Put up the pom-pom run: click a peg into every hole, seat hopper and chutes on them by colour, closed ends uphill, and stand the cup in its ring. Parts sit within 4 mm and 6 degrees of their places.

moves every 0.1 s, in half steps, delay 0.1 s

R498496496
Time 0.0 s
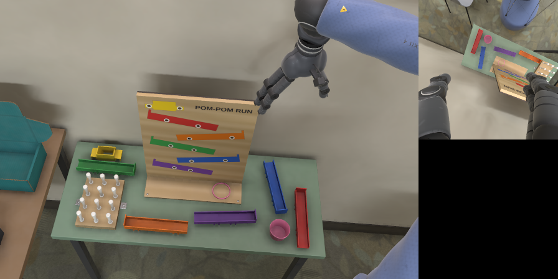C556 R569722435500600501404500473153t500408677i515590678m485590678e638621349

R498494496
R497488497e502496504
R497478497e502484504
R498468496e502474504
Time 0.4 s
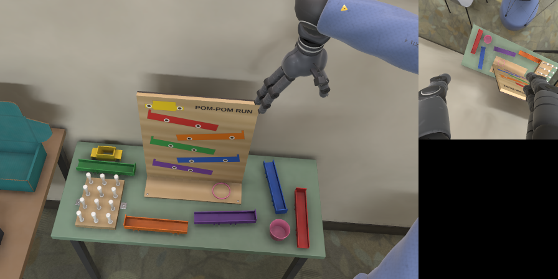C556 R569721435500600501404500473153t500408677i515590678m485590678e638620349

R498460496e502468504
R498452496e500462503
R497444497e499456502
R497446497e500458503
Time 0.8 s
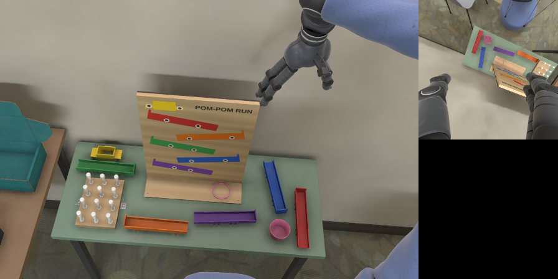C556 R569712435500600501404500473153t500408677i515590678m485590678e638613349

R500448497e500458503
R500454497e502460504
R498454496e502460504
R498454496e500460506
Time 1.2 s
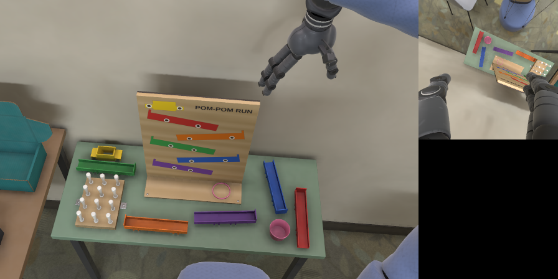C556 R569702435500600501404500473153t500408677i515590678m485590678e638603348

R497452497e502460504
R497454497e500462506
R498458496e502464504
R498456496e502464504
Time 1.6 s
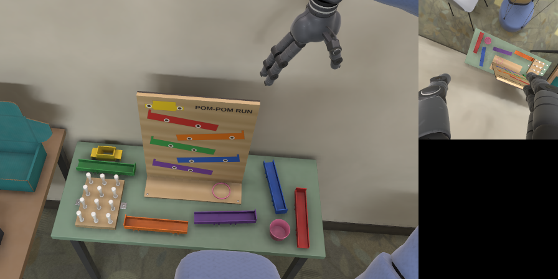C556 R569693435500600501404500473153t500408677i515590678m485590678e638594349

R498454496e502462504
R498456496e502462504
R498454496e502462504
R497454497e500462506
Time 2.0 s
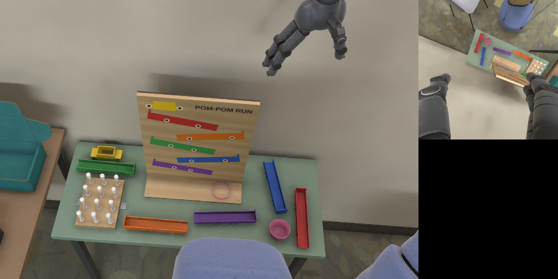C556 R569685435500600501404500473153t500408677i515590678m485590678e638585348

R497454497e500462506
R497456497e500462506
R498454496e502462504
R498456496e502462504
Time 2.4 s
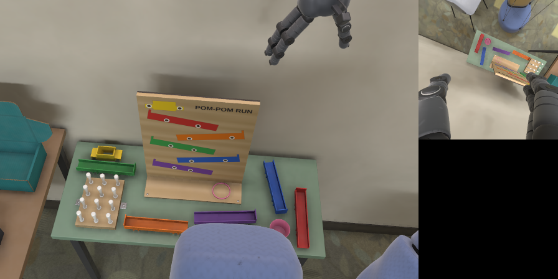C556 R569676435500600501404500473153t500408677i515590678m485590678e638576349

R498454496e502462504
R498454496e502462504
R498454496e502462504
R498456496e502464504
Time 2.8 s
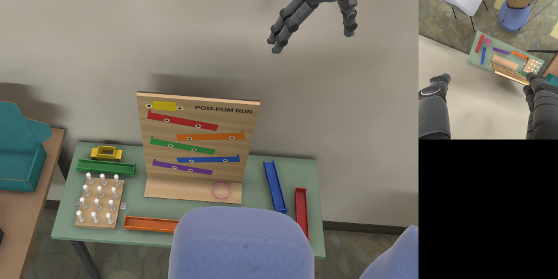C556 R569667435500600501404500473153t500408677i515590678m485590678e638567348

R497456497e500464506
R497462497e502466507
R498470496e505470510
R498480496e506482508
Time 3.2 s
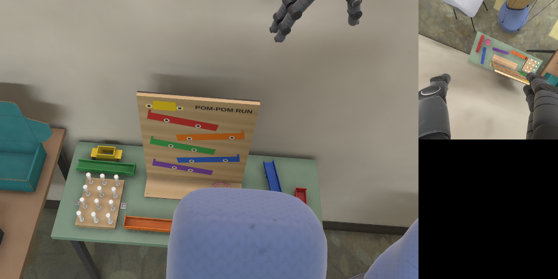C556 R569659435500600501404500473153t500408677i515590678m485590678e638559349

hold
hold
hold
hold
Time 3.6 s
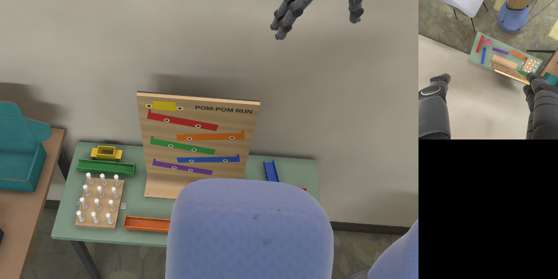C556 R569658435500600501404500473153t500408677i515590678m485590678e639556349

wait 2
B499505497
B497514493
B495525488
B492534483
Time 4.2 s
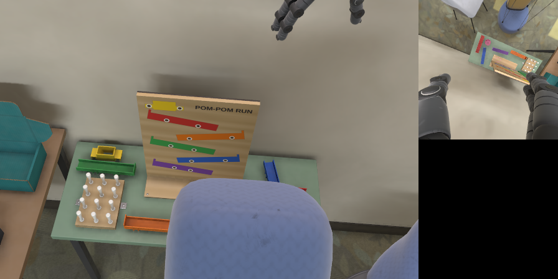C556 R569658434500600500404500474153t500408677i515590678m485590678e637556347

B491543478
B489552474
B488559470
B487563468
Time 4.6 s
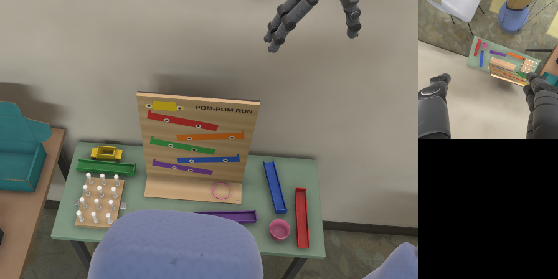C556 R564657421500600501402500479153t500408677i515590678m485590678e627556331

B487567466
B487569465
B486570464
B486569465
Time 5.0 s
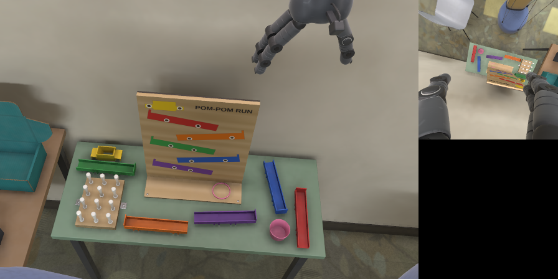C556 R556657404500600501401500489153t500408677i515590678m485590678e610556308

B487566467
B488561470
B489554473
B490547476
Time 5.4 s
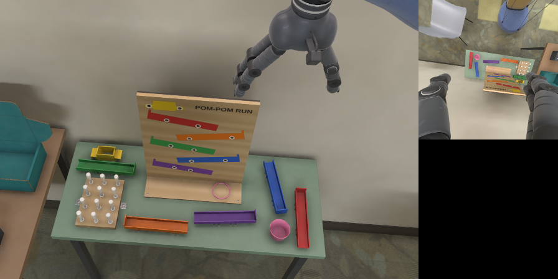C556 R546657387500600501400500499153t500408677i515590678m485590678e591556286

B492539480
B494530485
B496519490
hold
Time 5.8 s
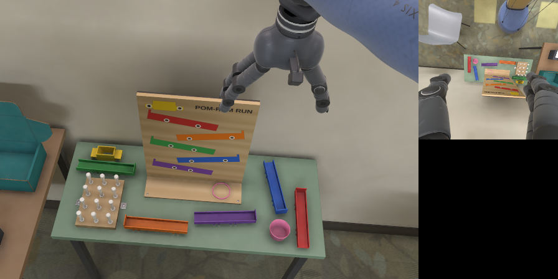C556 R539657377500600501400500505153t500408677i515590678m485590678e579557274

hold
hold
hold
hold
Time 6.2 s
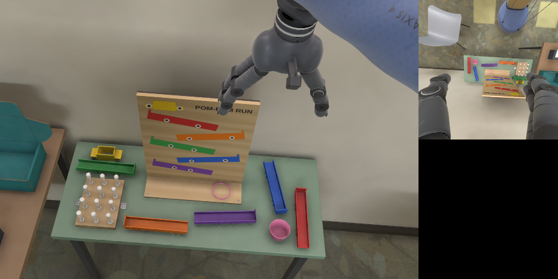C556 R539658376500600501400500505153t500408677i515590678m485590678e577557272

hold
R513528482510502504500t500507500i500493500m500493500e543528466
R539566468520504507500t500512500i500488500m500488500
R555590461525506511500t500511500i500489500m500489500
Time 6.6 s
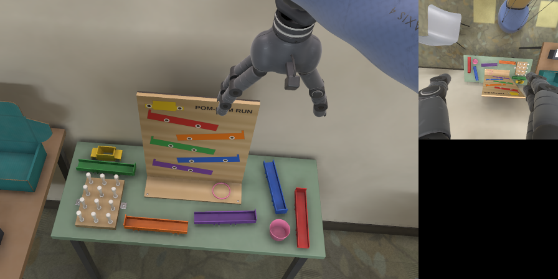C556 R539659375500600503400499506153t500410677i515588678m485588678e579557269

R552594465525508511500t500509499i500490499m500490499
R540594476525510511500t500507499i500489499m500489499
R526592483523512510500t500506500i500489500m500489500
R515592486523514510500t500506500i500488500m500488500
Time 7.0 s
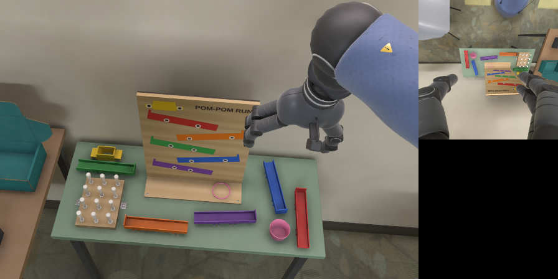C556 R550679369492598521401490510125t500424677i515572678m485572678e601579253

R512594489523518510500t500507500i500488500m500488500e578648441
R514596491524520513500t500508500i500488500m500488500e571660440
R514598493522524517500t500508500i500488500m500488500e558664442
R510596498521526518500t500509500i500488500m500488500e547662443
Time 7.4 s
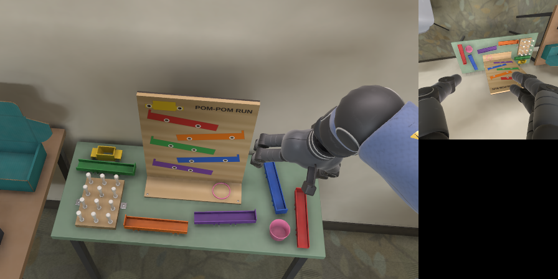C556 R553699368488592537404479520103t500433677i515557678m485557678e616606242

R503596500521526518500t500509500i500488500m500488500e535668448
R497594503520528520500t500510500i500488500m500488500e526674446
R492592503518530521500t500510500i500488500m500488500
R490590502517532523500t500510500i500488500m500488500
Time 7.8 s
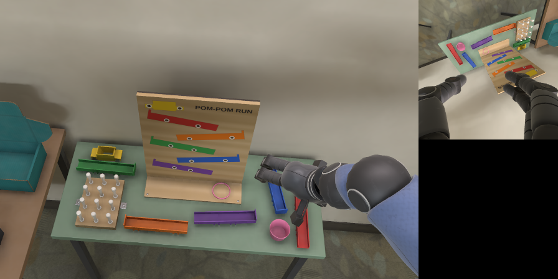C556 R554718369484583553414462533077t500444677i515543678m485543678e623637232

R489588501519532524500t500512500i500488500m500488500
R484592500519536527500t500512500i500488500m500488500e481694425
R480600499518540529500t500512500i500495500m500495500e474656432
R476600497515542529500t500512500i500495500m500495500e475612446
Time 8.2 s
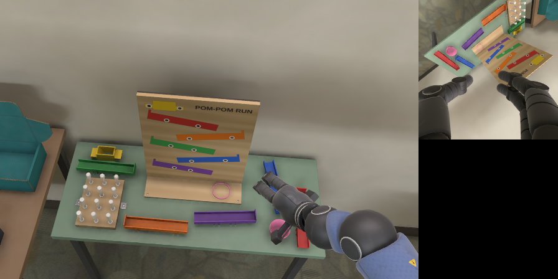C556 R552737370483573566432443546048t500458677i515528678m485528678e622671220

R469596496513542525500t500512500i500496500m500496500e469614457
R462592498510540522500t500501500i500499500m500499500
R453588502507536517500t500508498i500492498m500492498
R448586502504534514500t500504500i500499500m500499500
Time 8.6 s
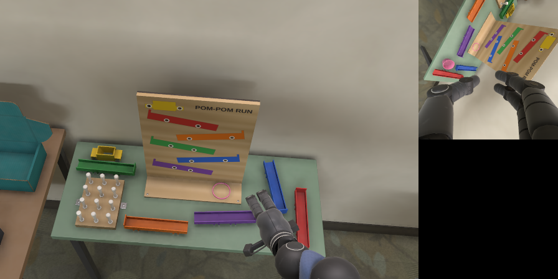C556 R547757370492565576460428557031t500470677i515523678m485523678e616695213

R439584505499532510500t500505500e426648502
R431580509498532506500t500503500i500499500m500499500e441610531
R426572512495532503500t500501500i500501500m500501500e445594550
R424564514492530506500e429604547
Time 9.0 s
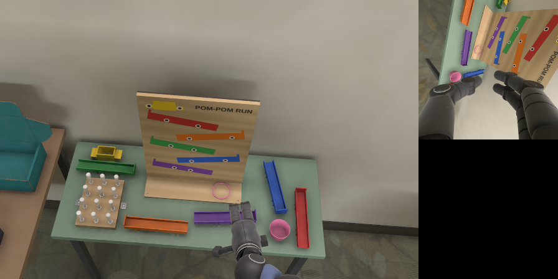C556 R536774372504564576481426564024t500475676i515521678m485521678e602725215

R423556515491530508500e412614543
R429548515492528509500e412602540
R436540513494526510500
R448530511495522509500
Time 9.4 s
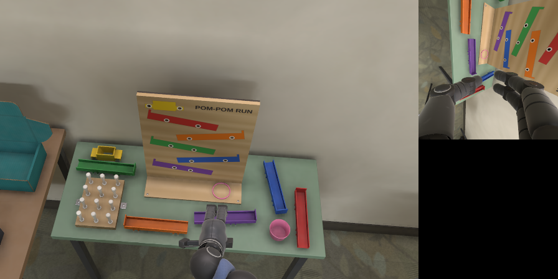C556 R521787375516570570500429571024t500476676i515522678m485522678e585748225

R464520508496516507500
R480508504497508503500
hold
R497498497
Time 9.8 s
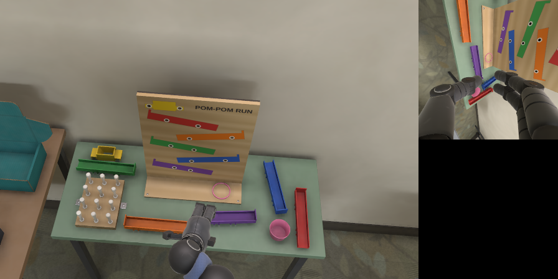C556 R514792377520573565512432572024t500476676i515522678m485522678e576757230

hold
R494500498502502501500
R483508501500508506500
R469516508499516510500
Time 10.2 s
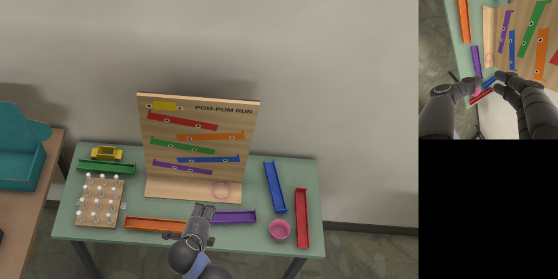C556 R513792377521573565513432572024t500476676i515522678m485522678e577756231

R451528510498524514500
R438534513498530517500
R422546517500540527500
R412554519505550534500
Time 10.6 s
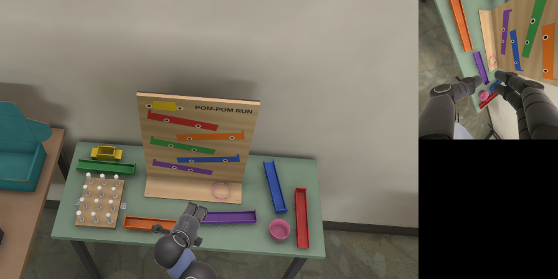C556 R505798379523576561531435570024t500476676i515522678m485522678e571760239

R405562518510554538500
R409562516514552539500
R406564513517548541500e463508561
R404564512521544540500e463506561
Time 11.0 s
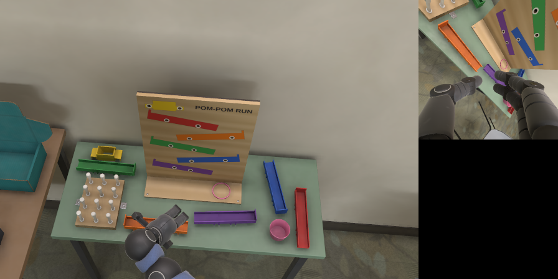C556 R487811384524579556569445547024t500476676i515522678m485522678e565761258

R409566513525538538500e460506561
R407568512527532536500e448516550
R407566509529528533500
R406566508533524532500
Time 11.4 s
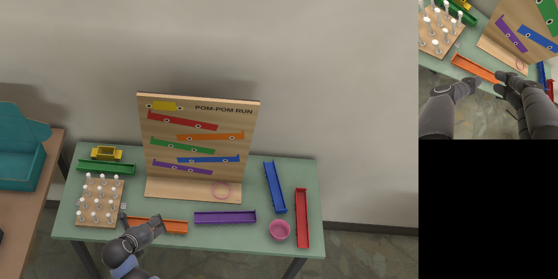C556 R468826387520575563591463516024t500476676i515522678m485522678e557761273

R404566504537520527500
R402562499540516521500e389548515
R399556497541514517500e376552508
R396552494541512514500e364554495
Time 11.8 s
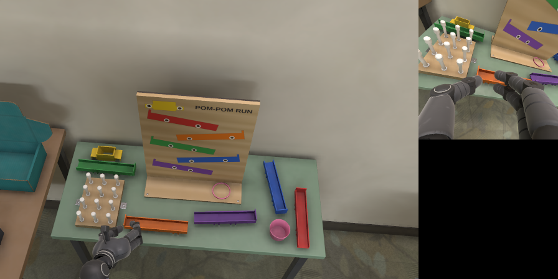C556 R448840390517561577598481494024t500476676i515522678m485522678e538769279

R392548490540508511500e355552487
R389540490537506509500e348546476
R387532489534504506500e345546449
R391526487530502505500e345540434
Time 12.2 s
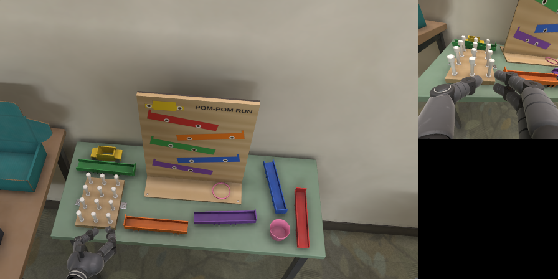C556 R427849390518539590598494483024t500476676i515522678m485522678e508779277

R406522489524500503500e361528440
R428516498518500500500e385514455
R464512514e431504482
R493508523
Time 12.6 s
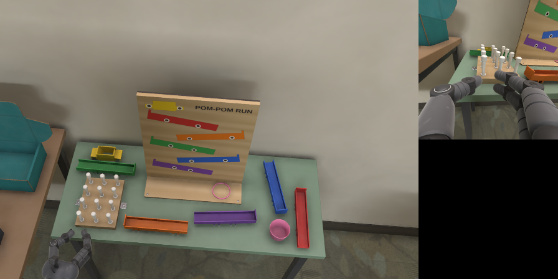C556 R408853389519521596598500481024t500476676i515522678m485522678e479785267

R506502521
R500502506
hold
hold
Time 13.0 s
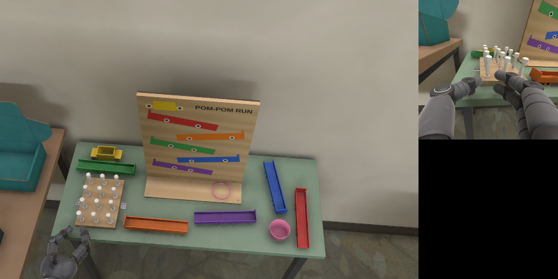C556 R407854393519521596598499481024t500476676i515522678m485522678e476785267

hold
hold
R498496499
hold
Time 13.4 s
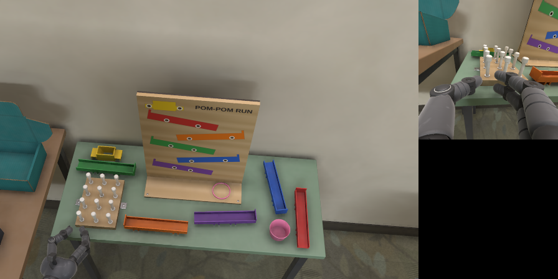C556 R407854393519521596598499481024t500476676i515522678m485522678e476785267

hold
R499498502
R499492520502500501500
R498486538
R502490547
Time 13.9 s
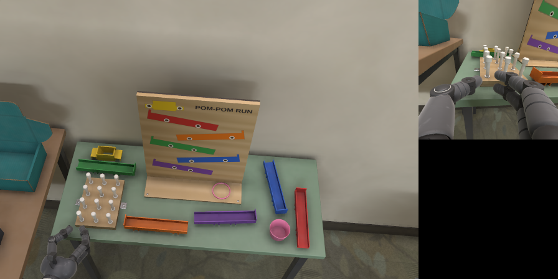C556 R407853394519520596598500481024t500476676i515522678m485522678e475785268

R506498542e496490529
R506500532e499492526
R503500521e498494517
R499500507e499496507
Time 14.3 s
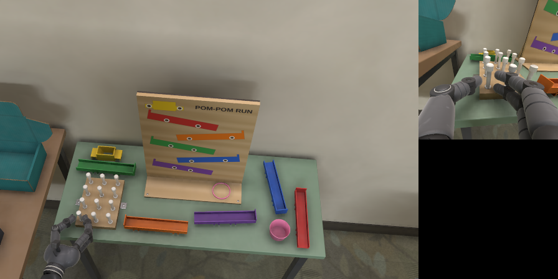C556 R408852404519520596598500481024t500476676i515522678m485522678e474783273

Re500498503
hold
hold
R500498500t500504500i500496500m500496500
R500498503
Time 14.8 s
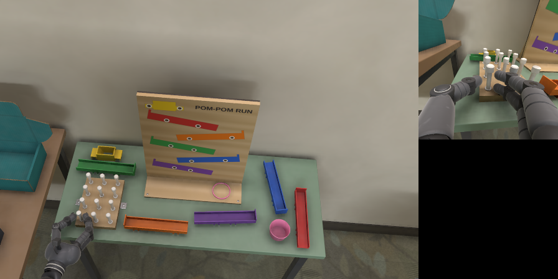C556 R408853405518520596598500481024t500476676i515522678m485522678e474783274

Rt500504500i500496500m500496500
Rt500504500i500496500m500496500
Rt500504500i500496500m500496500
Rt500504500i500496500m500495500
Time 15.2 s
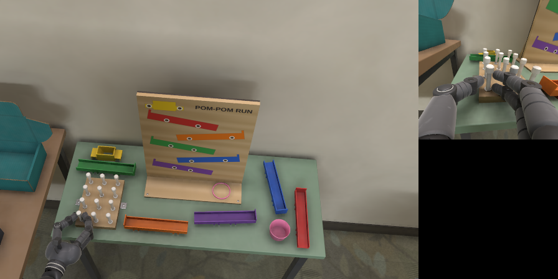C556 R408853405518520596598500481015t500481676i515517678m485518678e474783274

Rt500504500i500496500m500495500
R498496499t500504500i500496500m500495500
R498490499t500501500i500499500m500499500
R498480499t500512495i500491496m500491496
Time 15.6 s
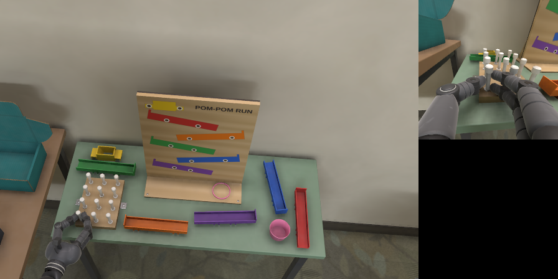C556 R408853405518520596598500481007t500484677i515514678m485514679e474783274

R498468499t500522489i500483492m500483492
R497458497500498500500t500523488i500483492m500482492
R494448500498492493500i500482492m500482492
R492440503498484485500e565492523
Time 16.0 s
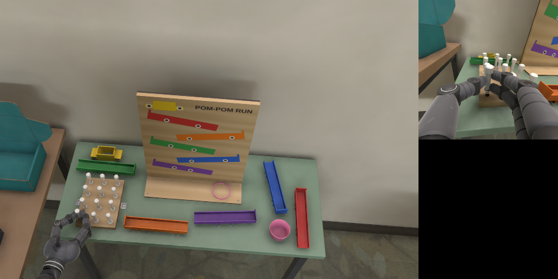C556 R408847405518521596598500482004t500487676i515513677m485512678e478783274

R499440507498476475500t500523488i500481491m500481491e589484535
R509448511498468469500t500526486i500478490m500478490
R525458517496464462500t500529483i500476488m500476488
R537466522497460458500t500530483i500475488m500475488
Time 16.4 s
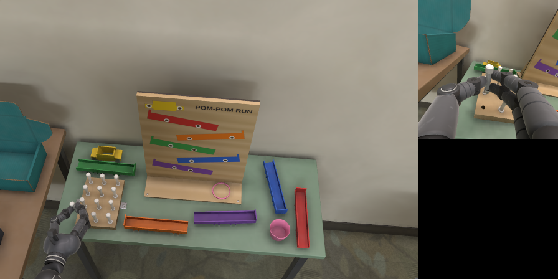C556 R408836406506521597599484497003t500487676i515512677m485512678e495781279

R550476525500458457500e647442554
R563482526500456457500e650430557
R571486528501456456500e647420554
R577490527504456456500e638412549
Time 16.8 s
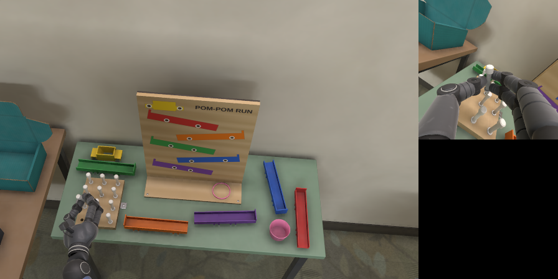C556 R417830411486524596586455524003t500487675i515512677m485512677e524770289

R583494527506456457500e628406545
R587496528506456457500e619402543
R587500528506454460500e605400541
R587502528507454461500e592402538
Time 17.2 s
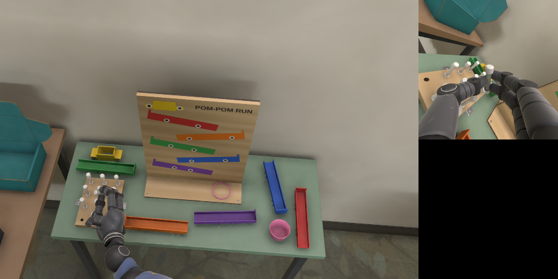C556 R433829417466528590558431543003t500487676i515512677m485512677e549752298

R590504528509454463500e578406536
R588508527510454464500e563412534
R588510527512452465500e549418535
R584512526513452467500e534426537
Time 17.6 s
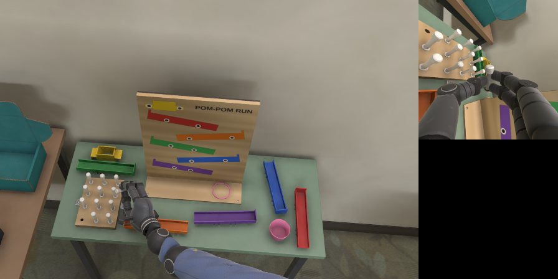C556 R450831422448533579522416550003t500487675i515512677m485512677e565734305

R583512527514452469500e520434538
R578514526515452471500e505444539
R574514525517452472500e493454542
R568514525517452475500e482466542
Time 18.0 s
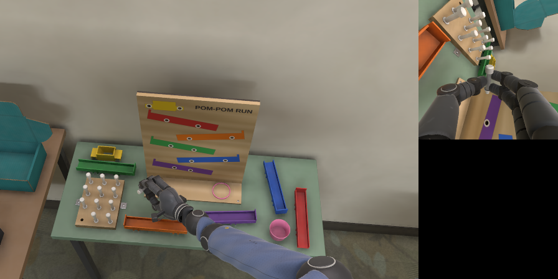C556 R467834427432539563486410541003t500487675i515512677m485512677e571720312

R562512523517454478500e470474546
R559512520516454479500
R551508518516458482500
R544506520515462486500
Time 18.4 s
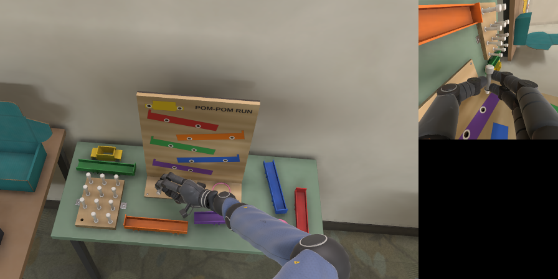C556 R478838430423544546463410523003t500487675i515512677m485512677e566714320

R532506518512470489500
R524500518508478491500
R512498516505486494500t500528484i500477489m500477489
R504496517t500523488i500481491m500481491
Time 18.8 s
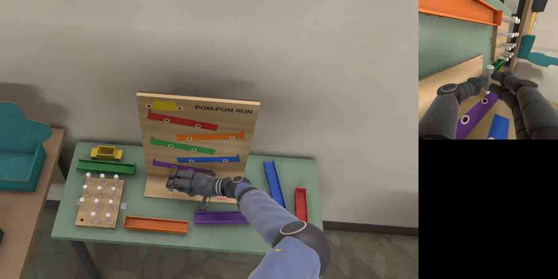C556 R488840435417548529451413502003t500487675i515512677m485512677e558714327

R498498509t500521489i500482492m500482492
hold
hold
R498496499
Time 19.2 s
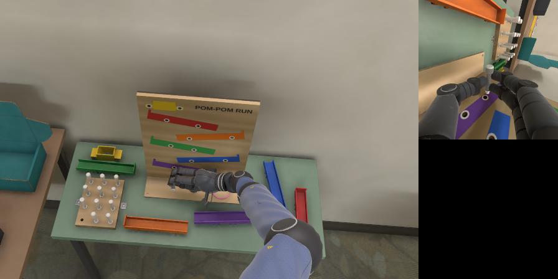C556 R488840437417548527450414499003t500487676i515512677m485512677e555715328

R497498500500502500500
R494502510498504499500
R491506519498506499500
hold
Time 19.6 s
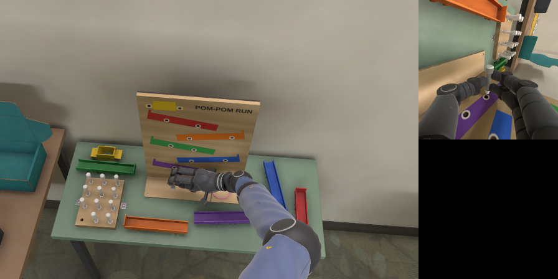C556 R488841439417549528449414501003t500487676i515512677m485512677e554716328

R495500503500502500500
hold
hold
hold
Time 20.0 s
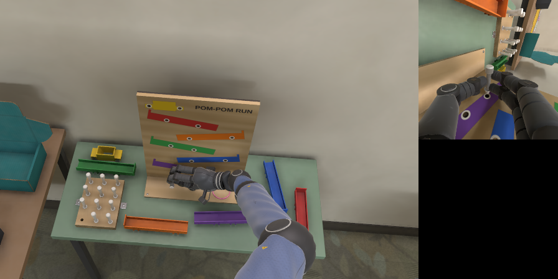C556 R487842440418549530450414502003t500487676i515512677m485512677e552718329

hold
R497494497
hold
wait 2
R499496502
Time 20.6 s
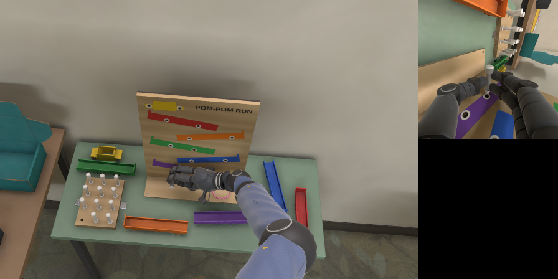C556 R487842440418549530450414502003t500487676i515512677m485512677e553717329

R499496504503500500500
R498496509
R499496510
R499496510
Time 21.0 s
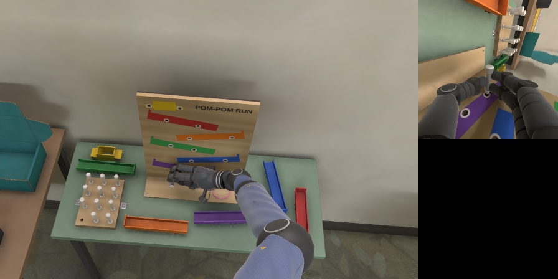C556 R487842442418548530450414501003t500487676i515512677m485512677e551718329

R499496507
R496496507
R498496506
R497496503t500523488i500481491m500481491
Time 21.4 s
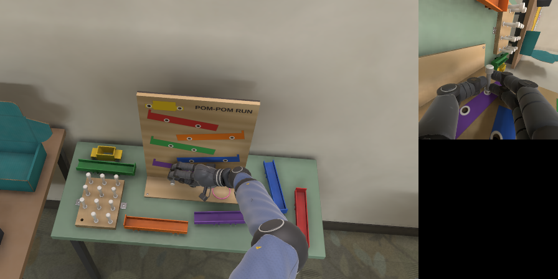C556 R488842444418548530450414501003t500487676i515512677m485512677e549720330

R499494502t500526486i500479490m500479490
Rt500529484i500476489m500476488
Rt500530483i500475488m500475488
hold
R498494506
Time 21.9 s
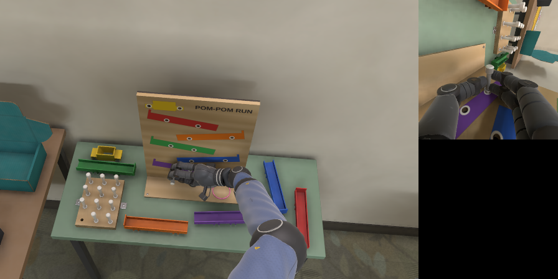C556 R488842444418548530450414501003t500487676i515512677m485512677e548720330

R498494511
R500494516
R501494517
R500494518500502500500
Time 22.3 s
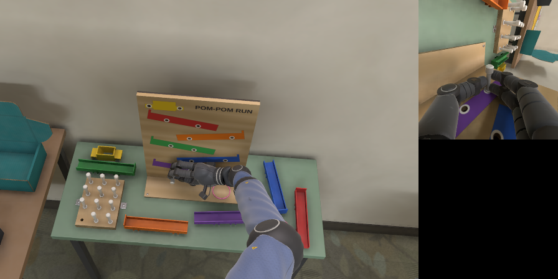C556 R488842445418548530450414501003t500487675i515512677m485512677e546721330

R498496514
R501494514
R499494513
R499494504
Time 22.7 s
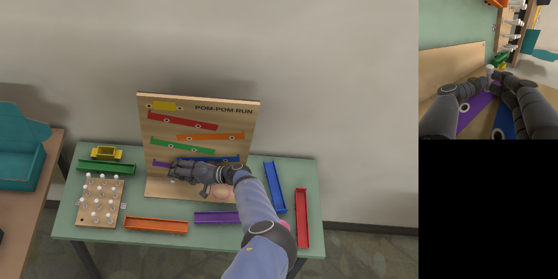C556 R488842446417548529450413501003t500487675i515512677m485512678e544723330

R498494496
R500496494
hold
R498494496t500527485i500478490m500477489
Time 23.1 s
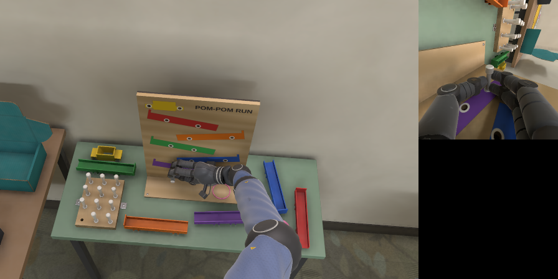C556 R488842446418548530450413501003t500487675i515512677m485512678e546721330

Rt500530482i500475488m500475487
hold
Rt500526486i500479490m500479490
Rt500518492i500486494m500485494
Rt500506497i500495498m500495498
Rt500499500i500501500m500501500
Rt500498500i500502500m500502500
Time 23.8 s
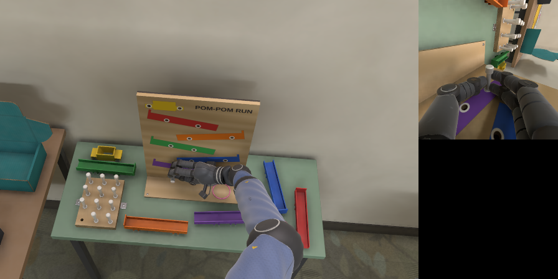C556 R488842446418548530450414501005t500486676i515513678m485513678e547721330

Rt500498500i500503500m500503500
Rt500497500i500503500m500504500
Rt500493500i500507500m500508500
hold
hold
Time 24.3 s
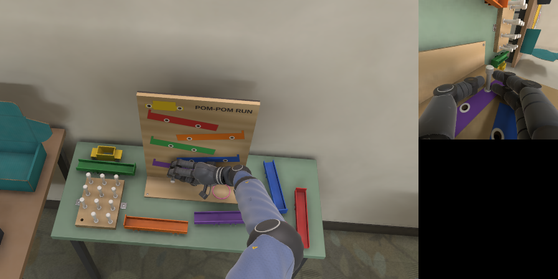C556 R488842446418548530450414501018t500479676i515519678m485520678e547721330

hold
Rt500499500
R504492495
R512486492
R525478487
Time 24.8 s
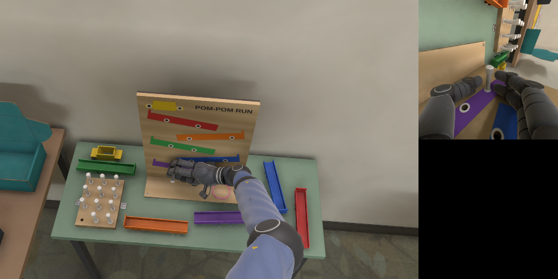C556 R488842446418548530450413501024t500477676i515522678m485523678e547721330

R533474484
R528478477496510505500
R518484470491522511500e549496468
R502488462486532517500
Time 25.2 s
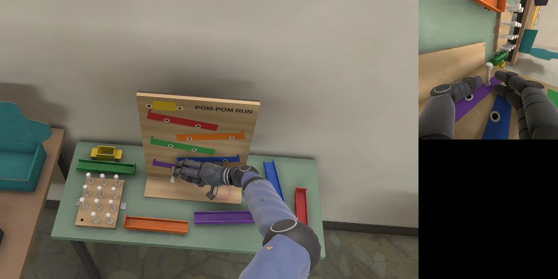C556 R494838443418548532451413504024t500476676i515522678m485523678e556716327

R490488457484538521500
R477492451482542524500
R468494445482544524500
R458496442482546527500e541536429
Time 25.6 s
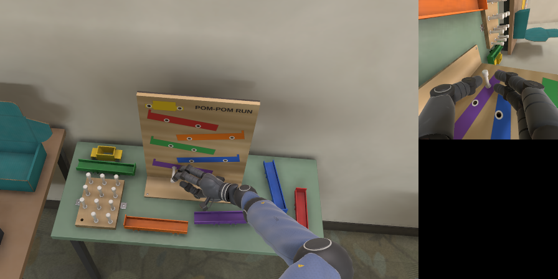C556 R493836435423541548467409525024t500476676i515522678m485523678e570716316

R450498438483546528500e528544432
R439500436485546529500e517552432
R433502434485544529500e507560434
R427504431485544532500e493568438
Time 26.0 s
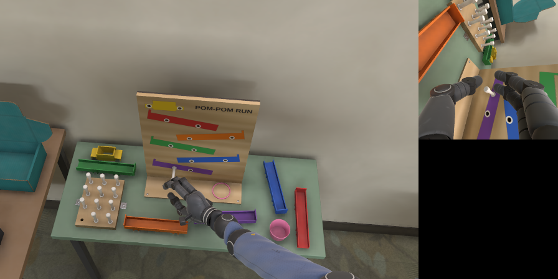C556 R484835423434535567496410544024t500476676i515522678m485523678e578723301

R423506433488544532500e478576441
R418508433491544532500e462584446
R413512435491544532500e447592448
R411514441491544535500e430598449
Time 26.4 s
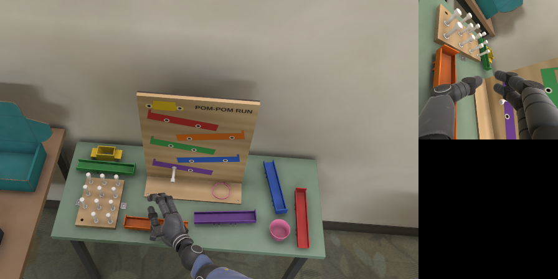C556 R469837410450530582531418549024t500476676i515522678m485523678e575737289

R408518444494544534500e413602451
R407520448495542533500e397606450
R406522452497542534500e382606450
R408522462498544536500e365602454
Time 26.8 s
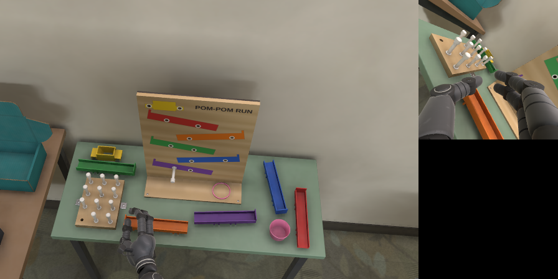C556 R452840399470526592564434539024t500476676i515522678m485523678e559757279

R407522469500544537500e350594456
R409522479500544537500e340584458
R413522485502544537500e330574460
R420522491504542535500e326560468
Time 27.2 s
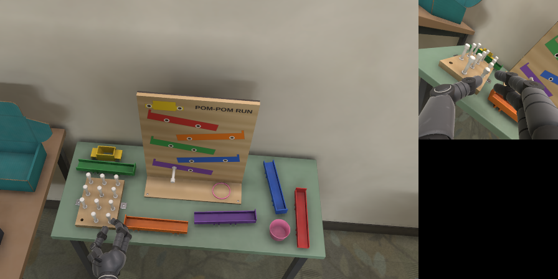C556 R435845393492523597588455518024t500476676i515522678m485523678e530776270

R429520496507540535500e327544473
R438514504507540535500e329528480
R445512508507540535500e332518486
R459506517508536531500e346508488
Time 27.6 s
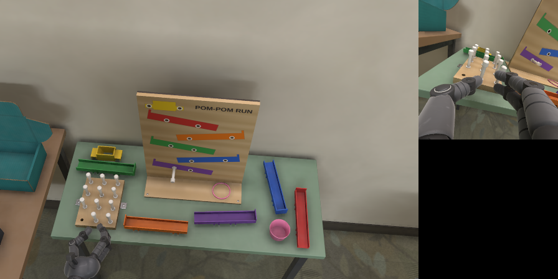C556 R422850392515521597598480490024t500476676i515522678m485523678e496786264

R472504520507530525500e366500489
R489502533505520515500e411494505
R506502545e458490524
R513502543
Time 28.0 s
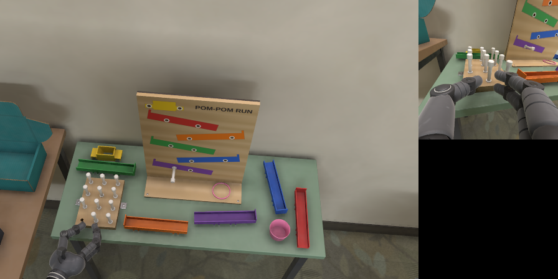C556 R417852397531521593595500469024t500476676i515522678m485523678e471786262

R511498530
R501498514
hold
hold
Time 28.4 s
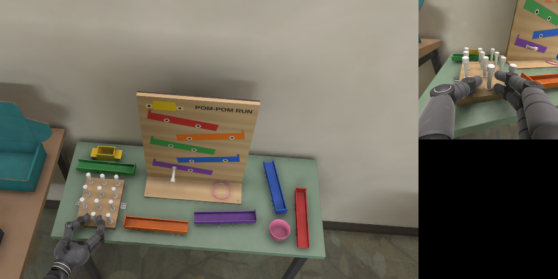C556 R420852404532521593595500468024t500476676i515522678m485523678e469785266

hold
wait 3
R500498500
hold
hold
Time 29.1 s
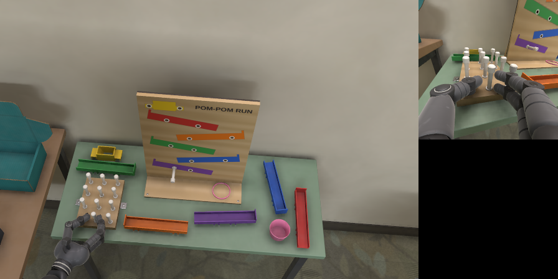C556 R420853404531521593595500468024t500476676i515522678m485523678e469785266

hold
R500498500t500504500i500496500m500495500
R504500501
Ri500496500m500495500
Rt500504500i500496500m500495500
Ri500496500m500495500
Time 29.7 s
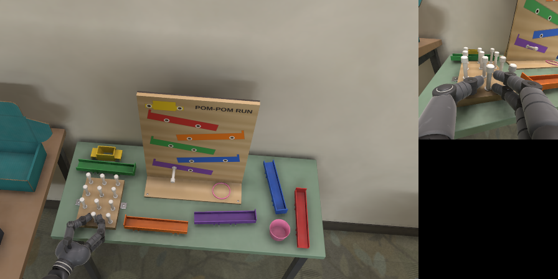C556 R420853404531521593595500468016t500480676i515519678m485518678e469785267

Rt500504501i500496501m500495500
Rt500504501i500496501m500494500
R498496499t500504500i500495500m500494500
R497490500t500501499i500498499m500498499
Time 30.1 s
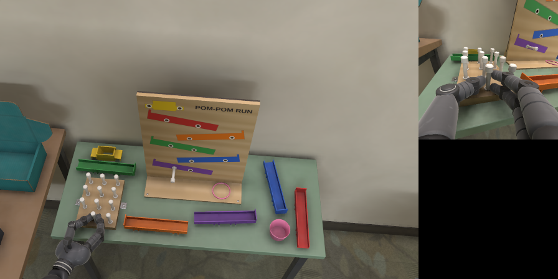C556 R420853404531521593595500468008t500484677i515515679m485514679e469785267

R497482500t500513494i500489495m500489495
R497468500t500523489i500482492m500482491
R497458500500498497500t500524488i500482491m500480490
R495450503495484482500i500481492e566502510
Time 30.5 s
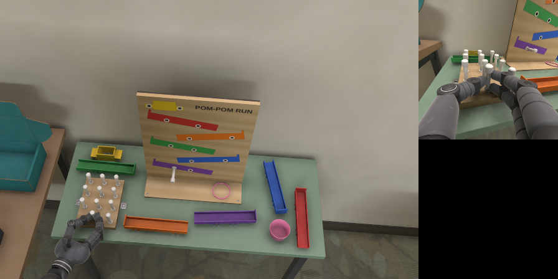C556 R420850404531521593595500468004t500486676i515513678m485512678e471785266

R493446508491468465500t500522489i500481491m500481491e608496523
R507444514490460457500t500523488i500480491m500480491e638488530
R518444519491456455500t500526486i500477489m500477489e650478535
R538450520493456454500t500529483i500475487m500475487e664466537
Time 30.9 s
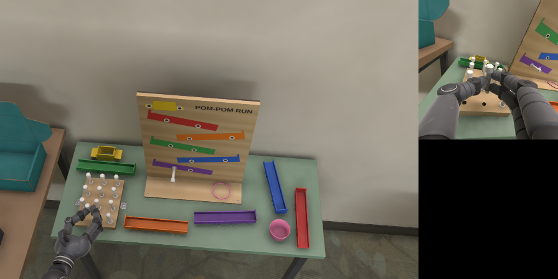C556 R419839406519522596597479486003t500487676i515513678m485512678e490784269

R554456520493456454500t500531482i500474487m500474487e670454537
R568466520494454455500e667452516
R578476520496454456500t500530483e665440512
R589486522498454456500e663424523
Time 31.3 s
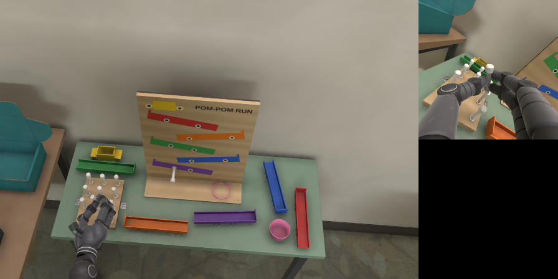C556 R429831410497525597584449516003t500488675i515513678m485512678e523777275

R598496522498454456500e658408535
R606510521498452456500e648400534
R611518522500452457500e633396534
R615522523500452460500e613396535
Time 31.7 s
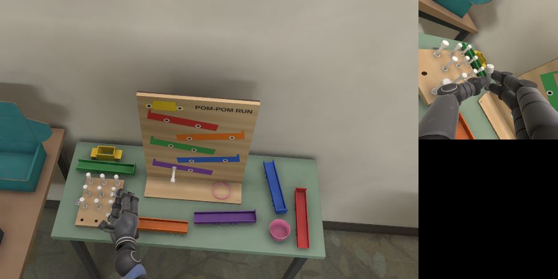C556 R448830414476530592555426539003t500488675i515513678m485512678e553760280

R615524526502452462500e596398536
R615524529502450462500e578404539
R611524528503450463500e559412541
R607520530502450464500e544418547
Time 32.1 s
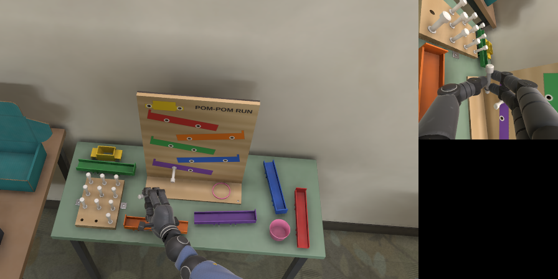C556 R470836419456538582517414549003t500488675i515513678m485512678e573741286

R600518532503450466500e528424553
R590514534503450466500e511432563
R577512533505450467500e496438568
R559508536506450468500
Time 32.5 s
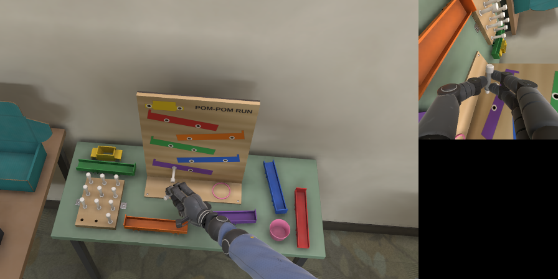C556 R490841425441548565479413544003t500488675i515513678m485512678e580726296

R546502535506450468500
R534498535506450468500
R521494531507448471500
R509494526507448471500
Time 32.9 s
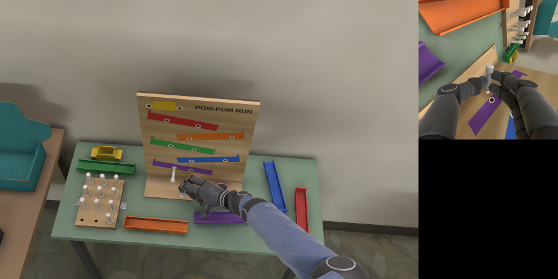C556 R500843432433559546447419526003t500488675i515513678m485512678e575715311

R502492523507450474500
R499492523505468483500
R499492520
R499496510t500528485m500475488
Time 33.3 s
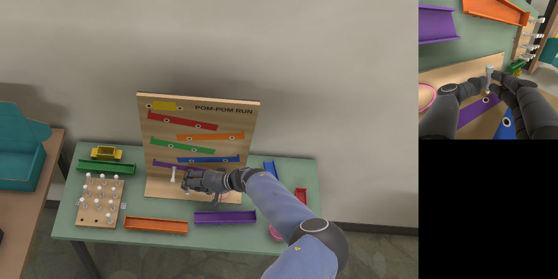C556 R501843437432568528430429502003t500488675i515513678m485512678e565707326

Rt500523489i500479490m500479490
Rt500521490i500480491m500481491
hold
hold
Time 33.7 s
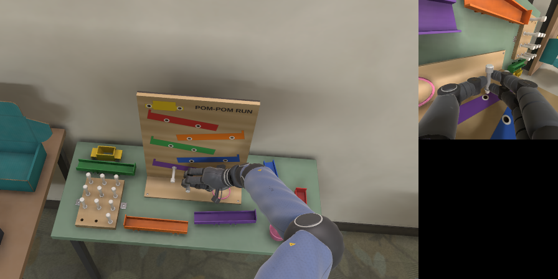C556 R502843438432569527429429501003t500487676i515513678m485512678e563707327

hold
hold
R498496496
hold
hold
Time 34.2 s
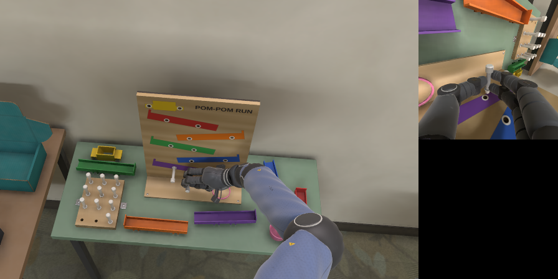C556 R501843438432569527429430501003t500487676i515513678m485512678e563707327

hold
R501498508
R504500520497500500500
R501498520
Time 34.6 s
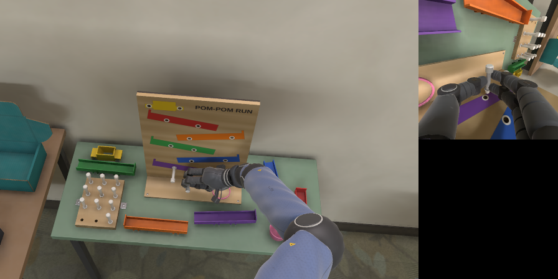C556 R502843439432569527429430501003t500487676i515513678m485512678e563707328

R499498513
R501496508
R501496508
R499496507
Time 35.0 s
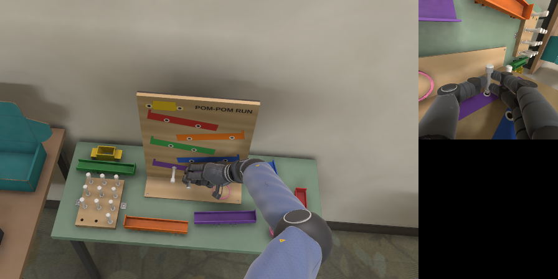C556 R502844442432569526429429502003t500487676i515513678m485512678e558709330

R498496506
Rt500521490
Rt500524487i500478489m500478489
Rt500527485i500475488m500476488
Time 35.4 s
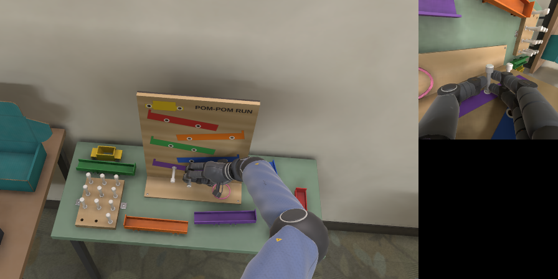C556 R503844443432569526429429502003t500487676i515513678m485512678e557709331

Rt500530483i500473486m500473486
hold
R498496506
R498496511
R500496516
R500494518
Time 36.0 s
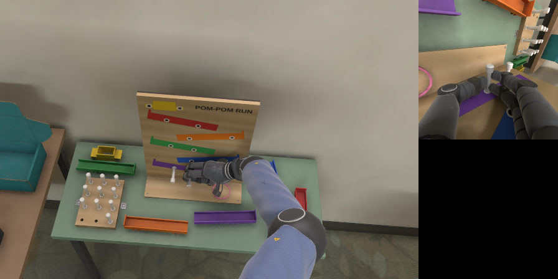C556 R502844444432569526429429502002t500487676i515513678m485512678e556710331

R500494518
R498496514
R500494516t500530482i500474487m500474487
R499494513
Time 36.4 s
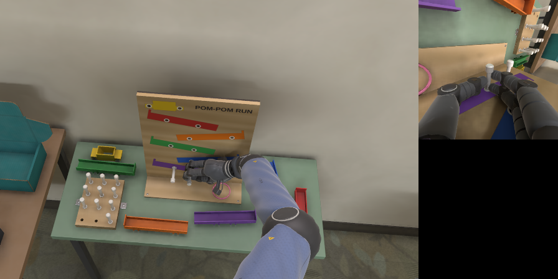C556 R503844446432569525429429502002t500488675i515513678m485512678e553711332

R499494504
R498494496
R498494496
R498494496
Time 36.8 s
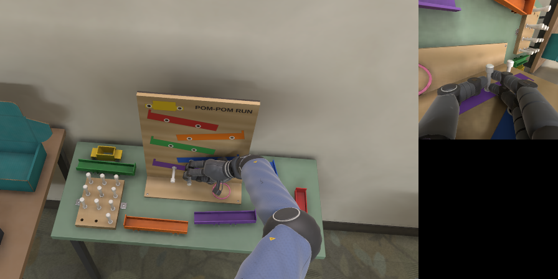C556 R503844446432569526429429502002t500488675i515513678m485512678e554710332

Rt500527485i500476489m500477489
hold
Rt500522489i500481491m500481491
Rt500525487i500478490m500479490
R498496496t500520490i500483492m500483492
Rt500507497i500494498m500494498
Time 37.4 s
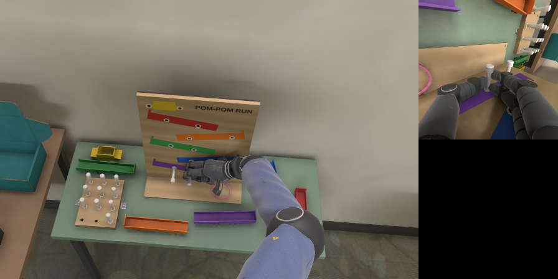C556 R503844445432569526429429502003t500487676i515513678m485512678e555710332

Rt500499500i500501500m500501500
Rt500498500i500502500m500502500
Rt500497500i500503500m500503500
Rt500497500i500504500m500504500
Rt500492500i500507500m500509500
hold
Rm500505500
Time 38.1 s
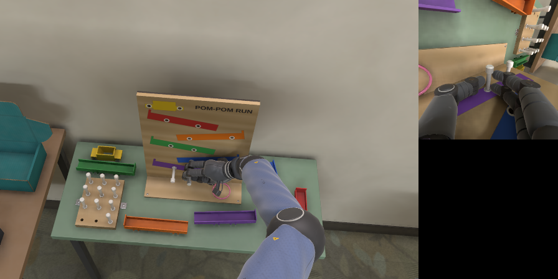C556 R503844445432569526429429502015t500481676i515519679m485518678e555710331

hold
hold
R503490497t500500501
R511484494
R522472490
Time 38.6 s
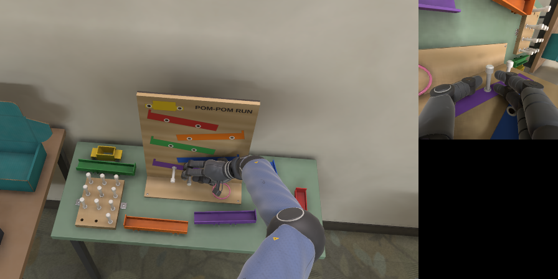C556 R503844445432569526429429502024t500476676i515522679m485523678e556709331

R526464486499502502500e526478491
R521460482495520509500e552486468
R508462475491540519500e572504436
R492464469490552523500e580520418
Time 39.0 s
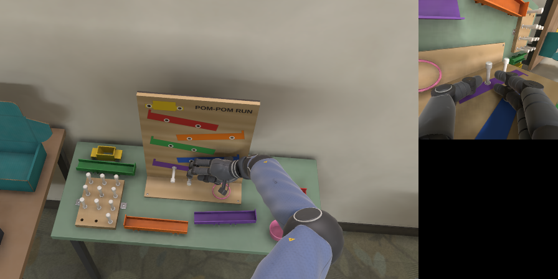C556 R508837443432568529431428507024t500476677i515522679m485523678e565704327

R477458469490554526500e572526414
R459458464492554527500e560534417
R448462462491552529500
R435468459492552530500
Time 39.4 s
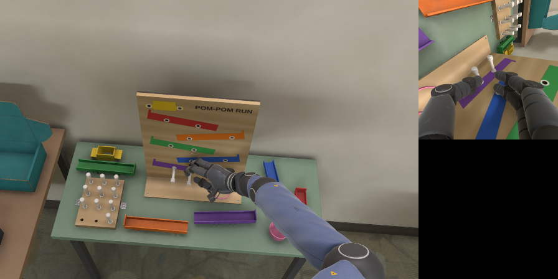C556 R504829437436559549453419536024t500476677i515522679m485523678e581707310

R428474455494552532500
R423482448494550534500
R420490446495548536500e493570444
R415504442497548537500e478580449
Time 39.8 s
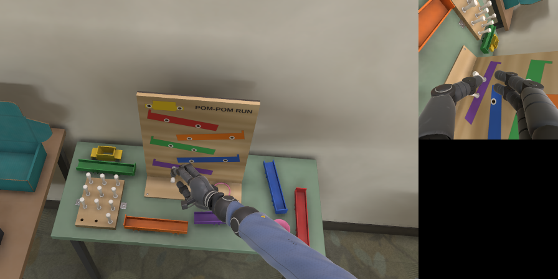C556 R491823429446550568489416552024t500476677i515522679m485523678e587717294

R414516438497548537500e463592449
R416528435498548538500e447604445
R419536432498548538500e433612446
R416544429500548540500e417620443
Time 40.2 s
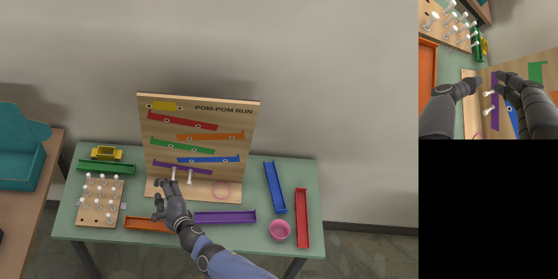C556 R475825418459540582529420553024t500476677i515523679m485523678e581734284

R416546429503546540500e400624442
R412550431504546541500e378626439
R411550435505546539500e361622440
R409550439505546539500e347614441
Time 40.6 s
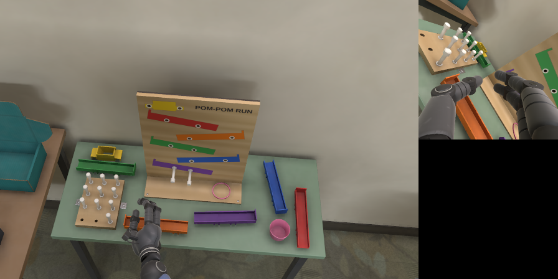C556 R460834404478531592566435538024t500476677i515523679m485523678e562758273

R413548448505544539500e341598457
R416544459508544539500e336582466
R421540468508544539500e328570469
R428534482510542538500
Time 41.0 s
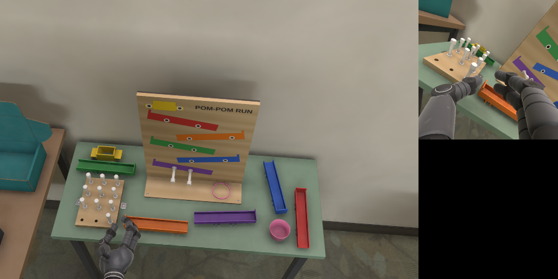C556 R444844394499525597590458512024t500476677i515523679m485523678e532778263

R434528493511542539500
R447522506511542539500
R457514518513542540500e334514504
R480508533509532529500e382500522
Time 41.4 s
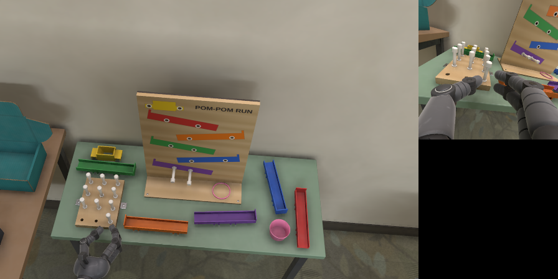C556 R432850393521521596597486482024t500476677i515523679m485523678e497787258

R497504546
R510502543
R509500532
R502498515
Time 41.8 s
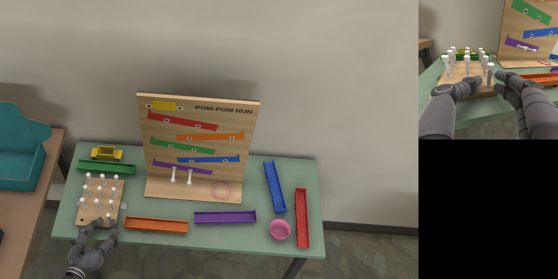C556 R432852401531520593595500468024t500476677i515523679m485523678e482787263

R498496506
hold
hold
R500500500t500502500i500497500m500498500
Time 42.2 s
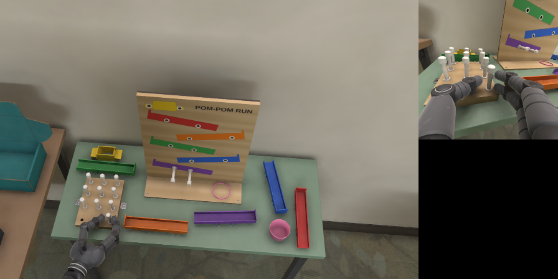C556 R432852403531520593595500468024t500476677i515523679m485523678e481786264

R503502503t500506500i500494500m500494500
Ri500494500
Rt500506500i500494500m500494500
Rt500506500i500494500m500494500
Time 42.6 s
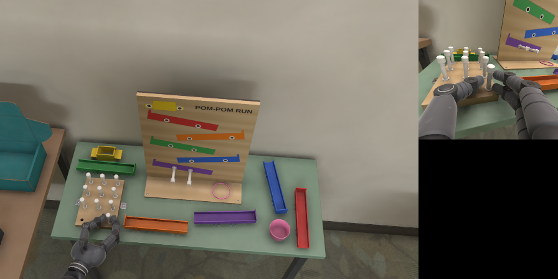C556 R433853404531520593595499468015t500481677i515518679m485519678e482786264

Rt500506500i500494500m500494500
Rt500501499i500497499m500497499
R498496499t500512494i500489495m500490495
R498490499t500524488i500481491m500481491
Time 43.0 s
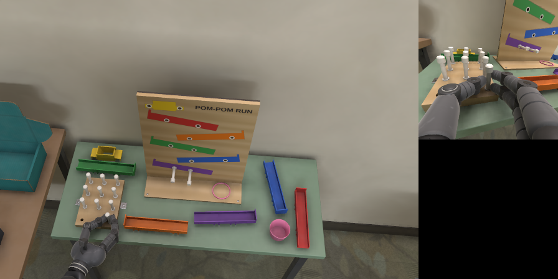C556 R432853404531520593595499468007t500485677i515514679m485515679e482786264

R498480499t500524488i500481491
R498468499
R500460500e524498505
R504460501504494493500
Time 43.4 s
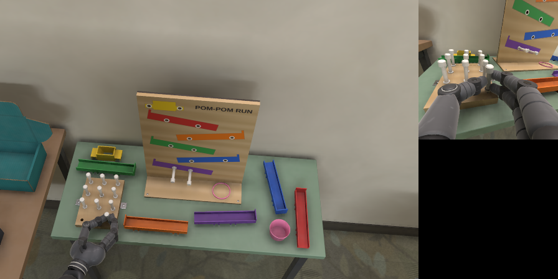C556 R432849404531521593595500468003t500487676i515513678m485513678e483786264

R509462505506486484500
R513468506508478478500t500523488i500479491m500481492
R519470511511472472500
R522476514514468469500
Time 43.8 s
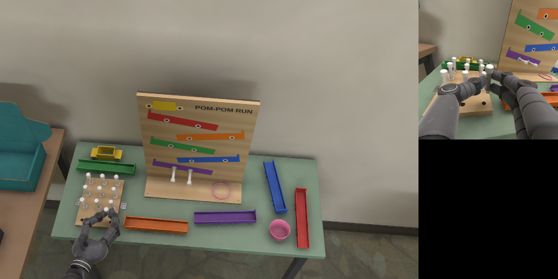C556 R434842405525515596597491476003t500487676i515513678m485513678e494786265

R525476517516466466500t500526485i500477488m500479490e599474533
R531480519515466465500t500529483i500474487m500477489e599468539
R536480523515466465500t500530482i500473486m500476488e599462542
R537480524515466465500
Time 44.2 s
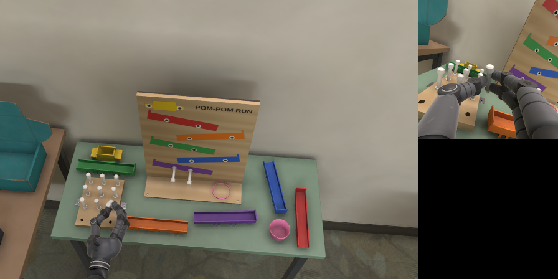C556 R439837408505502600595470496003t500488675i515513678m485513678e513781271

R539482526515464465500t500530483
R542482528515464465500
R545480531516466463500
R546478532516466463500e580438554
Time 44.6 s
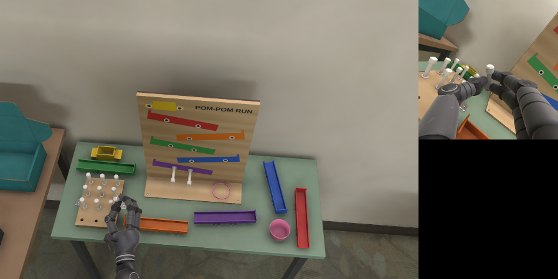C556 R446833414481494598583446513003t500488675i515513678m485513678e532772279

R546476532516466466500e576432556
R549474532516466466500
R549474532515466465500
R549470532516464463500
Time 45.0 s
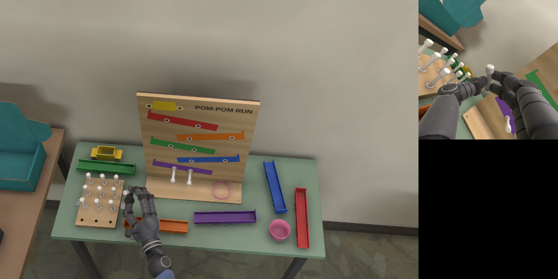C556 R455829420457491590563426522003t500488675i515513678m485513678e547759289

R547466531516464463500
R549464529516466466500
R549464529516466466500e541422557
R546464527516466466500e534420559
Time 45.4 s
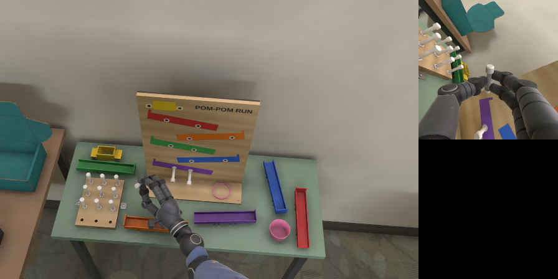C556 R465823426436495577536410524003t500488675i515513678m485513678e560744298

R544460525516464466500
R541460523516464466500
R543458524518464468500
R537458522516466469500
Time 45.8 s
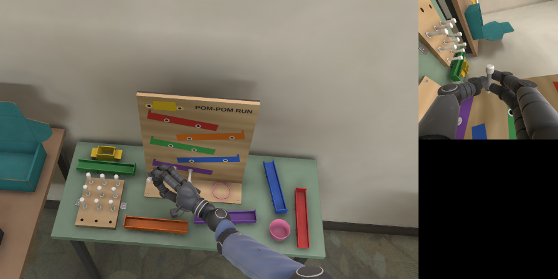C556 R474817430419504559508402518003t500488675i515513678m485513678e567727309

R534460519515466471500
R528462517512468474500
R525466520511470475500
R518470519509476481500
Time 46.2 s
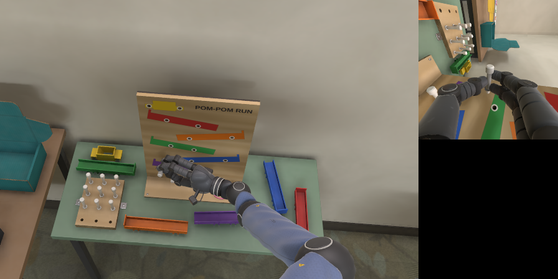C556 R481811434410516540485401506003t500488675i515513678m485513678e569712319

R513474519506480484500
R505484518t500527485i500474486m500477488
R501490520t500522489i500478489m500481491
R499498507t500525487i500476488m500479490
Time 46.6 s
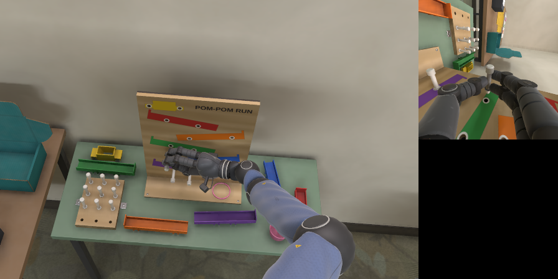C556 R485806438407525529474403499003t500488675i515513678m485513678e567704326

Rt500520490i500479490m500483492
hold
hold
R500498506500502500500t500521490
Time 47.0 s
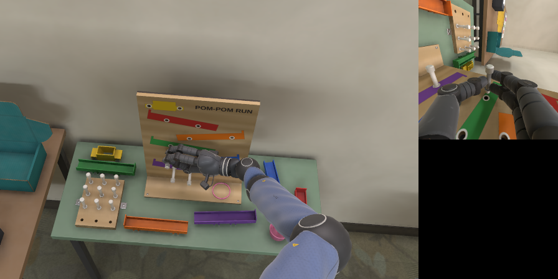C556 R485807439407525529474404499003t500487676i515513678m485513678e566705326

R502498513497504500500
R501498514497504500500
R499496513
R499496510
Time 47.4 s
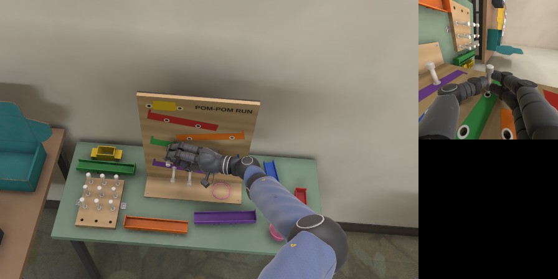C556 R485807442408525530474403501003t500487676i515513678m485513678e565706326

R499494507
R498496506
R498496506
Rt500522489i500478489m500482492
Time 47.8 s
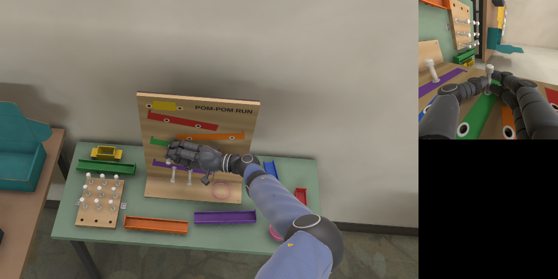C556 R486807444408525530474403501003t500487676i515513678m485513678e564707327

Rt500525486i500476487m500479490
Rt500528485i500473486m500477489
Rt500530483i500472485m500476488
R497496503
R499496507
R499494513
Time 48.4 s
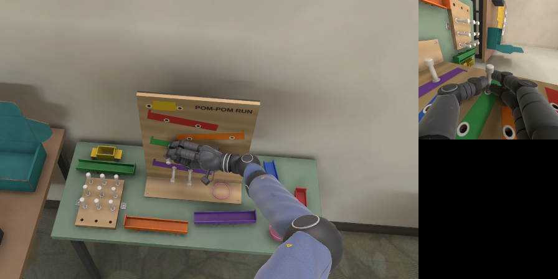C556 R486807444408525530474403501003t500488676i515512678m485513678e563708327

R498496517e470518511
R497496519
R497496521t500530482i500474487m500475488
R499496523
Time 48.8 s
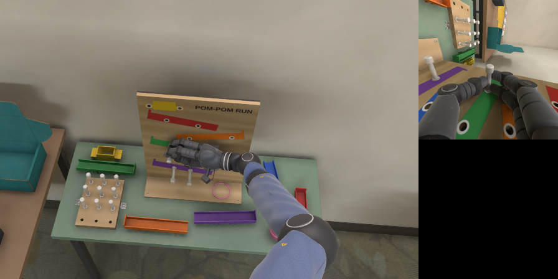C556 R486807445408525530474403501002t500488675i515513678m485513677e560709328

hold
R498496514
R498496506
R497496497
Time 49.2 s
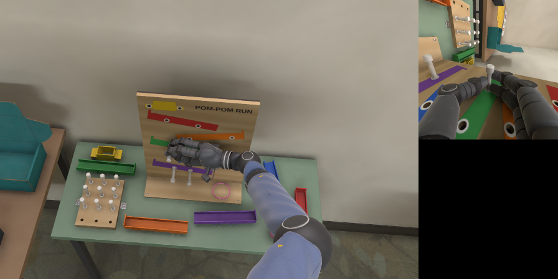C556 R486807446408525529474403500002t500488675i515513678m485513677e559710329

R497496495
hold
hold
Rt500523488i500480491m500481492
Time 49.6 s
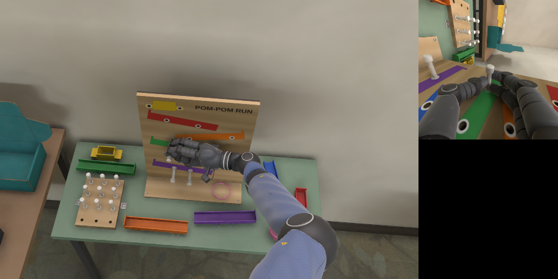C556 R486807446408525530474403500002t500488675i515513678m485513677e561709328

Rt500508497i500493498m500493498
Rt500499500i500501500m500501500
Rt500498500i500502500m500502500
Rt500497499i500503499m500503499
Rt500497499i500503499m500504499
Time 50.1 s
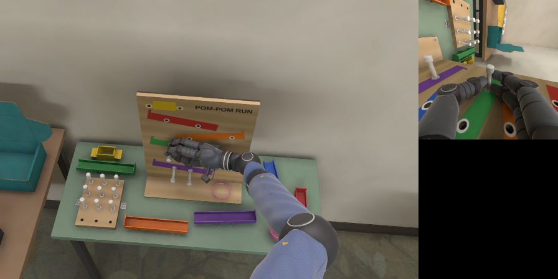C556 R486807446408525530474403501007t500486676i515515679m485515678e561708328

Rt500491500i500508499m500508500
Rt500493501i500506500m500508501
Rt500495501m500505501
Rt500498501m500501500
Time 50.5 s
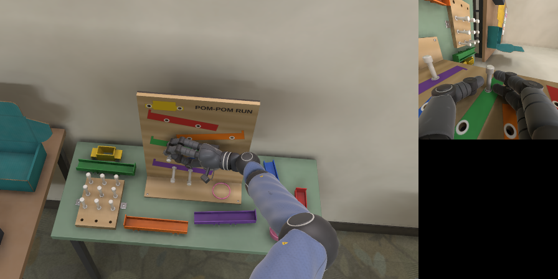C556 R486807446408525530474403501021t500478675i515521678m485521678e561708328

R500494497
R504492495
R514492493
R529488488
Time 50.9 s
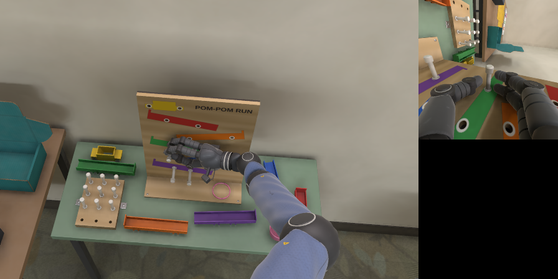C556 R487807445408525530474403501024t500477676i515522678m485522678e562708328

R539484483
R534482476496506502500
R518484470490510502500
R505486464485516505500
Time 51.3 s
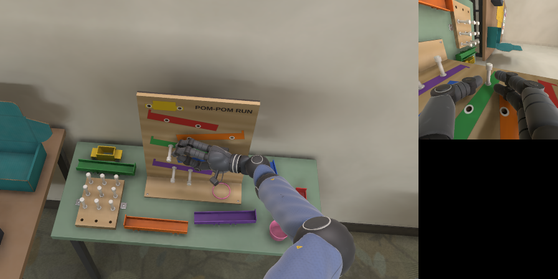C556 R494805442409525532475403504024t500477676i515522678m485522678e568705325

R490488460481522507500
R480490453478528510500e546482466
R470490452474530512500
R461496450471534515500
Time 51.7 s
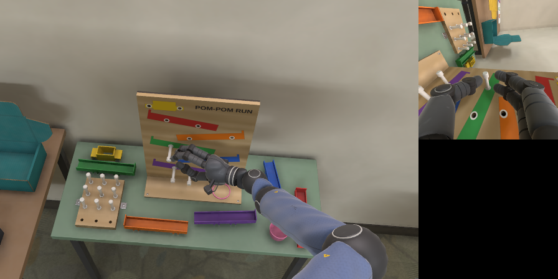C556 R492803434414525544483404521024t500477676i515522678m485522678e579698318

R453498448470536516500
R444504448467538519500
R439508454467540522500e512530468
R432518456468542525500e498546475
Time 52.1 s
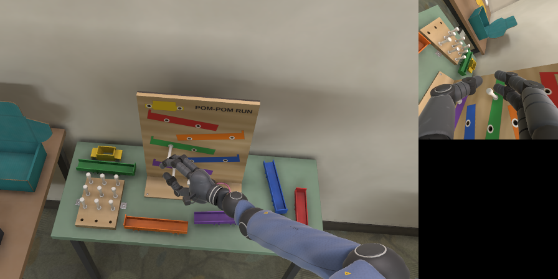C556 R482803424424527559504411545024t500477676i515522678m485522678e587698309

R425524461469542526500e487554481
R418530463471542527500e474568488
R414534467472542529500e461580490
R409542468475544529500e447590494
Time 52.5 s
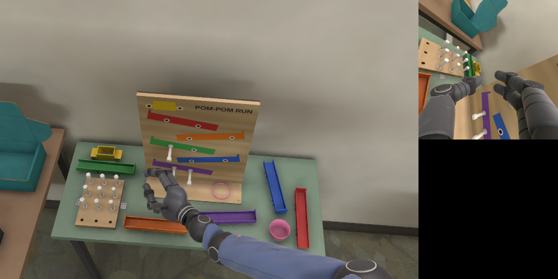C556 R469808418437528572532425557024t500477676i515522678m485522678e585708305

R406546471478544528500e432600496
R403552474481544528500e416610493
R403554477484546531500e400618490
R402558478486546531500e384624486
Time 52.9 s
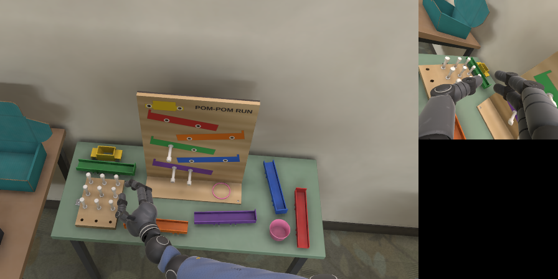C556 R449819413457531585567448553024t500477676i515522678m485522678e572728304

R401560480489546530500e368626480
R404560482493546529500e355622474
R407560482496546529500e342614468
R414558483500544527500e335604464
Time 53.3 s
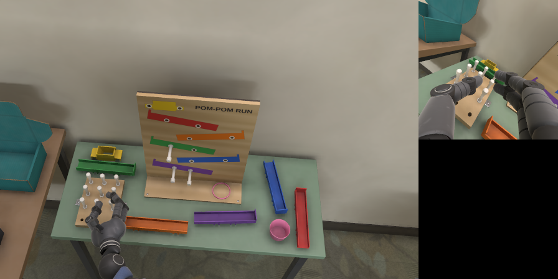C556 R430832409479531593590470531024t500477676i515522678m485522678e546752300

R421554487503542524500e330588463
R427552489506540521500e327574463
R433546492508536521500e326560462
R441540494510532516500e335544464
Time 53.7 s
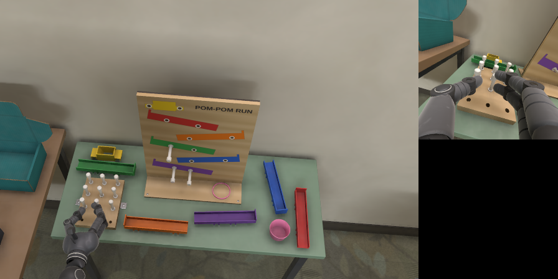C556 R416844407501528596599487503024t500477676i515522678m485522678e513771293

R452534498511530515500e345528471
R464524505511524509500
R477516514510518506500
R492510533
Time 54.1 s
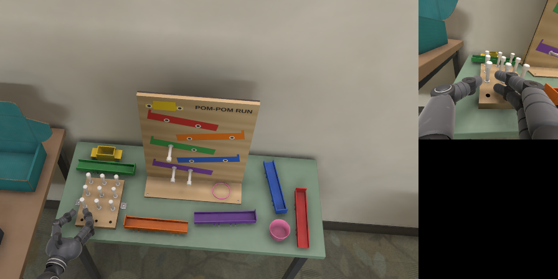C556 R407851408516522596599498484024t500477676i515522678m485522678e483778287

R503506545502504501500
R508502542
R503500530
R501498514
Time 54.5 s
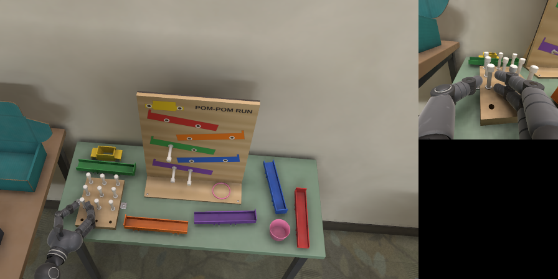C556 R408853416519520596598500481024t500477676i515522678m485522678e472777288

hold
hold
R501498498t500503500i500497500m500498500
R503500500t500505500i500495500m500496500
hold
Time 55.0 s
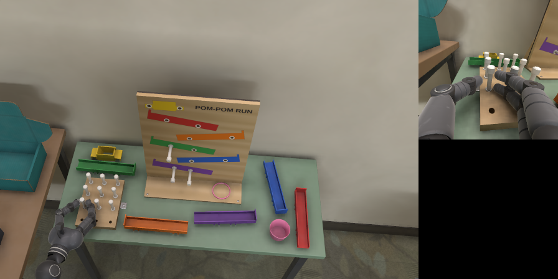C556 R408852417519521596598500481023t500477676i515522678m485522678e472776289

Rt500505500i500495500m500496500
Rt500504500i500495500m500496500
Rt500505500i500495500m500496500
Rt500504500i500495500m500496500
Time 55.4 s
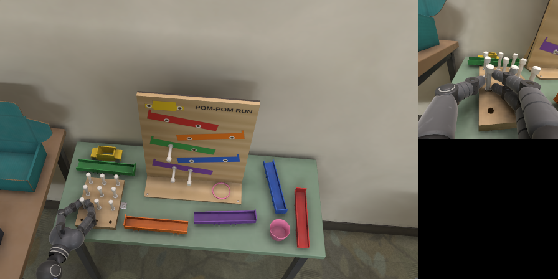C556 R408853417519521596598500481011t500483676i515516678m485517678e472776289

R498496499t500499500i500499500m500496500
R498490499t500499500m500496501e505496510
R498480499t500508497i500494498m500497499
R497468500t500521491i500485494m500488495
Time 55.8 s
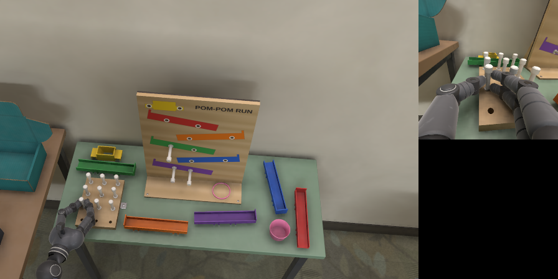C556 R408852417519521596598500481008t500483677i515514678m485514678e473776289

R496458499t500531483i500476488m500480489
R496446502497492492500t500532481i500473486m500476487
R496438505496484483500e576484532
R505438512493476475500e599472544
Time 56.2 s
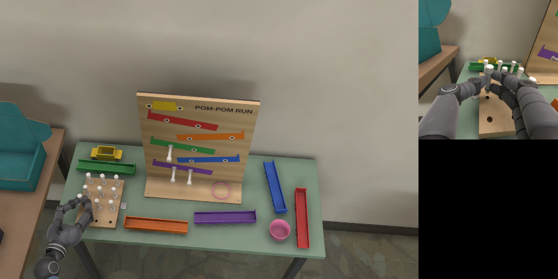C556 R408844417517522596598498483003t500488676i515513678m485512677e480775291

R517444517492470469500e617464549
R537454519492464464500e638454549
R552462519492462461500e649442548
R566468518493458457500e657428545
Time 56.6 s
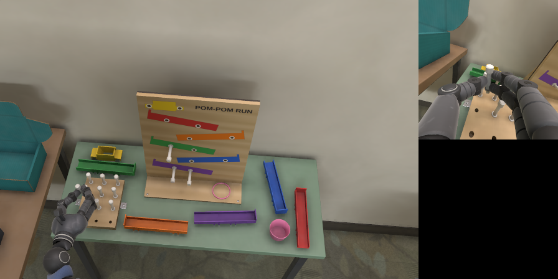C556 R411833420503525597597476503003t500488675i515513678m485512677e503768301

R576474516494456458500e659418540
R586478514497454458500e655408535
R590480512499454459500e647400530
R596482509500452460500e638394522
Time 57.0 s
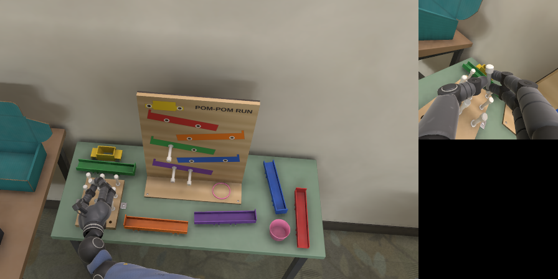C556 R426828424484531594581449531003t500488675i515513678m485512677e534753309

R600484507500452463500e627390518
R603486507502452464500e614390515
R601488509503452466500e599394512
R603490507508450467500e583400509
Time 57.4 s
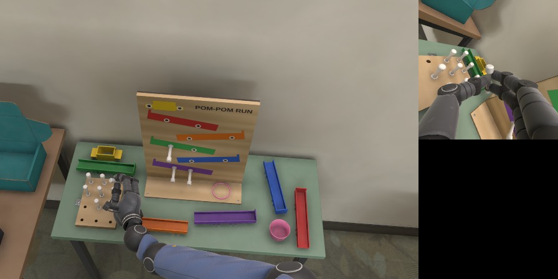C556 R445825425464536586551430551003t500488675i515513678m485512677e560732312

R600492507509450468500e567408508
R597496508511450470500e550418509
R593498512512450471500e536428513
R590500512517448472500e522440517
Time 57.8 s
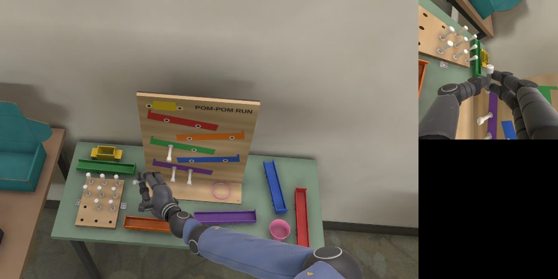C556 R465824426446541573514418556002t500488675i515513678m485512677e574713314

R584502513518448473500e510454519
R580504514520450475500e496462526
R575504518521450476500
R569504518523450477500
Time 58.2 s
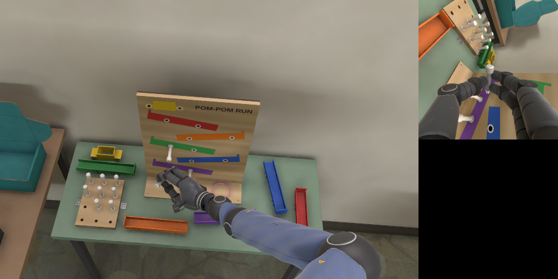C556 R482825429431544557479412543002t500488675i515513678m485512677e577702317

R565502517523452480500
R556500517522456484500t500530483i500472486e469514521
R551498518519460487500
R541498517514468491500
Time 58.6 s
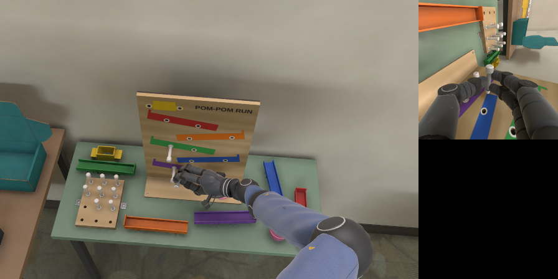C556 R496827432421547539456412517002t500488676i515513678m485512677e573700322

R530496518512474492500
R515496519
R503496518
R499496510500500500500
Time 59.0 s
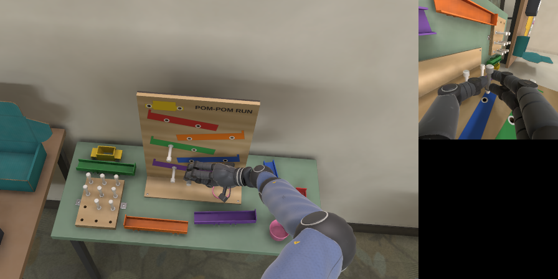C556 R503827436417548528450414500002t500488676i515513678m485512677e567703327

hold
hold
hold
R499500507498504499500
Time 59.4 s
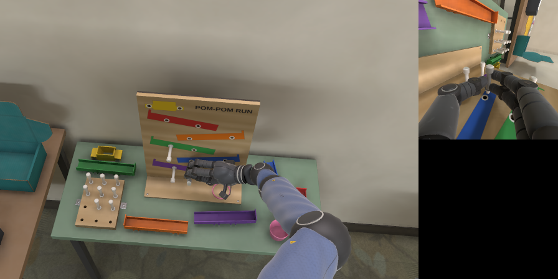C556 R503827437417548528450413500002t500488676i515513678m485512677e566704327

R501504517496506499500
R501502517
R499498513
R499496510500502500500
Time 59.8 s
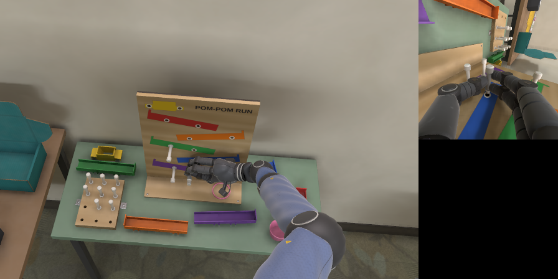C556 R503828441418549529450414503002t500488676i515513678m485512677e563705328

R499496507m500476487
R499496504
R498496506
hold
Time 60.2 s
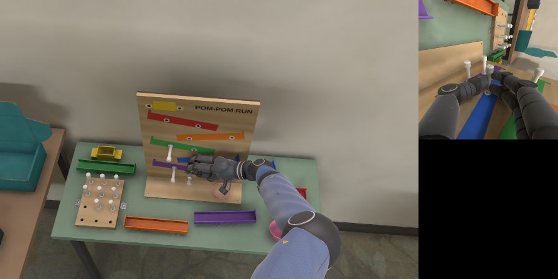C556 R504828443418549529450413503002t500488676i515513678m485512677e562707328

hold
hold
hold
R498494509
R498494514
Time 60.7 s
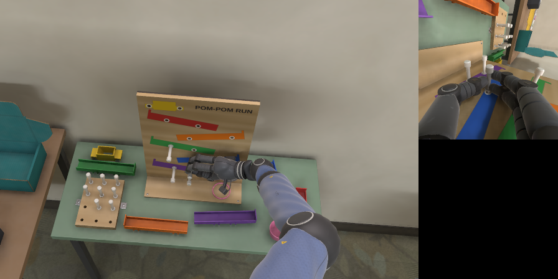C556 R504829443418549529450414503002t500488676i515513678m485512677e561707328

R498494517
R500496518
R500494521
R499494523t500531482i500473487m500476489
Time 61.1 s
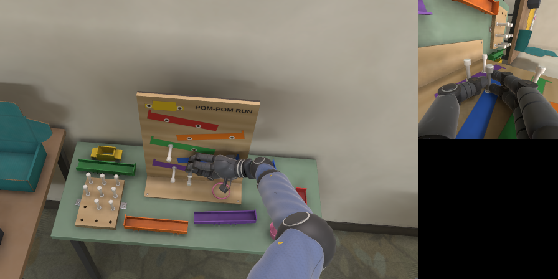C556 R504829444417549528450413503003t500488675i515513678m485513677e559709329

hold
hold
R496496505
R495496496
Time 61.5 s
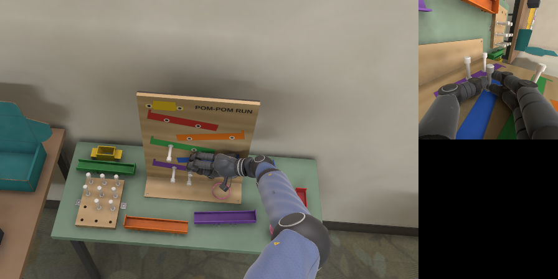C556 R504828445417549528450413503002t500489675i515513678m485512677e558710329

R497496495
hold
hold
Rt500523488i500479491m500482492
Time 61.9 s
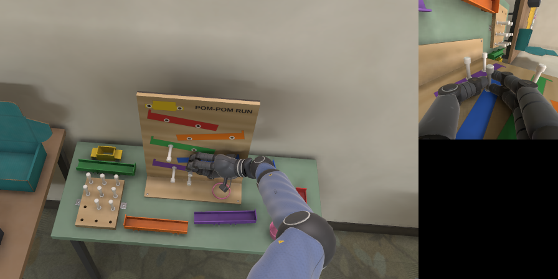C556 R504829445418549529450414503002t500488675i515513678m485513677e560708329

Rt500508497i500493498m500494498
Rt500499500i500501500m500501500
Rt500498500i500502500m500502500
Rt500497500i500503500m500503500
Rt500497500i500504500m500504500
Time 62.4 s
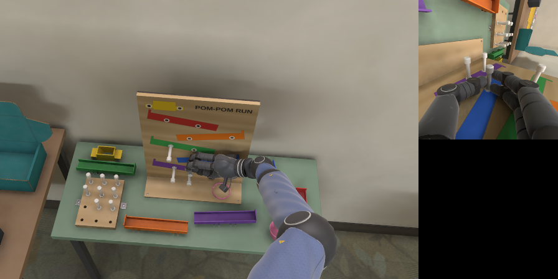C556 R504828445418549529450414503007t500486676i515516679m485515677e560708329

Rt500491500i500507499m500509500
hold
Rm500504501
Ri500501500
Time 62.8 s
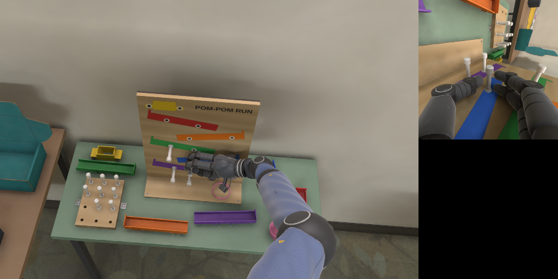C556 R504829445418549529450414503023t500477676i515522678m485523677e560708329

hold
R504492495
R512486492
R526478488
R532472485500502500500
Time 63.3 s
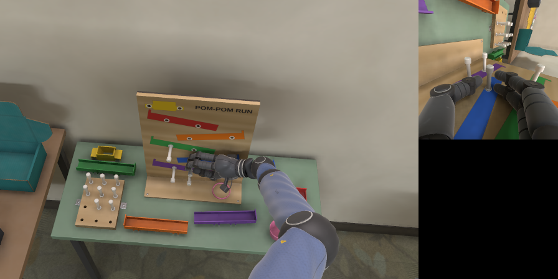C556 R505828444418549529450414503024t500476676i515522678m485523678e562707328

R523466480497510503500
R506462478493520508500e548474473
R486458477489530512500e554474465
R472456478487538515500e558480455
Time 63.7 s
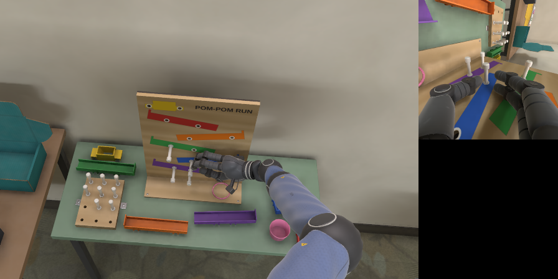C556 R510822441419548534452413509024t500476676i515522678m485523678e571700324

R457450476484542521500e557490447
R447446475483544525500e550500446
R434446469482546530500e542508449
R425446464480546533500
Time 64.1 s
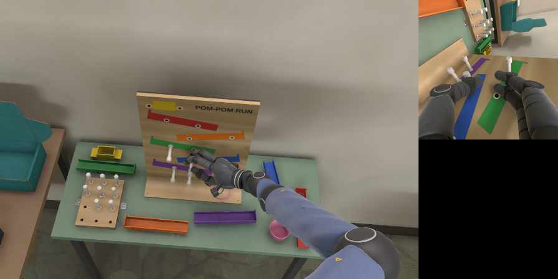C556 R502812437426542552471409531024t500476676i515522678m485523678e584695314

R414452462480544535500
R407458464481542537500e506540468
R398474464481542537500e489556479
R392488469483544538500e471570491
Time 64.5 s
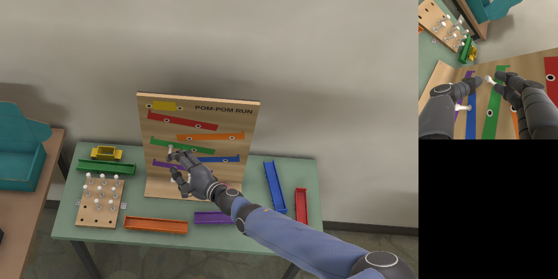C556 R486802430436534569506413548024t500476676i515522678m485523678e590699304

R388508474484544537500e452588500
R385522477485544535500e434602506
R388536479488544532500e417614507
R388546479491544532500e397622505
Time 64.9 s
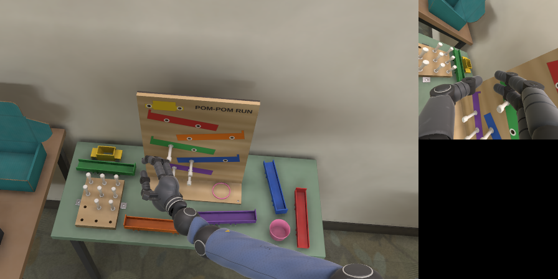C556 R464802426452529583544426551024t500476676i515522678m485523678e581715304

R391554482494544532500e380630501
R395560480494544532500e365632493
R402566478495544530500e354630484
R409568476499544528500e344622478
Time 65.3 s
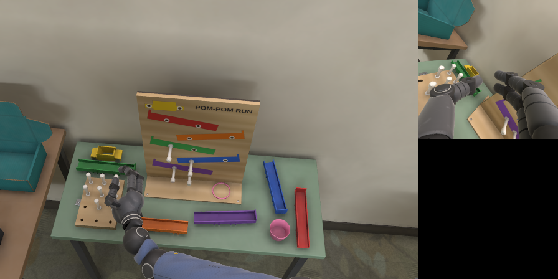C556 R443813422472527592574444538024t500476676i515522678m485523678e558740304

R416572469502542528500e335616467
R424574465503542530500e330606458
R434578461505542531500e327594449
R442578460506542529500e322580445
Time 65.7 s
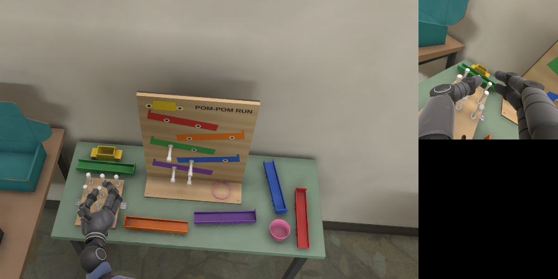C556 R427828417495524597592464514024t500476676i515522678m485523678e527763298

R454574462508542531500e323564444
R464570466509542532500e326548446
R476564473509540529500e340530455
R485552487509534524500
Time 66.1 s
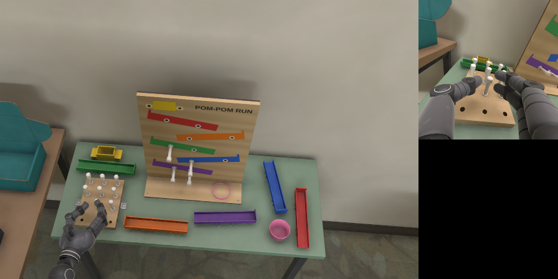C556 R419844410518522596598487485024t500476676i515522678m485523678e492777287

R498534511507524514500
R509516535
R514504542500502500500
R512500532
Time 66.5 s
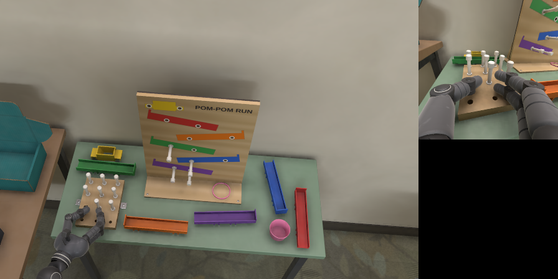C556 R418852412531520593595500468024t500476676i515522678m485523678e470778284

R504498517
R500496506
hold
hold
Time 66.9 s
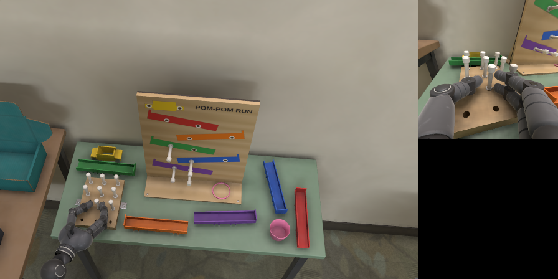C556 R420853416531520593595500468024t500476676i515522678m485523678e470778286

R502498501t500504500i500496500m500495500
R505498504
Ri500496500m500495500
Rt500504501i500496500m500495500
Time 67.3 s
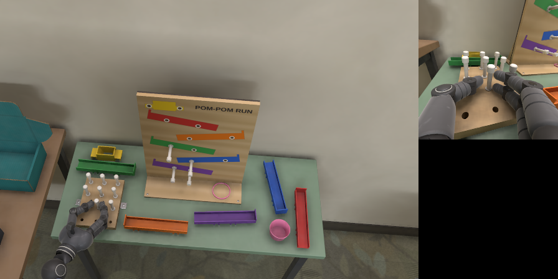C556 R420853417531520593595500468018t500479676i515520678m485519678e470777286

Ri500496500m500495500
Rt500504500i500496500m500495500
Rt500506500i500495500m500494500
R498496499i500495500m500500499
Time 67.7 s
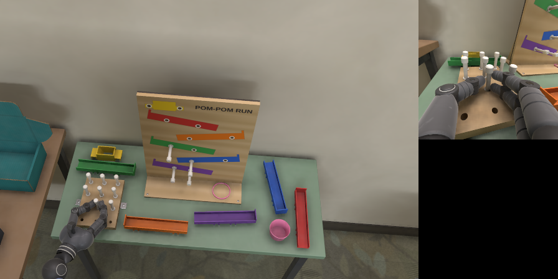C556 R421853417531520593595500468010t500483677i515515678m485515679e471777286

R498490499t500501500i500499500m500497499
R498482499t500512494i500491496m500488495
R498468499t500524487i500481491m500478491e521496510
R497458500501498498500t500532481i500475487m500473487e529494515
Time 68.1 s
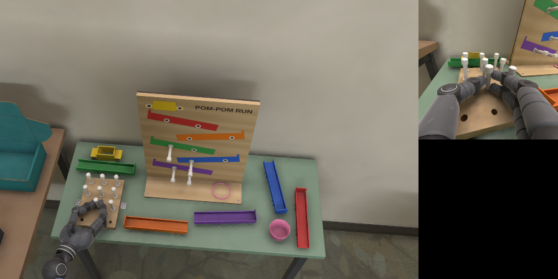C556 R421851417531521593595499468006t500486677i515513678m485513678e472778286

R492448509499490492500i500475487e552492522
R491446516496478480500t500527485i500476489m500476489e577490527
R495442524495468472500t500530483i500474487m500473487e603480537
R500440527495462466500e621468544
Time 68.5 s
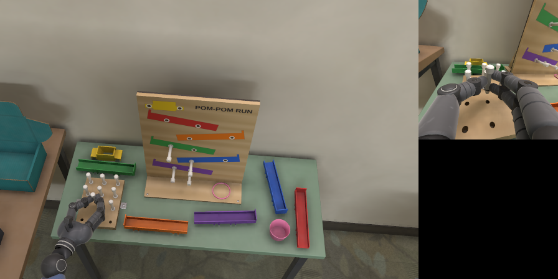C556 R419842418526520595597493475003t500488675i515513678m485512678e483776290

R512440529496460465500e635456549
R522436530496458465500e645444553
R532434530498456463500e651430552
R537430530500456463500e649418551
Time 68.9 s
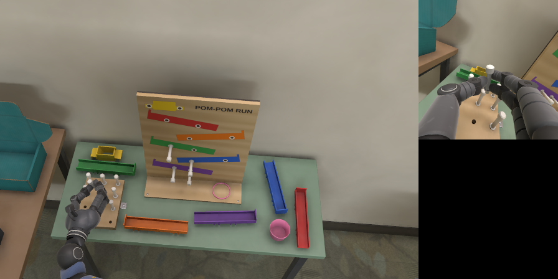C556 R421830424505520598595469502003t500488675i515513678m485512678e509768300

R544428528500456463500e648406550
R547426525502456464500e643396546
R552422522503456463500e637386540
R554422520506454463500e630380534
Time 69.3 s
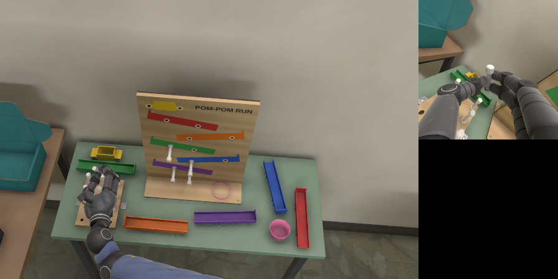C556 R429815430481522596579445528003t500488675i515513678m485512678e538750309

R556420517508454464500e621374529
R558418516508454464500e612370524
R558418516508456464500e599370517
R558418513509454465500e589370514
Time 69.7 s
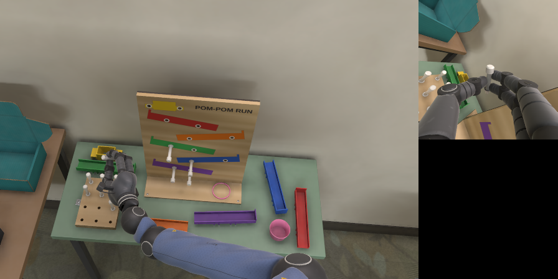C556 R440800433459525588550426544003t500488675i515513678m485512678e563726315

R556416512511454467500e577374509
R556418509511454467500e567378505
R552420508512454468500e554384505
R550422509515452468500e543390506
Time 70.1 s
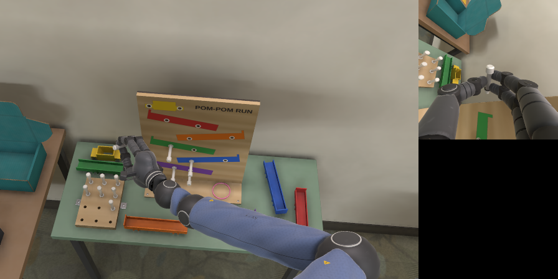C556 R451784435441531575516413548003t500488675i515513678m485512678e579700317

R547426507516452469500e533400505
R546428505517452472500e523406507
R539432505517452472500e514410512
R536436505518452473500e504416517
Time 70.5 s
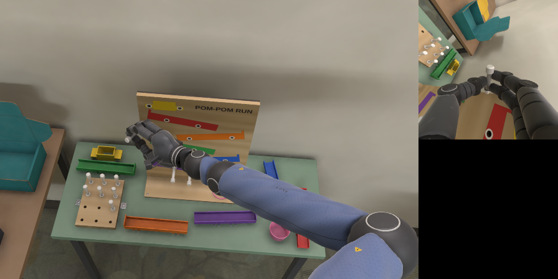C556 R461769436427537557482408536003t500488675i515513678m485512678e587679317

R529442504520452475500e494426522
R524448505518454476500e484432531
R515456508516460479500e478440531
R511466509513468485500e474456533
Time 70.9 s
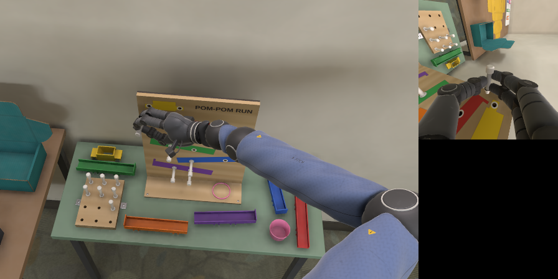C556 R467758436419544538457411512003t500488675i515513678m485512678e587663320

R505476515507480492500
R501494514t500527485i500475487m500475487
R501496511t500522489i500479490m500479490
Rt500520490i500481491m500480491
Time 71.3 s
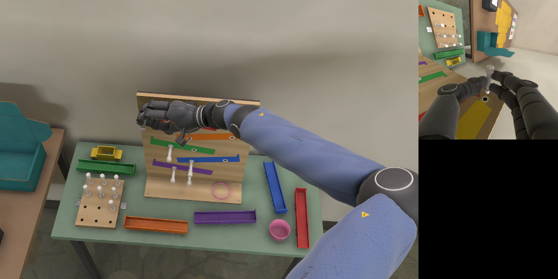C556 R469754439417548528450413500003t500488675i515513678m485512678e583656325

R498496499501500498500
hold
hold
R499498504500502500500
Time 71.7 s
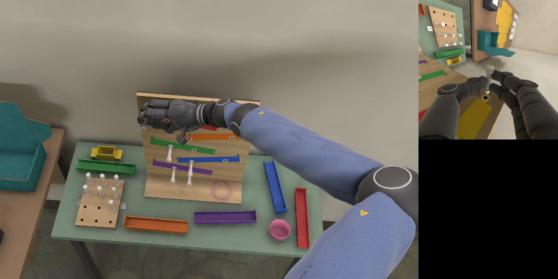C556 R469755440417548528449414500003t500487676i515513678m485512678e583656325

R504498511
R505498512
R501496511
R498496509503502500500
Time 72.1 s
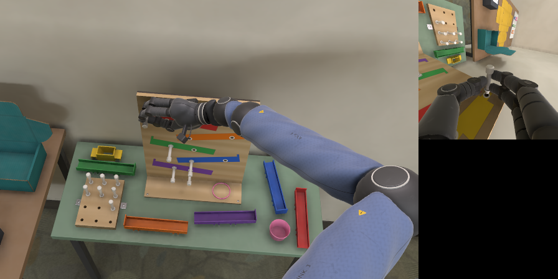C556 R470755442417548528450414500003t500487676i515513678m485512678e582657326

R496496507
R499498504
R498496506
Rt500524488i500478489m500478490
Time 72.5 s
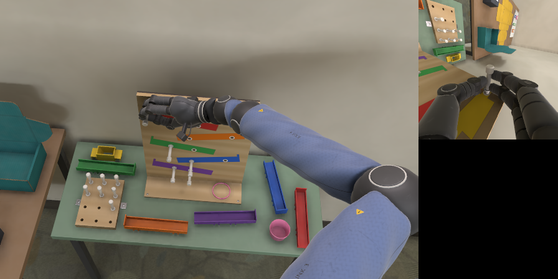C556 R470755444417548530450414500003t500487676i515513678m485512678e582657326

R497498503t500527486i500475488m500476488
R499498502500500500500t500530483i500473486m500474486
hold
R497496503
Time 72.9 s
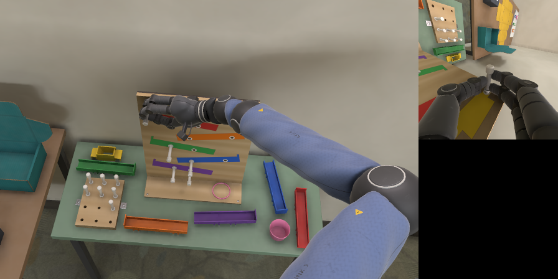C556 R470755444417548529450414500003t500487676i515513678m485512678e581658327

R499496507t500529484
R499496513
R498496517
R500496518
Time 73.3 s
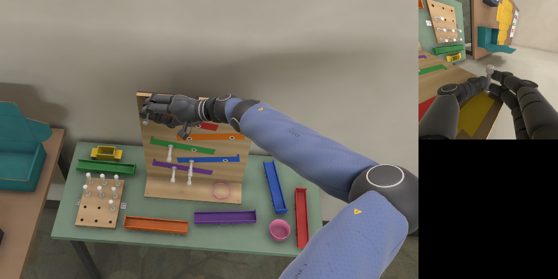C556 R470755445417548529450414500003t500487676i515513678m485511678e581658327

R500496521t500531482i500475488m500474487
R499496523
hold
hold
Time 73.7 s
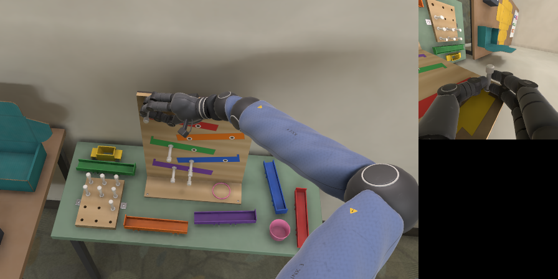C556 R470755446417548528450414500003t500488675i515513678m485512678e579659328

R498496506
R497496497
R497496495
hold
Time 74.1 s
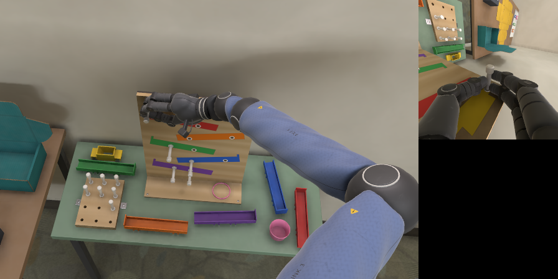C556 R471755446417548529450414500003t500488675i515513678m485512678e580659328

hold
Rt500523488i500481492m500480491
Rt500508496i500493497m500493497
Rt500499500i500501500m500501500
Rt500498500i500502500m500502500
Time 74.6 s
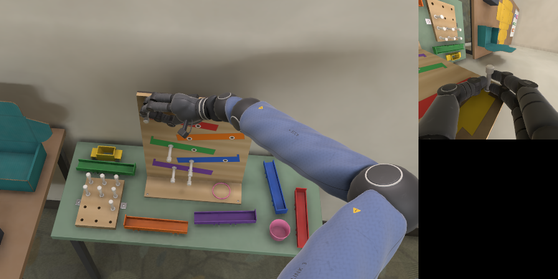C556 R470755446417548529450414500004t500486676i515513678m485512678e581658327

Rt500498500i500503500m500503500
Rt500497500i500504500m500504500
Rt500492500i500507500m500510500
Rt500491500m500508500
Rt500495501m500505500
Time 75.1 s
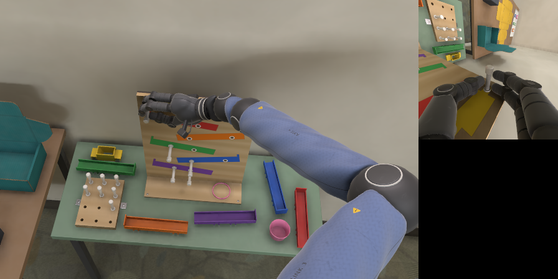C556 R470755446417548529450414500018t500479676i515520678m485520678e581658327

Rm500501500
hold
R504494495
R512488492e504492495
R525480487
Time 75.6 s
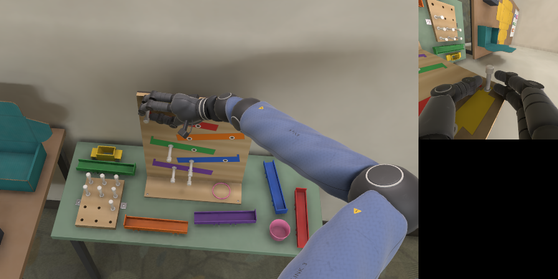C556 R471754446417548529450414500024t500476677i515522678m485523678e581658327

R534476482501500498500
R535490469517498493500
R528504456536494486500
R519524439551492481500
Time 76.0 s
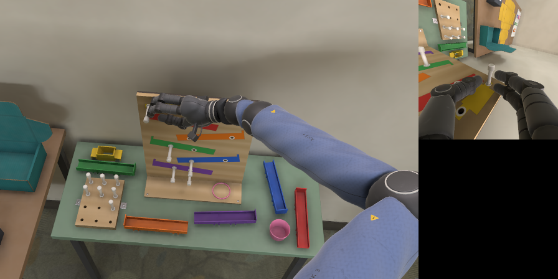C556 R478752441419548533447416493024t500476677i515522678m485523678e586654322

R511536427558492476500
R500548415558494473500e544534443
R491554407558494471500e542544443
R482558402555494468500e536560444
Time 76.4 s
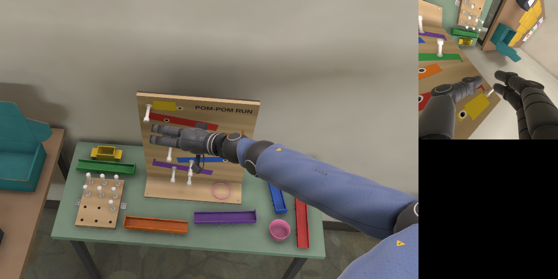C556 R480760426425546548435436460024t500476677i515522678m485523678e595656311

R475554404552496465500e527562451
R468556403551496463500e515554468
R460558406551496460500
R453556411548496457500
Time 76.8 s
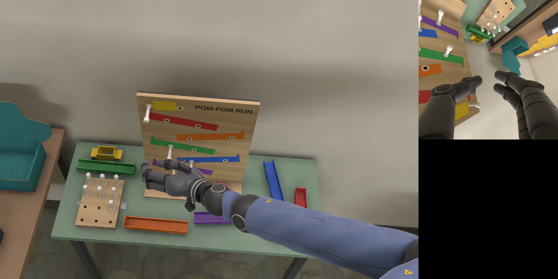C556 R476772407436543563424474440024t500476677i515522678m485523678e601667301

R449556416544498453500
R445554426541498451500e464574527
R440552435539498446500e450580539
R438550449535498445500e437584548
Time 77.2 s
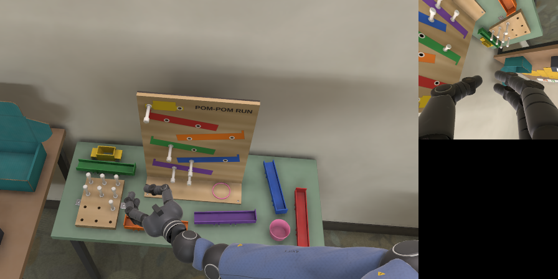C556 R466784391450542575424520438024t500476677i515522678m485523678e597680304

R437550463530500444500e424590553
R435550480524500442500e410588560
R432550493521498439500
R431550509517498438500e403598540
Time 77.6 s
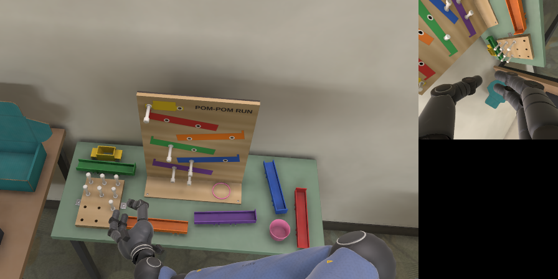C556 R455795385467545583441559445024t500476677i515522678m485523678e582698315

R432552520511498438500e403602526
R434556527507498437500
R433556534507498437500
R435558538506498436500
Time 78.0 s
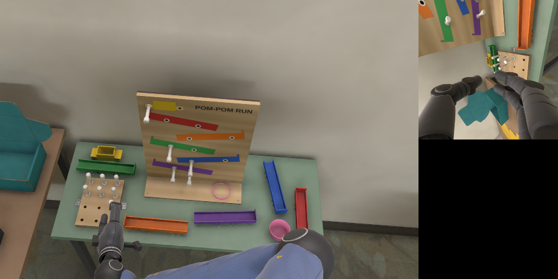C556 R442807389486550586475582449024t500476677i515522678m485523678e561716323

R437562535503496436500e352518572
R444560534501494435500
R450558530503494433500
R455560524501494432500
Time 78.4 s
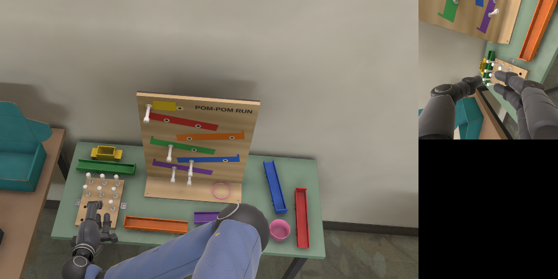C556 R431822396505550586516585450024t500476677i515522678m485523678e530720339

R460560521500492433500
R470560519497492434500
R478560516497492434500
R485558514494494434500
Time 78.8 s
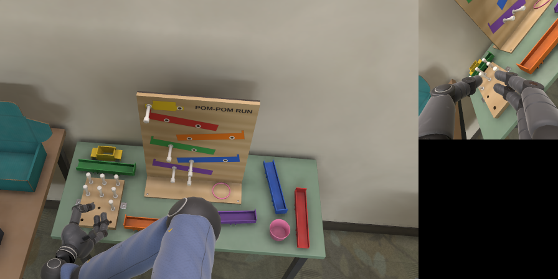C556 R425835400523543587556567452024t500476677i515522678m485523678e505724344

R492554515494494434500
R501550514494494434500
R510544516493494435500
R516536522493494438500
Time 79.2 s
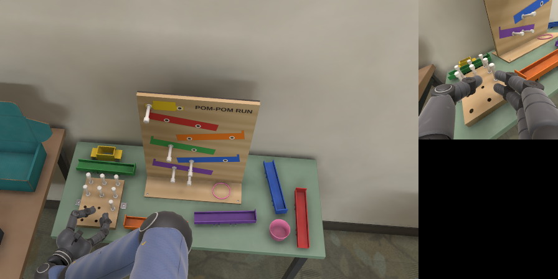C556 R424845403536532588581536454024t500476677i515522678m485523678e489734340

R523528525493494441500
R527518536496496462500
R524510542496500486500
R521502537
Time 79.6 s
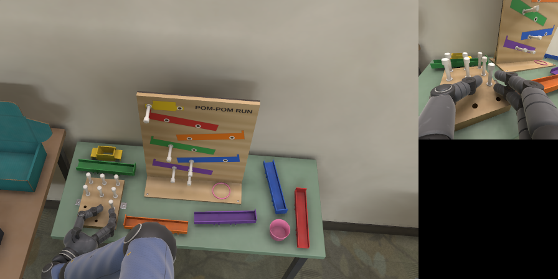C556 R429852411543520588590500456024t500476677i515522678m485523678e481739335

R514498526
R505496512
hold
R496498499
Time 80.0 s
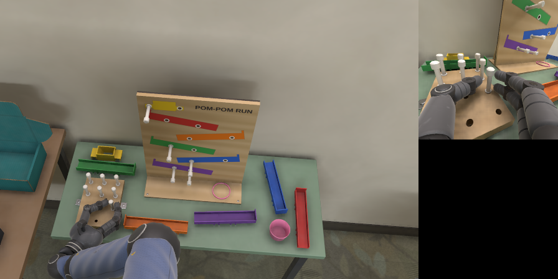C556 R432853416543521588590500456024t500476677i515522678m485523678e483740335

hold
hold
R500502497
R501506496500498500500
hold
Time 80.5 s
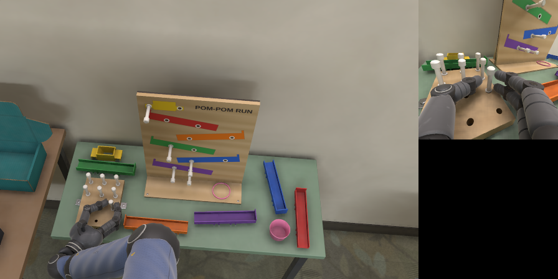C556 R432853415543521588590500456024t500476677i515522678m485523678e483740335

hold
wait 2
Rt500506500i500495500m500495500
hold
Rt500506500i500495500m500494500
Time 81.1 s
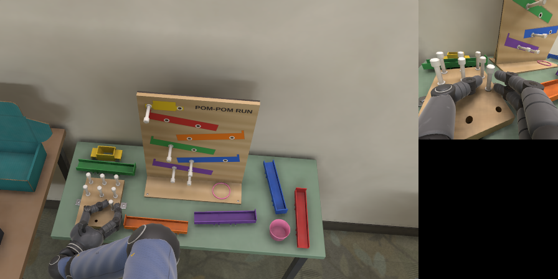C556 R432854415542521588590500457024t500476677i515522678m485522678e483740335

Rt500506500i500495500m500494500
Rt500506500i500495500m500494500
Rt500506500i500495500m500494500
Rt500505498i500497499m500496498
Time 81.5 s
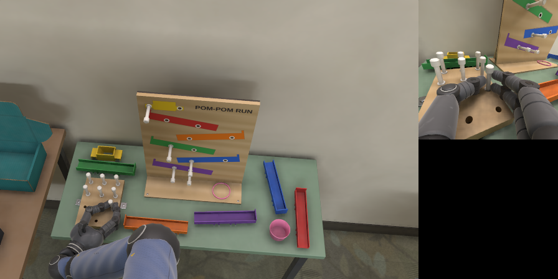C556 R432854415542521588590500457009t500485677i515516678m485516679e483740335

Rt500517491i500487494m500486493
Rt500524487i500481491m500480491
hold
R497494497i500481492
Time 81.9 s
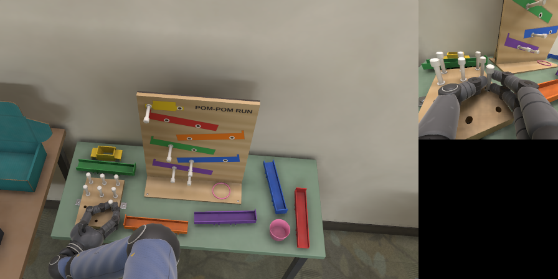C556 R432854415542521588590500457004t500488676i515514678m485513678e483740335

R497486497
R498476499
R498464499
R501458498501500511500
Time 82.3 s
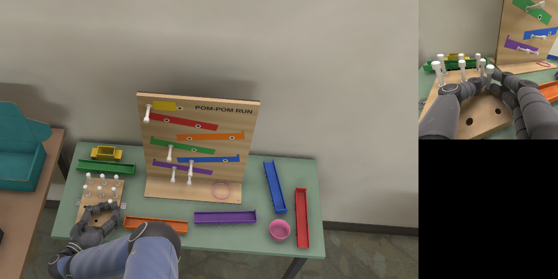C556 R432852415542521588590500457003t500488676i515514678m485513678e484738336

R510458495502500534500
R525460493502502552500t500525486i500479490m500479490
R540460487500502561500t500528484i500476489m500476489
R553464482499502562500t500531482i500474487m500474487
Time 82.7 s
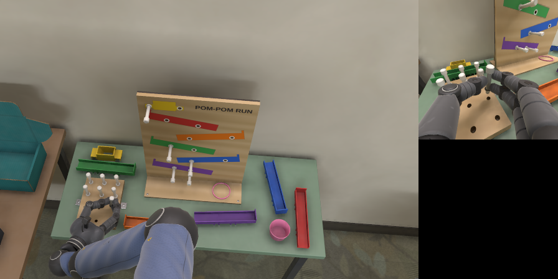C556 R434844414537529588588519456003t500488676i515514678m485513678e496730342

R565470474499502562500
R574480467498502560500
R581486462497504561500
R584490456496504560500
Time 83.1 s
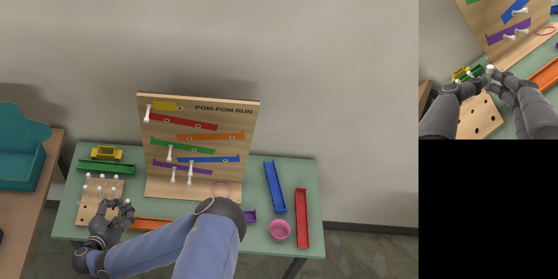C556 R447838409523544587570554454003t500488676i515514678m485513678e521720342

R586492450494506561500
R586494447493506560500
R584498449493508560500
R579498455490508560500
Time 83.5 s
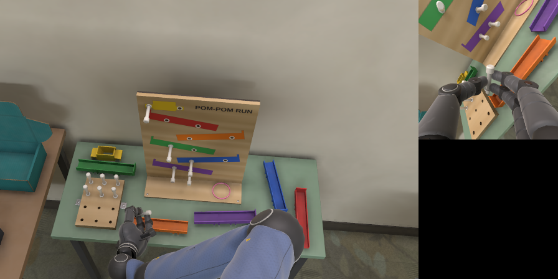C556 R462837401508553584543575449003t500488676i515514678m485513678e551715331

R575500460487510560500
R573498468483512559500
R569498478480514559500e598462421
R567494490476516558500e585452433
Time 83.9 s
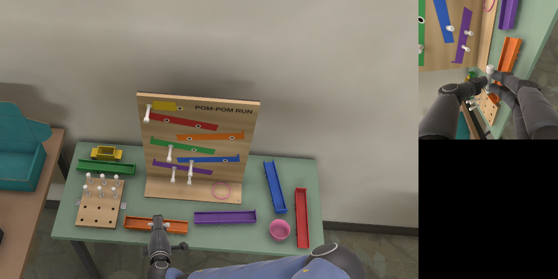C556 R479836392488559580500580440003t500488676i515514678m485513678e576712312

R562492501473516559500e570452444
R558488513470518556500
R554486523467518553500
R549484532464520553500
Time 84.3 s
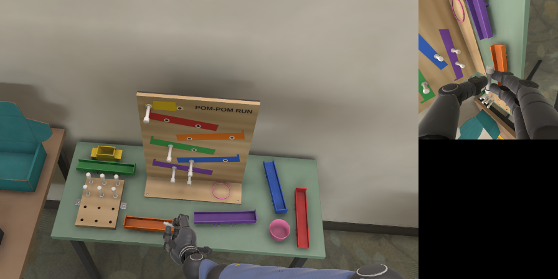C556 R491835392471564571462561430003t500488676i515514678m485513678e591703300

R545480542462522552500
R539474550461522551500e513474498
R535470557459522549500e503478508
R528466562459522547500e497486513
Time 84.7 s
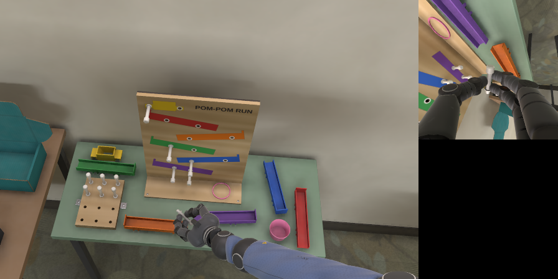C556 R500831400456566560435523427003t500488676i515514678m485513678e596697296

R524464564458524545500e490494521
R519460567458524545500
R513458567456522544500
R510456565455520543500
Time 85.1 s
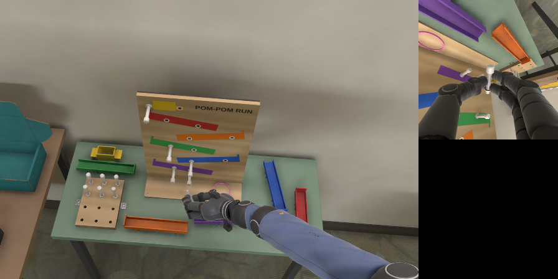C556 R505825414442565549424478439003t500488676i515514678m485513678e595695299

R505456561455520543500
R498458557453520541500
R493460550452520540500
R492460543451520537500
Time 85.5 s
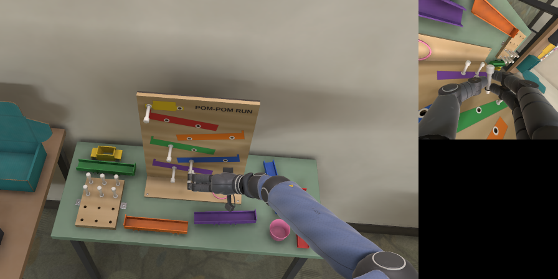C556 R506816427428559537431438464003t500488676i515514678m485513678e590697305

R491466532451518537500
R489474525460516531500
R493486520477508517500
R497492516
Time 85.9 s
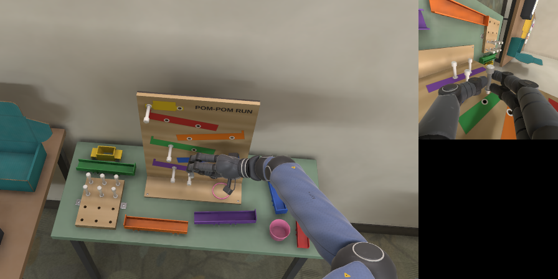C556 R504810434418549529448415497003t500488676i515514678m485513678e583703311

R498494509t500527485i500476488m500477488
Rt500521489i500480491m500481491
Ri500481491
hold
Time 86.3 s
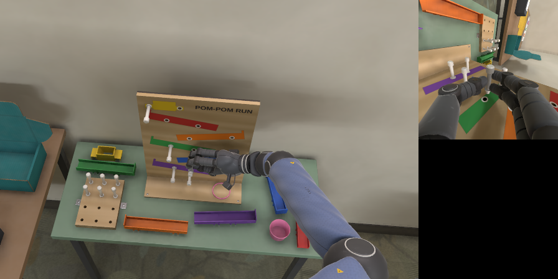C556 R504809437417548528450413500003t500488676i515514678m485513678e580703313

R500498500
R502502507501502498500
R502504513501504498500
R502502515
R501498514
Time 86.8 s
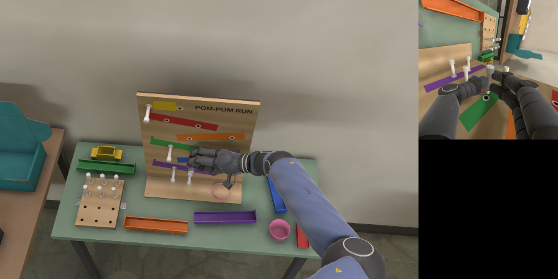C556 R505810438417548529449414500003t500488676i515514678m485513678e579704314

R499496513
R498496511
R496496510
R499496507
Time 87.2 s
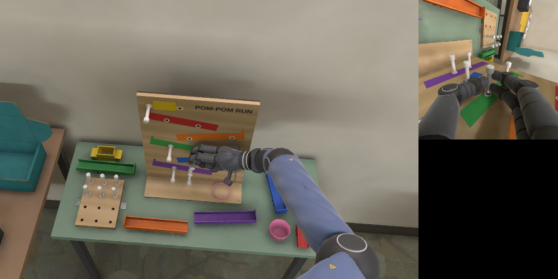C556 R505810442418548529449414500003t500488676i515514678m485513678e577705316

R500496506
R499496504t500523489i500480491m500480491
Rt500526486i500477489m500478489
Rt500529484i500475488m500475488
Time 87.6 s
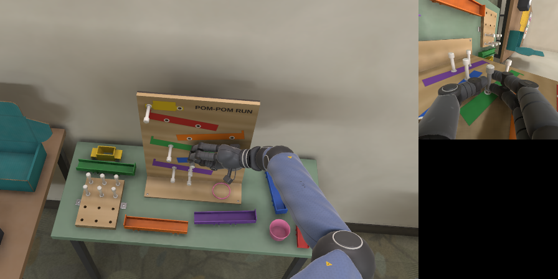C556 R505810443417548529449414500003t500488676i515513678m485513678e575705318

Rt500530483i500474487m500474487
hold
R499496504
R499496510
R498496514
R498496517
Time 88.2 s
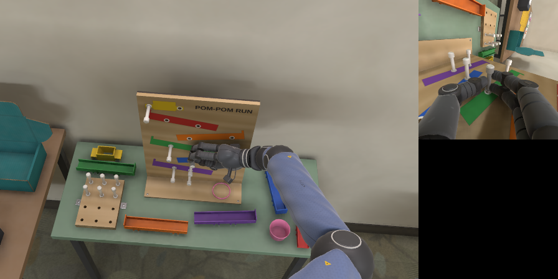C556 R505810444417548529449414500003t500488676i515513677m485513678e575705318

R500496518
R500496521500502500500t500531481i500475488
R500496518
hold
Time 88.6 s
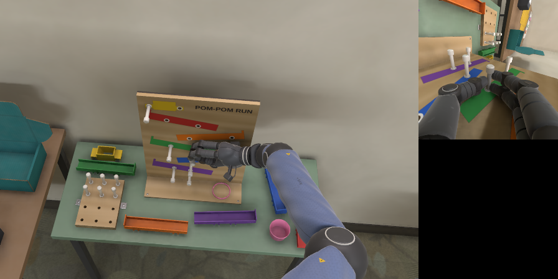C556 R505810445417548528450414500003t500489676i515514678m485513678e572705321

R501496511
R500496503
R498496496
R500496494
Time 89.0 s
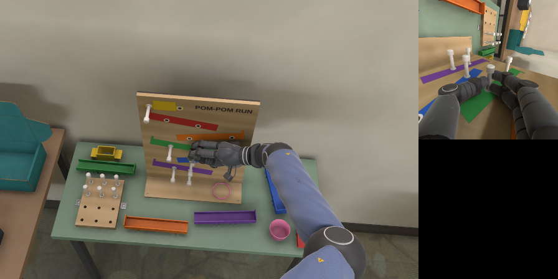C556 R505810445417548529450414500003t500489675i515514678m485513678e572705320

hold
hold
Rt500519490i500484493m500484493
Rt500503499i500497499m500497499
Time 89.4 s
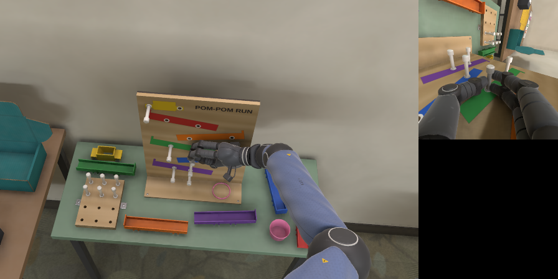C556 R505810445417548529450414500003t500488676i515514678m485513678e574705319

Rt500499500i500501500m500501500
Rt500498500i500502500m500502500
Rt500497500i500503500m500503500
Rt500494500i500505500m500506500
Rt500492500i500507500m500508500
Rt500493500i500504500m500506500
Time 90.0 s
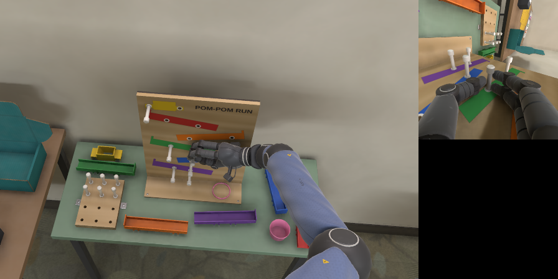C556 R506810445418548529450414500012t500483676i515518678m485517678e574705319

Rm500503500
hold
R500494497
R505492494m500499500e496494507
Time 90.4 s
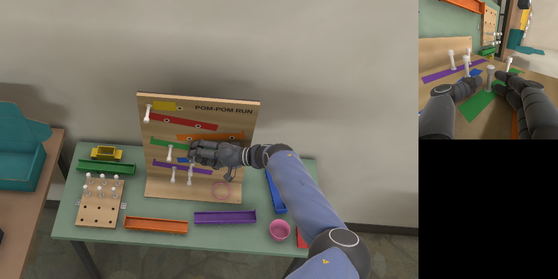C556 R506810445418548529450414500024t500477676i515522678m485523678e574705319

R515486492
R529478488
R537480479508496494500
R536502462528488480500
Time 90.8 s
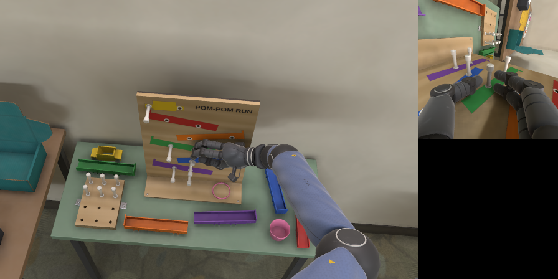C556 R510808443418549529449414500023t500477676i515522678m485522678e577702318

R524528442546480466500
R513546421551478460500
R501552408552476458500
R488554399551476457500
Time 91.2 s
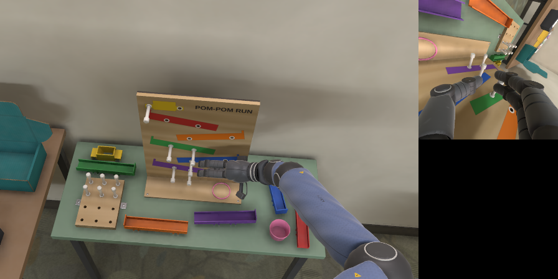C556 R515815431426557536433434468023t500477676i515522678m485522678e587697309

R478550398551476457500e538490454
R469548399548476457500
R462546400547476456500
R452544403547474456500
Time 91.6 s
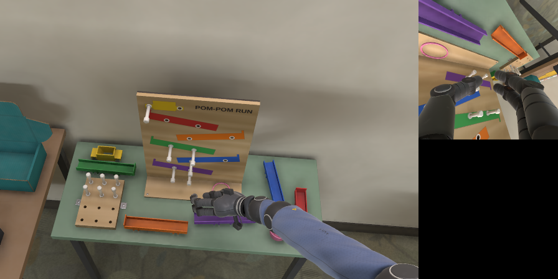C556 R511826410439564546426474438023t500477676i515522678m485522678e597693298

R447544403545474454500
R439540409544474453500e494528492
R429538414543476450500e483534504
R417532422542476449500
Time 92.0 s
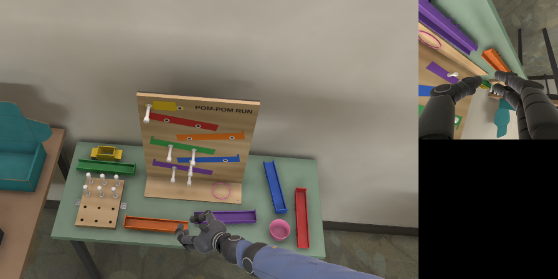C556 R500835391452566558437520425023t500476676i515522678m485522678e598697292

R407530430540476448500
R398524443538476448500
R391518455536476447500e429574544
R385510471537478445500e410578557
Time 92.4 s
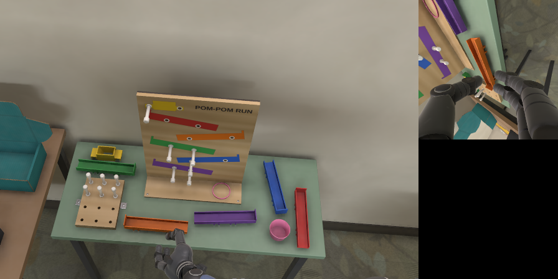C556 R481841378466564569465559428023t500476676i515522678m485522678e591708297

R381506487536480444500e395580562
R384502502532482445500e384576566
R391498519529484446500e378570563
R396494537527484444500e382574540
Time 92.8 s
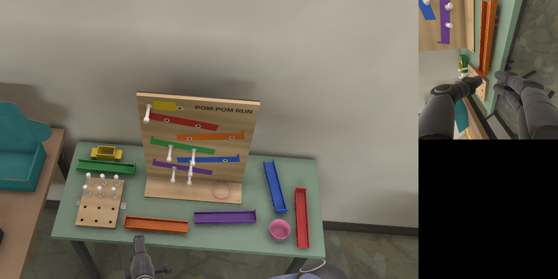C556 R459842376480558579503581441023t500476676i515522678m485522678e570724309

R400492548526484443500e380572531
R408496560524486442500
R413498572523488440500
R413502581520488438500
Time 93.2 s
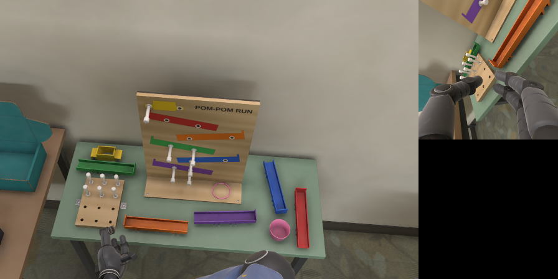C556 R440842387493550586543580457023t500476676i515522678m485522678e545737319

R415506585518490434500
R415510585517490432500
R415514582515492434500
R416520575514492432500e344506520
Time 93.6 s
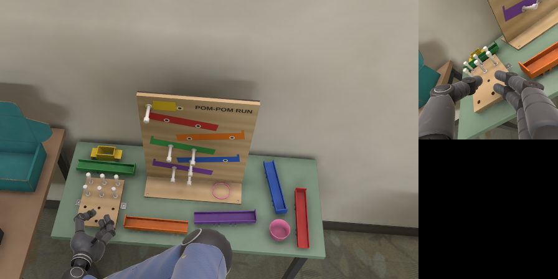C556 R424845403507540591578555470023t500476676i515522678m485522678e512739332

R417526568512492431500e348502513
R430528559511492430500e361498504
R448526553508492433500e382504492
R475518553505496454500e430508486
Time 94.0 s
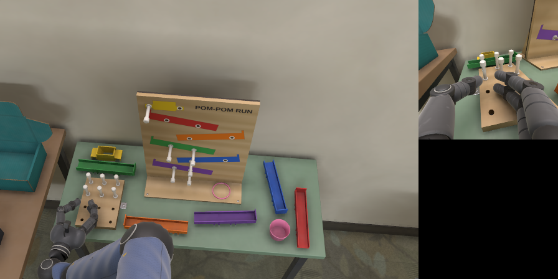C556 R409851416517524596597513479023t500476676i515522678m485522678e479739335

R498508554e476512487
R512502547498500496500e504510493
R511500533e507506495
R504500517e504506495
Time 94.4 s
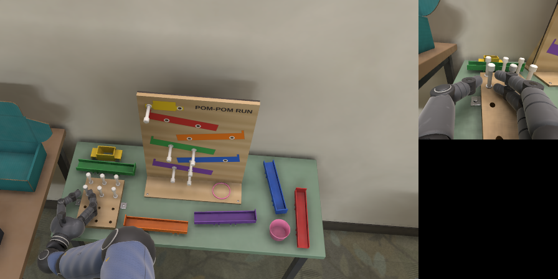C556 R408854427519520596598499480023t500476676i515522678m485522678e469741333

Re502504494
hold
hold
R502498501t500502501i500497500m500497500
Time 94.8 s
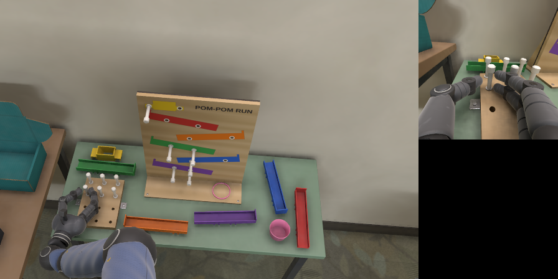C556 R408854428519520596598500481023t500476676i515522678m485522678e470741333

R502498504t500504501i500495500m500494500
Rt500505500i500495500
Rt500506500i500495500m500494500
R498498499t500506500i500495500m500494500
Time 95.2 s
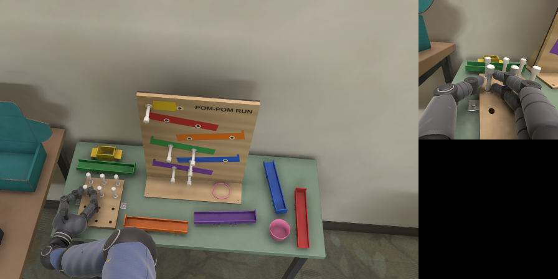C556 R409854429519520596598500481014t500481677i515518678m485517678e470741333

Rt500505500i500495500m500494500
Rt500506500i500494500m500499500
R497496497t500506497i500495498m500494497
R498490499t500518490i500486493m500484492
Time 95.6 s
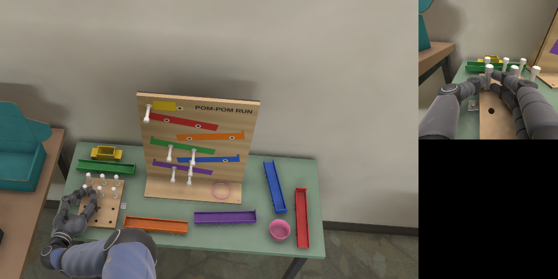C556 R409854429519520596598500481007t500485678i515514679m485514679e470741333

R498480499t500528483i500477488m500475488
R498468499t500523488i500482492m500480491
R498460499499500504500t500522489
R498458496494502522500m500481492e542460534
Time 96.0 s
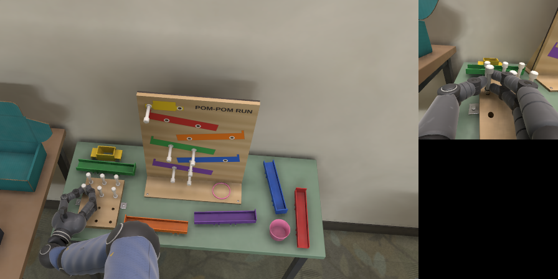C556 R409850429519520596598500481003t500487676i515513678m485513678e472738335

R501462490490502542500t500523488i500481491m500480491
R506464484488502553500t500526486i500479490m500477490
R517466480486504559500t500529484i500476489m500475488
R525466477484504561500t500530482i500475487m500474487e627500491
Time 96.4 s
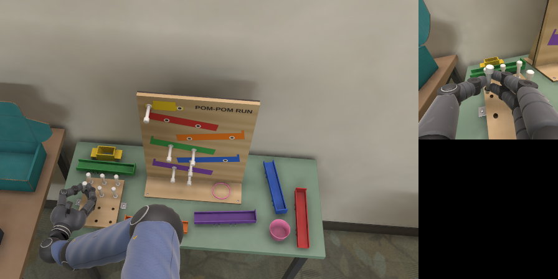C556 R409842426513532594594527478003t500487676i515513678m485513678e485730342

R535466478484504561500e640510474
R549470477486506562500
R561472479484508563500
R571476480482510564500
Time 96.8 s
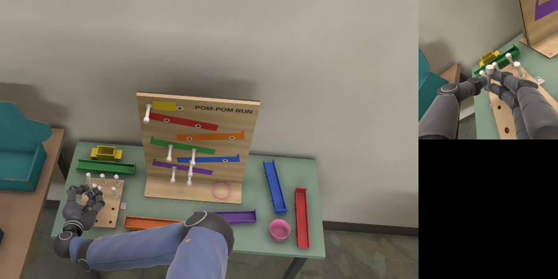C556 R417836422500546589572561468003t500487675i515513677m485512678e512730338

R577474482482512564500
R581472486480514562500
R583470487477516562500
R583466493474518560500
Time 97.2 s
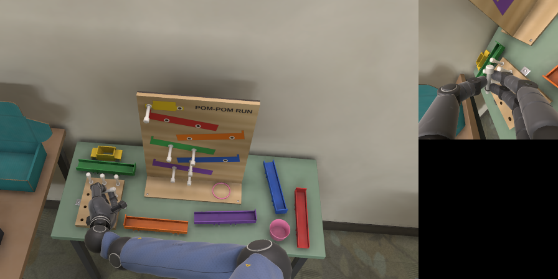C556 R433830419485555583536581453003t500487675i515513677m485512678e543733323

R582462495473520559500
R579458500470524559500
R577456503466524558500e584472446
R574448509464526553500e572464460
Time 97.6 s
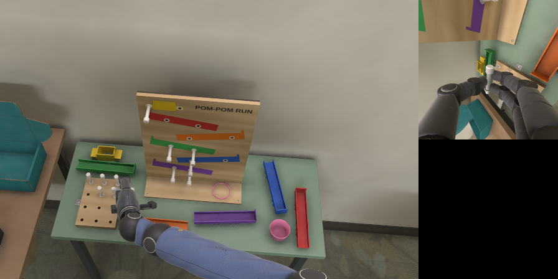C556 R449822418473561575493576435003t500488675i515513677m485512678e565731307

R570442514462528552500e562460469
R565438517459528549500
R559434520458530548500
R552428522456532547500
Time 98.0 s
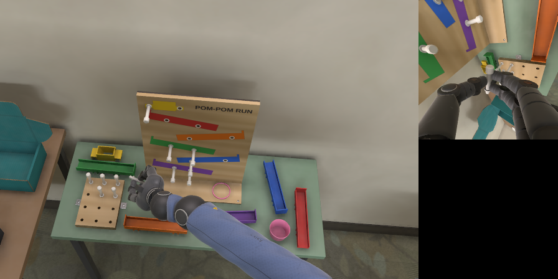C556 R462810421463567564456548424003t500488675i515513677m485513678e578724300

R550426522455532546500
R544424525453532544500
R540424527452534540500
R534424527450534539500
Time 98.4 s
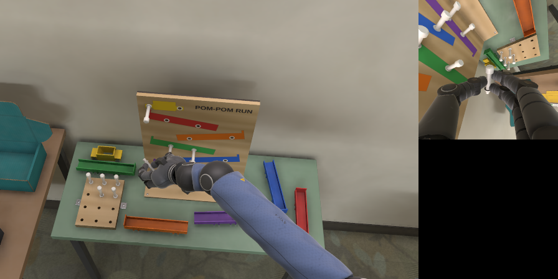C556 R472796426453571552430505429003t500488675i515513677m485513678e584717299

R530424526450534539500
R526428525450536539500e492474530
R521432524450536536500
R517438523448536535500e487474536
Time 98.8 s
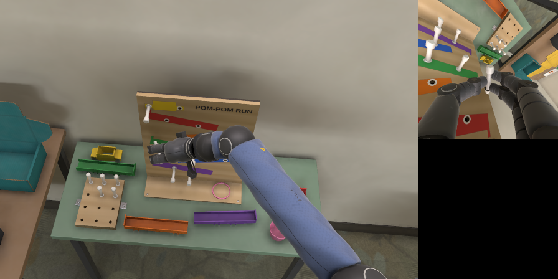C556 R478781432444572540420462454003t500488675i515513677m485513678e584712304

R514446520448534535500e483480535
R510456519451534532500e478490531
R505468515455530527500
R501482517473518516500
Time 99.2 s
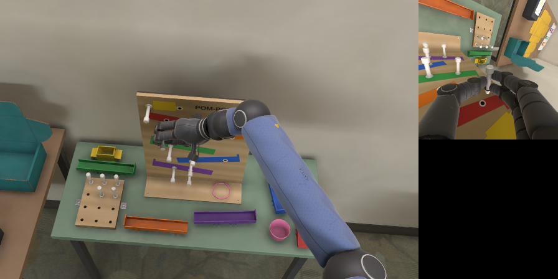C556 R481771436435570529426434492003t500487675i515513677m485512678e581708310

R500490518
Rt500528485i500477489m500475488
Rt500523489i500481491m500479490
Rt500521490i500482492m500481491
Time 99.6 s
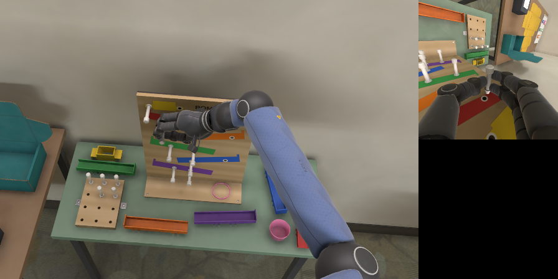C556 R482769439432569527429430501003t500487675i515513677m485512678e578708313

hold
R498498499
R502502504501504498500
R506502508503506500500
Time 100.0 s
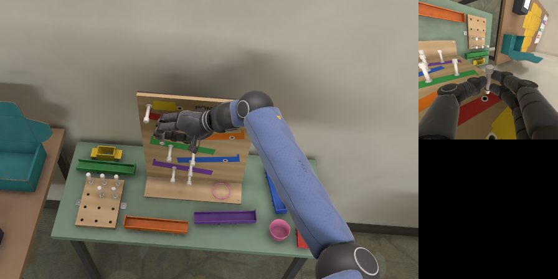C556 R482770439433569527429430501003t500487676i515513677m485512678e578708313

R506500505
hold
hold
hold
R496496502500502500500
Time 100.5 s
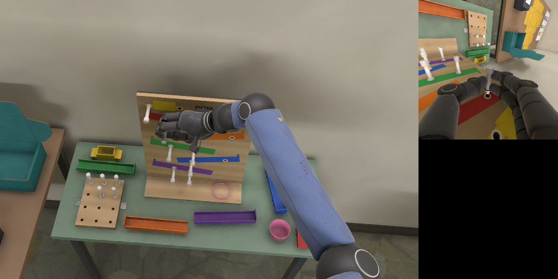C556 R483770441433568529429430502003t500487676i515513677m485512678e578708312

R495496506
R495496509
R499496510
R499496510
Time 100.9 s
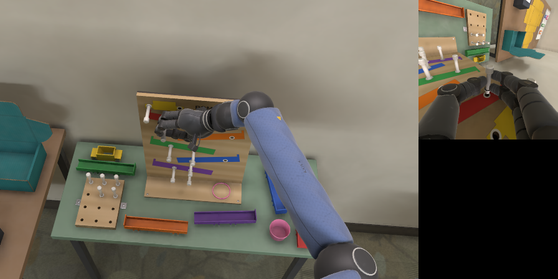C556 R482770442433568530429430503003t500487676i515513677m485512678e577708313

R499498507
R498498506
R499496504
R499496504t500523488i500481491m500480490
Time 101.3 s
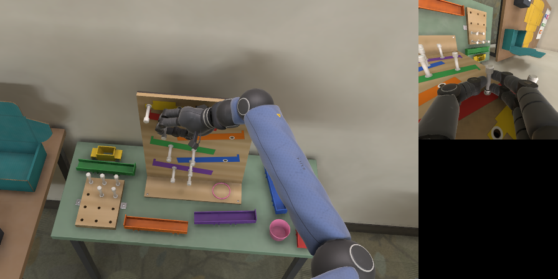C556 R483770444433568530429430503003t500487676i515513677m485512678e576708315

Rt500526486i500479490m500477489
Rt500529484i500476488m500475488
Rt500530483i500475487m500474487
hold
R498496506
R498496511
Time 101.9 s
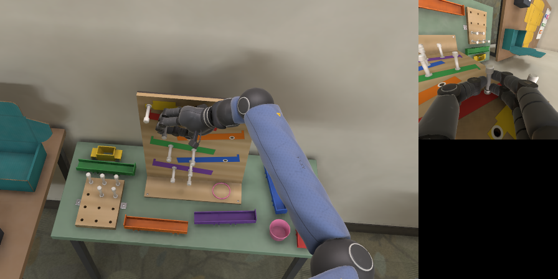C556 R483770445433568530429430503003t500487676i515512677m485512678e576708315

R497498516
R498496517
R498496517
R500498516
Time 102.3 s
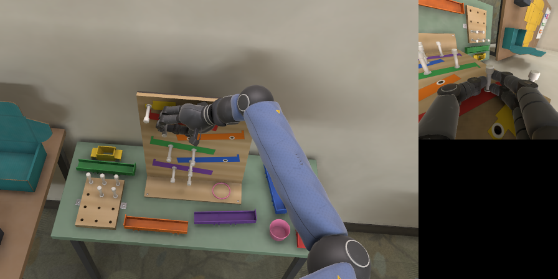C556 R483770447433568529429430503003t500487676i515512677m485512678e574707317

R500496516t500531482i500476488
R498496514
R498496506
R497496497
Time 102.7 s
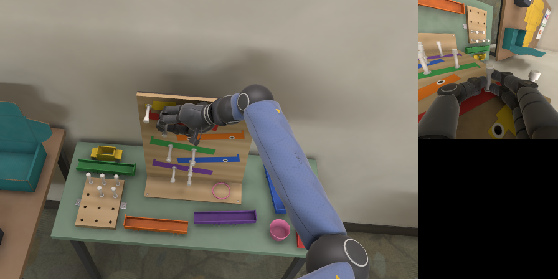C556 R483770447433568529429430503003t500487676i515512677m485512678e573707318

R497496495
hold
hold
Rt500524487i500481491m500480491
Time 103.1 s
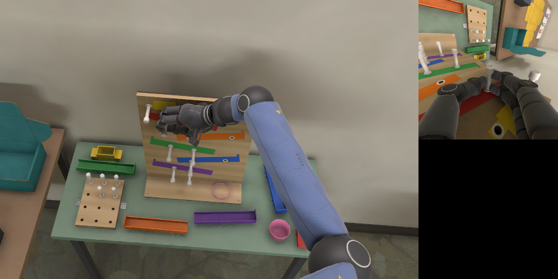C556 R483770447433568530429430503003t500487676i515512677m485512678e575707317

Rt500508497i500493498m500493498
Rt500499500i500501500m500501500
Rt500498500i500502500m500502500
R497498497t500498500i500503500m500503500
Rt500497500i500504500m500504500
Rt500492500i500507500m500509500
hold
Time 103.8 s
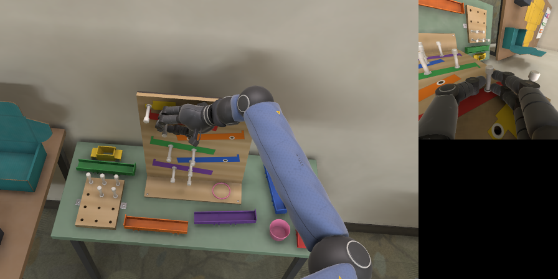C556 R483770446433568530429430503011t500483676i515516678m485516678e575708316

Rm500505500
Rm500501500
hold
R502492494
R509484492
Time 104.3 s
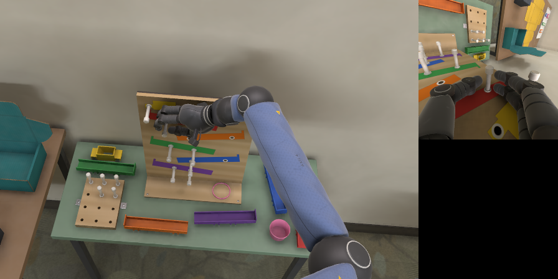C556 R483770446433568530429430503024t500476676i515522678m485523678e575708316

R521474489
R526466483500502500500
R519466472496516499500
R506470460493530496500
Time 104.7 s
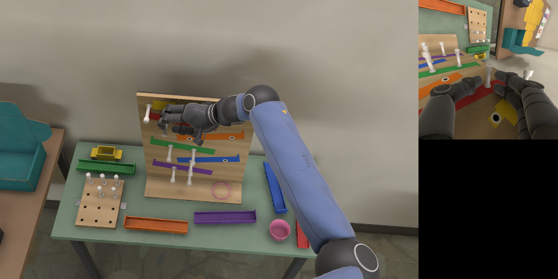C556 R487766445434568531429430503024t500476676i515522678m485522678e578706314

R487480448491542498500
R473486442490550502500
R460500436491554508500
R450510432492556512500e516544442
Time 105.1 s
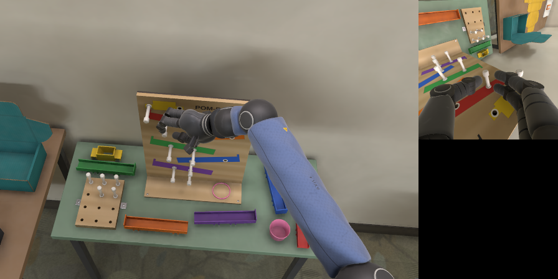C556 R486762435444571543433431528024t500476676i515522678m485522678e586709302

R441528437494556516500e504554447
R430542447494556519500
R418556460497556521500
R410564472499558523500
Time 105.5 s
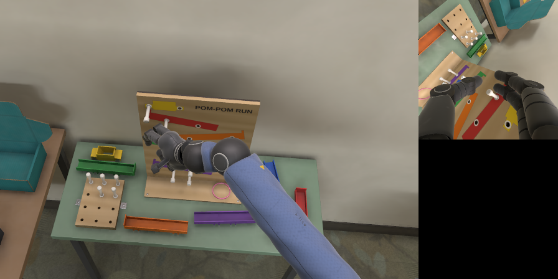C556 R475767423457568559458427554024t500476676i515522678m485522678e586720292

R404568482497558524500
R400566490496558523500e407604491
R399564494496556520500e394596503
R396562497494556516500e383588515
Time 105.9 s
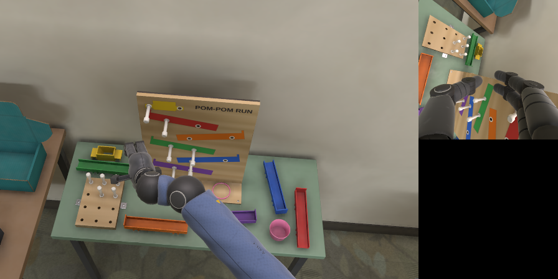C556 R457780420473564572497425566024t500476676i515522678m485522678e570742289

R394560500492556515500e375572531
R394556503491556513500e374548550
R398558504491556513500e381520569
R403564508492556515500e385502583
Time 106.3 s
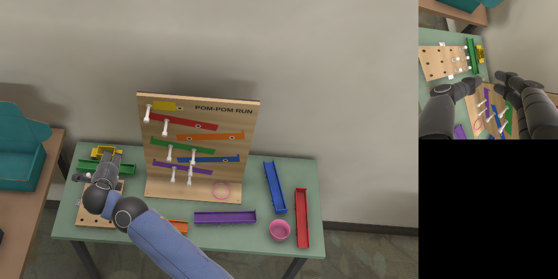C556 R437793420494568573533432565024t500476676i515522678m485522678e545757294

R411570510497556516500e391486588
R416574511504554517500e392480584
R425578509511552521500e394476572
R435586507520550523500e395482557
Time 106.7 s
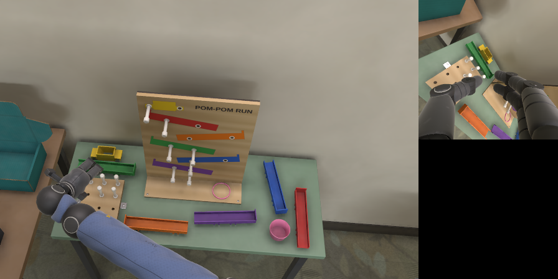C556 R419808422514570570565440548024t500476676i515522678m485522678e523755312

R448590508527544527500e399488542
R459594504533538526500
R473590500539534529500
R484590491542530531500
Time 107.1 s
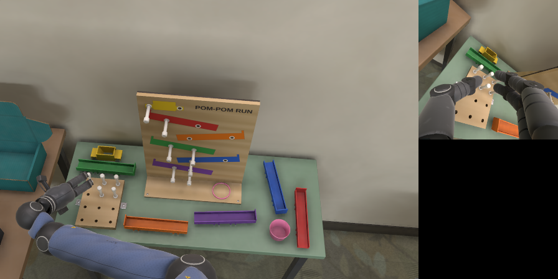C556 R408827424525562575585450513024t500476676i515522678m485522678e502752322

R500582484542526531500e416534472
R513576476543522530500e421540460
R525562477544518528500e429542451
R535550478546514527500e434544442
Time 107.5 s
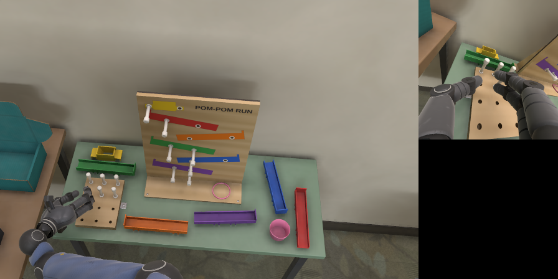C556 R408844422529544585594471482024t500476676i515522678m485522678e484758318

R542532486541512526500e445538444
R541522496534508522500e453532451
R534514519521506513500e467516471
R524508537e476508485
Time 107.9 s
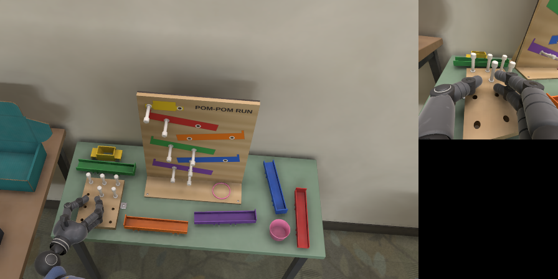C556 R416852420531523592595497469024t500476676i515522678m485522678e473765307

R514504539e485504492
R507504525e490504494
R502500510e495502496
hold
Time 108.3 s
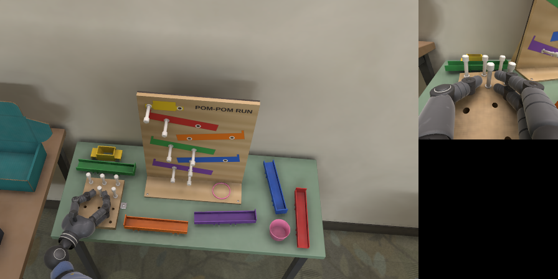C556 R420854427532520593595500467024t500476676i515522678m485522678e469766305

R500498500
hold
hold
R500496503
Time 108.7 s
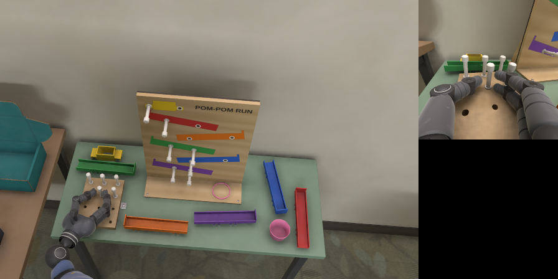C556 R420854428532521593595499468024t500476676i515522678m485522678e469766305

R502494507500498503500m500501500
R502496507
Rm500501500
Rm500501501
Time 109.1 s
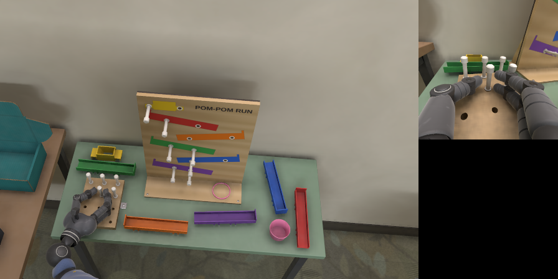C556 R421853429531521593595500468024t500476676i515522678m485522678e471766305

hold
Rt500503500i500496500m500497500
R498496499t500504500m500494500
R500496497t500504500i500496500
Rt500504500i500495500m500494499
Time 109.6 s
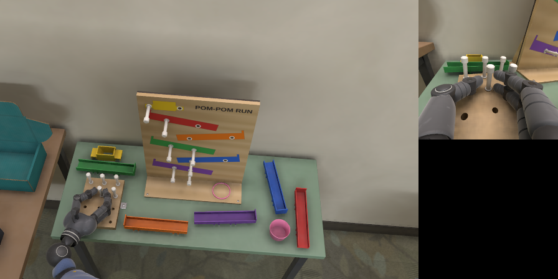C556 R421853429531521593595500468020t500478676i515519678m485521678e471766305

Rt500504500m500494499
Rt500504500i500495500m500495500
Rt500504500i500495500m500496500
Rt500504500i500495500m500501500
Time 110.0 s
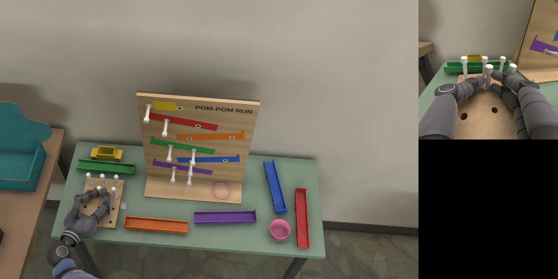C556 R421853429531521593595500468009t500483676i515515678m485514678e471766306

R497496497t500505498i500496498m500495498
R497490497t500517492i500487494m500485494
R498480499t500522488i500483491m500480491
R500466500i500483492m500482492
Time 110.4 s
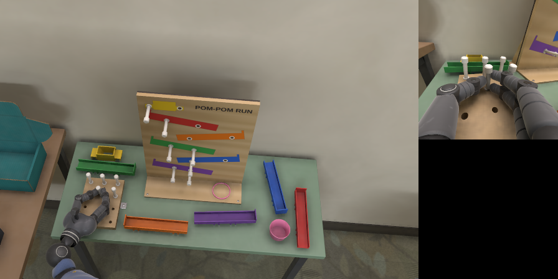C556 R421853428531521593595500468005t500486676i515512678m485513678e472766306

R499456502t500521490i500482492m500482492
R492450509497494495500t500522489i500480491m500481491e543478533
R487446518491486489500t500521489i500481491e564468545
R492442527486478485500t500522489e591458551
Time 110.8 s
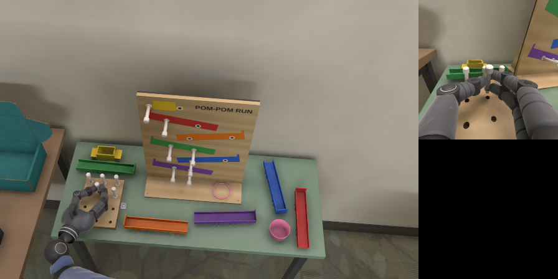C556 R420845429530522593595499470003t500487675i515512678m485512677e479764310

R499442528485472481500t500525487i500478490m500478490e611454549
R513440527486466480500t500528485i500476488m500476489e631444548
R524438524486462477500t500529483i500474487m500475487e643436543
R538436520489458477500e654426534
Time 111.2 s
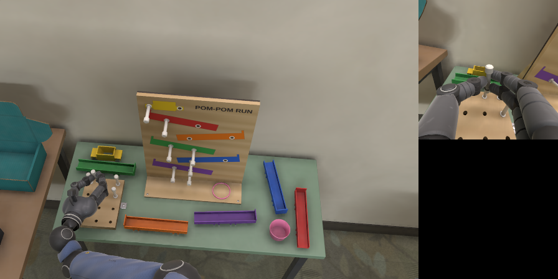C556 R420834435516529594598484489003t500487675i515512678m485512678e500754320

R548438515491454476500e656418525
R559438509494452476500e657410518
R567436505496452478500e652402511
R574438501499452480500e643398503
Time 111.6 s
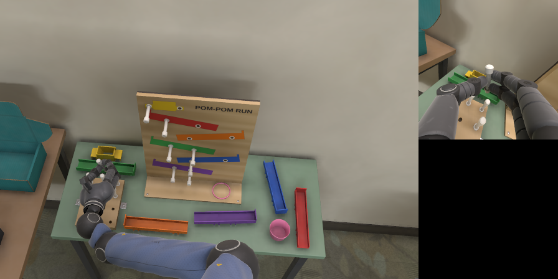C556 R429821438493534594593468519002t500487675i515512677m485512677e531738326

R578438499501452480500e633392497
R581442496504452480500e619392492
R582444495507450480500e608392488
R584448492511450478500e594402484
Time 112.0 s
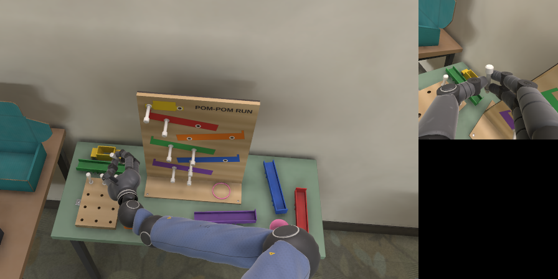C556 R444809438468535588576454546002t500487675i515512677m485512677e557717326

R584452492515452476500e581410480
R583456490518452476500e567420481
R580462490521452476500e554430484
R579468492527452476500e542444486
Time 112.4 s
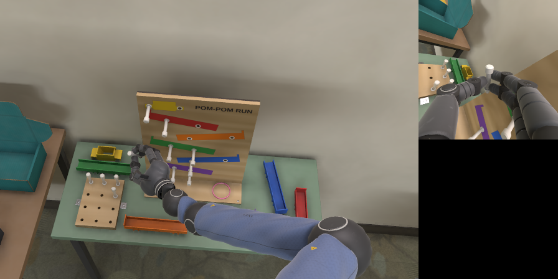C556 R460799436446534577548437561002t500487675i515512677m485512677e575698322

R575472494531454477500e535468478
R573480495534454476500e530486475
R574484498535456478500e517490486
R569488500537456479500
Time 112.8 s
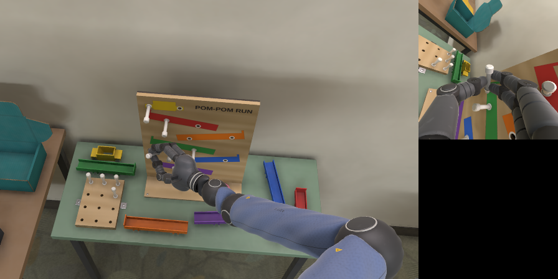C556 R476794434429530564516419556002t500487675i515512677m485512677e583689317

R567492500537456482500e498512496
R561496500537456482500t500528485
R557498502537460485500
R549496505536464486500
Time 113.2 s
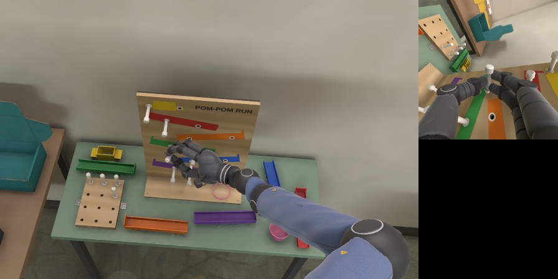C556 R489793434416526547489406533002t500487675i515512677m485511677e584688317

R541500504533466486500
R532496509528472490500
R523498510521480492500
R512498513512490495500t500526486i500475488m500477489
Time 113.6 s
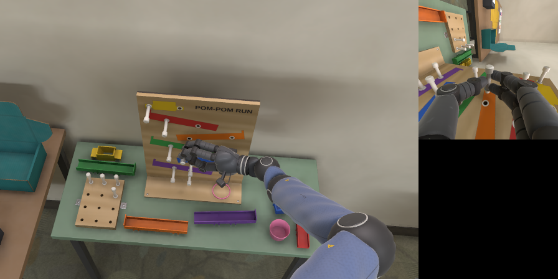C556 R499793435408525532475403505002t500487675i515512677m485511677e579691321

R502496515t500521490i500479490m500481491
Rt500519491i500481491m500482492
hold
hold
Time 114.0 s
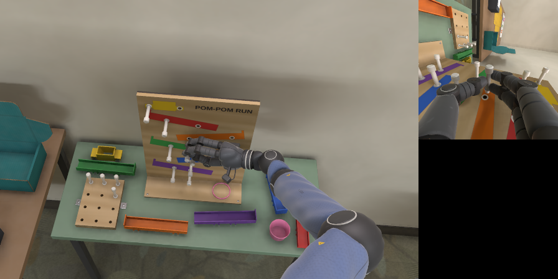C556 R501793438408525529473404499003t500487675i515512678m485511678e576693323

hold
hold
hold
R496496499
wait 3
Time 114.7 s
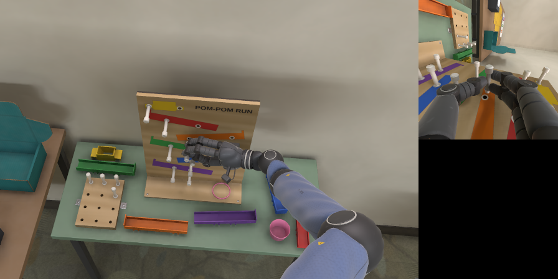C556 R500793438408525529473404499003t500487675i515512678m485512678e576693323

R500498506499504502500
R502500513497508500500
R501500514
R498496511
R498496509
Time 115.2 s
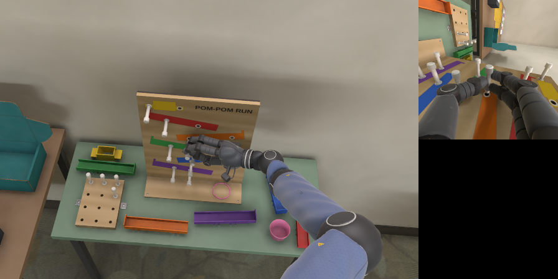C556 R501794440409525532474404501003t500487675i515512678m485512678e576694323

R499496507
R499496507
R498496506
Rt500521490i500480490m500481491
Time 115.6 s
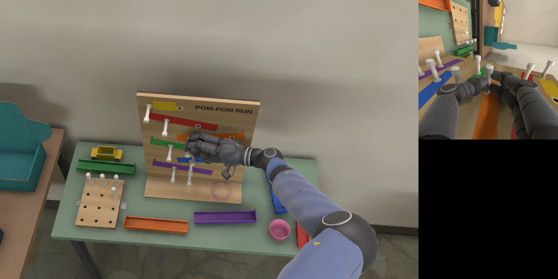C556 R501794442409525532473404501003t500487675i515512677m485512678e574695323

Rt500524488i500477489m500479490
Rt500527485i500475487m500476488
Rt500528484i500474486m500475487
hold
R499496507
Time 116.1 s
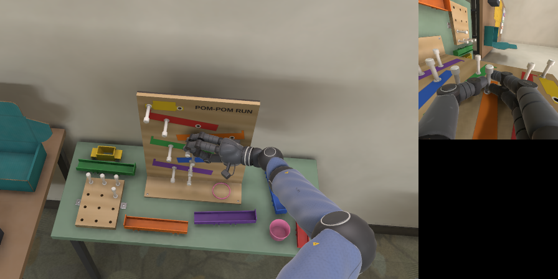C556 R501794443409525532473404501002t500487675i515512677m485511677e574696324

R499494513
R498494517
R497494519
R499494520t500529484i500475488
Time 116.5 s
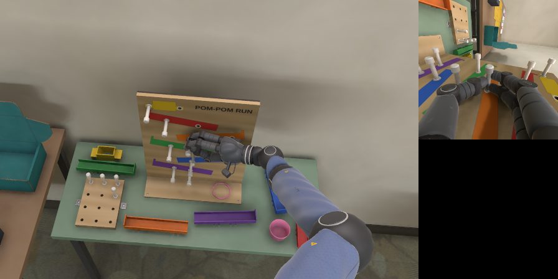C556 R502794444409525531474404501002t500487675i515512677m485511677e573697324

R499494523
hold
R498494514
R498494506
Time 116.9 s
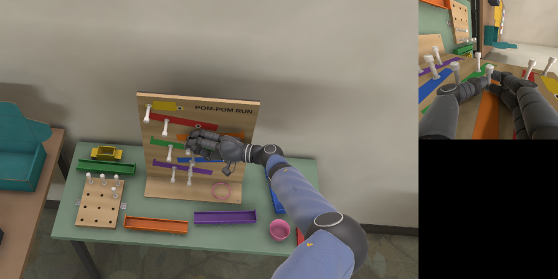C556 R502794445408525531474404501002t500487675i515512677m485511677e571698325

R497494497
R498494496
hold
R495494496
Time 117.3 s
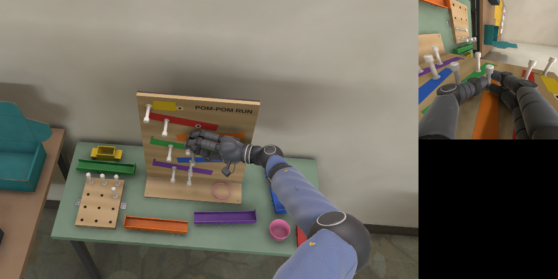C556 R501794445409525532474404501002t500487675i515512678m485511677e573697324

hold
Rt500527485i500477489m500477489
R497494497t500522488i500481491m500481491
Rt500516493i500487495m500487495
Rt500506498i500495498m500495498
Rt500499500i500501500m500501500
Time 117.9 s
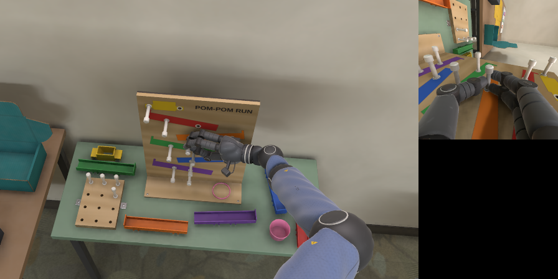C556 R502794445409525532473404501004t500486675i515513678m485512678e573697324

Rt500499500i500502500m500502500
Rt500498499i500503499m500503499
Rt500497500i500504500m500504500
Rt500492500i500507500m500509500
Rt500492501
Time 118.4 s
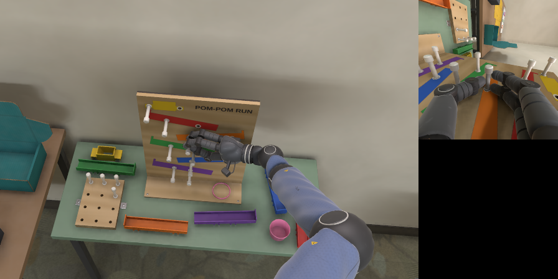C556 R501794445409525532473404501012t500482675i515517678m485515677e573696324

Rt500496501
Ri500502501m500502501
Ri500501500
R504494495i500501500e490510505
R514492491
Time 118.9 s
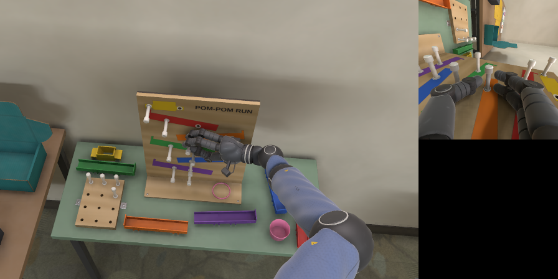C556 R501794445409525532473404501023t500477677i515522678m485522678e573697324

R527488487t500499500
R537482482499502502500
R535482472495508503500
R520484462486516507500
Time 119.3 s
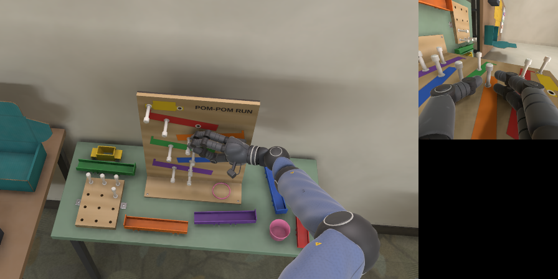C556 R507792443409525532474404502024t500476677i515522678m485522678e576695322

R502488452481526510500
R491490447477532514500
R479496442471536518500e550488443
R469498441467538519500e543494447
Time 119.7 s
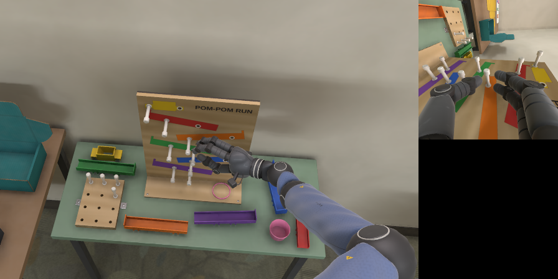C556 R509790434414524544482403518024t500476677i515522678m485522678e588688312

R454506444465540522500e535508448
R443514447462540525500e525524453
R430522455464540527500e508536470
R421530463465542528500e492546488
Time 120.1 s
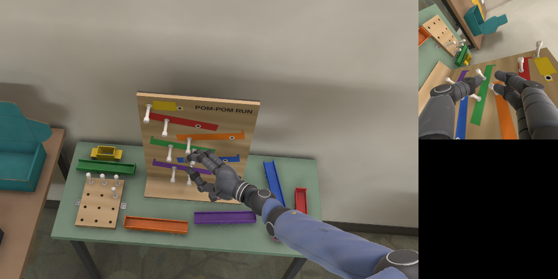C556 R501792423425524561507410544024t500476677i515522678m485522678e596688301

R409540474467542529500e475558505
R404548482469542529500
R402554491473542527500
R400560495475544526500e435594523
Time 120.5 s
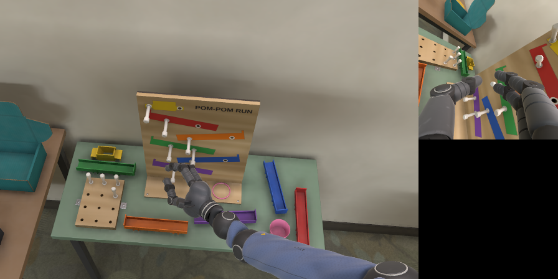C556 R484800418440527575540429558024t500476677i515522678m485522678e592699300

R401562498480544525500e421600527
R401564501485544524500e407610525
R402566502489546519500e392618517
R401568504491546519500e378622512
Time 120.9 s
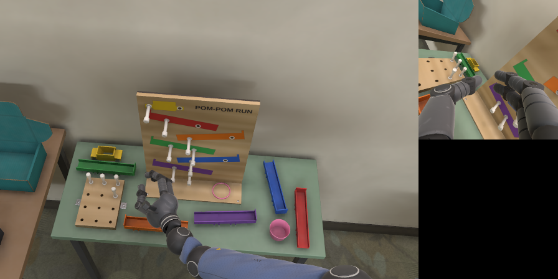C556 R465813419459530586569448551024t500476677i515522678m485522678e577720305

R405570502494546519500e364624506
R409570500498544517500e354622500
R415564497501544517500e348612492
R423562494502542515500e342604484
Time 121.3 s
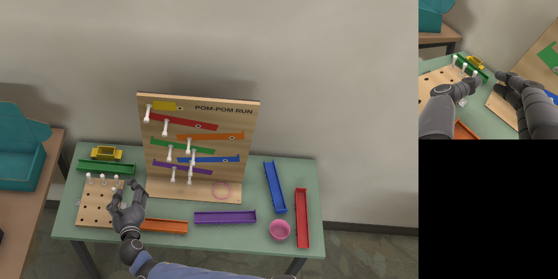C556 R447828420483532593588462529024t500476677i515522678m485522678e551744307

R430558492504542517500e337594477
R438556491507542517500e328584472
R447548494510544519500e325570469
R457540494511544521500e324556468
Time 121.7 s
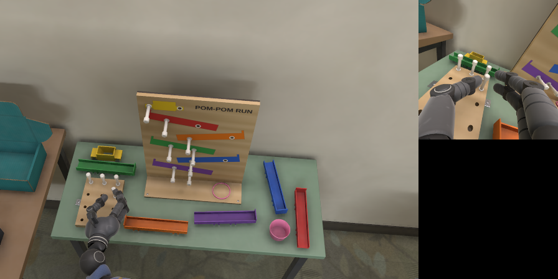C556 R433841419507529595597475501024t500476677i515522678m485522678e519763303

R470532498513544519500e332542470
R482526503514540517500e340526474
R493520508515536516500e355512480
R504514511515530513500
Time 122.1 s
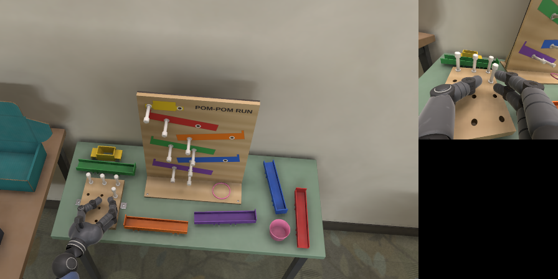C556 R427850418531525592595491471024t500476677i515522678m485522678e486773297

R514506523510520506500
R521502540
R523500544501504498500
R515500532
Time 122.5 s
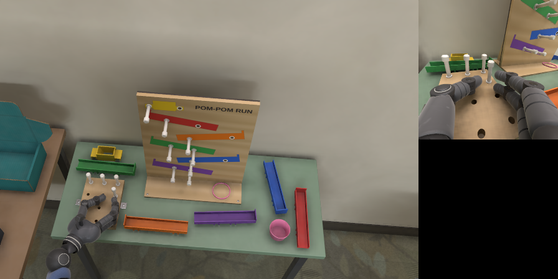C556 R430853423543521588590500456024t500476677i515522678m485522678e468772296

R507498517
R502496507
hold
hold
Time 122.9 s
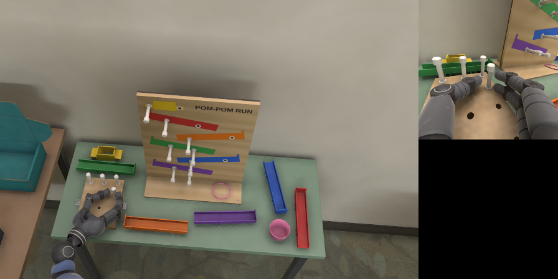C556 R432853427543521588590499456024t500476677i515522678m485522678e465771297

hold
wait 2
R501496498
hold
hold
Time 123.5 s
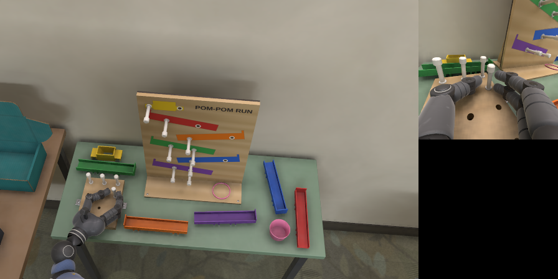C556 R433853428543521588590499456024t500476677i515522678m485522678e466771297

hold
R500498503t500505500i500495500m500494500
R502498504
Rt500505500i500495500m500494500
Rt500505500i500495500m500494500
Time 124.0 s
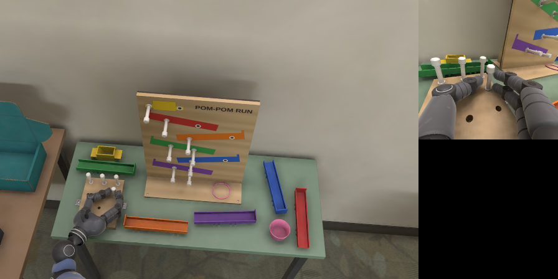C556 R433853428543521588590499456017t500479677i515519678m485518678e466771297

Rt500505500i500495500m500494500
Rt500505500i500495500m500494500
R498498499t500505500i500495500m500499499
R498496499t500506498i500496498m500494497
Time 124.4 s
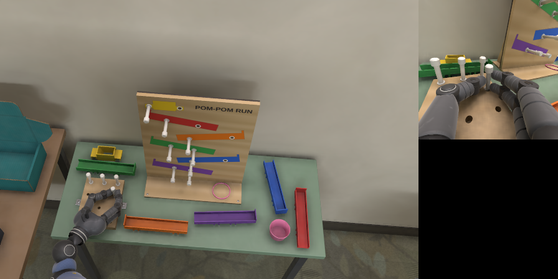C556 R433853428543521588590499456007t500484677i515514678m485513679e466771297

R498490499t500517491i500486493m500484492
R498480499t500528483i500477488m500475488
R498468499t500529483i500476488m500474487
R499460502498498499500t500523488i500481491m500478490e537494516
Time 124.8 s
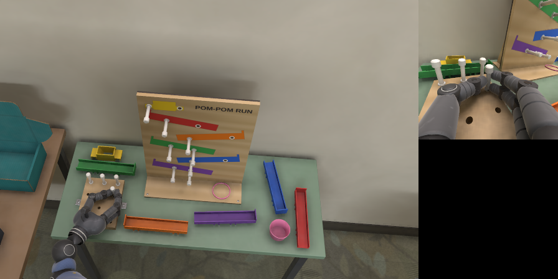C556 R433852428543521588590499456003t500487676i515513678m485512678e467771298

R494460510484494491500t500520490i500482492m500480492e556488527
R491466519468490482500t500522489i500481492m500479491e569482536
R492464522459486477500t500525486i500478490m500477489e584476541
R499460523456480477500t500528484i500476488m500475487
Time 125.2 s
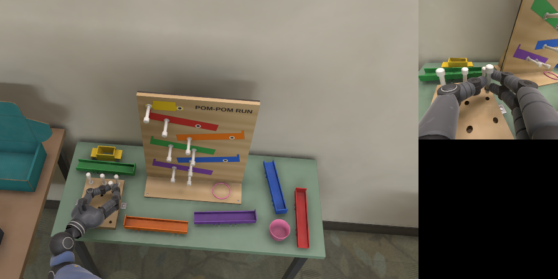C556 R432845430541528586591489460003t500487676i515513678m485512678e479769302

R507454519453476478500t500530482i500475487m500474486
R515454513454474476500
R521454503457470476500t500529483m500474487
R526458491459466474500e606480497
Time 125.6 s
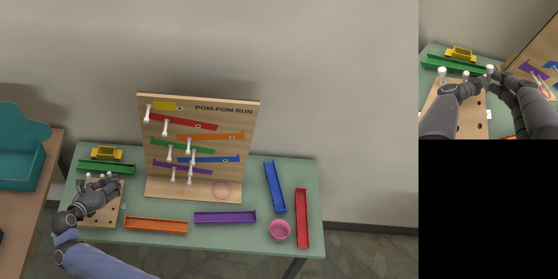C556 R433837434535549580592464482002t500488675i515513677m485512678e499763309

R537464482463460473500e609486481
R544470477468456472500e607496463
R552482471474452475500e607504445
R559488469482448479500e610502434
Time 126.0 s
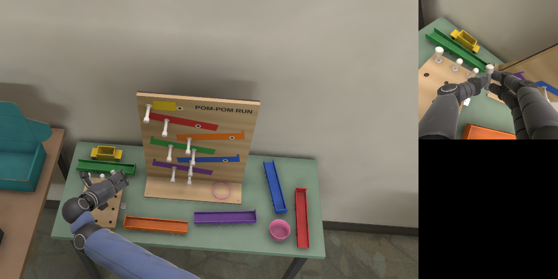C556 R440830431525563573582446518002t500488675i515513677m485512678e521760307

R573496471487444481500
R582502473493442483500
R594504478496444486500e625468436
R604504482495444488500e627450449
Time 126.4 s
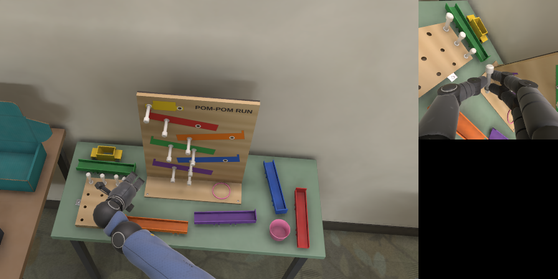C556 R454829426508567573559438551002t500488675i515513677m485512678e545758293

R614498488494444489500e622434461
R618494489491442489500e614422472
R620486493492442488500e604410487
R619482495492442488500e592406498
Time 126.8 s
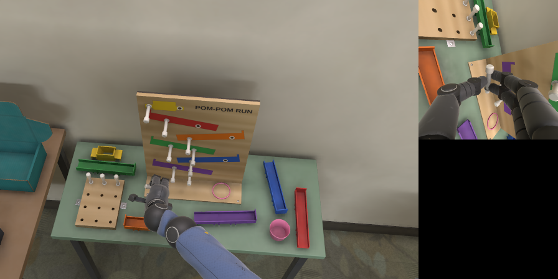C556 R475829423486570570528435570002t500488675i515513677m485512678e569745285

R616480501493442486500e576410508
R612478505495442485500e559416514
R607480514500440484500e543424524
R599480520503438484500
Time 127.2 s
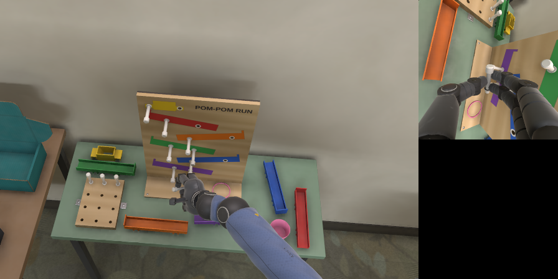C556 R498825423468574559490436576002t500488675i515513677m485512678e586727285

R591482524506438487500
R584484526509438489500
R573490526514438491500
R563490526518438492500
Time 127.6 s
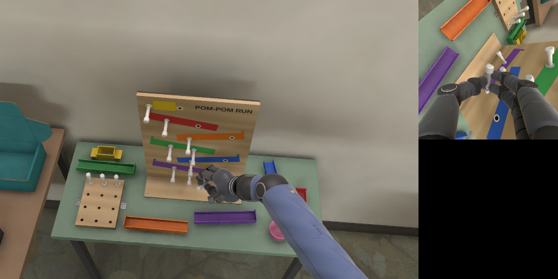C556 R517823427453576545452435559002t500488675i515513677m485512678e590715292

R551490521521440494500
R542490518524442497500
R529492515524448500500
R521492513520458501500
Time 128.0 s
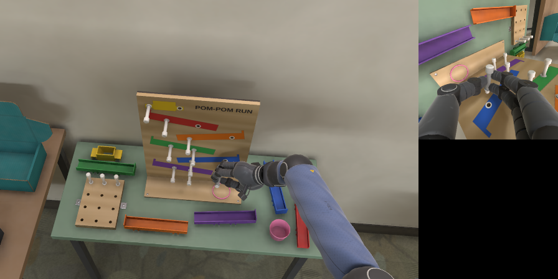C556 R529822432439572533431431522002t500488675i515513677m485512678e586708303

R512492513511476502500
R502492515
R498496509t500527485i500476488m500475488
Rt500522489i500480491m500479491
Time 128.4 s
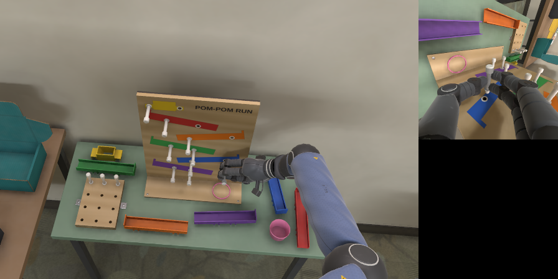C556 R532821435432568527429429501002t500488675i515513677m485512678e580706312

Rt500520490i500482492m500481492
Rm500481491
hold
hold
hold
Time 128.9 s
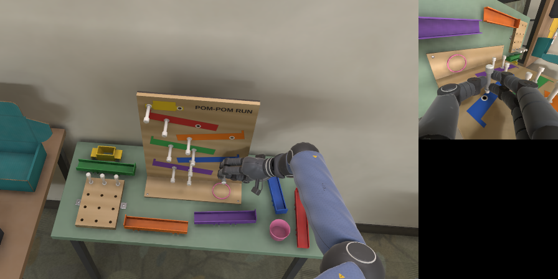C556 R532821436433569527429430502003t500487676i515513677m485512678e579706313

R495498496
hold
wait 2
R502500504503502500500
R506502511506504500500
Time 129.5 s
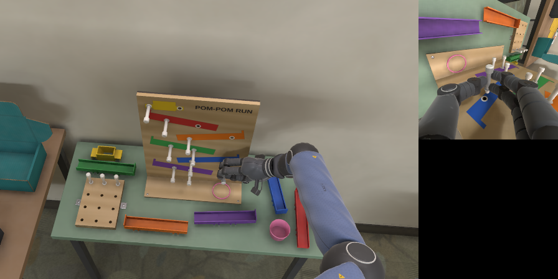C556 R532822436433569527429430502003t500487676i515513677m485512678e579706313

R504502514
R501498514
R497496513
R498496511
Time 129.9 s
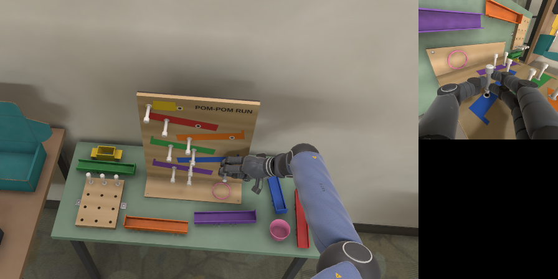C556 R533822439433568530429430501003t500487676i515513677m485512678e578707314

R498496509
R499496507
R499496507
R498494506
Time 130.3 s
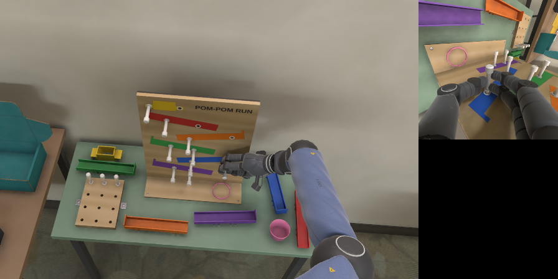C556 R533823441433568530429430501003t500487676i515513677m485512678e575707316

Rt500522489i500480491m500480490
Rt500525487i500478490m500477489
Rt500528484i500475488m500475487
Rt500529483i500474487m500474486
R497496503
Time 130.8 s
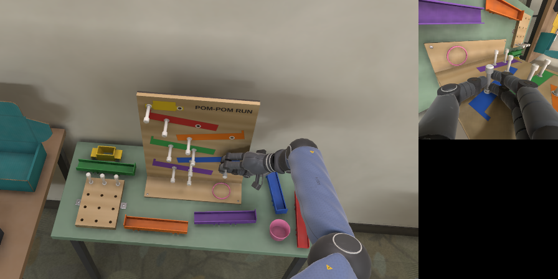C556 R533822442433568529429430501002t500487676i515512677m485511678e574707317

R498496506
R498494511
R498494514
R498494517
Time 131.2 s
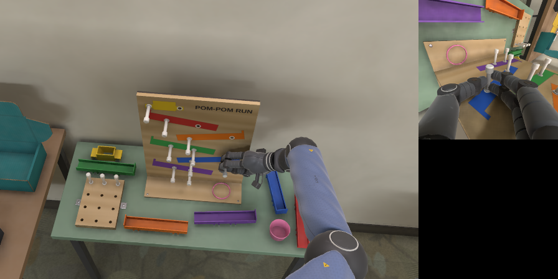C556 R533822443433568529429430501002t500487675i515513677m485511678e573707319

R498496517
R498494514t500529483i500475488
R500494516
R499494513
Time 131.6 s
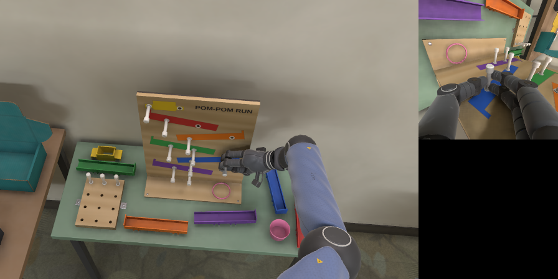C556 R533823444433568529429430501002t500488675i515513677m485511678e570707321

R499494504
R498494496
R500494494
hold
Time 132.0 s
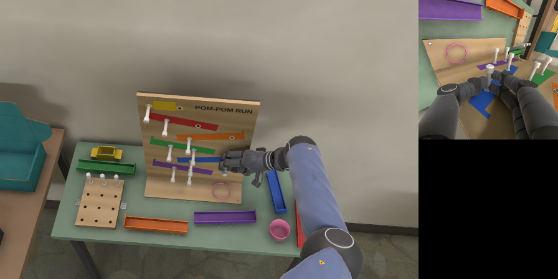C556 R533823444433568529429430501002t500488675i515513678m485511678e571707320

hold
Rt500523488i500481492m500480491
Rt500508497i500493498m500493498
Rt500499500i500501500m500501500
Rt500498500i500502500m500502500
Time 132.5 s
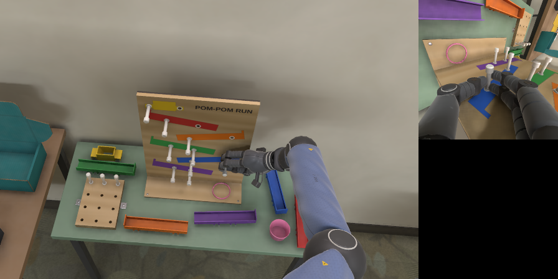C556 R533822444433568529429430501004t500487676i515513678m485512679e572707319

Rt500498499i500503499m500503499
Rt500497499i500504499m500504499
Rt500492500i500507500m500510500
Rt500493501m500511500
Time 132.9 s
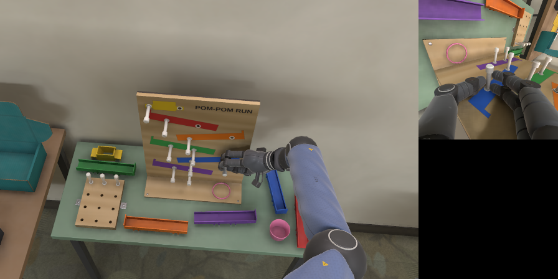C556 R533822444433568530429430501012t500483675i515517677m485516677e572707319

Rm500510500
Rm500506500
Rm500502500
R501492493m500497500
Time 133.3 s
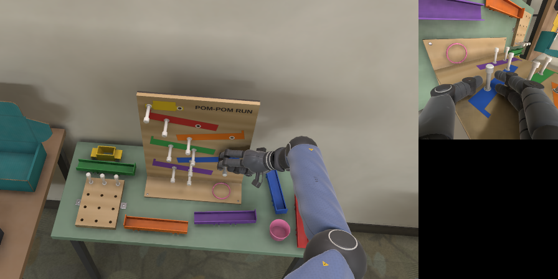C556 R533822444433568530429430501025t500477676i515522678m485526678e573707319

R508484491t500499500
R520474486
R526466483501498498500
R525470474511492494500e534476482
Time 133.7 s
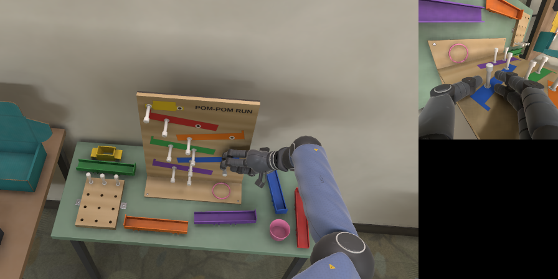C556 R537819442433568530429430501024t500476676i515522678m485523678e575705317

R519480466520482486500e540476469
R510492455533474478500e550480458
R498498453539468473500e548484449
R486506446546464469500
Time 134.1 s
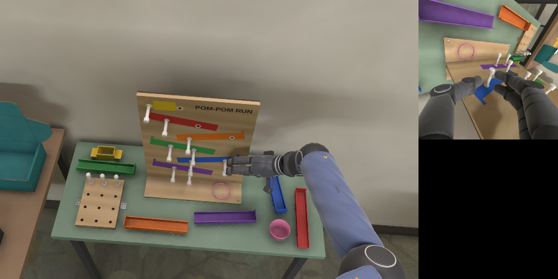C556 R540817435437571533422441480024t500476676i515522678m485523678e586700309

R474510445549462466500
R461518445547464464500
R448520447547464464500
R432522454549466463500
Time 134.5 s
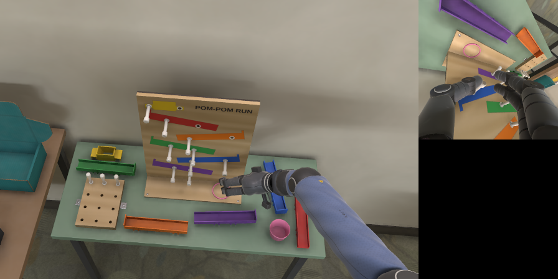C556 R534820425446573542421474444024t500476676i515522678m485523678e596697296

R419520461549466463500
R404522470549468463500
R399522476547470461500e485528505
R391522482547470461500e474534517
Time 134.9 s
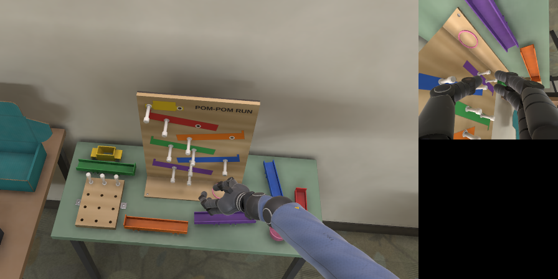C556 R517824418455570555436517425024t500476676i515522678m485523678e599699291

R384520486546472460500e466542524
R382520490544474456500e455550533
R382516495542474455500e446552540
R382514501541476453500e437552548
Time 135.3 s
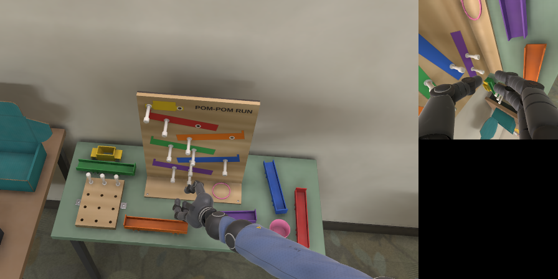C556 R495829416464563568462557427025t500476676i515522678m485523678e592706296

R381514502541476451500e427556553
R380512507539478449500e415558558
R382512511537480445500e402556563
R382512516534482442500e390550571
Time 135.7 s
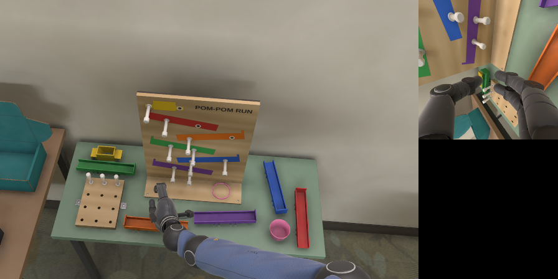C556 R471832417473555579499582443025t500476676i515522678m485523678e578717307

R381514518530484441500e376546575
R382514522529486440500e363540577
R383514525526486437500e357542566
R390516526521488436500e352540560
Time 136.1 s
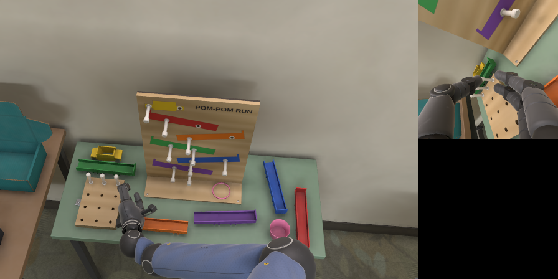C556 R451835421483548586536585460025t500476676i515522678m485523678e554726322

R397520524518492436500
R402522524518494436500
R405526523516496437500
R412530521513498437500
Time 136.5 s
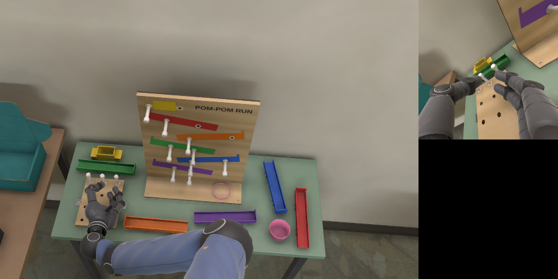C556 R428840426498539592576560476025t500476676i515522678m485523678e522732334

R418530518513498437500
R429532515511500438500
R438532513510502443500
R453528515509502450500
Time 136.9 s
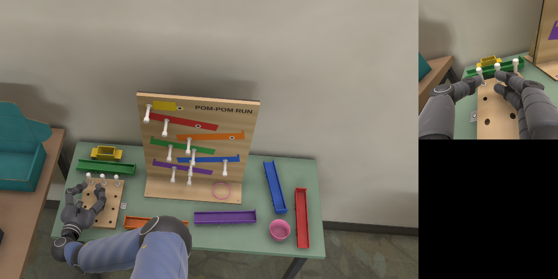C556 R413848430512528595595523481025t500476676i515522678m485523678e489736338

R466524521507500458500
R487516533502500473500
R500508545
R509502545
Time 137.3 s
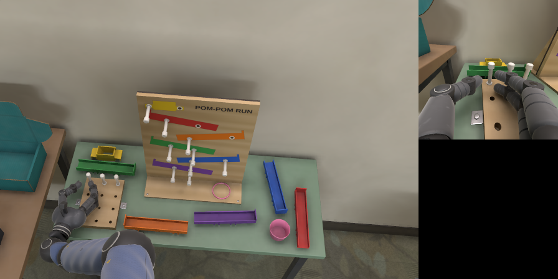C556 R408852435519520596598499481025t500476676i515522678m485523678e469742332

R508502531
R505500515
hold
hold
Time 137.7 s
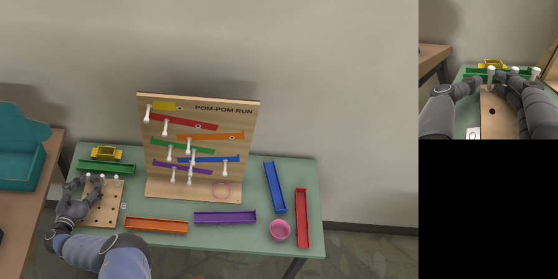C556 R409853441519520596598499481025t500476676i515522678m485523678e467744330

hold
hold
hold
R499496502
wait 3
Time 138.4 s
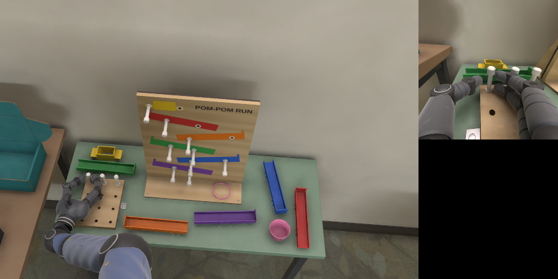C556 R409853442519521596598499481025t500476676i515522678m485523678e468744331

R501500496
R502502494500502500500
R501502496
hold
hold
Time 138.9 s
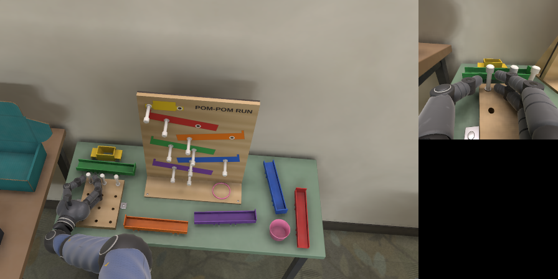C556 R409854441519521596598500480025t500476676i515522678m485523678e467744330

Rt500503500i500496500m500497500
Rt500504500i500495500m500496500
Rt500504500i500495500
Rt500504500i500495500m500496500
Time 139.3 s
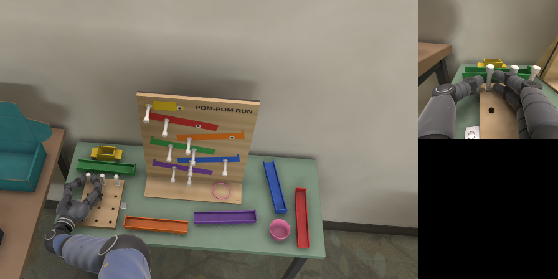C556 R409854441519521596598499480018t500479676i515519678m485520678e467744330

Rt500504500i500495500m500496500
Rt500504500i500495500m500496500
Rt500504500i500495500m500496500
Rt500504500i500495500m500496500
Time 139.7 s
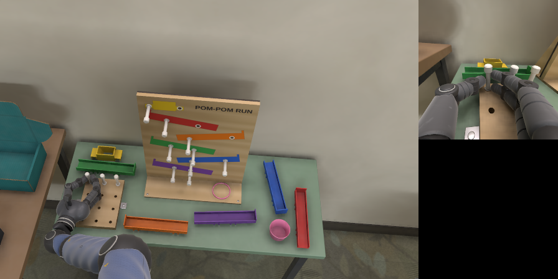C556 R409854441519521596598499480009t500484676i515514678m485516678e467744330

Rt500499500i500500499m500496500
Rt500505498i500495498m500497499
Rt500518491i500485493m500488494
Rt500530484i500476489m500479490
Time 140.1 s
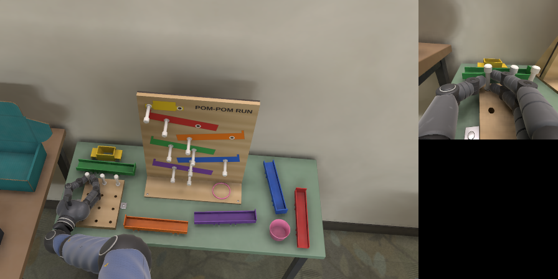C556 R409854441519521596598499480006t500485676i515512678m485514678e467744330

Rt500532482i500474487m500477489
R498490499t500530483i500473487
R498480499
R498466499t500525487i500476489m500482492
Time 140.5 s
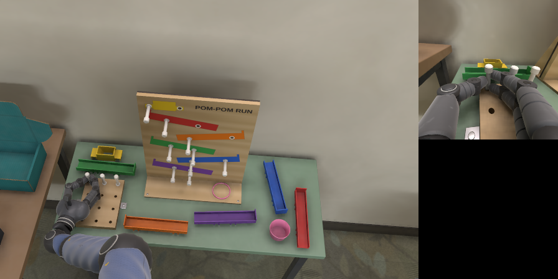C556 R409853441519521596598499480002t500487675i515512678m485512677e467744330

R498458499500500503500t500520490i500480491m500486494
R500458494498498514500t500522488i500479490m500485493
R506462487498496527500t500522489e559460536
R514462481495494539500t500524487i500478489m500483492e580458536
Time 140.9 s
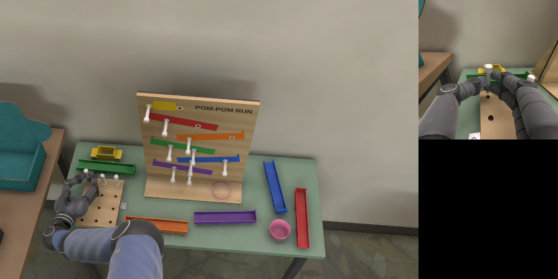C556 R410846440517523596598506481003t500487675i515512678m485512677e474738336

R521460476493494547500t500527485i500475488m500481491e598462527
R528460471489494555500t500530483i500473486m500479490e616468516
R536460468490492557500e630480500
R546456466490494560500t500529483e644486485
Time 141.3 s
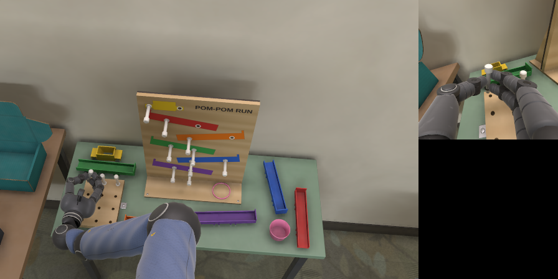C556 R414838435504533594591538483002t500487675i515512678m485512677e494729343

R553454464489494562500
R557450465487496563500
R560450465486498565500
R564448463483500565500
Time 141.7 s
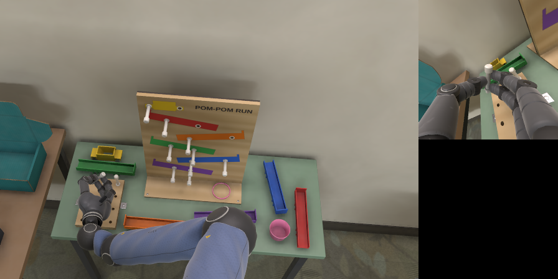C556 R425828428485539591567572480002t500487675i515512678m485512677e524725339

R566446467482500564500
R566446470479500564500e632466443
R566446473474502563500
R565444477470504562500
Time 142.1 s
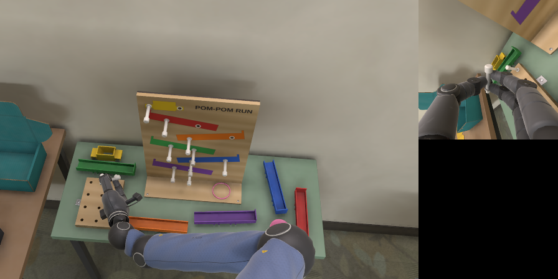C556 R438817421468541586528590468002t500487675i515512678m485512677e552720327

R564442482469504560500
R561442485466506560500e594450444
R560442489463506561500e584448449
R556442493460508558500e575446454
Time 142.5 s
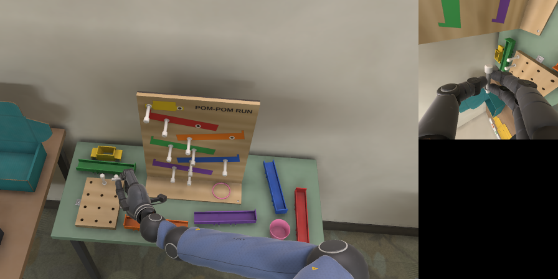C556 R450805418454542578488584447002t500487675i515512678m485512677e574711315

R556444496457508555500e568452453
R554440502455508554500e558454458
R553442504451510553500e550456461
R552442508450510552500e542460467
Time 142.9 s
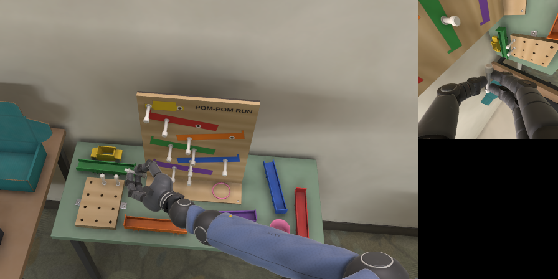C556 R461794417441543568456554428002t500487675i515512678m485512677e588701306

R550444512449510549500e535464472
R551444515448510547500e528470477
R546442517448512547500e521474482
R544444520446512546500
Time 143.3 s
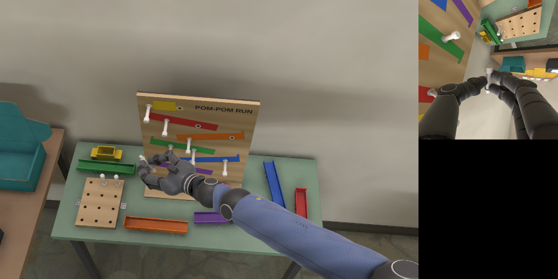C556 R472782420430543558439507421002t500487675i515512678m485512677e596693299

R541446523445510545500
R541446526443510543500
R539448526442510542500
R536448526442510539500
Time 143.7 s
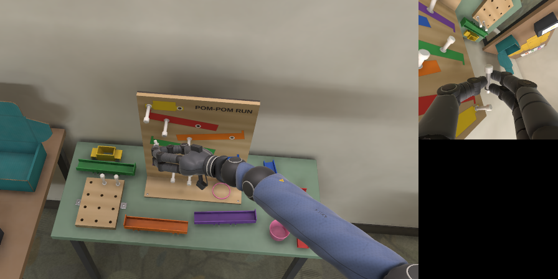C556 R480771424421539547439457433002t500487675i515512678m485512677e599689297

R533450526442510539500
R529454528443508538500e487504518
R526458528444508536500
R523460528448506532500
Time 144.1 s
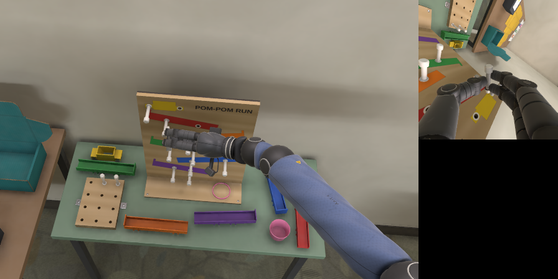C556 R487762430413533536454419463002t500487675i515512678m485512677e598689298

R521466524451504529500
R516472524459504523500
R511480523469504518500
R506486521484502510500t500529484i500472486
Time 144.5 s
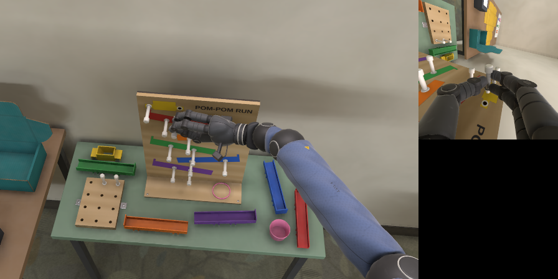C556 R492756436408527529470405494002t500487675i515512678m485512677e595692302

R501492517t500527485i500474486m500480490
R496494510t500522489i500477489m500485493
Rt500520490i500479490m500486494
R498498499
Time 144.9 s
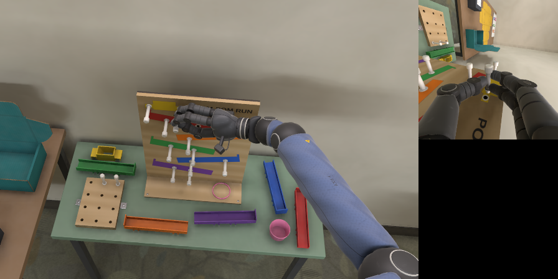C556 R493755439407525528473404498003t500487675i515512678m485512677e592693305

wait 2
R501498498494504500500
R504498498489506501500
R504496498492504501500
hold
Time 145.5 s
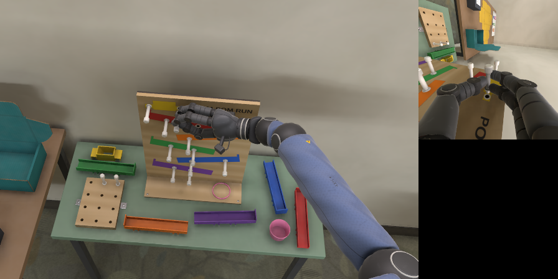C556 R493755439408526529474404503003t500487675i515512678m485512677e592693304

hold
R497498497
hold
hold
hold
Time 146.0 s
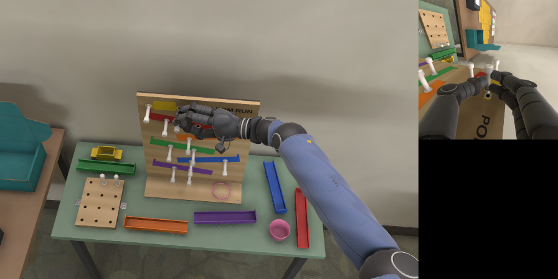C556 R494755439408526530474404504003t500487675i515512678m485512677e592693304

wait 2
R497496500497500500500
R498496506
R496496510
R496496510
R498496509
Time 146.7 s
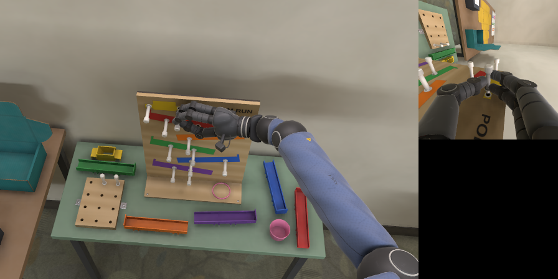C556 R494755441408526529474404505003t500487675i515512678m485512677e591693306

R499496507
R498496506
R496496505
R497496503
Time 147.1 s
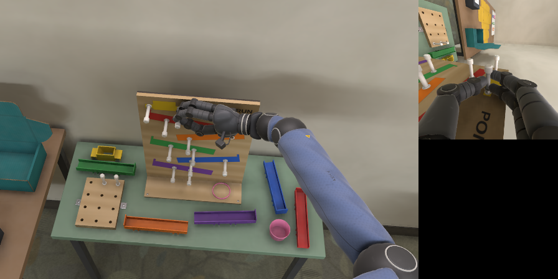C556 R494755443408526529474404505003t500487675i515512678m485512677e590693307

Rt500523488i500477488m500484492
Rt500526486i500474487m500481491
Rt500529484i500472485m500479490
hold
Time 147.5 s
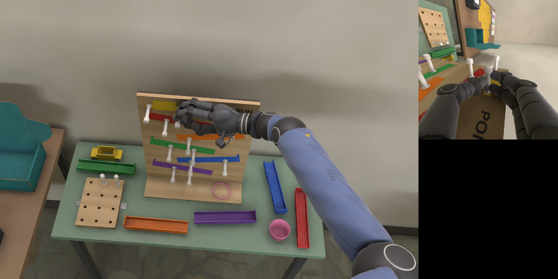C556 R494755443408526529474404505002t500487675i515511678m485512677e590693308

R498498506
R498498511
R498496517
R498498517
R499498520
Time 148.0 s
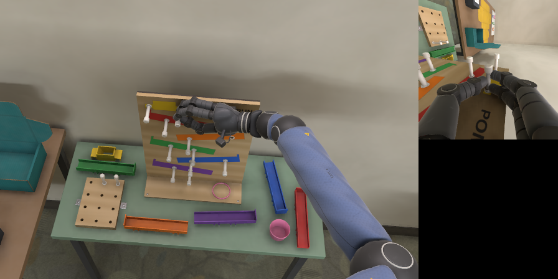C556 R494755444408526529474404505002t500487675i515512678m485512677e589693309

R499498520t500530483i500474487m500478489
R497498516
R498496511
R497496503
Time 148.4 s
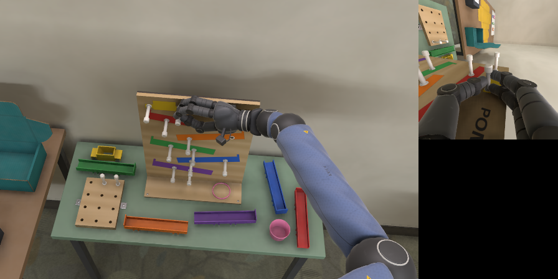C556 R494755446408526528474404505002t500487675i515512678m485511676e587693311

R497496495
R497496495
R497496495
hold
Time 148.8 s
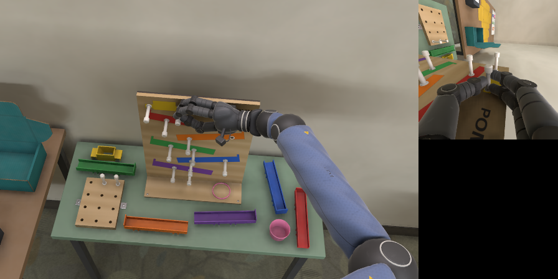C556 R494755445408526529474404505002t500487675i515512678m485511676e589693309

hold
Rt500516492i500486494m500489495
Rt500501500i500499500m500500501
R497498495t500499500i500501500m500501500
Rt500498500i500502500m500503500
R495498496t500497499i500503499m500503499
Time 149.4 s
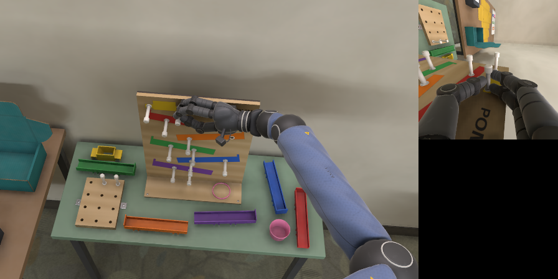C556 R494755445408526529474404505006t500485676i515513678m485513677e589693309

Rt500493500i500509499m500508500
Rt500492501m500509501
Rt500495501m500506502
Ri500502501m500502501
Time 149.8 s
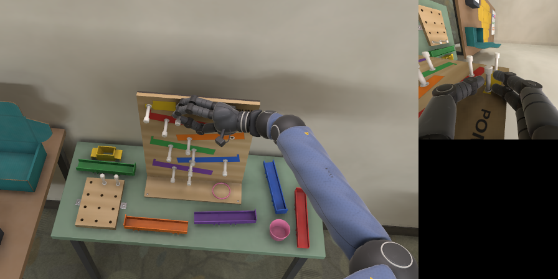C556 R494755445408526529474404505019t500479676i515520677m485520677e589693309

Rt500499500
R501494496
R508492494
R521490492e505490497
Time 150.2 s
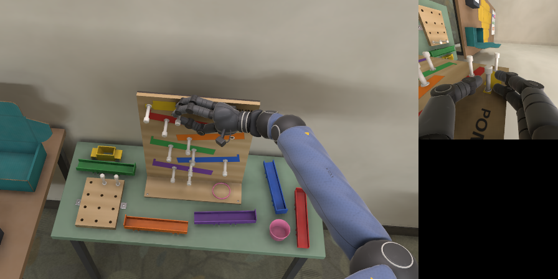C556 R494755445408526529474404505024t500476676i515523678m485522678e589693309

R533486486e511486494
R533486486e511488491
R516490490
R503496497
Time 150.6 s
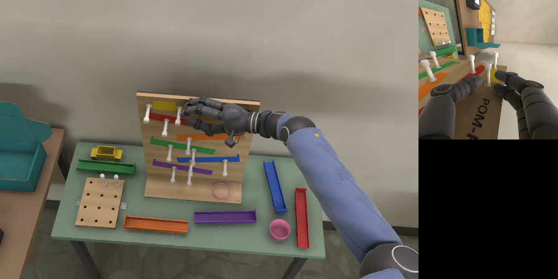C556 R501753443408526529474404505024t500476676i515523678m485522678e592690306

hold
hold
hold
R509502487511500494500
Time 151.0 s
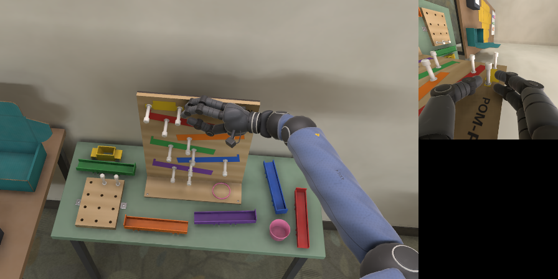C556 R501753443408526529474404505024t500476676i515523678m485522678e592690306

R520508477522498487500
R521516473531496479500
R512524474539494473500
R503532476546494469500
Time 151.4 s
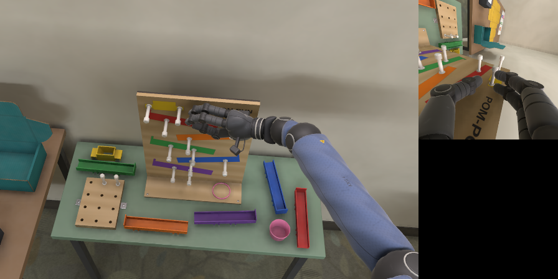C556 R505756439411531533464408489024t500476676i515523678m485522678e596688302

R493538475550492467500
R486542474554490465500
R477546475557488462500
R469550475557486459500e503494497
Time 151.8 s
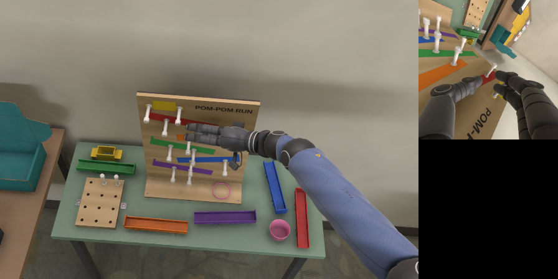C556 R503765435417538540445430455024t500476676i515522678m485522678e600685298

R462550477555486458500e498496506
R453552478555486458500
R450554478555486455500
R446556480554486454500
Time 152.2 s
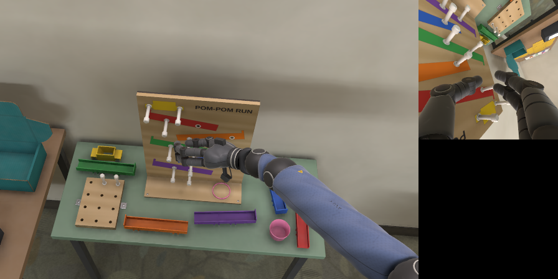C556 R495777431425544550436472428024t500476676i515522678m485522678e600684297

R443556480552486455500
R439558481551484454500
R438560483551484451500e470528532
R437558487549486450500e464530535
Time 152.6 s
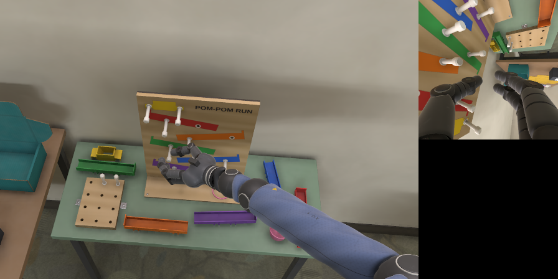C556 R484789427435547559443522421024t500476676i515522678m485522678e597689300

R435560486548488449500e459536538
R435562489543488447500
R436562492542488446500
R433560495540488445500
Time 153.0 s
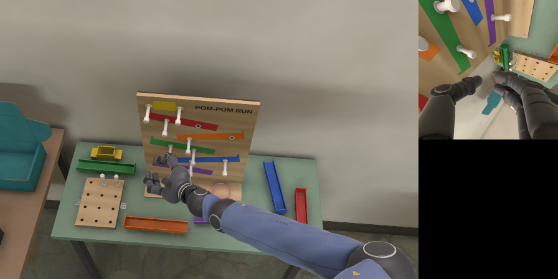C556 R472802426447548570467564431024t500476676i515522678m485522678e588695309

R432562493537490442500
R430558495533490441500
R430558498530492441500e410546557
R431558500527494441500e399544561
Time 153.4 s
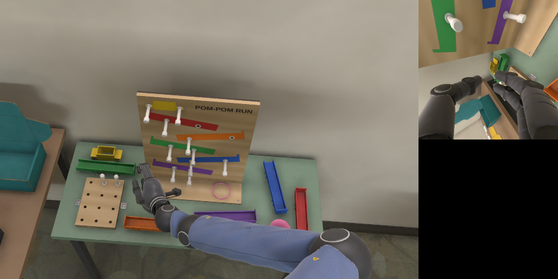C556 R459815425461549578503586448024t500476676i515522678m485522678e574705319

R428556503526494440500e391542561
R427552505523496440500
R428550506520498441500
R430548508517500438500
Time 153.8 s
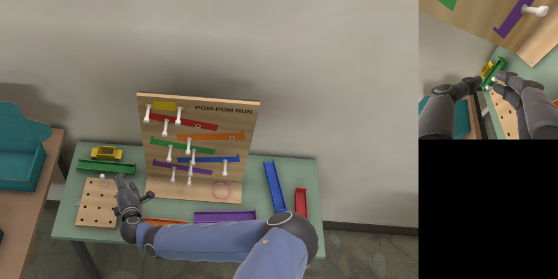C556 R445828426478547585541584464024t500476676i515522678m485522678e553713331

R432546507516502439500
R432544507513504440500
R435542507512504441500
R439538505512506441500
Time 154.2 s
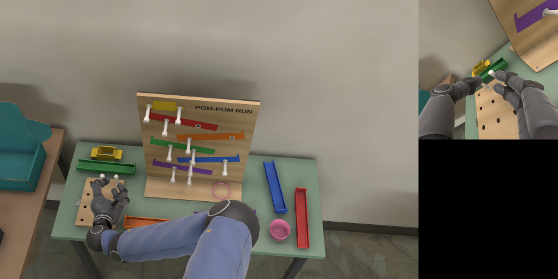C556 R433838428499543590573562471024t500476676i515522678m485522678e525721341

R445536502510508443500
R449534501509508444500
R456530502508508448500
R465528501507506453500
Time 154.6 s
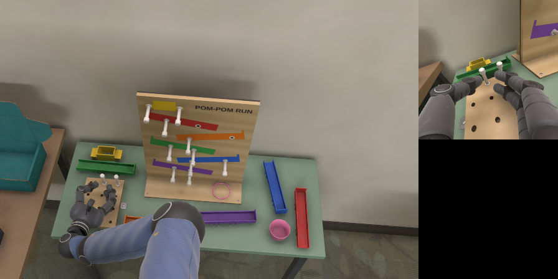C556 R423846429518533593591530472024t500476676i515522678m485522678e496728343

R472526505506506457500
R482524511505506464500
R493520517504504471500
R505512531502502483500
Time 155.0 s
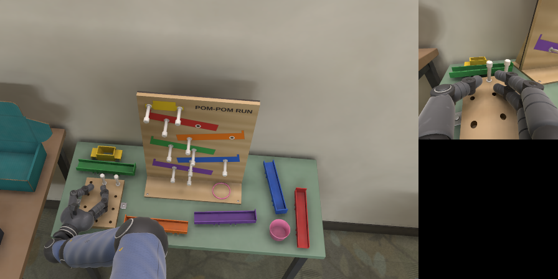C556 R418852431530522593595504469024t500476676i515522678m485522678e476737337

R511506542
R514500542
R509500526
R504500511
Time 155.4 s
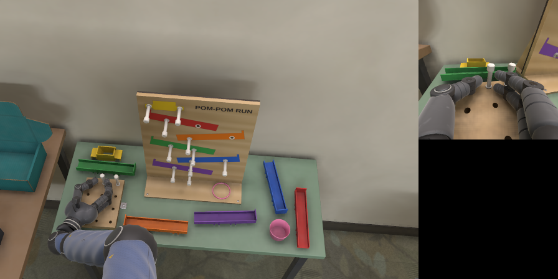C556 R420853439531520593595500468024t500476676i515522678m485522678e470740334

hold
hold
hold
R499496502t500505500i500494500m500495500
R502496504
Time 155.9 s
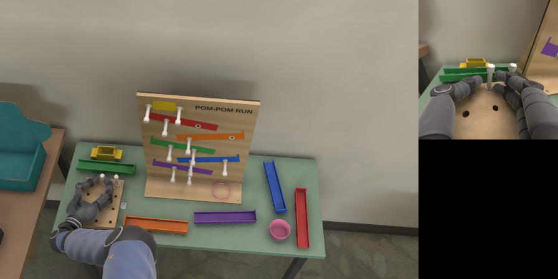C556 R421854440531520593595500468024t500476676i515522678m485522678e470740334

Rt500505500i500494499m500495500
Rt500505500i500494499m500495500
Rt500504500i500495500m500495500
Rt500505500i500496500m500495500
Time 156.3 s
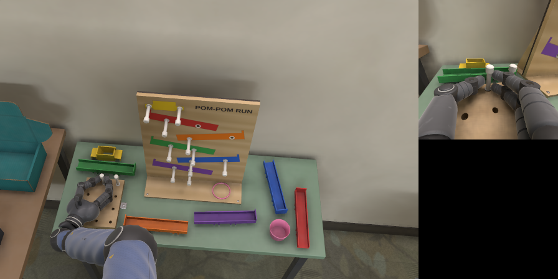C556 R421854441531520593595500468011t500482676i515515678m485516678e470740334

Rt500499500i500495500m500499500
R498496499t500511495i500491496m500491496
R498490499t500523488i500483491m500482491
R498480499t500532481i500477487m500475487
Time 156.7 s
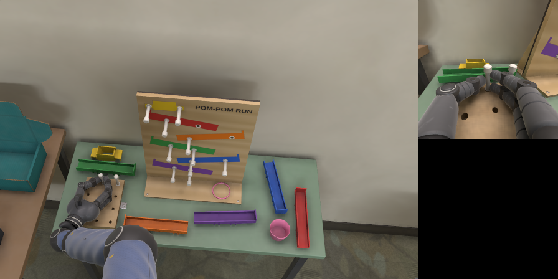C556 R421854441531520593595500468006t500484676i515512678m485514678e470740334

R498468499t500530483i500476488
R498462499t500527485i500477489m500478489
R498472499t500522489i500481491m500482492
Rt500520491i500483492m500483493
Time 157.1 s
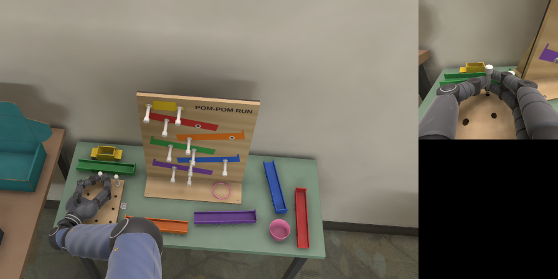C556 R421848441531521593595500468003t500487675i515512677m485512677e474736338

R498496499
hold
hold
hold
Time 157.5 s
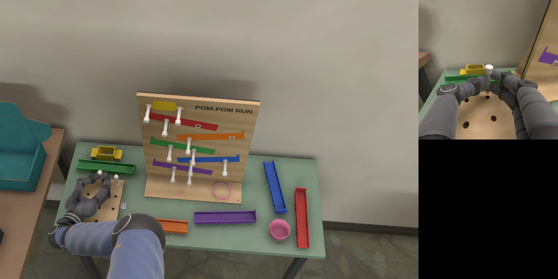C556 R421847441531520593595500468003t500487675i515512677m485512678e475735339

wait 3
R502486494499500513500
R506474490498502530500e559484514
R513466485496504544500t500522489i500481491m500482492
R516468479495504551500t500525487i500479490m500479490
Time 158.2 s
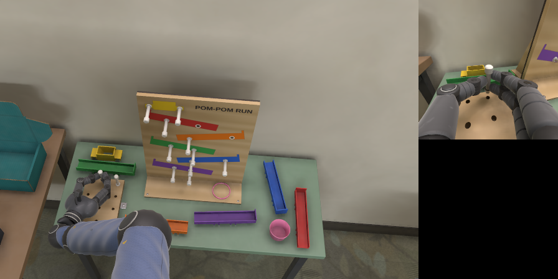C556 R422845440529524592594509468003t500487675i515512677m485512678e480733340

R522468474495504557500t500528484i500476488m500477488
R528470468494506561500t500529484i500475488m500476488
R535468466494506564500e628496482
R539466465494506564500i500475487
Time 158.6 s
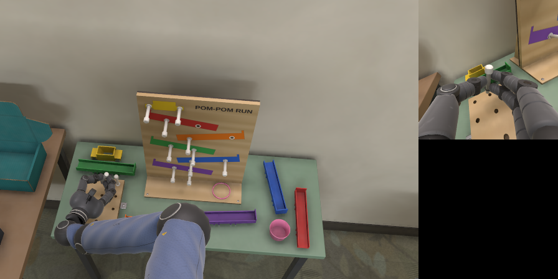C556 R426839434521538590582543463003t500487675i515512677m485512677e503728342

R544464462494508564500
R548462460493508566500
R551464457493508566500
R555462458492510564500
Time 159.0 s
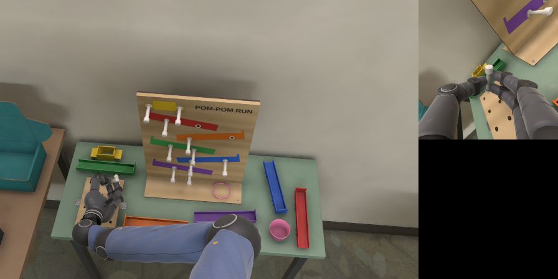C556 R434832427505549587552573455002t500487675i515512677m485512677e530728334

R552462458492510564500
R555460461490510563500
R557462462487510563500
R559460466484510563500
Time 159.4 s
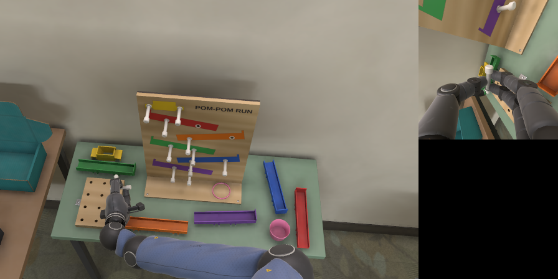C556 R445825419489553584512584448002t500487675i515512677m485512677e556730317

R558460471482510564500
R558458476480510562500e590466430
R558458482477510562500e582458439
R562458487474510560500e574454445
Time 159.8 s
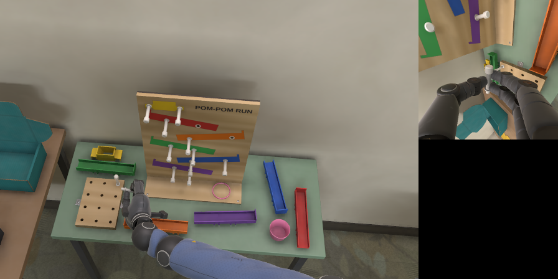C556 R457816413471554579471574439002t500487675i515512677m485512677e576726301

R562458493470510559500e566454449
R562456499466510558500e557454457
R563454504464510556500e550454464
R563454510463510555500
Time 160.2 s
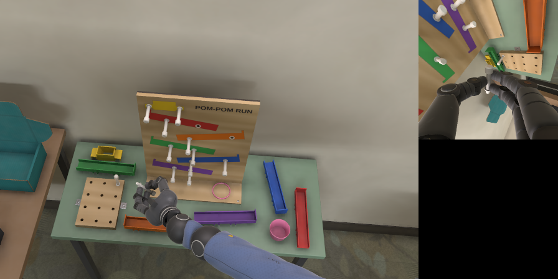C556 R469808412454553571441541431002t500487675i515512677m485512677e590716290

R561454516460510552500
R559452520458510551500
R557450523457510550500
R554452526455508548500
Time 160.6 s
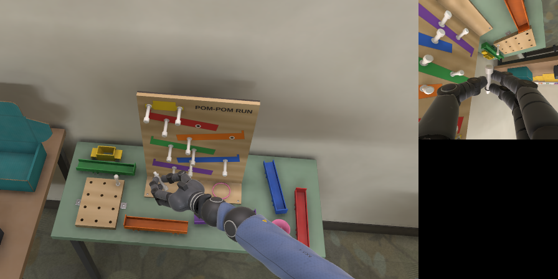C556 R480800414441551562429503430002t500487675i515512677m485512677e597709285

R550452531454506547500
R550452533452506546500
R549452535452506543500e492490525
R545456534450506542500e485494532
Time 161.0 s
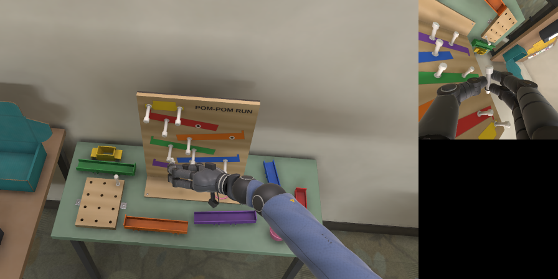C556 R492789421425545549434451443002t500487675i515512677m485512677e599705285

R541456536450506542500
R536460534449504540500
R532464533451504537500
R526466531454502534500
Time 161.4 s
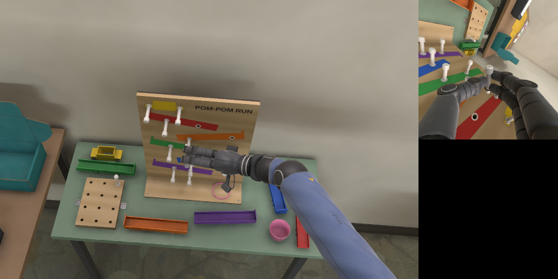C556 R501781428414536537453417469002t500487675i515512677m485512677e595705292

R520472528461502530500
R514476526470502522500
R509486524482500511500
R501492520t500526486m500477489
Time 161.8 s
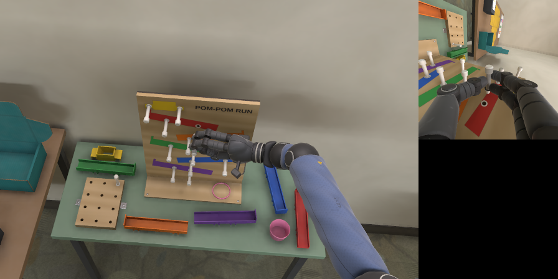C556 R507775434408526529472404496002t500487675i515512677m485512677e589707299

R496496510500500500500t500521490i500479490m500481491
Rt500519491i500481491m500483492
hold
hold
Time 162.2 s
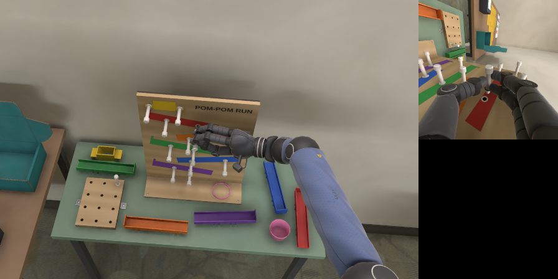C556 R507775437407525528474404498003t500487675i515512677m485512677e587707303

hold
hold
R496498499
hold
hold
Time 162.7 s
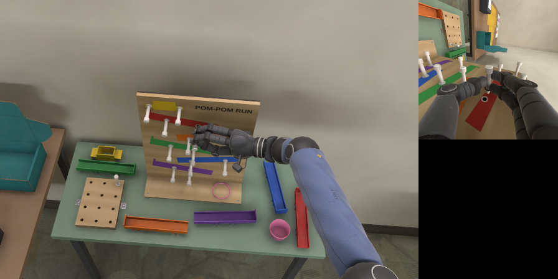C556 R507775437407525528474404498003t500487675i515512677m485512677e587707303

hold
R502500501496506499500
R505502507492510501500
R505500507
hold
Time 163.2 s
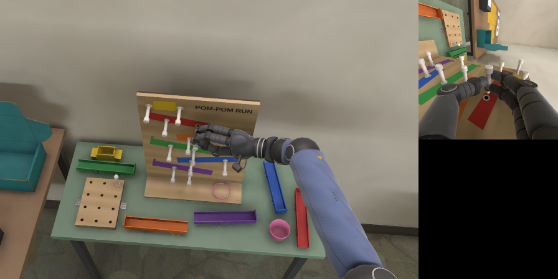C556 R508775438408526531474404502003t500487675i515512677m485512677e587708302

hold
hold
R497496500
R496498505
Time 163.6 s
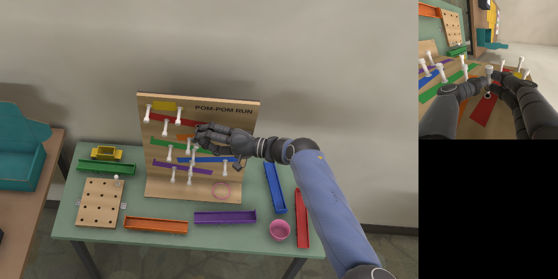C556 R508776439409526531474403503003t500487675i515512677m485512677e587708302

R496498510
R498498511
R499496510
R498496506
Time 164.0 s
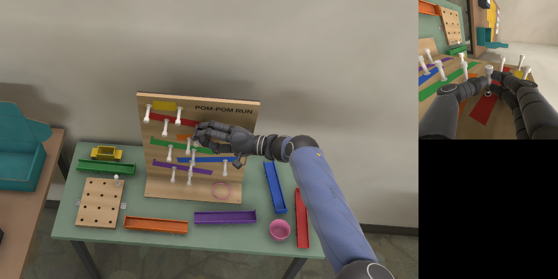C556 R508776441408526531474403503003t500487675i515512677m485512677e585708304

R498496506
R498496506
Rt500520490i500479490m500482492
Rt500523488i500477488m500479490
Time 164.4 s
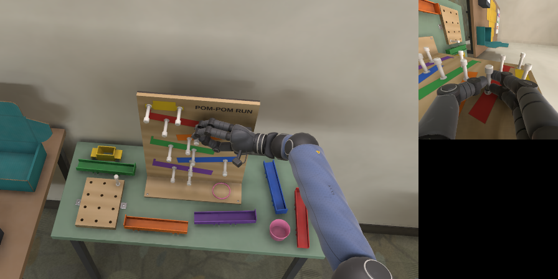C556 R508776443408526531474403503003t500487675i515512677m485512677e584708306

Rt500526486i500475487m500477489
Rt500528485i500474486m500476488
R499496502
R498496506
R497496513
R498496517
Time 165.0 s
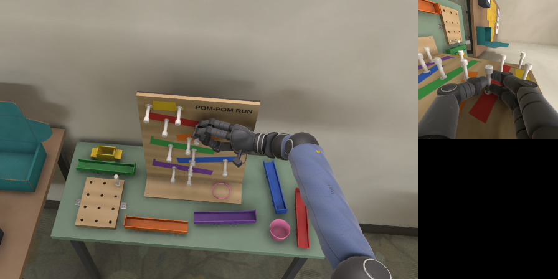C556 R508776443408526531474403503002t500487675i515512677m485512677e584708307

R498496517
R499496520t500529483i500476488
R497496521
hold
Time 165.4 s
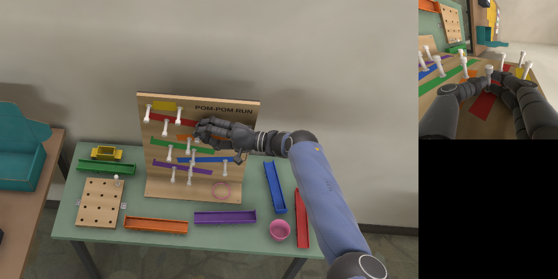C556 R508776445408525531474403503002t500487675i515512677m485512677e582707309

R498496511
R499496504
R498496496
R497496495
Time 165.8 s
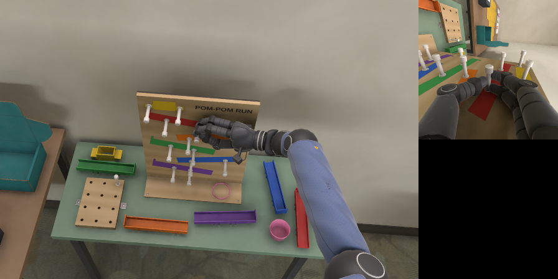C556 R508776445408526531474403503002t500488675i515512677m485512677e581707310

R497496495
hold
hold
R495496496t500515493i500487495m500487495
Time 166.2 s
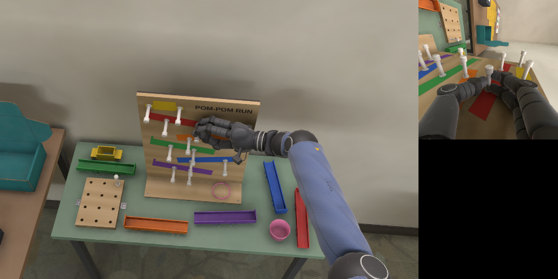C556 R508776445409526531474403503002t500488675i515512677m485512677e583708308

Rt500501500i500499500m500499500
Rt500499500i500501500m500501500
Rt500498500i500502500m500502500
Rt500497499i500503499m500503499
Rt500493500i500508500m500507500
Rt500492501m500509500
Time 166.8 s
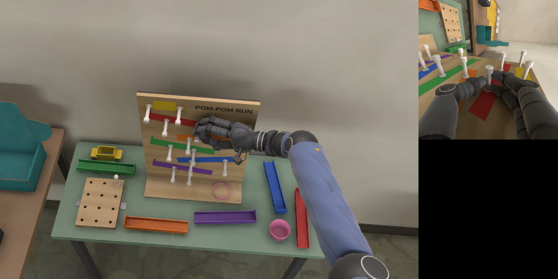C556 R508776445409526531474403503009t500484675i515515678m485515678e583708308

Rm500506500
Rm500502500
hold
R501496496
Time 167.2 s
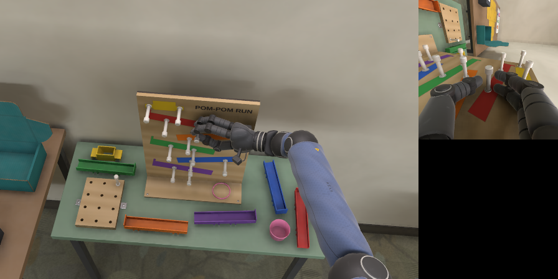C556 R508776445409526531474404503023t500477676i515522678m485522677e583708308

R508494494
R521490489
R534484485
R533486486
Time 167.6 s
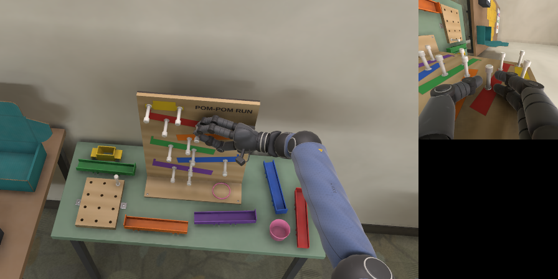C556 R511775443409526531474404503024t500477676i515522678m485522677e584707307

R516490490
hold
hold
hold
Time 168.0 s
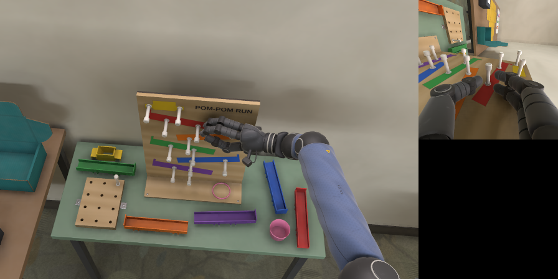C556 R515774442409526531474404503024t500477676i515522678m485522677e586705305

R509500489509500492500
R523504480519498485500
R525512471530494478500
R515518471538492472500
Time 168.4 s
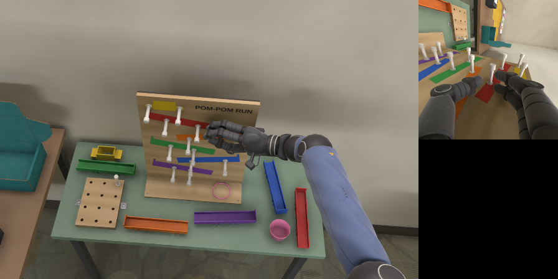C556 R518775440410529533467406494024t500477676i515522678m485522677e589704302

R505526473543490466500
R497530473547488464500
R487534473550486461500e521480479
R480536472552486458500e521482479
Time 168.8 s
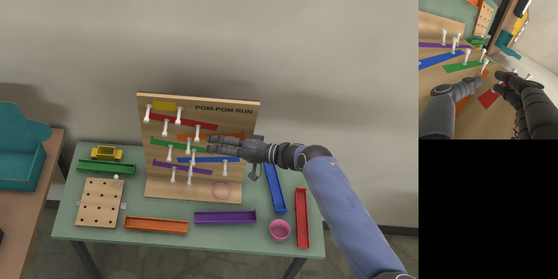C556 R519781435416539537448423463024t500476676i515522678m485522677e595700296

R471536472555484458500
R463540473554484457500
R453542475554484457500
R447542475552482455500
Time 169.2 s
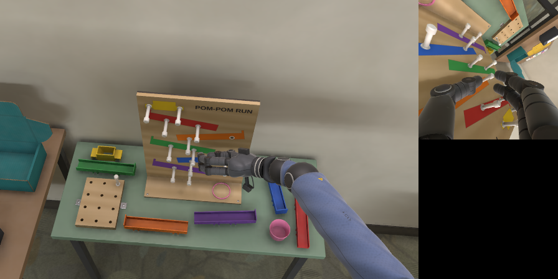C556 R513790430425548545436462434024t500476676i515522678m485522677e599697292

R443544477552482455500
R439544479551482454500
R435546480548484454500
R432546483548484454500e480522517
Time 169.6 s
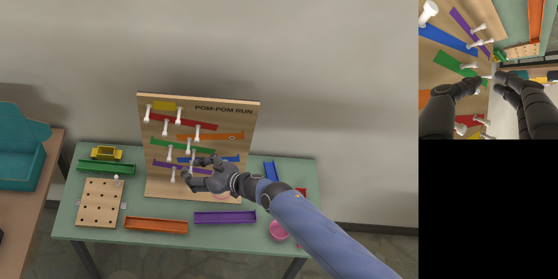C556 R502800426435552555441510420024t500476676i515522678m485522677e599699291

R428548485548484451500
R427548489546484450500
R423548491542484449500
R422548495540486448500
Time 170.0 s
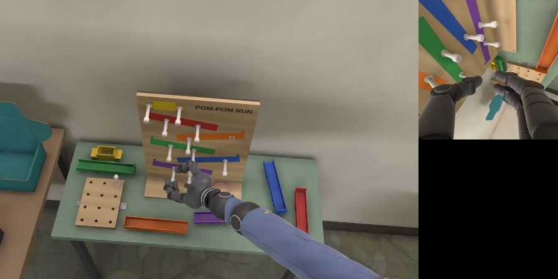C556 R488811424447553566461554425024t500476676i515522678m485522677e594704295

R419546498539486446500
R419544501537488445500
R418542505536488444500e427548553
R417540507534490442500e416546559
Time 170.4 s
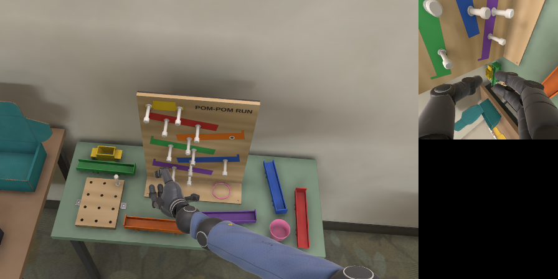C556 R472820424461552576495581442024t500476676i515522678m485522677e583713303

R419536511530492441500
R420536512527492441500
R420536512524494439500
R422534514521496439500
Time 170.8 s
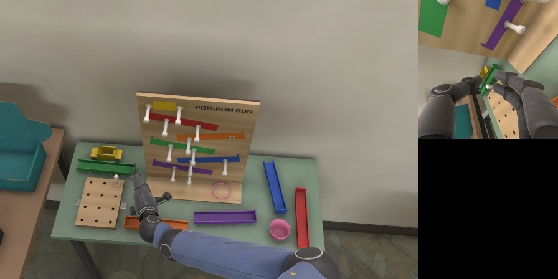C556 R457829427476549584534585460024t500476676i515522678m485522677e565722315

R424530514519498439500
R427530513517498438500
R433530513514500438500
R438528513513502440500
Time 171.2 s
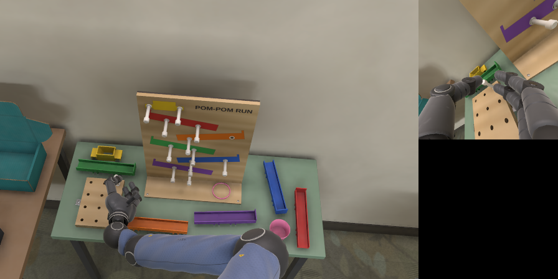C556 R443836430495544589569567471024t500476676i515522678m485522677e541729328

R445528508510504443500
R451530502509506444500
R460532497509506447500
R468532494509508450500
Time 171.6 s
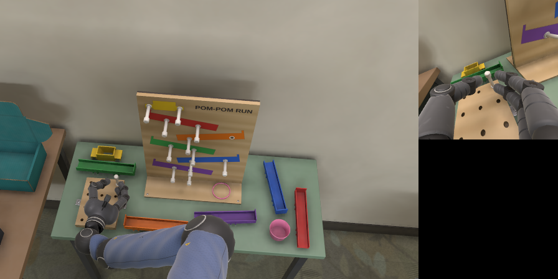C556 R433843431513536592589536473024t500476676i515522678m485522677e513732337

R480532493508508454500
R484530494507508458500e404526488
R496526502506506466500e425524485
R501520511504504474500
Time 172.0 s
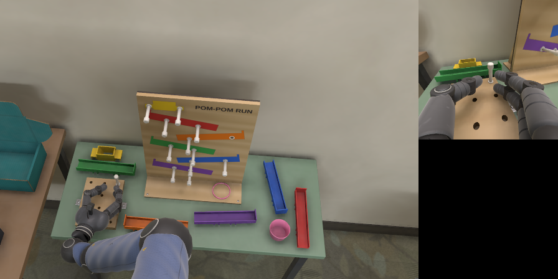C556 R430850430527524593595508470024t500476676i515522678m485522677e490737337

R510514528500504484500
R514508542
R514500539
R509500526
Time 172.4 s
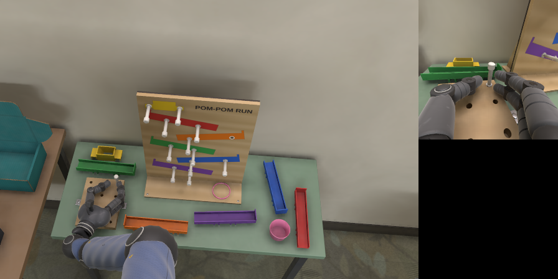C556 R432853437531520593595499468024t500476676i515522678m485522677e482741334

hold
R499498502
hold
hold
hold
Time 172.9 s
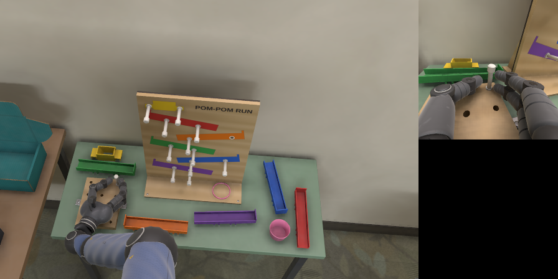C556 R433854439531520593595499468024t500476676i515522678m485522677e482741334

hold
R500496500
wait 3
R500498500t500504501i500495500m500496501
R503498503
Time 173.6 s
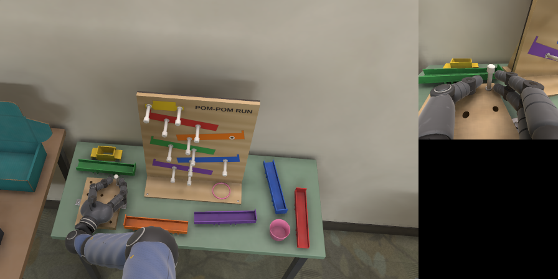C556 R433854439531520593595499469023t500477676i515522678m485522678e482741334

Rt500505500i500495500m500496500
Rt500506500i500495500m500494500
Rt500506500i500495500m500494500
Rt500506500i500495500m500495500
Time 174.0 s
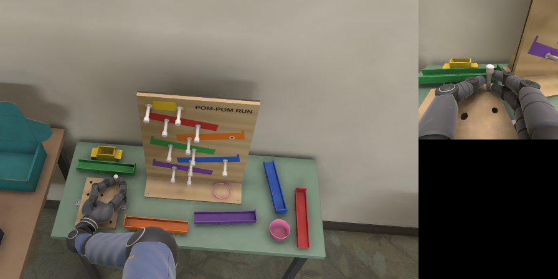C556 R434854440531520593595499468010t500483677i515516678m485516678e482741334

Rt500501500i500494500m500494500
R498496499t500507497i500495498m500494498
R498490499t500520490i500486493m500485493
R498480499t500531482i500478488m500477488
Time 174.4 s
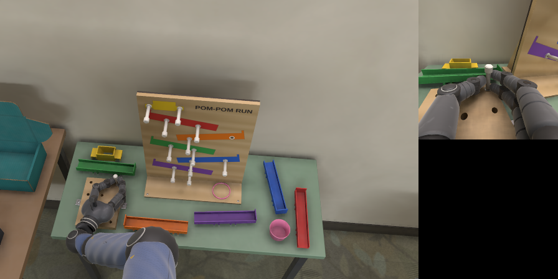C556 R434854440531520593595499468005t500485677i515513679m485513679e482741334

R498468499t500533481i500475487m500475487
R498460499499500504500i500474487m500475487
R509464492499500523500t500531482
R526472483497500543500
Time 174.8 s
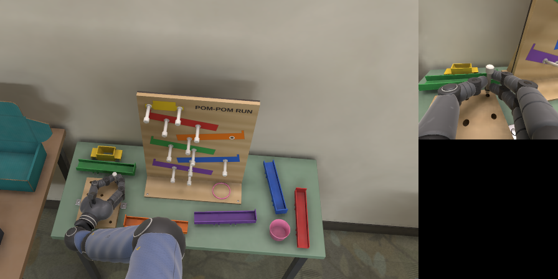C556 R434848440530522593595502469003t500488676i515513678m485512678e486737337

R542478473497502556500e615484499
R552480465494502561500
R562484459493502563500
R571482453493504563500
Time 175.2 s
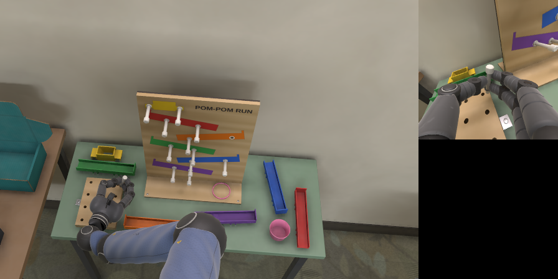C556 R441844435522534591588532466003t500488676i515513678m485512678e508732338

R576482447493506563500
R577480445491506562500
R580480445490508560500e648482431
R581478444490508560500e641478424
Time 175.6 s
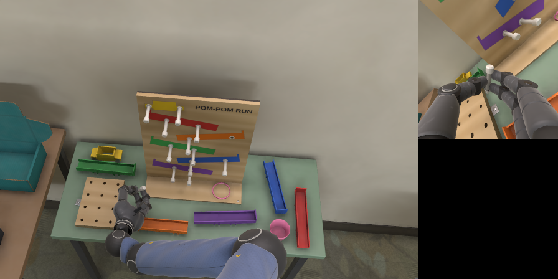C556 R458840423506548588561568459003t500488676i515513678m485512678e540729328

R584476446487510560500e640474413
R588476444483512562500e637472404
R587472452482514564500e627462406
R588470457479516561500e613454410
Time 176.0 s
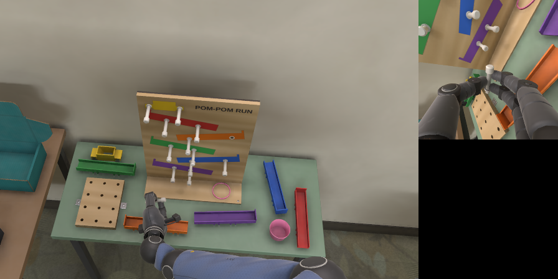C556 R475835412491555583524582448003t500488676i515513678m485512678e568724311

R587466467474518560500e601446418
R585464476473518559500e589442426
R583462485470520559500e577442437
R579458492468522557500e565440447
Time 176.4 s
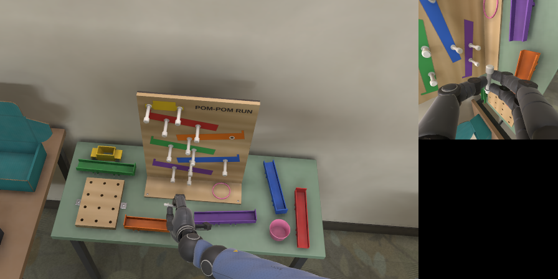C556 R490829407478561576487576436003t500488676i515513678m485512678e589714294

R578456502465522555500
R574454509464522553500
R571450519462522552500t500530483m500474487
R567448524461522551500
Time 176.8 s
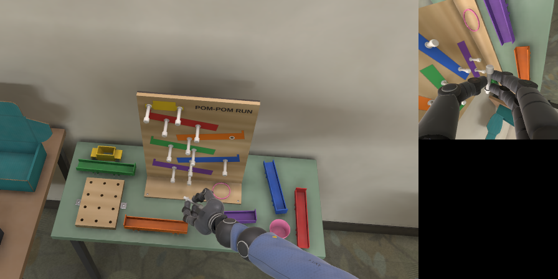C556 R507820407462566565448543426003t500488676i515513678m485512678e600702284

R563446531459524549500
R561446537458524548500
R557446542456524547500
R553444543456522547500
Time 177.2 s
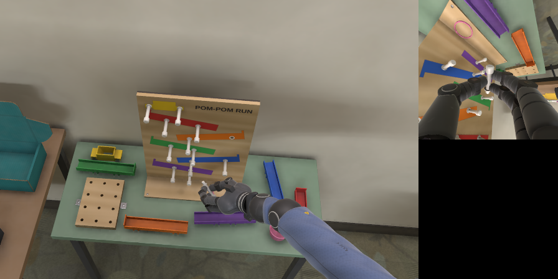C556 R519809414448566554428500430003t500488676i515513678m485512678e604695282

R547442546455522546500e487488536
R544444547455522543500
R537446546453520541500
R531450543453520541500
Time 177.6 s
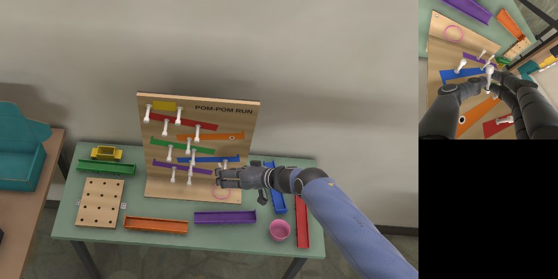C556 R529798424434562542426456450003t500488676i515513678m485512678e603693287

R522452538452520540500
R516456533450520539500
R510462528451520537500
R503470521455518533500
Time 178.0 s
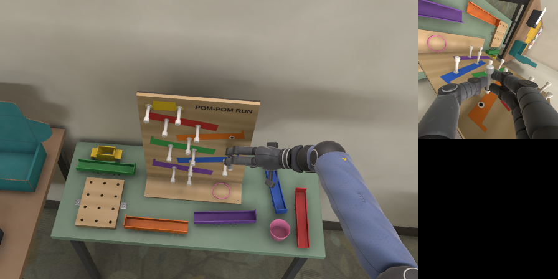C556 R534789432422554531439423481003t500488676i515513678m485512678e597694297

R497480519470512522500
R498488517486504509500
R498494511
hold
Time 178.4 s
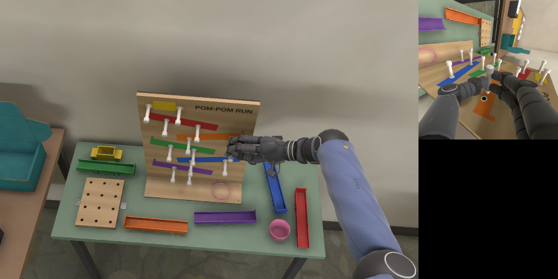C556 R535786436417548528450413500003t500488676i515513678m485512678e591696305

hold
Ri500473486m500474485
hold
hold
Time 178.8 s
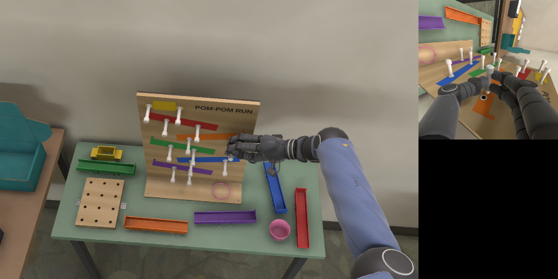C556 R535786436417548527450414500002t500488676i515513678m485512678e590696306

hold
R495498496
hold
hold
hold
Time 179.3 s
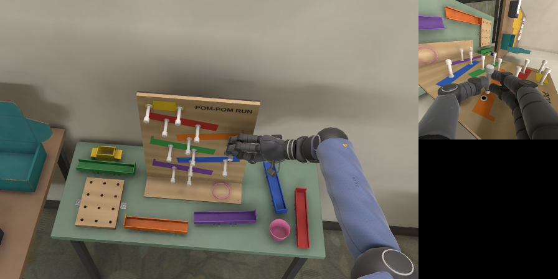C556 R534786436417548527450414500002t500488676i515513678m485512677e590696306

R500504503
R503508508500502500500
R502504507
hold
hold
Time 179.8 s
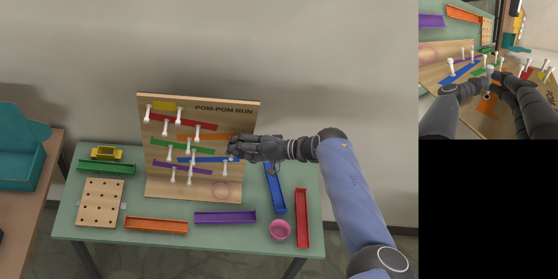C556 R535788438417548528450414500002t500488676i515513678m485512677e588697308

R498496496
hold
hold
R497498503
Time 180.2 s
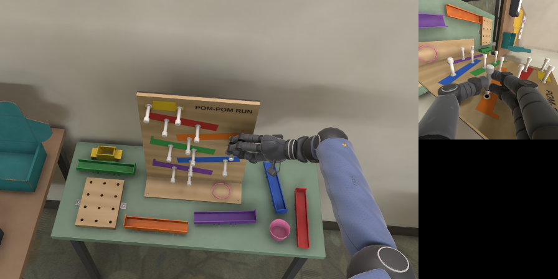C556 R536788438417548528450414500002t500488676i515513678m485512677e588696308

R498498509498500499500
R496496510
R496494510
R498496509
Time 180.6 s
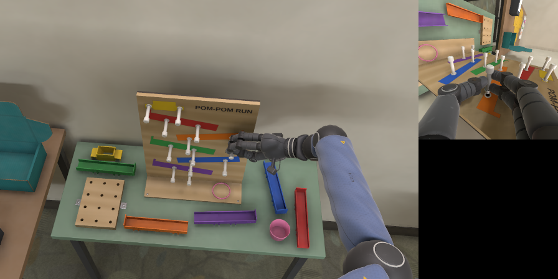C556 R536788439417549528449414501002t500488676i515513678m485512677e587696310

R499496507t500529484m500474487
R498496506
R498496506
hold
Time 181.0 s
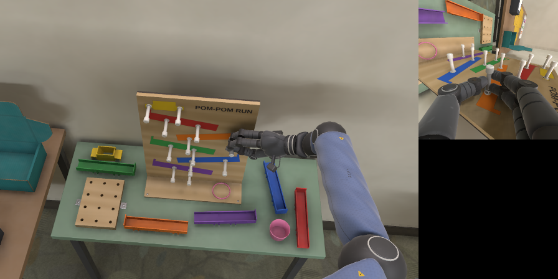C556 R536788441417549528449414501003t500488676i515513678m485512678e585696312

hold
R496496507
R497496513
R497496516
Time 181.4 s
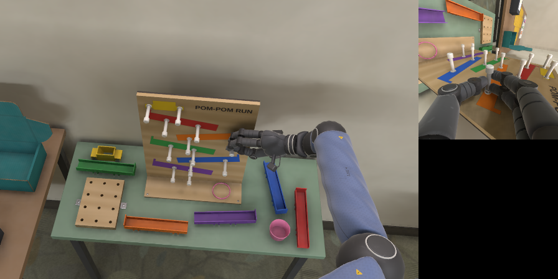C556 R536788442417549527449414501003t500488676i515513678m485512678e584696314

R497496519
R497496521t500531481i500475487m500475487
R497498519
hold
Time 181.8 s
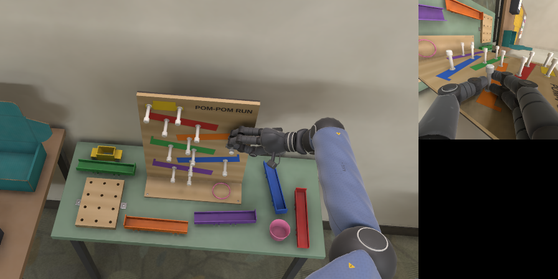C556 R536788444417549527449414501002t500488675i515513678m485512678e581695317

R498496514
R498496506
R497496497
R498496496
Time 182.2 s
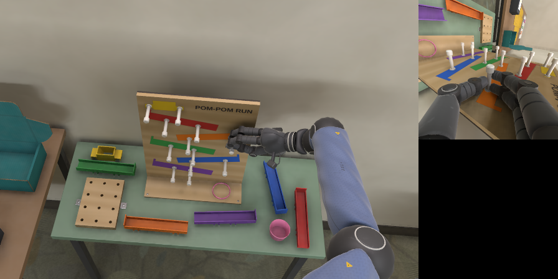C556 R536788444417549527449414501002t500489675i515513678m485513678e581695317

hold
R495496496
hold
hold
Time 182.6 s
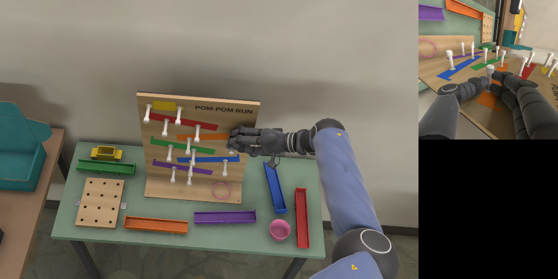C556 R536788444417549527449414501002t500488675i515513678m485513678e583696315

Rt500523488i500480491m500480491
Rt500508497i500493498m500493498
R497496497t500499500i500501500m500501500
Rt500498500i500502500m500502500
Rt500497499i500503499m500503499
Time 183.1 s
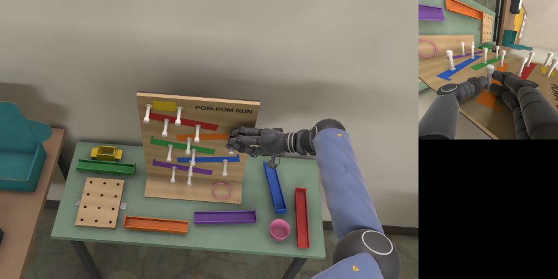C556 R536788444417549528449414501006t500486676i515515679m485514678e583696315

Rt500497499i500503499m500504499
Rt500494500i500504500m500505500
Rt500495501m500505501
Rm500504501
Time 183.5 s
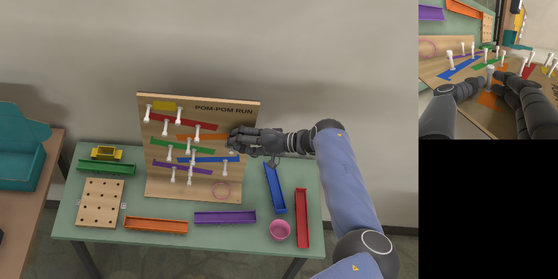C556 R536788444417549528449414501015t500481675i515519678m485519677e583696315

R502492494t500498501m500503501
R512488492
R525480487m500501500
R533476484498502499500m500499500
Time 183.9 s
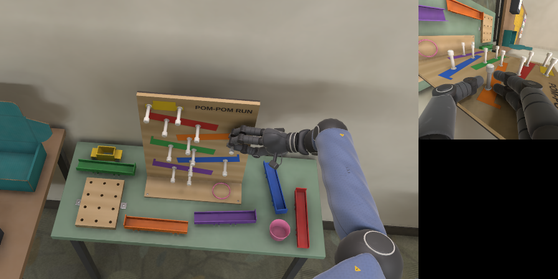C556 R538787443417549528449414501020t500479676i515520678m485522678e584695314

R537492479489510491500m500498500
R535514475480518480500
R528532468473526476500
R519540463473532476500e531500461
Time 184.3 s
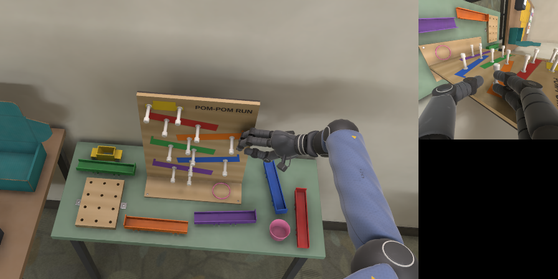C556 R546788439425559530442419514019t500479676i515520678m485520678e589692309

R508552457472536478500e528510456
R500558455473538479500
R487566451475542480500
R477570448478546483500
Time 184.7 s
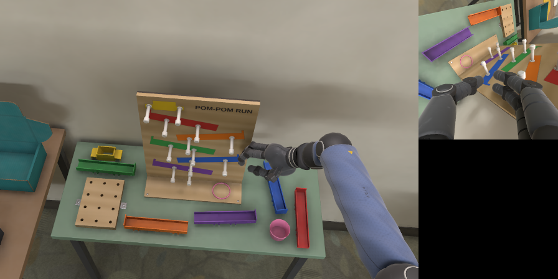C556 R548800431443575534440434545019t500479676i515520678m485520678e596694298

R468576445479548484500
R461578445481550486500
R455580445485552487500e495540475
R455582442486552488500
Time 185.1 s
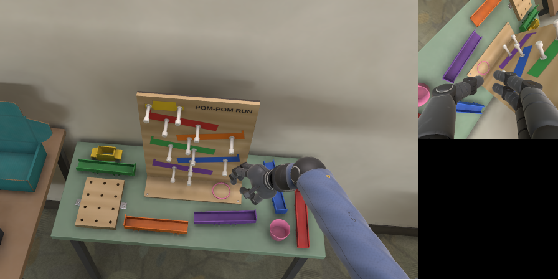C556 R542817420465585538455449573019t500479676i515520678m485520678e599701289

R455580445489552488500
R457580449492552488500
R463574457496550486500
R472568465500546484500
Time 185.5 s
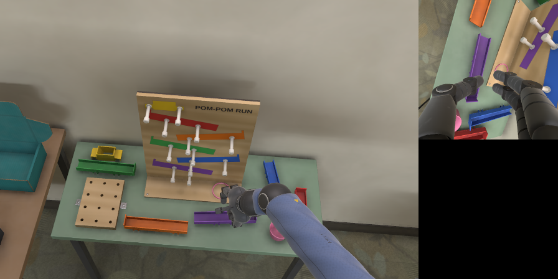C556 R534834410486590541483457589019t500479676i515520678m485520678e596711286

R483554480501528490500e471540509
R492540491
R500518500
R500506497500500497500
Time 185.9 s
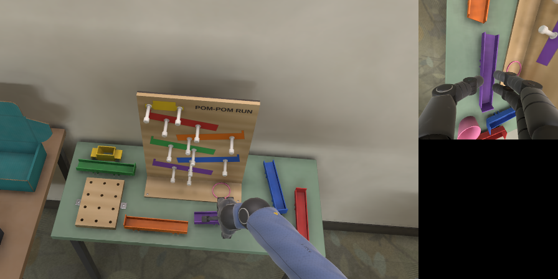C556 R532845406498591542496458591019t500479676i515520678m485520678e591719286

hold
R497494500500500500500
hold
R498496499
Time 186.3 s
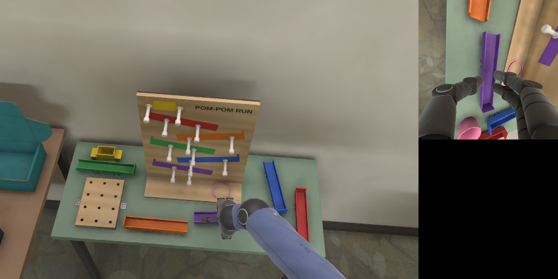C556 R532845407499591542496458591019t500479676i515520678m485520678e590719286

R498500499t500502500i500498500m500498500
R500514503t500505499i500496499m500496499
R500528506500502500500t500502500i500498500m500498500
R497536503t500505498i500495498m500495498
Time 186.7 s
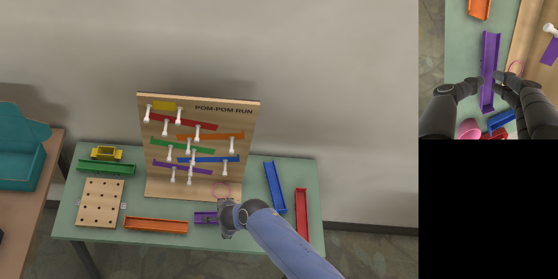C556 R532847407499591542496458591014t500482676i515518678m485517678e590720287

R497534500t500499500i500500501m500500501
R500530497t500499501i500501501m500501501
R500522497m500502501
R497516497t500499501
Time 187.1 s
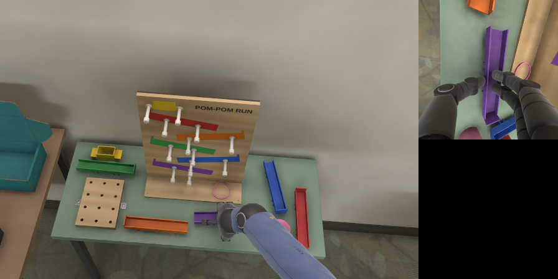C556 R532855408499591542497458591013t500482676i515517678m485517678e586724288

R498510499
hold
hold
hold
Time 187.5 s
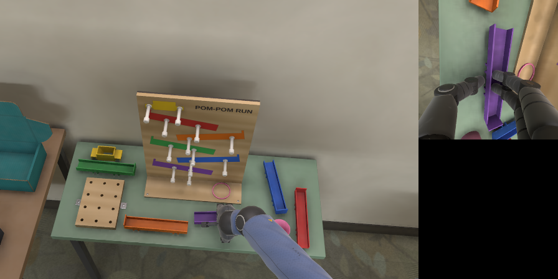C556 R532857408499591542497458591014t500481677i515517678m485517678e585726288

hold
hold
R500494500
Re499496507
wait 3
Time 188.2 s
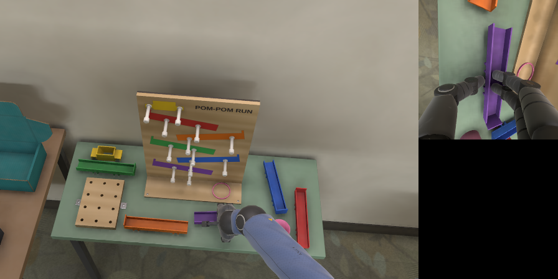C556 R532857408499591542497458591014t500481677i515517678m485517678e585725288

R495498496t500504500i500495500m500495500
R495500496t500505500i500494500m500494500
Rt500505500i500494500m500494500
R497498497t500505500i500494500m500494500
Rt500501499i500493499m500494499
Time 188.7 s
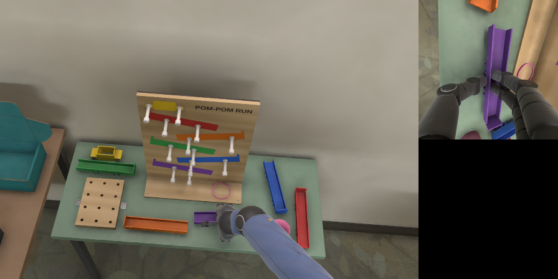C556 R532857408499591542497458591005t500486677i515514679m485513679e585725288

Rt500504498i500496498m500497498
Rt500506497i500496497m500496497
R500498497t500508497i500495498m500496498
R500490497t500508497i500494498m500494498
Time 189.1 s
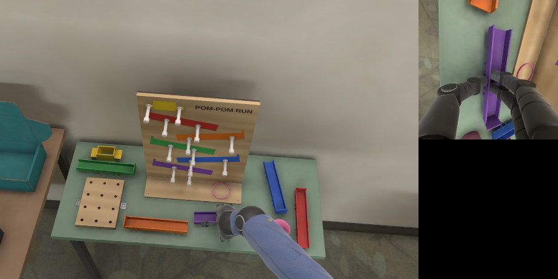C556 R532857408499591542497458590002t500487676i515511678m485510678e585725288

R498482499t500508497
R498470499t500509497i500493498m500493498
R498460499t500509496i500493497m500492497
R498448499
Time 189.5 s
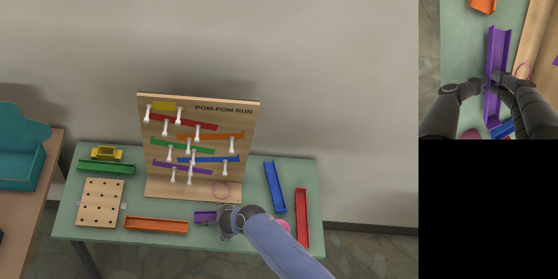C556 R532854407499591542497458591000t500488676i515511678m485510678e587724288

R497444500t500511495i500492496m500491496
R498460499
Rt500512495i500491497m500490496
hold
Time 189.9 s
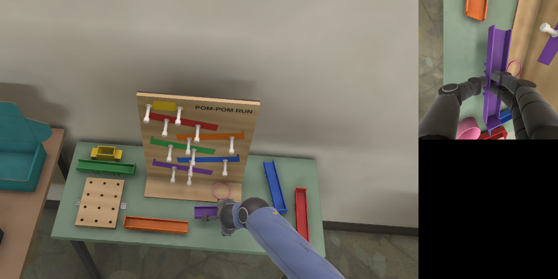C556 R532845407499591542497458591000t500488676i515510678m485510678e590720287

Rt500514494i500490496m500489495
R500498500500498500500
R514502512500484503500e502490510
R530508526502468507500e502484513
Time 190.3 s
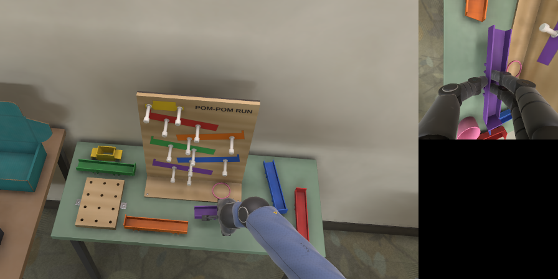C556 R532845408499591542496458591000t500488676i515510678m485510678e590720287

R543510535503456508500e502482515
R548510534505448507500e497484521
R550504531505444504500
R551498526506442502500
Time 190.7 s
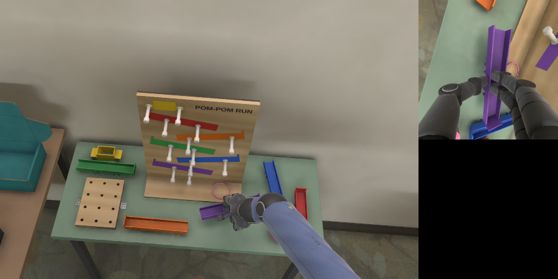C556 R539848414483590541472456585000t500488676i515510678m485510678e590716290

R552494519506438500500
R555492513506436500500
R554488508504436498500
R552486501504438498500
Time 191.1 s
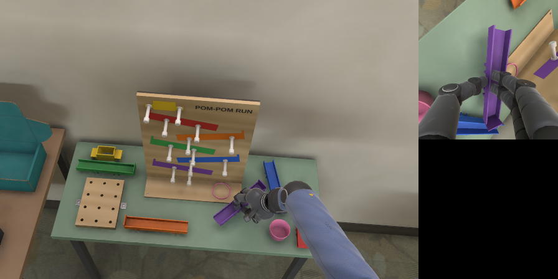C556 R550848419466588533439453563000t500488676i515510678m485510678e588712297

R549480495503440497500
R549478490501444496500
R543478487500448494500e442472582
R539482483498454496500e436480582
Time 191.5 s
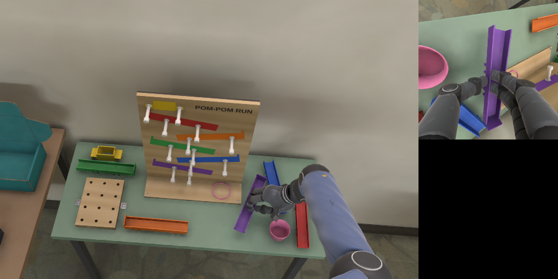C556 R560846418457588520419453534000t500488676i515510678m485510678e582706310

R530488487497462495500
R525500487495472493500
R511522491495484496500
R501538493
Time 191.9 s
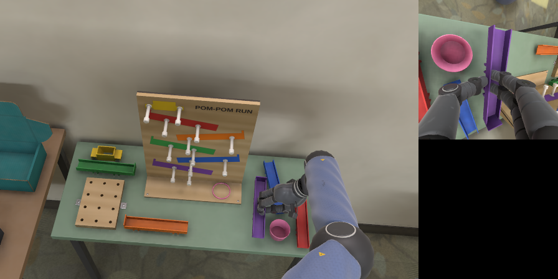C556 R569845415456590505411456506000t500488676i515510678m485510678e573702322

R494542495
R495530496500500497500
R495520493
R497510492501500498500
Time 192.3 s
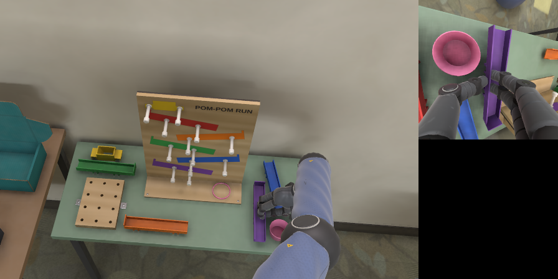C556 R569853415456590502410456504000t500488676i515510678m485510678e561710328

R498506493
R497502495
hold
R495496493
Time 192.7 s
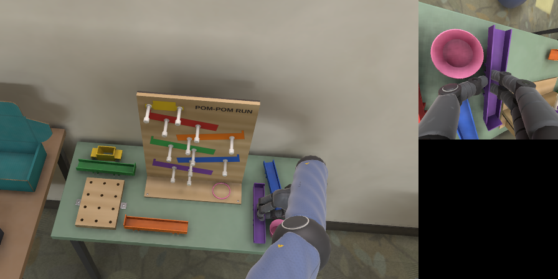C556 R569855415456590502410456504000t500488676i515510678m485510678e558712328

hold
hold
hold
hold
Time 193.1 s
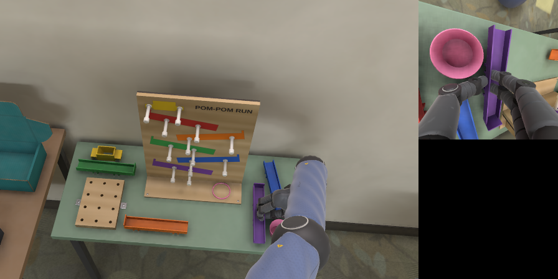C556 R569856415456590502410456504000t500488676i515510678m485510678e558712328

R495494490
R494494489
hold
hold
R497494492
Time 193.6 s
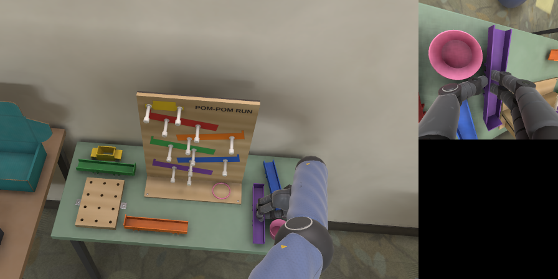C556 R569856414456590502410456504000t500488676i515510678m485510678e559712327

hold
Rt500510496i500493497m500492497
Rt500503499i500498499m500498499
Rt500499500i500501500m500501500
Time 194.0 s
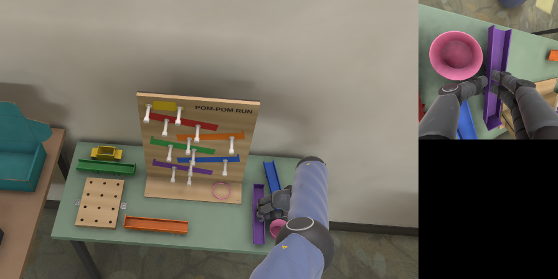C556 R569855414456590502410456504000t500488676i515510678m485510678e560712327

Rt500498500i500502500m500502500
Rt500497500i500503500m500503500
Rt500496500i500505500m500505500
Rt500494500i500505500m500505500
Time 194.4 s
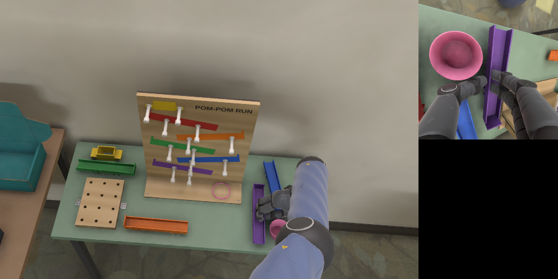C556 R569855414456590502410456504005t500485677i515513678m485512678e560712327

Rt500497500
hold
hold
hold
R495488493
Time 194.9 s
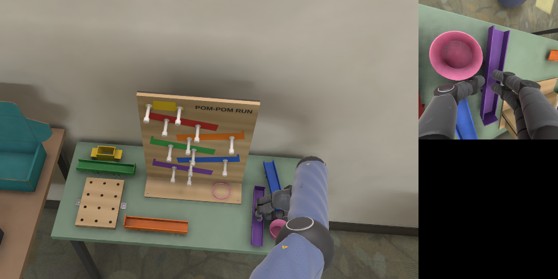C556 R569855414456590502410456504014t500481677i515517678m485517678e560712327

R495478493
R498466493
R498458493
R497452495
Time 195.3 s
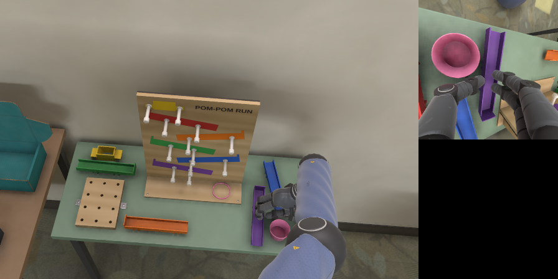C556 R569851414457590503410457504014t500481677i515517678m485517678e564708326

R495454493498500499500
R494460498495498488500
R493466499491498474500
R487472497491498465500
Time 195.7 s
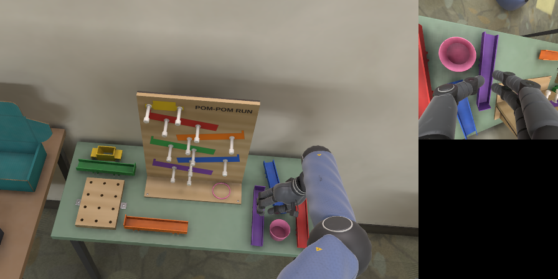C556 R569843414462593501408462504014t500481677i515517678m485517678e573700323

R485476492490498462500
R479480487492498461500
R473482482493498459500
R470484476496500459500
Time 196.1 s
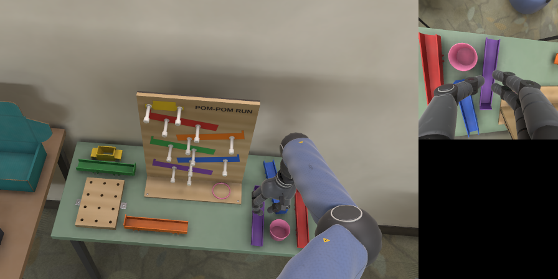C556 R567839412488599495401488505014t500481677i515517678m485517678e575691325

R465488470497502460500
R465492464499502459500
R466496463499500459500e463498534
R469502462501498459500
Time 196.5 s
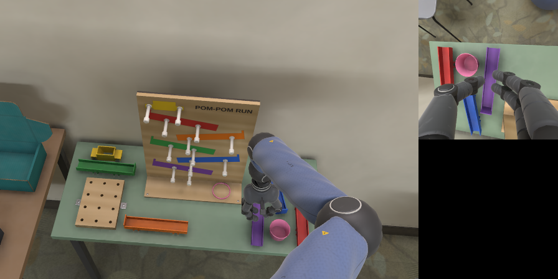C556 R562838407513599494401513506014t500481677i515517678m485517678e574687327

R473506464503498460500
R481512464503498463500
R487518470502496467500
R492526482
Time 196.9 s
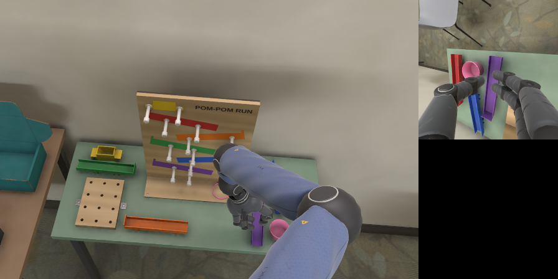C556 R557840399542591497410542506014t500481677i515517678m485517678e567688333

R495528493499500492500
R501518498
R497506497500500500500
hold
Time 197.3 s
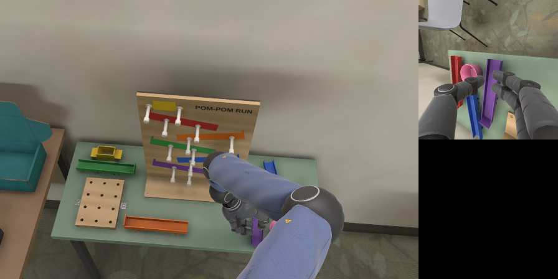C556 R557845398548588497412548506014t500481677i515517678m485517678e561694336

hold
hold
hold
R499496502
R499498504
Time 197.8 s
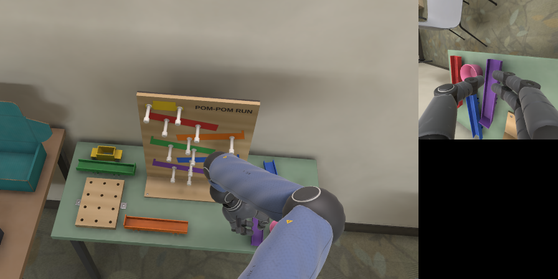C556 R557845398547588497412547505014t500481677i515517678m485517678e561694335

hold
hold
hold
R497518497500504500500
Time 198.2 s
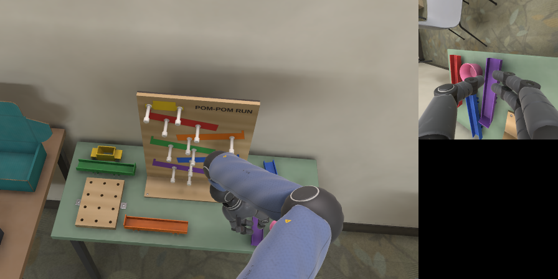C556 R557845399547588497412547505014t500481677i515517678m485517678e560694336

R493542496500508500500
R493550496
R494540498e468532506
R500530497
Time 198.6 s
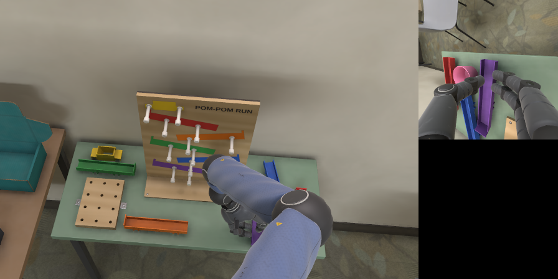C556 R556852399547588495412547508014t500481677i515518678m485517678e556700336

R500522497
R498514496
R498508499
hold
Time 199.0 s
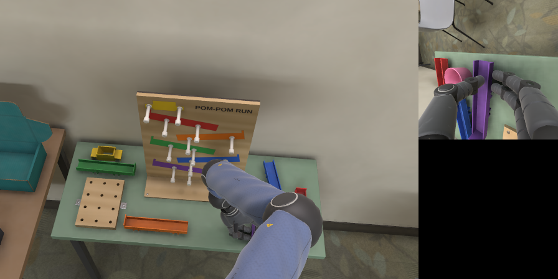C556 R556858398547588495412547508014t500481677i515517678m485517678e553703337

R498498499500502500500
hold
hold
R497500497t500505500i500495500m500495500
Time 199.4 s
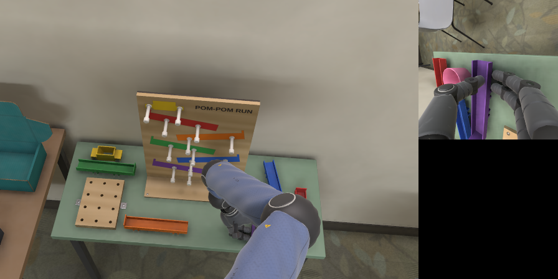C556 R556859399547588495412547509014t500481677i515517678m485517678e552704337

R495502496i500494500m500494500
Rt500505500i500494500m500494500
Rt500505500i500494500m500494500
Rt500503499i500497499m500497499
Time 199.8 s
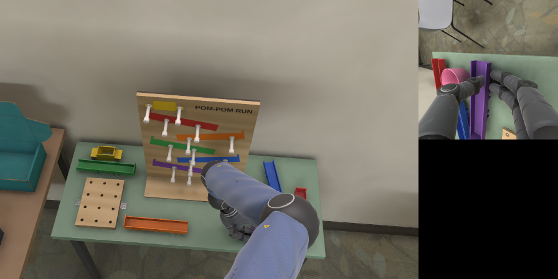C556 R556859398547588495412547509006t500485677i515513679m485513679e552704337

Rt500508496i500494497m500494497
R500498497t500514493i500490495m500490495
R500496497t500515493i500489495m500489495
R498490499t500515493i500489495m500488495
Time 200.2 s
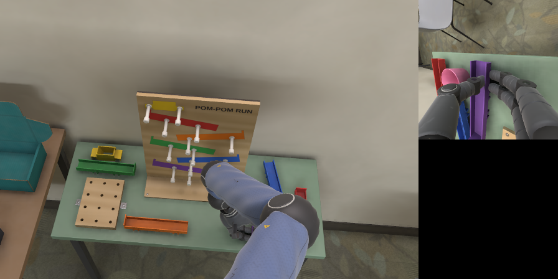C556 R556859398547588495412547509003t500486677i515511678m485511678e552704337

R498482499
R497470497
R497458497i500490496
R498446499
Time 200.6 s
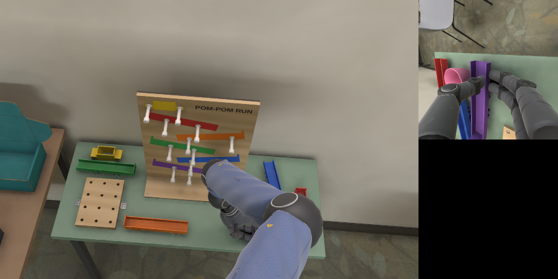C556 R556857398547588495412547509002t500487676i515510678m485511678e554702336

R496440499500496500500
R487442497496478507500
R474448496491460513500e542446492
R467458492490446515500e544448486
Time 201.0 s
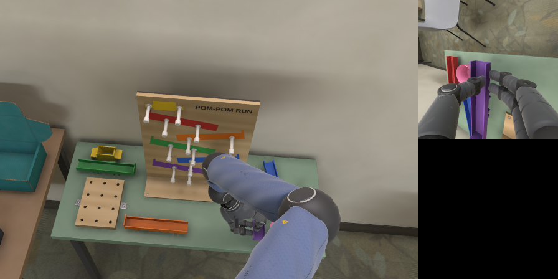C556 R554846398545589498411546503002t500487676i515510678m485511678e561694335

R460466491491440516500e546452481
R457474489494438519500e551454475
R454480489497440519500
R451486492500440516500
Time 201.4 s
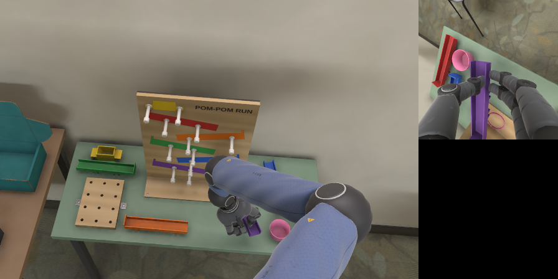C556 R547839397534594509414535464002t500487676i515510678m485511678e571682332

R447492496501440514500e540490466
R441498507505440512500e539508462
R436500516509440514500
R433500531514442512500
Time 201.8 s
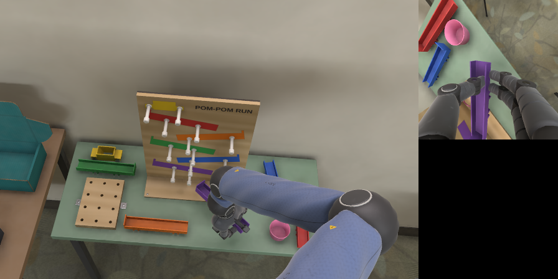C556 R535837397519596521434528430002t500487676i515510678m485511678e579679325

R431498546518444510500
R430498556519446509500e506522487
R432496560522448508500e503530487
R440494562523454507500
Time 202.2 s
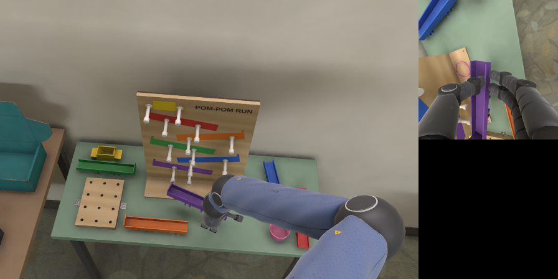C556 R521837406502594535464533413002t500487676i515510678m485511678e580680323

R450492563522462506500
R469494550513476503500
R488496538
R497498521
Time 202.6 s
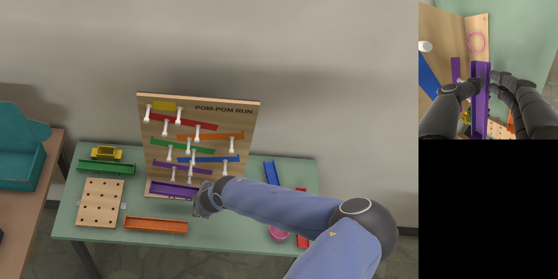C556 R511836418489588545487544411002t500487676i515510678m485511678e578683325

hold
R498496499503500500500
R500496497
hold
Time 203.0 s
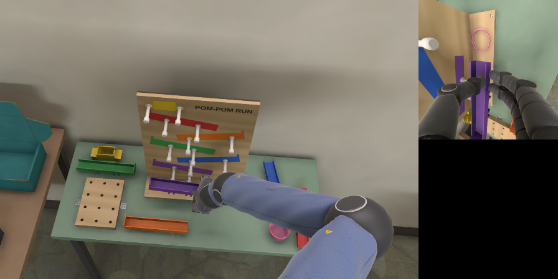C556 R511836422488588546487545411002t500487676i515510678m485511678e578683325

hold
hold
R499500504502504501500
R499502513503506503500
R500500540
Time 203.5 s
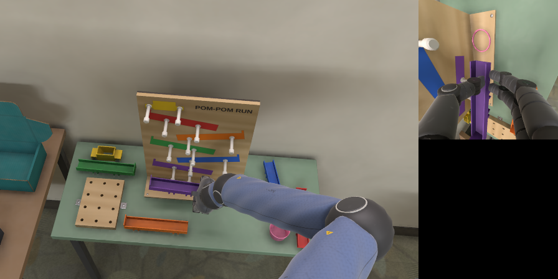C556 R511836422488588547487545412002t500487676i515510678m485511678e578684325

R502496565502502501500e462510531
R500494569
R501494554
R499496534
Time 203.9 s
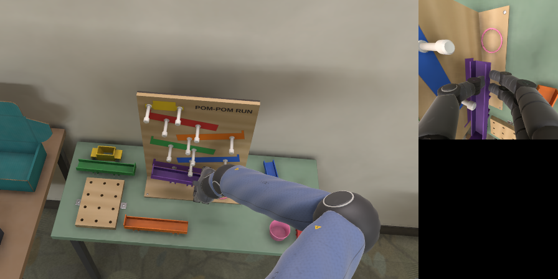C556 R512837433488587548484546413002t500487676i515510678m485511678e572685330

R501496520
R499500510
R498506506
R495510503
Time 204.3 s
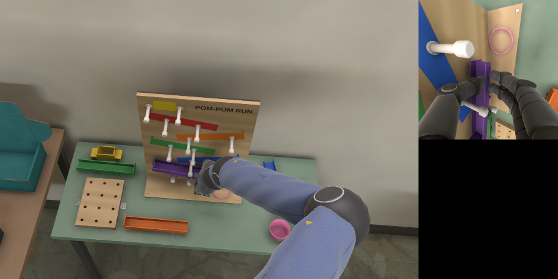C556 R512837439488587548484546413002t500487676i515510678m485511678e569686332

R494512500
R494512498
R497510497
R498506499
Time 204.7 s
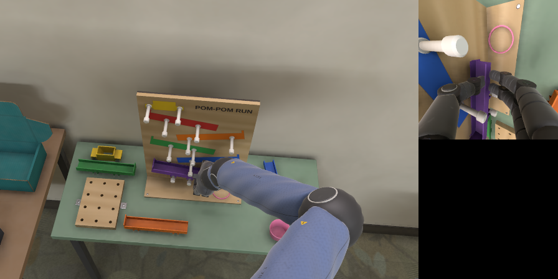C556 R511840439488587548484546413002t500487676i515510678m485511678e567689332

R498502499
R497500497
hold
hold
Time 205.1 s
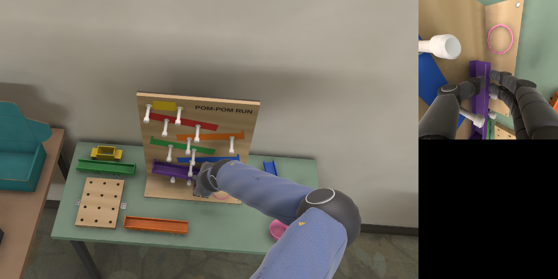C556 R511842439488587548484546413002t500487676i515510678m485511678e567690332

hold
R498496499t500508497i500495498m500494497
Rt500501500i500499500m500499500
Rt500498500i500502500m500501500
Rt500497500i500503500m500503500
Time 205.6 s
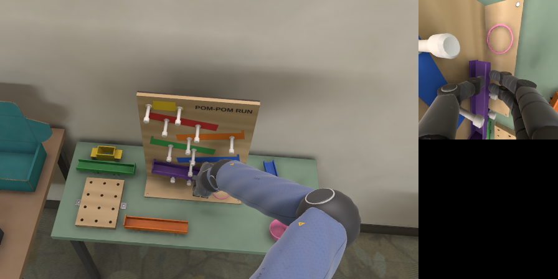C556 R511842439488587548484546413004t500486677i515511678m485512678e567690332

Rt500496500i500504500m500504500
Rt500497500i500504500m500504500
Ri500504500m500503500
hold
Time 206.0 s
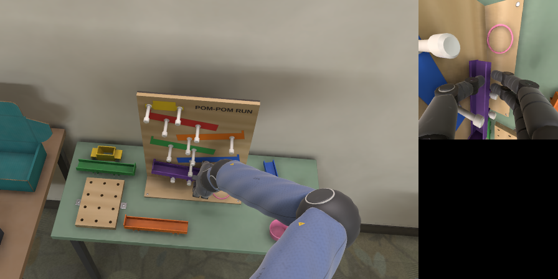C556 R511842439488587548484546413012t500482677i515515678m485516678e567690332

hold
hold
R500492497
R500486497
R501476493
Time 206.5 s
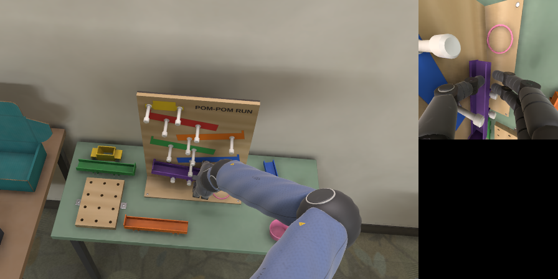C556 R511842439488587548484546413014t500481677i515517678m485517678e567690332

R503468487
R504464474
R500466457e527474487
R497470436e535476478
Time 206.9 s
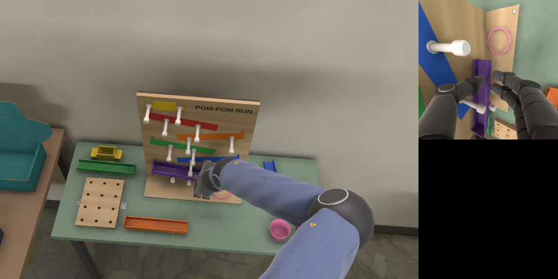C556 R512835436488587548484546413014t500481677i515517678m485517678e571686330

R496474422
R503484418497508503500
R508488430498524509500
R516492448501542514500
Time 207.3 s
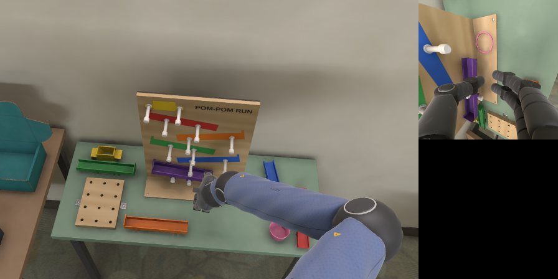C556 R512831422489587548482546413014t500481677i515517678m485517678e580681323

R526494461501556517500e529522461
R532496472501564520500e523524464
R533498481502568523500e518530468
R535500488504568522500e515532471
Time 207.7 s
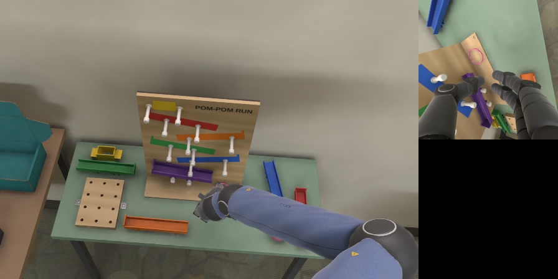C556 R518830413498586552441540430014t500481677i515517678m485517678e587685315

R539500495506570521500e508534475
R540500500507570522500e504532480
R543502503507570522500
R543502506508568521500
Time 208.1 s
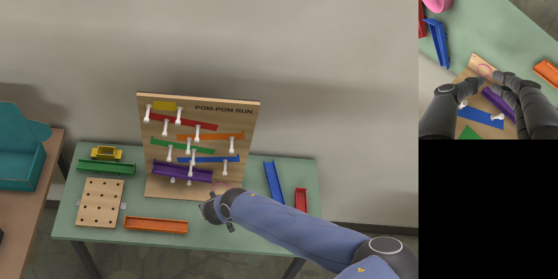C556 R527831413509584553409529470014t500481677i515517678m485517678e589691309

R543502508508568521500
R543502511511570521500
R545502513513570522500e488538492
R546502514514570520500e488534495
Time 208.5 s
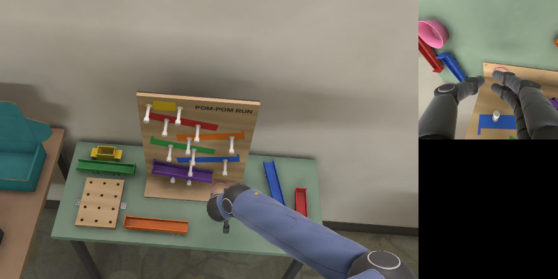C556 R537832415522584551403513519014t500481677i515517678m485517678e589699305

R546502514514568520500e486536495
R546502514514568520500e483540495
R546500514515570519500
R545502513515570519500
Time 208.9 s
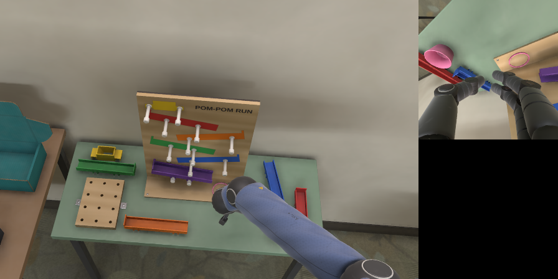C556 R548833418532583545423495564014t500481677i515517678m485517678e587706304

R546502514518570519500
R548500515520568517500
R543500514520568517500e471538506
R542500513521568516500
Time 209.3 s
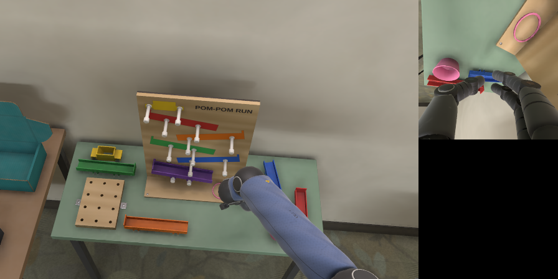C556 R558834422541583537465476591014t500481677i515517678m485517678e583715302

R542500513521570516500
R539500513521570516500
R539500513521570513500
R533502513521568513500
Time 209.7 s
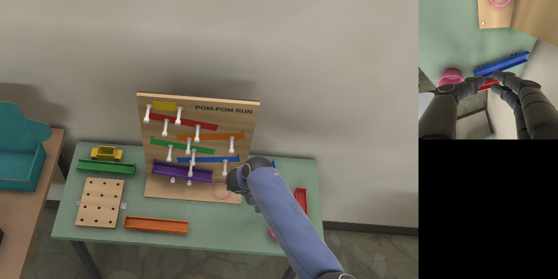C556 R568835425546584527516462591014t500481677i515517678m485517678e576723303

R529502515524568513500e453532520
R525502517525570511500e452526524
R521502518525570511500
R511504521523568510500
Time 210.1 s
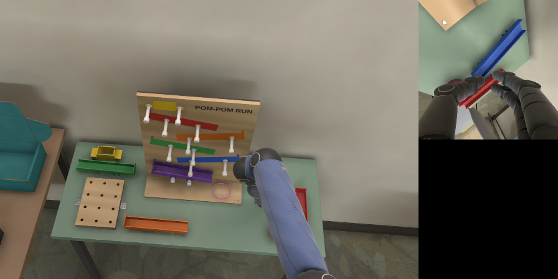C556 R575837428549586517561453564014t500481677i515517678m485517678e567730306

R504506522523566510500
R496508523520558507500
R492510522517548505500
R488516516513532503500
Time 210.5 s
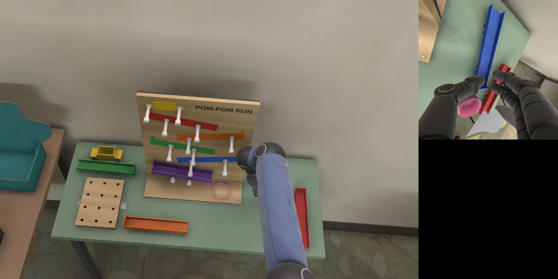C556 R577839433547588508585452523014t500481677i515517678m485517678e556735312

R491524508507516501500
R497522500
hold
hold
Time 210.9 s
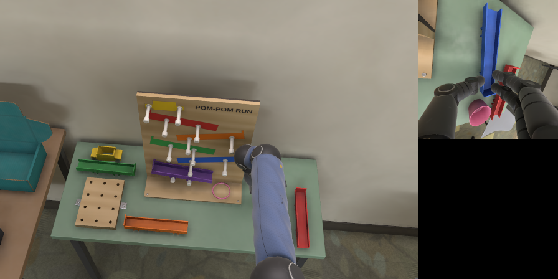C556 R576844435547588506587453511014t500481677i515517678m485517678e550737316

hold
hold
hold
R502500510499500502500e481480531
R507504519e470472546
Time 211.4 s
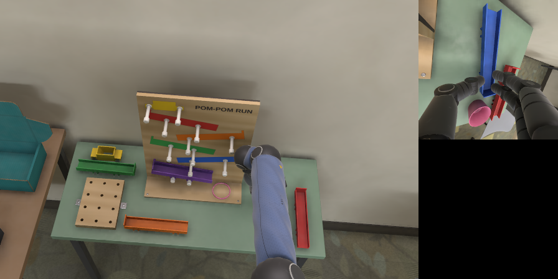C556 R576844435547588506587452511014t500481677i515517678m485517678e550737315

R507514517
R503528503
R498534496
R497532495
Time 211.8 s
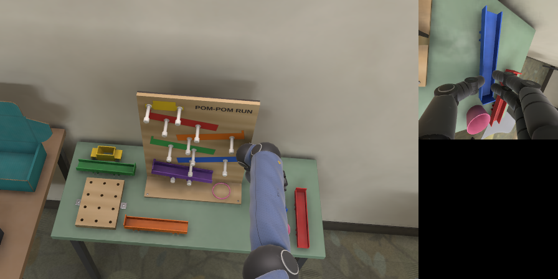C556 R577848438546588505588453512014t500481677i515517678m485517678e545734321

R497528495
R497522497
R497514497
R498508496
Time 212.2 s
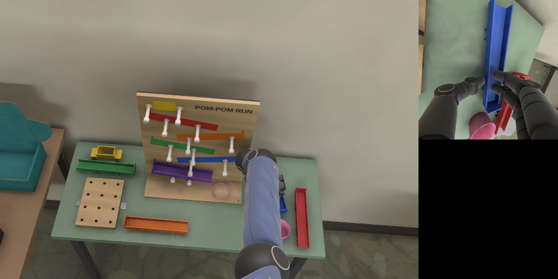C556 R577855438546588506588453512014t500481677i515517678m485517678e541734323

hold
hold
hold
hold
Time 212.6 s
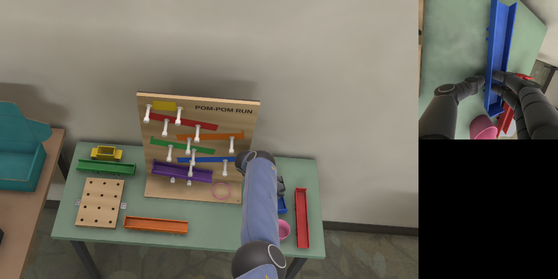C556 R577857438547588506588453512014t500481677i515517678m485517678e540735324

hold
hold
R497494495
hold
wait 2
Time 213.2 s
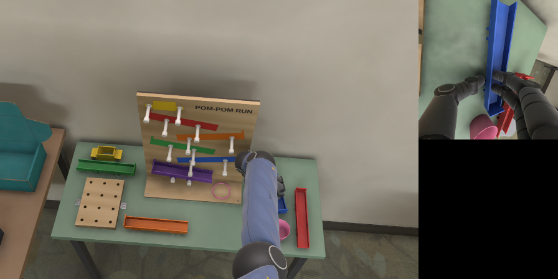C556 R577857438547588506588453512014t500481677i515517678m485517678e540735323

R498496496t500505500i500496500m500495500
R498498496i500495500m500494500
Rt500505500i500495500m500494500
Rt500505500i500495500m500494500
Rt500501500i500494500m500494500
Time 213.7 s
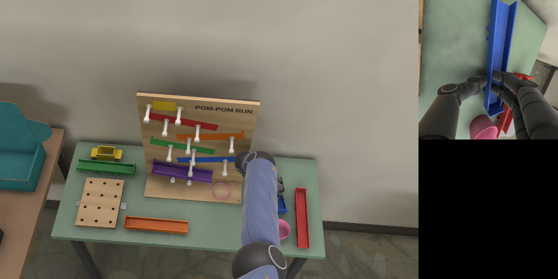C556 R577857438547588506587453512005t500486677i515513678m485513679e540735323

Ri500494500m500494499
Rt500505497i500497498m500495497
Rt500512495i500494496m500492496
R497492495t500517493i500490495m500489495
R498480496t500516493i500489495m500488494
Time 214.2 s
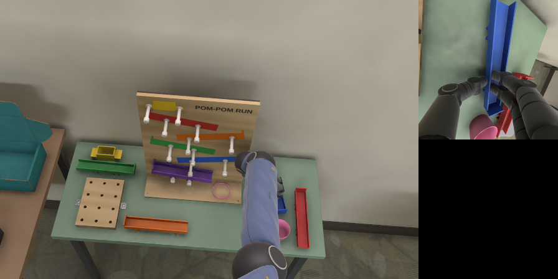C556 R577857438547588506587453512001t500487677i515511678m485511679e540735323

R498468496m500487494
R497458497
R496448499e514486502
R498440493497498500500
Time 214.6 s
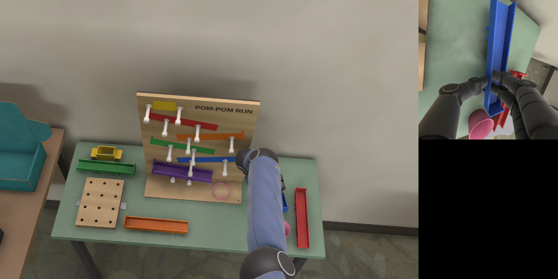C556 R577851437547588506587453512000t500488676i515511678m485511679e544735321

R495444461489484498500
R488458423477466496500
R480466398471452493500
R468466397468442494500e550512443
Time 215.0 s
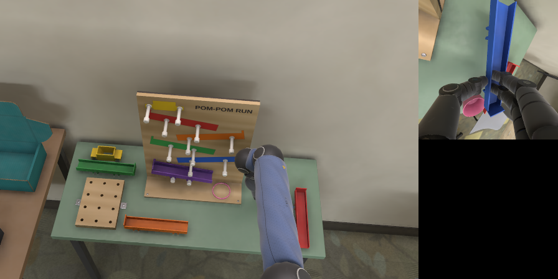C556 R576841427548588505583453530000t500488676i515511678m485511679e554736312

R439464415470434495500e542506455
R417458440474432496500e532500467
R401454464482434500500e528496474
R397450481489438504500e531488479
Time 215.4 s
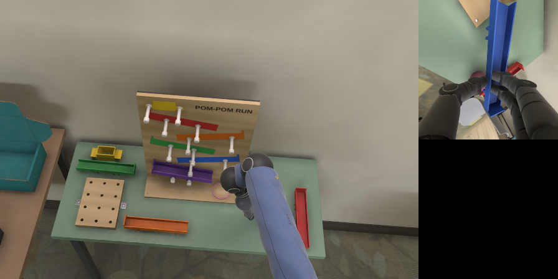C556 R562833412548587513556458572000t500488676i515511678m485511679e565739299

R396448494495440506500e536482481
R398446501499444507500e537478482
R397444508505446510500e537474485
R395446514506450511500e536474486
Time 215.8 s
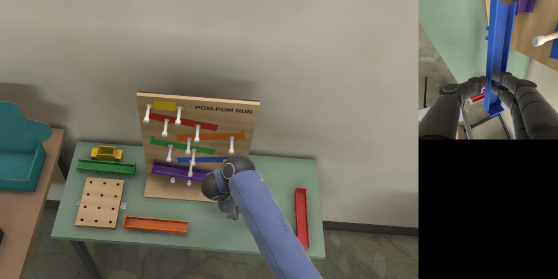C556 R541823411537588530523461589000t500488676i515511678m485511679e572736294

R399448521509456511500
R405452526509462511500
R438468531506478508500
R475484531
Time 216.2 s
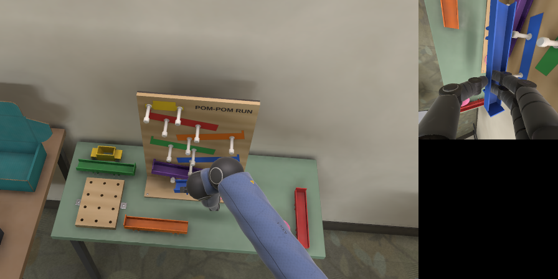C556 R522813416521588543499456590000t500488676i515511678m485511679e577732293

R494496522502498501500
R499496507502498501500
hold
hold
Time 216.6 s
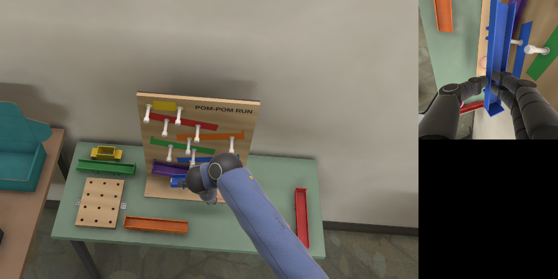C556 R521813420519588544498455589000t500488676i515511678m485511679e576732295

R502500507507500501500
R508504521511500499500
R510504546508498499500
R506498569e481488537
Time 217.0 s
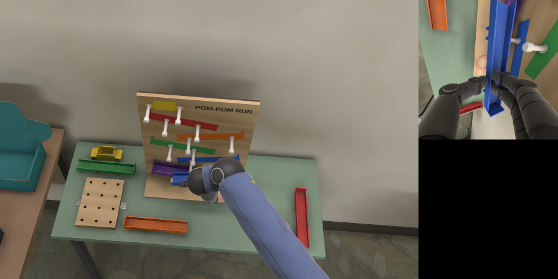C556 R522814423519586548497452587000t500488676i515511678m485511679e577731293

R500496569e475488544
R501496554
R499496534
R501496520
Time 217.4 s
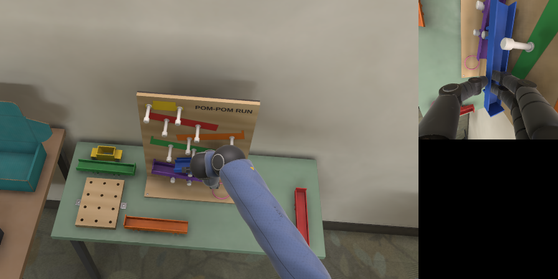C556 R523814437519586548497451587000t500488676i515511678m485511679e573730301

R501500508
R499506504
R500510503
R500512500
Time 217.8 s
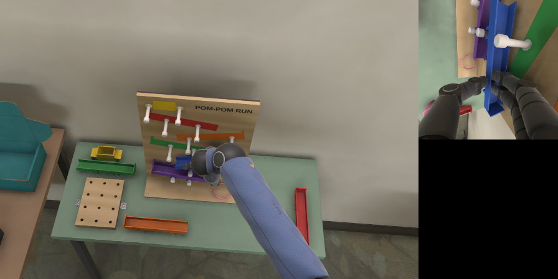C556 R523815439519585549497451587000t500488676i515511678m485511679e571729302

R500510497
R498508496
R500506497
R500504497
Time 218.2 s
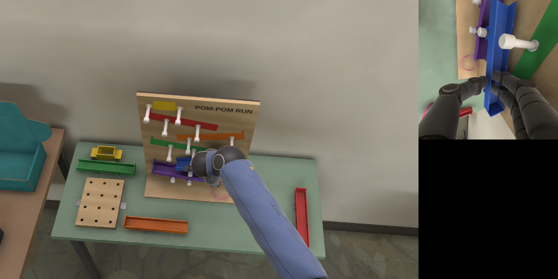C556 R524818439519585549497451587000t500488676i515511678m485511679e571730302

R498502499
hold
hold
hold
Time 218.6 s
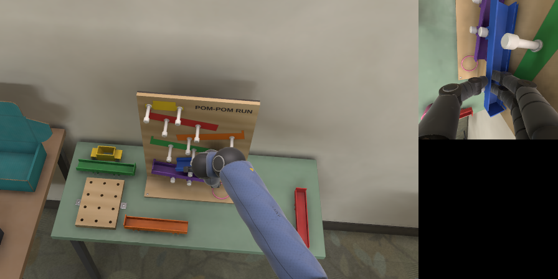C556 R524819439519585549497451587000t500488676i515511678m485511679e571730302

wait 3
R500496500
hold
R498498499
hold
Rt500511496i500492497m500490496
Rt500504499i500497499m500497499
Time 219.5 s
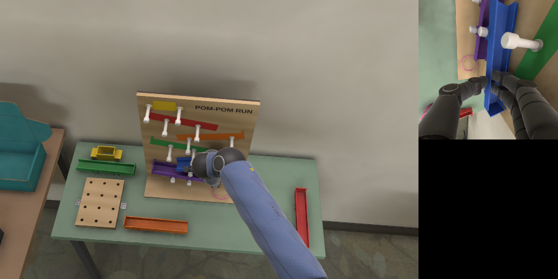C556 R524819439519585549497451587000t500488676i515511678m485511679e571730302

Rt500499500i500501500m500501500
Rt500498500i500502500m500502500
Rt500497500i500503500m500503500
Rt500496500i500504500m500504500
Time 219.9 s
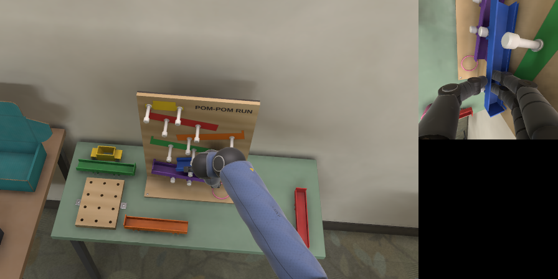C556 R524819439519585549497451587004t500486677i515513678m485513679e571730302

Rt500495500i500505500m500505500
Ri500503500
hold
Rm500500499
R498494499
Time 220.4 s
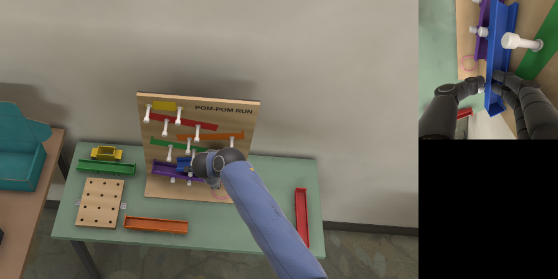C556 R524819439519585549497451587014t500481677i515517678m485518679e571730302

R497488497
R495480496
R492472491
R492466482
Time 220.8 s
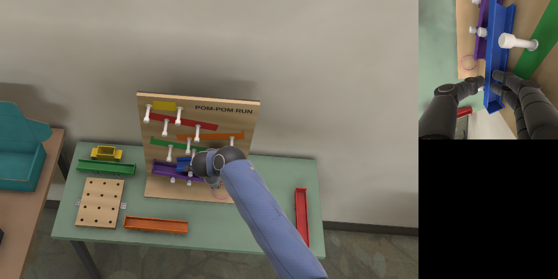C556 R524817439519585549497451587014t500481677i515517678m485517678e571730302

R489464467e516494488
R489466448e524496479
R491472428e530500465
R490480414e531502455
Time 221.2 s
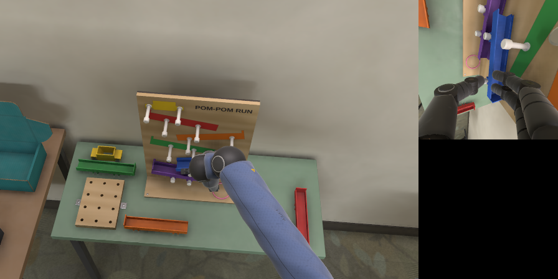C556 R522810431519585549497450587014t500481677i515517678m485517678e575729299

R491488407e533502450
R491494404e533500450
R492498403
R492498403
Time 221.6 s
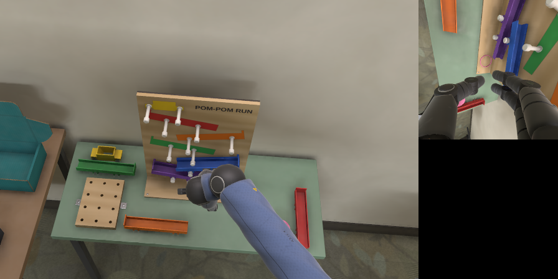C556 R520808412518585550497450587014t500481677i515517678m485517678e582730288

R492498403
R492500403
R492500403e531490450
R494498410e528486456
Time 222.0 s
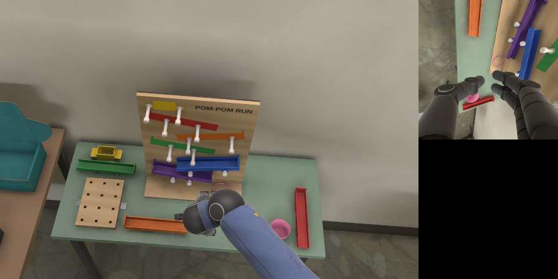C556 R519808392518585549497450587014t500481677i515517678m485517678e588730277

R495498442
hold
R496498499
hold
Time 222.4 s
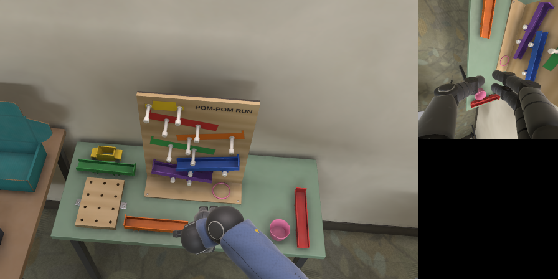C556 R518809382518585549497450587014t500481677i515517678m485517678e592728270

hold
B503495507
B509486519
R500498500 B516475532
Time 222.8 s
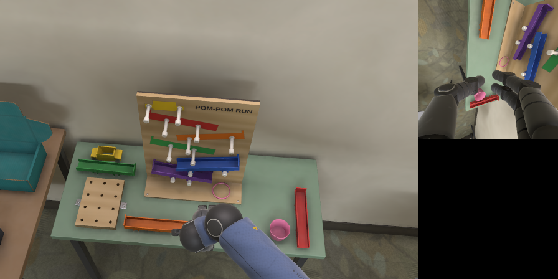C556 R517808383518585549496451587014t500481677i515517678m485517678e592728272

B521467542
B524463549
B526461552
R493494496501500498500 B525463550
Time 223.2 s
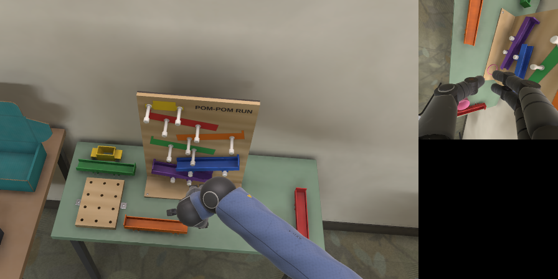C556 R510809403511585551485451586014t500481677i515517678m485517678e597728298

B521468543
B516475533
B510484521
hold
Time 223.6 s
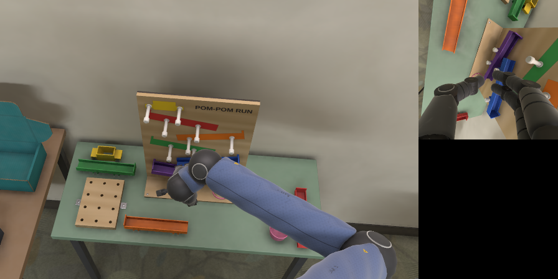C556 R499809419506585552475451583014t500481677i515517678m485517678e598729327

R500494494
hold
hold
hold
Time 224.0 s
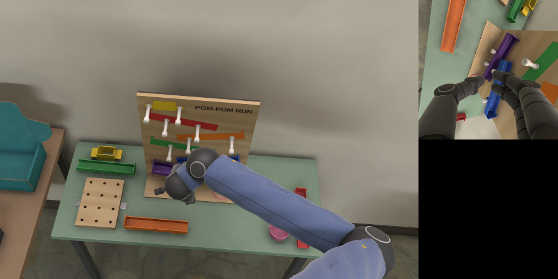C556 R498808419506585553475450583014t500481677i515517678m485517678e599728331

hold
hold
hold
hold
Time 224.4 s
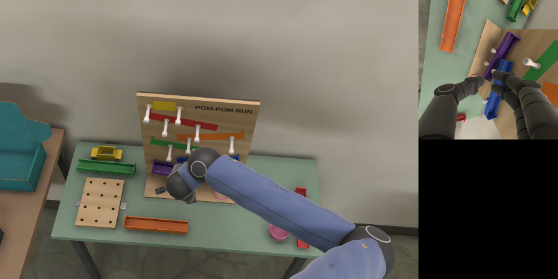C556 R499809420505585552475450583014t500481677i515517678m485517678e599728331

R466510505500502500500
R434524514497504500500
R406534519496504502500
R397534524496504502500
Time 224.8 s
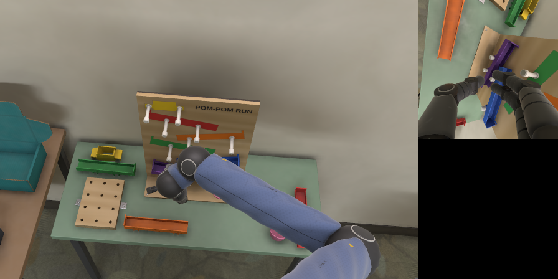C556 R491812422506586551476451584014t500481677i515517678m485517678e592733333

R394536524495506503500e401550541
R395534525495506503500e399542542
R397530532495508503500e396536540
R396530534495508503500e393532537
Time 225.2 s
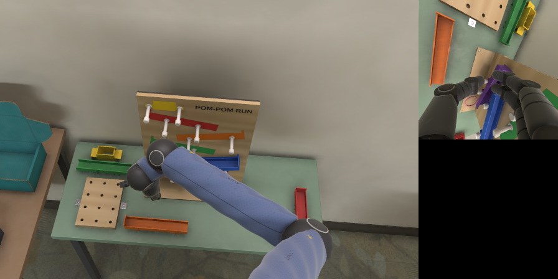C556 R469821428506588547481454587014t500481677i515517678m485517678e571744342

R396528537495508503500
R398530538495510503500
R399526542493510505500
R400524545490510505500e388502540
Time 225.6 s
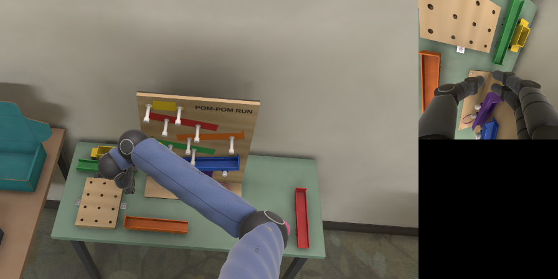C556 R448827437507590542488458590014t500481677i515517678m485517678e547751349

R403522548490512505500e387492542
R401520549489512506500e387486542
R401520549491512508500
R403518548491512508500
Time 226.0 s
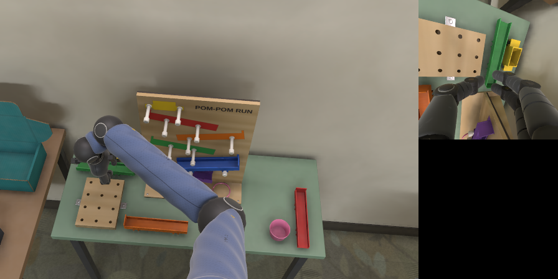C556 R427833447506594534497466594014t500481677i515517678m485517678e522750357

R408514544491512508500
R415514540493510508500
R428516530496508507500
R445520524498506506500
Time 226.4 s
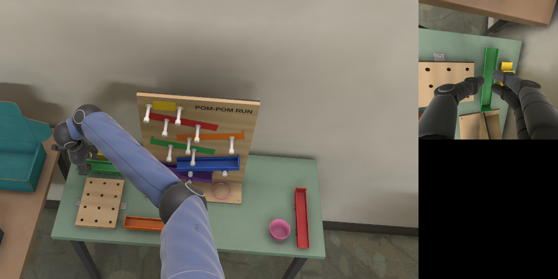C556 R409838457504596527506473596014t500481677i515517678m485517678e499745364

R471526512499504504500
R490528505e482490505
R501520498
hold
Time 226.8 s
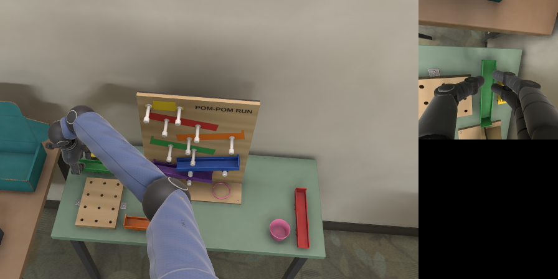C556 R403844460503597525509475596014t500481677i515517678m485517678e489742366

hold
hold
R497514492
R495532488
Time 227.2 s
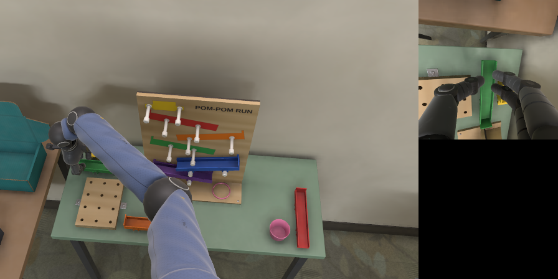C556 R403844460502597526509474596014t500481677i515517678m485517678e489742366

R495542488
R498536493
R500530497
R501522498
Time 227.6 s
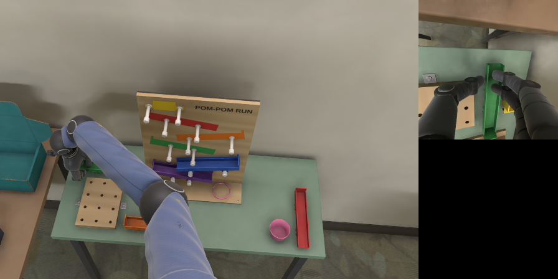C556 R402853458503597525509474596014t500481677i515517678m485517678e487743364

R500514497
R500508497
hold
R498498499
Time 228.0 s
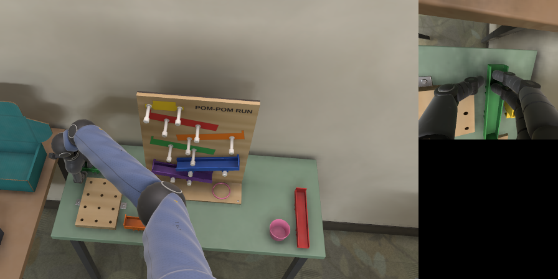C556 R402856458502597526509474596014t500481677i515517678m485517678e486744363

hold
hold
R500498497t500505500i500495500m500496500
Rt500506500
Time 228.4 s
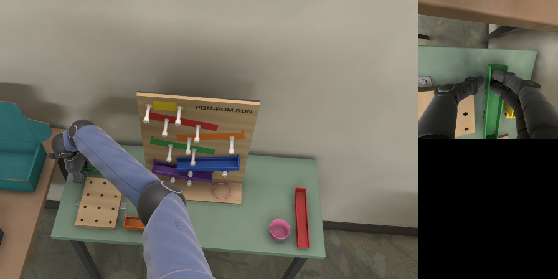C556 R402856458502597526509474596014t500481677i515517678m485517678e486744364

Rt500506500i500494500m500495500
Rt500506500i500494500m500495500
Rt500501500i500494500m500494500
Rt500500499m500494499
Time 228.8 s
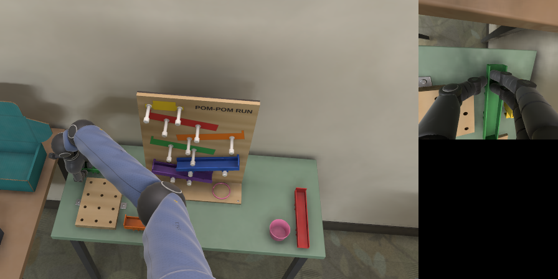C556 R402856458502597526509474596003t500487678i515511679m485514679e486744363

Ri500499499m500493499
Rt500509497i500495498m500495498
Rt500515495i500492496m500493497
Rt500518492i500488495m500490495
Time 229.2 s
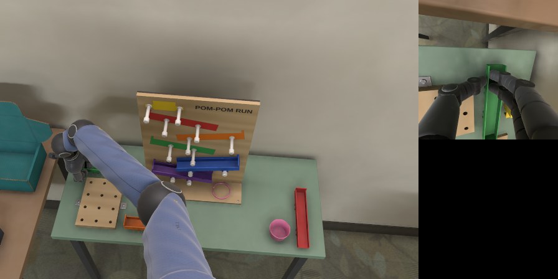C556 R402856458503597526509474596000t500487677i515509678m485511678e486744364

R500498497i500487494
R500492497
R500482497t500515493m500492497
R498470499
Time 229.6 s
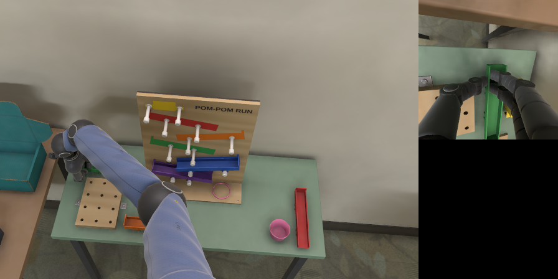C556 R402855458502597526509474596000t500489677i515509678m485510677e486744363

R498460499e502486513
R498448499e502486513
R498444499e502490510
R497462497
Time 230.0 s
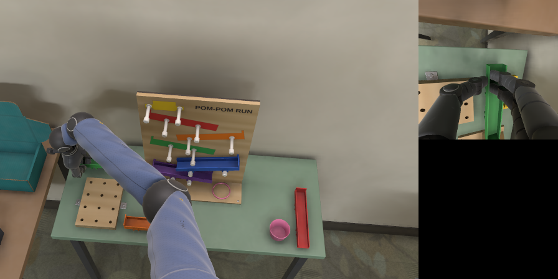C556 R402847458502596526509474596000t500489677i515509678m485510678e489743365

hold
R500496497
hold
R501496496
R508494485500490500500
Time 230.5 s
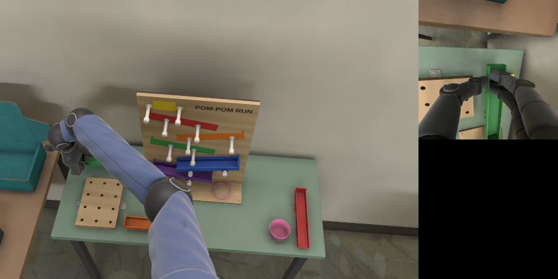C556 R402844458502597526509474596000t500489677i515509678m485510678e490743365

R515492473497480500500
R524490463497470500500
R527488457497466500500
R531490450496462502500
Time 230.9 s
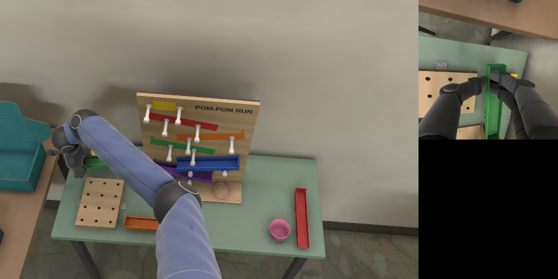C556 R405843454499597525497475597000t500489677i515509678m485510678e497745364

R532492445496458502500
R536490441496454502500e574500498
R540490436496452499500
R545488433496450499500
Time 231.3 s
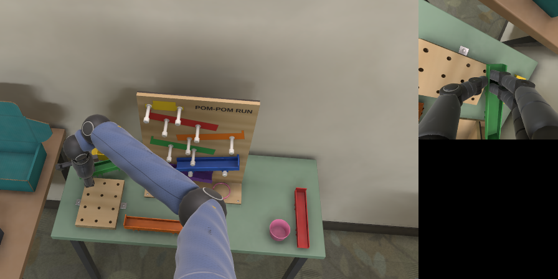C556 R412841443491597522469476592000t500489677i515509678m485510678e513747362

R548490430494450500500
R552488431494448500500
R553488430497448500500
R559490429497450500500
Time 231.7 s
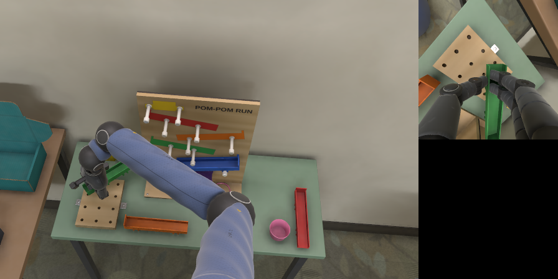C556 R421839428485598516438478575000t500489677i515509678m485510678e530747359

R563492428497450500500e584484489
R568490432497450500500
R572490433497450500500
R575492435497452500500
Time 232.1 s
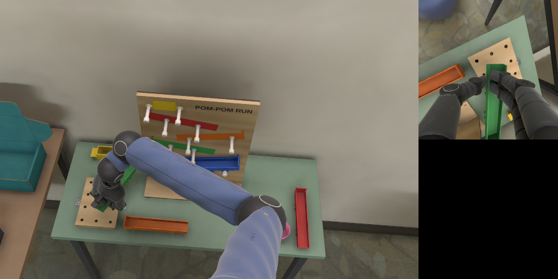C556 R434838413481598510415478549000t500489677i515509678m485510678e548744356

R579494437497456500500
R585494439497460500500
R588494444497462500500
R593496451497466500500
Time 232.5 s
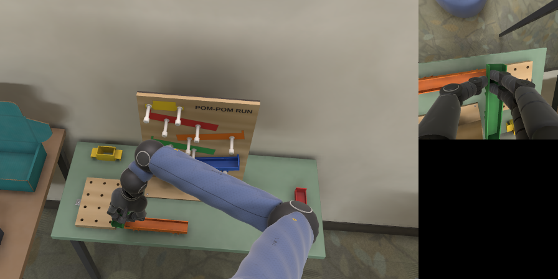C556 R451837400479598503404479520000t500489677i515509678m485510678e566740350

R596498457496470499500
R603500465496476499500
R606500470494482498500
R609500476495488496500
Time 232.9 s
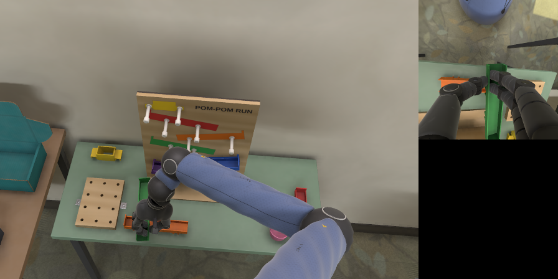C556 R471837391480598497402480499000t500489677i515509678m485510678e583733343

R611502480495492496500
R611502485495496496500e563454470
R610502490494498495500
R613502495494502495500
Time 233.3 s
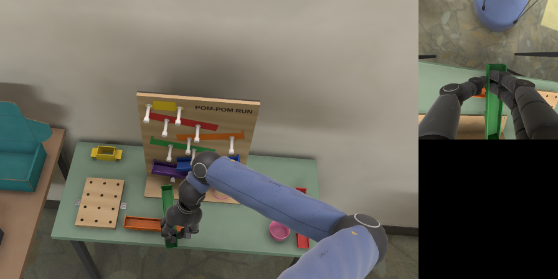C556 R494838387482598493402482492000t500489677i515509678m485510678e597725336

R612504500495506493500i500486494m500492497
R608502504495508493500
R605502507495510493500
R604502514495512493500
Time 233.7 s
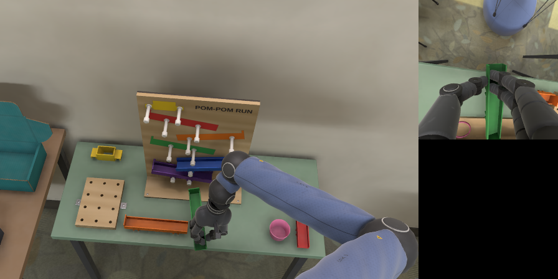C556 R518840387486598489401486496000t500489677i515509678m485511678e607717330

R602500517498512493500
R595500522498512493500
R592498525498512493500
R585496527500512494500
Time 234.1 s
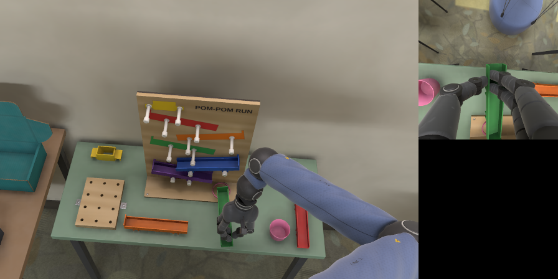C556 R540841390489599488401490505000t500489677i515509678m485511678e613711327

R583494530502512494500
R575494533501512496500
R565492535501510496500
R552490532501506496500
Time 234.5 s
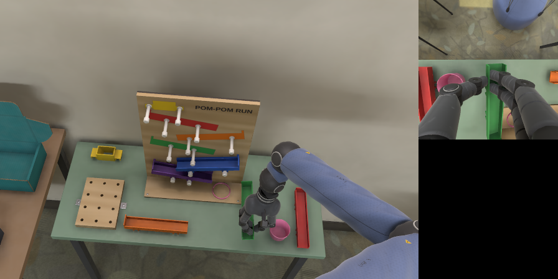C556 R557841397491599488401493514000t500489677i515509678m485511678e616707325

R539490526503504497500
R527492521
R519494514501502498500
R510494506501502498500
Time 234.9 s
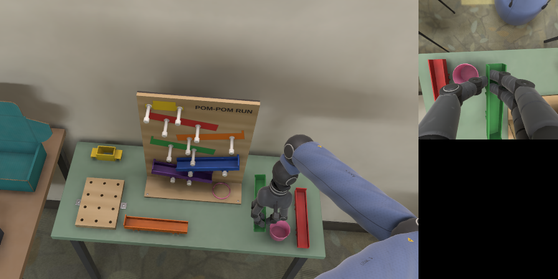C556 R566840403493599489402494517000t500489677i515509678m485511678e616705326

R503496500
hold
hold
R503496503
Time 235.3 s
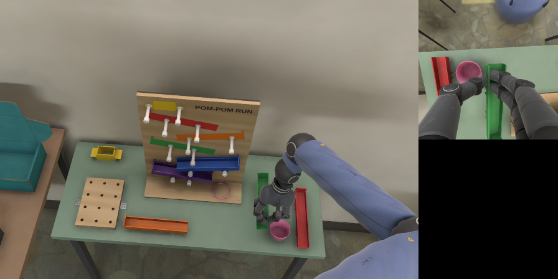C556 R568840404493599489402495518000t500489677i515509678m485511678e617705326

R511494509
R520492517503502500500
R524492521e497494513
R529490525503502500500
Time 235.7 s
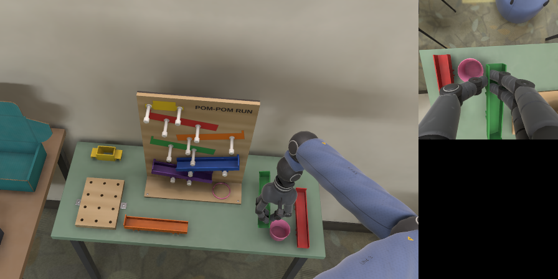C556 R570839407493599490402495518000t500489677i515509678m485511678e616705326

R532490530
R530490529503500500500
R526490528
R523488525503498503500
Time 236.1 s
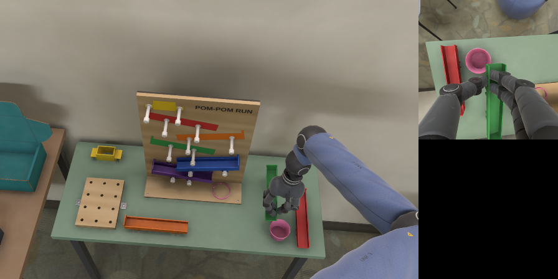C556 R577838413493599491402494519000t500489677i515509678m485511678e616703329

R520488523503496503500
R517490520503494503500
R513490519502492501500
R511492518502492501500
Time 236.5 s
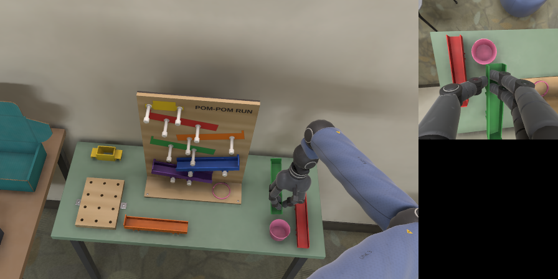C556 R581837418491599493402492516000t500489677i515509678m485511678e615703330

R508492518503490503500
R508492515503488503500
R507492514502488504500
R504494511502488504500
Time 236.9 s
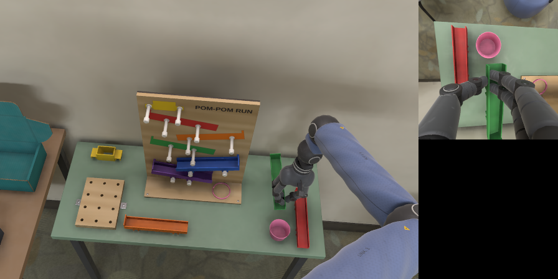C556 R584836422490599493401491509000t500489677i515509678m485511678e614703332

R504494511503486505500
R501494511503484505500
R501496511503482505500
R499498510503482505500
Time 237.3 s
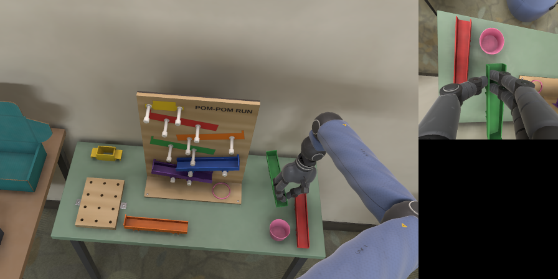C556 R585835425487599493401487499000t500489677i515509678m485511678e613703334

R501498508502482507500
R501500508500482506500
R498502509502482507500
R496502510503482505500
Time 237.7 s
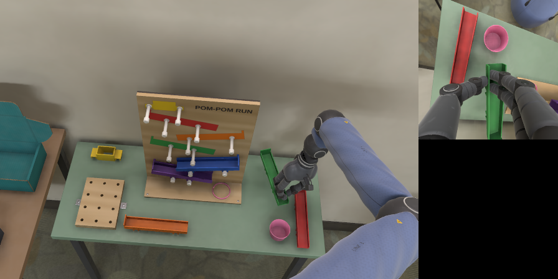C556 R585836428484598492403483485000t500489677i515509678m485511678e611703337

R499504507503482505500
R498504509502484507500
R498506509500484506500
R495508509500486506500
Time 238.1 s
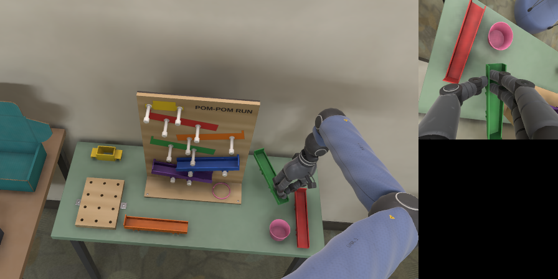C556 R585837430480598491406478473000t500489677i515509678m485511678e608704340

R493512508500488506500
R498514506499490504500
R496514505499490504500
R496518505499492502500
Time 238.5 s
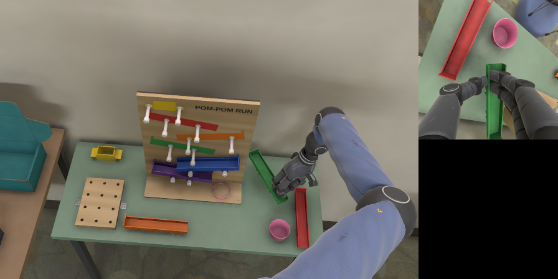C556 R584841432477597489410474464000t500489677i515509678m485511678e602707344

R496524502499496502500
R496534499499498502500
R498542496
R498540496
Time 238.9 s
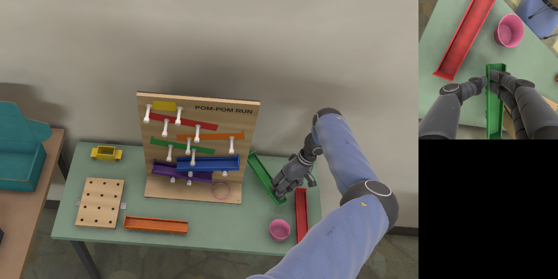C556 R584846433475596486412472461000t500489677i515509678m485511678e596710349

R498530496
R498518496
R497510495
R498504496
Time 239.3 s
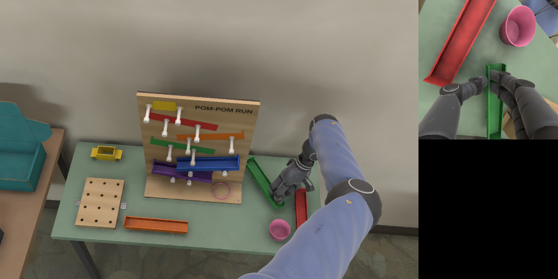C556 R584854433475596486412472461000t500489677i515509678m485511678e590714352

R500502497
hold
hold
hold
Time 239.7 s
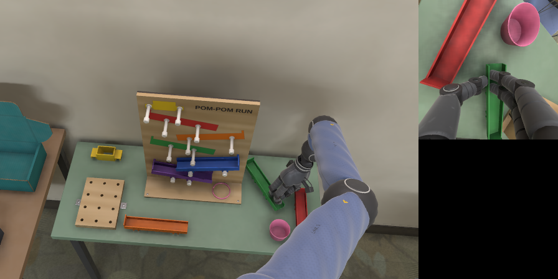C556 R584856433476596486412472461000t500489677i515509678m485511678e589715353

hold
hold
R497494495
hold
hold
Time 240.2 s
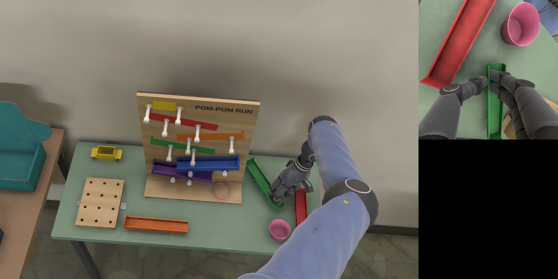C556 R584855433476596486412472461000t500489677i515509678m485511678e589715352

R497496495
hold
Rt500511495i500489495m500493497
Rt500504498i500496498m500498499
Rt500499500i500501500m500501500
Rt500498500i500502500m500502500
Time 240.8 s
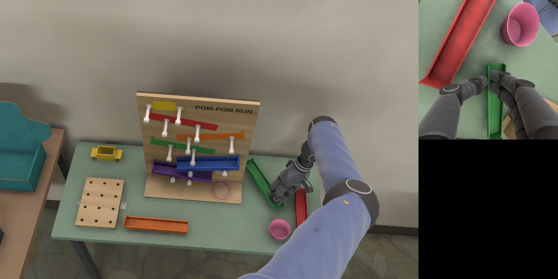C556 R584856433476596486412472461000t500488677i515509678m485511678e589715352

Rt500497500i500504500m500503500
Rt500496500i500504500m500504500
Rt500495500i500507500m500505500
Ri500505500m500503500
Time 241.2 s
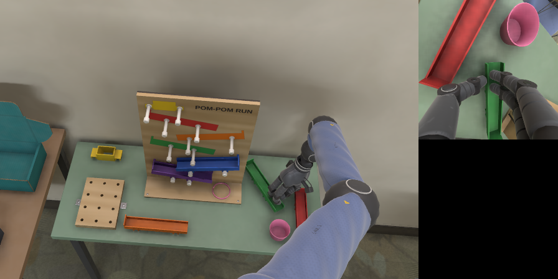C556 R584855433476596486412472461006t500485677i515512678m485514678e589715352

hold
hold
R498494496
R498488496
R498480496
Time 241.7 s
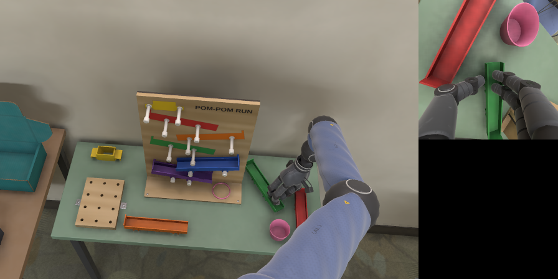C556 R584855433476596486412472461014t500481677i515517678m485517678e590715352

R498470496
R495460496
R498454496
R498452496
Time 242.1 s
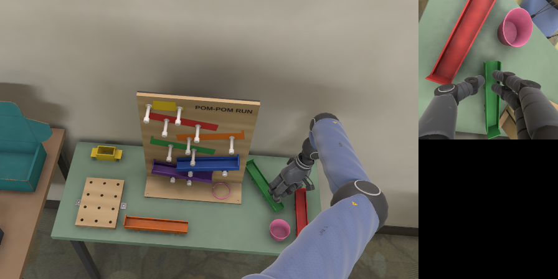C556 R584850433476596487412472461014t500481677i515517678m485517678e594712350

R496458502504498490500
R493466505506496478500
R486476504508496470500
R483480501512496465500
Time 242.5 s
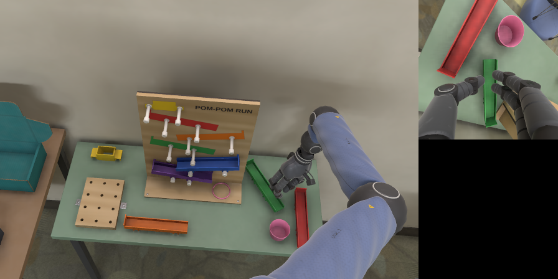C556 R584843434481597488411477460014t500481677i515517678m485517678e600707346

R478484494516496463500
R476486485517498465500
R472490478517498465500
R473494476520498465500
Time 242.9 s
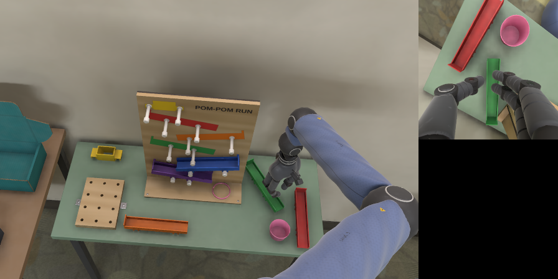C556 R580840433508600498410507457014t500481677i515517678m485517678e606704342

R476498476522498466500
R479504476520496467500
R484510478518496470500
R487516481517498475500
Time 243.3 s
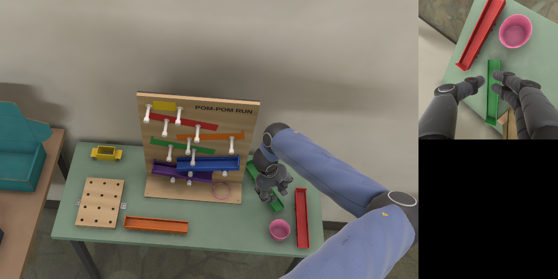C556 R576839429532594513416534459014t500481677i515517678m485517678e607706340

R494522489510498485500
R497528495
R500518497
hold
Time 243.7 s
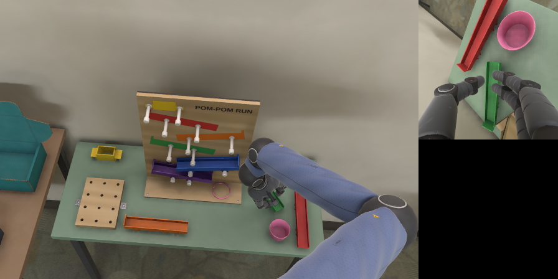C556 R575844427542588520421547461014t500481677i515517678m485517678e604710340

hold
hold
R495516493500496500500
R495536490503494500500e494510500
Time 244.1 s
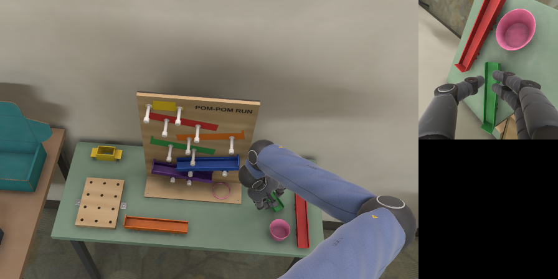C556 R575845427542588521421547461014t500481677i515517678m485517678e604710340

R497544492
R500534497502498501500
R498528496
R498522499
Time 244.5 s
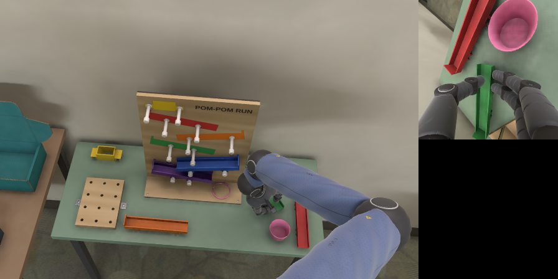C556 R575854426541588522422547459014t500481677i515517678m485517678e603713340

R497516497
R498508499
R500502497
hold
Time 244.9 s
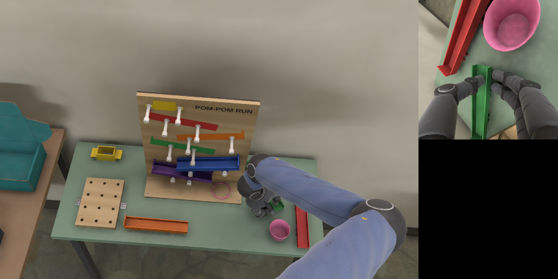C556 R574858426541588522422547459014t500481677i515517678m485517678e601715340

hold
R497496497
hold
hold
R498496499
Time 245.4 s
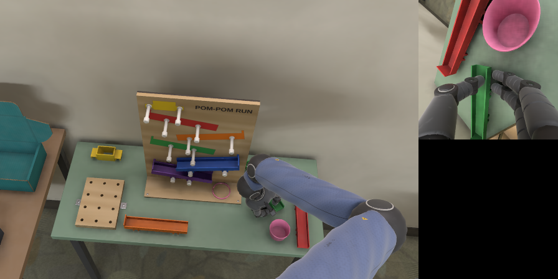C556 R574858426541588522422547459014t500481677i515517678m485517678e601715340

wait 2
R500500500t500506500i500495500m500494500
R500502500
R500502497t500506500i500495500m500494500
Rt500506500i500495500m500499500
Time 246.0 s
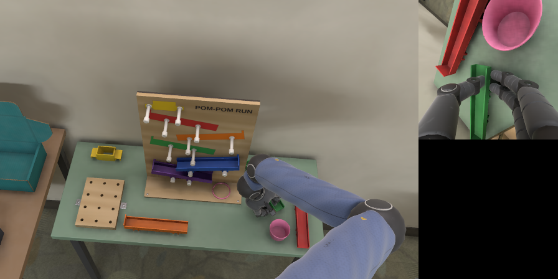C556 R574859426541588522422547459006t500485677i515514678m485513679e601715340

Rt500502499i500499500m500498499
Rt500507497i500495498m500494498
Rt500512494i500491496m500490496
R498496499t500516493i500489495m500487495
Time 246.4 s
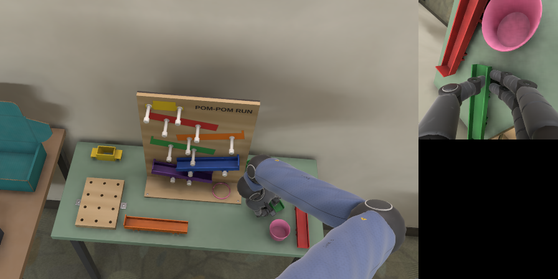C556 R575859426541588522422547459004t500487677i515512678m485512678e601715340

R498488499t500515493
R498480499t500515493i500489495
R498470499
R498460499
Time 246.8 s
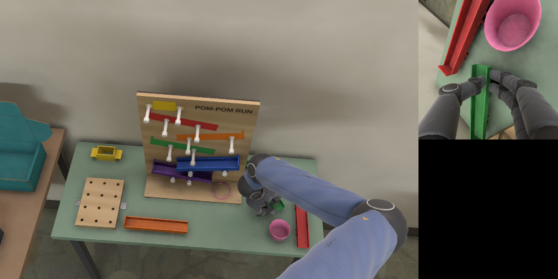C556 R575857426541588522422547459001t500488677i515511678m485512678e602715340

R498448499
R500438494
R502426473506506502500
R504418447512510508500
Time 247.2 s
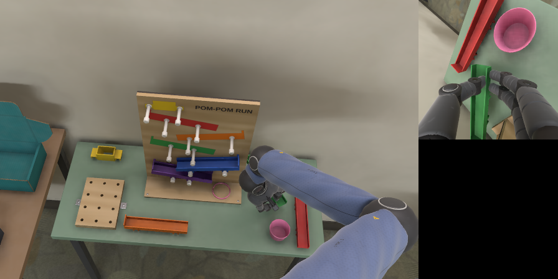C556 R575846425541588523421547459001t500488677i515511678m485512678e605710339

R504414426518514513500
R499416419520514517500
R490418417520512517500
R478418422518508519500
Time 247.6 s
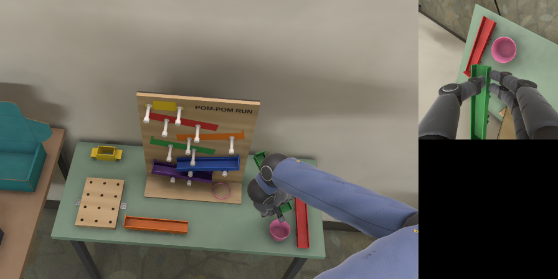C556 R575829411535589531414543473001t500488677i515511678m485512678e620698326

R456420432514498517500
R437426445509486514500
R413446463503468508500e520462480
R398464483497452503500
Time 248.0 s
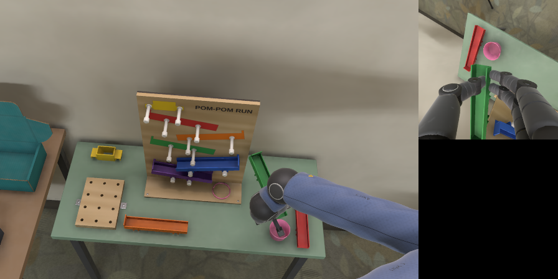C556 R565813398524588540411537472001t500488677i515511678m485512678e630685314

R390472505494440498500
R391474521495432493500
R393474534498430493500
R398474541499432492500
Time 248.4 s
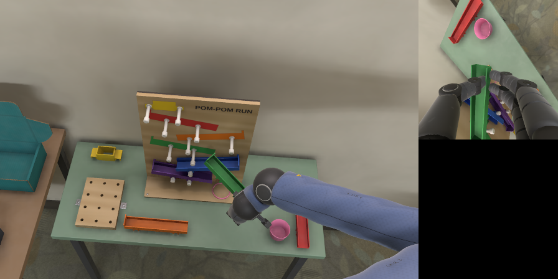C556 R542808400508589544433538436001t500488677i515511678m485512678e629685317

R403474550502434491500
R406474559502436491500
R409474564504446493500e472516544
R416476565505456497500e466516545
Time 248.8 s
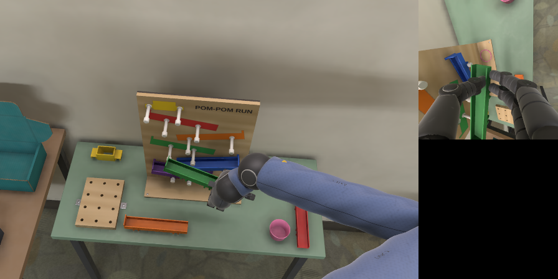C556 R522803412494589546472542414001t500488677i515511678m485512678e624689325

R448484553504474498500e478510531
R483492538
R501496517
R502496504
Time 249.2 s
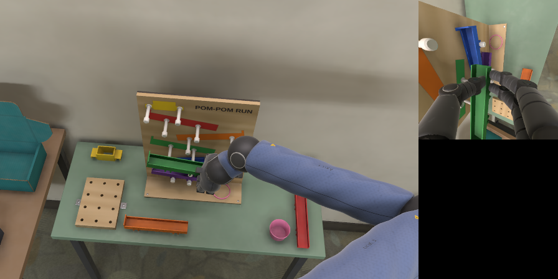C556 R513801422488588546486544411001t500488677i515511678m485512678e618692332

Ri500490496m500487494
hold
R496496499503500500500
R494502498514504496500
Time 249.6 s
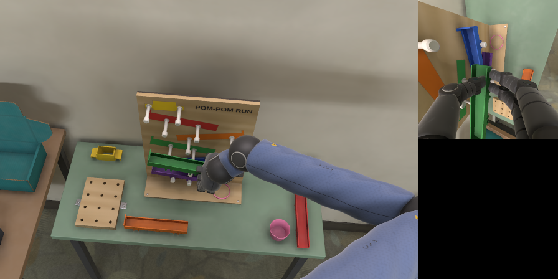C556 R514801422488588546486545412001t500488677i515511678m485511678e618692333

R493506499524506494500
R497504524518506495500
R502496558
R503494566
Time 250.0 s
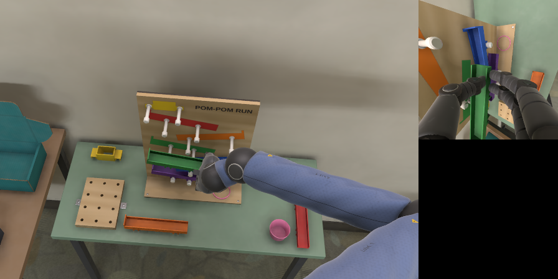C556 R513802427492582556485555418001t500488677i515511678m485511678e618695331

R504496554
R499496534
R499498520
R498502509
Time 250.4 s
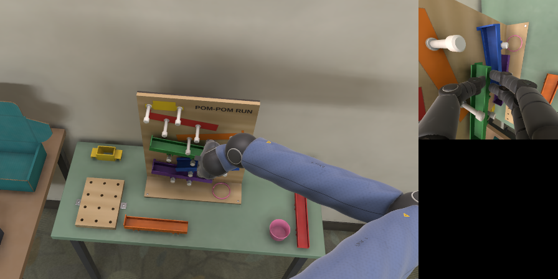C556 R514802437492583556485554418001t500488677i515511678m485511678e615696335

R499506504
R497510500
R496512499
R496512499
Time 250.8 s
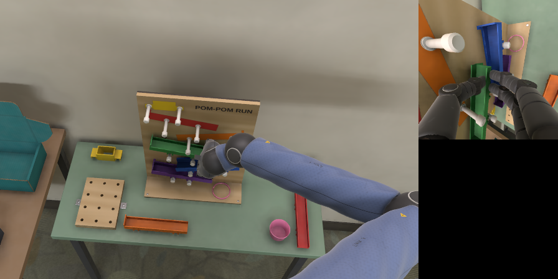C556 R514804439493582556485555418001t500488677i515511678m485511678e614697336

R496508499
R497506497
R497504497
hold
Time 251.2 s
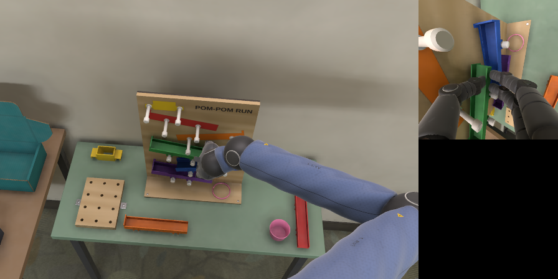C556 R513806439493582556485555418001t500488677i515511678m485511678e613699336

hold
R497496497
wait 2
R498494499
R498490499
R500486497
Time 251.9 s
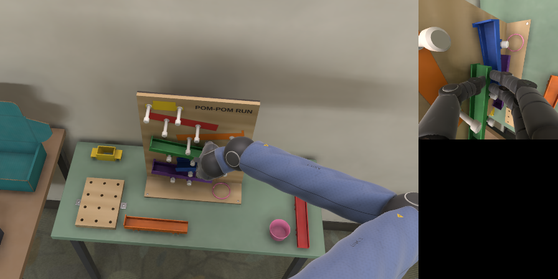C556 R513807439492582556485555418001t500488677i515511678m485511678e613699336

R500484497
R503482497
R503482497
R502484494
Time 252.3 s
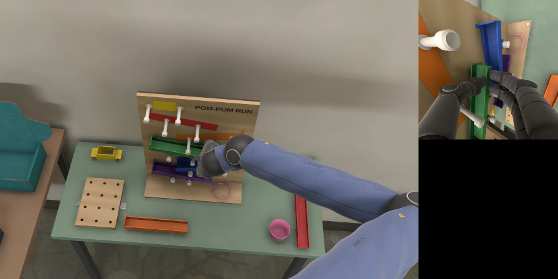C556 R513804439492582556485555418001t500488677i515511678m485511678e613698336

R499486492
R499490486
R499492483
hold
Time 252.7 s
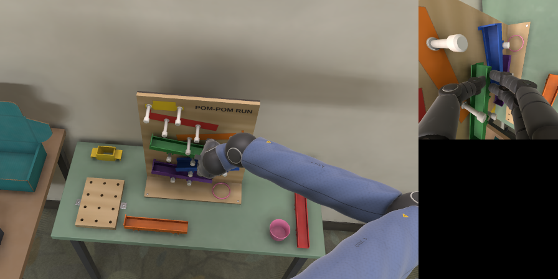C556 R514802437492582556485555418001t500488677i515511678m485511678e614697335

R498496493
hold
hold
R498498506500498500500
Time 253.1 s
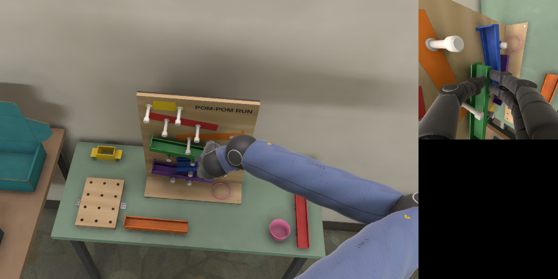C556 R514802436492582556485555418001t500488677i515511678m485511678e615696335

R499502513
R498504511
R498506506
R496508502
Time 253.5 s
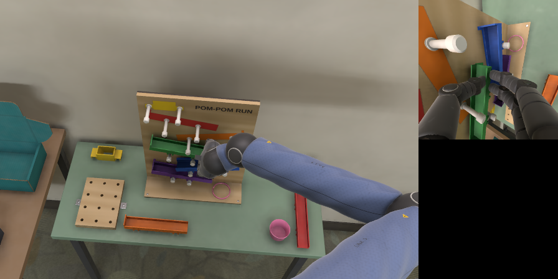C556 R514803438492582556485555417001t500488677i515511678m485511678e614697336

R496512499e495500506
R496510499e496500505
R496508499
R497508497
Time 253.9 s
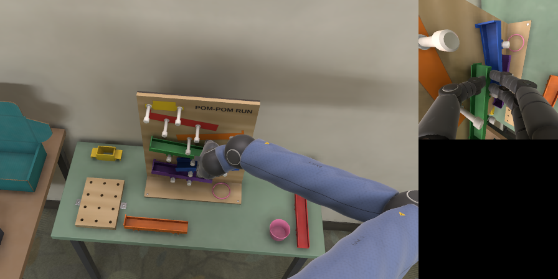C556 R513805439492582556485555418001t500488677i515511678m485511678e613697337

R497506497
hold
hold
hold
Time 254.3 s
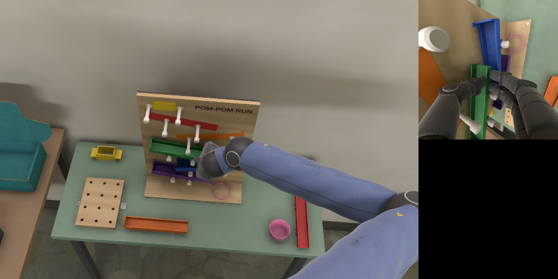C556 R513807439492582556485555418001t500488677i515511678m485511678e613699337

Rt500508497i500495498m500494498
Rt500501500i500499500m500499500
Rt500498500i500502500m500501500
Rt500497500i500503500m500502500
Rt500496499i500504499m500503499
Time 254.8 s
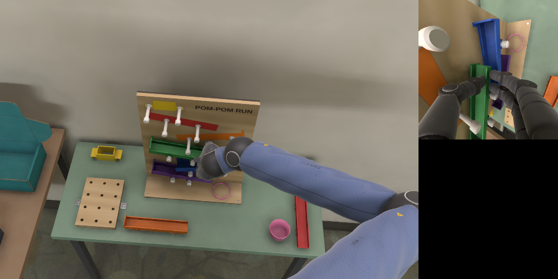C556 R513807439492582556485555418004t500486677i515512678m485513679e613698337

Rt500495499i500505500m500505499
Rt500497500m500504500
Rm500502500
R498492496
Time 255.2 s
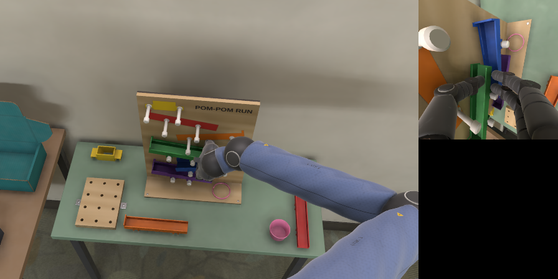C556 R513807439492582556485555418014t500481676i515517678m485517678e613698337

R500486494
R501476493
R503470487
R504466474
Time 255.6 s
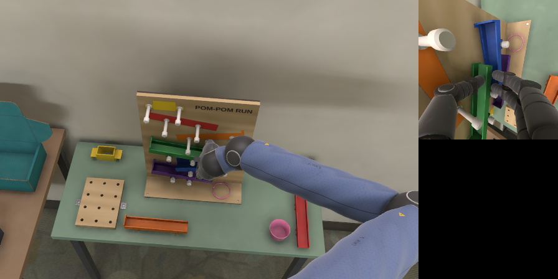C556 R513805438492582556485555418014t500481677i515517678m485517678e613697336

R501464456
R499468438
R498474421
R496480414499504502500
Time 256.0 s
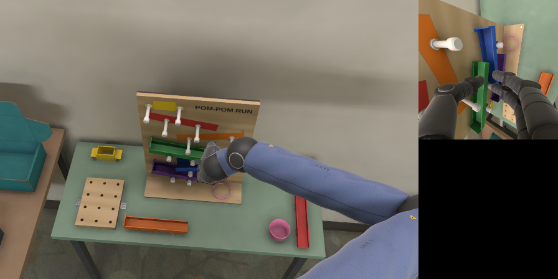C556 R514798430492582556485555418014t500481677i515517678m485517678e617694333

R493482417495512509500
R491486425491524516500
R490488433490532523500
R489490440488540526500
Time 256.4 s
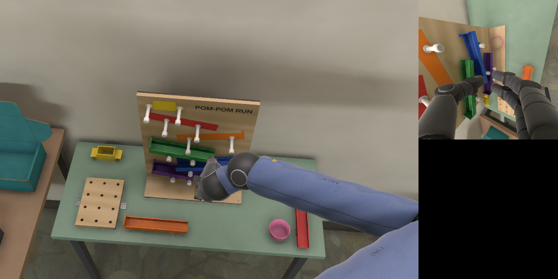C556 R513795413492583554475551418014t500481677i515518678m485517678e622691327

R486494446486546531500e505490494
R481496452484554534500e500498500
R479500457481558534500e497508503
R478504462481562534500e491514508
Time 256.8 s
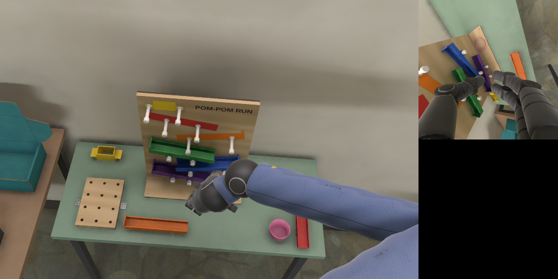C556 R510794402489586550440534428014t500481677i515518678m485517678e623690325

R477506469482564532500
R473510473481566531500
R469516478481568531500
R465520483481570528500
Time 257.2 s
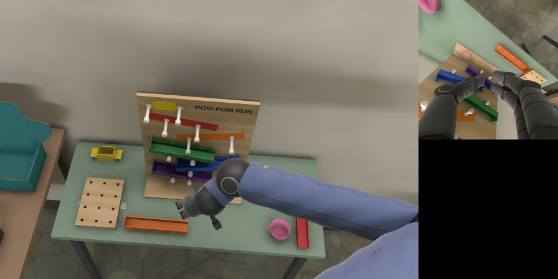C556 R506796395488590543409507460014t500481677i515518678m485517678e620694328

R462522488482570527500
R460526491483572525500
R460532494483572522500e460540531
R457536497484572521500e454542531
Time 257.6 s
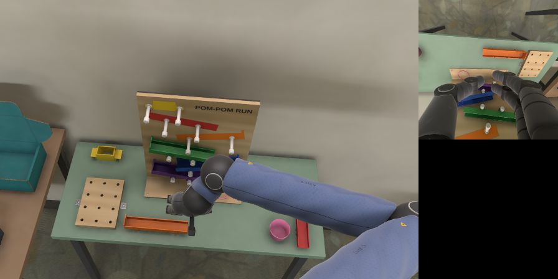C556 R498802392489593536402484510014t500481677i515518678m485517678e613703333

R456540502486574519500e451548529
R455544503487574518500e449554525
R455548506490574518500e445556521
R455550509491572516500e445556518
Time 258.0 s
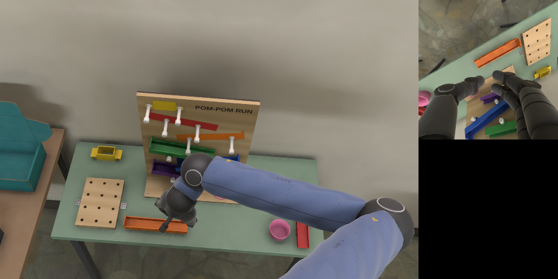C556 R490811393492595531424474559014t500481677i515518678m485517678e602713340

R454554510492570515500e441556515
R455554511494564510500
R458556508496560507500
R461558508499554507500
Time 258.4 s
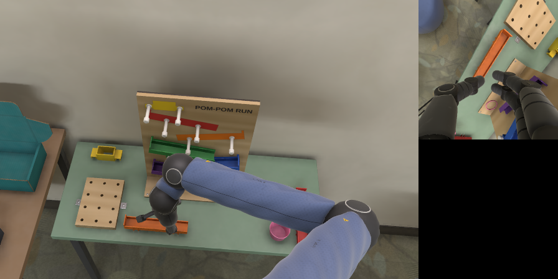C556 R481822396496596527464473589014t500481677i515518678m485517678e589725344

R464556508499548507500
R469550508499540504500
R475548505500530503500
R482544503502520501500
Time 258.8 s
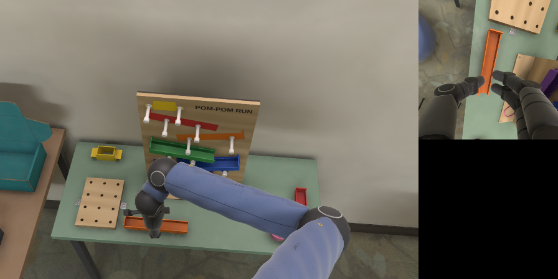C556 R474835398500597525499475597014t500481677i515518678m485517678e578736345

R490540499
R497526497
R500512497
hold
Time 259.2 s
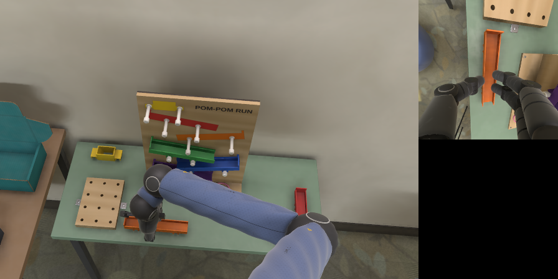C556 R471844399502597525508475596014t500481677i515518678m485517678e574741343

hold
hold
R501514498e502498501
R503532500e500502497
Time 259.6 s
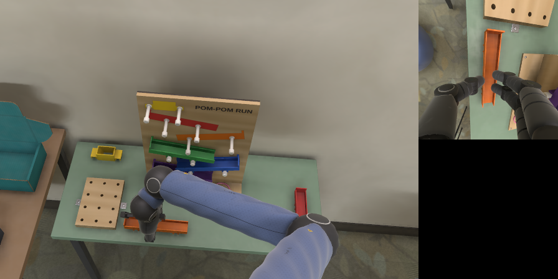C556 R471844399502597526508474596014t500481677i515518678m485517678e574741343

R501540498e498506493
R500536497
R500530497
R500524497
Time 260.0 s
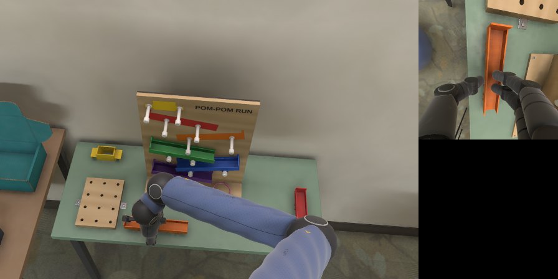C556 R472853399502597525508474596014t500481677i515518678m485517678e573742342

R498516496
R498510496
hold
hold
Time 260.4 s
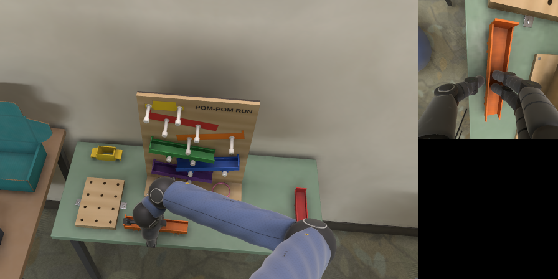C556 R472856399502597526508474596014t500481677i515518678m485517678e573743341

hold
Rt500506499i500496500m500496500
hold
Rt500505500i500496500m500496500
Rt500504500i500496500m500495500
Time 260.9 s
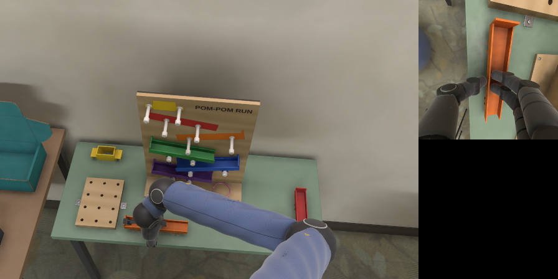C556 R472856399502597526508474596006t500486676i515514678m485514678e573743341

Rt500504500i500496500
Rt500505500i500496500m500495500
R498494499t500499500i500495500m500501500
R498486499t500503499i500497499m500497499
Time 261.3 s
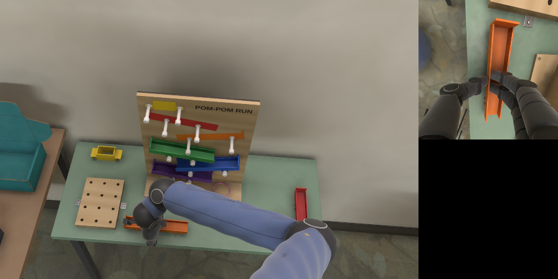C556 R472856399502597526508474596000t500489677i515512678m485511679e573743341

R498476499t500509496i500494497m500493497
R498466499t500515493i500492496m500488495
R498456499t500515493i500491496
R498444499t500515493i500490496m500488495e502484515
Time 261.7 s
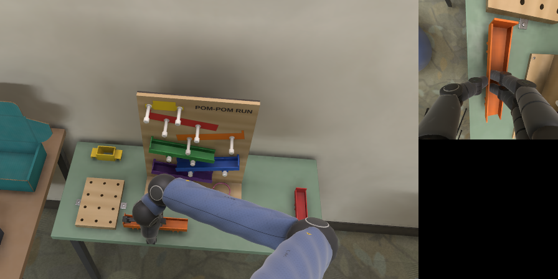C556 R472851399502597526508474596000t500490676i515510678m485511678e574742341

R498450499500500497500
R500472500
R498492499
hold
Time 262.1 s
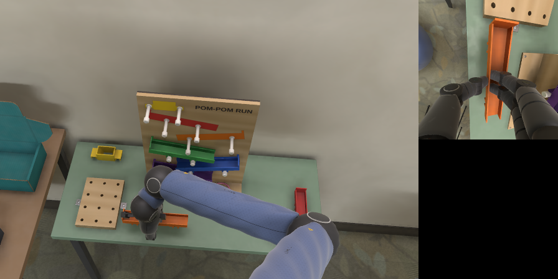C556 R472844399502597526508474596000t500490676i515510678m485510678e574740344

hold
hold
R536496508494490500500
R575496518489478501500
R605494526487470502500
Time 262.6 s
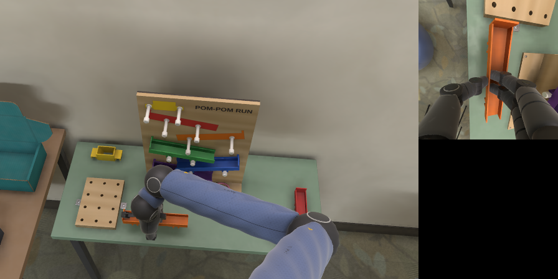C556 R474844399502597525505475597000t500490676i515510678m485510678e576739344

R611494522487466502500e578436486
R613492522486462501500
R612492524485458502500
R611492522485454505500
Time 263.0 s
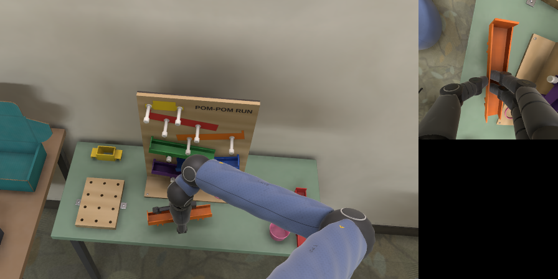C556 R496844404497599515482484597000t500490676i515510678m485510678e591727341

R612492521486450507500
R612492521488448508500
R612492521489448509500e538450496
R611494522491446511500
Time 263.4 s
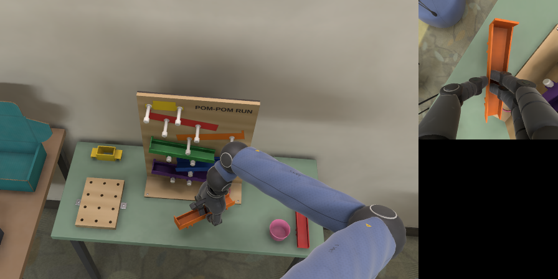C556 R520843409490599503449492586000t500490676i515510678m485510678e602716338

R611494525494442510500
R610498527497440513500
R608500531499440513500
R603498540502438513500
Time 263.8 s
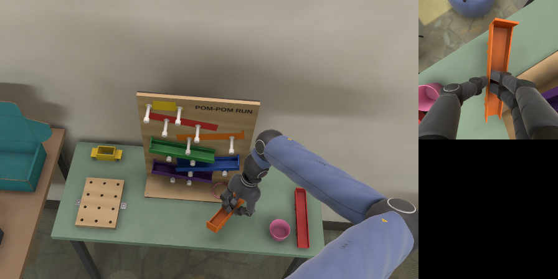C556 R543843414483598493419490558000t500490676i515510678m485510678e608708338

R594494553507434514500
R581492563512432513500
R568494565514430512500e457488555
R554494563515432510500
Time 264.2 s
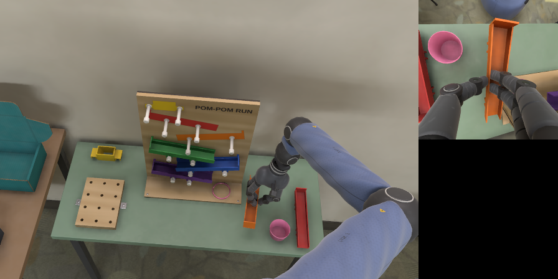C556 R563843425478597488403480515000t500490676i515510678m485510678e605704343

R541496562516436509500
R529504552516446506500
R520514541514458505500
R508528521509476502500
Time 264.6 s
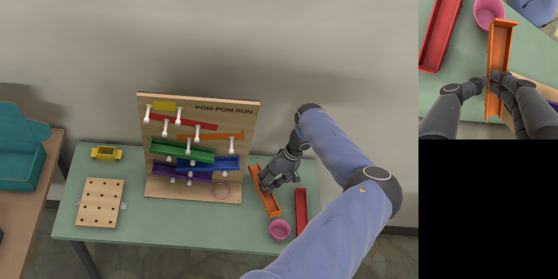C556 R573844438477596488408474469000t500490676i515510678m485510678e596703354

R503540505
R497540497
R498532496
R497520495
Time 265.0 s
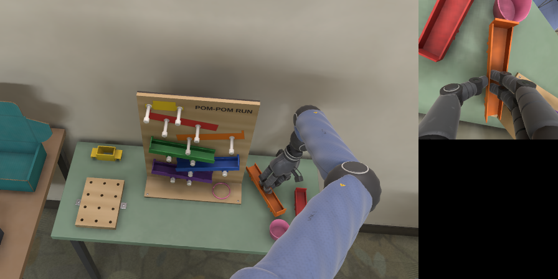C556 R575852441476596489413474459000t500490676i515510678m485510678e588707358

R498512496
R498504496
R497502497
hold
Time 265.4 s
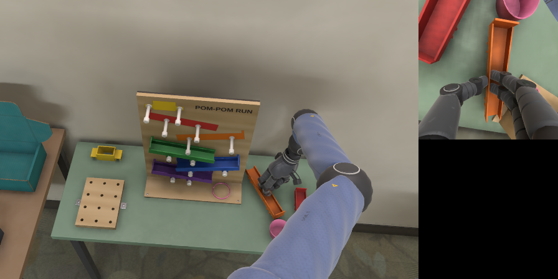C556 R575856441477597489413474459000t500490676i515510678m485510678e585710359

hold
hold
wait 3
R500496494
hold
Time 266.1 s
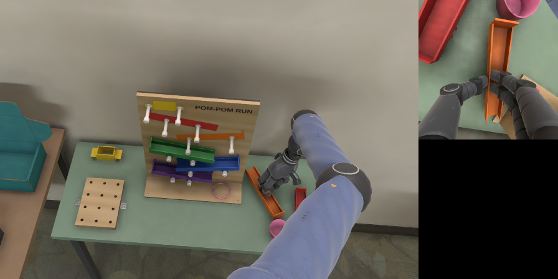C556 R575856441477597489413474459000t500490676i515510678m485510678e585710359

hold
R497494495
hold
Rt500511495i500492496m500491496
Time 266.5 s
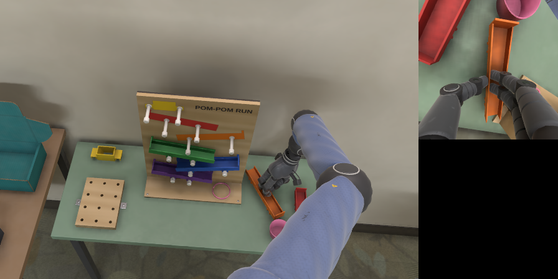C556 R575856441477597489413474459000t500490676i515510678m485510678e585710359

Rt500504499i500497499m500497499
Rt500499500i500501500m500501500
Rt500498500i500502500m500502500
Rt500497500i500503500m500503500
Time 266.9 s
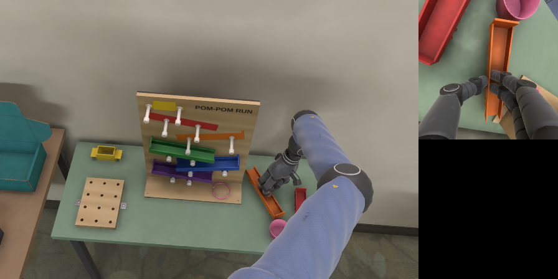C556 R575856441477597489413474459000t500489677i515511678m485511678e586710359

Rt500496500i500504500m500504500
Rt500493500i500505500m500505500
Rt500495500
Ri500502500m500502500
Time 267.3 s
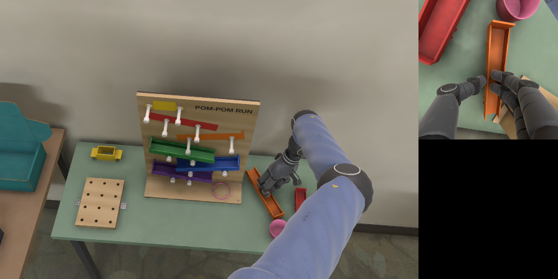C556 R575856441477597489413474459010t500484677i515515678m485516678e586710359

hold
hold
R498488496
R498480496
R500468497
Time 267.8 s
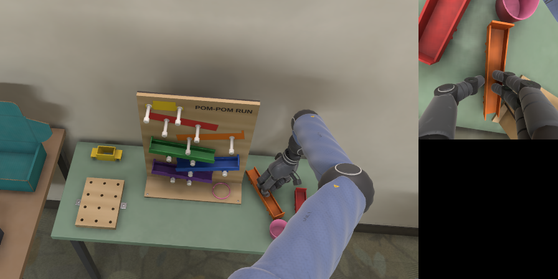C556 R575855441477597489412474459014t500481677i515517678m485517678e586710359

R498462496
R498454496
R494450495
R475442486
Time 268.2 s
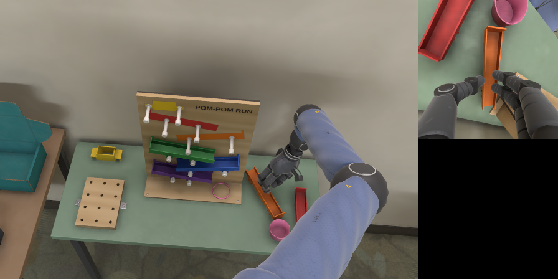C556 R575847441477597489412475459014t500481677i515517678m485517678e591705357

R452436476
R444434470500498500500
R441432470
R441434470
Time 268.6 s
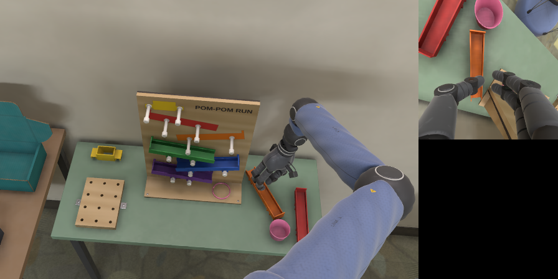C556 R566835436478597490413475458014t500481677i515517678m485517678e601698351

R440434471e519476490
R440434471e515474495
R440434471
R441434470
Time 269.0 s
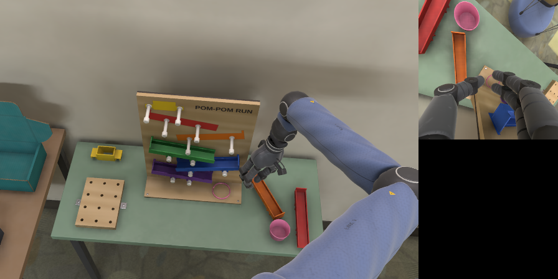C556 R553821431478597490413475458014t500481677i515517678m485517678e607692347

R441434470
R441434470
R446438474
R463460481
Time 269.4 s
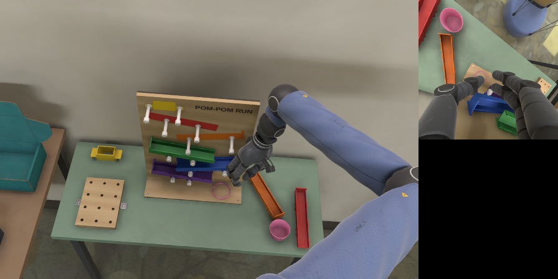C556 R542808425477597490413475458014t500481677i515517678m485517678e611687344

R485482490
R497496497
hold
hold
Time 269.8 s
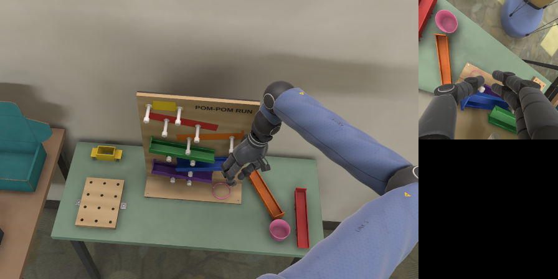C556 R539805423477597490413475458014t500481677i515517678m485517678e612686344

hold
B498498496
B491491485
B481482470
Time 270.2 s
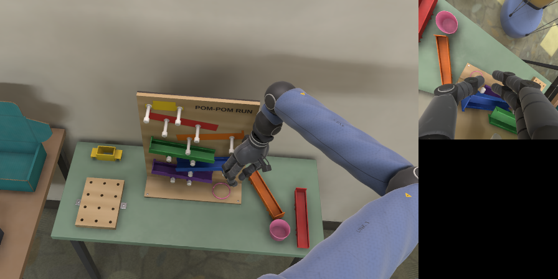C556 R540805422477597489412475459014t500481677i515517678m485517678e612686344

B472474456
B466469446
B463467441
R496496499500500500500 B464468443
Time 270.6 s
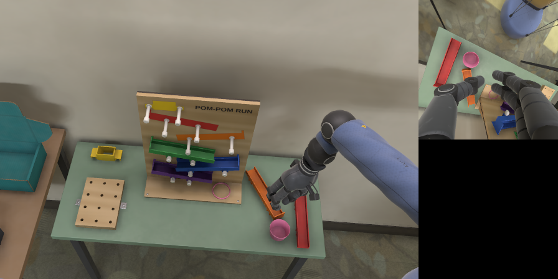C556 R579805398476597493408474471015t500481677i515517678m485517678e636686315

B469472451
B478479463
B488488479
hold
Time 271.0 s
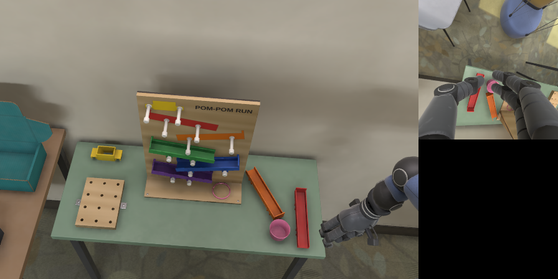C556 R611805371474597496405474483015t500481677i515517678m485517678e659686279

hold
hold
hold
hold
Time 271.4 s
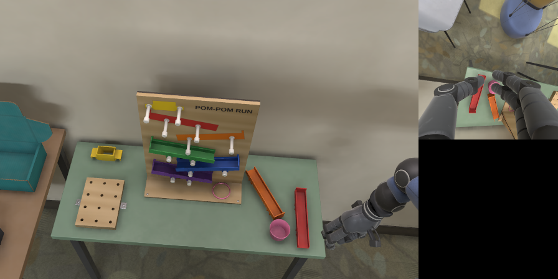C556 R611805372475597495405475483015t500481677i515517678m485517678e661687276

hold
hold
hold
hold
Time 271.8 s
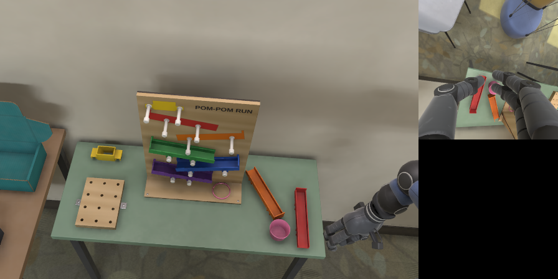C556 R612805371475597496405474483015t500481677i515517678m485517678e661686275

hold
R490516499515484495500
R482536500532470488500
R470550503539462483500
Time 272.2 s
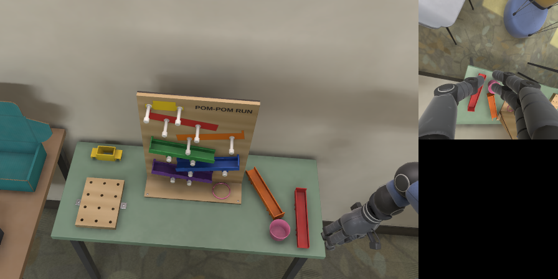C556 R611807372477597500406478475015t500481677i515517678m485517678e661686275

R462554510540462482500
R450562518538464480500
R445566526538466478500
R437564535535468475500
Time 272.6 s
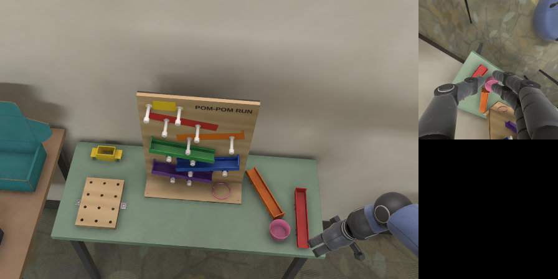C556 R603819375488597522414500448015t500481677i515517678m485517678e662691269

R432562544535472472500
R426554555535478469500
R425550565532484467500e450562552
R423540576527494466500
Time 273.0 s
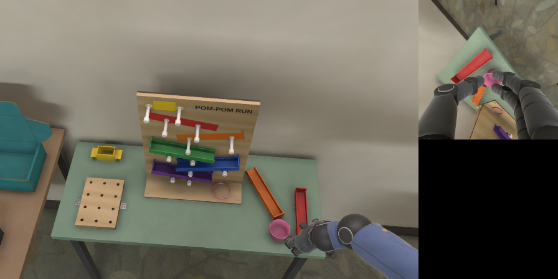C556 R590832387501591542428530438015t500481677i515517678m485517678e656702274

R425530586523502464500
R428522588519514466500
R432516592515522468500
R439514591510530474500
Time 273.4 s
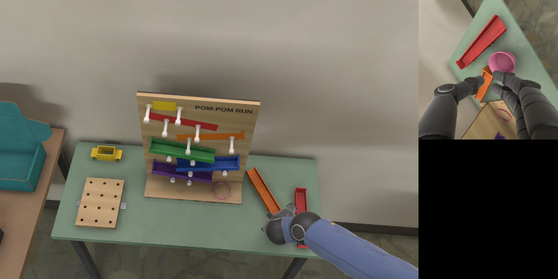C556 R578838402520583553435552444015t500481677i515517678m485518678e640715290

R448510587503532479500
R460506579495532485500
R468502573489530491500
R480500562482528500500
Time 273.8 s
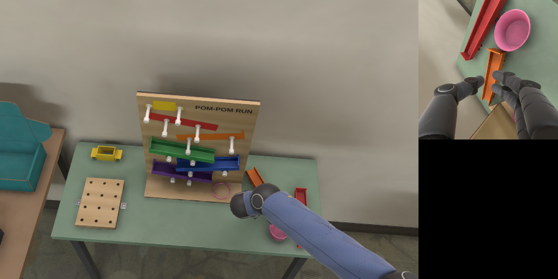C556 R568840423544578545432562460015t500481677i515517678m485518678e615731306

R489500549476524506500
R497500534475520513500
R500506521478514516500
R502516510486508509500
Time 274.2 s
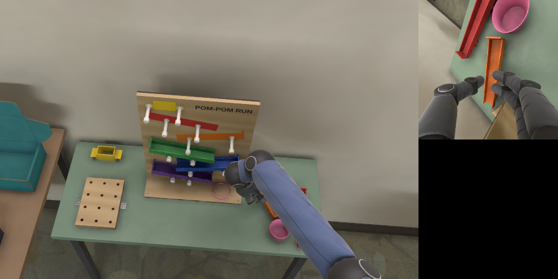C556 R567842433544586525423551462015t500481677i515517678m485518678e593739316

R499524502
R498518496
R497504497500500500500
hold
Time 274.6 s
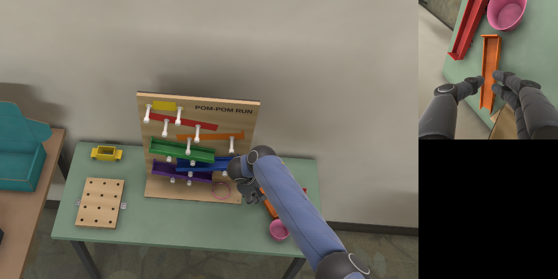C556 R567846434543588521421547462015t500481677i515517678m485518678e587739319

hold
R497510503500502500500
R499524507
R499534504503502500500
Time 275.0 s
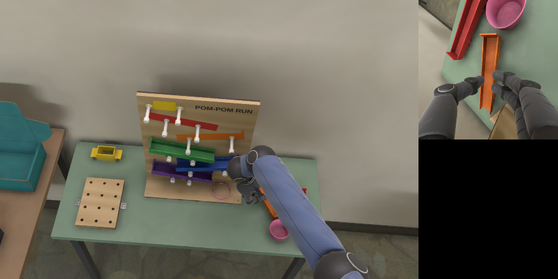C556 R567848434542588520420547462015t500481677i515517678m485518678e586739320

R500534500
R500530497
R497522497500500500500
R498514496
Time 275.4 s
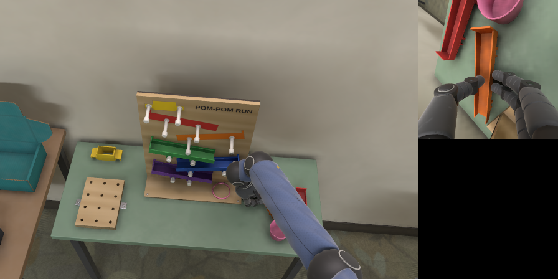C556 R567855435543588520420547463015t500481677i515517678m485518678e583739321

R497508497
hold
hold
hold
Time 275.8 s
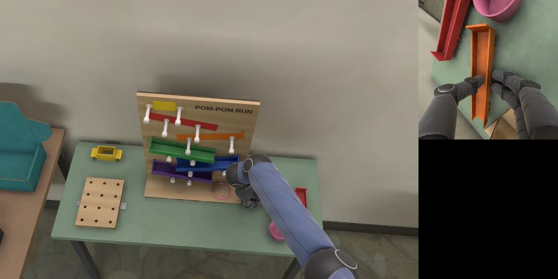C556 R567857435543588520420547463015t500481677i515517678m485518678e581740321

hold
hold
R500498497
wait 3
Rt500506500i500495500m500495500
hold
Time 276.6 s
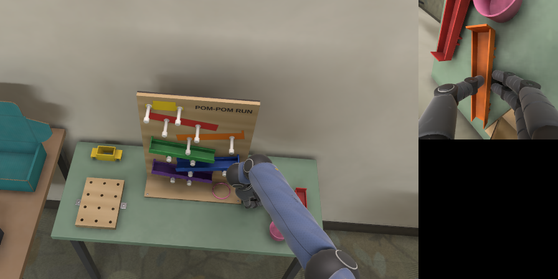C556 R567858435543588520420547463014t500481677i515517678m485517678e581740321

Rt500506500i500495500m500495500
Rt500506500i500494500m500494500
Rt500504499i500499499m500499499
Rt500507497i500495498m500495498
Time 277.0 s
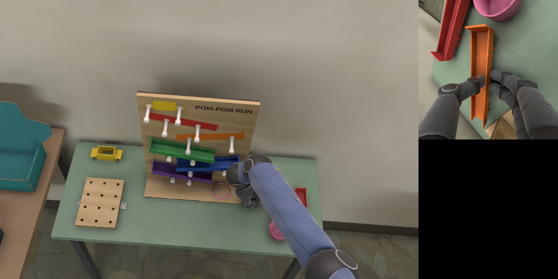C556 R567857435543588520420547463005t500486678i515513679m485513679e581740321

Rt500512494i500492496m500491496
Rt500515492i500488495m500488495
R497492497t500514493
R498486499t500514493i500488495m500488495
R498474499
R498464499
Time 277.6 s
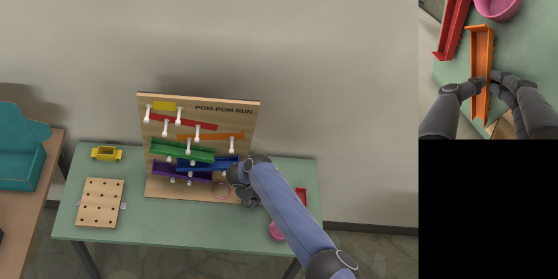C556 R567857435543588520420547463002t500488676i515512678m485512678e582739321

R497454497
R498444499
R498450475501494490500
R497468431503484476500
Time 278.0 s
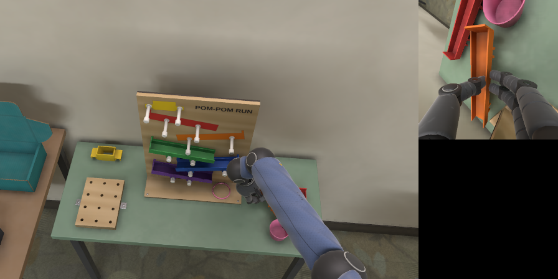C556 R567848435543588520420547463002t500488676i515511678m485512678e585739320

R485488396505476467500
R464488392511470467500
R440480405514466469500
R421470420517464478500
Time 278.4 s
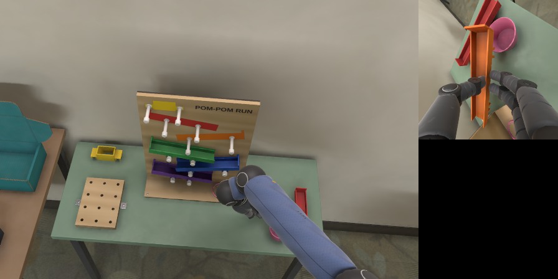C556 R564843418554578532437563455002t500488676i515511678m485512678e596743310

R414452443517462483500
R417434462516460488500
R428422479511460494500
R440420493504460498500
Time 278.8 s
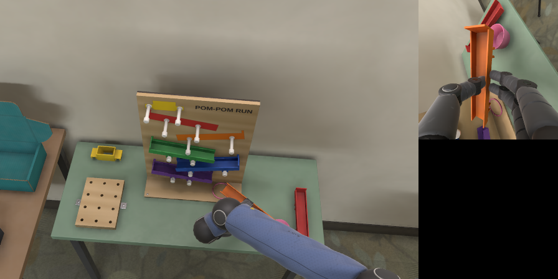C556 R547834405552565556459576449002t500488676i515511678m485512678e605734311

R451420502498460499500
R459412517490458496500e531382556
R464404529481454494500e534380546
R466396536474454493500e529390536
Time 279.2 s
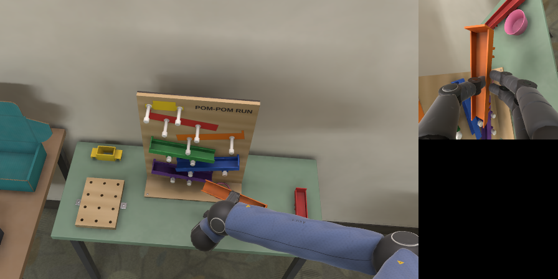C556 R536818406535564568477577440002t500488676i515511678m485512678e612712323

R461392538467456492500e512406535
R451392534463466494500e484428542
R441394528460478497500e455438554
R429400523463494500500e422446568
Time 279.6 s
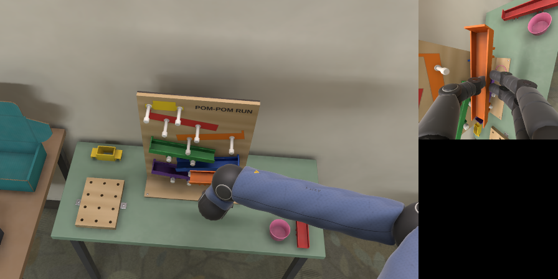C556 R528797413518576562502563422002t500488676i515511678m485512678e615693331

R429406523469508499500e404446573
R449436525480512499500e422448559
R481468528e456450536
R500492518e484470515
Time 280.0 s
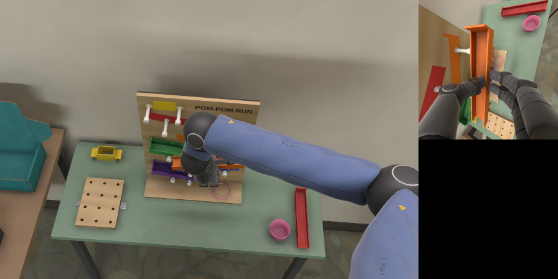C556 R516781418518587545502546411002t500488676i515511678m485512678e600682344

hold
R498498499
hold
hold
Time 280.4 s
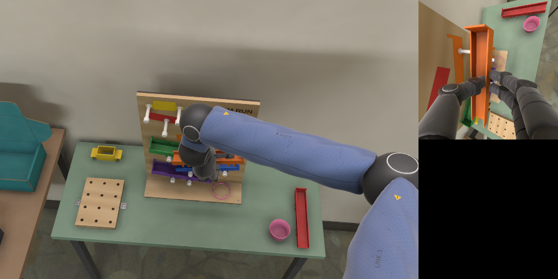C556 R516780420519588544501545411002t500488676i515511678m485512678e598677346

R496496499
R496496499
R496496499
hold
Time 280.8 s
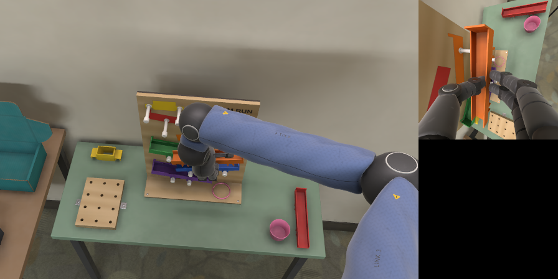C556 R516780421519588544501545411002t500488676i515511678m485512678e597677346

hold
R499500510503500500500e496486505
R500504524e495472509
R500500545503498500500e492476509
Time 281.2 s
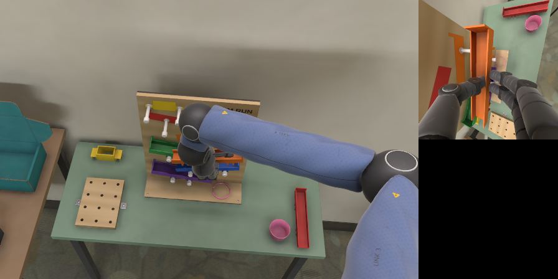C556 R516781422519587545501546411002t500488676i515511678m485512678e597676346

R500498558e484488510
R500494558e485496508
R502496547
R504498532
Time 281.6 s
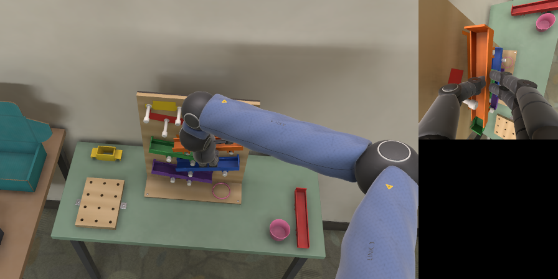C556 R516781434519587546502546411002t500488676i515511678m485512678e593672349

R501498520
R499502510
R498506506
R499510502
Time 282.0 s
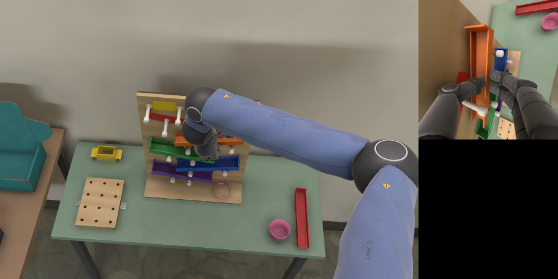C556 R517782439518587546502546411002t500488676i515511678m485512678e592673349

R498512499
R500512497
R500510497
R500506497
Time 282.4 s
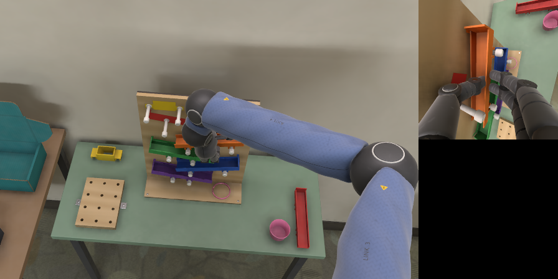C556 R517785439518587546502546411002t500488676i515511678m485512678e592674349

R500504497
hold
R497498497
hold
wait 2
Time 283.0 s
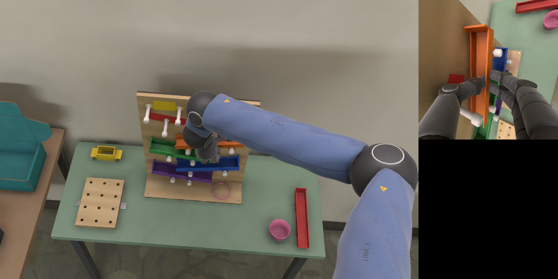C556 R517786439518587546502546411002t500488676i515511678m485512678e592675349

hold
Rt500514494i500490496m500487494
R500496497
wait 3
R497498497t500507497i500495498m500494498
Rt500501500i500499500m500499500
Rt500498500i500502500m500502500
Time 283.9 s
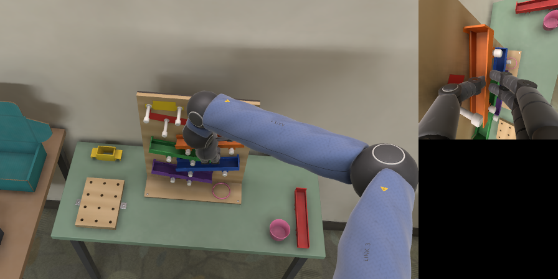C556 R518786439518587546502546411002t500488677i515511678m485511678e592675349

Rt500497500i500503500m500503500
Rt500497500i500504500m500504500
Rt500497500i500504500m500504500
Rt500497500m500502500
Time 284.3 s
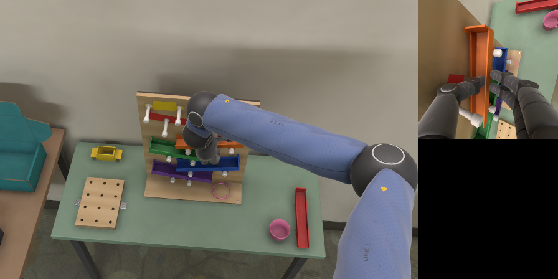C556 R518786439518587546502546411008t500484677i515514678m485515678e592675349

Rm500501500
hold
Rm500501500
R497492497
R495486496
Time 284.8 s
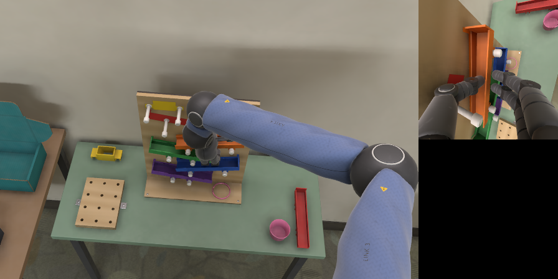C556 R518786439518587546502546411013t500481677i515517678m485517678e592675349

R495476493
R492468488
R491464474
R490466457
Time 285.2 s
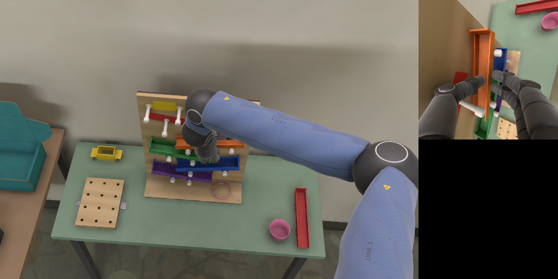C556 R517781437518587546502547412014t500481677i515517678m485517678e593673349

R490470438e514468499
R489474424e503430508
R501486423499506504500e511434502
R518508436498512511500e541478483
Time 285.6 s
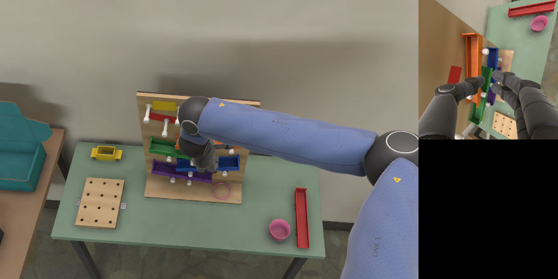C556 R515776424518587547502547412014t500481677i515517678m485517678e595665349

R544530453494518519500e567520463
R562544466492524522500e579544452
R575550478489532525500e580556445
R583554485487536524500
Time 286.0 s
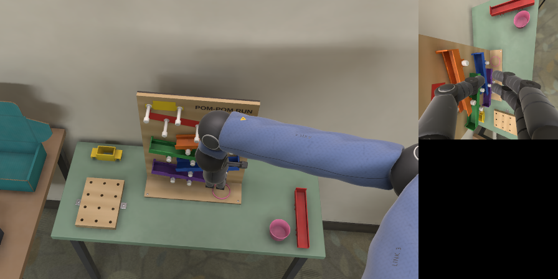C556 R525783415512590541483543411014t500481677i515517678m485517678e606665343

R587554488486540525500
R589556493485544524500
R595560495483548525500
R594558499483548525500
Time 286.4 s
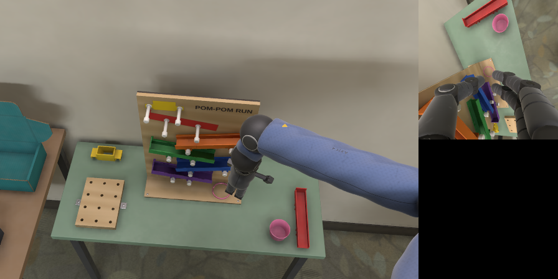C556 R543795413506596528450527418014t500481677i515517678m485517678e620675332

R595558501483548522500
R594556502483550522500e527534466
R595558504483550522500e522534469
R595558504483548522500e517536472
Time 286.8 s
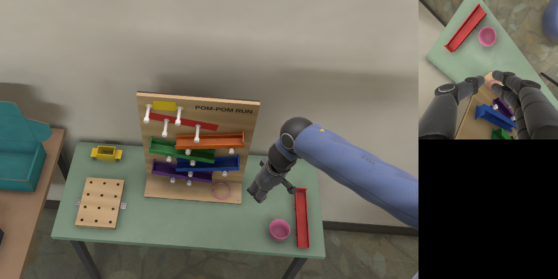C556 R563808414497599514421506439014t500481677i515517678m485517678e629683323

R595558501483548520500
R595558498484548518500
R592558498487546515500
R590560497488542514500
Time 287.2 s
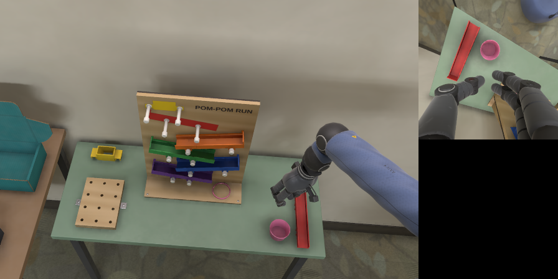C556 R583821414485599505406487470014t500481677i515517678m485517678e631690318

R583558493489538512500
R577556491491534511500
R567552490492530509500
R555550489495524506500
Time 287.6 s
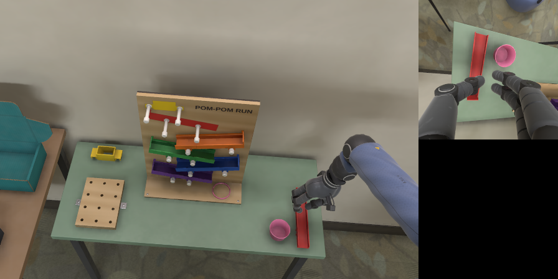C556 R601834413477597502403477497014t500481677i515517678m485517678e630698315

R536544492497516503500
R514538496
R501526498
hold
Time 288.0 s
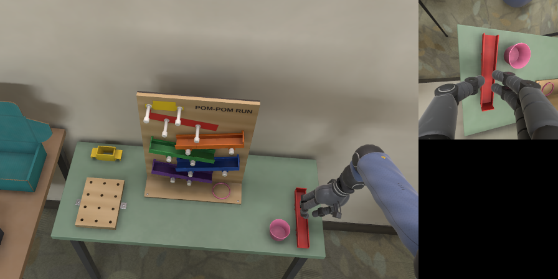C556 R607844413474597502404474507014t500481677i515517678m485517678e626705315

hold
hold
R497496497
R497500500
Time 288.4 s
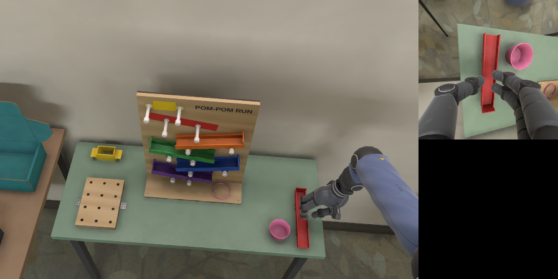C556 R608845412474597502404474507014t500481677i515517678m485517678e626706315

R499514504
R502528510
R499536507
R499536502
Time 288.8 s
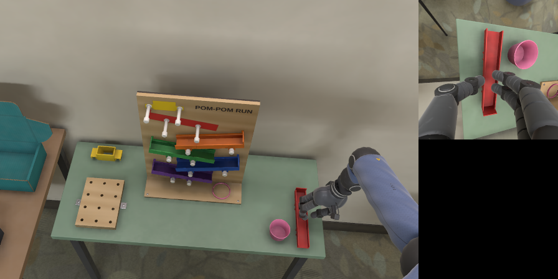C556 R608849414474597502404474507014t500481677i515517678m485517678e622708318

R498530496
R500522494
R498514496
R498508496
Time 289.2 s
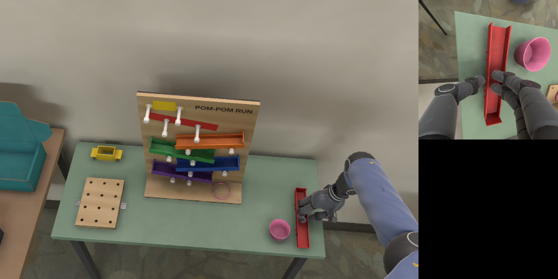C556 R608856414474597502404474507014t500481677i515517678m485517678e615712321

R497502497
hold
hold
hold
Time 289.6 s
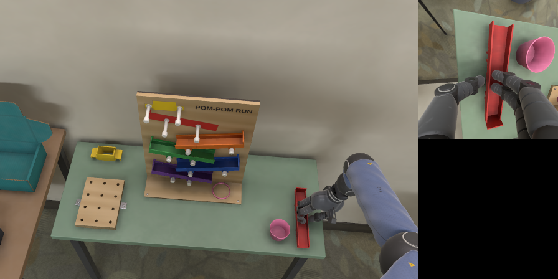C556 R608857414474597502404474507014t500481677i515517678m485517678e614713321

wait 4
R497496495
hold
hold
hold
Rt500506499i500495500m500495500
hold
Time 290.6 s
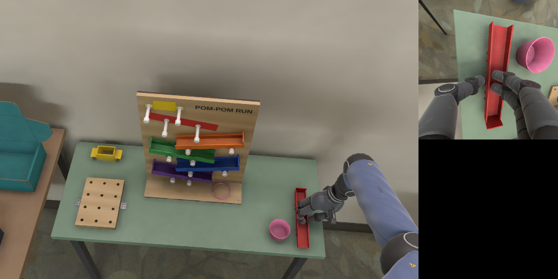C556 R608857414474597502404474507014t500481677i515517678m485517678e614713321

Rt500506500i500495500m500495500
Rt500504500i500495500m500494500
Rt500499500i500495500m500494500
Ri500495500m500494500
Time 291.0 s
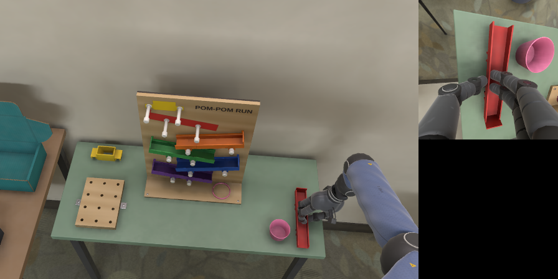C556 R608857414474597502404474507003t500487677i515512678m485513679e614713321

Rt500505498i500498499m500497498
Rt500512495i500496497m500494496
R498498496t500517493i500492496m500492496
Rt500516493i500490495m500491496
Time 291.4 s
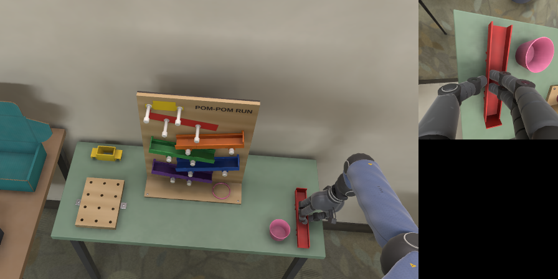C556 R608857414474597502404474507000t500487676i515510678m485510678e614713321

R497492497
R497484497t500514494
R497474497
R498464496
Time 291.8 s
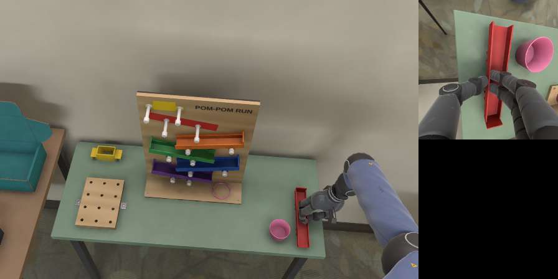C556 R608856414474597502404474507000t500489676i515510678m485510677e615713321

R500454494
R497444495e524470497
R498450496
R497470497
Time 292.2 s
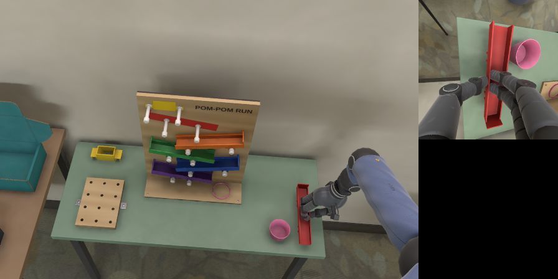C556 R608848414475597502403475507000t500489676i515510678m485510677e623707317

R497492497
hold
hold
hold
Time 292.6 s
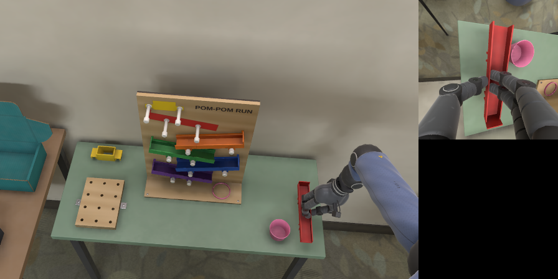C556 R608845414475597502404474507000t500489676i515510678m485510677e624705317

R495496509499500502500
R493496523499498504500
R488502529
R490510523
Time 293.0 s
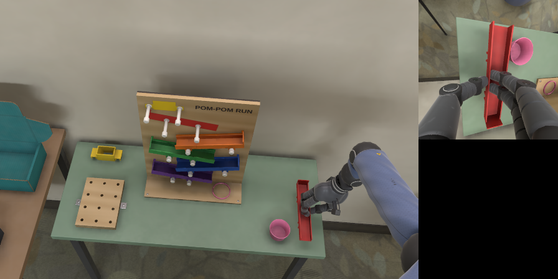C556 R608845417473596501404473506000t500489676i515510678m485510677e620706321

R492526512500498500500
R496536502
R495538496
R498530493
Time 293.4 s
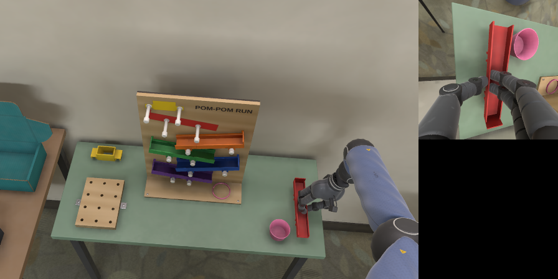C556 R607851421472596500404472505000t500489676i515510678m485510677e608710328

R497518495
R498510493
R495504493
Ri500488495m500492497
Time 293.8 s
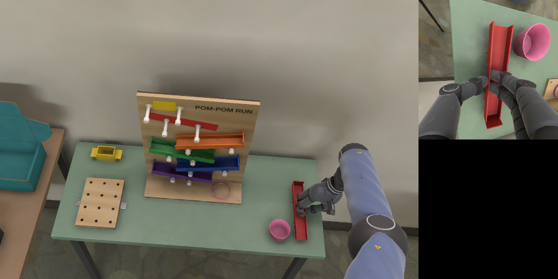C556 R607856421472596500404472505000t500489676i515510678m485510677e599714331

R494496492
hold
hold
hold
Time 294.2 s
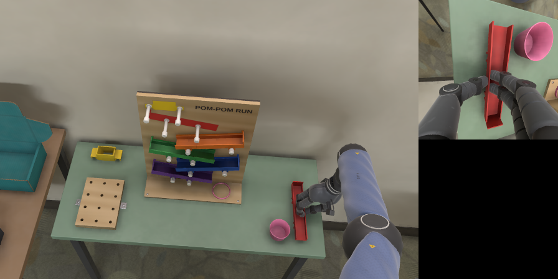C556 R607857421472596500404472505000t500489676i515510678m485510678e597715331

hold
R496494489
R496494486
R495494485
hold
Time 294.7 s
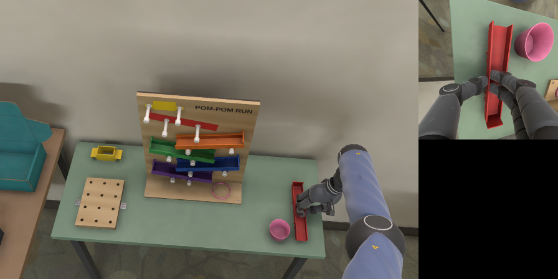C556 R607857421472596500404472505000t500489676i515510678m485510678e598715331

hold
hold
Rt500510496i500492497m500494498
Rt500503499i500498499m500498499
Rt500499500i500501500m500501500
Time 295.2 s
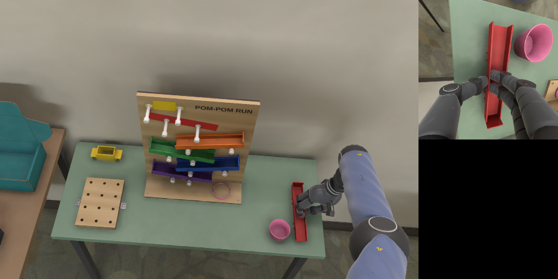C556 R607857420472596501404472505000t500489676i515510678m485510678e600715330

Rt500498500i500502500m500502500
Rt500497500i500503500m500503500
Rt500495500i500504500m500504500
Rt500495500i500505500m500505500
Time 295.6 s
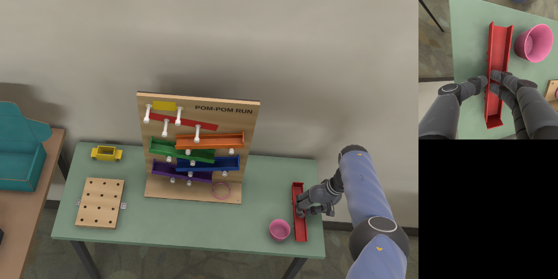C556 R607857420472596500404472505004t500487677i515512678m485513678e600715330

hold
hold
Rt500499500
hold
R495486490
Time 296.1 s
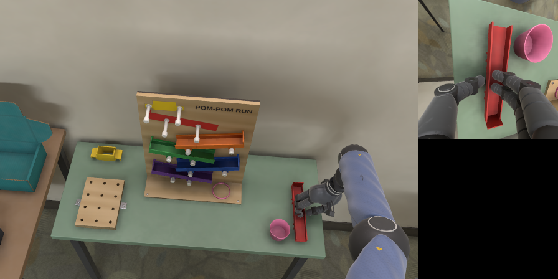C556 R607857420472596500404472505014t500482677i515517678m485517678e600715330

R497476492
R499466492
R495460493
R497454492
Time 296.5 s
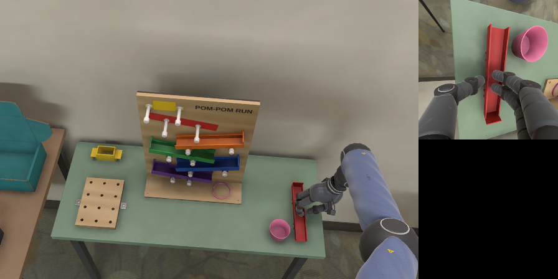C556 R607854420472596501404472505014t500481677i515517678m485517678e606712328

R493454486
R494462458
R495470429
R497474410
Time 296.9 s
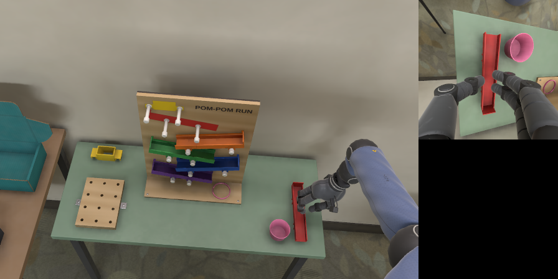C556 R606845417473596501404473505014t500481677i515517678m485517678e619707320

R494474404
R492474403
R493474401
R494474404
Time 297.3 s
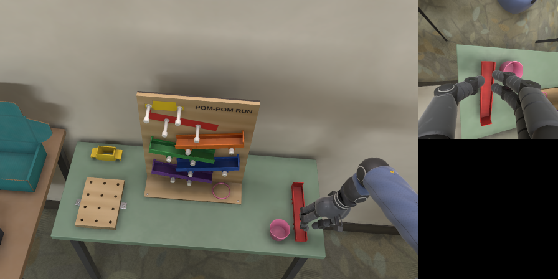C556 R605840398473596501404473505014t500481677i515517678m485517678e639703301

R495476405
R494482434
R497490470
hold
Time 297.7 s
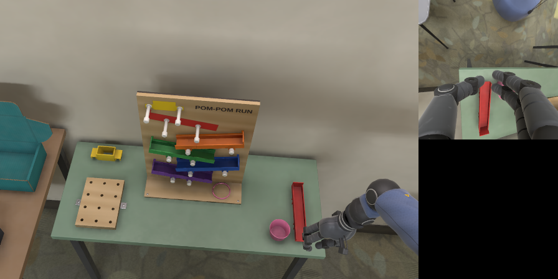C556 R604836380473596502404473505014t500481677i515517678m485517678e651700286

hold
hold
hold
hold
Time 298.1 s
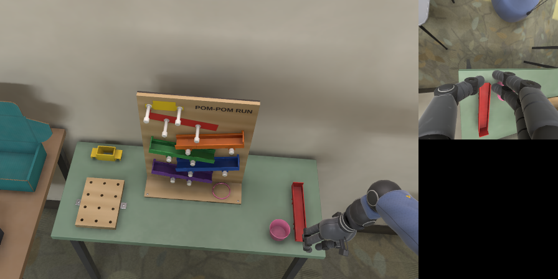C556 R604836380472596501404472505014t500481677i515517678m485517678e651700286

R500496503
R502498504
hold
hold
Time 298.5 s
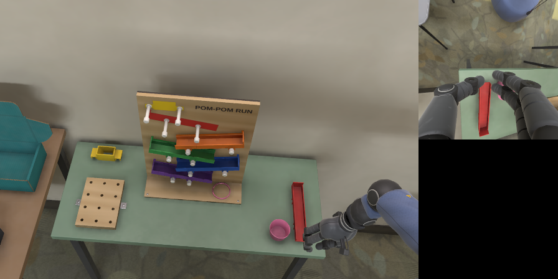C556 R604836380472596501404472505014t500481677i515517678m485517678e651700286

hold
hold
B501506504
B502518511
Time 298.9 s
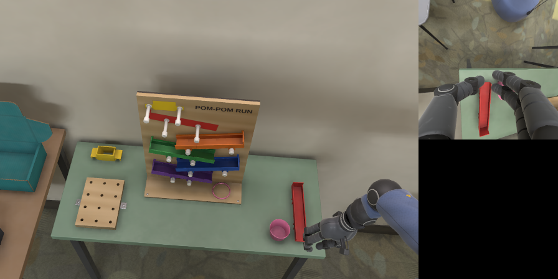C556 R604836380472596501404472505014t500481677i515517678m485517678e651700286

B504532519
B505544527
B506553534
B506560538
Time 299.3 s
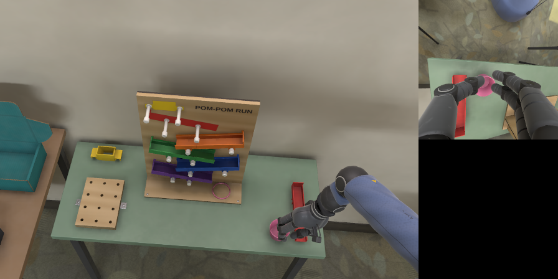C556 R579836391472596499404472499014t500481677i515517678m485517678e635700298

B507564540
B507565541
R503498497 B506561539
B506554534
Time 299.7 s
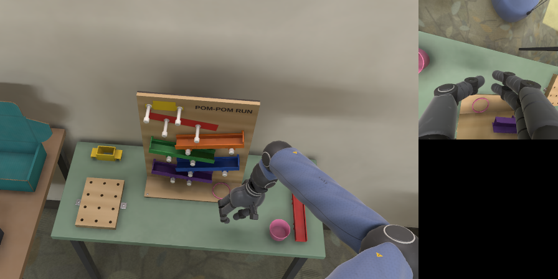C556 R531836405472596496405472488014t500481677i515517678m485517678e599700319

B505543528
B504532521
B502518512
hold
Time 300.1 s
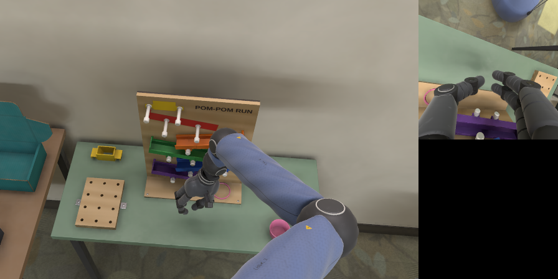C556 R500836412473596494406472481014t500481677i515517678m485517678e570700332

hold
hold
hold
hold
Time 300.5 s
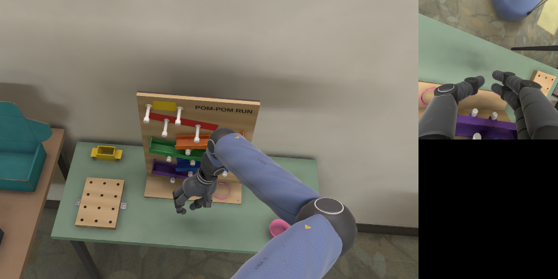C556 R500837412472596494406472481014t500481677i515517678m485517678e568700333

hold
hold
hold
hold
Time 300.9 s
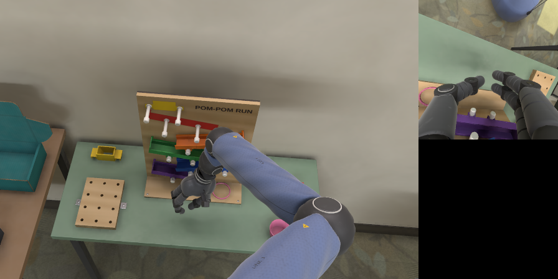C556 R499836412473596494406472481014t500481677i515517678m485517678e568700333

hold
R526498501501502493500
R554498505502504486500
R581498507500504482500
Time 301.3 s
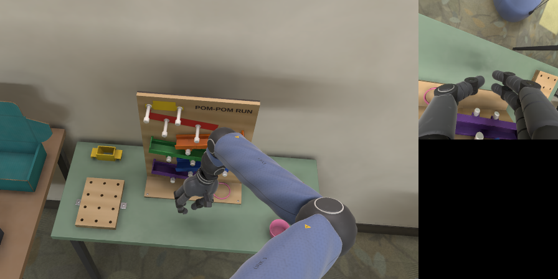C556 R503837412476597494405475482014t500481677i515517678m485517678e568700333

R594500508500504479500
R606502510503506476500
R610502508502508473500
R610502508502508470500
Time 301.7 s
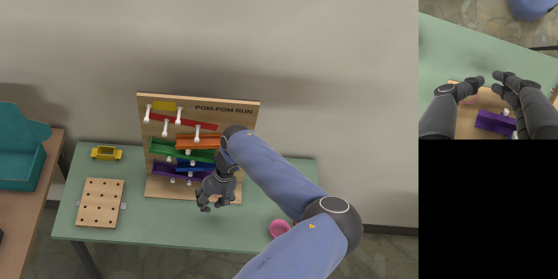C556 R524838415490599496402490486014t500481677i515517678m485517678e570697332

R607500508502508470500e494492510
R607500508504508469500e491492513
R607500508504508469500
R607502508504508469500
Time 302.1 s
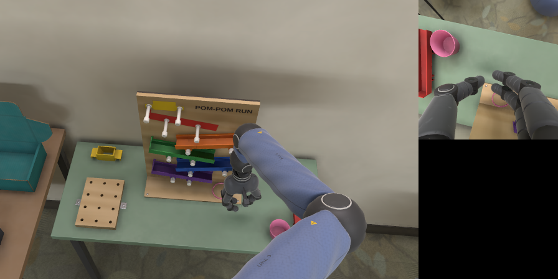C556 R547839417510599497401510492014t500481677i515517678m485517678e571695332

R608502507504508469500
R608500504502508470500
R606500503504508471500
R605502501504508474500
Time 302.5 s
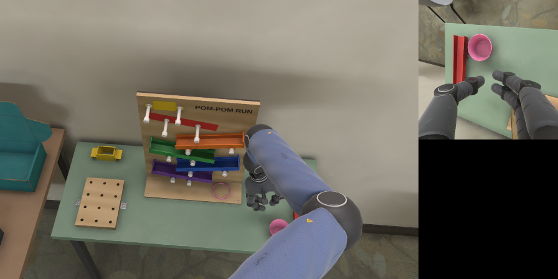C556 R571840419530595497405530498014t500481677i515517678m485517678e569695334

R598504501504508474500
R585508497503508479500
R565514496503506484500e473522519
R538524496504502490500
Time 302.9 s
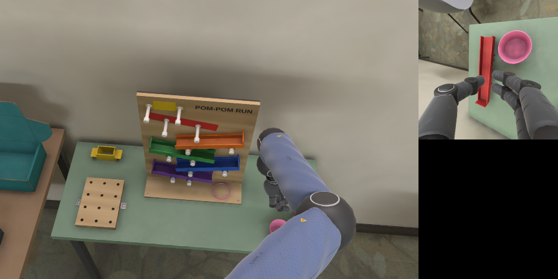C556 R591842419544590497410544504014t500481677i515517678m485517678e567697335

R511528499502500494500
R498518496
hold
hold
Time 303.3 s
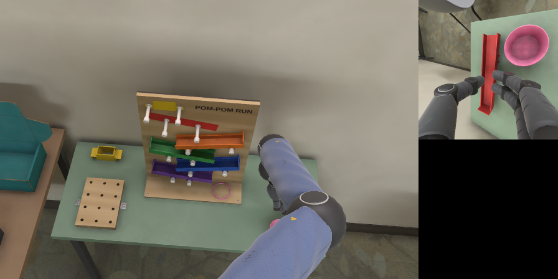C556 R594847419547588497412547505014t500481677i515517678m485517678e564701336

hold
hold
hold
R496496499
R494496500
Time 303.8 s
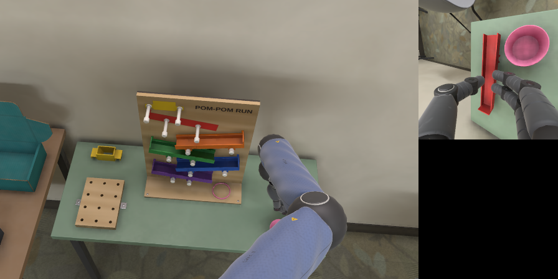C556 R594847419547588498412547505014t500481677i515517678m485517678e564701336

hold
hold
hold
R505514491
R509532489500498500500
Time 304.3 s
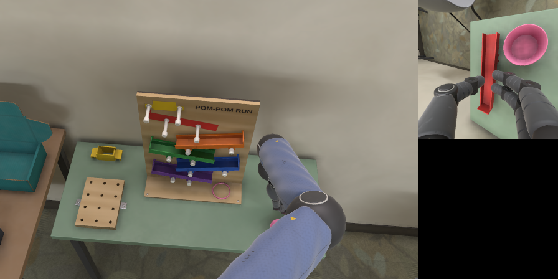C556 R594847420547588498412547505014t500481677i515517678m485517678e564701336

R508540491
R501534496
R497528497
R497520497
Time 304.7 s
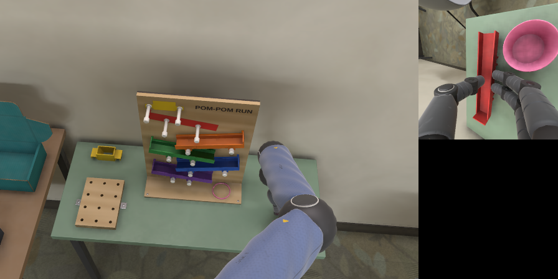C556 R595855418547588497412547504014t500481677i515517678m485517678e560706337

R498514496
R498510496
hold
hold
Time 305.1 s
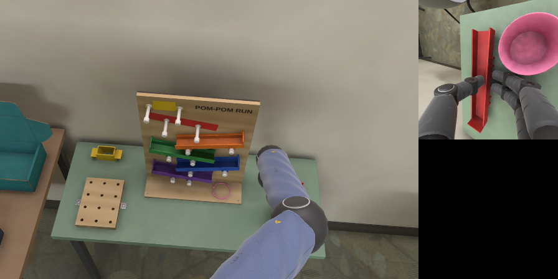C556 R595859418547588498412547504014t500481677i515517678m485517678e557709338

hold
hold
Rt500504500i500496500m500496500
Rt500505500i500495500
Rt500505500i500495500m500495500
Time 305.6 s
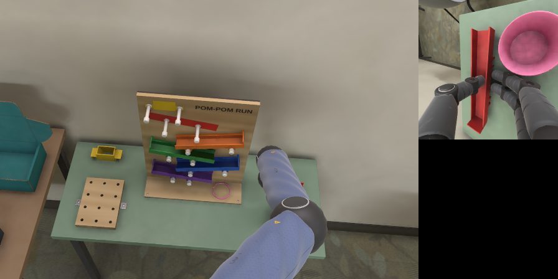C556 R595859418547588498412547504013t500482677i515517678m485517678e557709338

Rt500505500i500495500m500495500
Rt500501500i500495500m500495500
Rt500503498i500498499m500498499
Rt500509496i500494497m500495497
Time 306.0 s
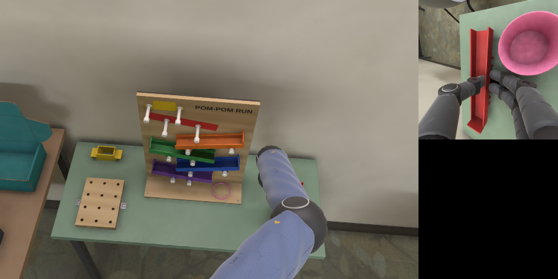C556 R595859419547588498412547504004t500485677i515512679m485512679e557709338

Rt500515493i500491495m500492495
Rt500515493i500490495m500490495
R497488497
R497478497t500514494i500490496m500491497
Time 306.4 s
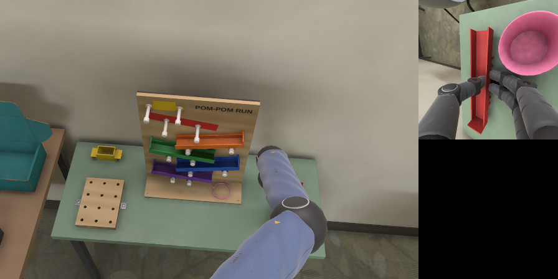C556 R595859418547588498412547504002t500487676i515511677m485511677e557709338

R500468497
R498460496
R497448497
R496438499
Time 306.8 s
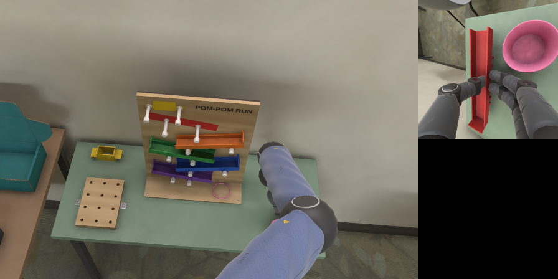C556 R595853418547588498412547504002t500488676i515511678m485512678e561706336

R483432495497494503500
R470428489495488506500
R455424487493480508500
R444424483493474508500e539448483
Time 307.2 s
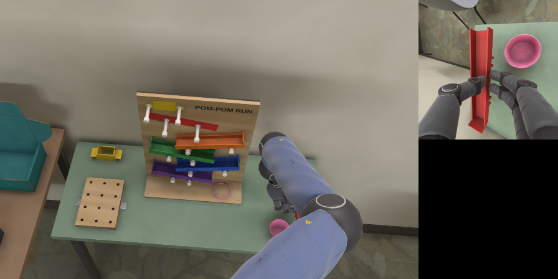C556 R591839417545589499411545498002t500488676i515511678m485512678e570696333

R433422479492470509500
R427420474492466509500
R423420473492462509500
R419422471494458510500
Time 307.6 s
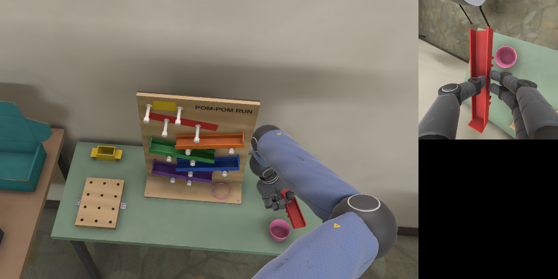C556 R577823413540592505412540476002t500488676i515511678m485512678e580684326

R416424472494456510500
R416426474496456510500
R412428479498454509500
R409428482501452508500
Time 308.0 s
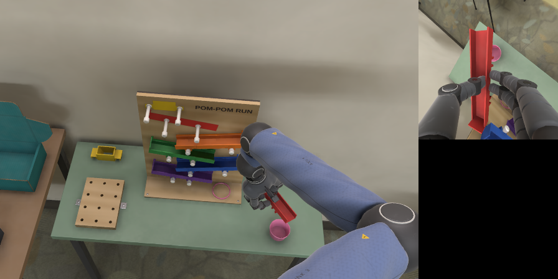C556 R560808408531594514421534448001t500488676i515511678m485512678e588675318

R407430488502452507500m500490496e520470477
R407432493503452508500e517470480
R405432502505454507500
R407432506508456507500
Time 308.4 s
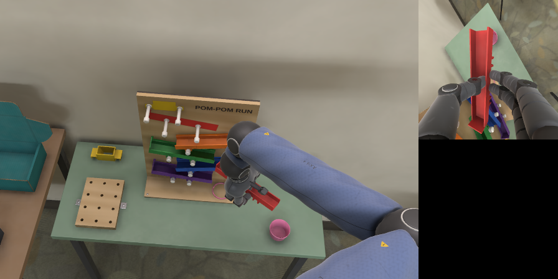C556 R541794406520595525442533425001t500488676i515511678m485512678e592669313

R407432512509458505500
R409434513509460505500
R408434518510460506500
R411436520512464505500
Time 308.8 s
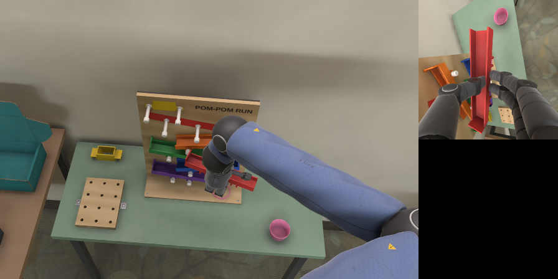C556 R522780409509593536466536413001t500488676i515511678m485512678e594666312

R412436524512468505500
R415438527512472505500e492488515
R428448530510476504500
R443458532507482504500
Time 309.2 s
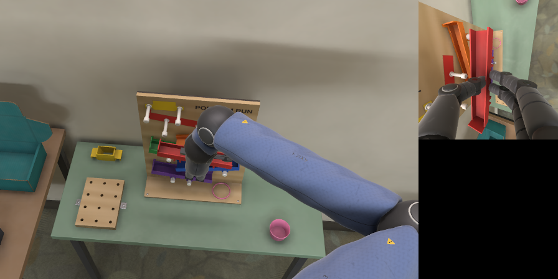C556 R504767415497590544485543411001t500488676i515511678m485512678e592664314

R467476532503490503500
R489488530502496501500
R500496518
hold
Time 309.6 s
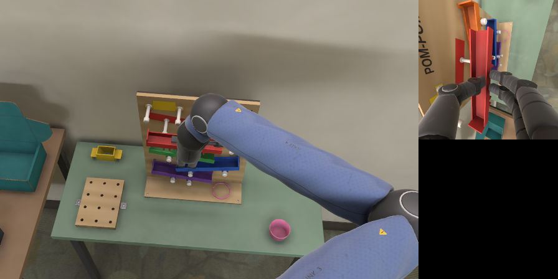C556 R499764422493589545490545411001t500488676i515511678m485512678e590663319

hold
hold
hold
R504498501502502501500
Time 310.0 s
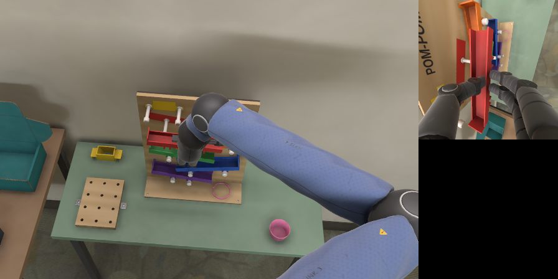C556 R499763422493589546490545411001t500488676i515511678m485512678e589664319

R511498509502504501500
R512496535500504500500
R507494562500502497500
R502494565
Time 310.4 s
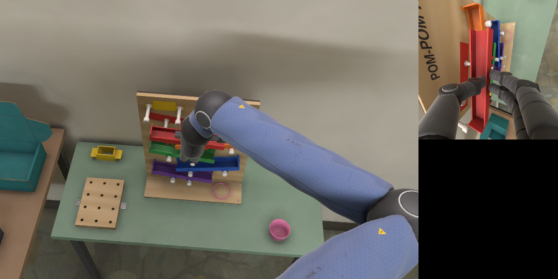C556 R501763428494589546488545412001t500488676i515511678m485512678e589664319

R499496550501500496500
R496494531501500493500
R499494520501502493500
R494496510500502494500
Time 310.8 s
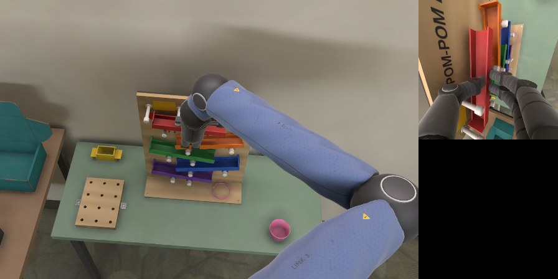C556 R501763438497589546490545411001t500488676i515511678m485512678e584665326

R491498508500500494500
R483498504501500496500e488498516
R479498500
R476496497
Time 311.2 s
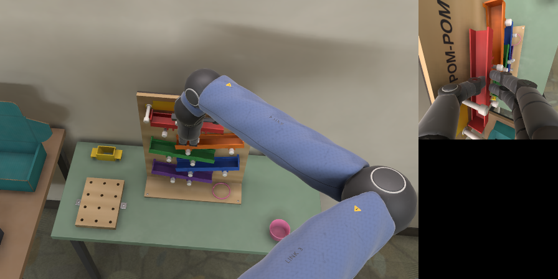C556 R499764440500589546491546412001t500488676i515511678m485512678e581665330

R479496497
R487506497501500508500
R496516499501500514500
R503520497501500517500
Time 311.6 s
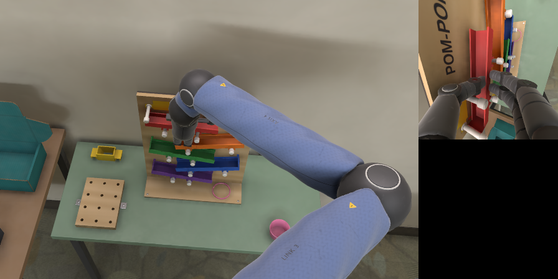C556 R496765440497589546489545412001t500488676i515511678m485512678e580665332

R500516497502498515500
R498510499502498513500
R498506499
R497500497502500504500
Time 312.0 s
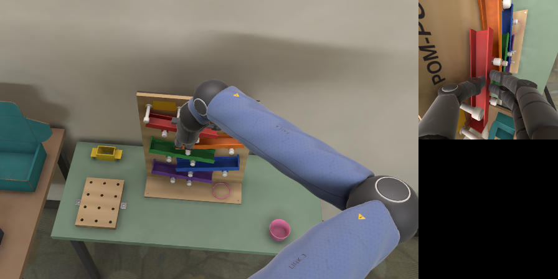C556 R496769440488588547485545412001t500488676i515511678m485512678e583667327

hold
hold
hold
Rt500507497i500495498m500494498
Rt500501500i500499500m500499500
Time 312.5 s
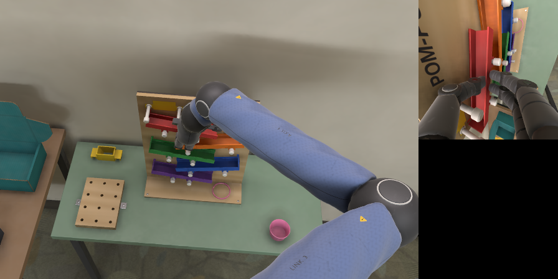C556 R496769440487587547485545412001t500488676i515511678m485512678e584668326

Rt500498500i500502500m500502500
Rt500497500i500503500m500503500
Rt500497500i500504500m500504500
Rt500497500
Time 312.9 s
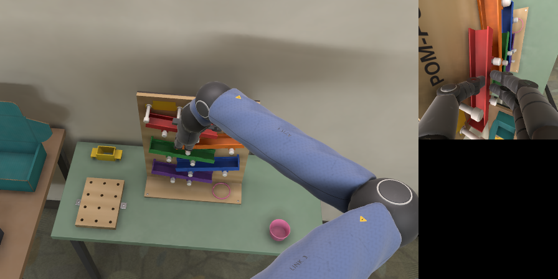C556 R496769440487587547485545412007t500485677i515514678m485514678e584668326

hold
Rt500498500i500502500
R500494497m500501500
R501486496
R501476493
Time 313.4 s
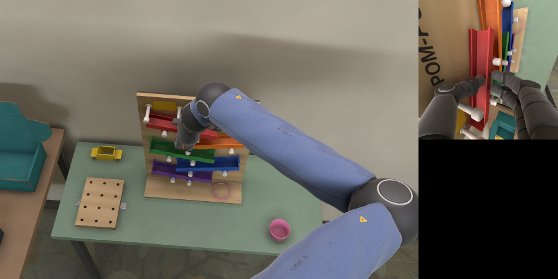C556 R496769440487587547485545412013t500482677i515517678m485517678e584668326

R502468486
R501464472
R501464456
R499468438
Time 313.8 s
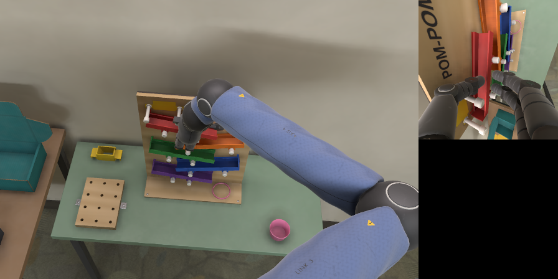C556 R497763436487587547485545412013t500482677i515517678m485517678e586666324

R498474421498500499500
R489486421499504502500e523486467
R476500436498512506500
R463514460495522512500
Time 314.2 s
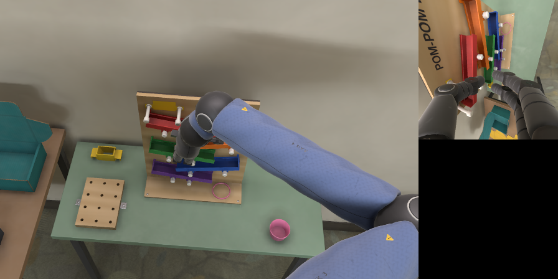C556 R496759421488587548482545413013t500482677i515517678m485517678e591663316

R453526478495530514500
R444534494495538517500
R438542504494542522500
R433548516495548524500
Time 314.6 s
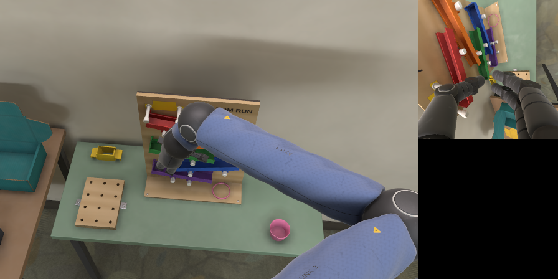C556 R486765418488587547457539418013t500482677i515517678m485517678e588666321

R429552523495552524500
R426556531495556527500
R423560536495560527500e436548561
R423562542495564530500
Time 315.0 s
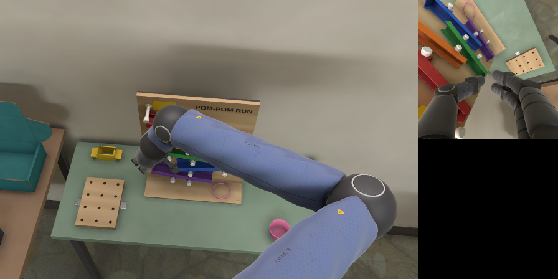C556 R472777424489587547424523440013t500482677i515517678m485517678e577675332

R422562546496566531500
R424566548496568531500
R427566550496568531500
R430566553498570533500
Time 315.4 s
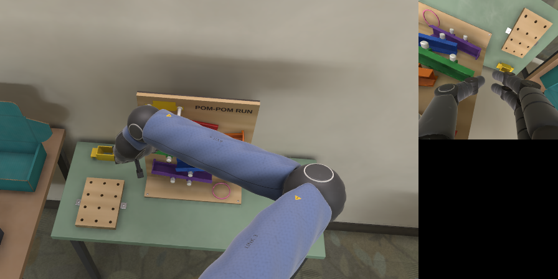C556 R456791435492587548402501482013t500482677i515517678m485517678e561687345

R431566554498572533500
R433566556498572533500e411572529
R436566558498570533500e408570523
R440566556498570533500e409572516
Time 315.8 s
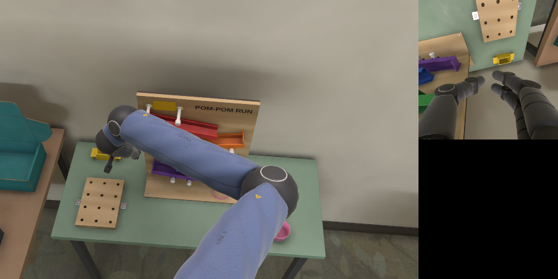C556 R442806447496588548408478532013t500482677i515517678m485517678e543703352

R443564553496570531500
R448562550498568530500
R452558549499566528500
R456556544499564526500
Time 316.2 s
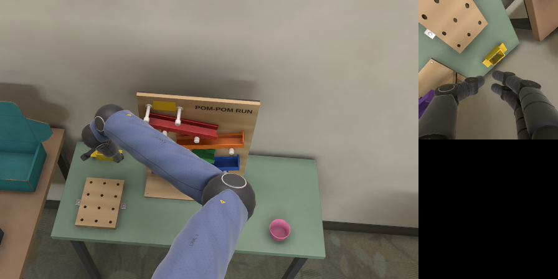C556 R431820459499589546442462572013t500482677i515517678m485517678e523717355

R457554540499560526500
R463552534499554523500e413540499
R469548529499548520500
R475544523500540516500
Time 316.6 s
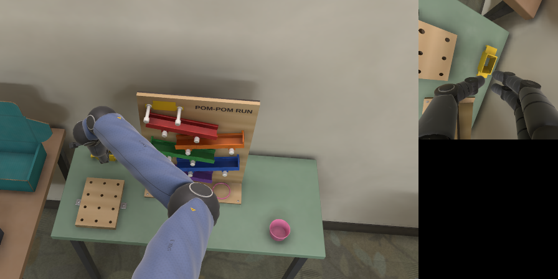C556 R422832468501590543483458589013t500482677i515517678m485517678e504728355

R481542518499534513500
R488538511501522508500
R496536505502510504500
R500526500
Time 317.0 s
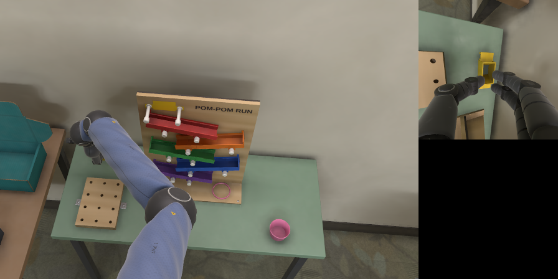C556 R419841471503591541506459591013t500482677i515517678m485517678e492733354

R501508498
hold
hold
hold
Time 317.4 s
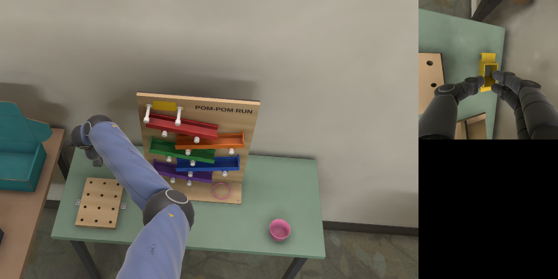C556 R419844471503591542506458591013t500482677i515517678m485517678e490735353

R500510500501500498500
R503526503
R502534501
R500534500
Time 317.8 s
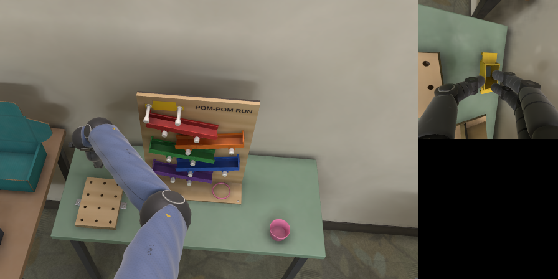C556 R420848472503591542506458590013t500482677i515517678m485517678e489735353

R497528497e469500502
R498522496e473498503
R500512497
R501508496
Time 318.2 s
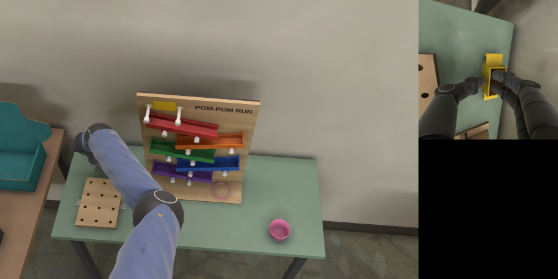C556 R419854472503591542506458590013t500482677i515517678m485517678e484736353

R500500497
hold
hold
Rt500505500i500495500m500495500
hold
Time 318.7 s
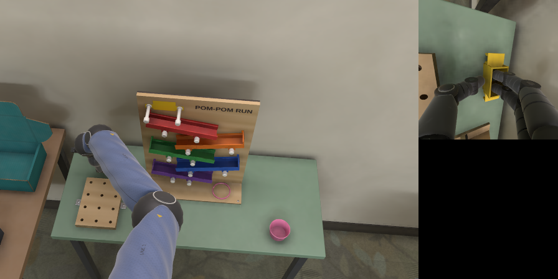C556 R419855472503591542506458590013t500482677i515517678m485517678e484736353

Rt500505500i500495500m500495500
Rt500505500i500495500m500495500
Rt500505500i500495500m500495500
Rt500501499i500499499m500499499
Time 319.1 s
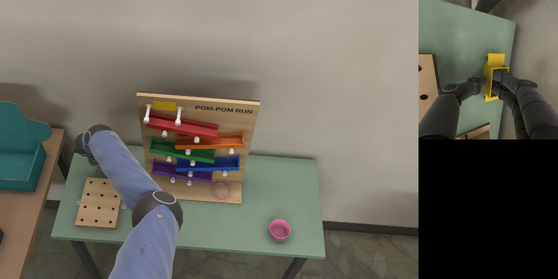C556 R419855472503591542506458590003t500487677i515512678m485512678e484736353

Rt500506497i500496498m500496498
Rt500511494i500492496m500492496
Rt500514493i500490496m500490496
Ri500490496
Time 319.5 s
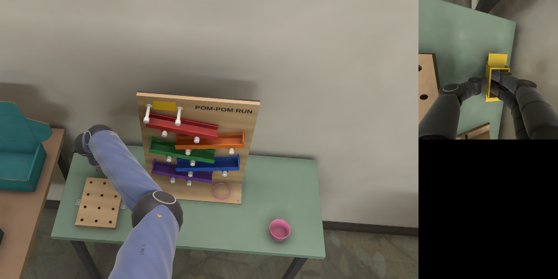C556 R419855472503591542506458590000t500489676i515510678m485510677e484736353

R500492497t500513494m500490496
R500484497
R498474499
R498466499
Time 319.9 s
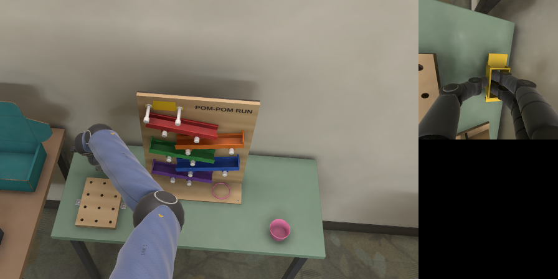C556 R419854472503591542506457590000t500489676i515510677m485510677e485736353

R498454499
R500444497
R498436490505498491500
R500432476513496479500e532486506
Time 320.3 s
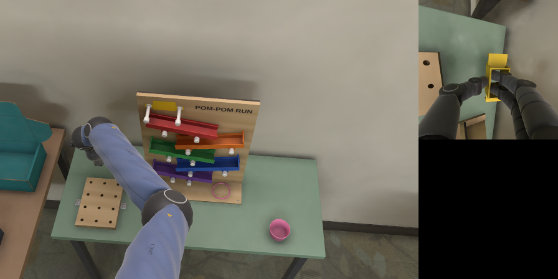C556 R419844472503590543506457590000t500489676i515510677m485510677e490735353

R501432459521492470500
R503434444526490467500
R511440433527488466500
R519440426529484467500
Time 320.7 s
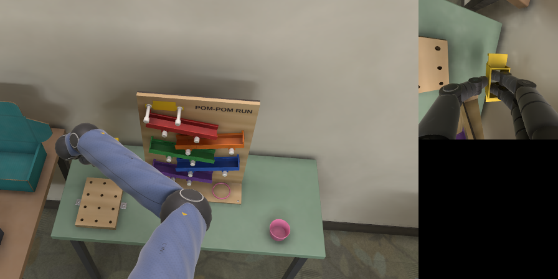C556 R420830463518580557491444582000t500489676i515510677m485510677e500733353

R528436426528480468500e573448514
R536430425527478473500
R542422431521476476500
R549420431514472481500
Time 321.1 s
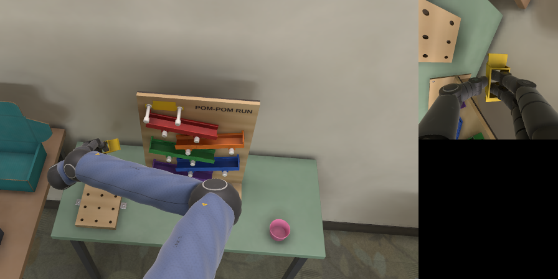C556 R427816448523563574467433567000t500489676i515510677m485510677e516723354

R554420438507466483500e588374524
R561422442496460483500e599368512
R563422446486458485500
R567420447479460490500
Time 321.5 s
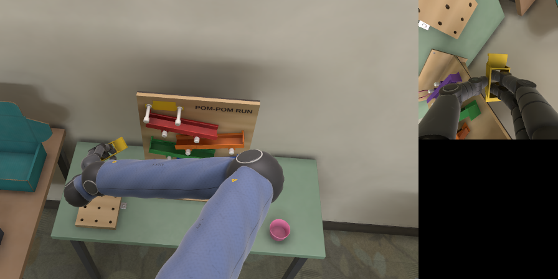C556 R438800435510559580444437554000t500489676i515510677m485510677e535698358

R569416451474466499500e624406446
R569416451469476508500e616416437
R568412456467492516500e598428437
R565410459465514525500e577438445
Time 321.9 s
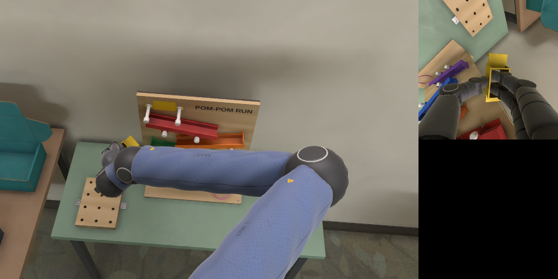C556 R452784424493572569433445550000t500489676i515510677m485510677e560678348

R563406467464532529500e561440458
R562400477467544529500e540440469
R560398486469554523500e522444487
R556396493472560520500e507446498
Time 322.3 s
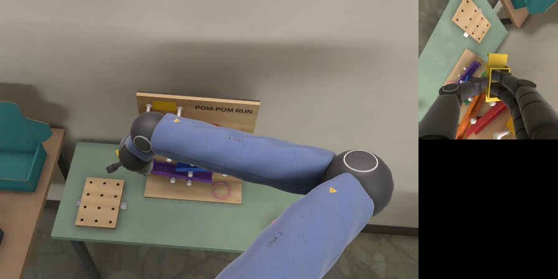C556 R465765418490584554459447574000t500489676i515510677m485510677e573665339

R553400504476562516500e492446509
R546410511481562510500e484452521
R534434516485550505500e479460524
R517464526e483470520
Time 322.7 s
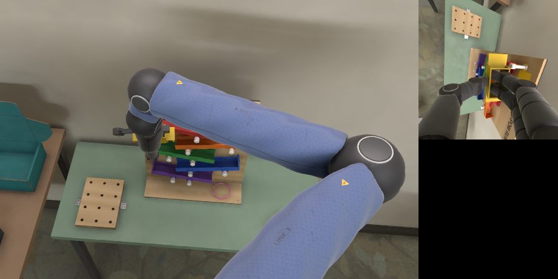C556 R476747419500591543499457591000t500489676i515510677m485510677e574655339

R506486527e489484512
R501496514498502499500
hold
hold
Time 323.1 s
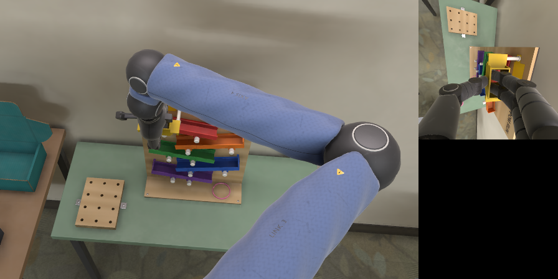C556 R478745423502592540506460592000t500489676i515510677m485510677e571650342

R498496496501500498500
hold
R497498497
R498500499
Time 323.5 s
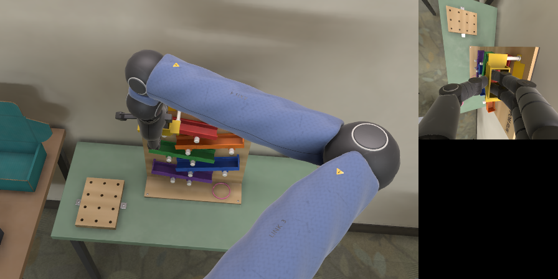C556 R478745423503592540506460591000t500489676i515510677m485510677e571650343

R502504501503498500500
R504504517
R503500548
R502496568502500501500
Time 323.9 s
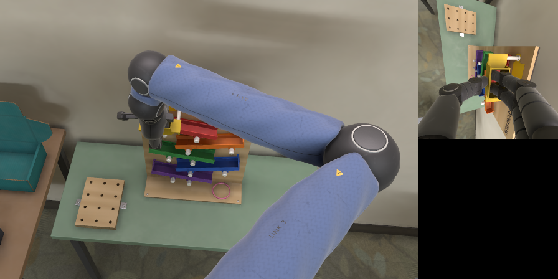C556 R479746426502591541505459591000t500489676i515510677m485510677e571651342

R501498562
R500498543e491500511
R499496526
R500498516
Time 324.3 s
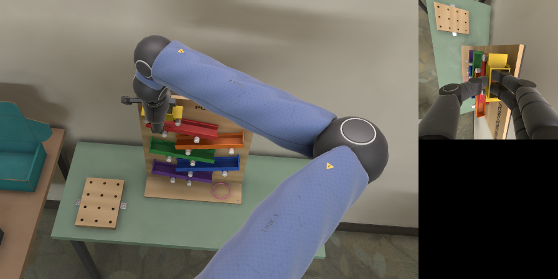C556 R479746438502591541505459591000t500489676i515510677m485510677e567652346

R499502507
R499508502
R498512499
R497512497
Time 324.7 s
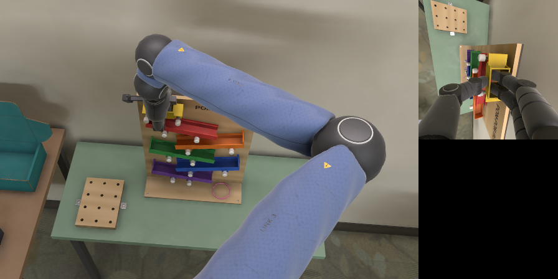C556 R479748440502591541505459591000t500489676i515510677m485510677e567652346

R497510497
R497508497
R497506497
R497502497
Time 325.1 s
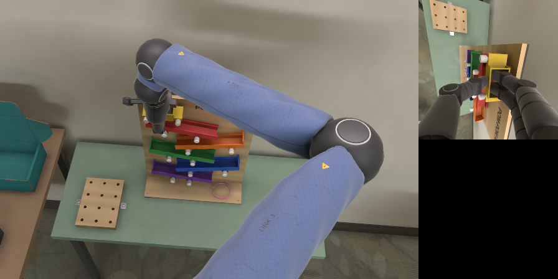C556 R479751440502591541505459591000t500489676i515510677m485510677e566653347

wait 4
R498498496
hold
hold
Rt500507497i500494498m500495498
Rt500501500i500499500m500499500
Rt500499500i500501500m500501500
Rt500497500i500503500m500502500
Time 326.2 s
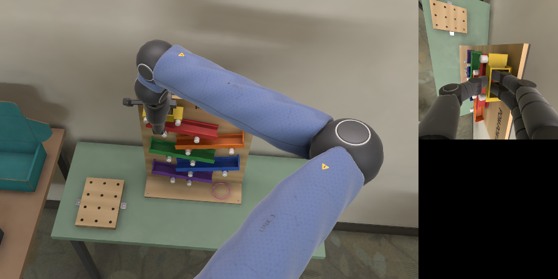C556 R479751440502591541505459591000t500489676i515511678m485511678e566654346

Rt500496500i500503500m500503500
Rt500495500i500505500m500505500
Rt500496500
Rt500497500m500503500
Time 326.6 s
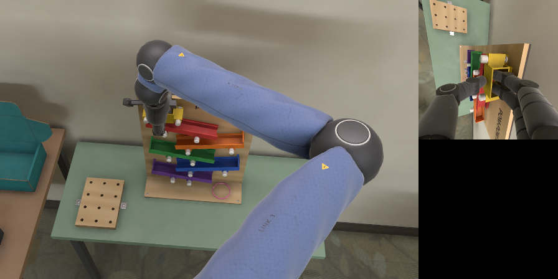C556 R479751440502591541505459591009t500484676i515515678m485515678e566654347

hold
Ri500501500m500501500
R497492497
R497484497
R498474496
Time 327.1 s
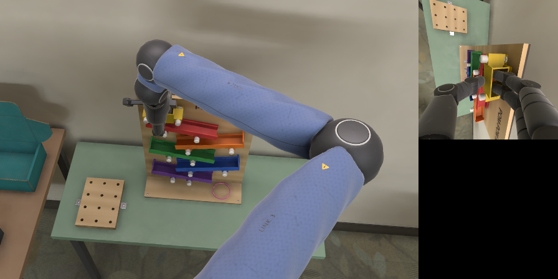C556 R479751440502591541505459591013t500482676i515517678m485517678e566654346

R497464495
R496460489
R496462478
R496466459e515486489
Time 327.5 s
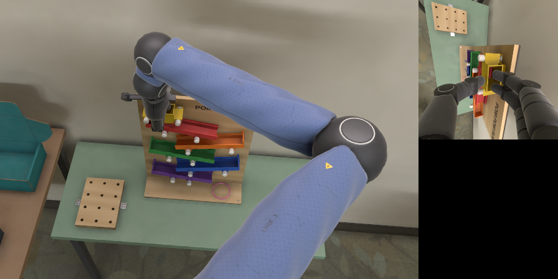C556 R479744439502591542505458591014t500482676i515517678m485517678e567652346

R495470439
R495476439e517474483
R496488462
hold
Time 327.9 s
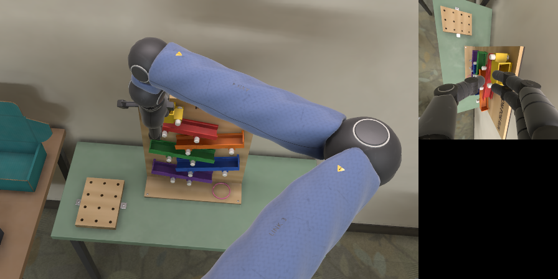C556 R478739428502591542505458591014t500482676i515517678m485517678e570648343

hold
R497498500
hold
R503496497t500496500i500504500m500504500
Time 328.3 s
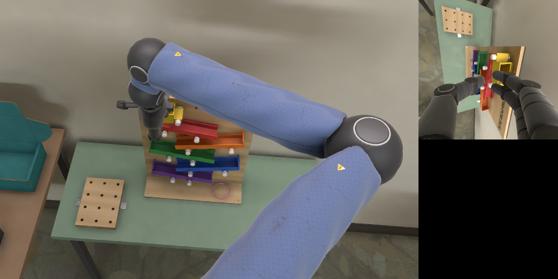C556 R478740428502591541505459591014t500482676i515517678m485517678e570646343

R534504495491494508500t500488500i500512500m500512500
R569514494479486518500t500480500i500520500m500520500
R600524492473482524500t500476500i500525500m500525500
R610528490476482527500t500477500i500523500m500524500e571518419
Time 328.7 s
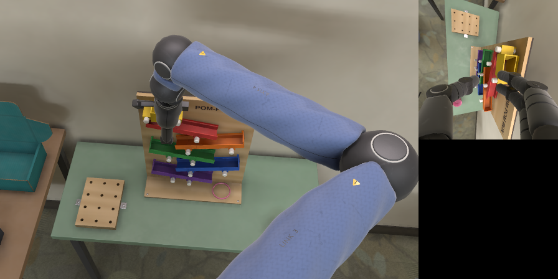C556 R488742428493594532502468595044t500466677i515532678m485532678e577648336

R613532487478484528500e557518422
R608534486480484533500i500508500m500508500e549518434
R604536487483488535500e539520441
R606542489487492536500e532520451
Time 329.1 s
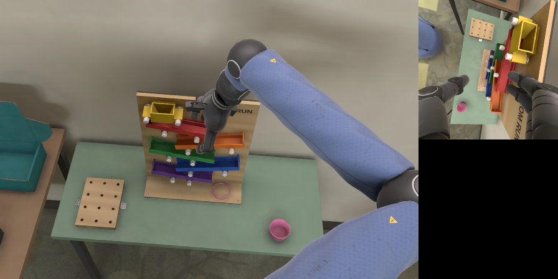C556 R510750425470594515495483598081t500448676i515551678m485551678e589651321

R607546490491496537500
R604552490494502540500
R601556490495508539500
R597562492495514539500
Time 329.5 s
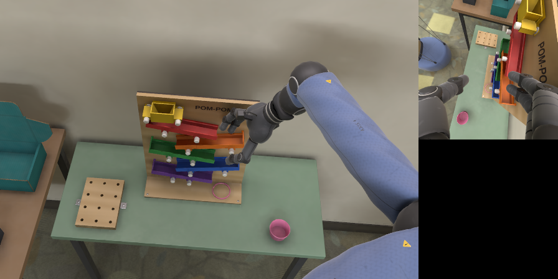C556 R529758424448585508496488599082t500447676i515551678m485551678e595656311

R590568497495518539500
R581576502495522539500e490546505
R569576510496522531500
R558568516496522526500
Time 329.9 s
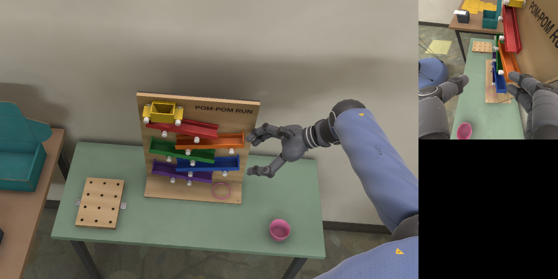C556 R550775424426566513512494599082t500447676i515551678m485552678e596664308

R549564519497522521500
R544564523500522518500
R540566524502522515500
R533564523504522511500
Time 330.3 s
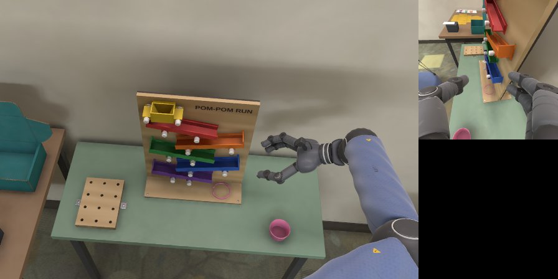C556 R561789429419554522526499597082t500447676i515552678m485552678e592676311

R530564524503524508500
R526564522505524507500
R522568517506526505500
R519570514506526502500
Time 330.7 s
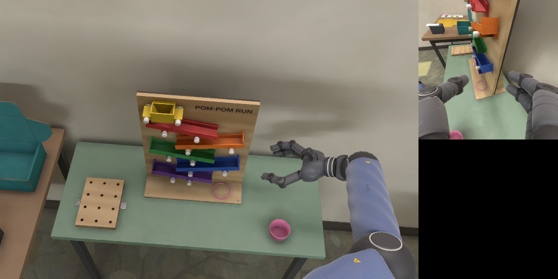C556 R568803435420548536540499592082t500447676i515552678m485552678e587692312

R518572510506528500500
R515572508507530498500
R511574502507532498500
R510570501505536497500e489568455
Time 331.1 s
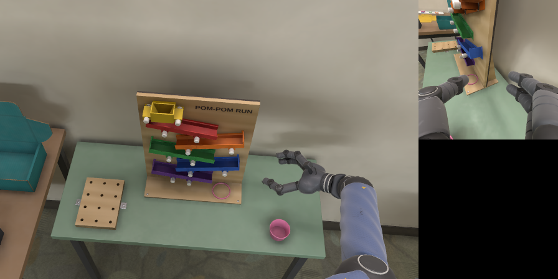C556 R574818437428545552557496582082t500447676i515552678m485552678e584706306

R505568497503538497500e491562452
R504558493501538498500e494556447
R501552487501538498500e493554444
R499544480500538500500e497546439
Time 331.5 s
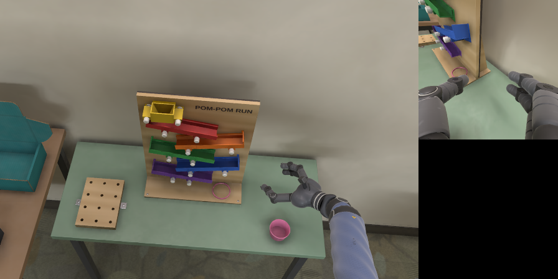C556 R577832437443545569575494566082t500447676i515552678m485552678e584717295

R497538473500540500500e500540436
R496530465499540502500
R497522455499540502500
R499516446500540503500
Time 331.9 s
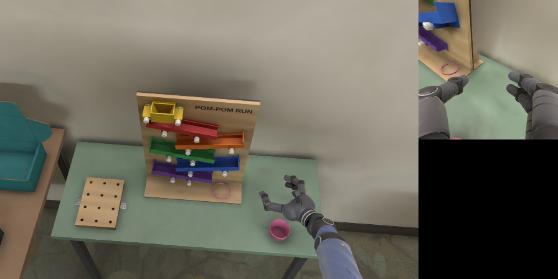C556 R578839431463546581590495543082t500447676i515552678m485552678e587723280

R498510435500538503500
R499504425497538503500e517502429
R500498418497536503500e520490432
R500494409497536503500e520486435
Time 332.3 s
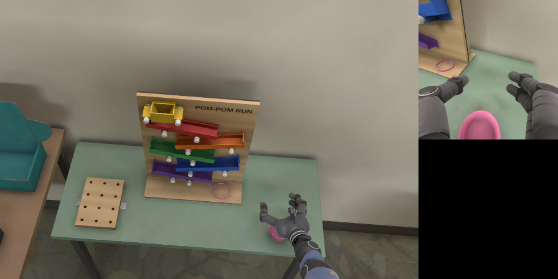C556 R579842417486547587598498517082t500447676i515552678m485552678e591723264

R500494409496532502500
R500494415497528500500
R497508439497520500500
R497524470
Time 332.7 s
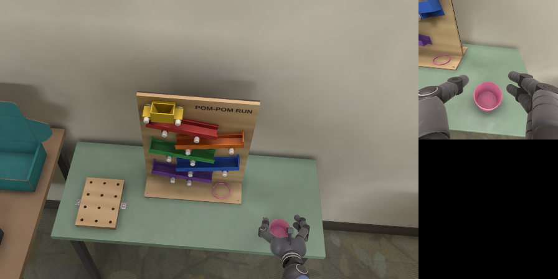C556 R580841399504550587600500495082t500447676i515552678m485552678e595719251

R497524495
hold
hold
hold
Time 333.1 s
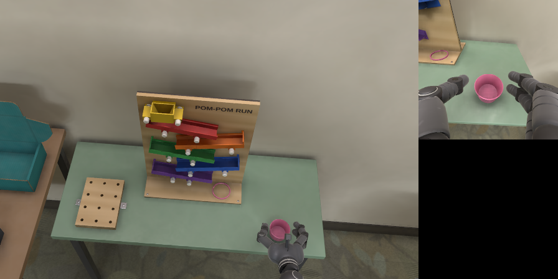C556 R580846397506550586600500493082t500447676i515552678m485552678e593722249

hold
hold
hold
R502496501
hold
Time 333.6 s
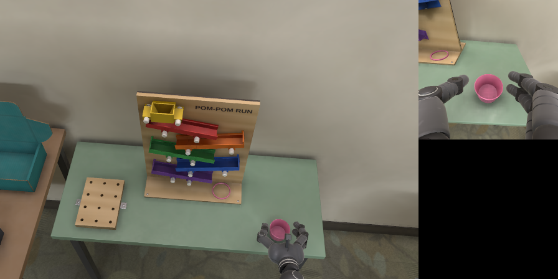C556 R580846397506550586600500493082t500447676i515552678m485552678e593722249

hold
hold
R497510503
R498524509e479532511
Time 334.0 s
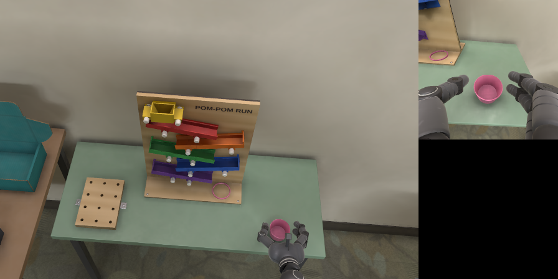C556 R580846398506550586600500493082t500447676i515552678m485552678e593722249

R498534506e475538513
R500536500e475538510
R500532497e476534506
R498522499e480528504
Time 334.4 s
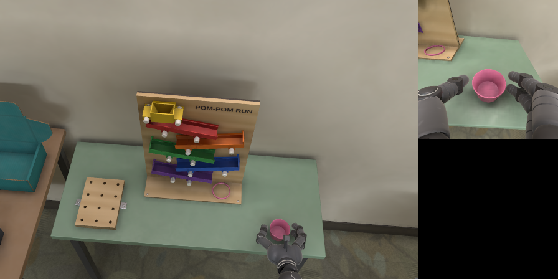C556 R580854399506550586600500493082t500447676i515552678m485552678e589728251

R497512497e486520504
R498506496e492514503
Re495508503
hold
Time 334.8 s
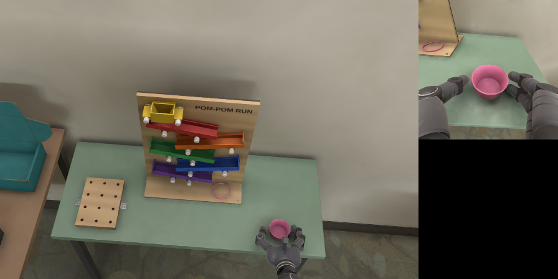C556 R580857399506550586600500493082t500447676i515552678m485552678e587732251

hold
Rt500505500i500495500m500495500
hold
Rt500505500i500495500m500495500
Rt500505500i500495500m500495500
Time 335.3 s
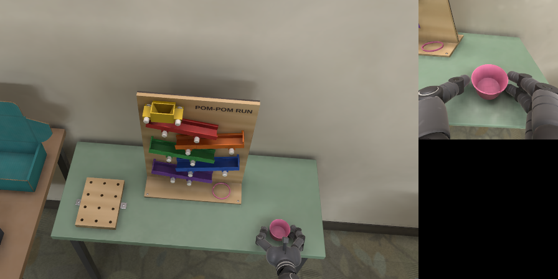C556 R580857399506550586600500493076t500451676i515548678m485548678e587732251

Rt500505500i500495500m500495500
Rt500505500i500495500m500495500
Rt500505500i500495500m500495500
Rt500499500i500500499m500495500
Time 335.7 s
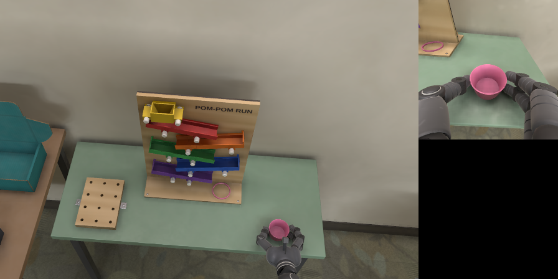C556 R580857399506550586600500493065t500456677i515544678m485543678e587732251

Rt500499500m500495500
Rt500501500i500499500m500499500
Rt500505499i500497500m500499499
Rt500509499i500495500m500497499
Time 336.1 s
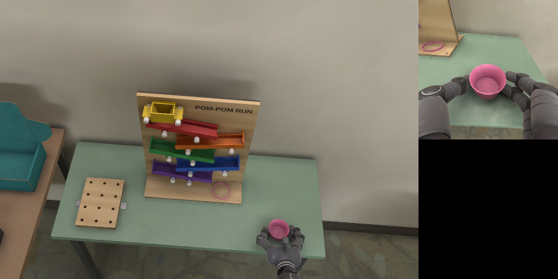C556 R580857399506550586600500493064t500455677i515543678m485539678e587732251

Rt500510498i500493499m500494499
Rt500508499
R498492499t500508499i500492499m500493499
R498486499
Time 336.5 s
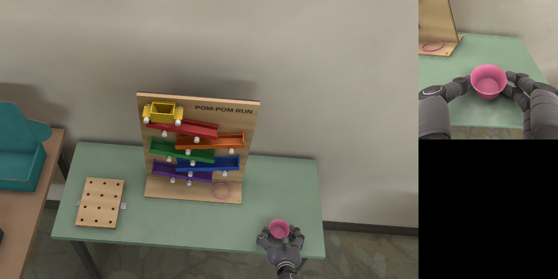C556 R580857399506550586600500493061t500458676i515543678m485539678e587732251

R498474499i500493499m500494499
R498464499
R498452499e521468503
R498444499e526460504
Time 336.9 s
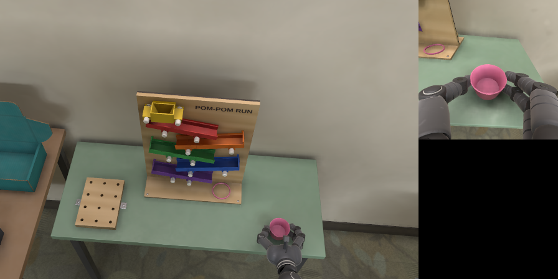C556 R580853399506550586600500493061t500458676i515542678m485539678e589729250

R487444502e521464503
R465458507e510484504
R442476508503496500500e498504506
R423490509
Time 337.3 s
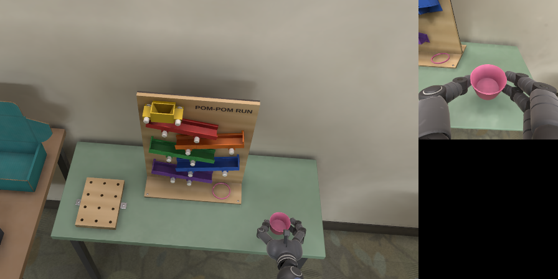C556 R577843400506550586600500493061t500458676i515542678m485539678e594721250

R410500515500494500500
R399508518500494500500
R398514520502494501500e464552514
R392518520502494501500e459556517
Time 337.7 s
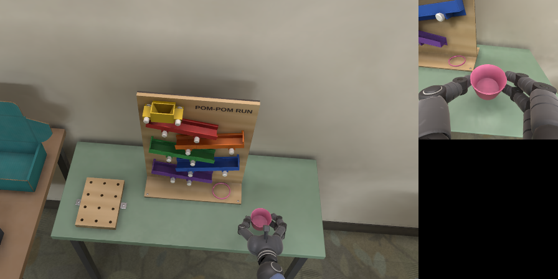C556 R560843403503550587600500497061t500458676i515542678m485539678e590727251

R398518522500494500500e457554518
R405520523500494500500e456554520
R417518525500494500500e459548523
R432516529e462540525
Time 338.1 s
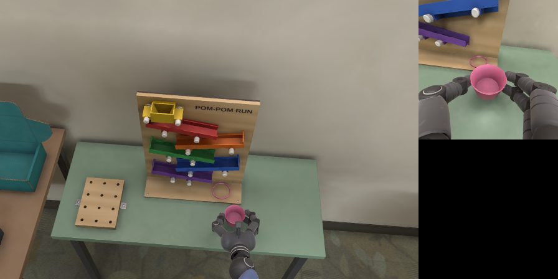C556 R539847408500549587600500501061t500458676i515542678m485539678e581738255

R455508530
R480500533
R495498524
R499496513
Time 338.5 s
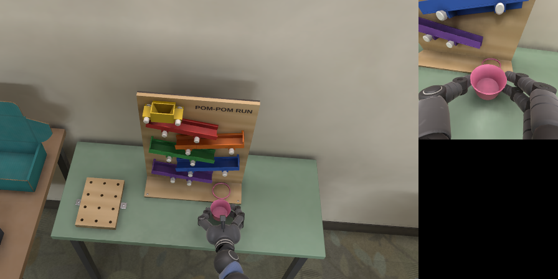C556 R529850415498550587600500502061t500458676i515542678m485539678e575745260

hold
hold
hold
R503492505497498500500
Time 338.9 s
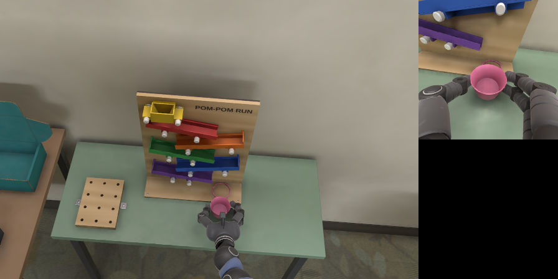C556 R529850417498550587600500502061t500458676i515542678m485539678e574746261

R507488519
R508494552
R504506575e468520555
R503506582
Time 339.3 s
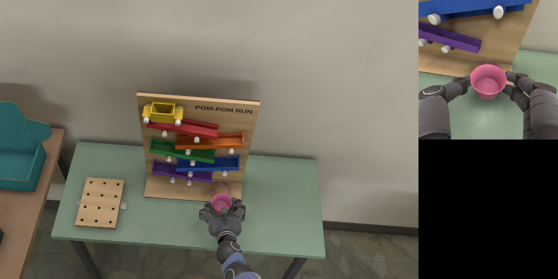C556 R530849422497551586600500503061t500458676i515542678m485539678e574746264

R503502572
R500502548
R502500525
R499500510
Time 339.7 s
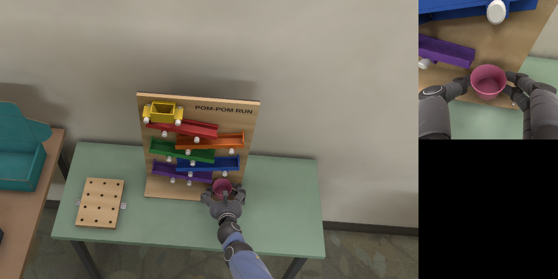C556 R531851437497551586600500503061t500458676i515542678m485539678e567749274

R500504503
R497504500
R497504500
R498504499
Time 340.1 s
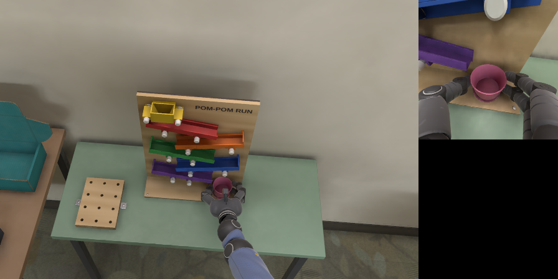C556 R531853439497551586600500503061t500458676i515542678m485539678e565751275

R500504497
hold
hold
hold
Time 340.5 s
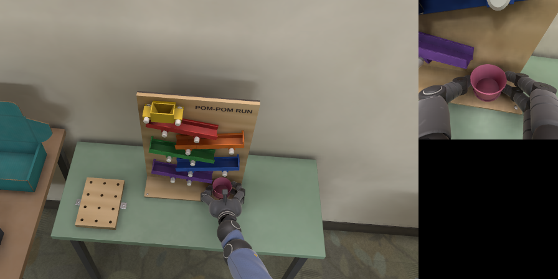C556 R531854439497551586600500503061t500458676i515542678m485539678e564751276

Rt500504500i500496500m500497500
Rt500501500i500500501m500499500
Rt500499500i500502500m500502500
Rt500497500i500503500m500503500
Rt500496500i500504500m500504500
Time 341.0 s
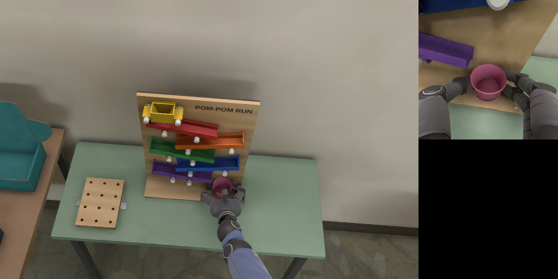C556 R531854439497551586600500503063t500457677i515544679m485540678e565751276

Rt500494500i500505500m500507500
Rt500496500i500502500
R498496499i500501500
hold
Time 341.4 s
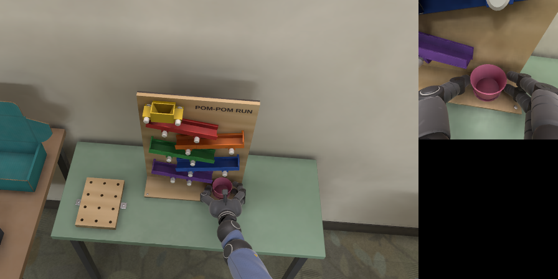C556 R531854439497551586600500503074t500451677i515548678m485546678e565751276

hold
R500494494
R499492486
R500488476e516488490
R500482463
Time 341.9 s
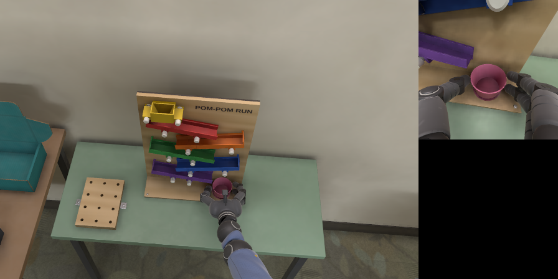C556 R531854438497551586600500503075t500451677i515548678m485548678e565751275

R501476450
R499470438
R502462430
R501456426e548458457
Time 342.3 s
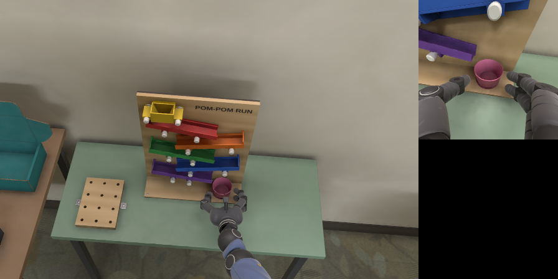C556 R532850428497551586600500503075t500451677i515548678m485548678e572747268

R499450425
R497438428
R494432431
R496430435e550436470
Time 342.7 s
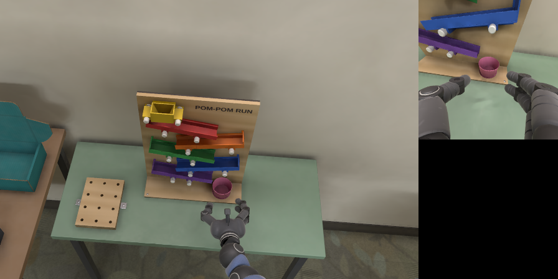C556 R532840413497551586600500503075t500451677i515548678m485548678e583736258

R495438442e544440480
R496452456
R495468472
R496484486
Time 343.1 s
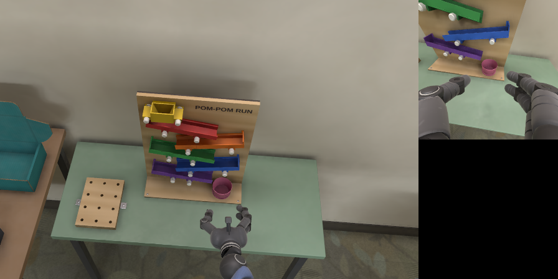C556 R531828401497551586600500503075t500451677i515548678m485548678e592724253

hold
hold
hold
hold
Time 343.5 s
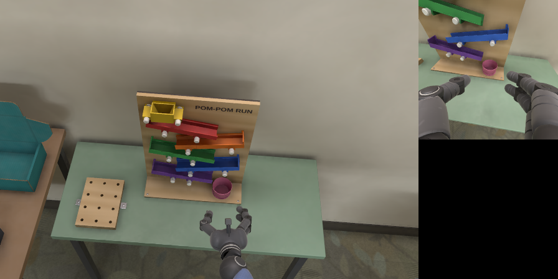C556 R530826400497551586600501503075t500451677i515548678m485548678e593723252

hold
hold
hold
hold
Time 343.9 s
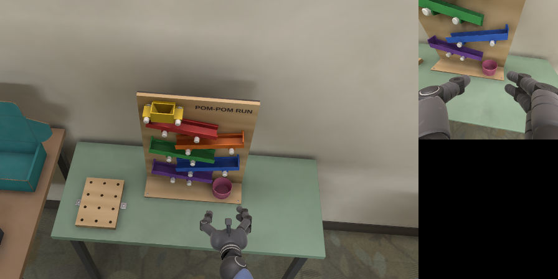C556 R531826399497551586600501503075t500451677i515548678m485548678e593723252

hold
hold
hold
hold
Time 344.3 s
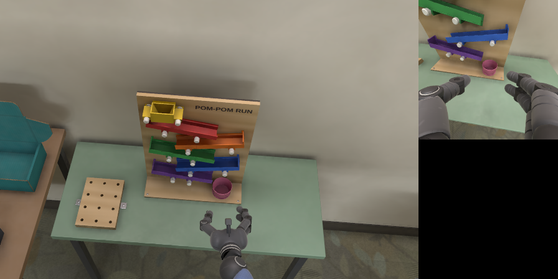C556 R531826399497551586600501503075t500451677i515548678m485548678e593723252

done
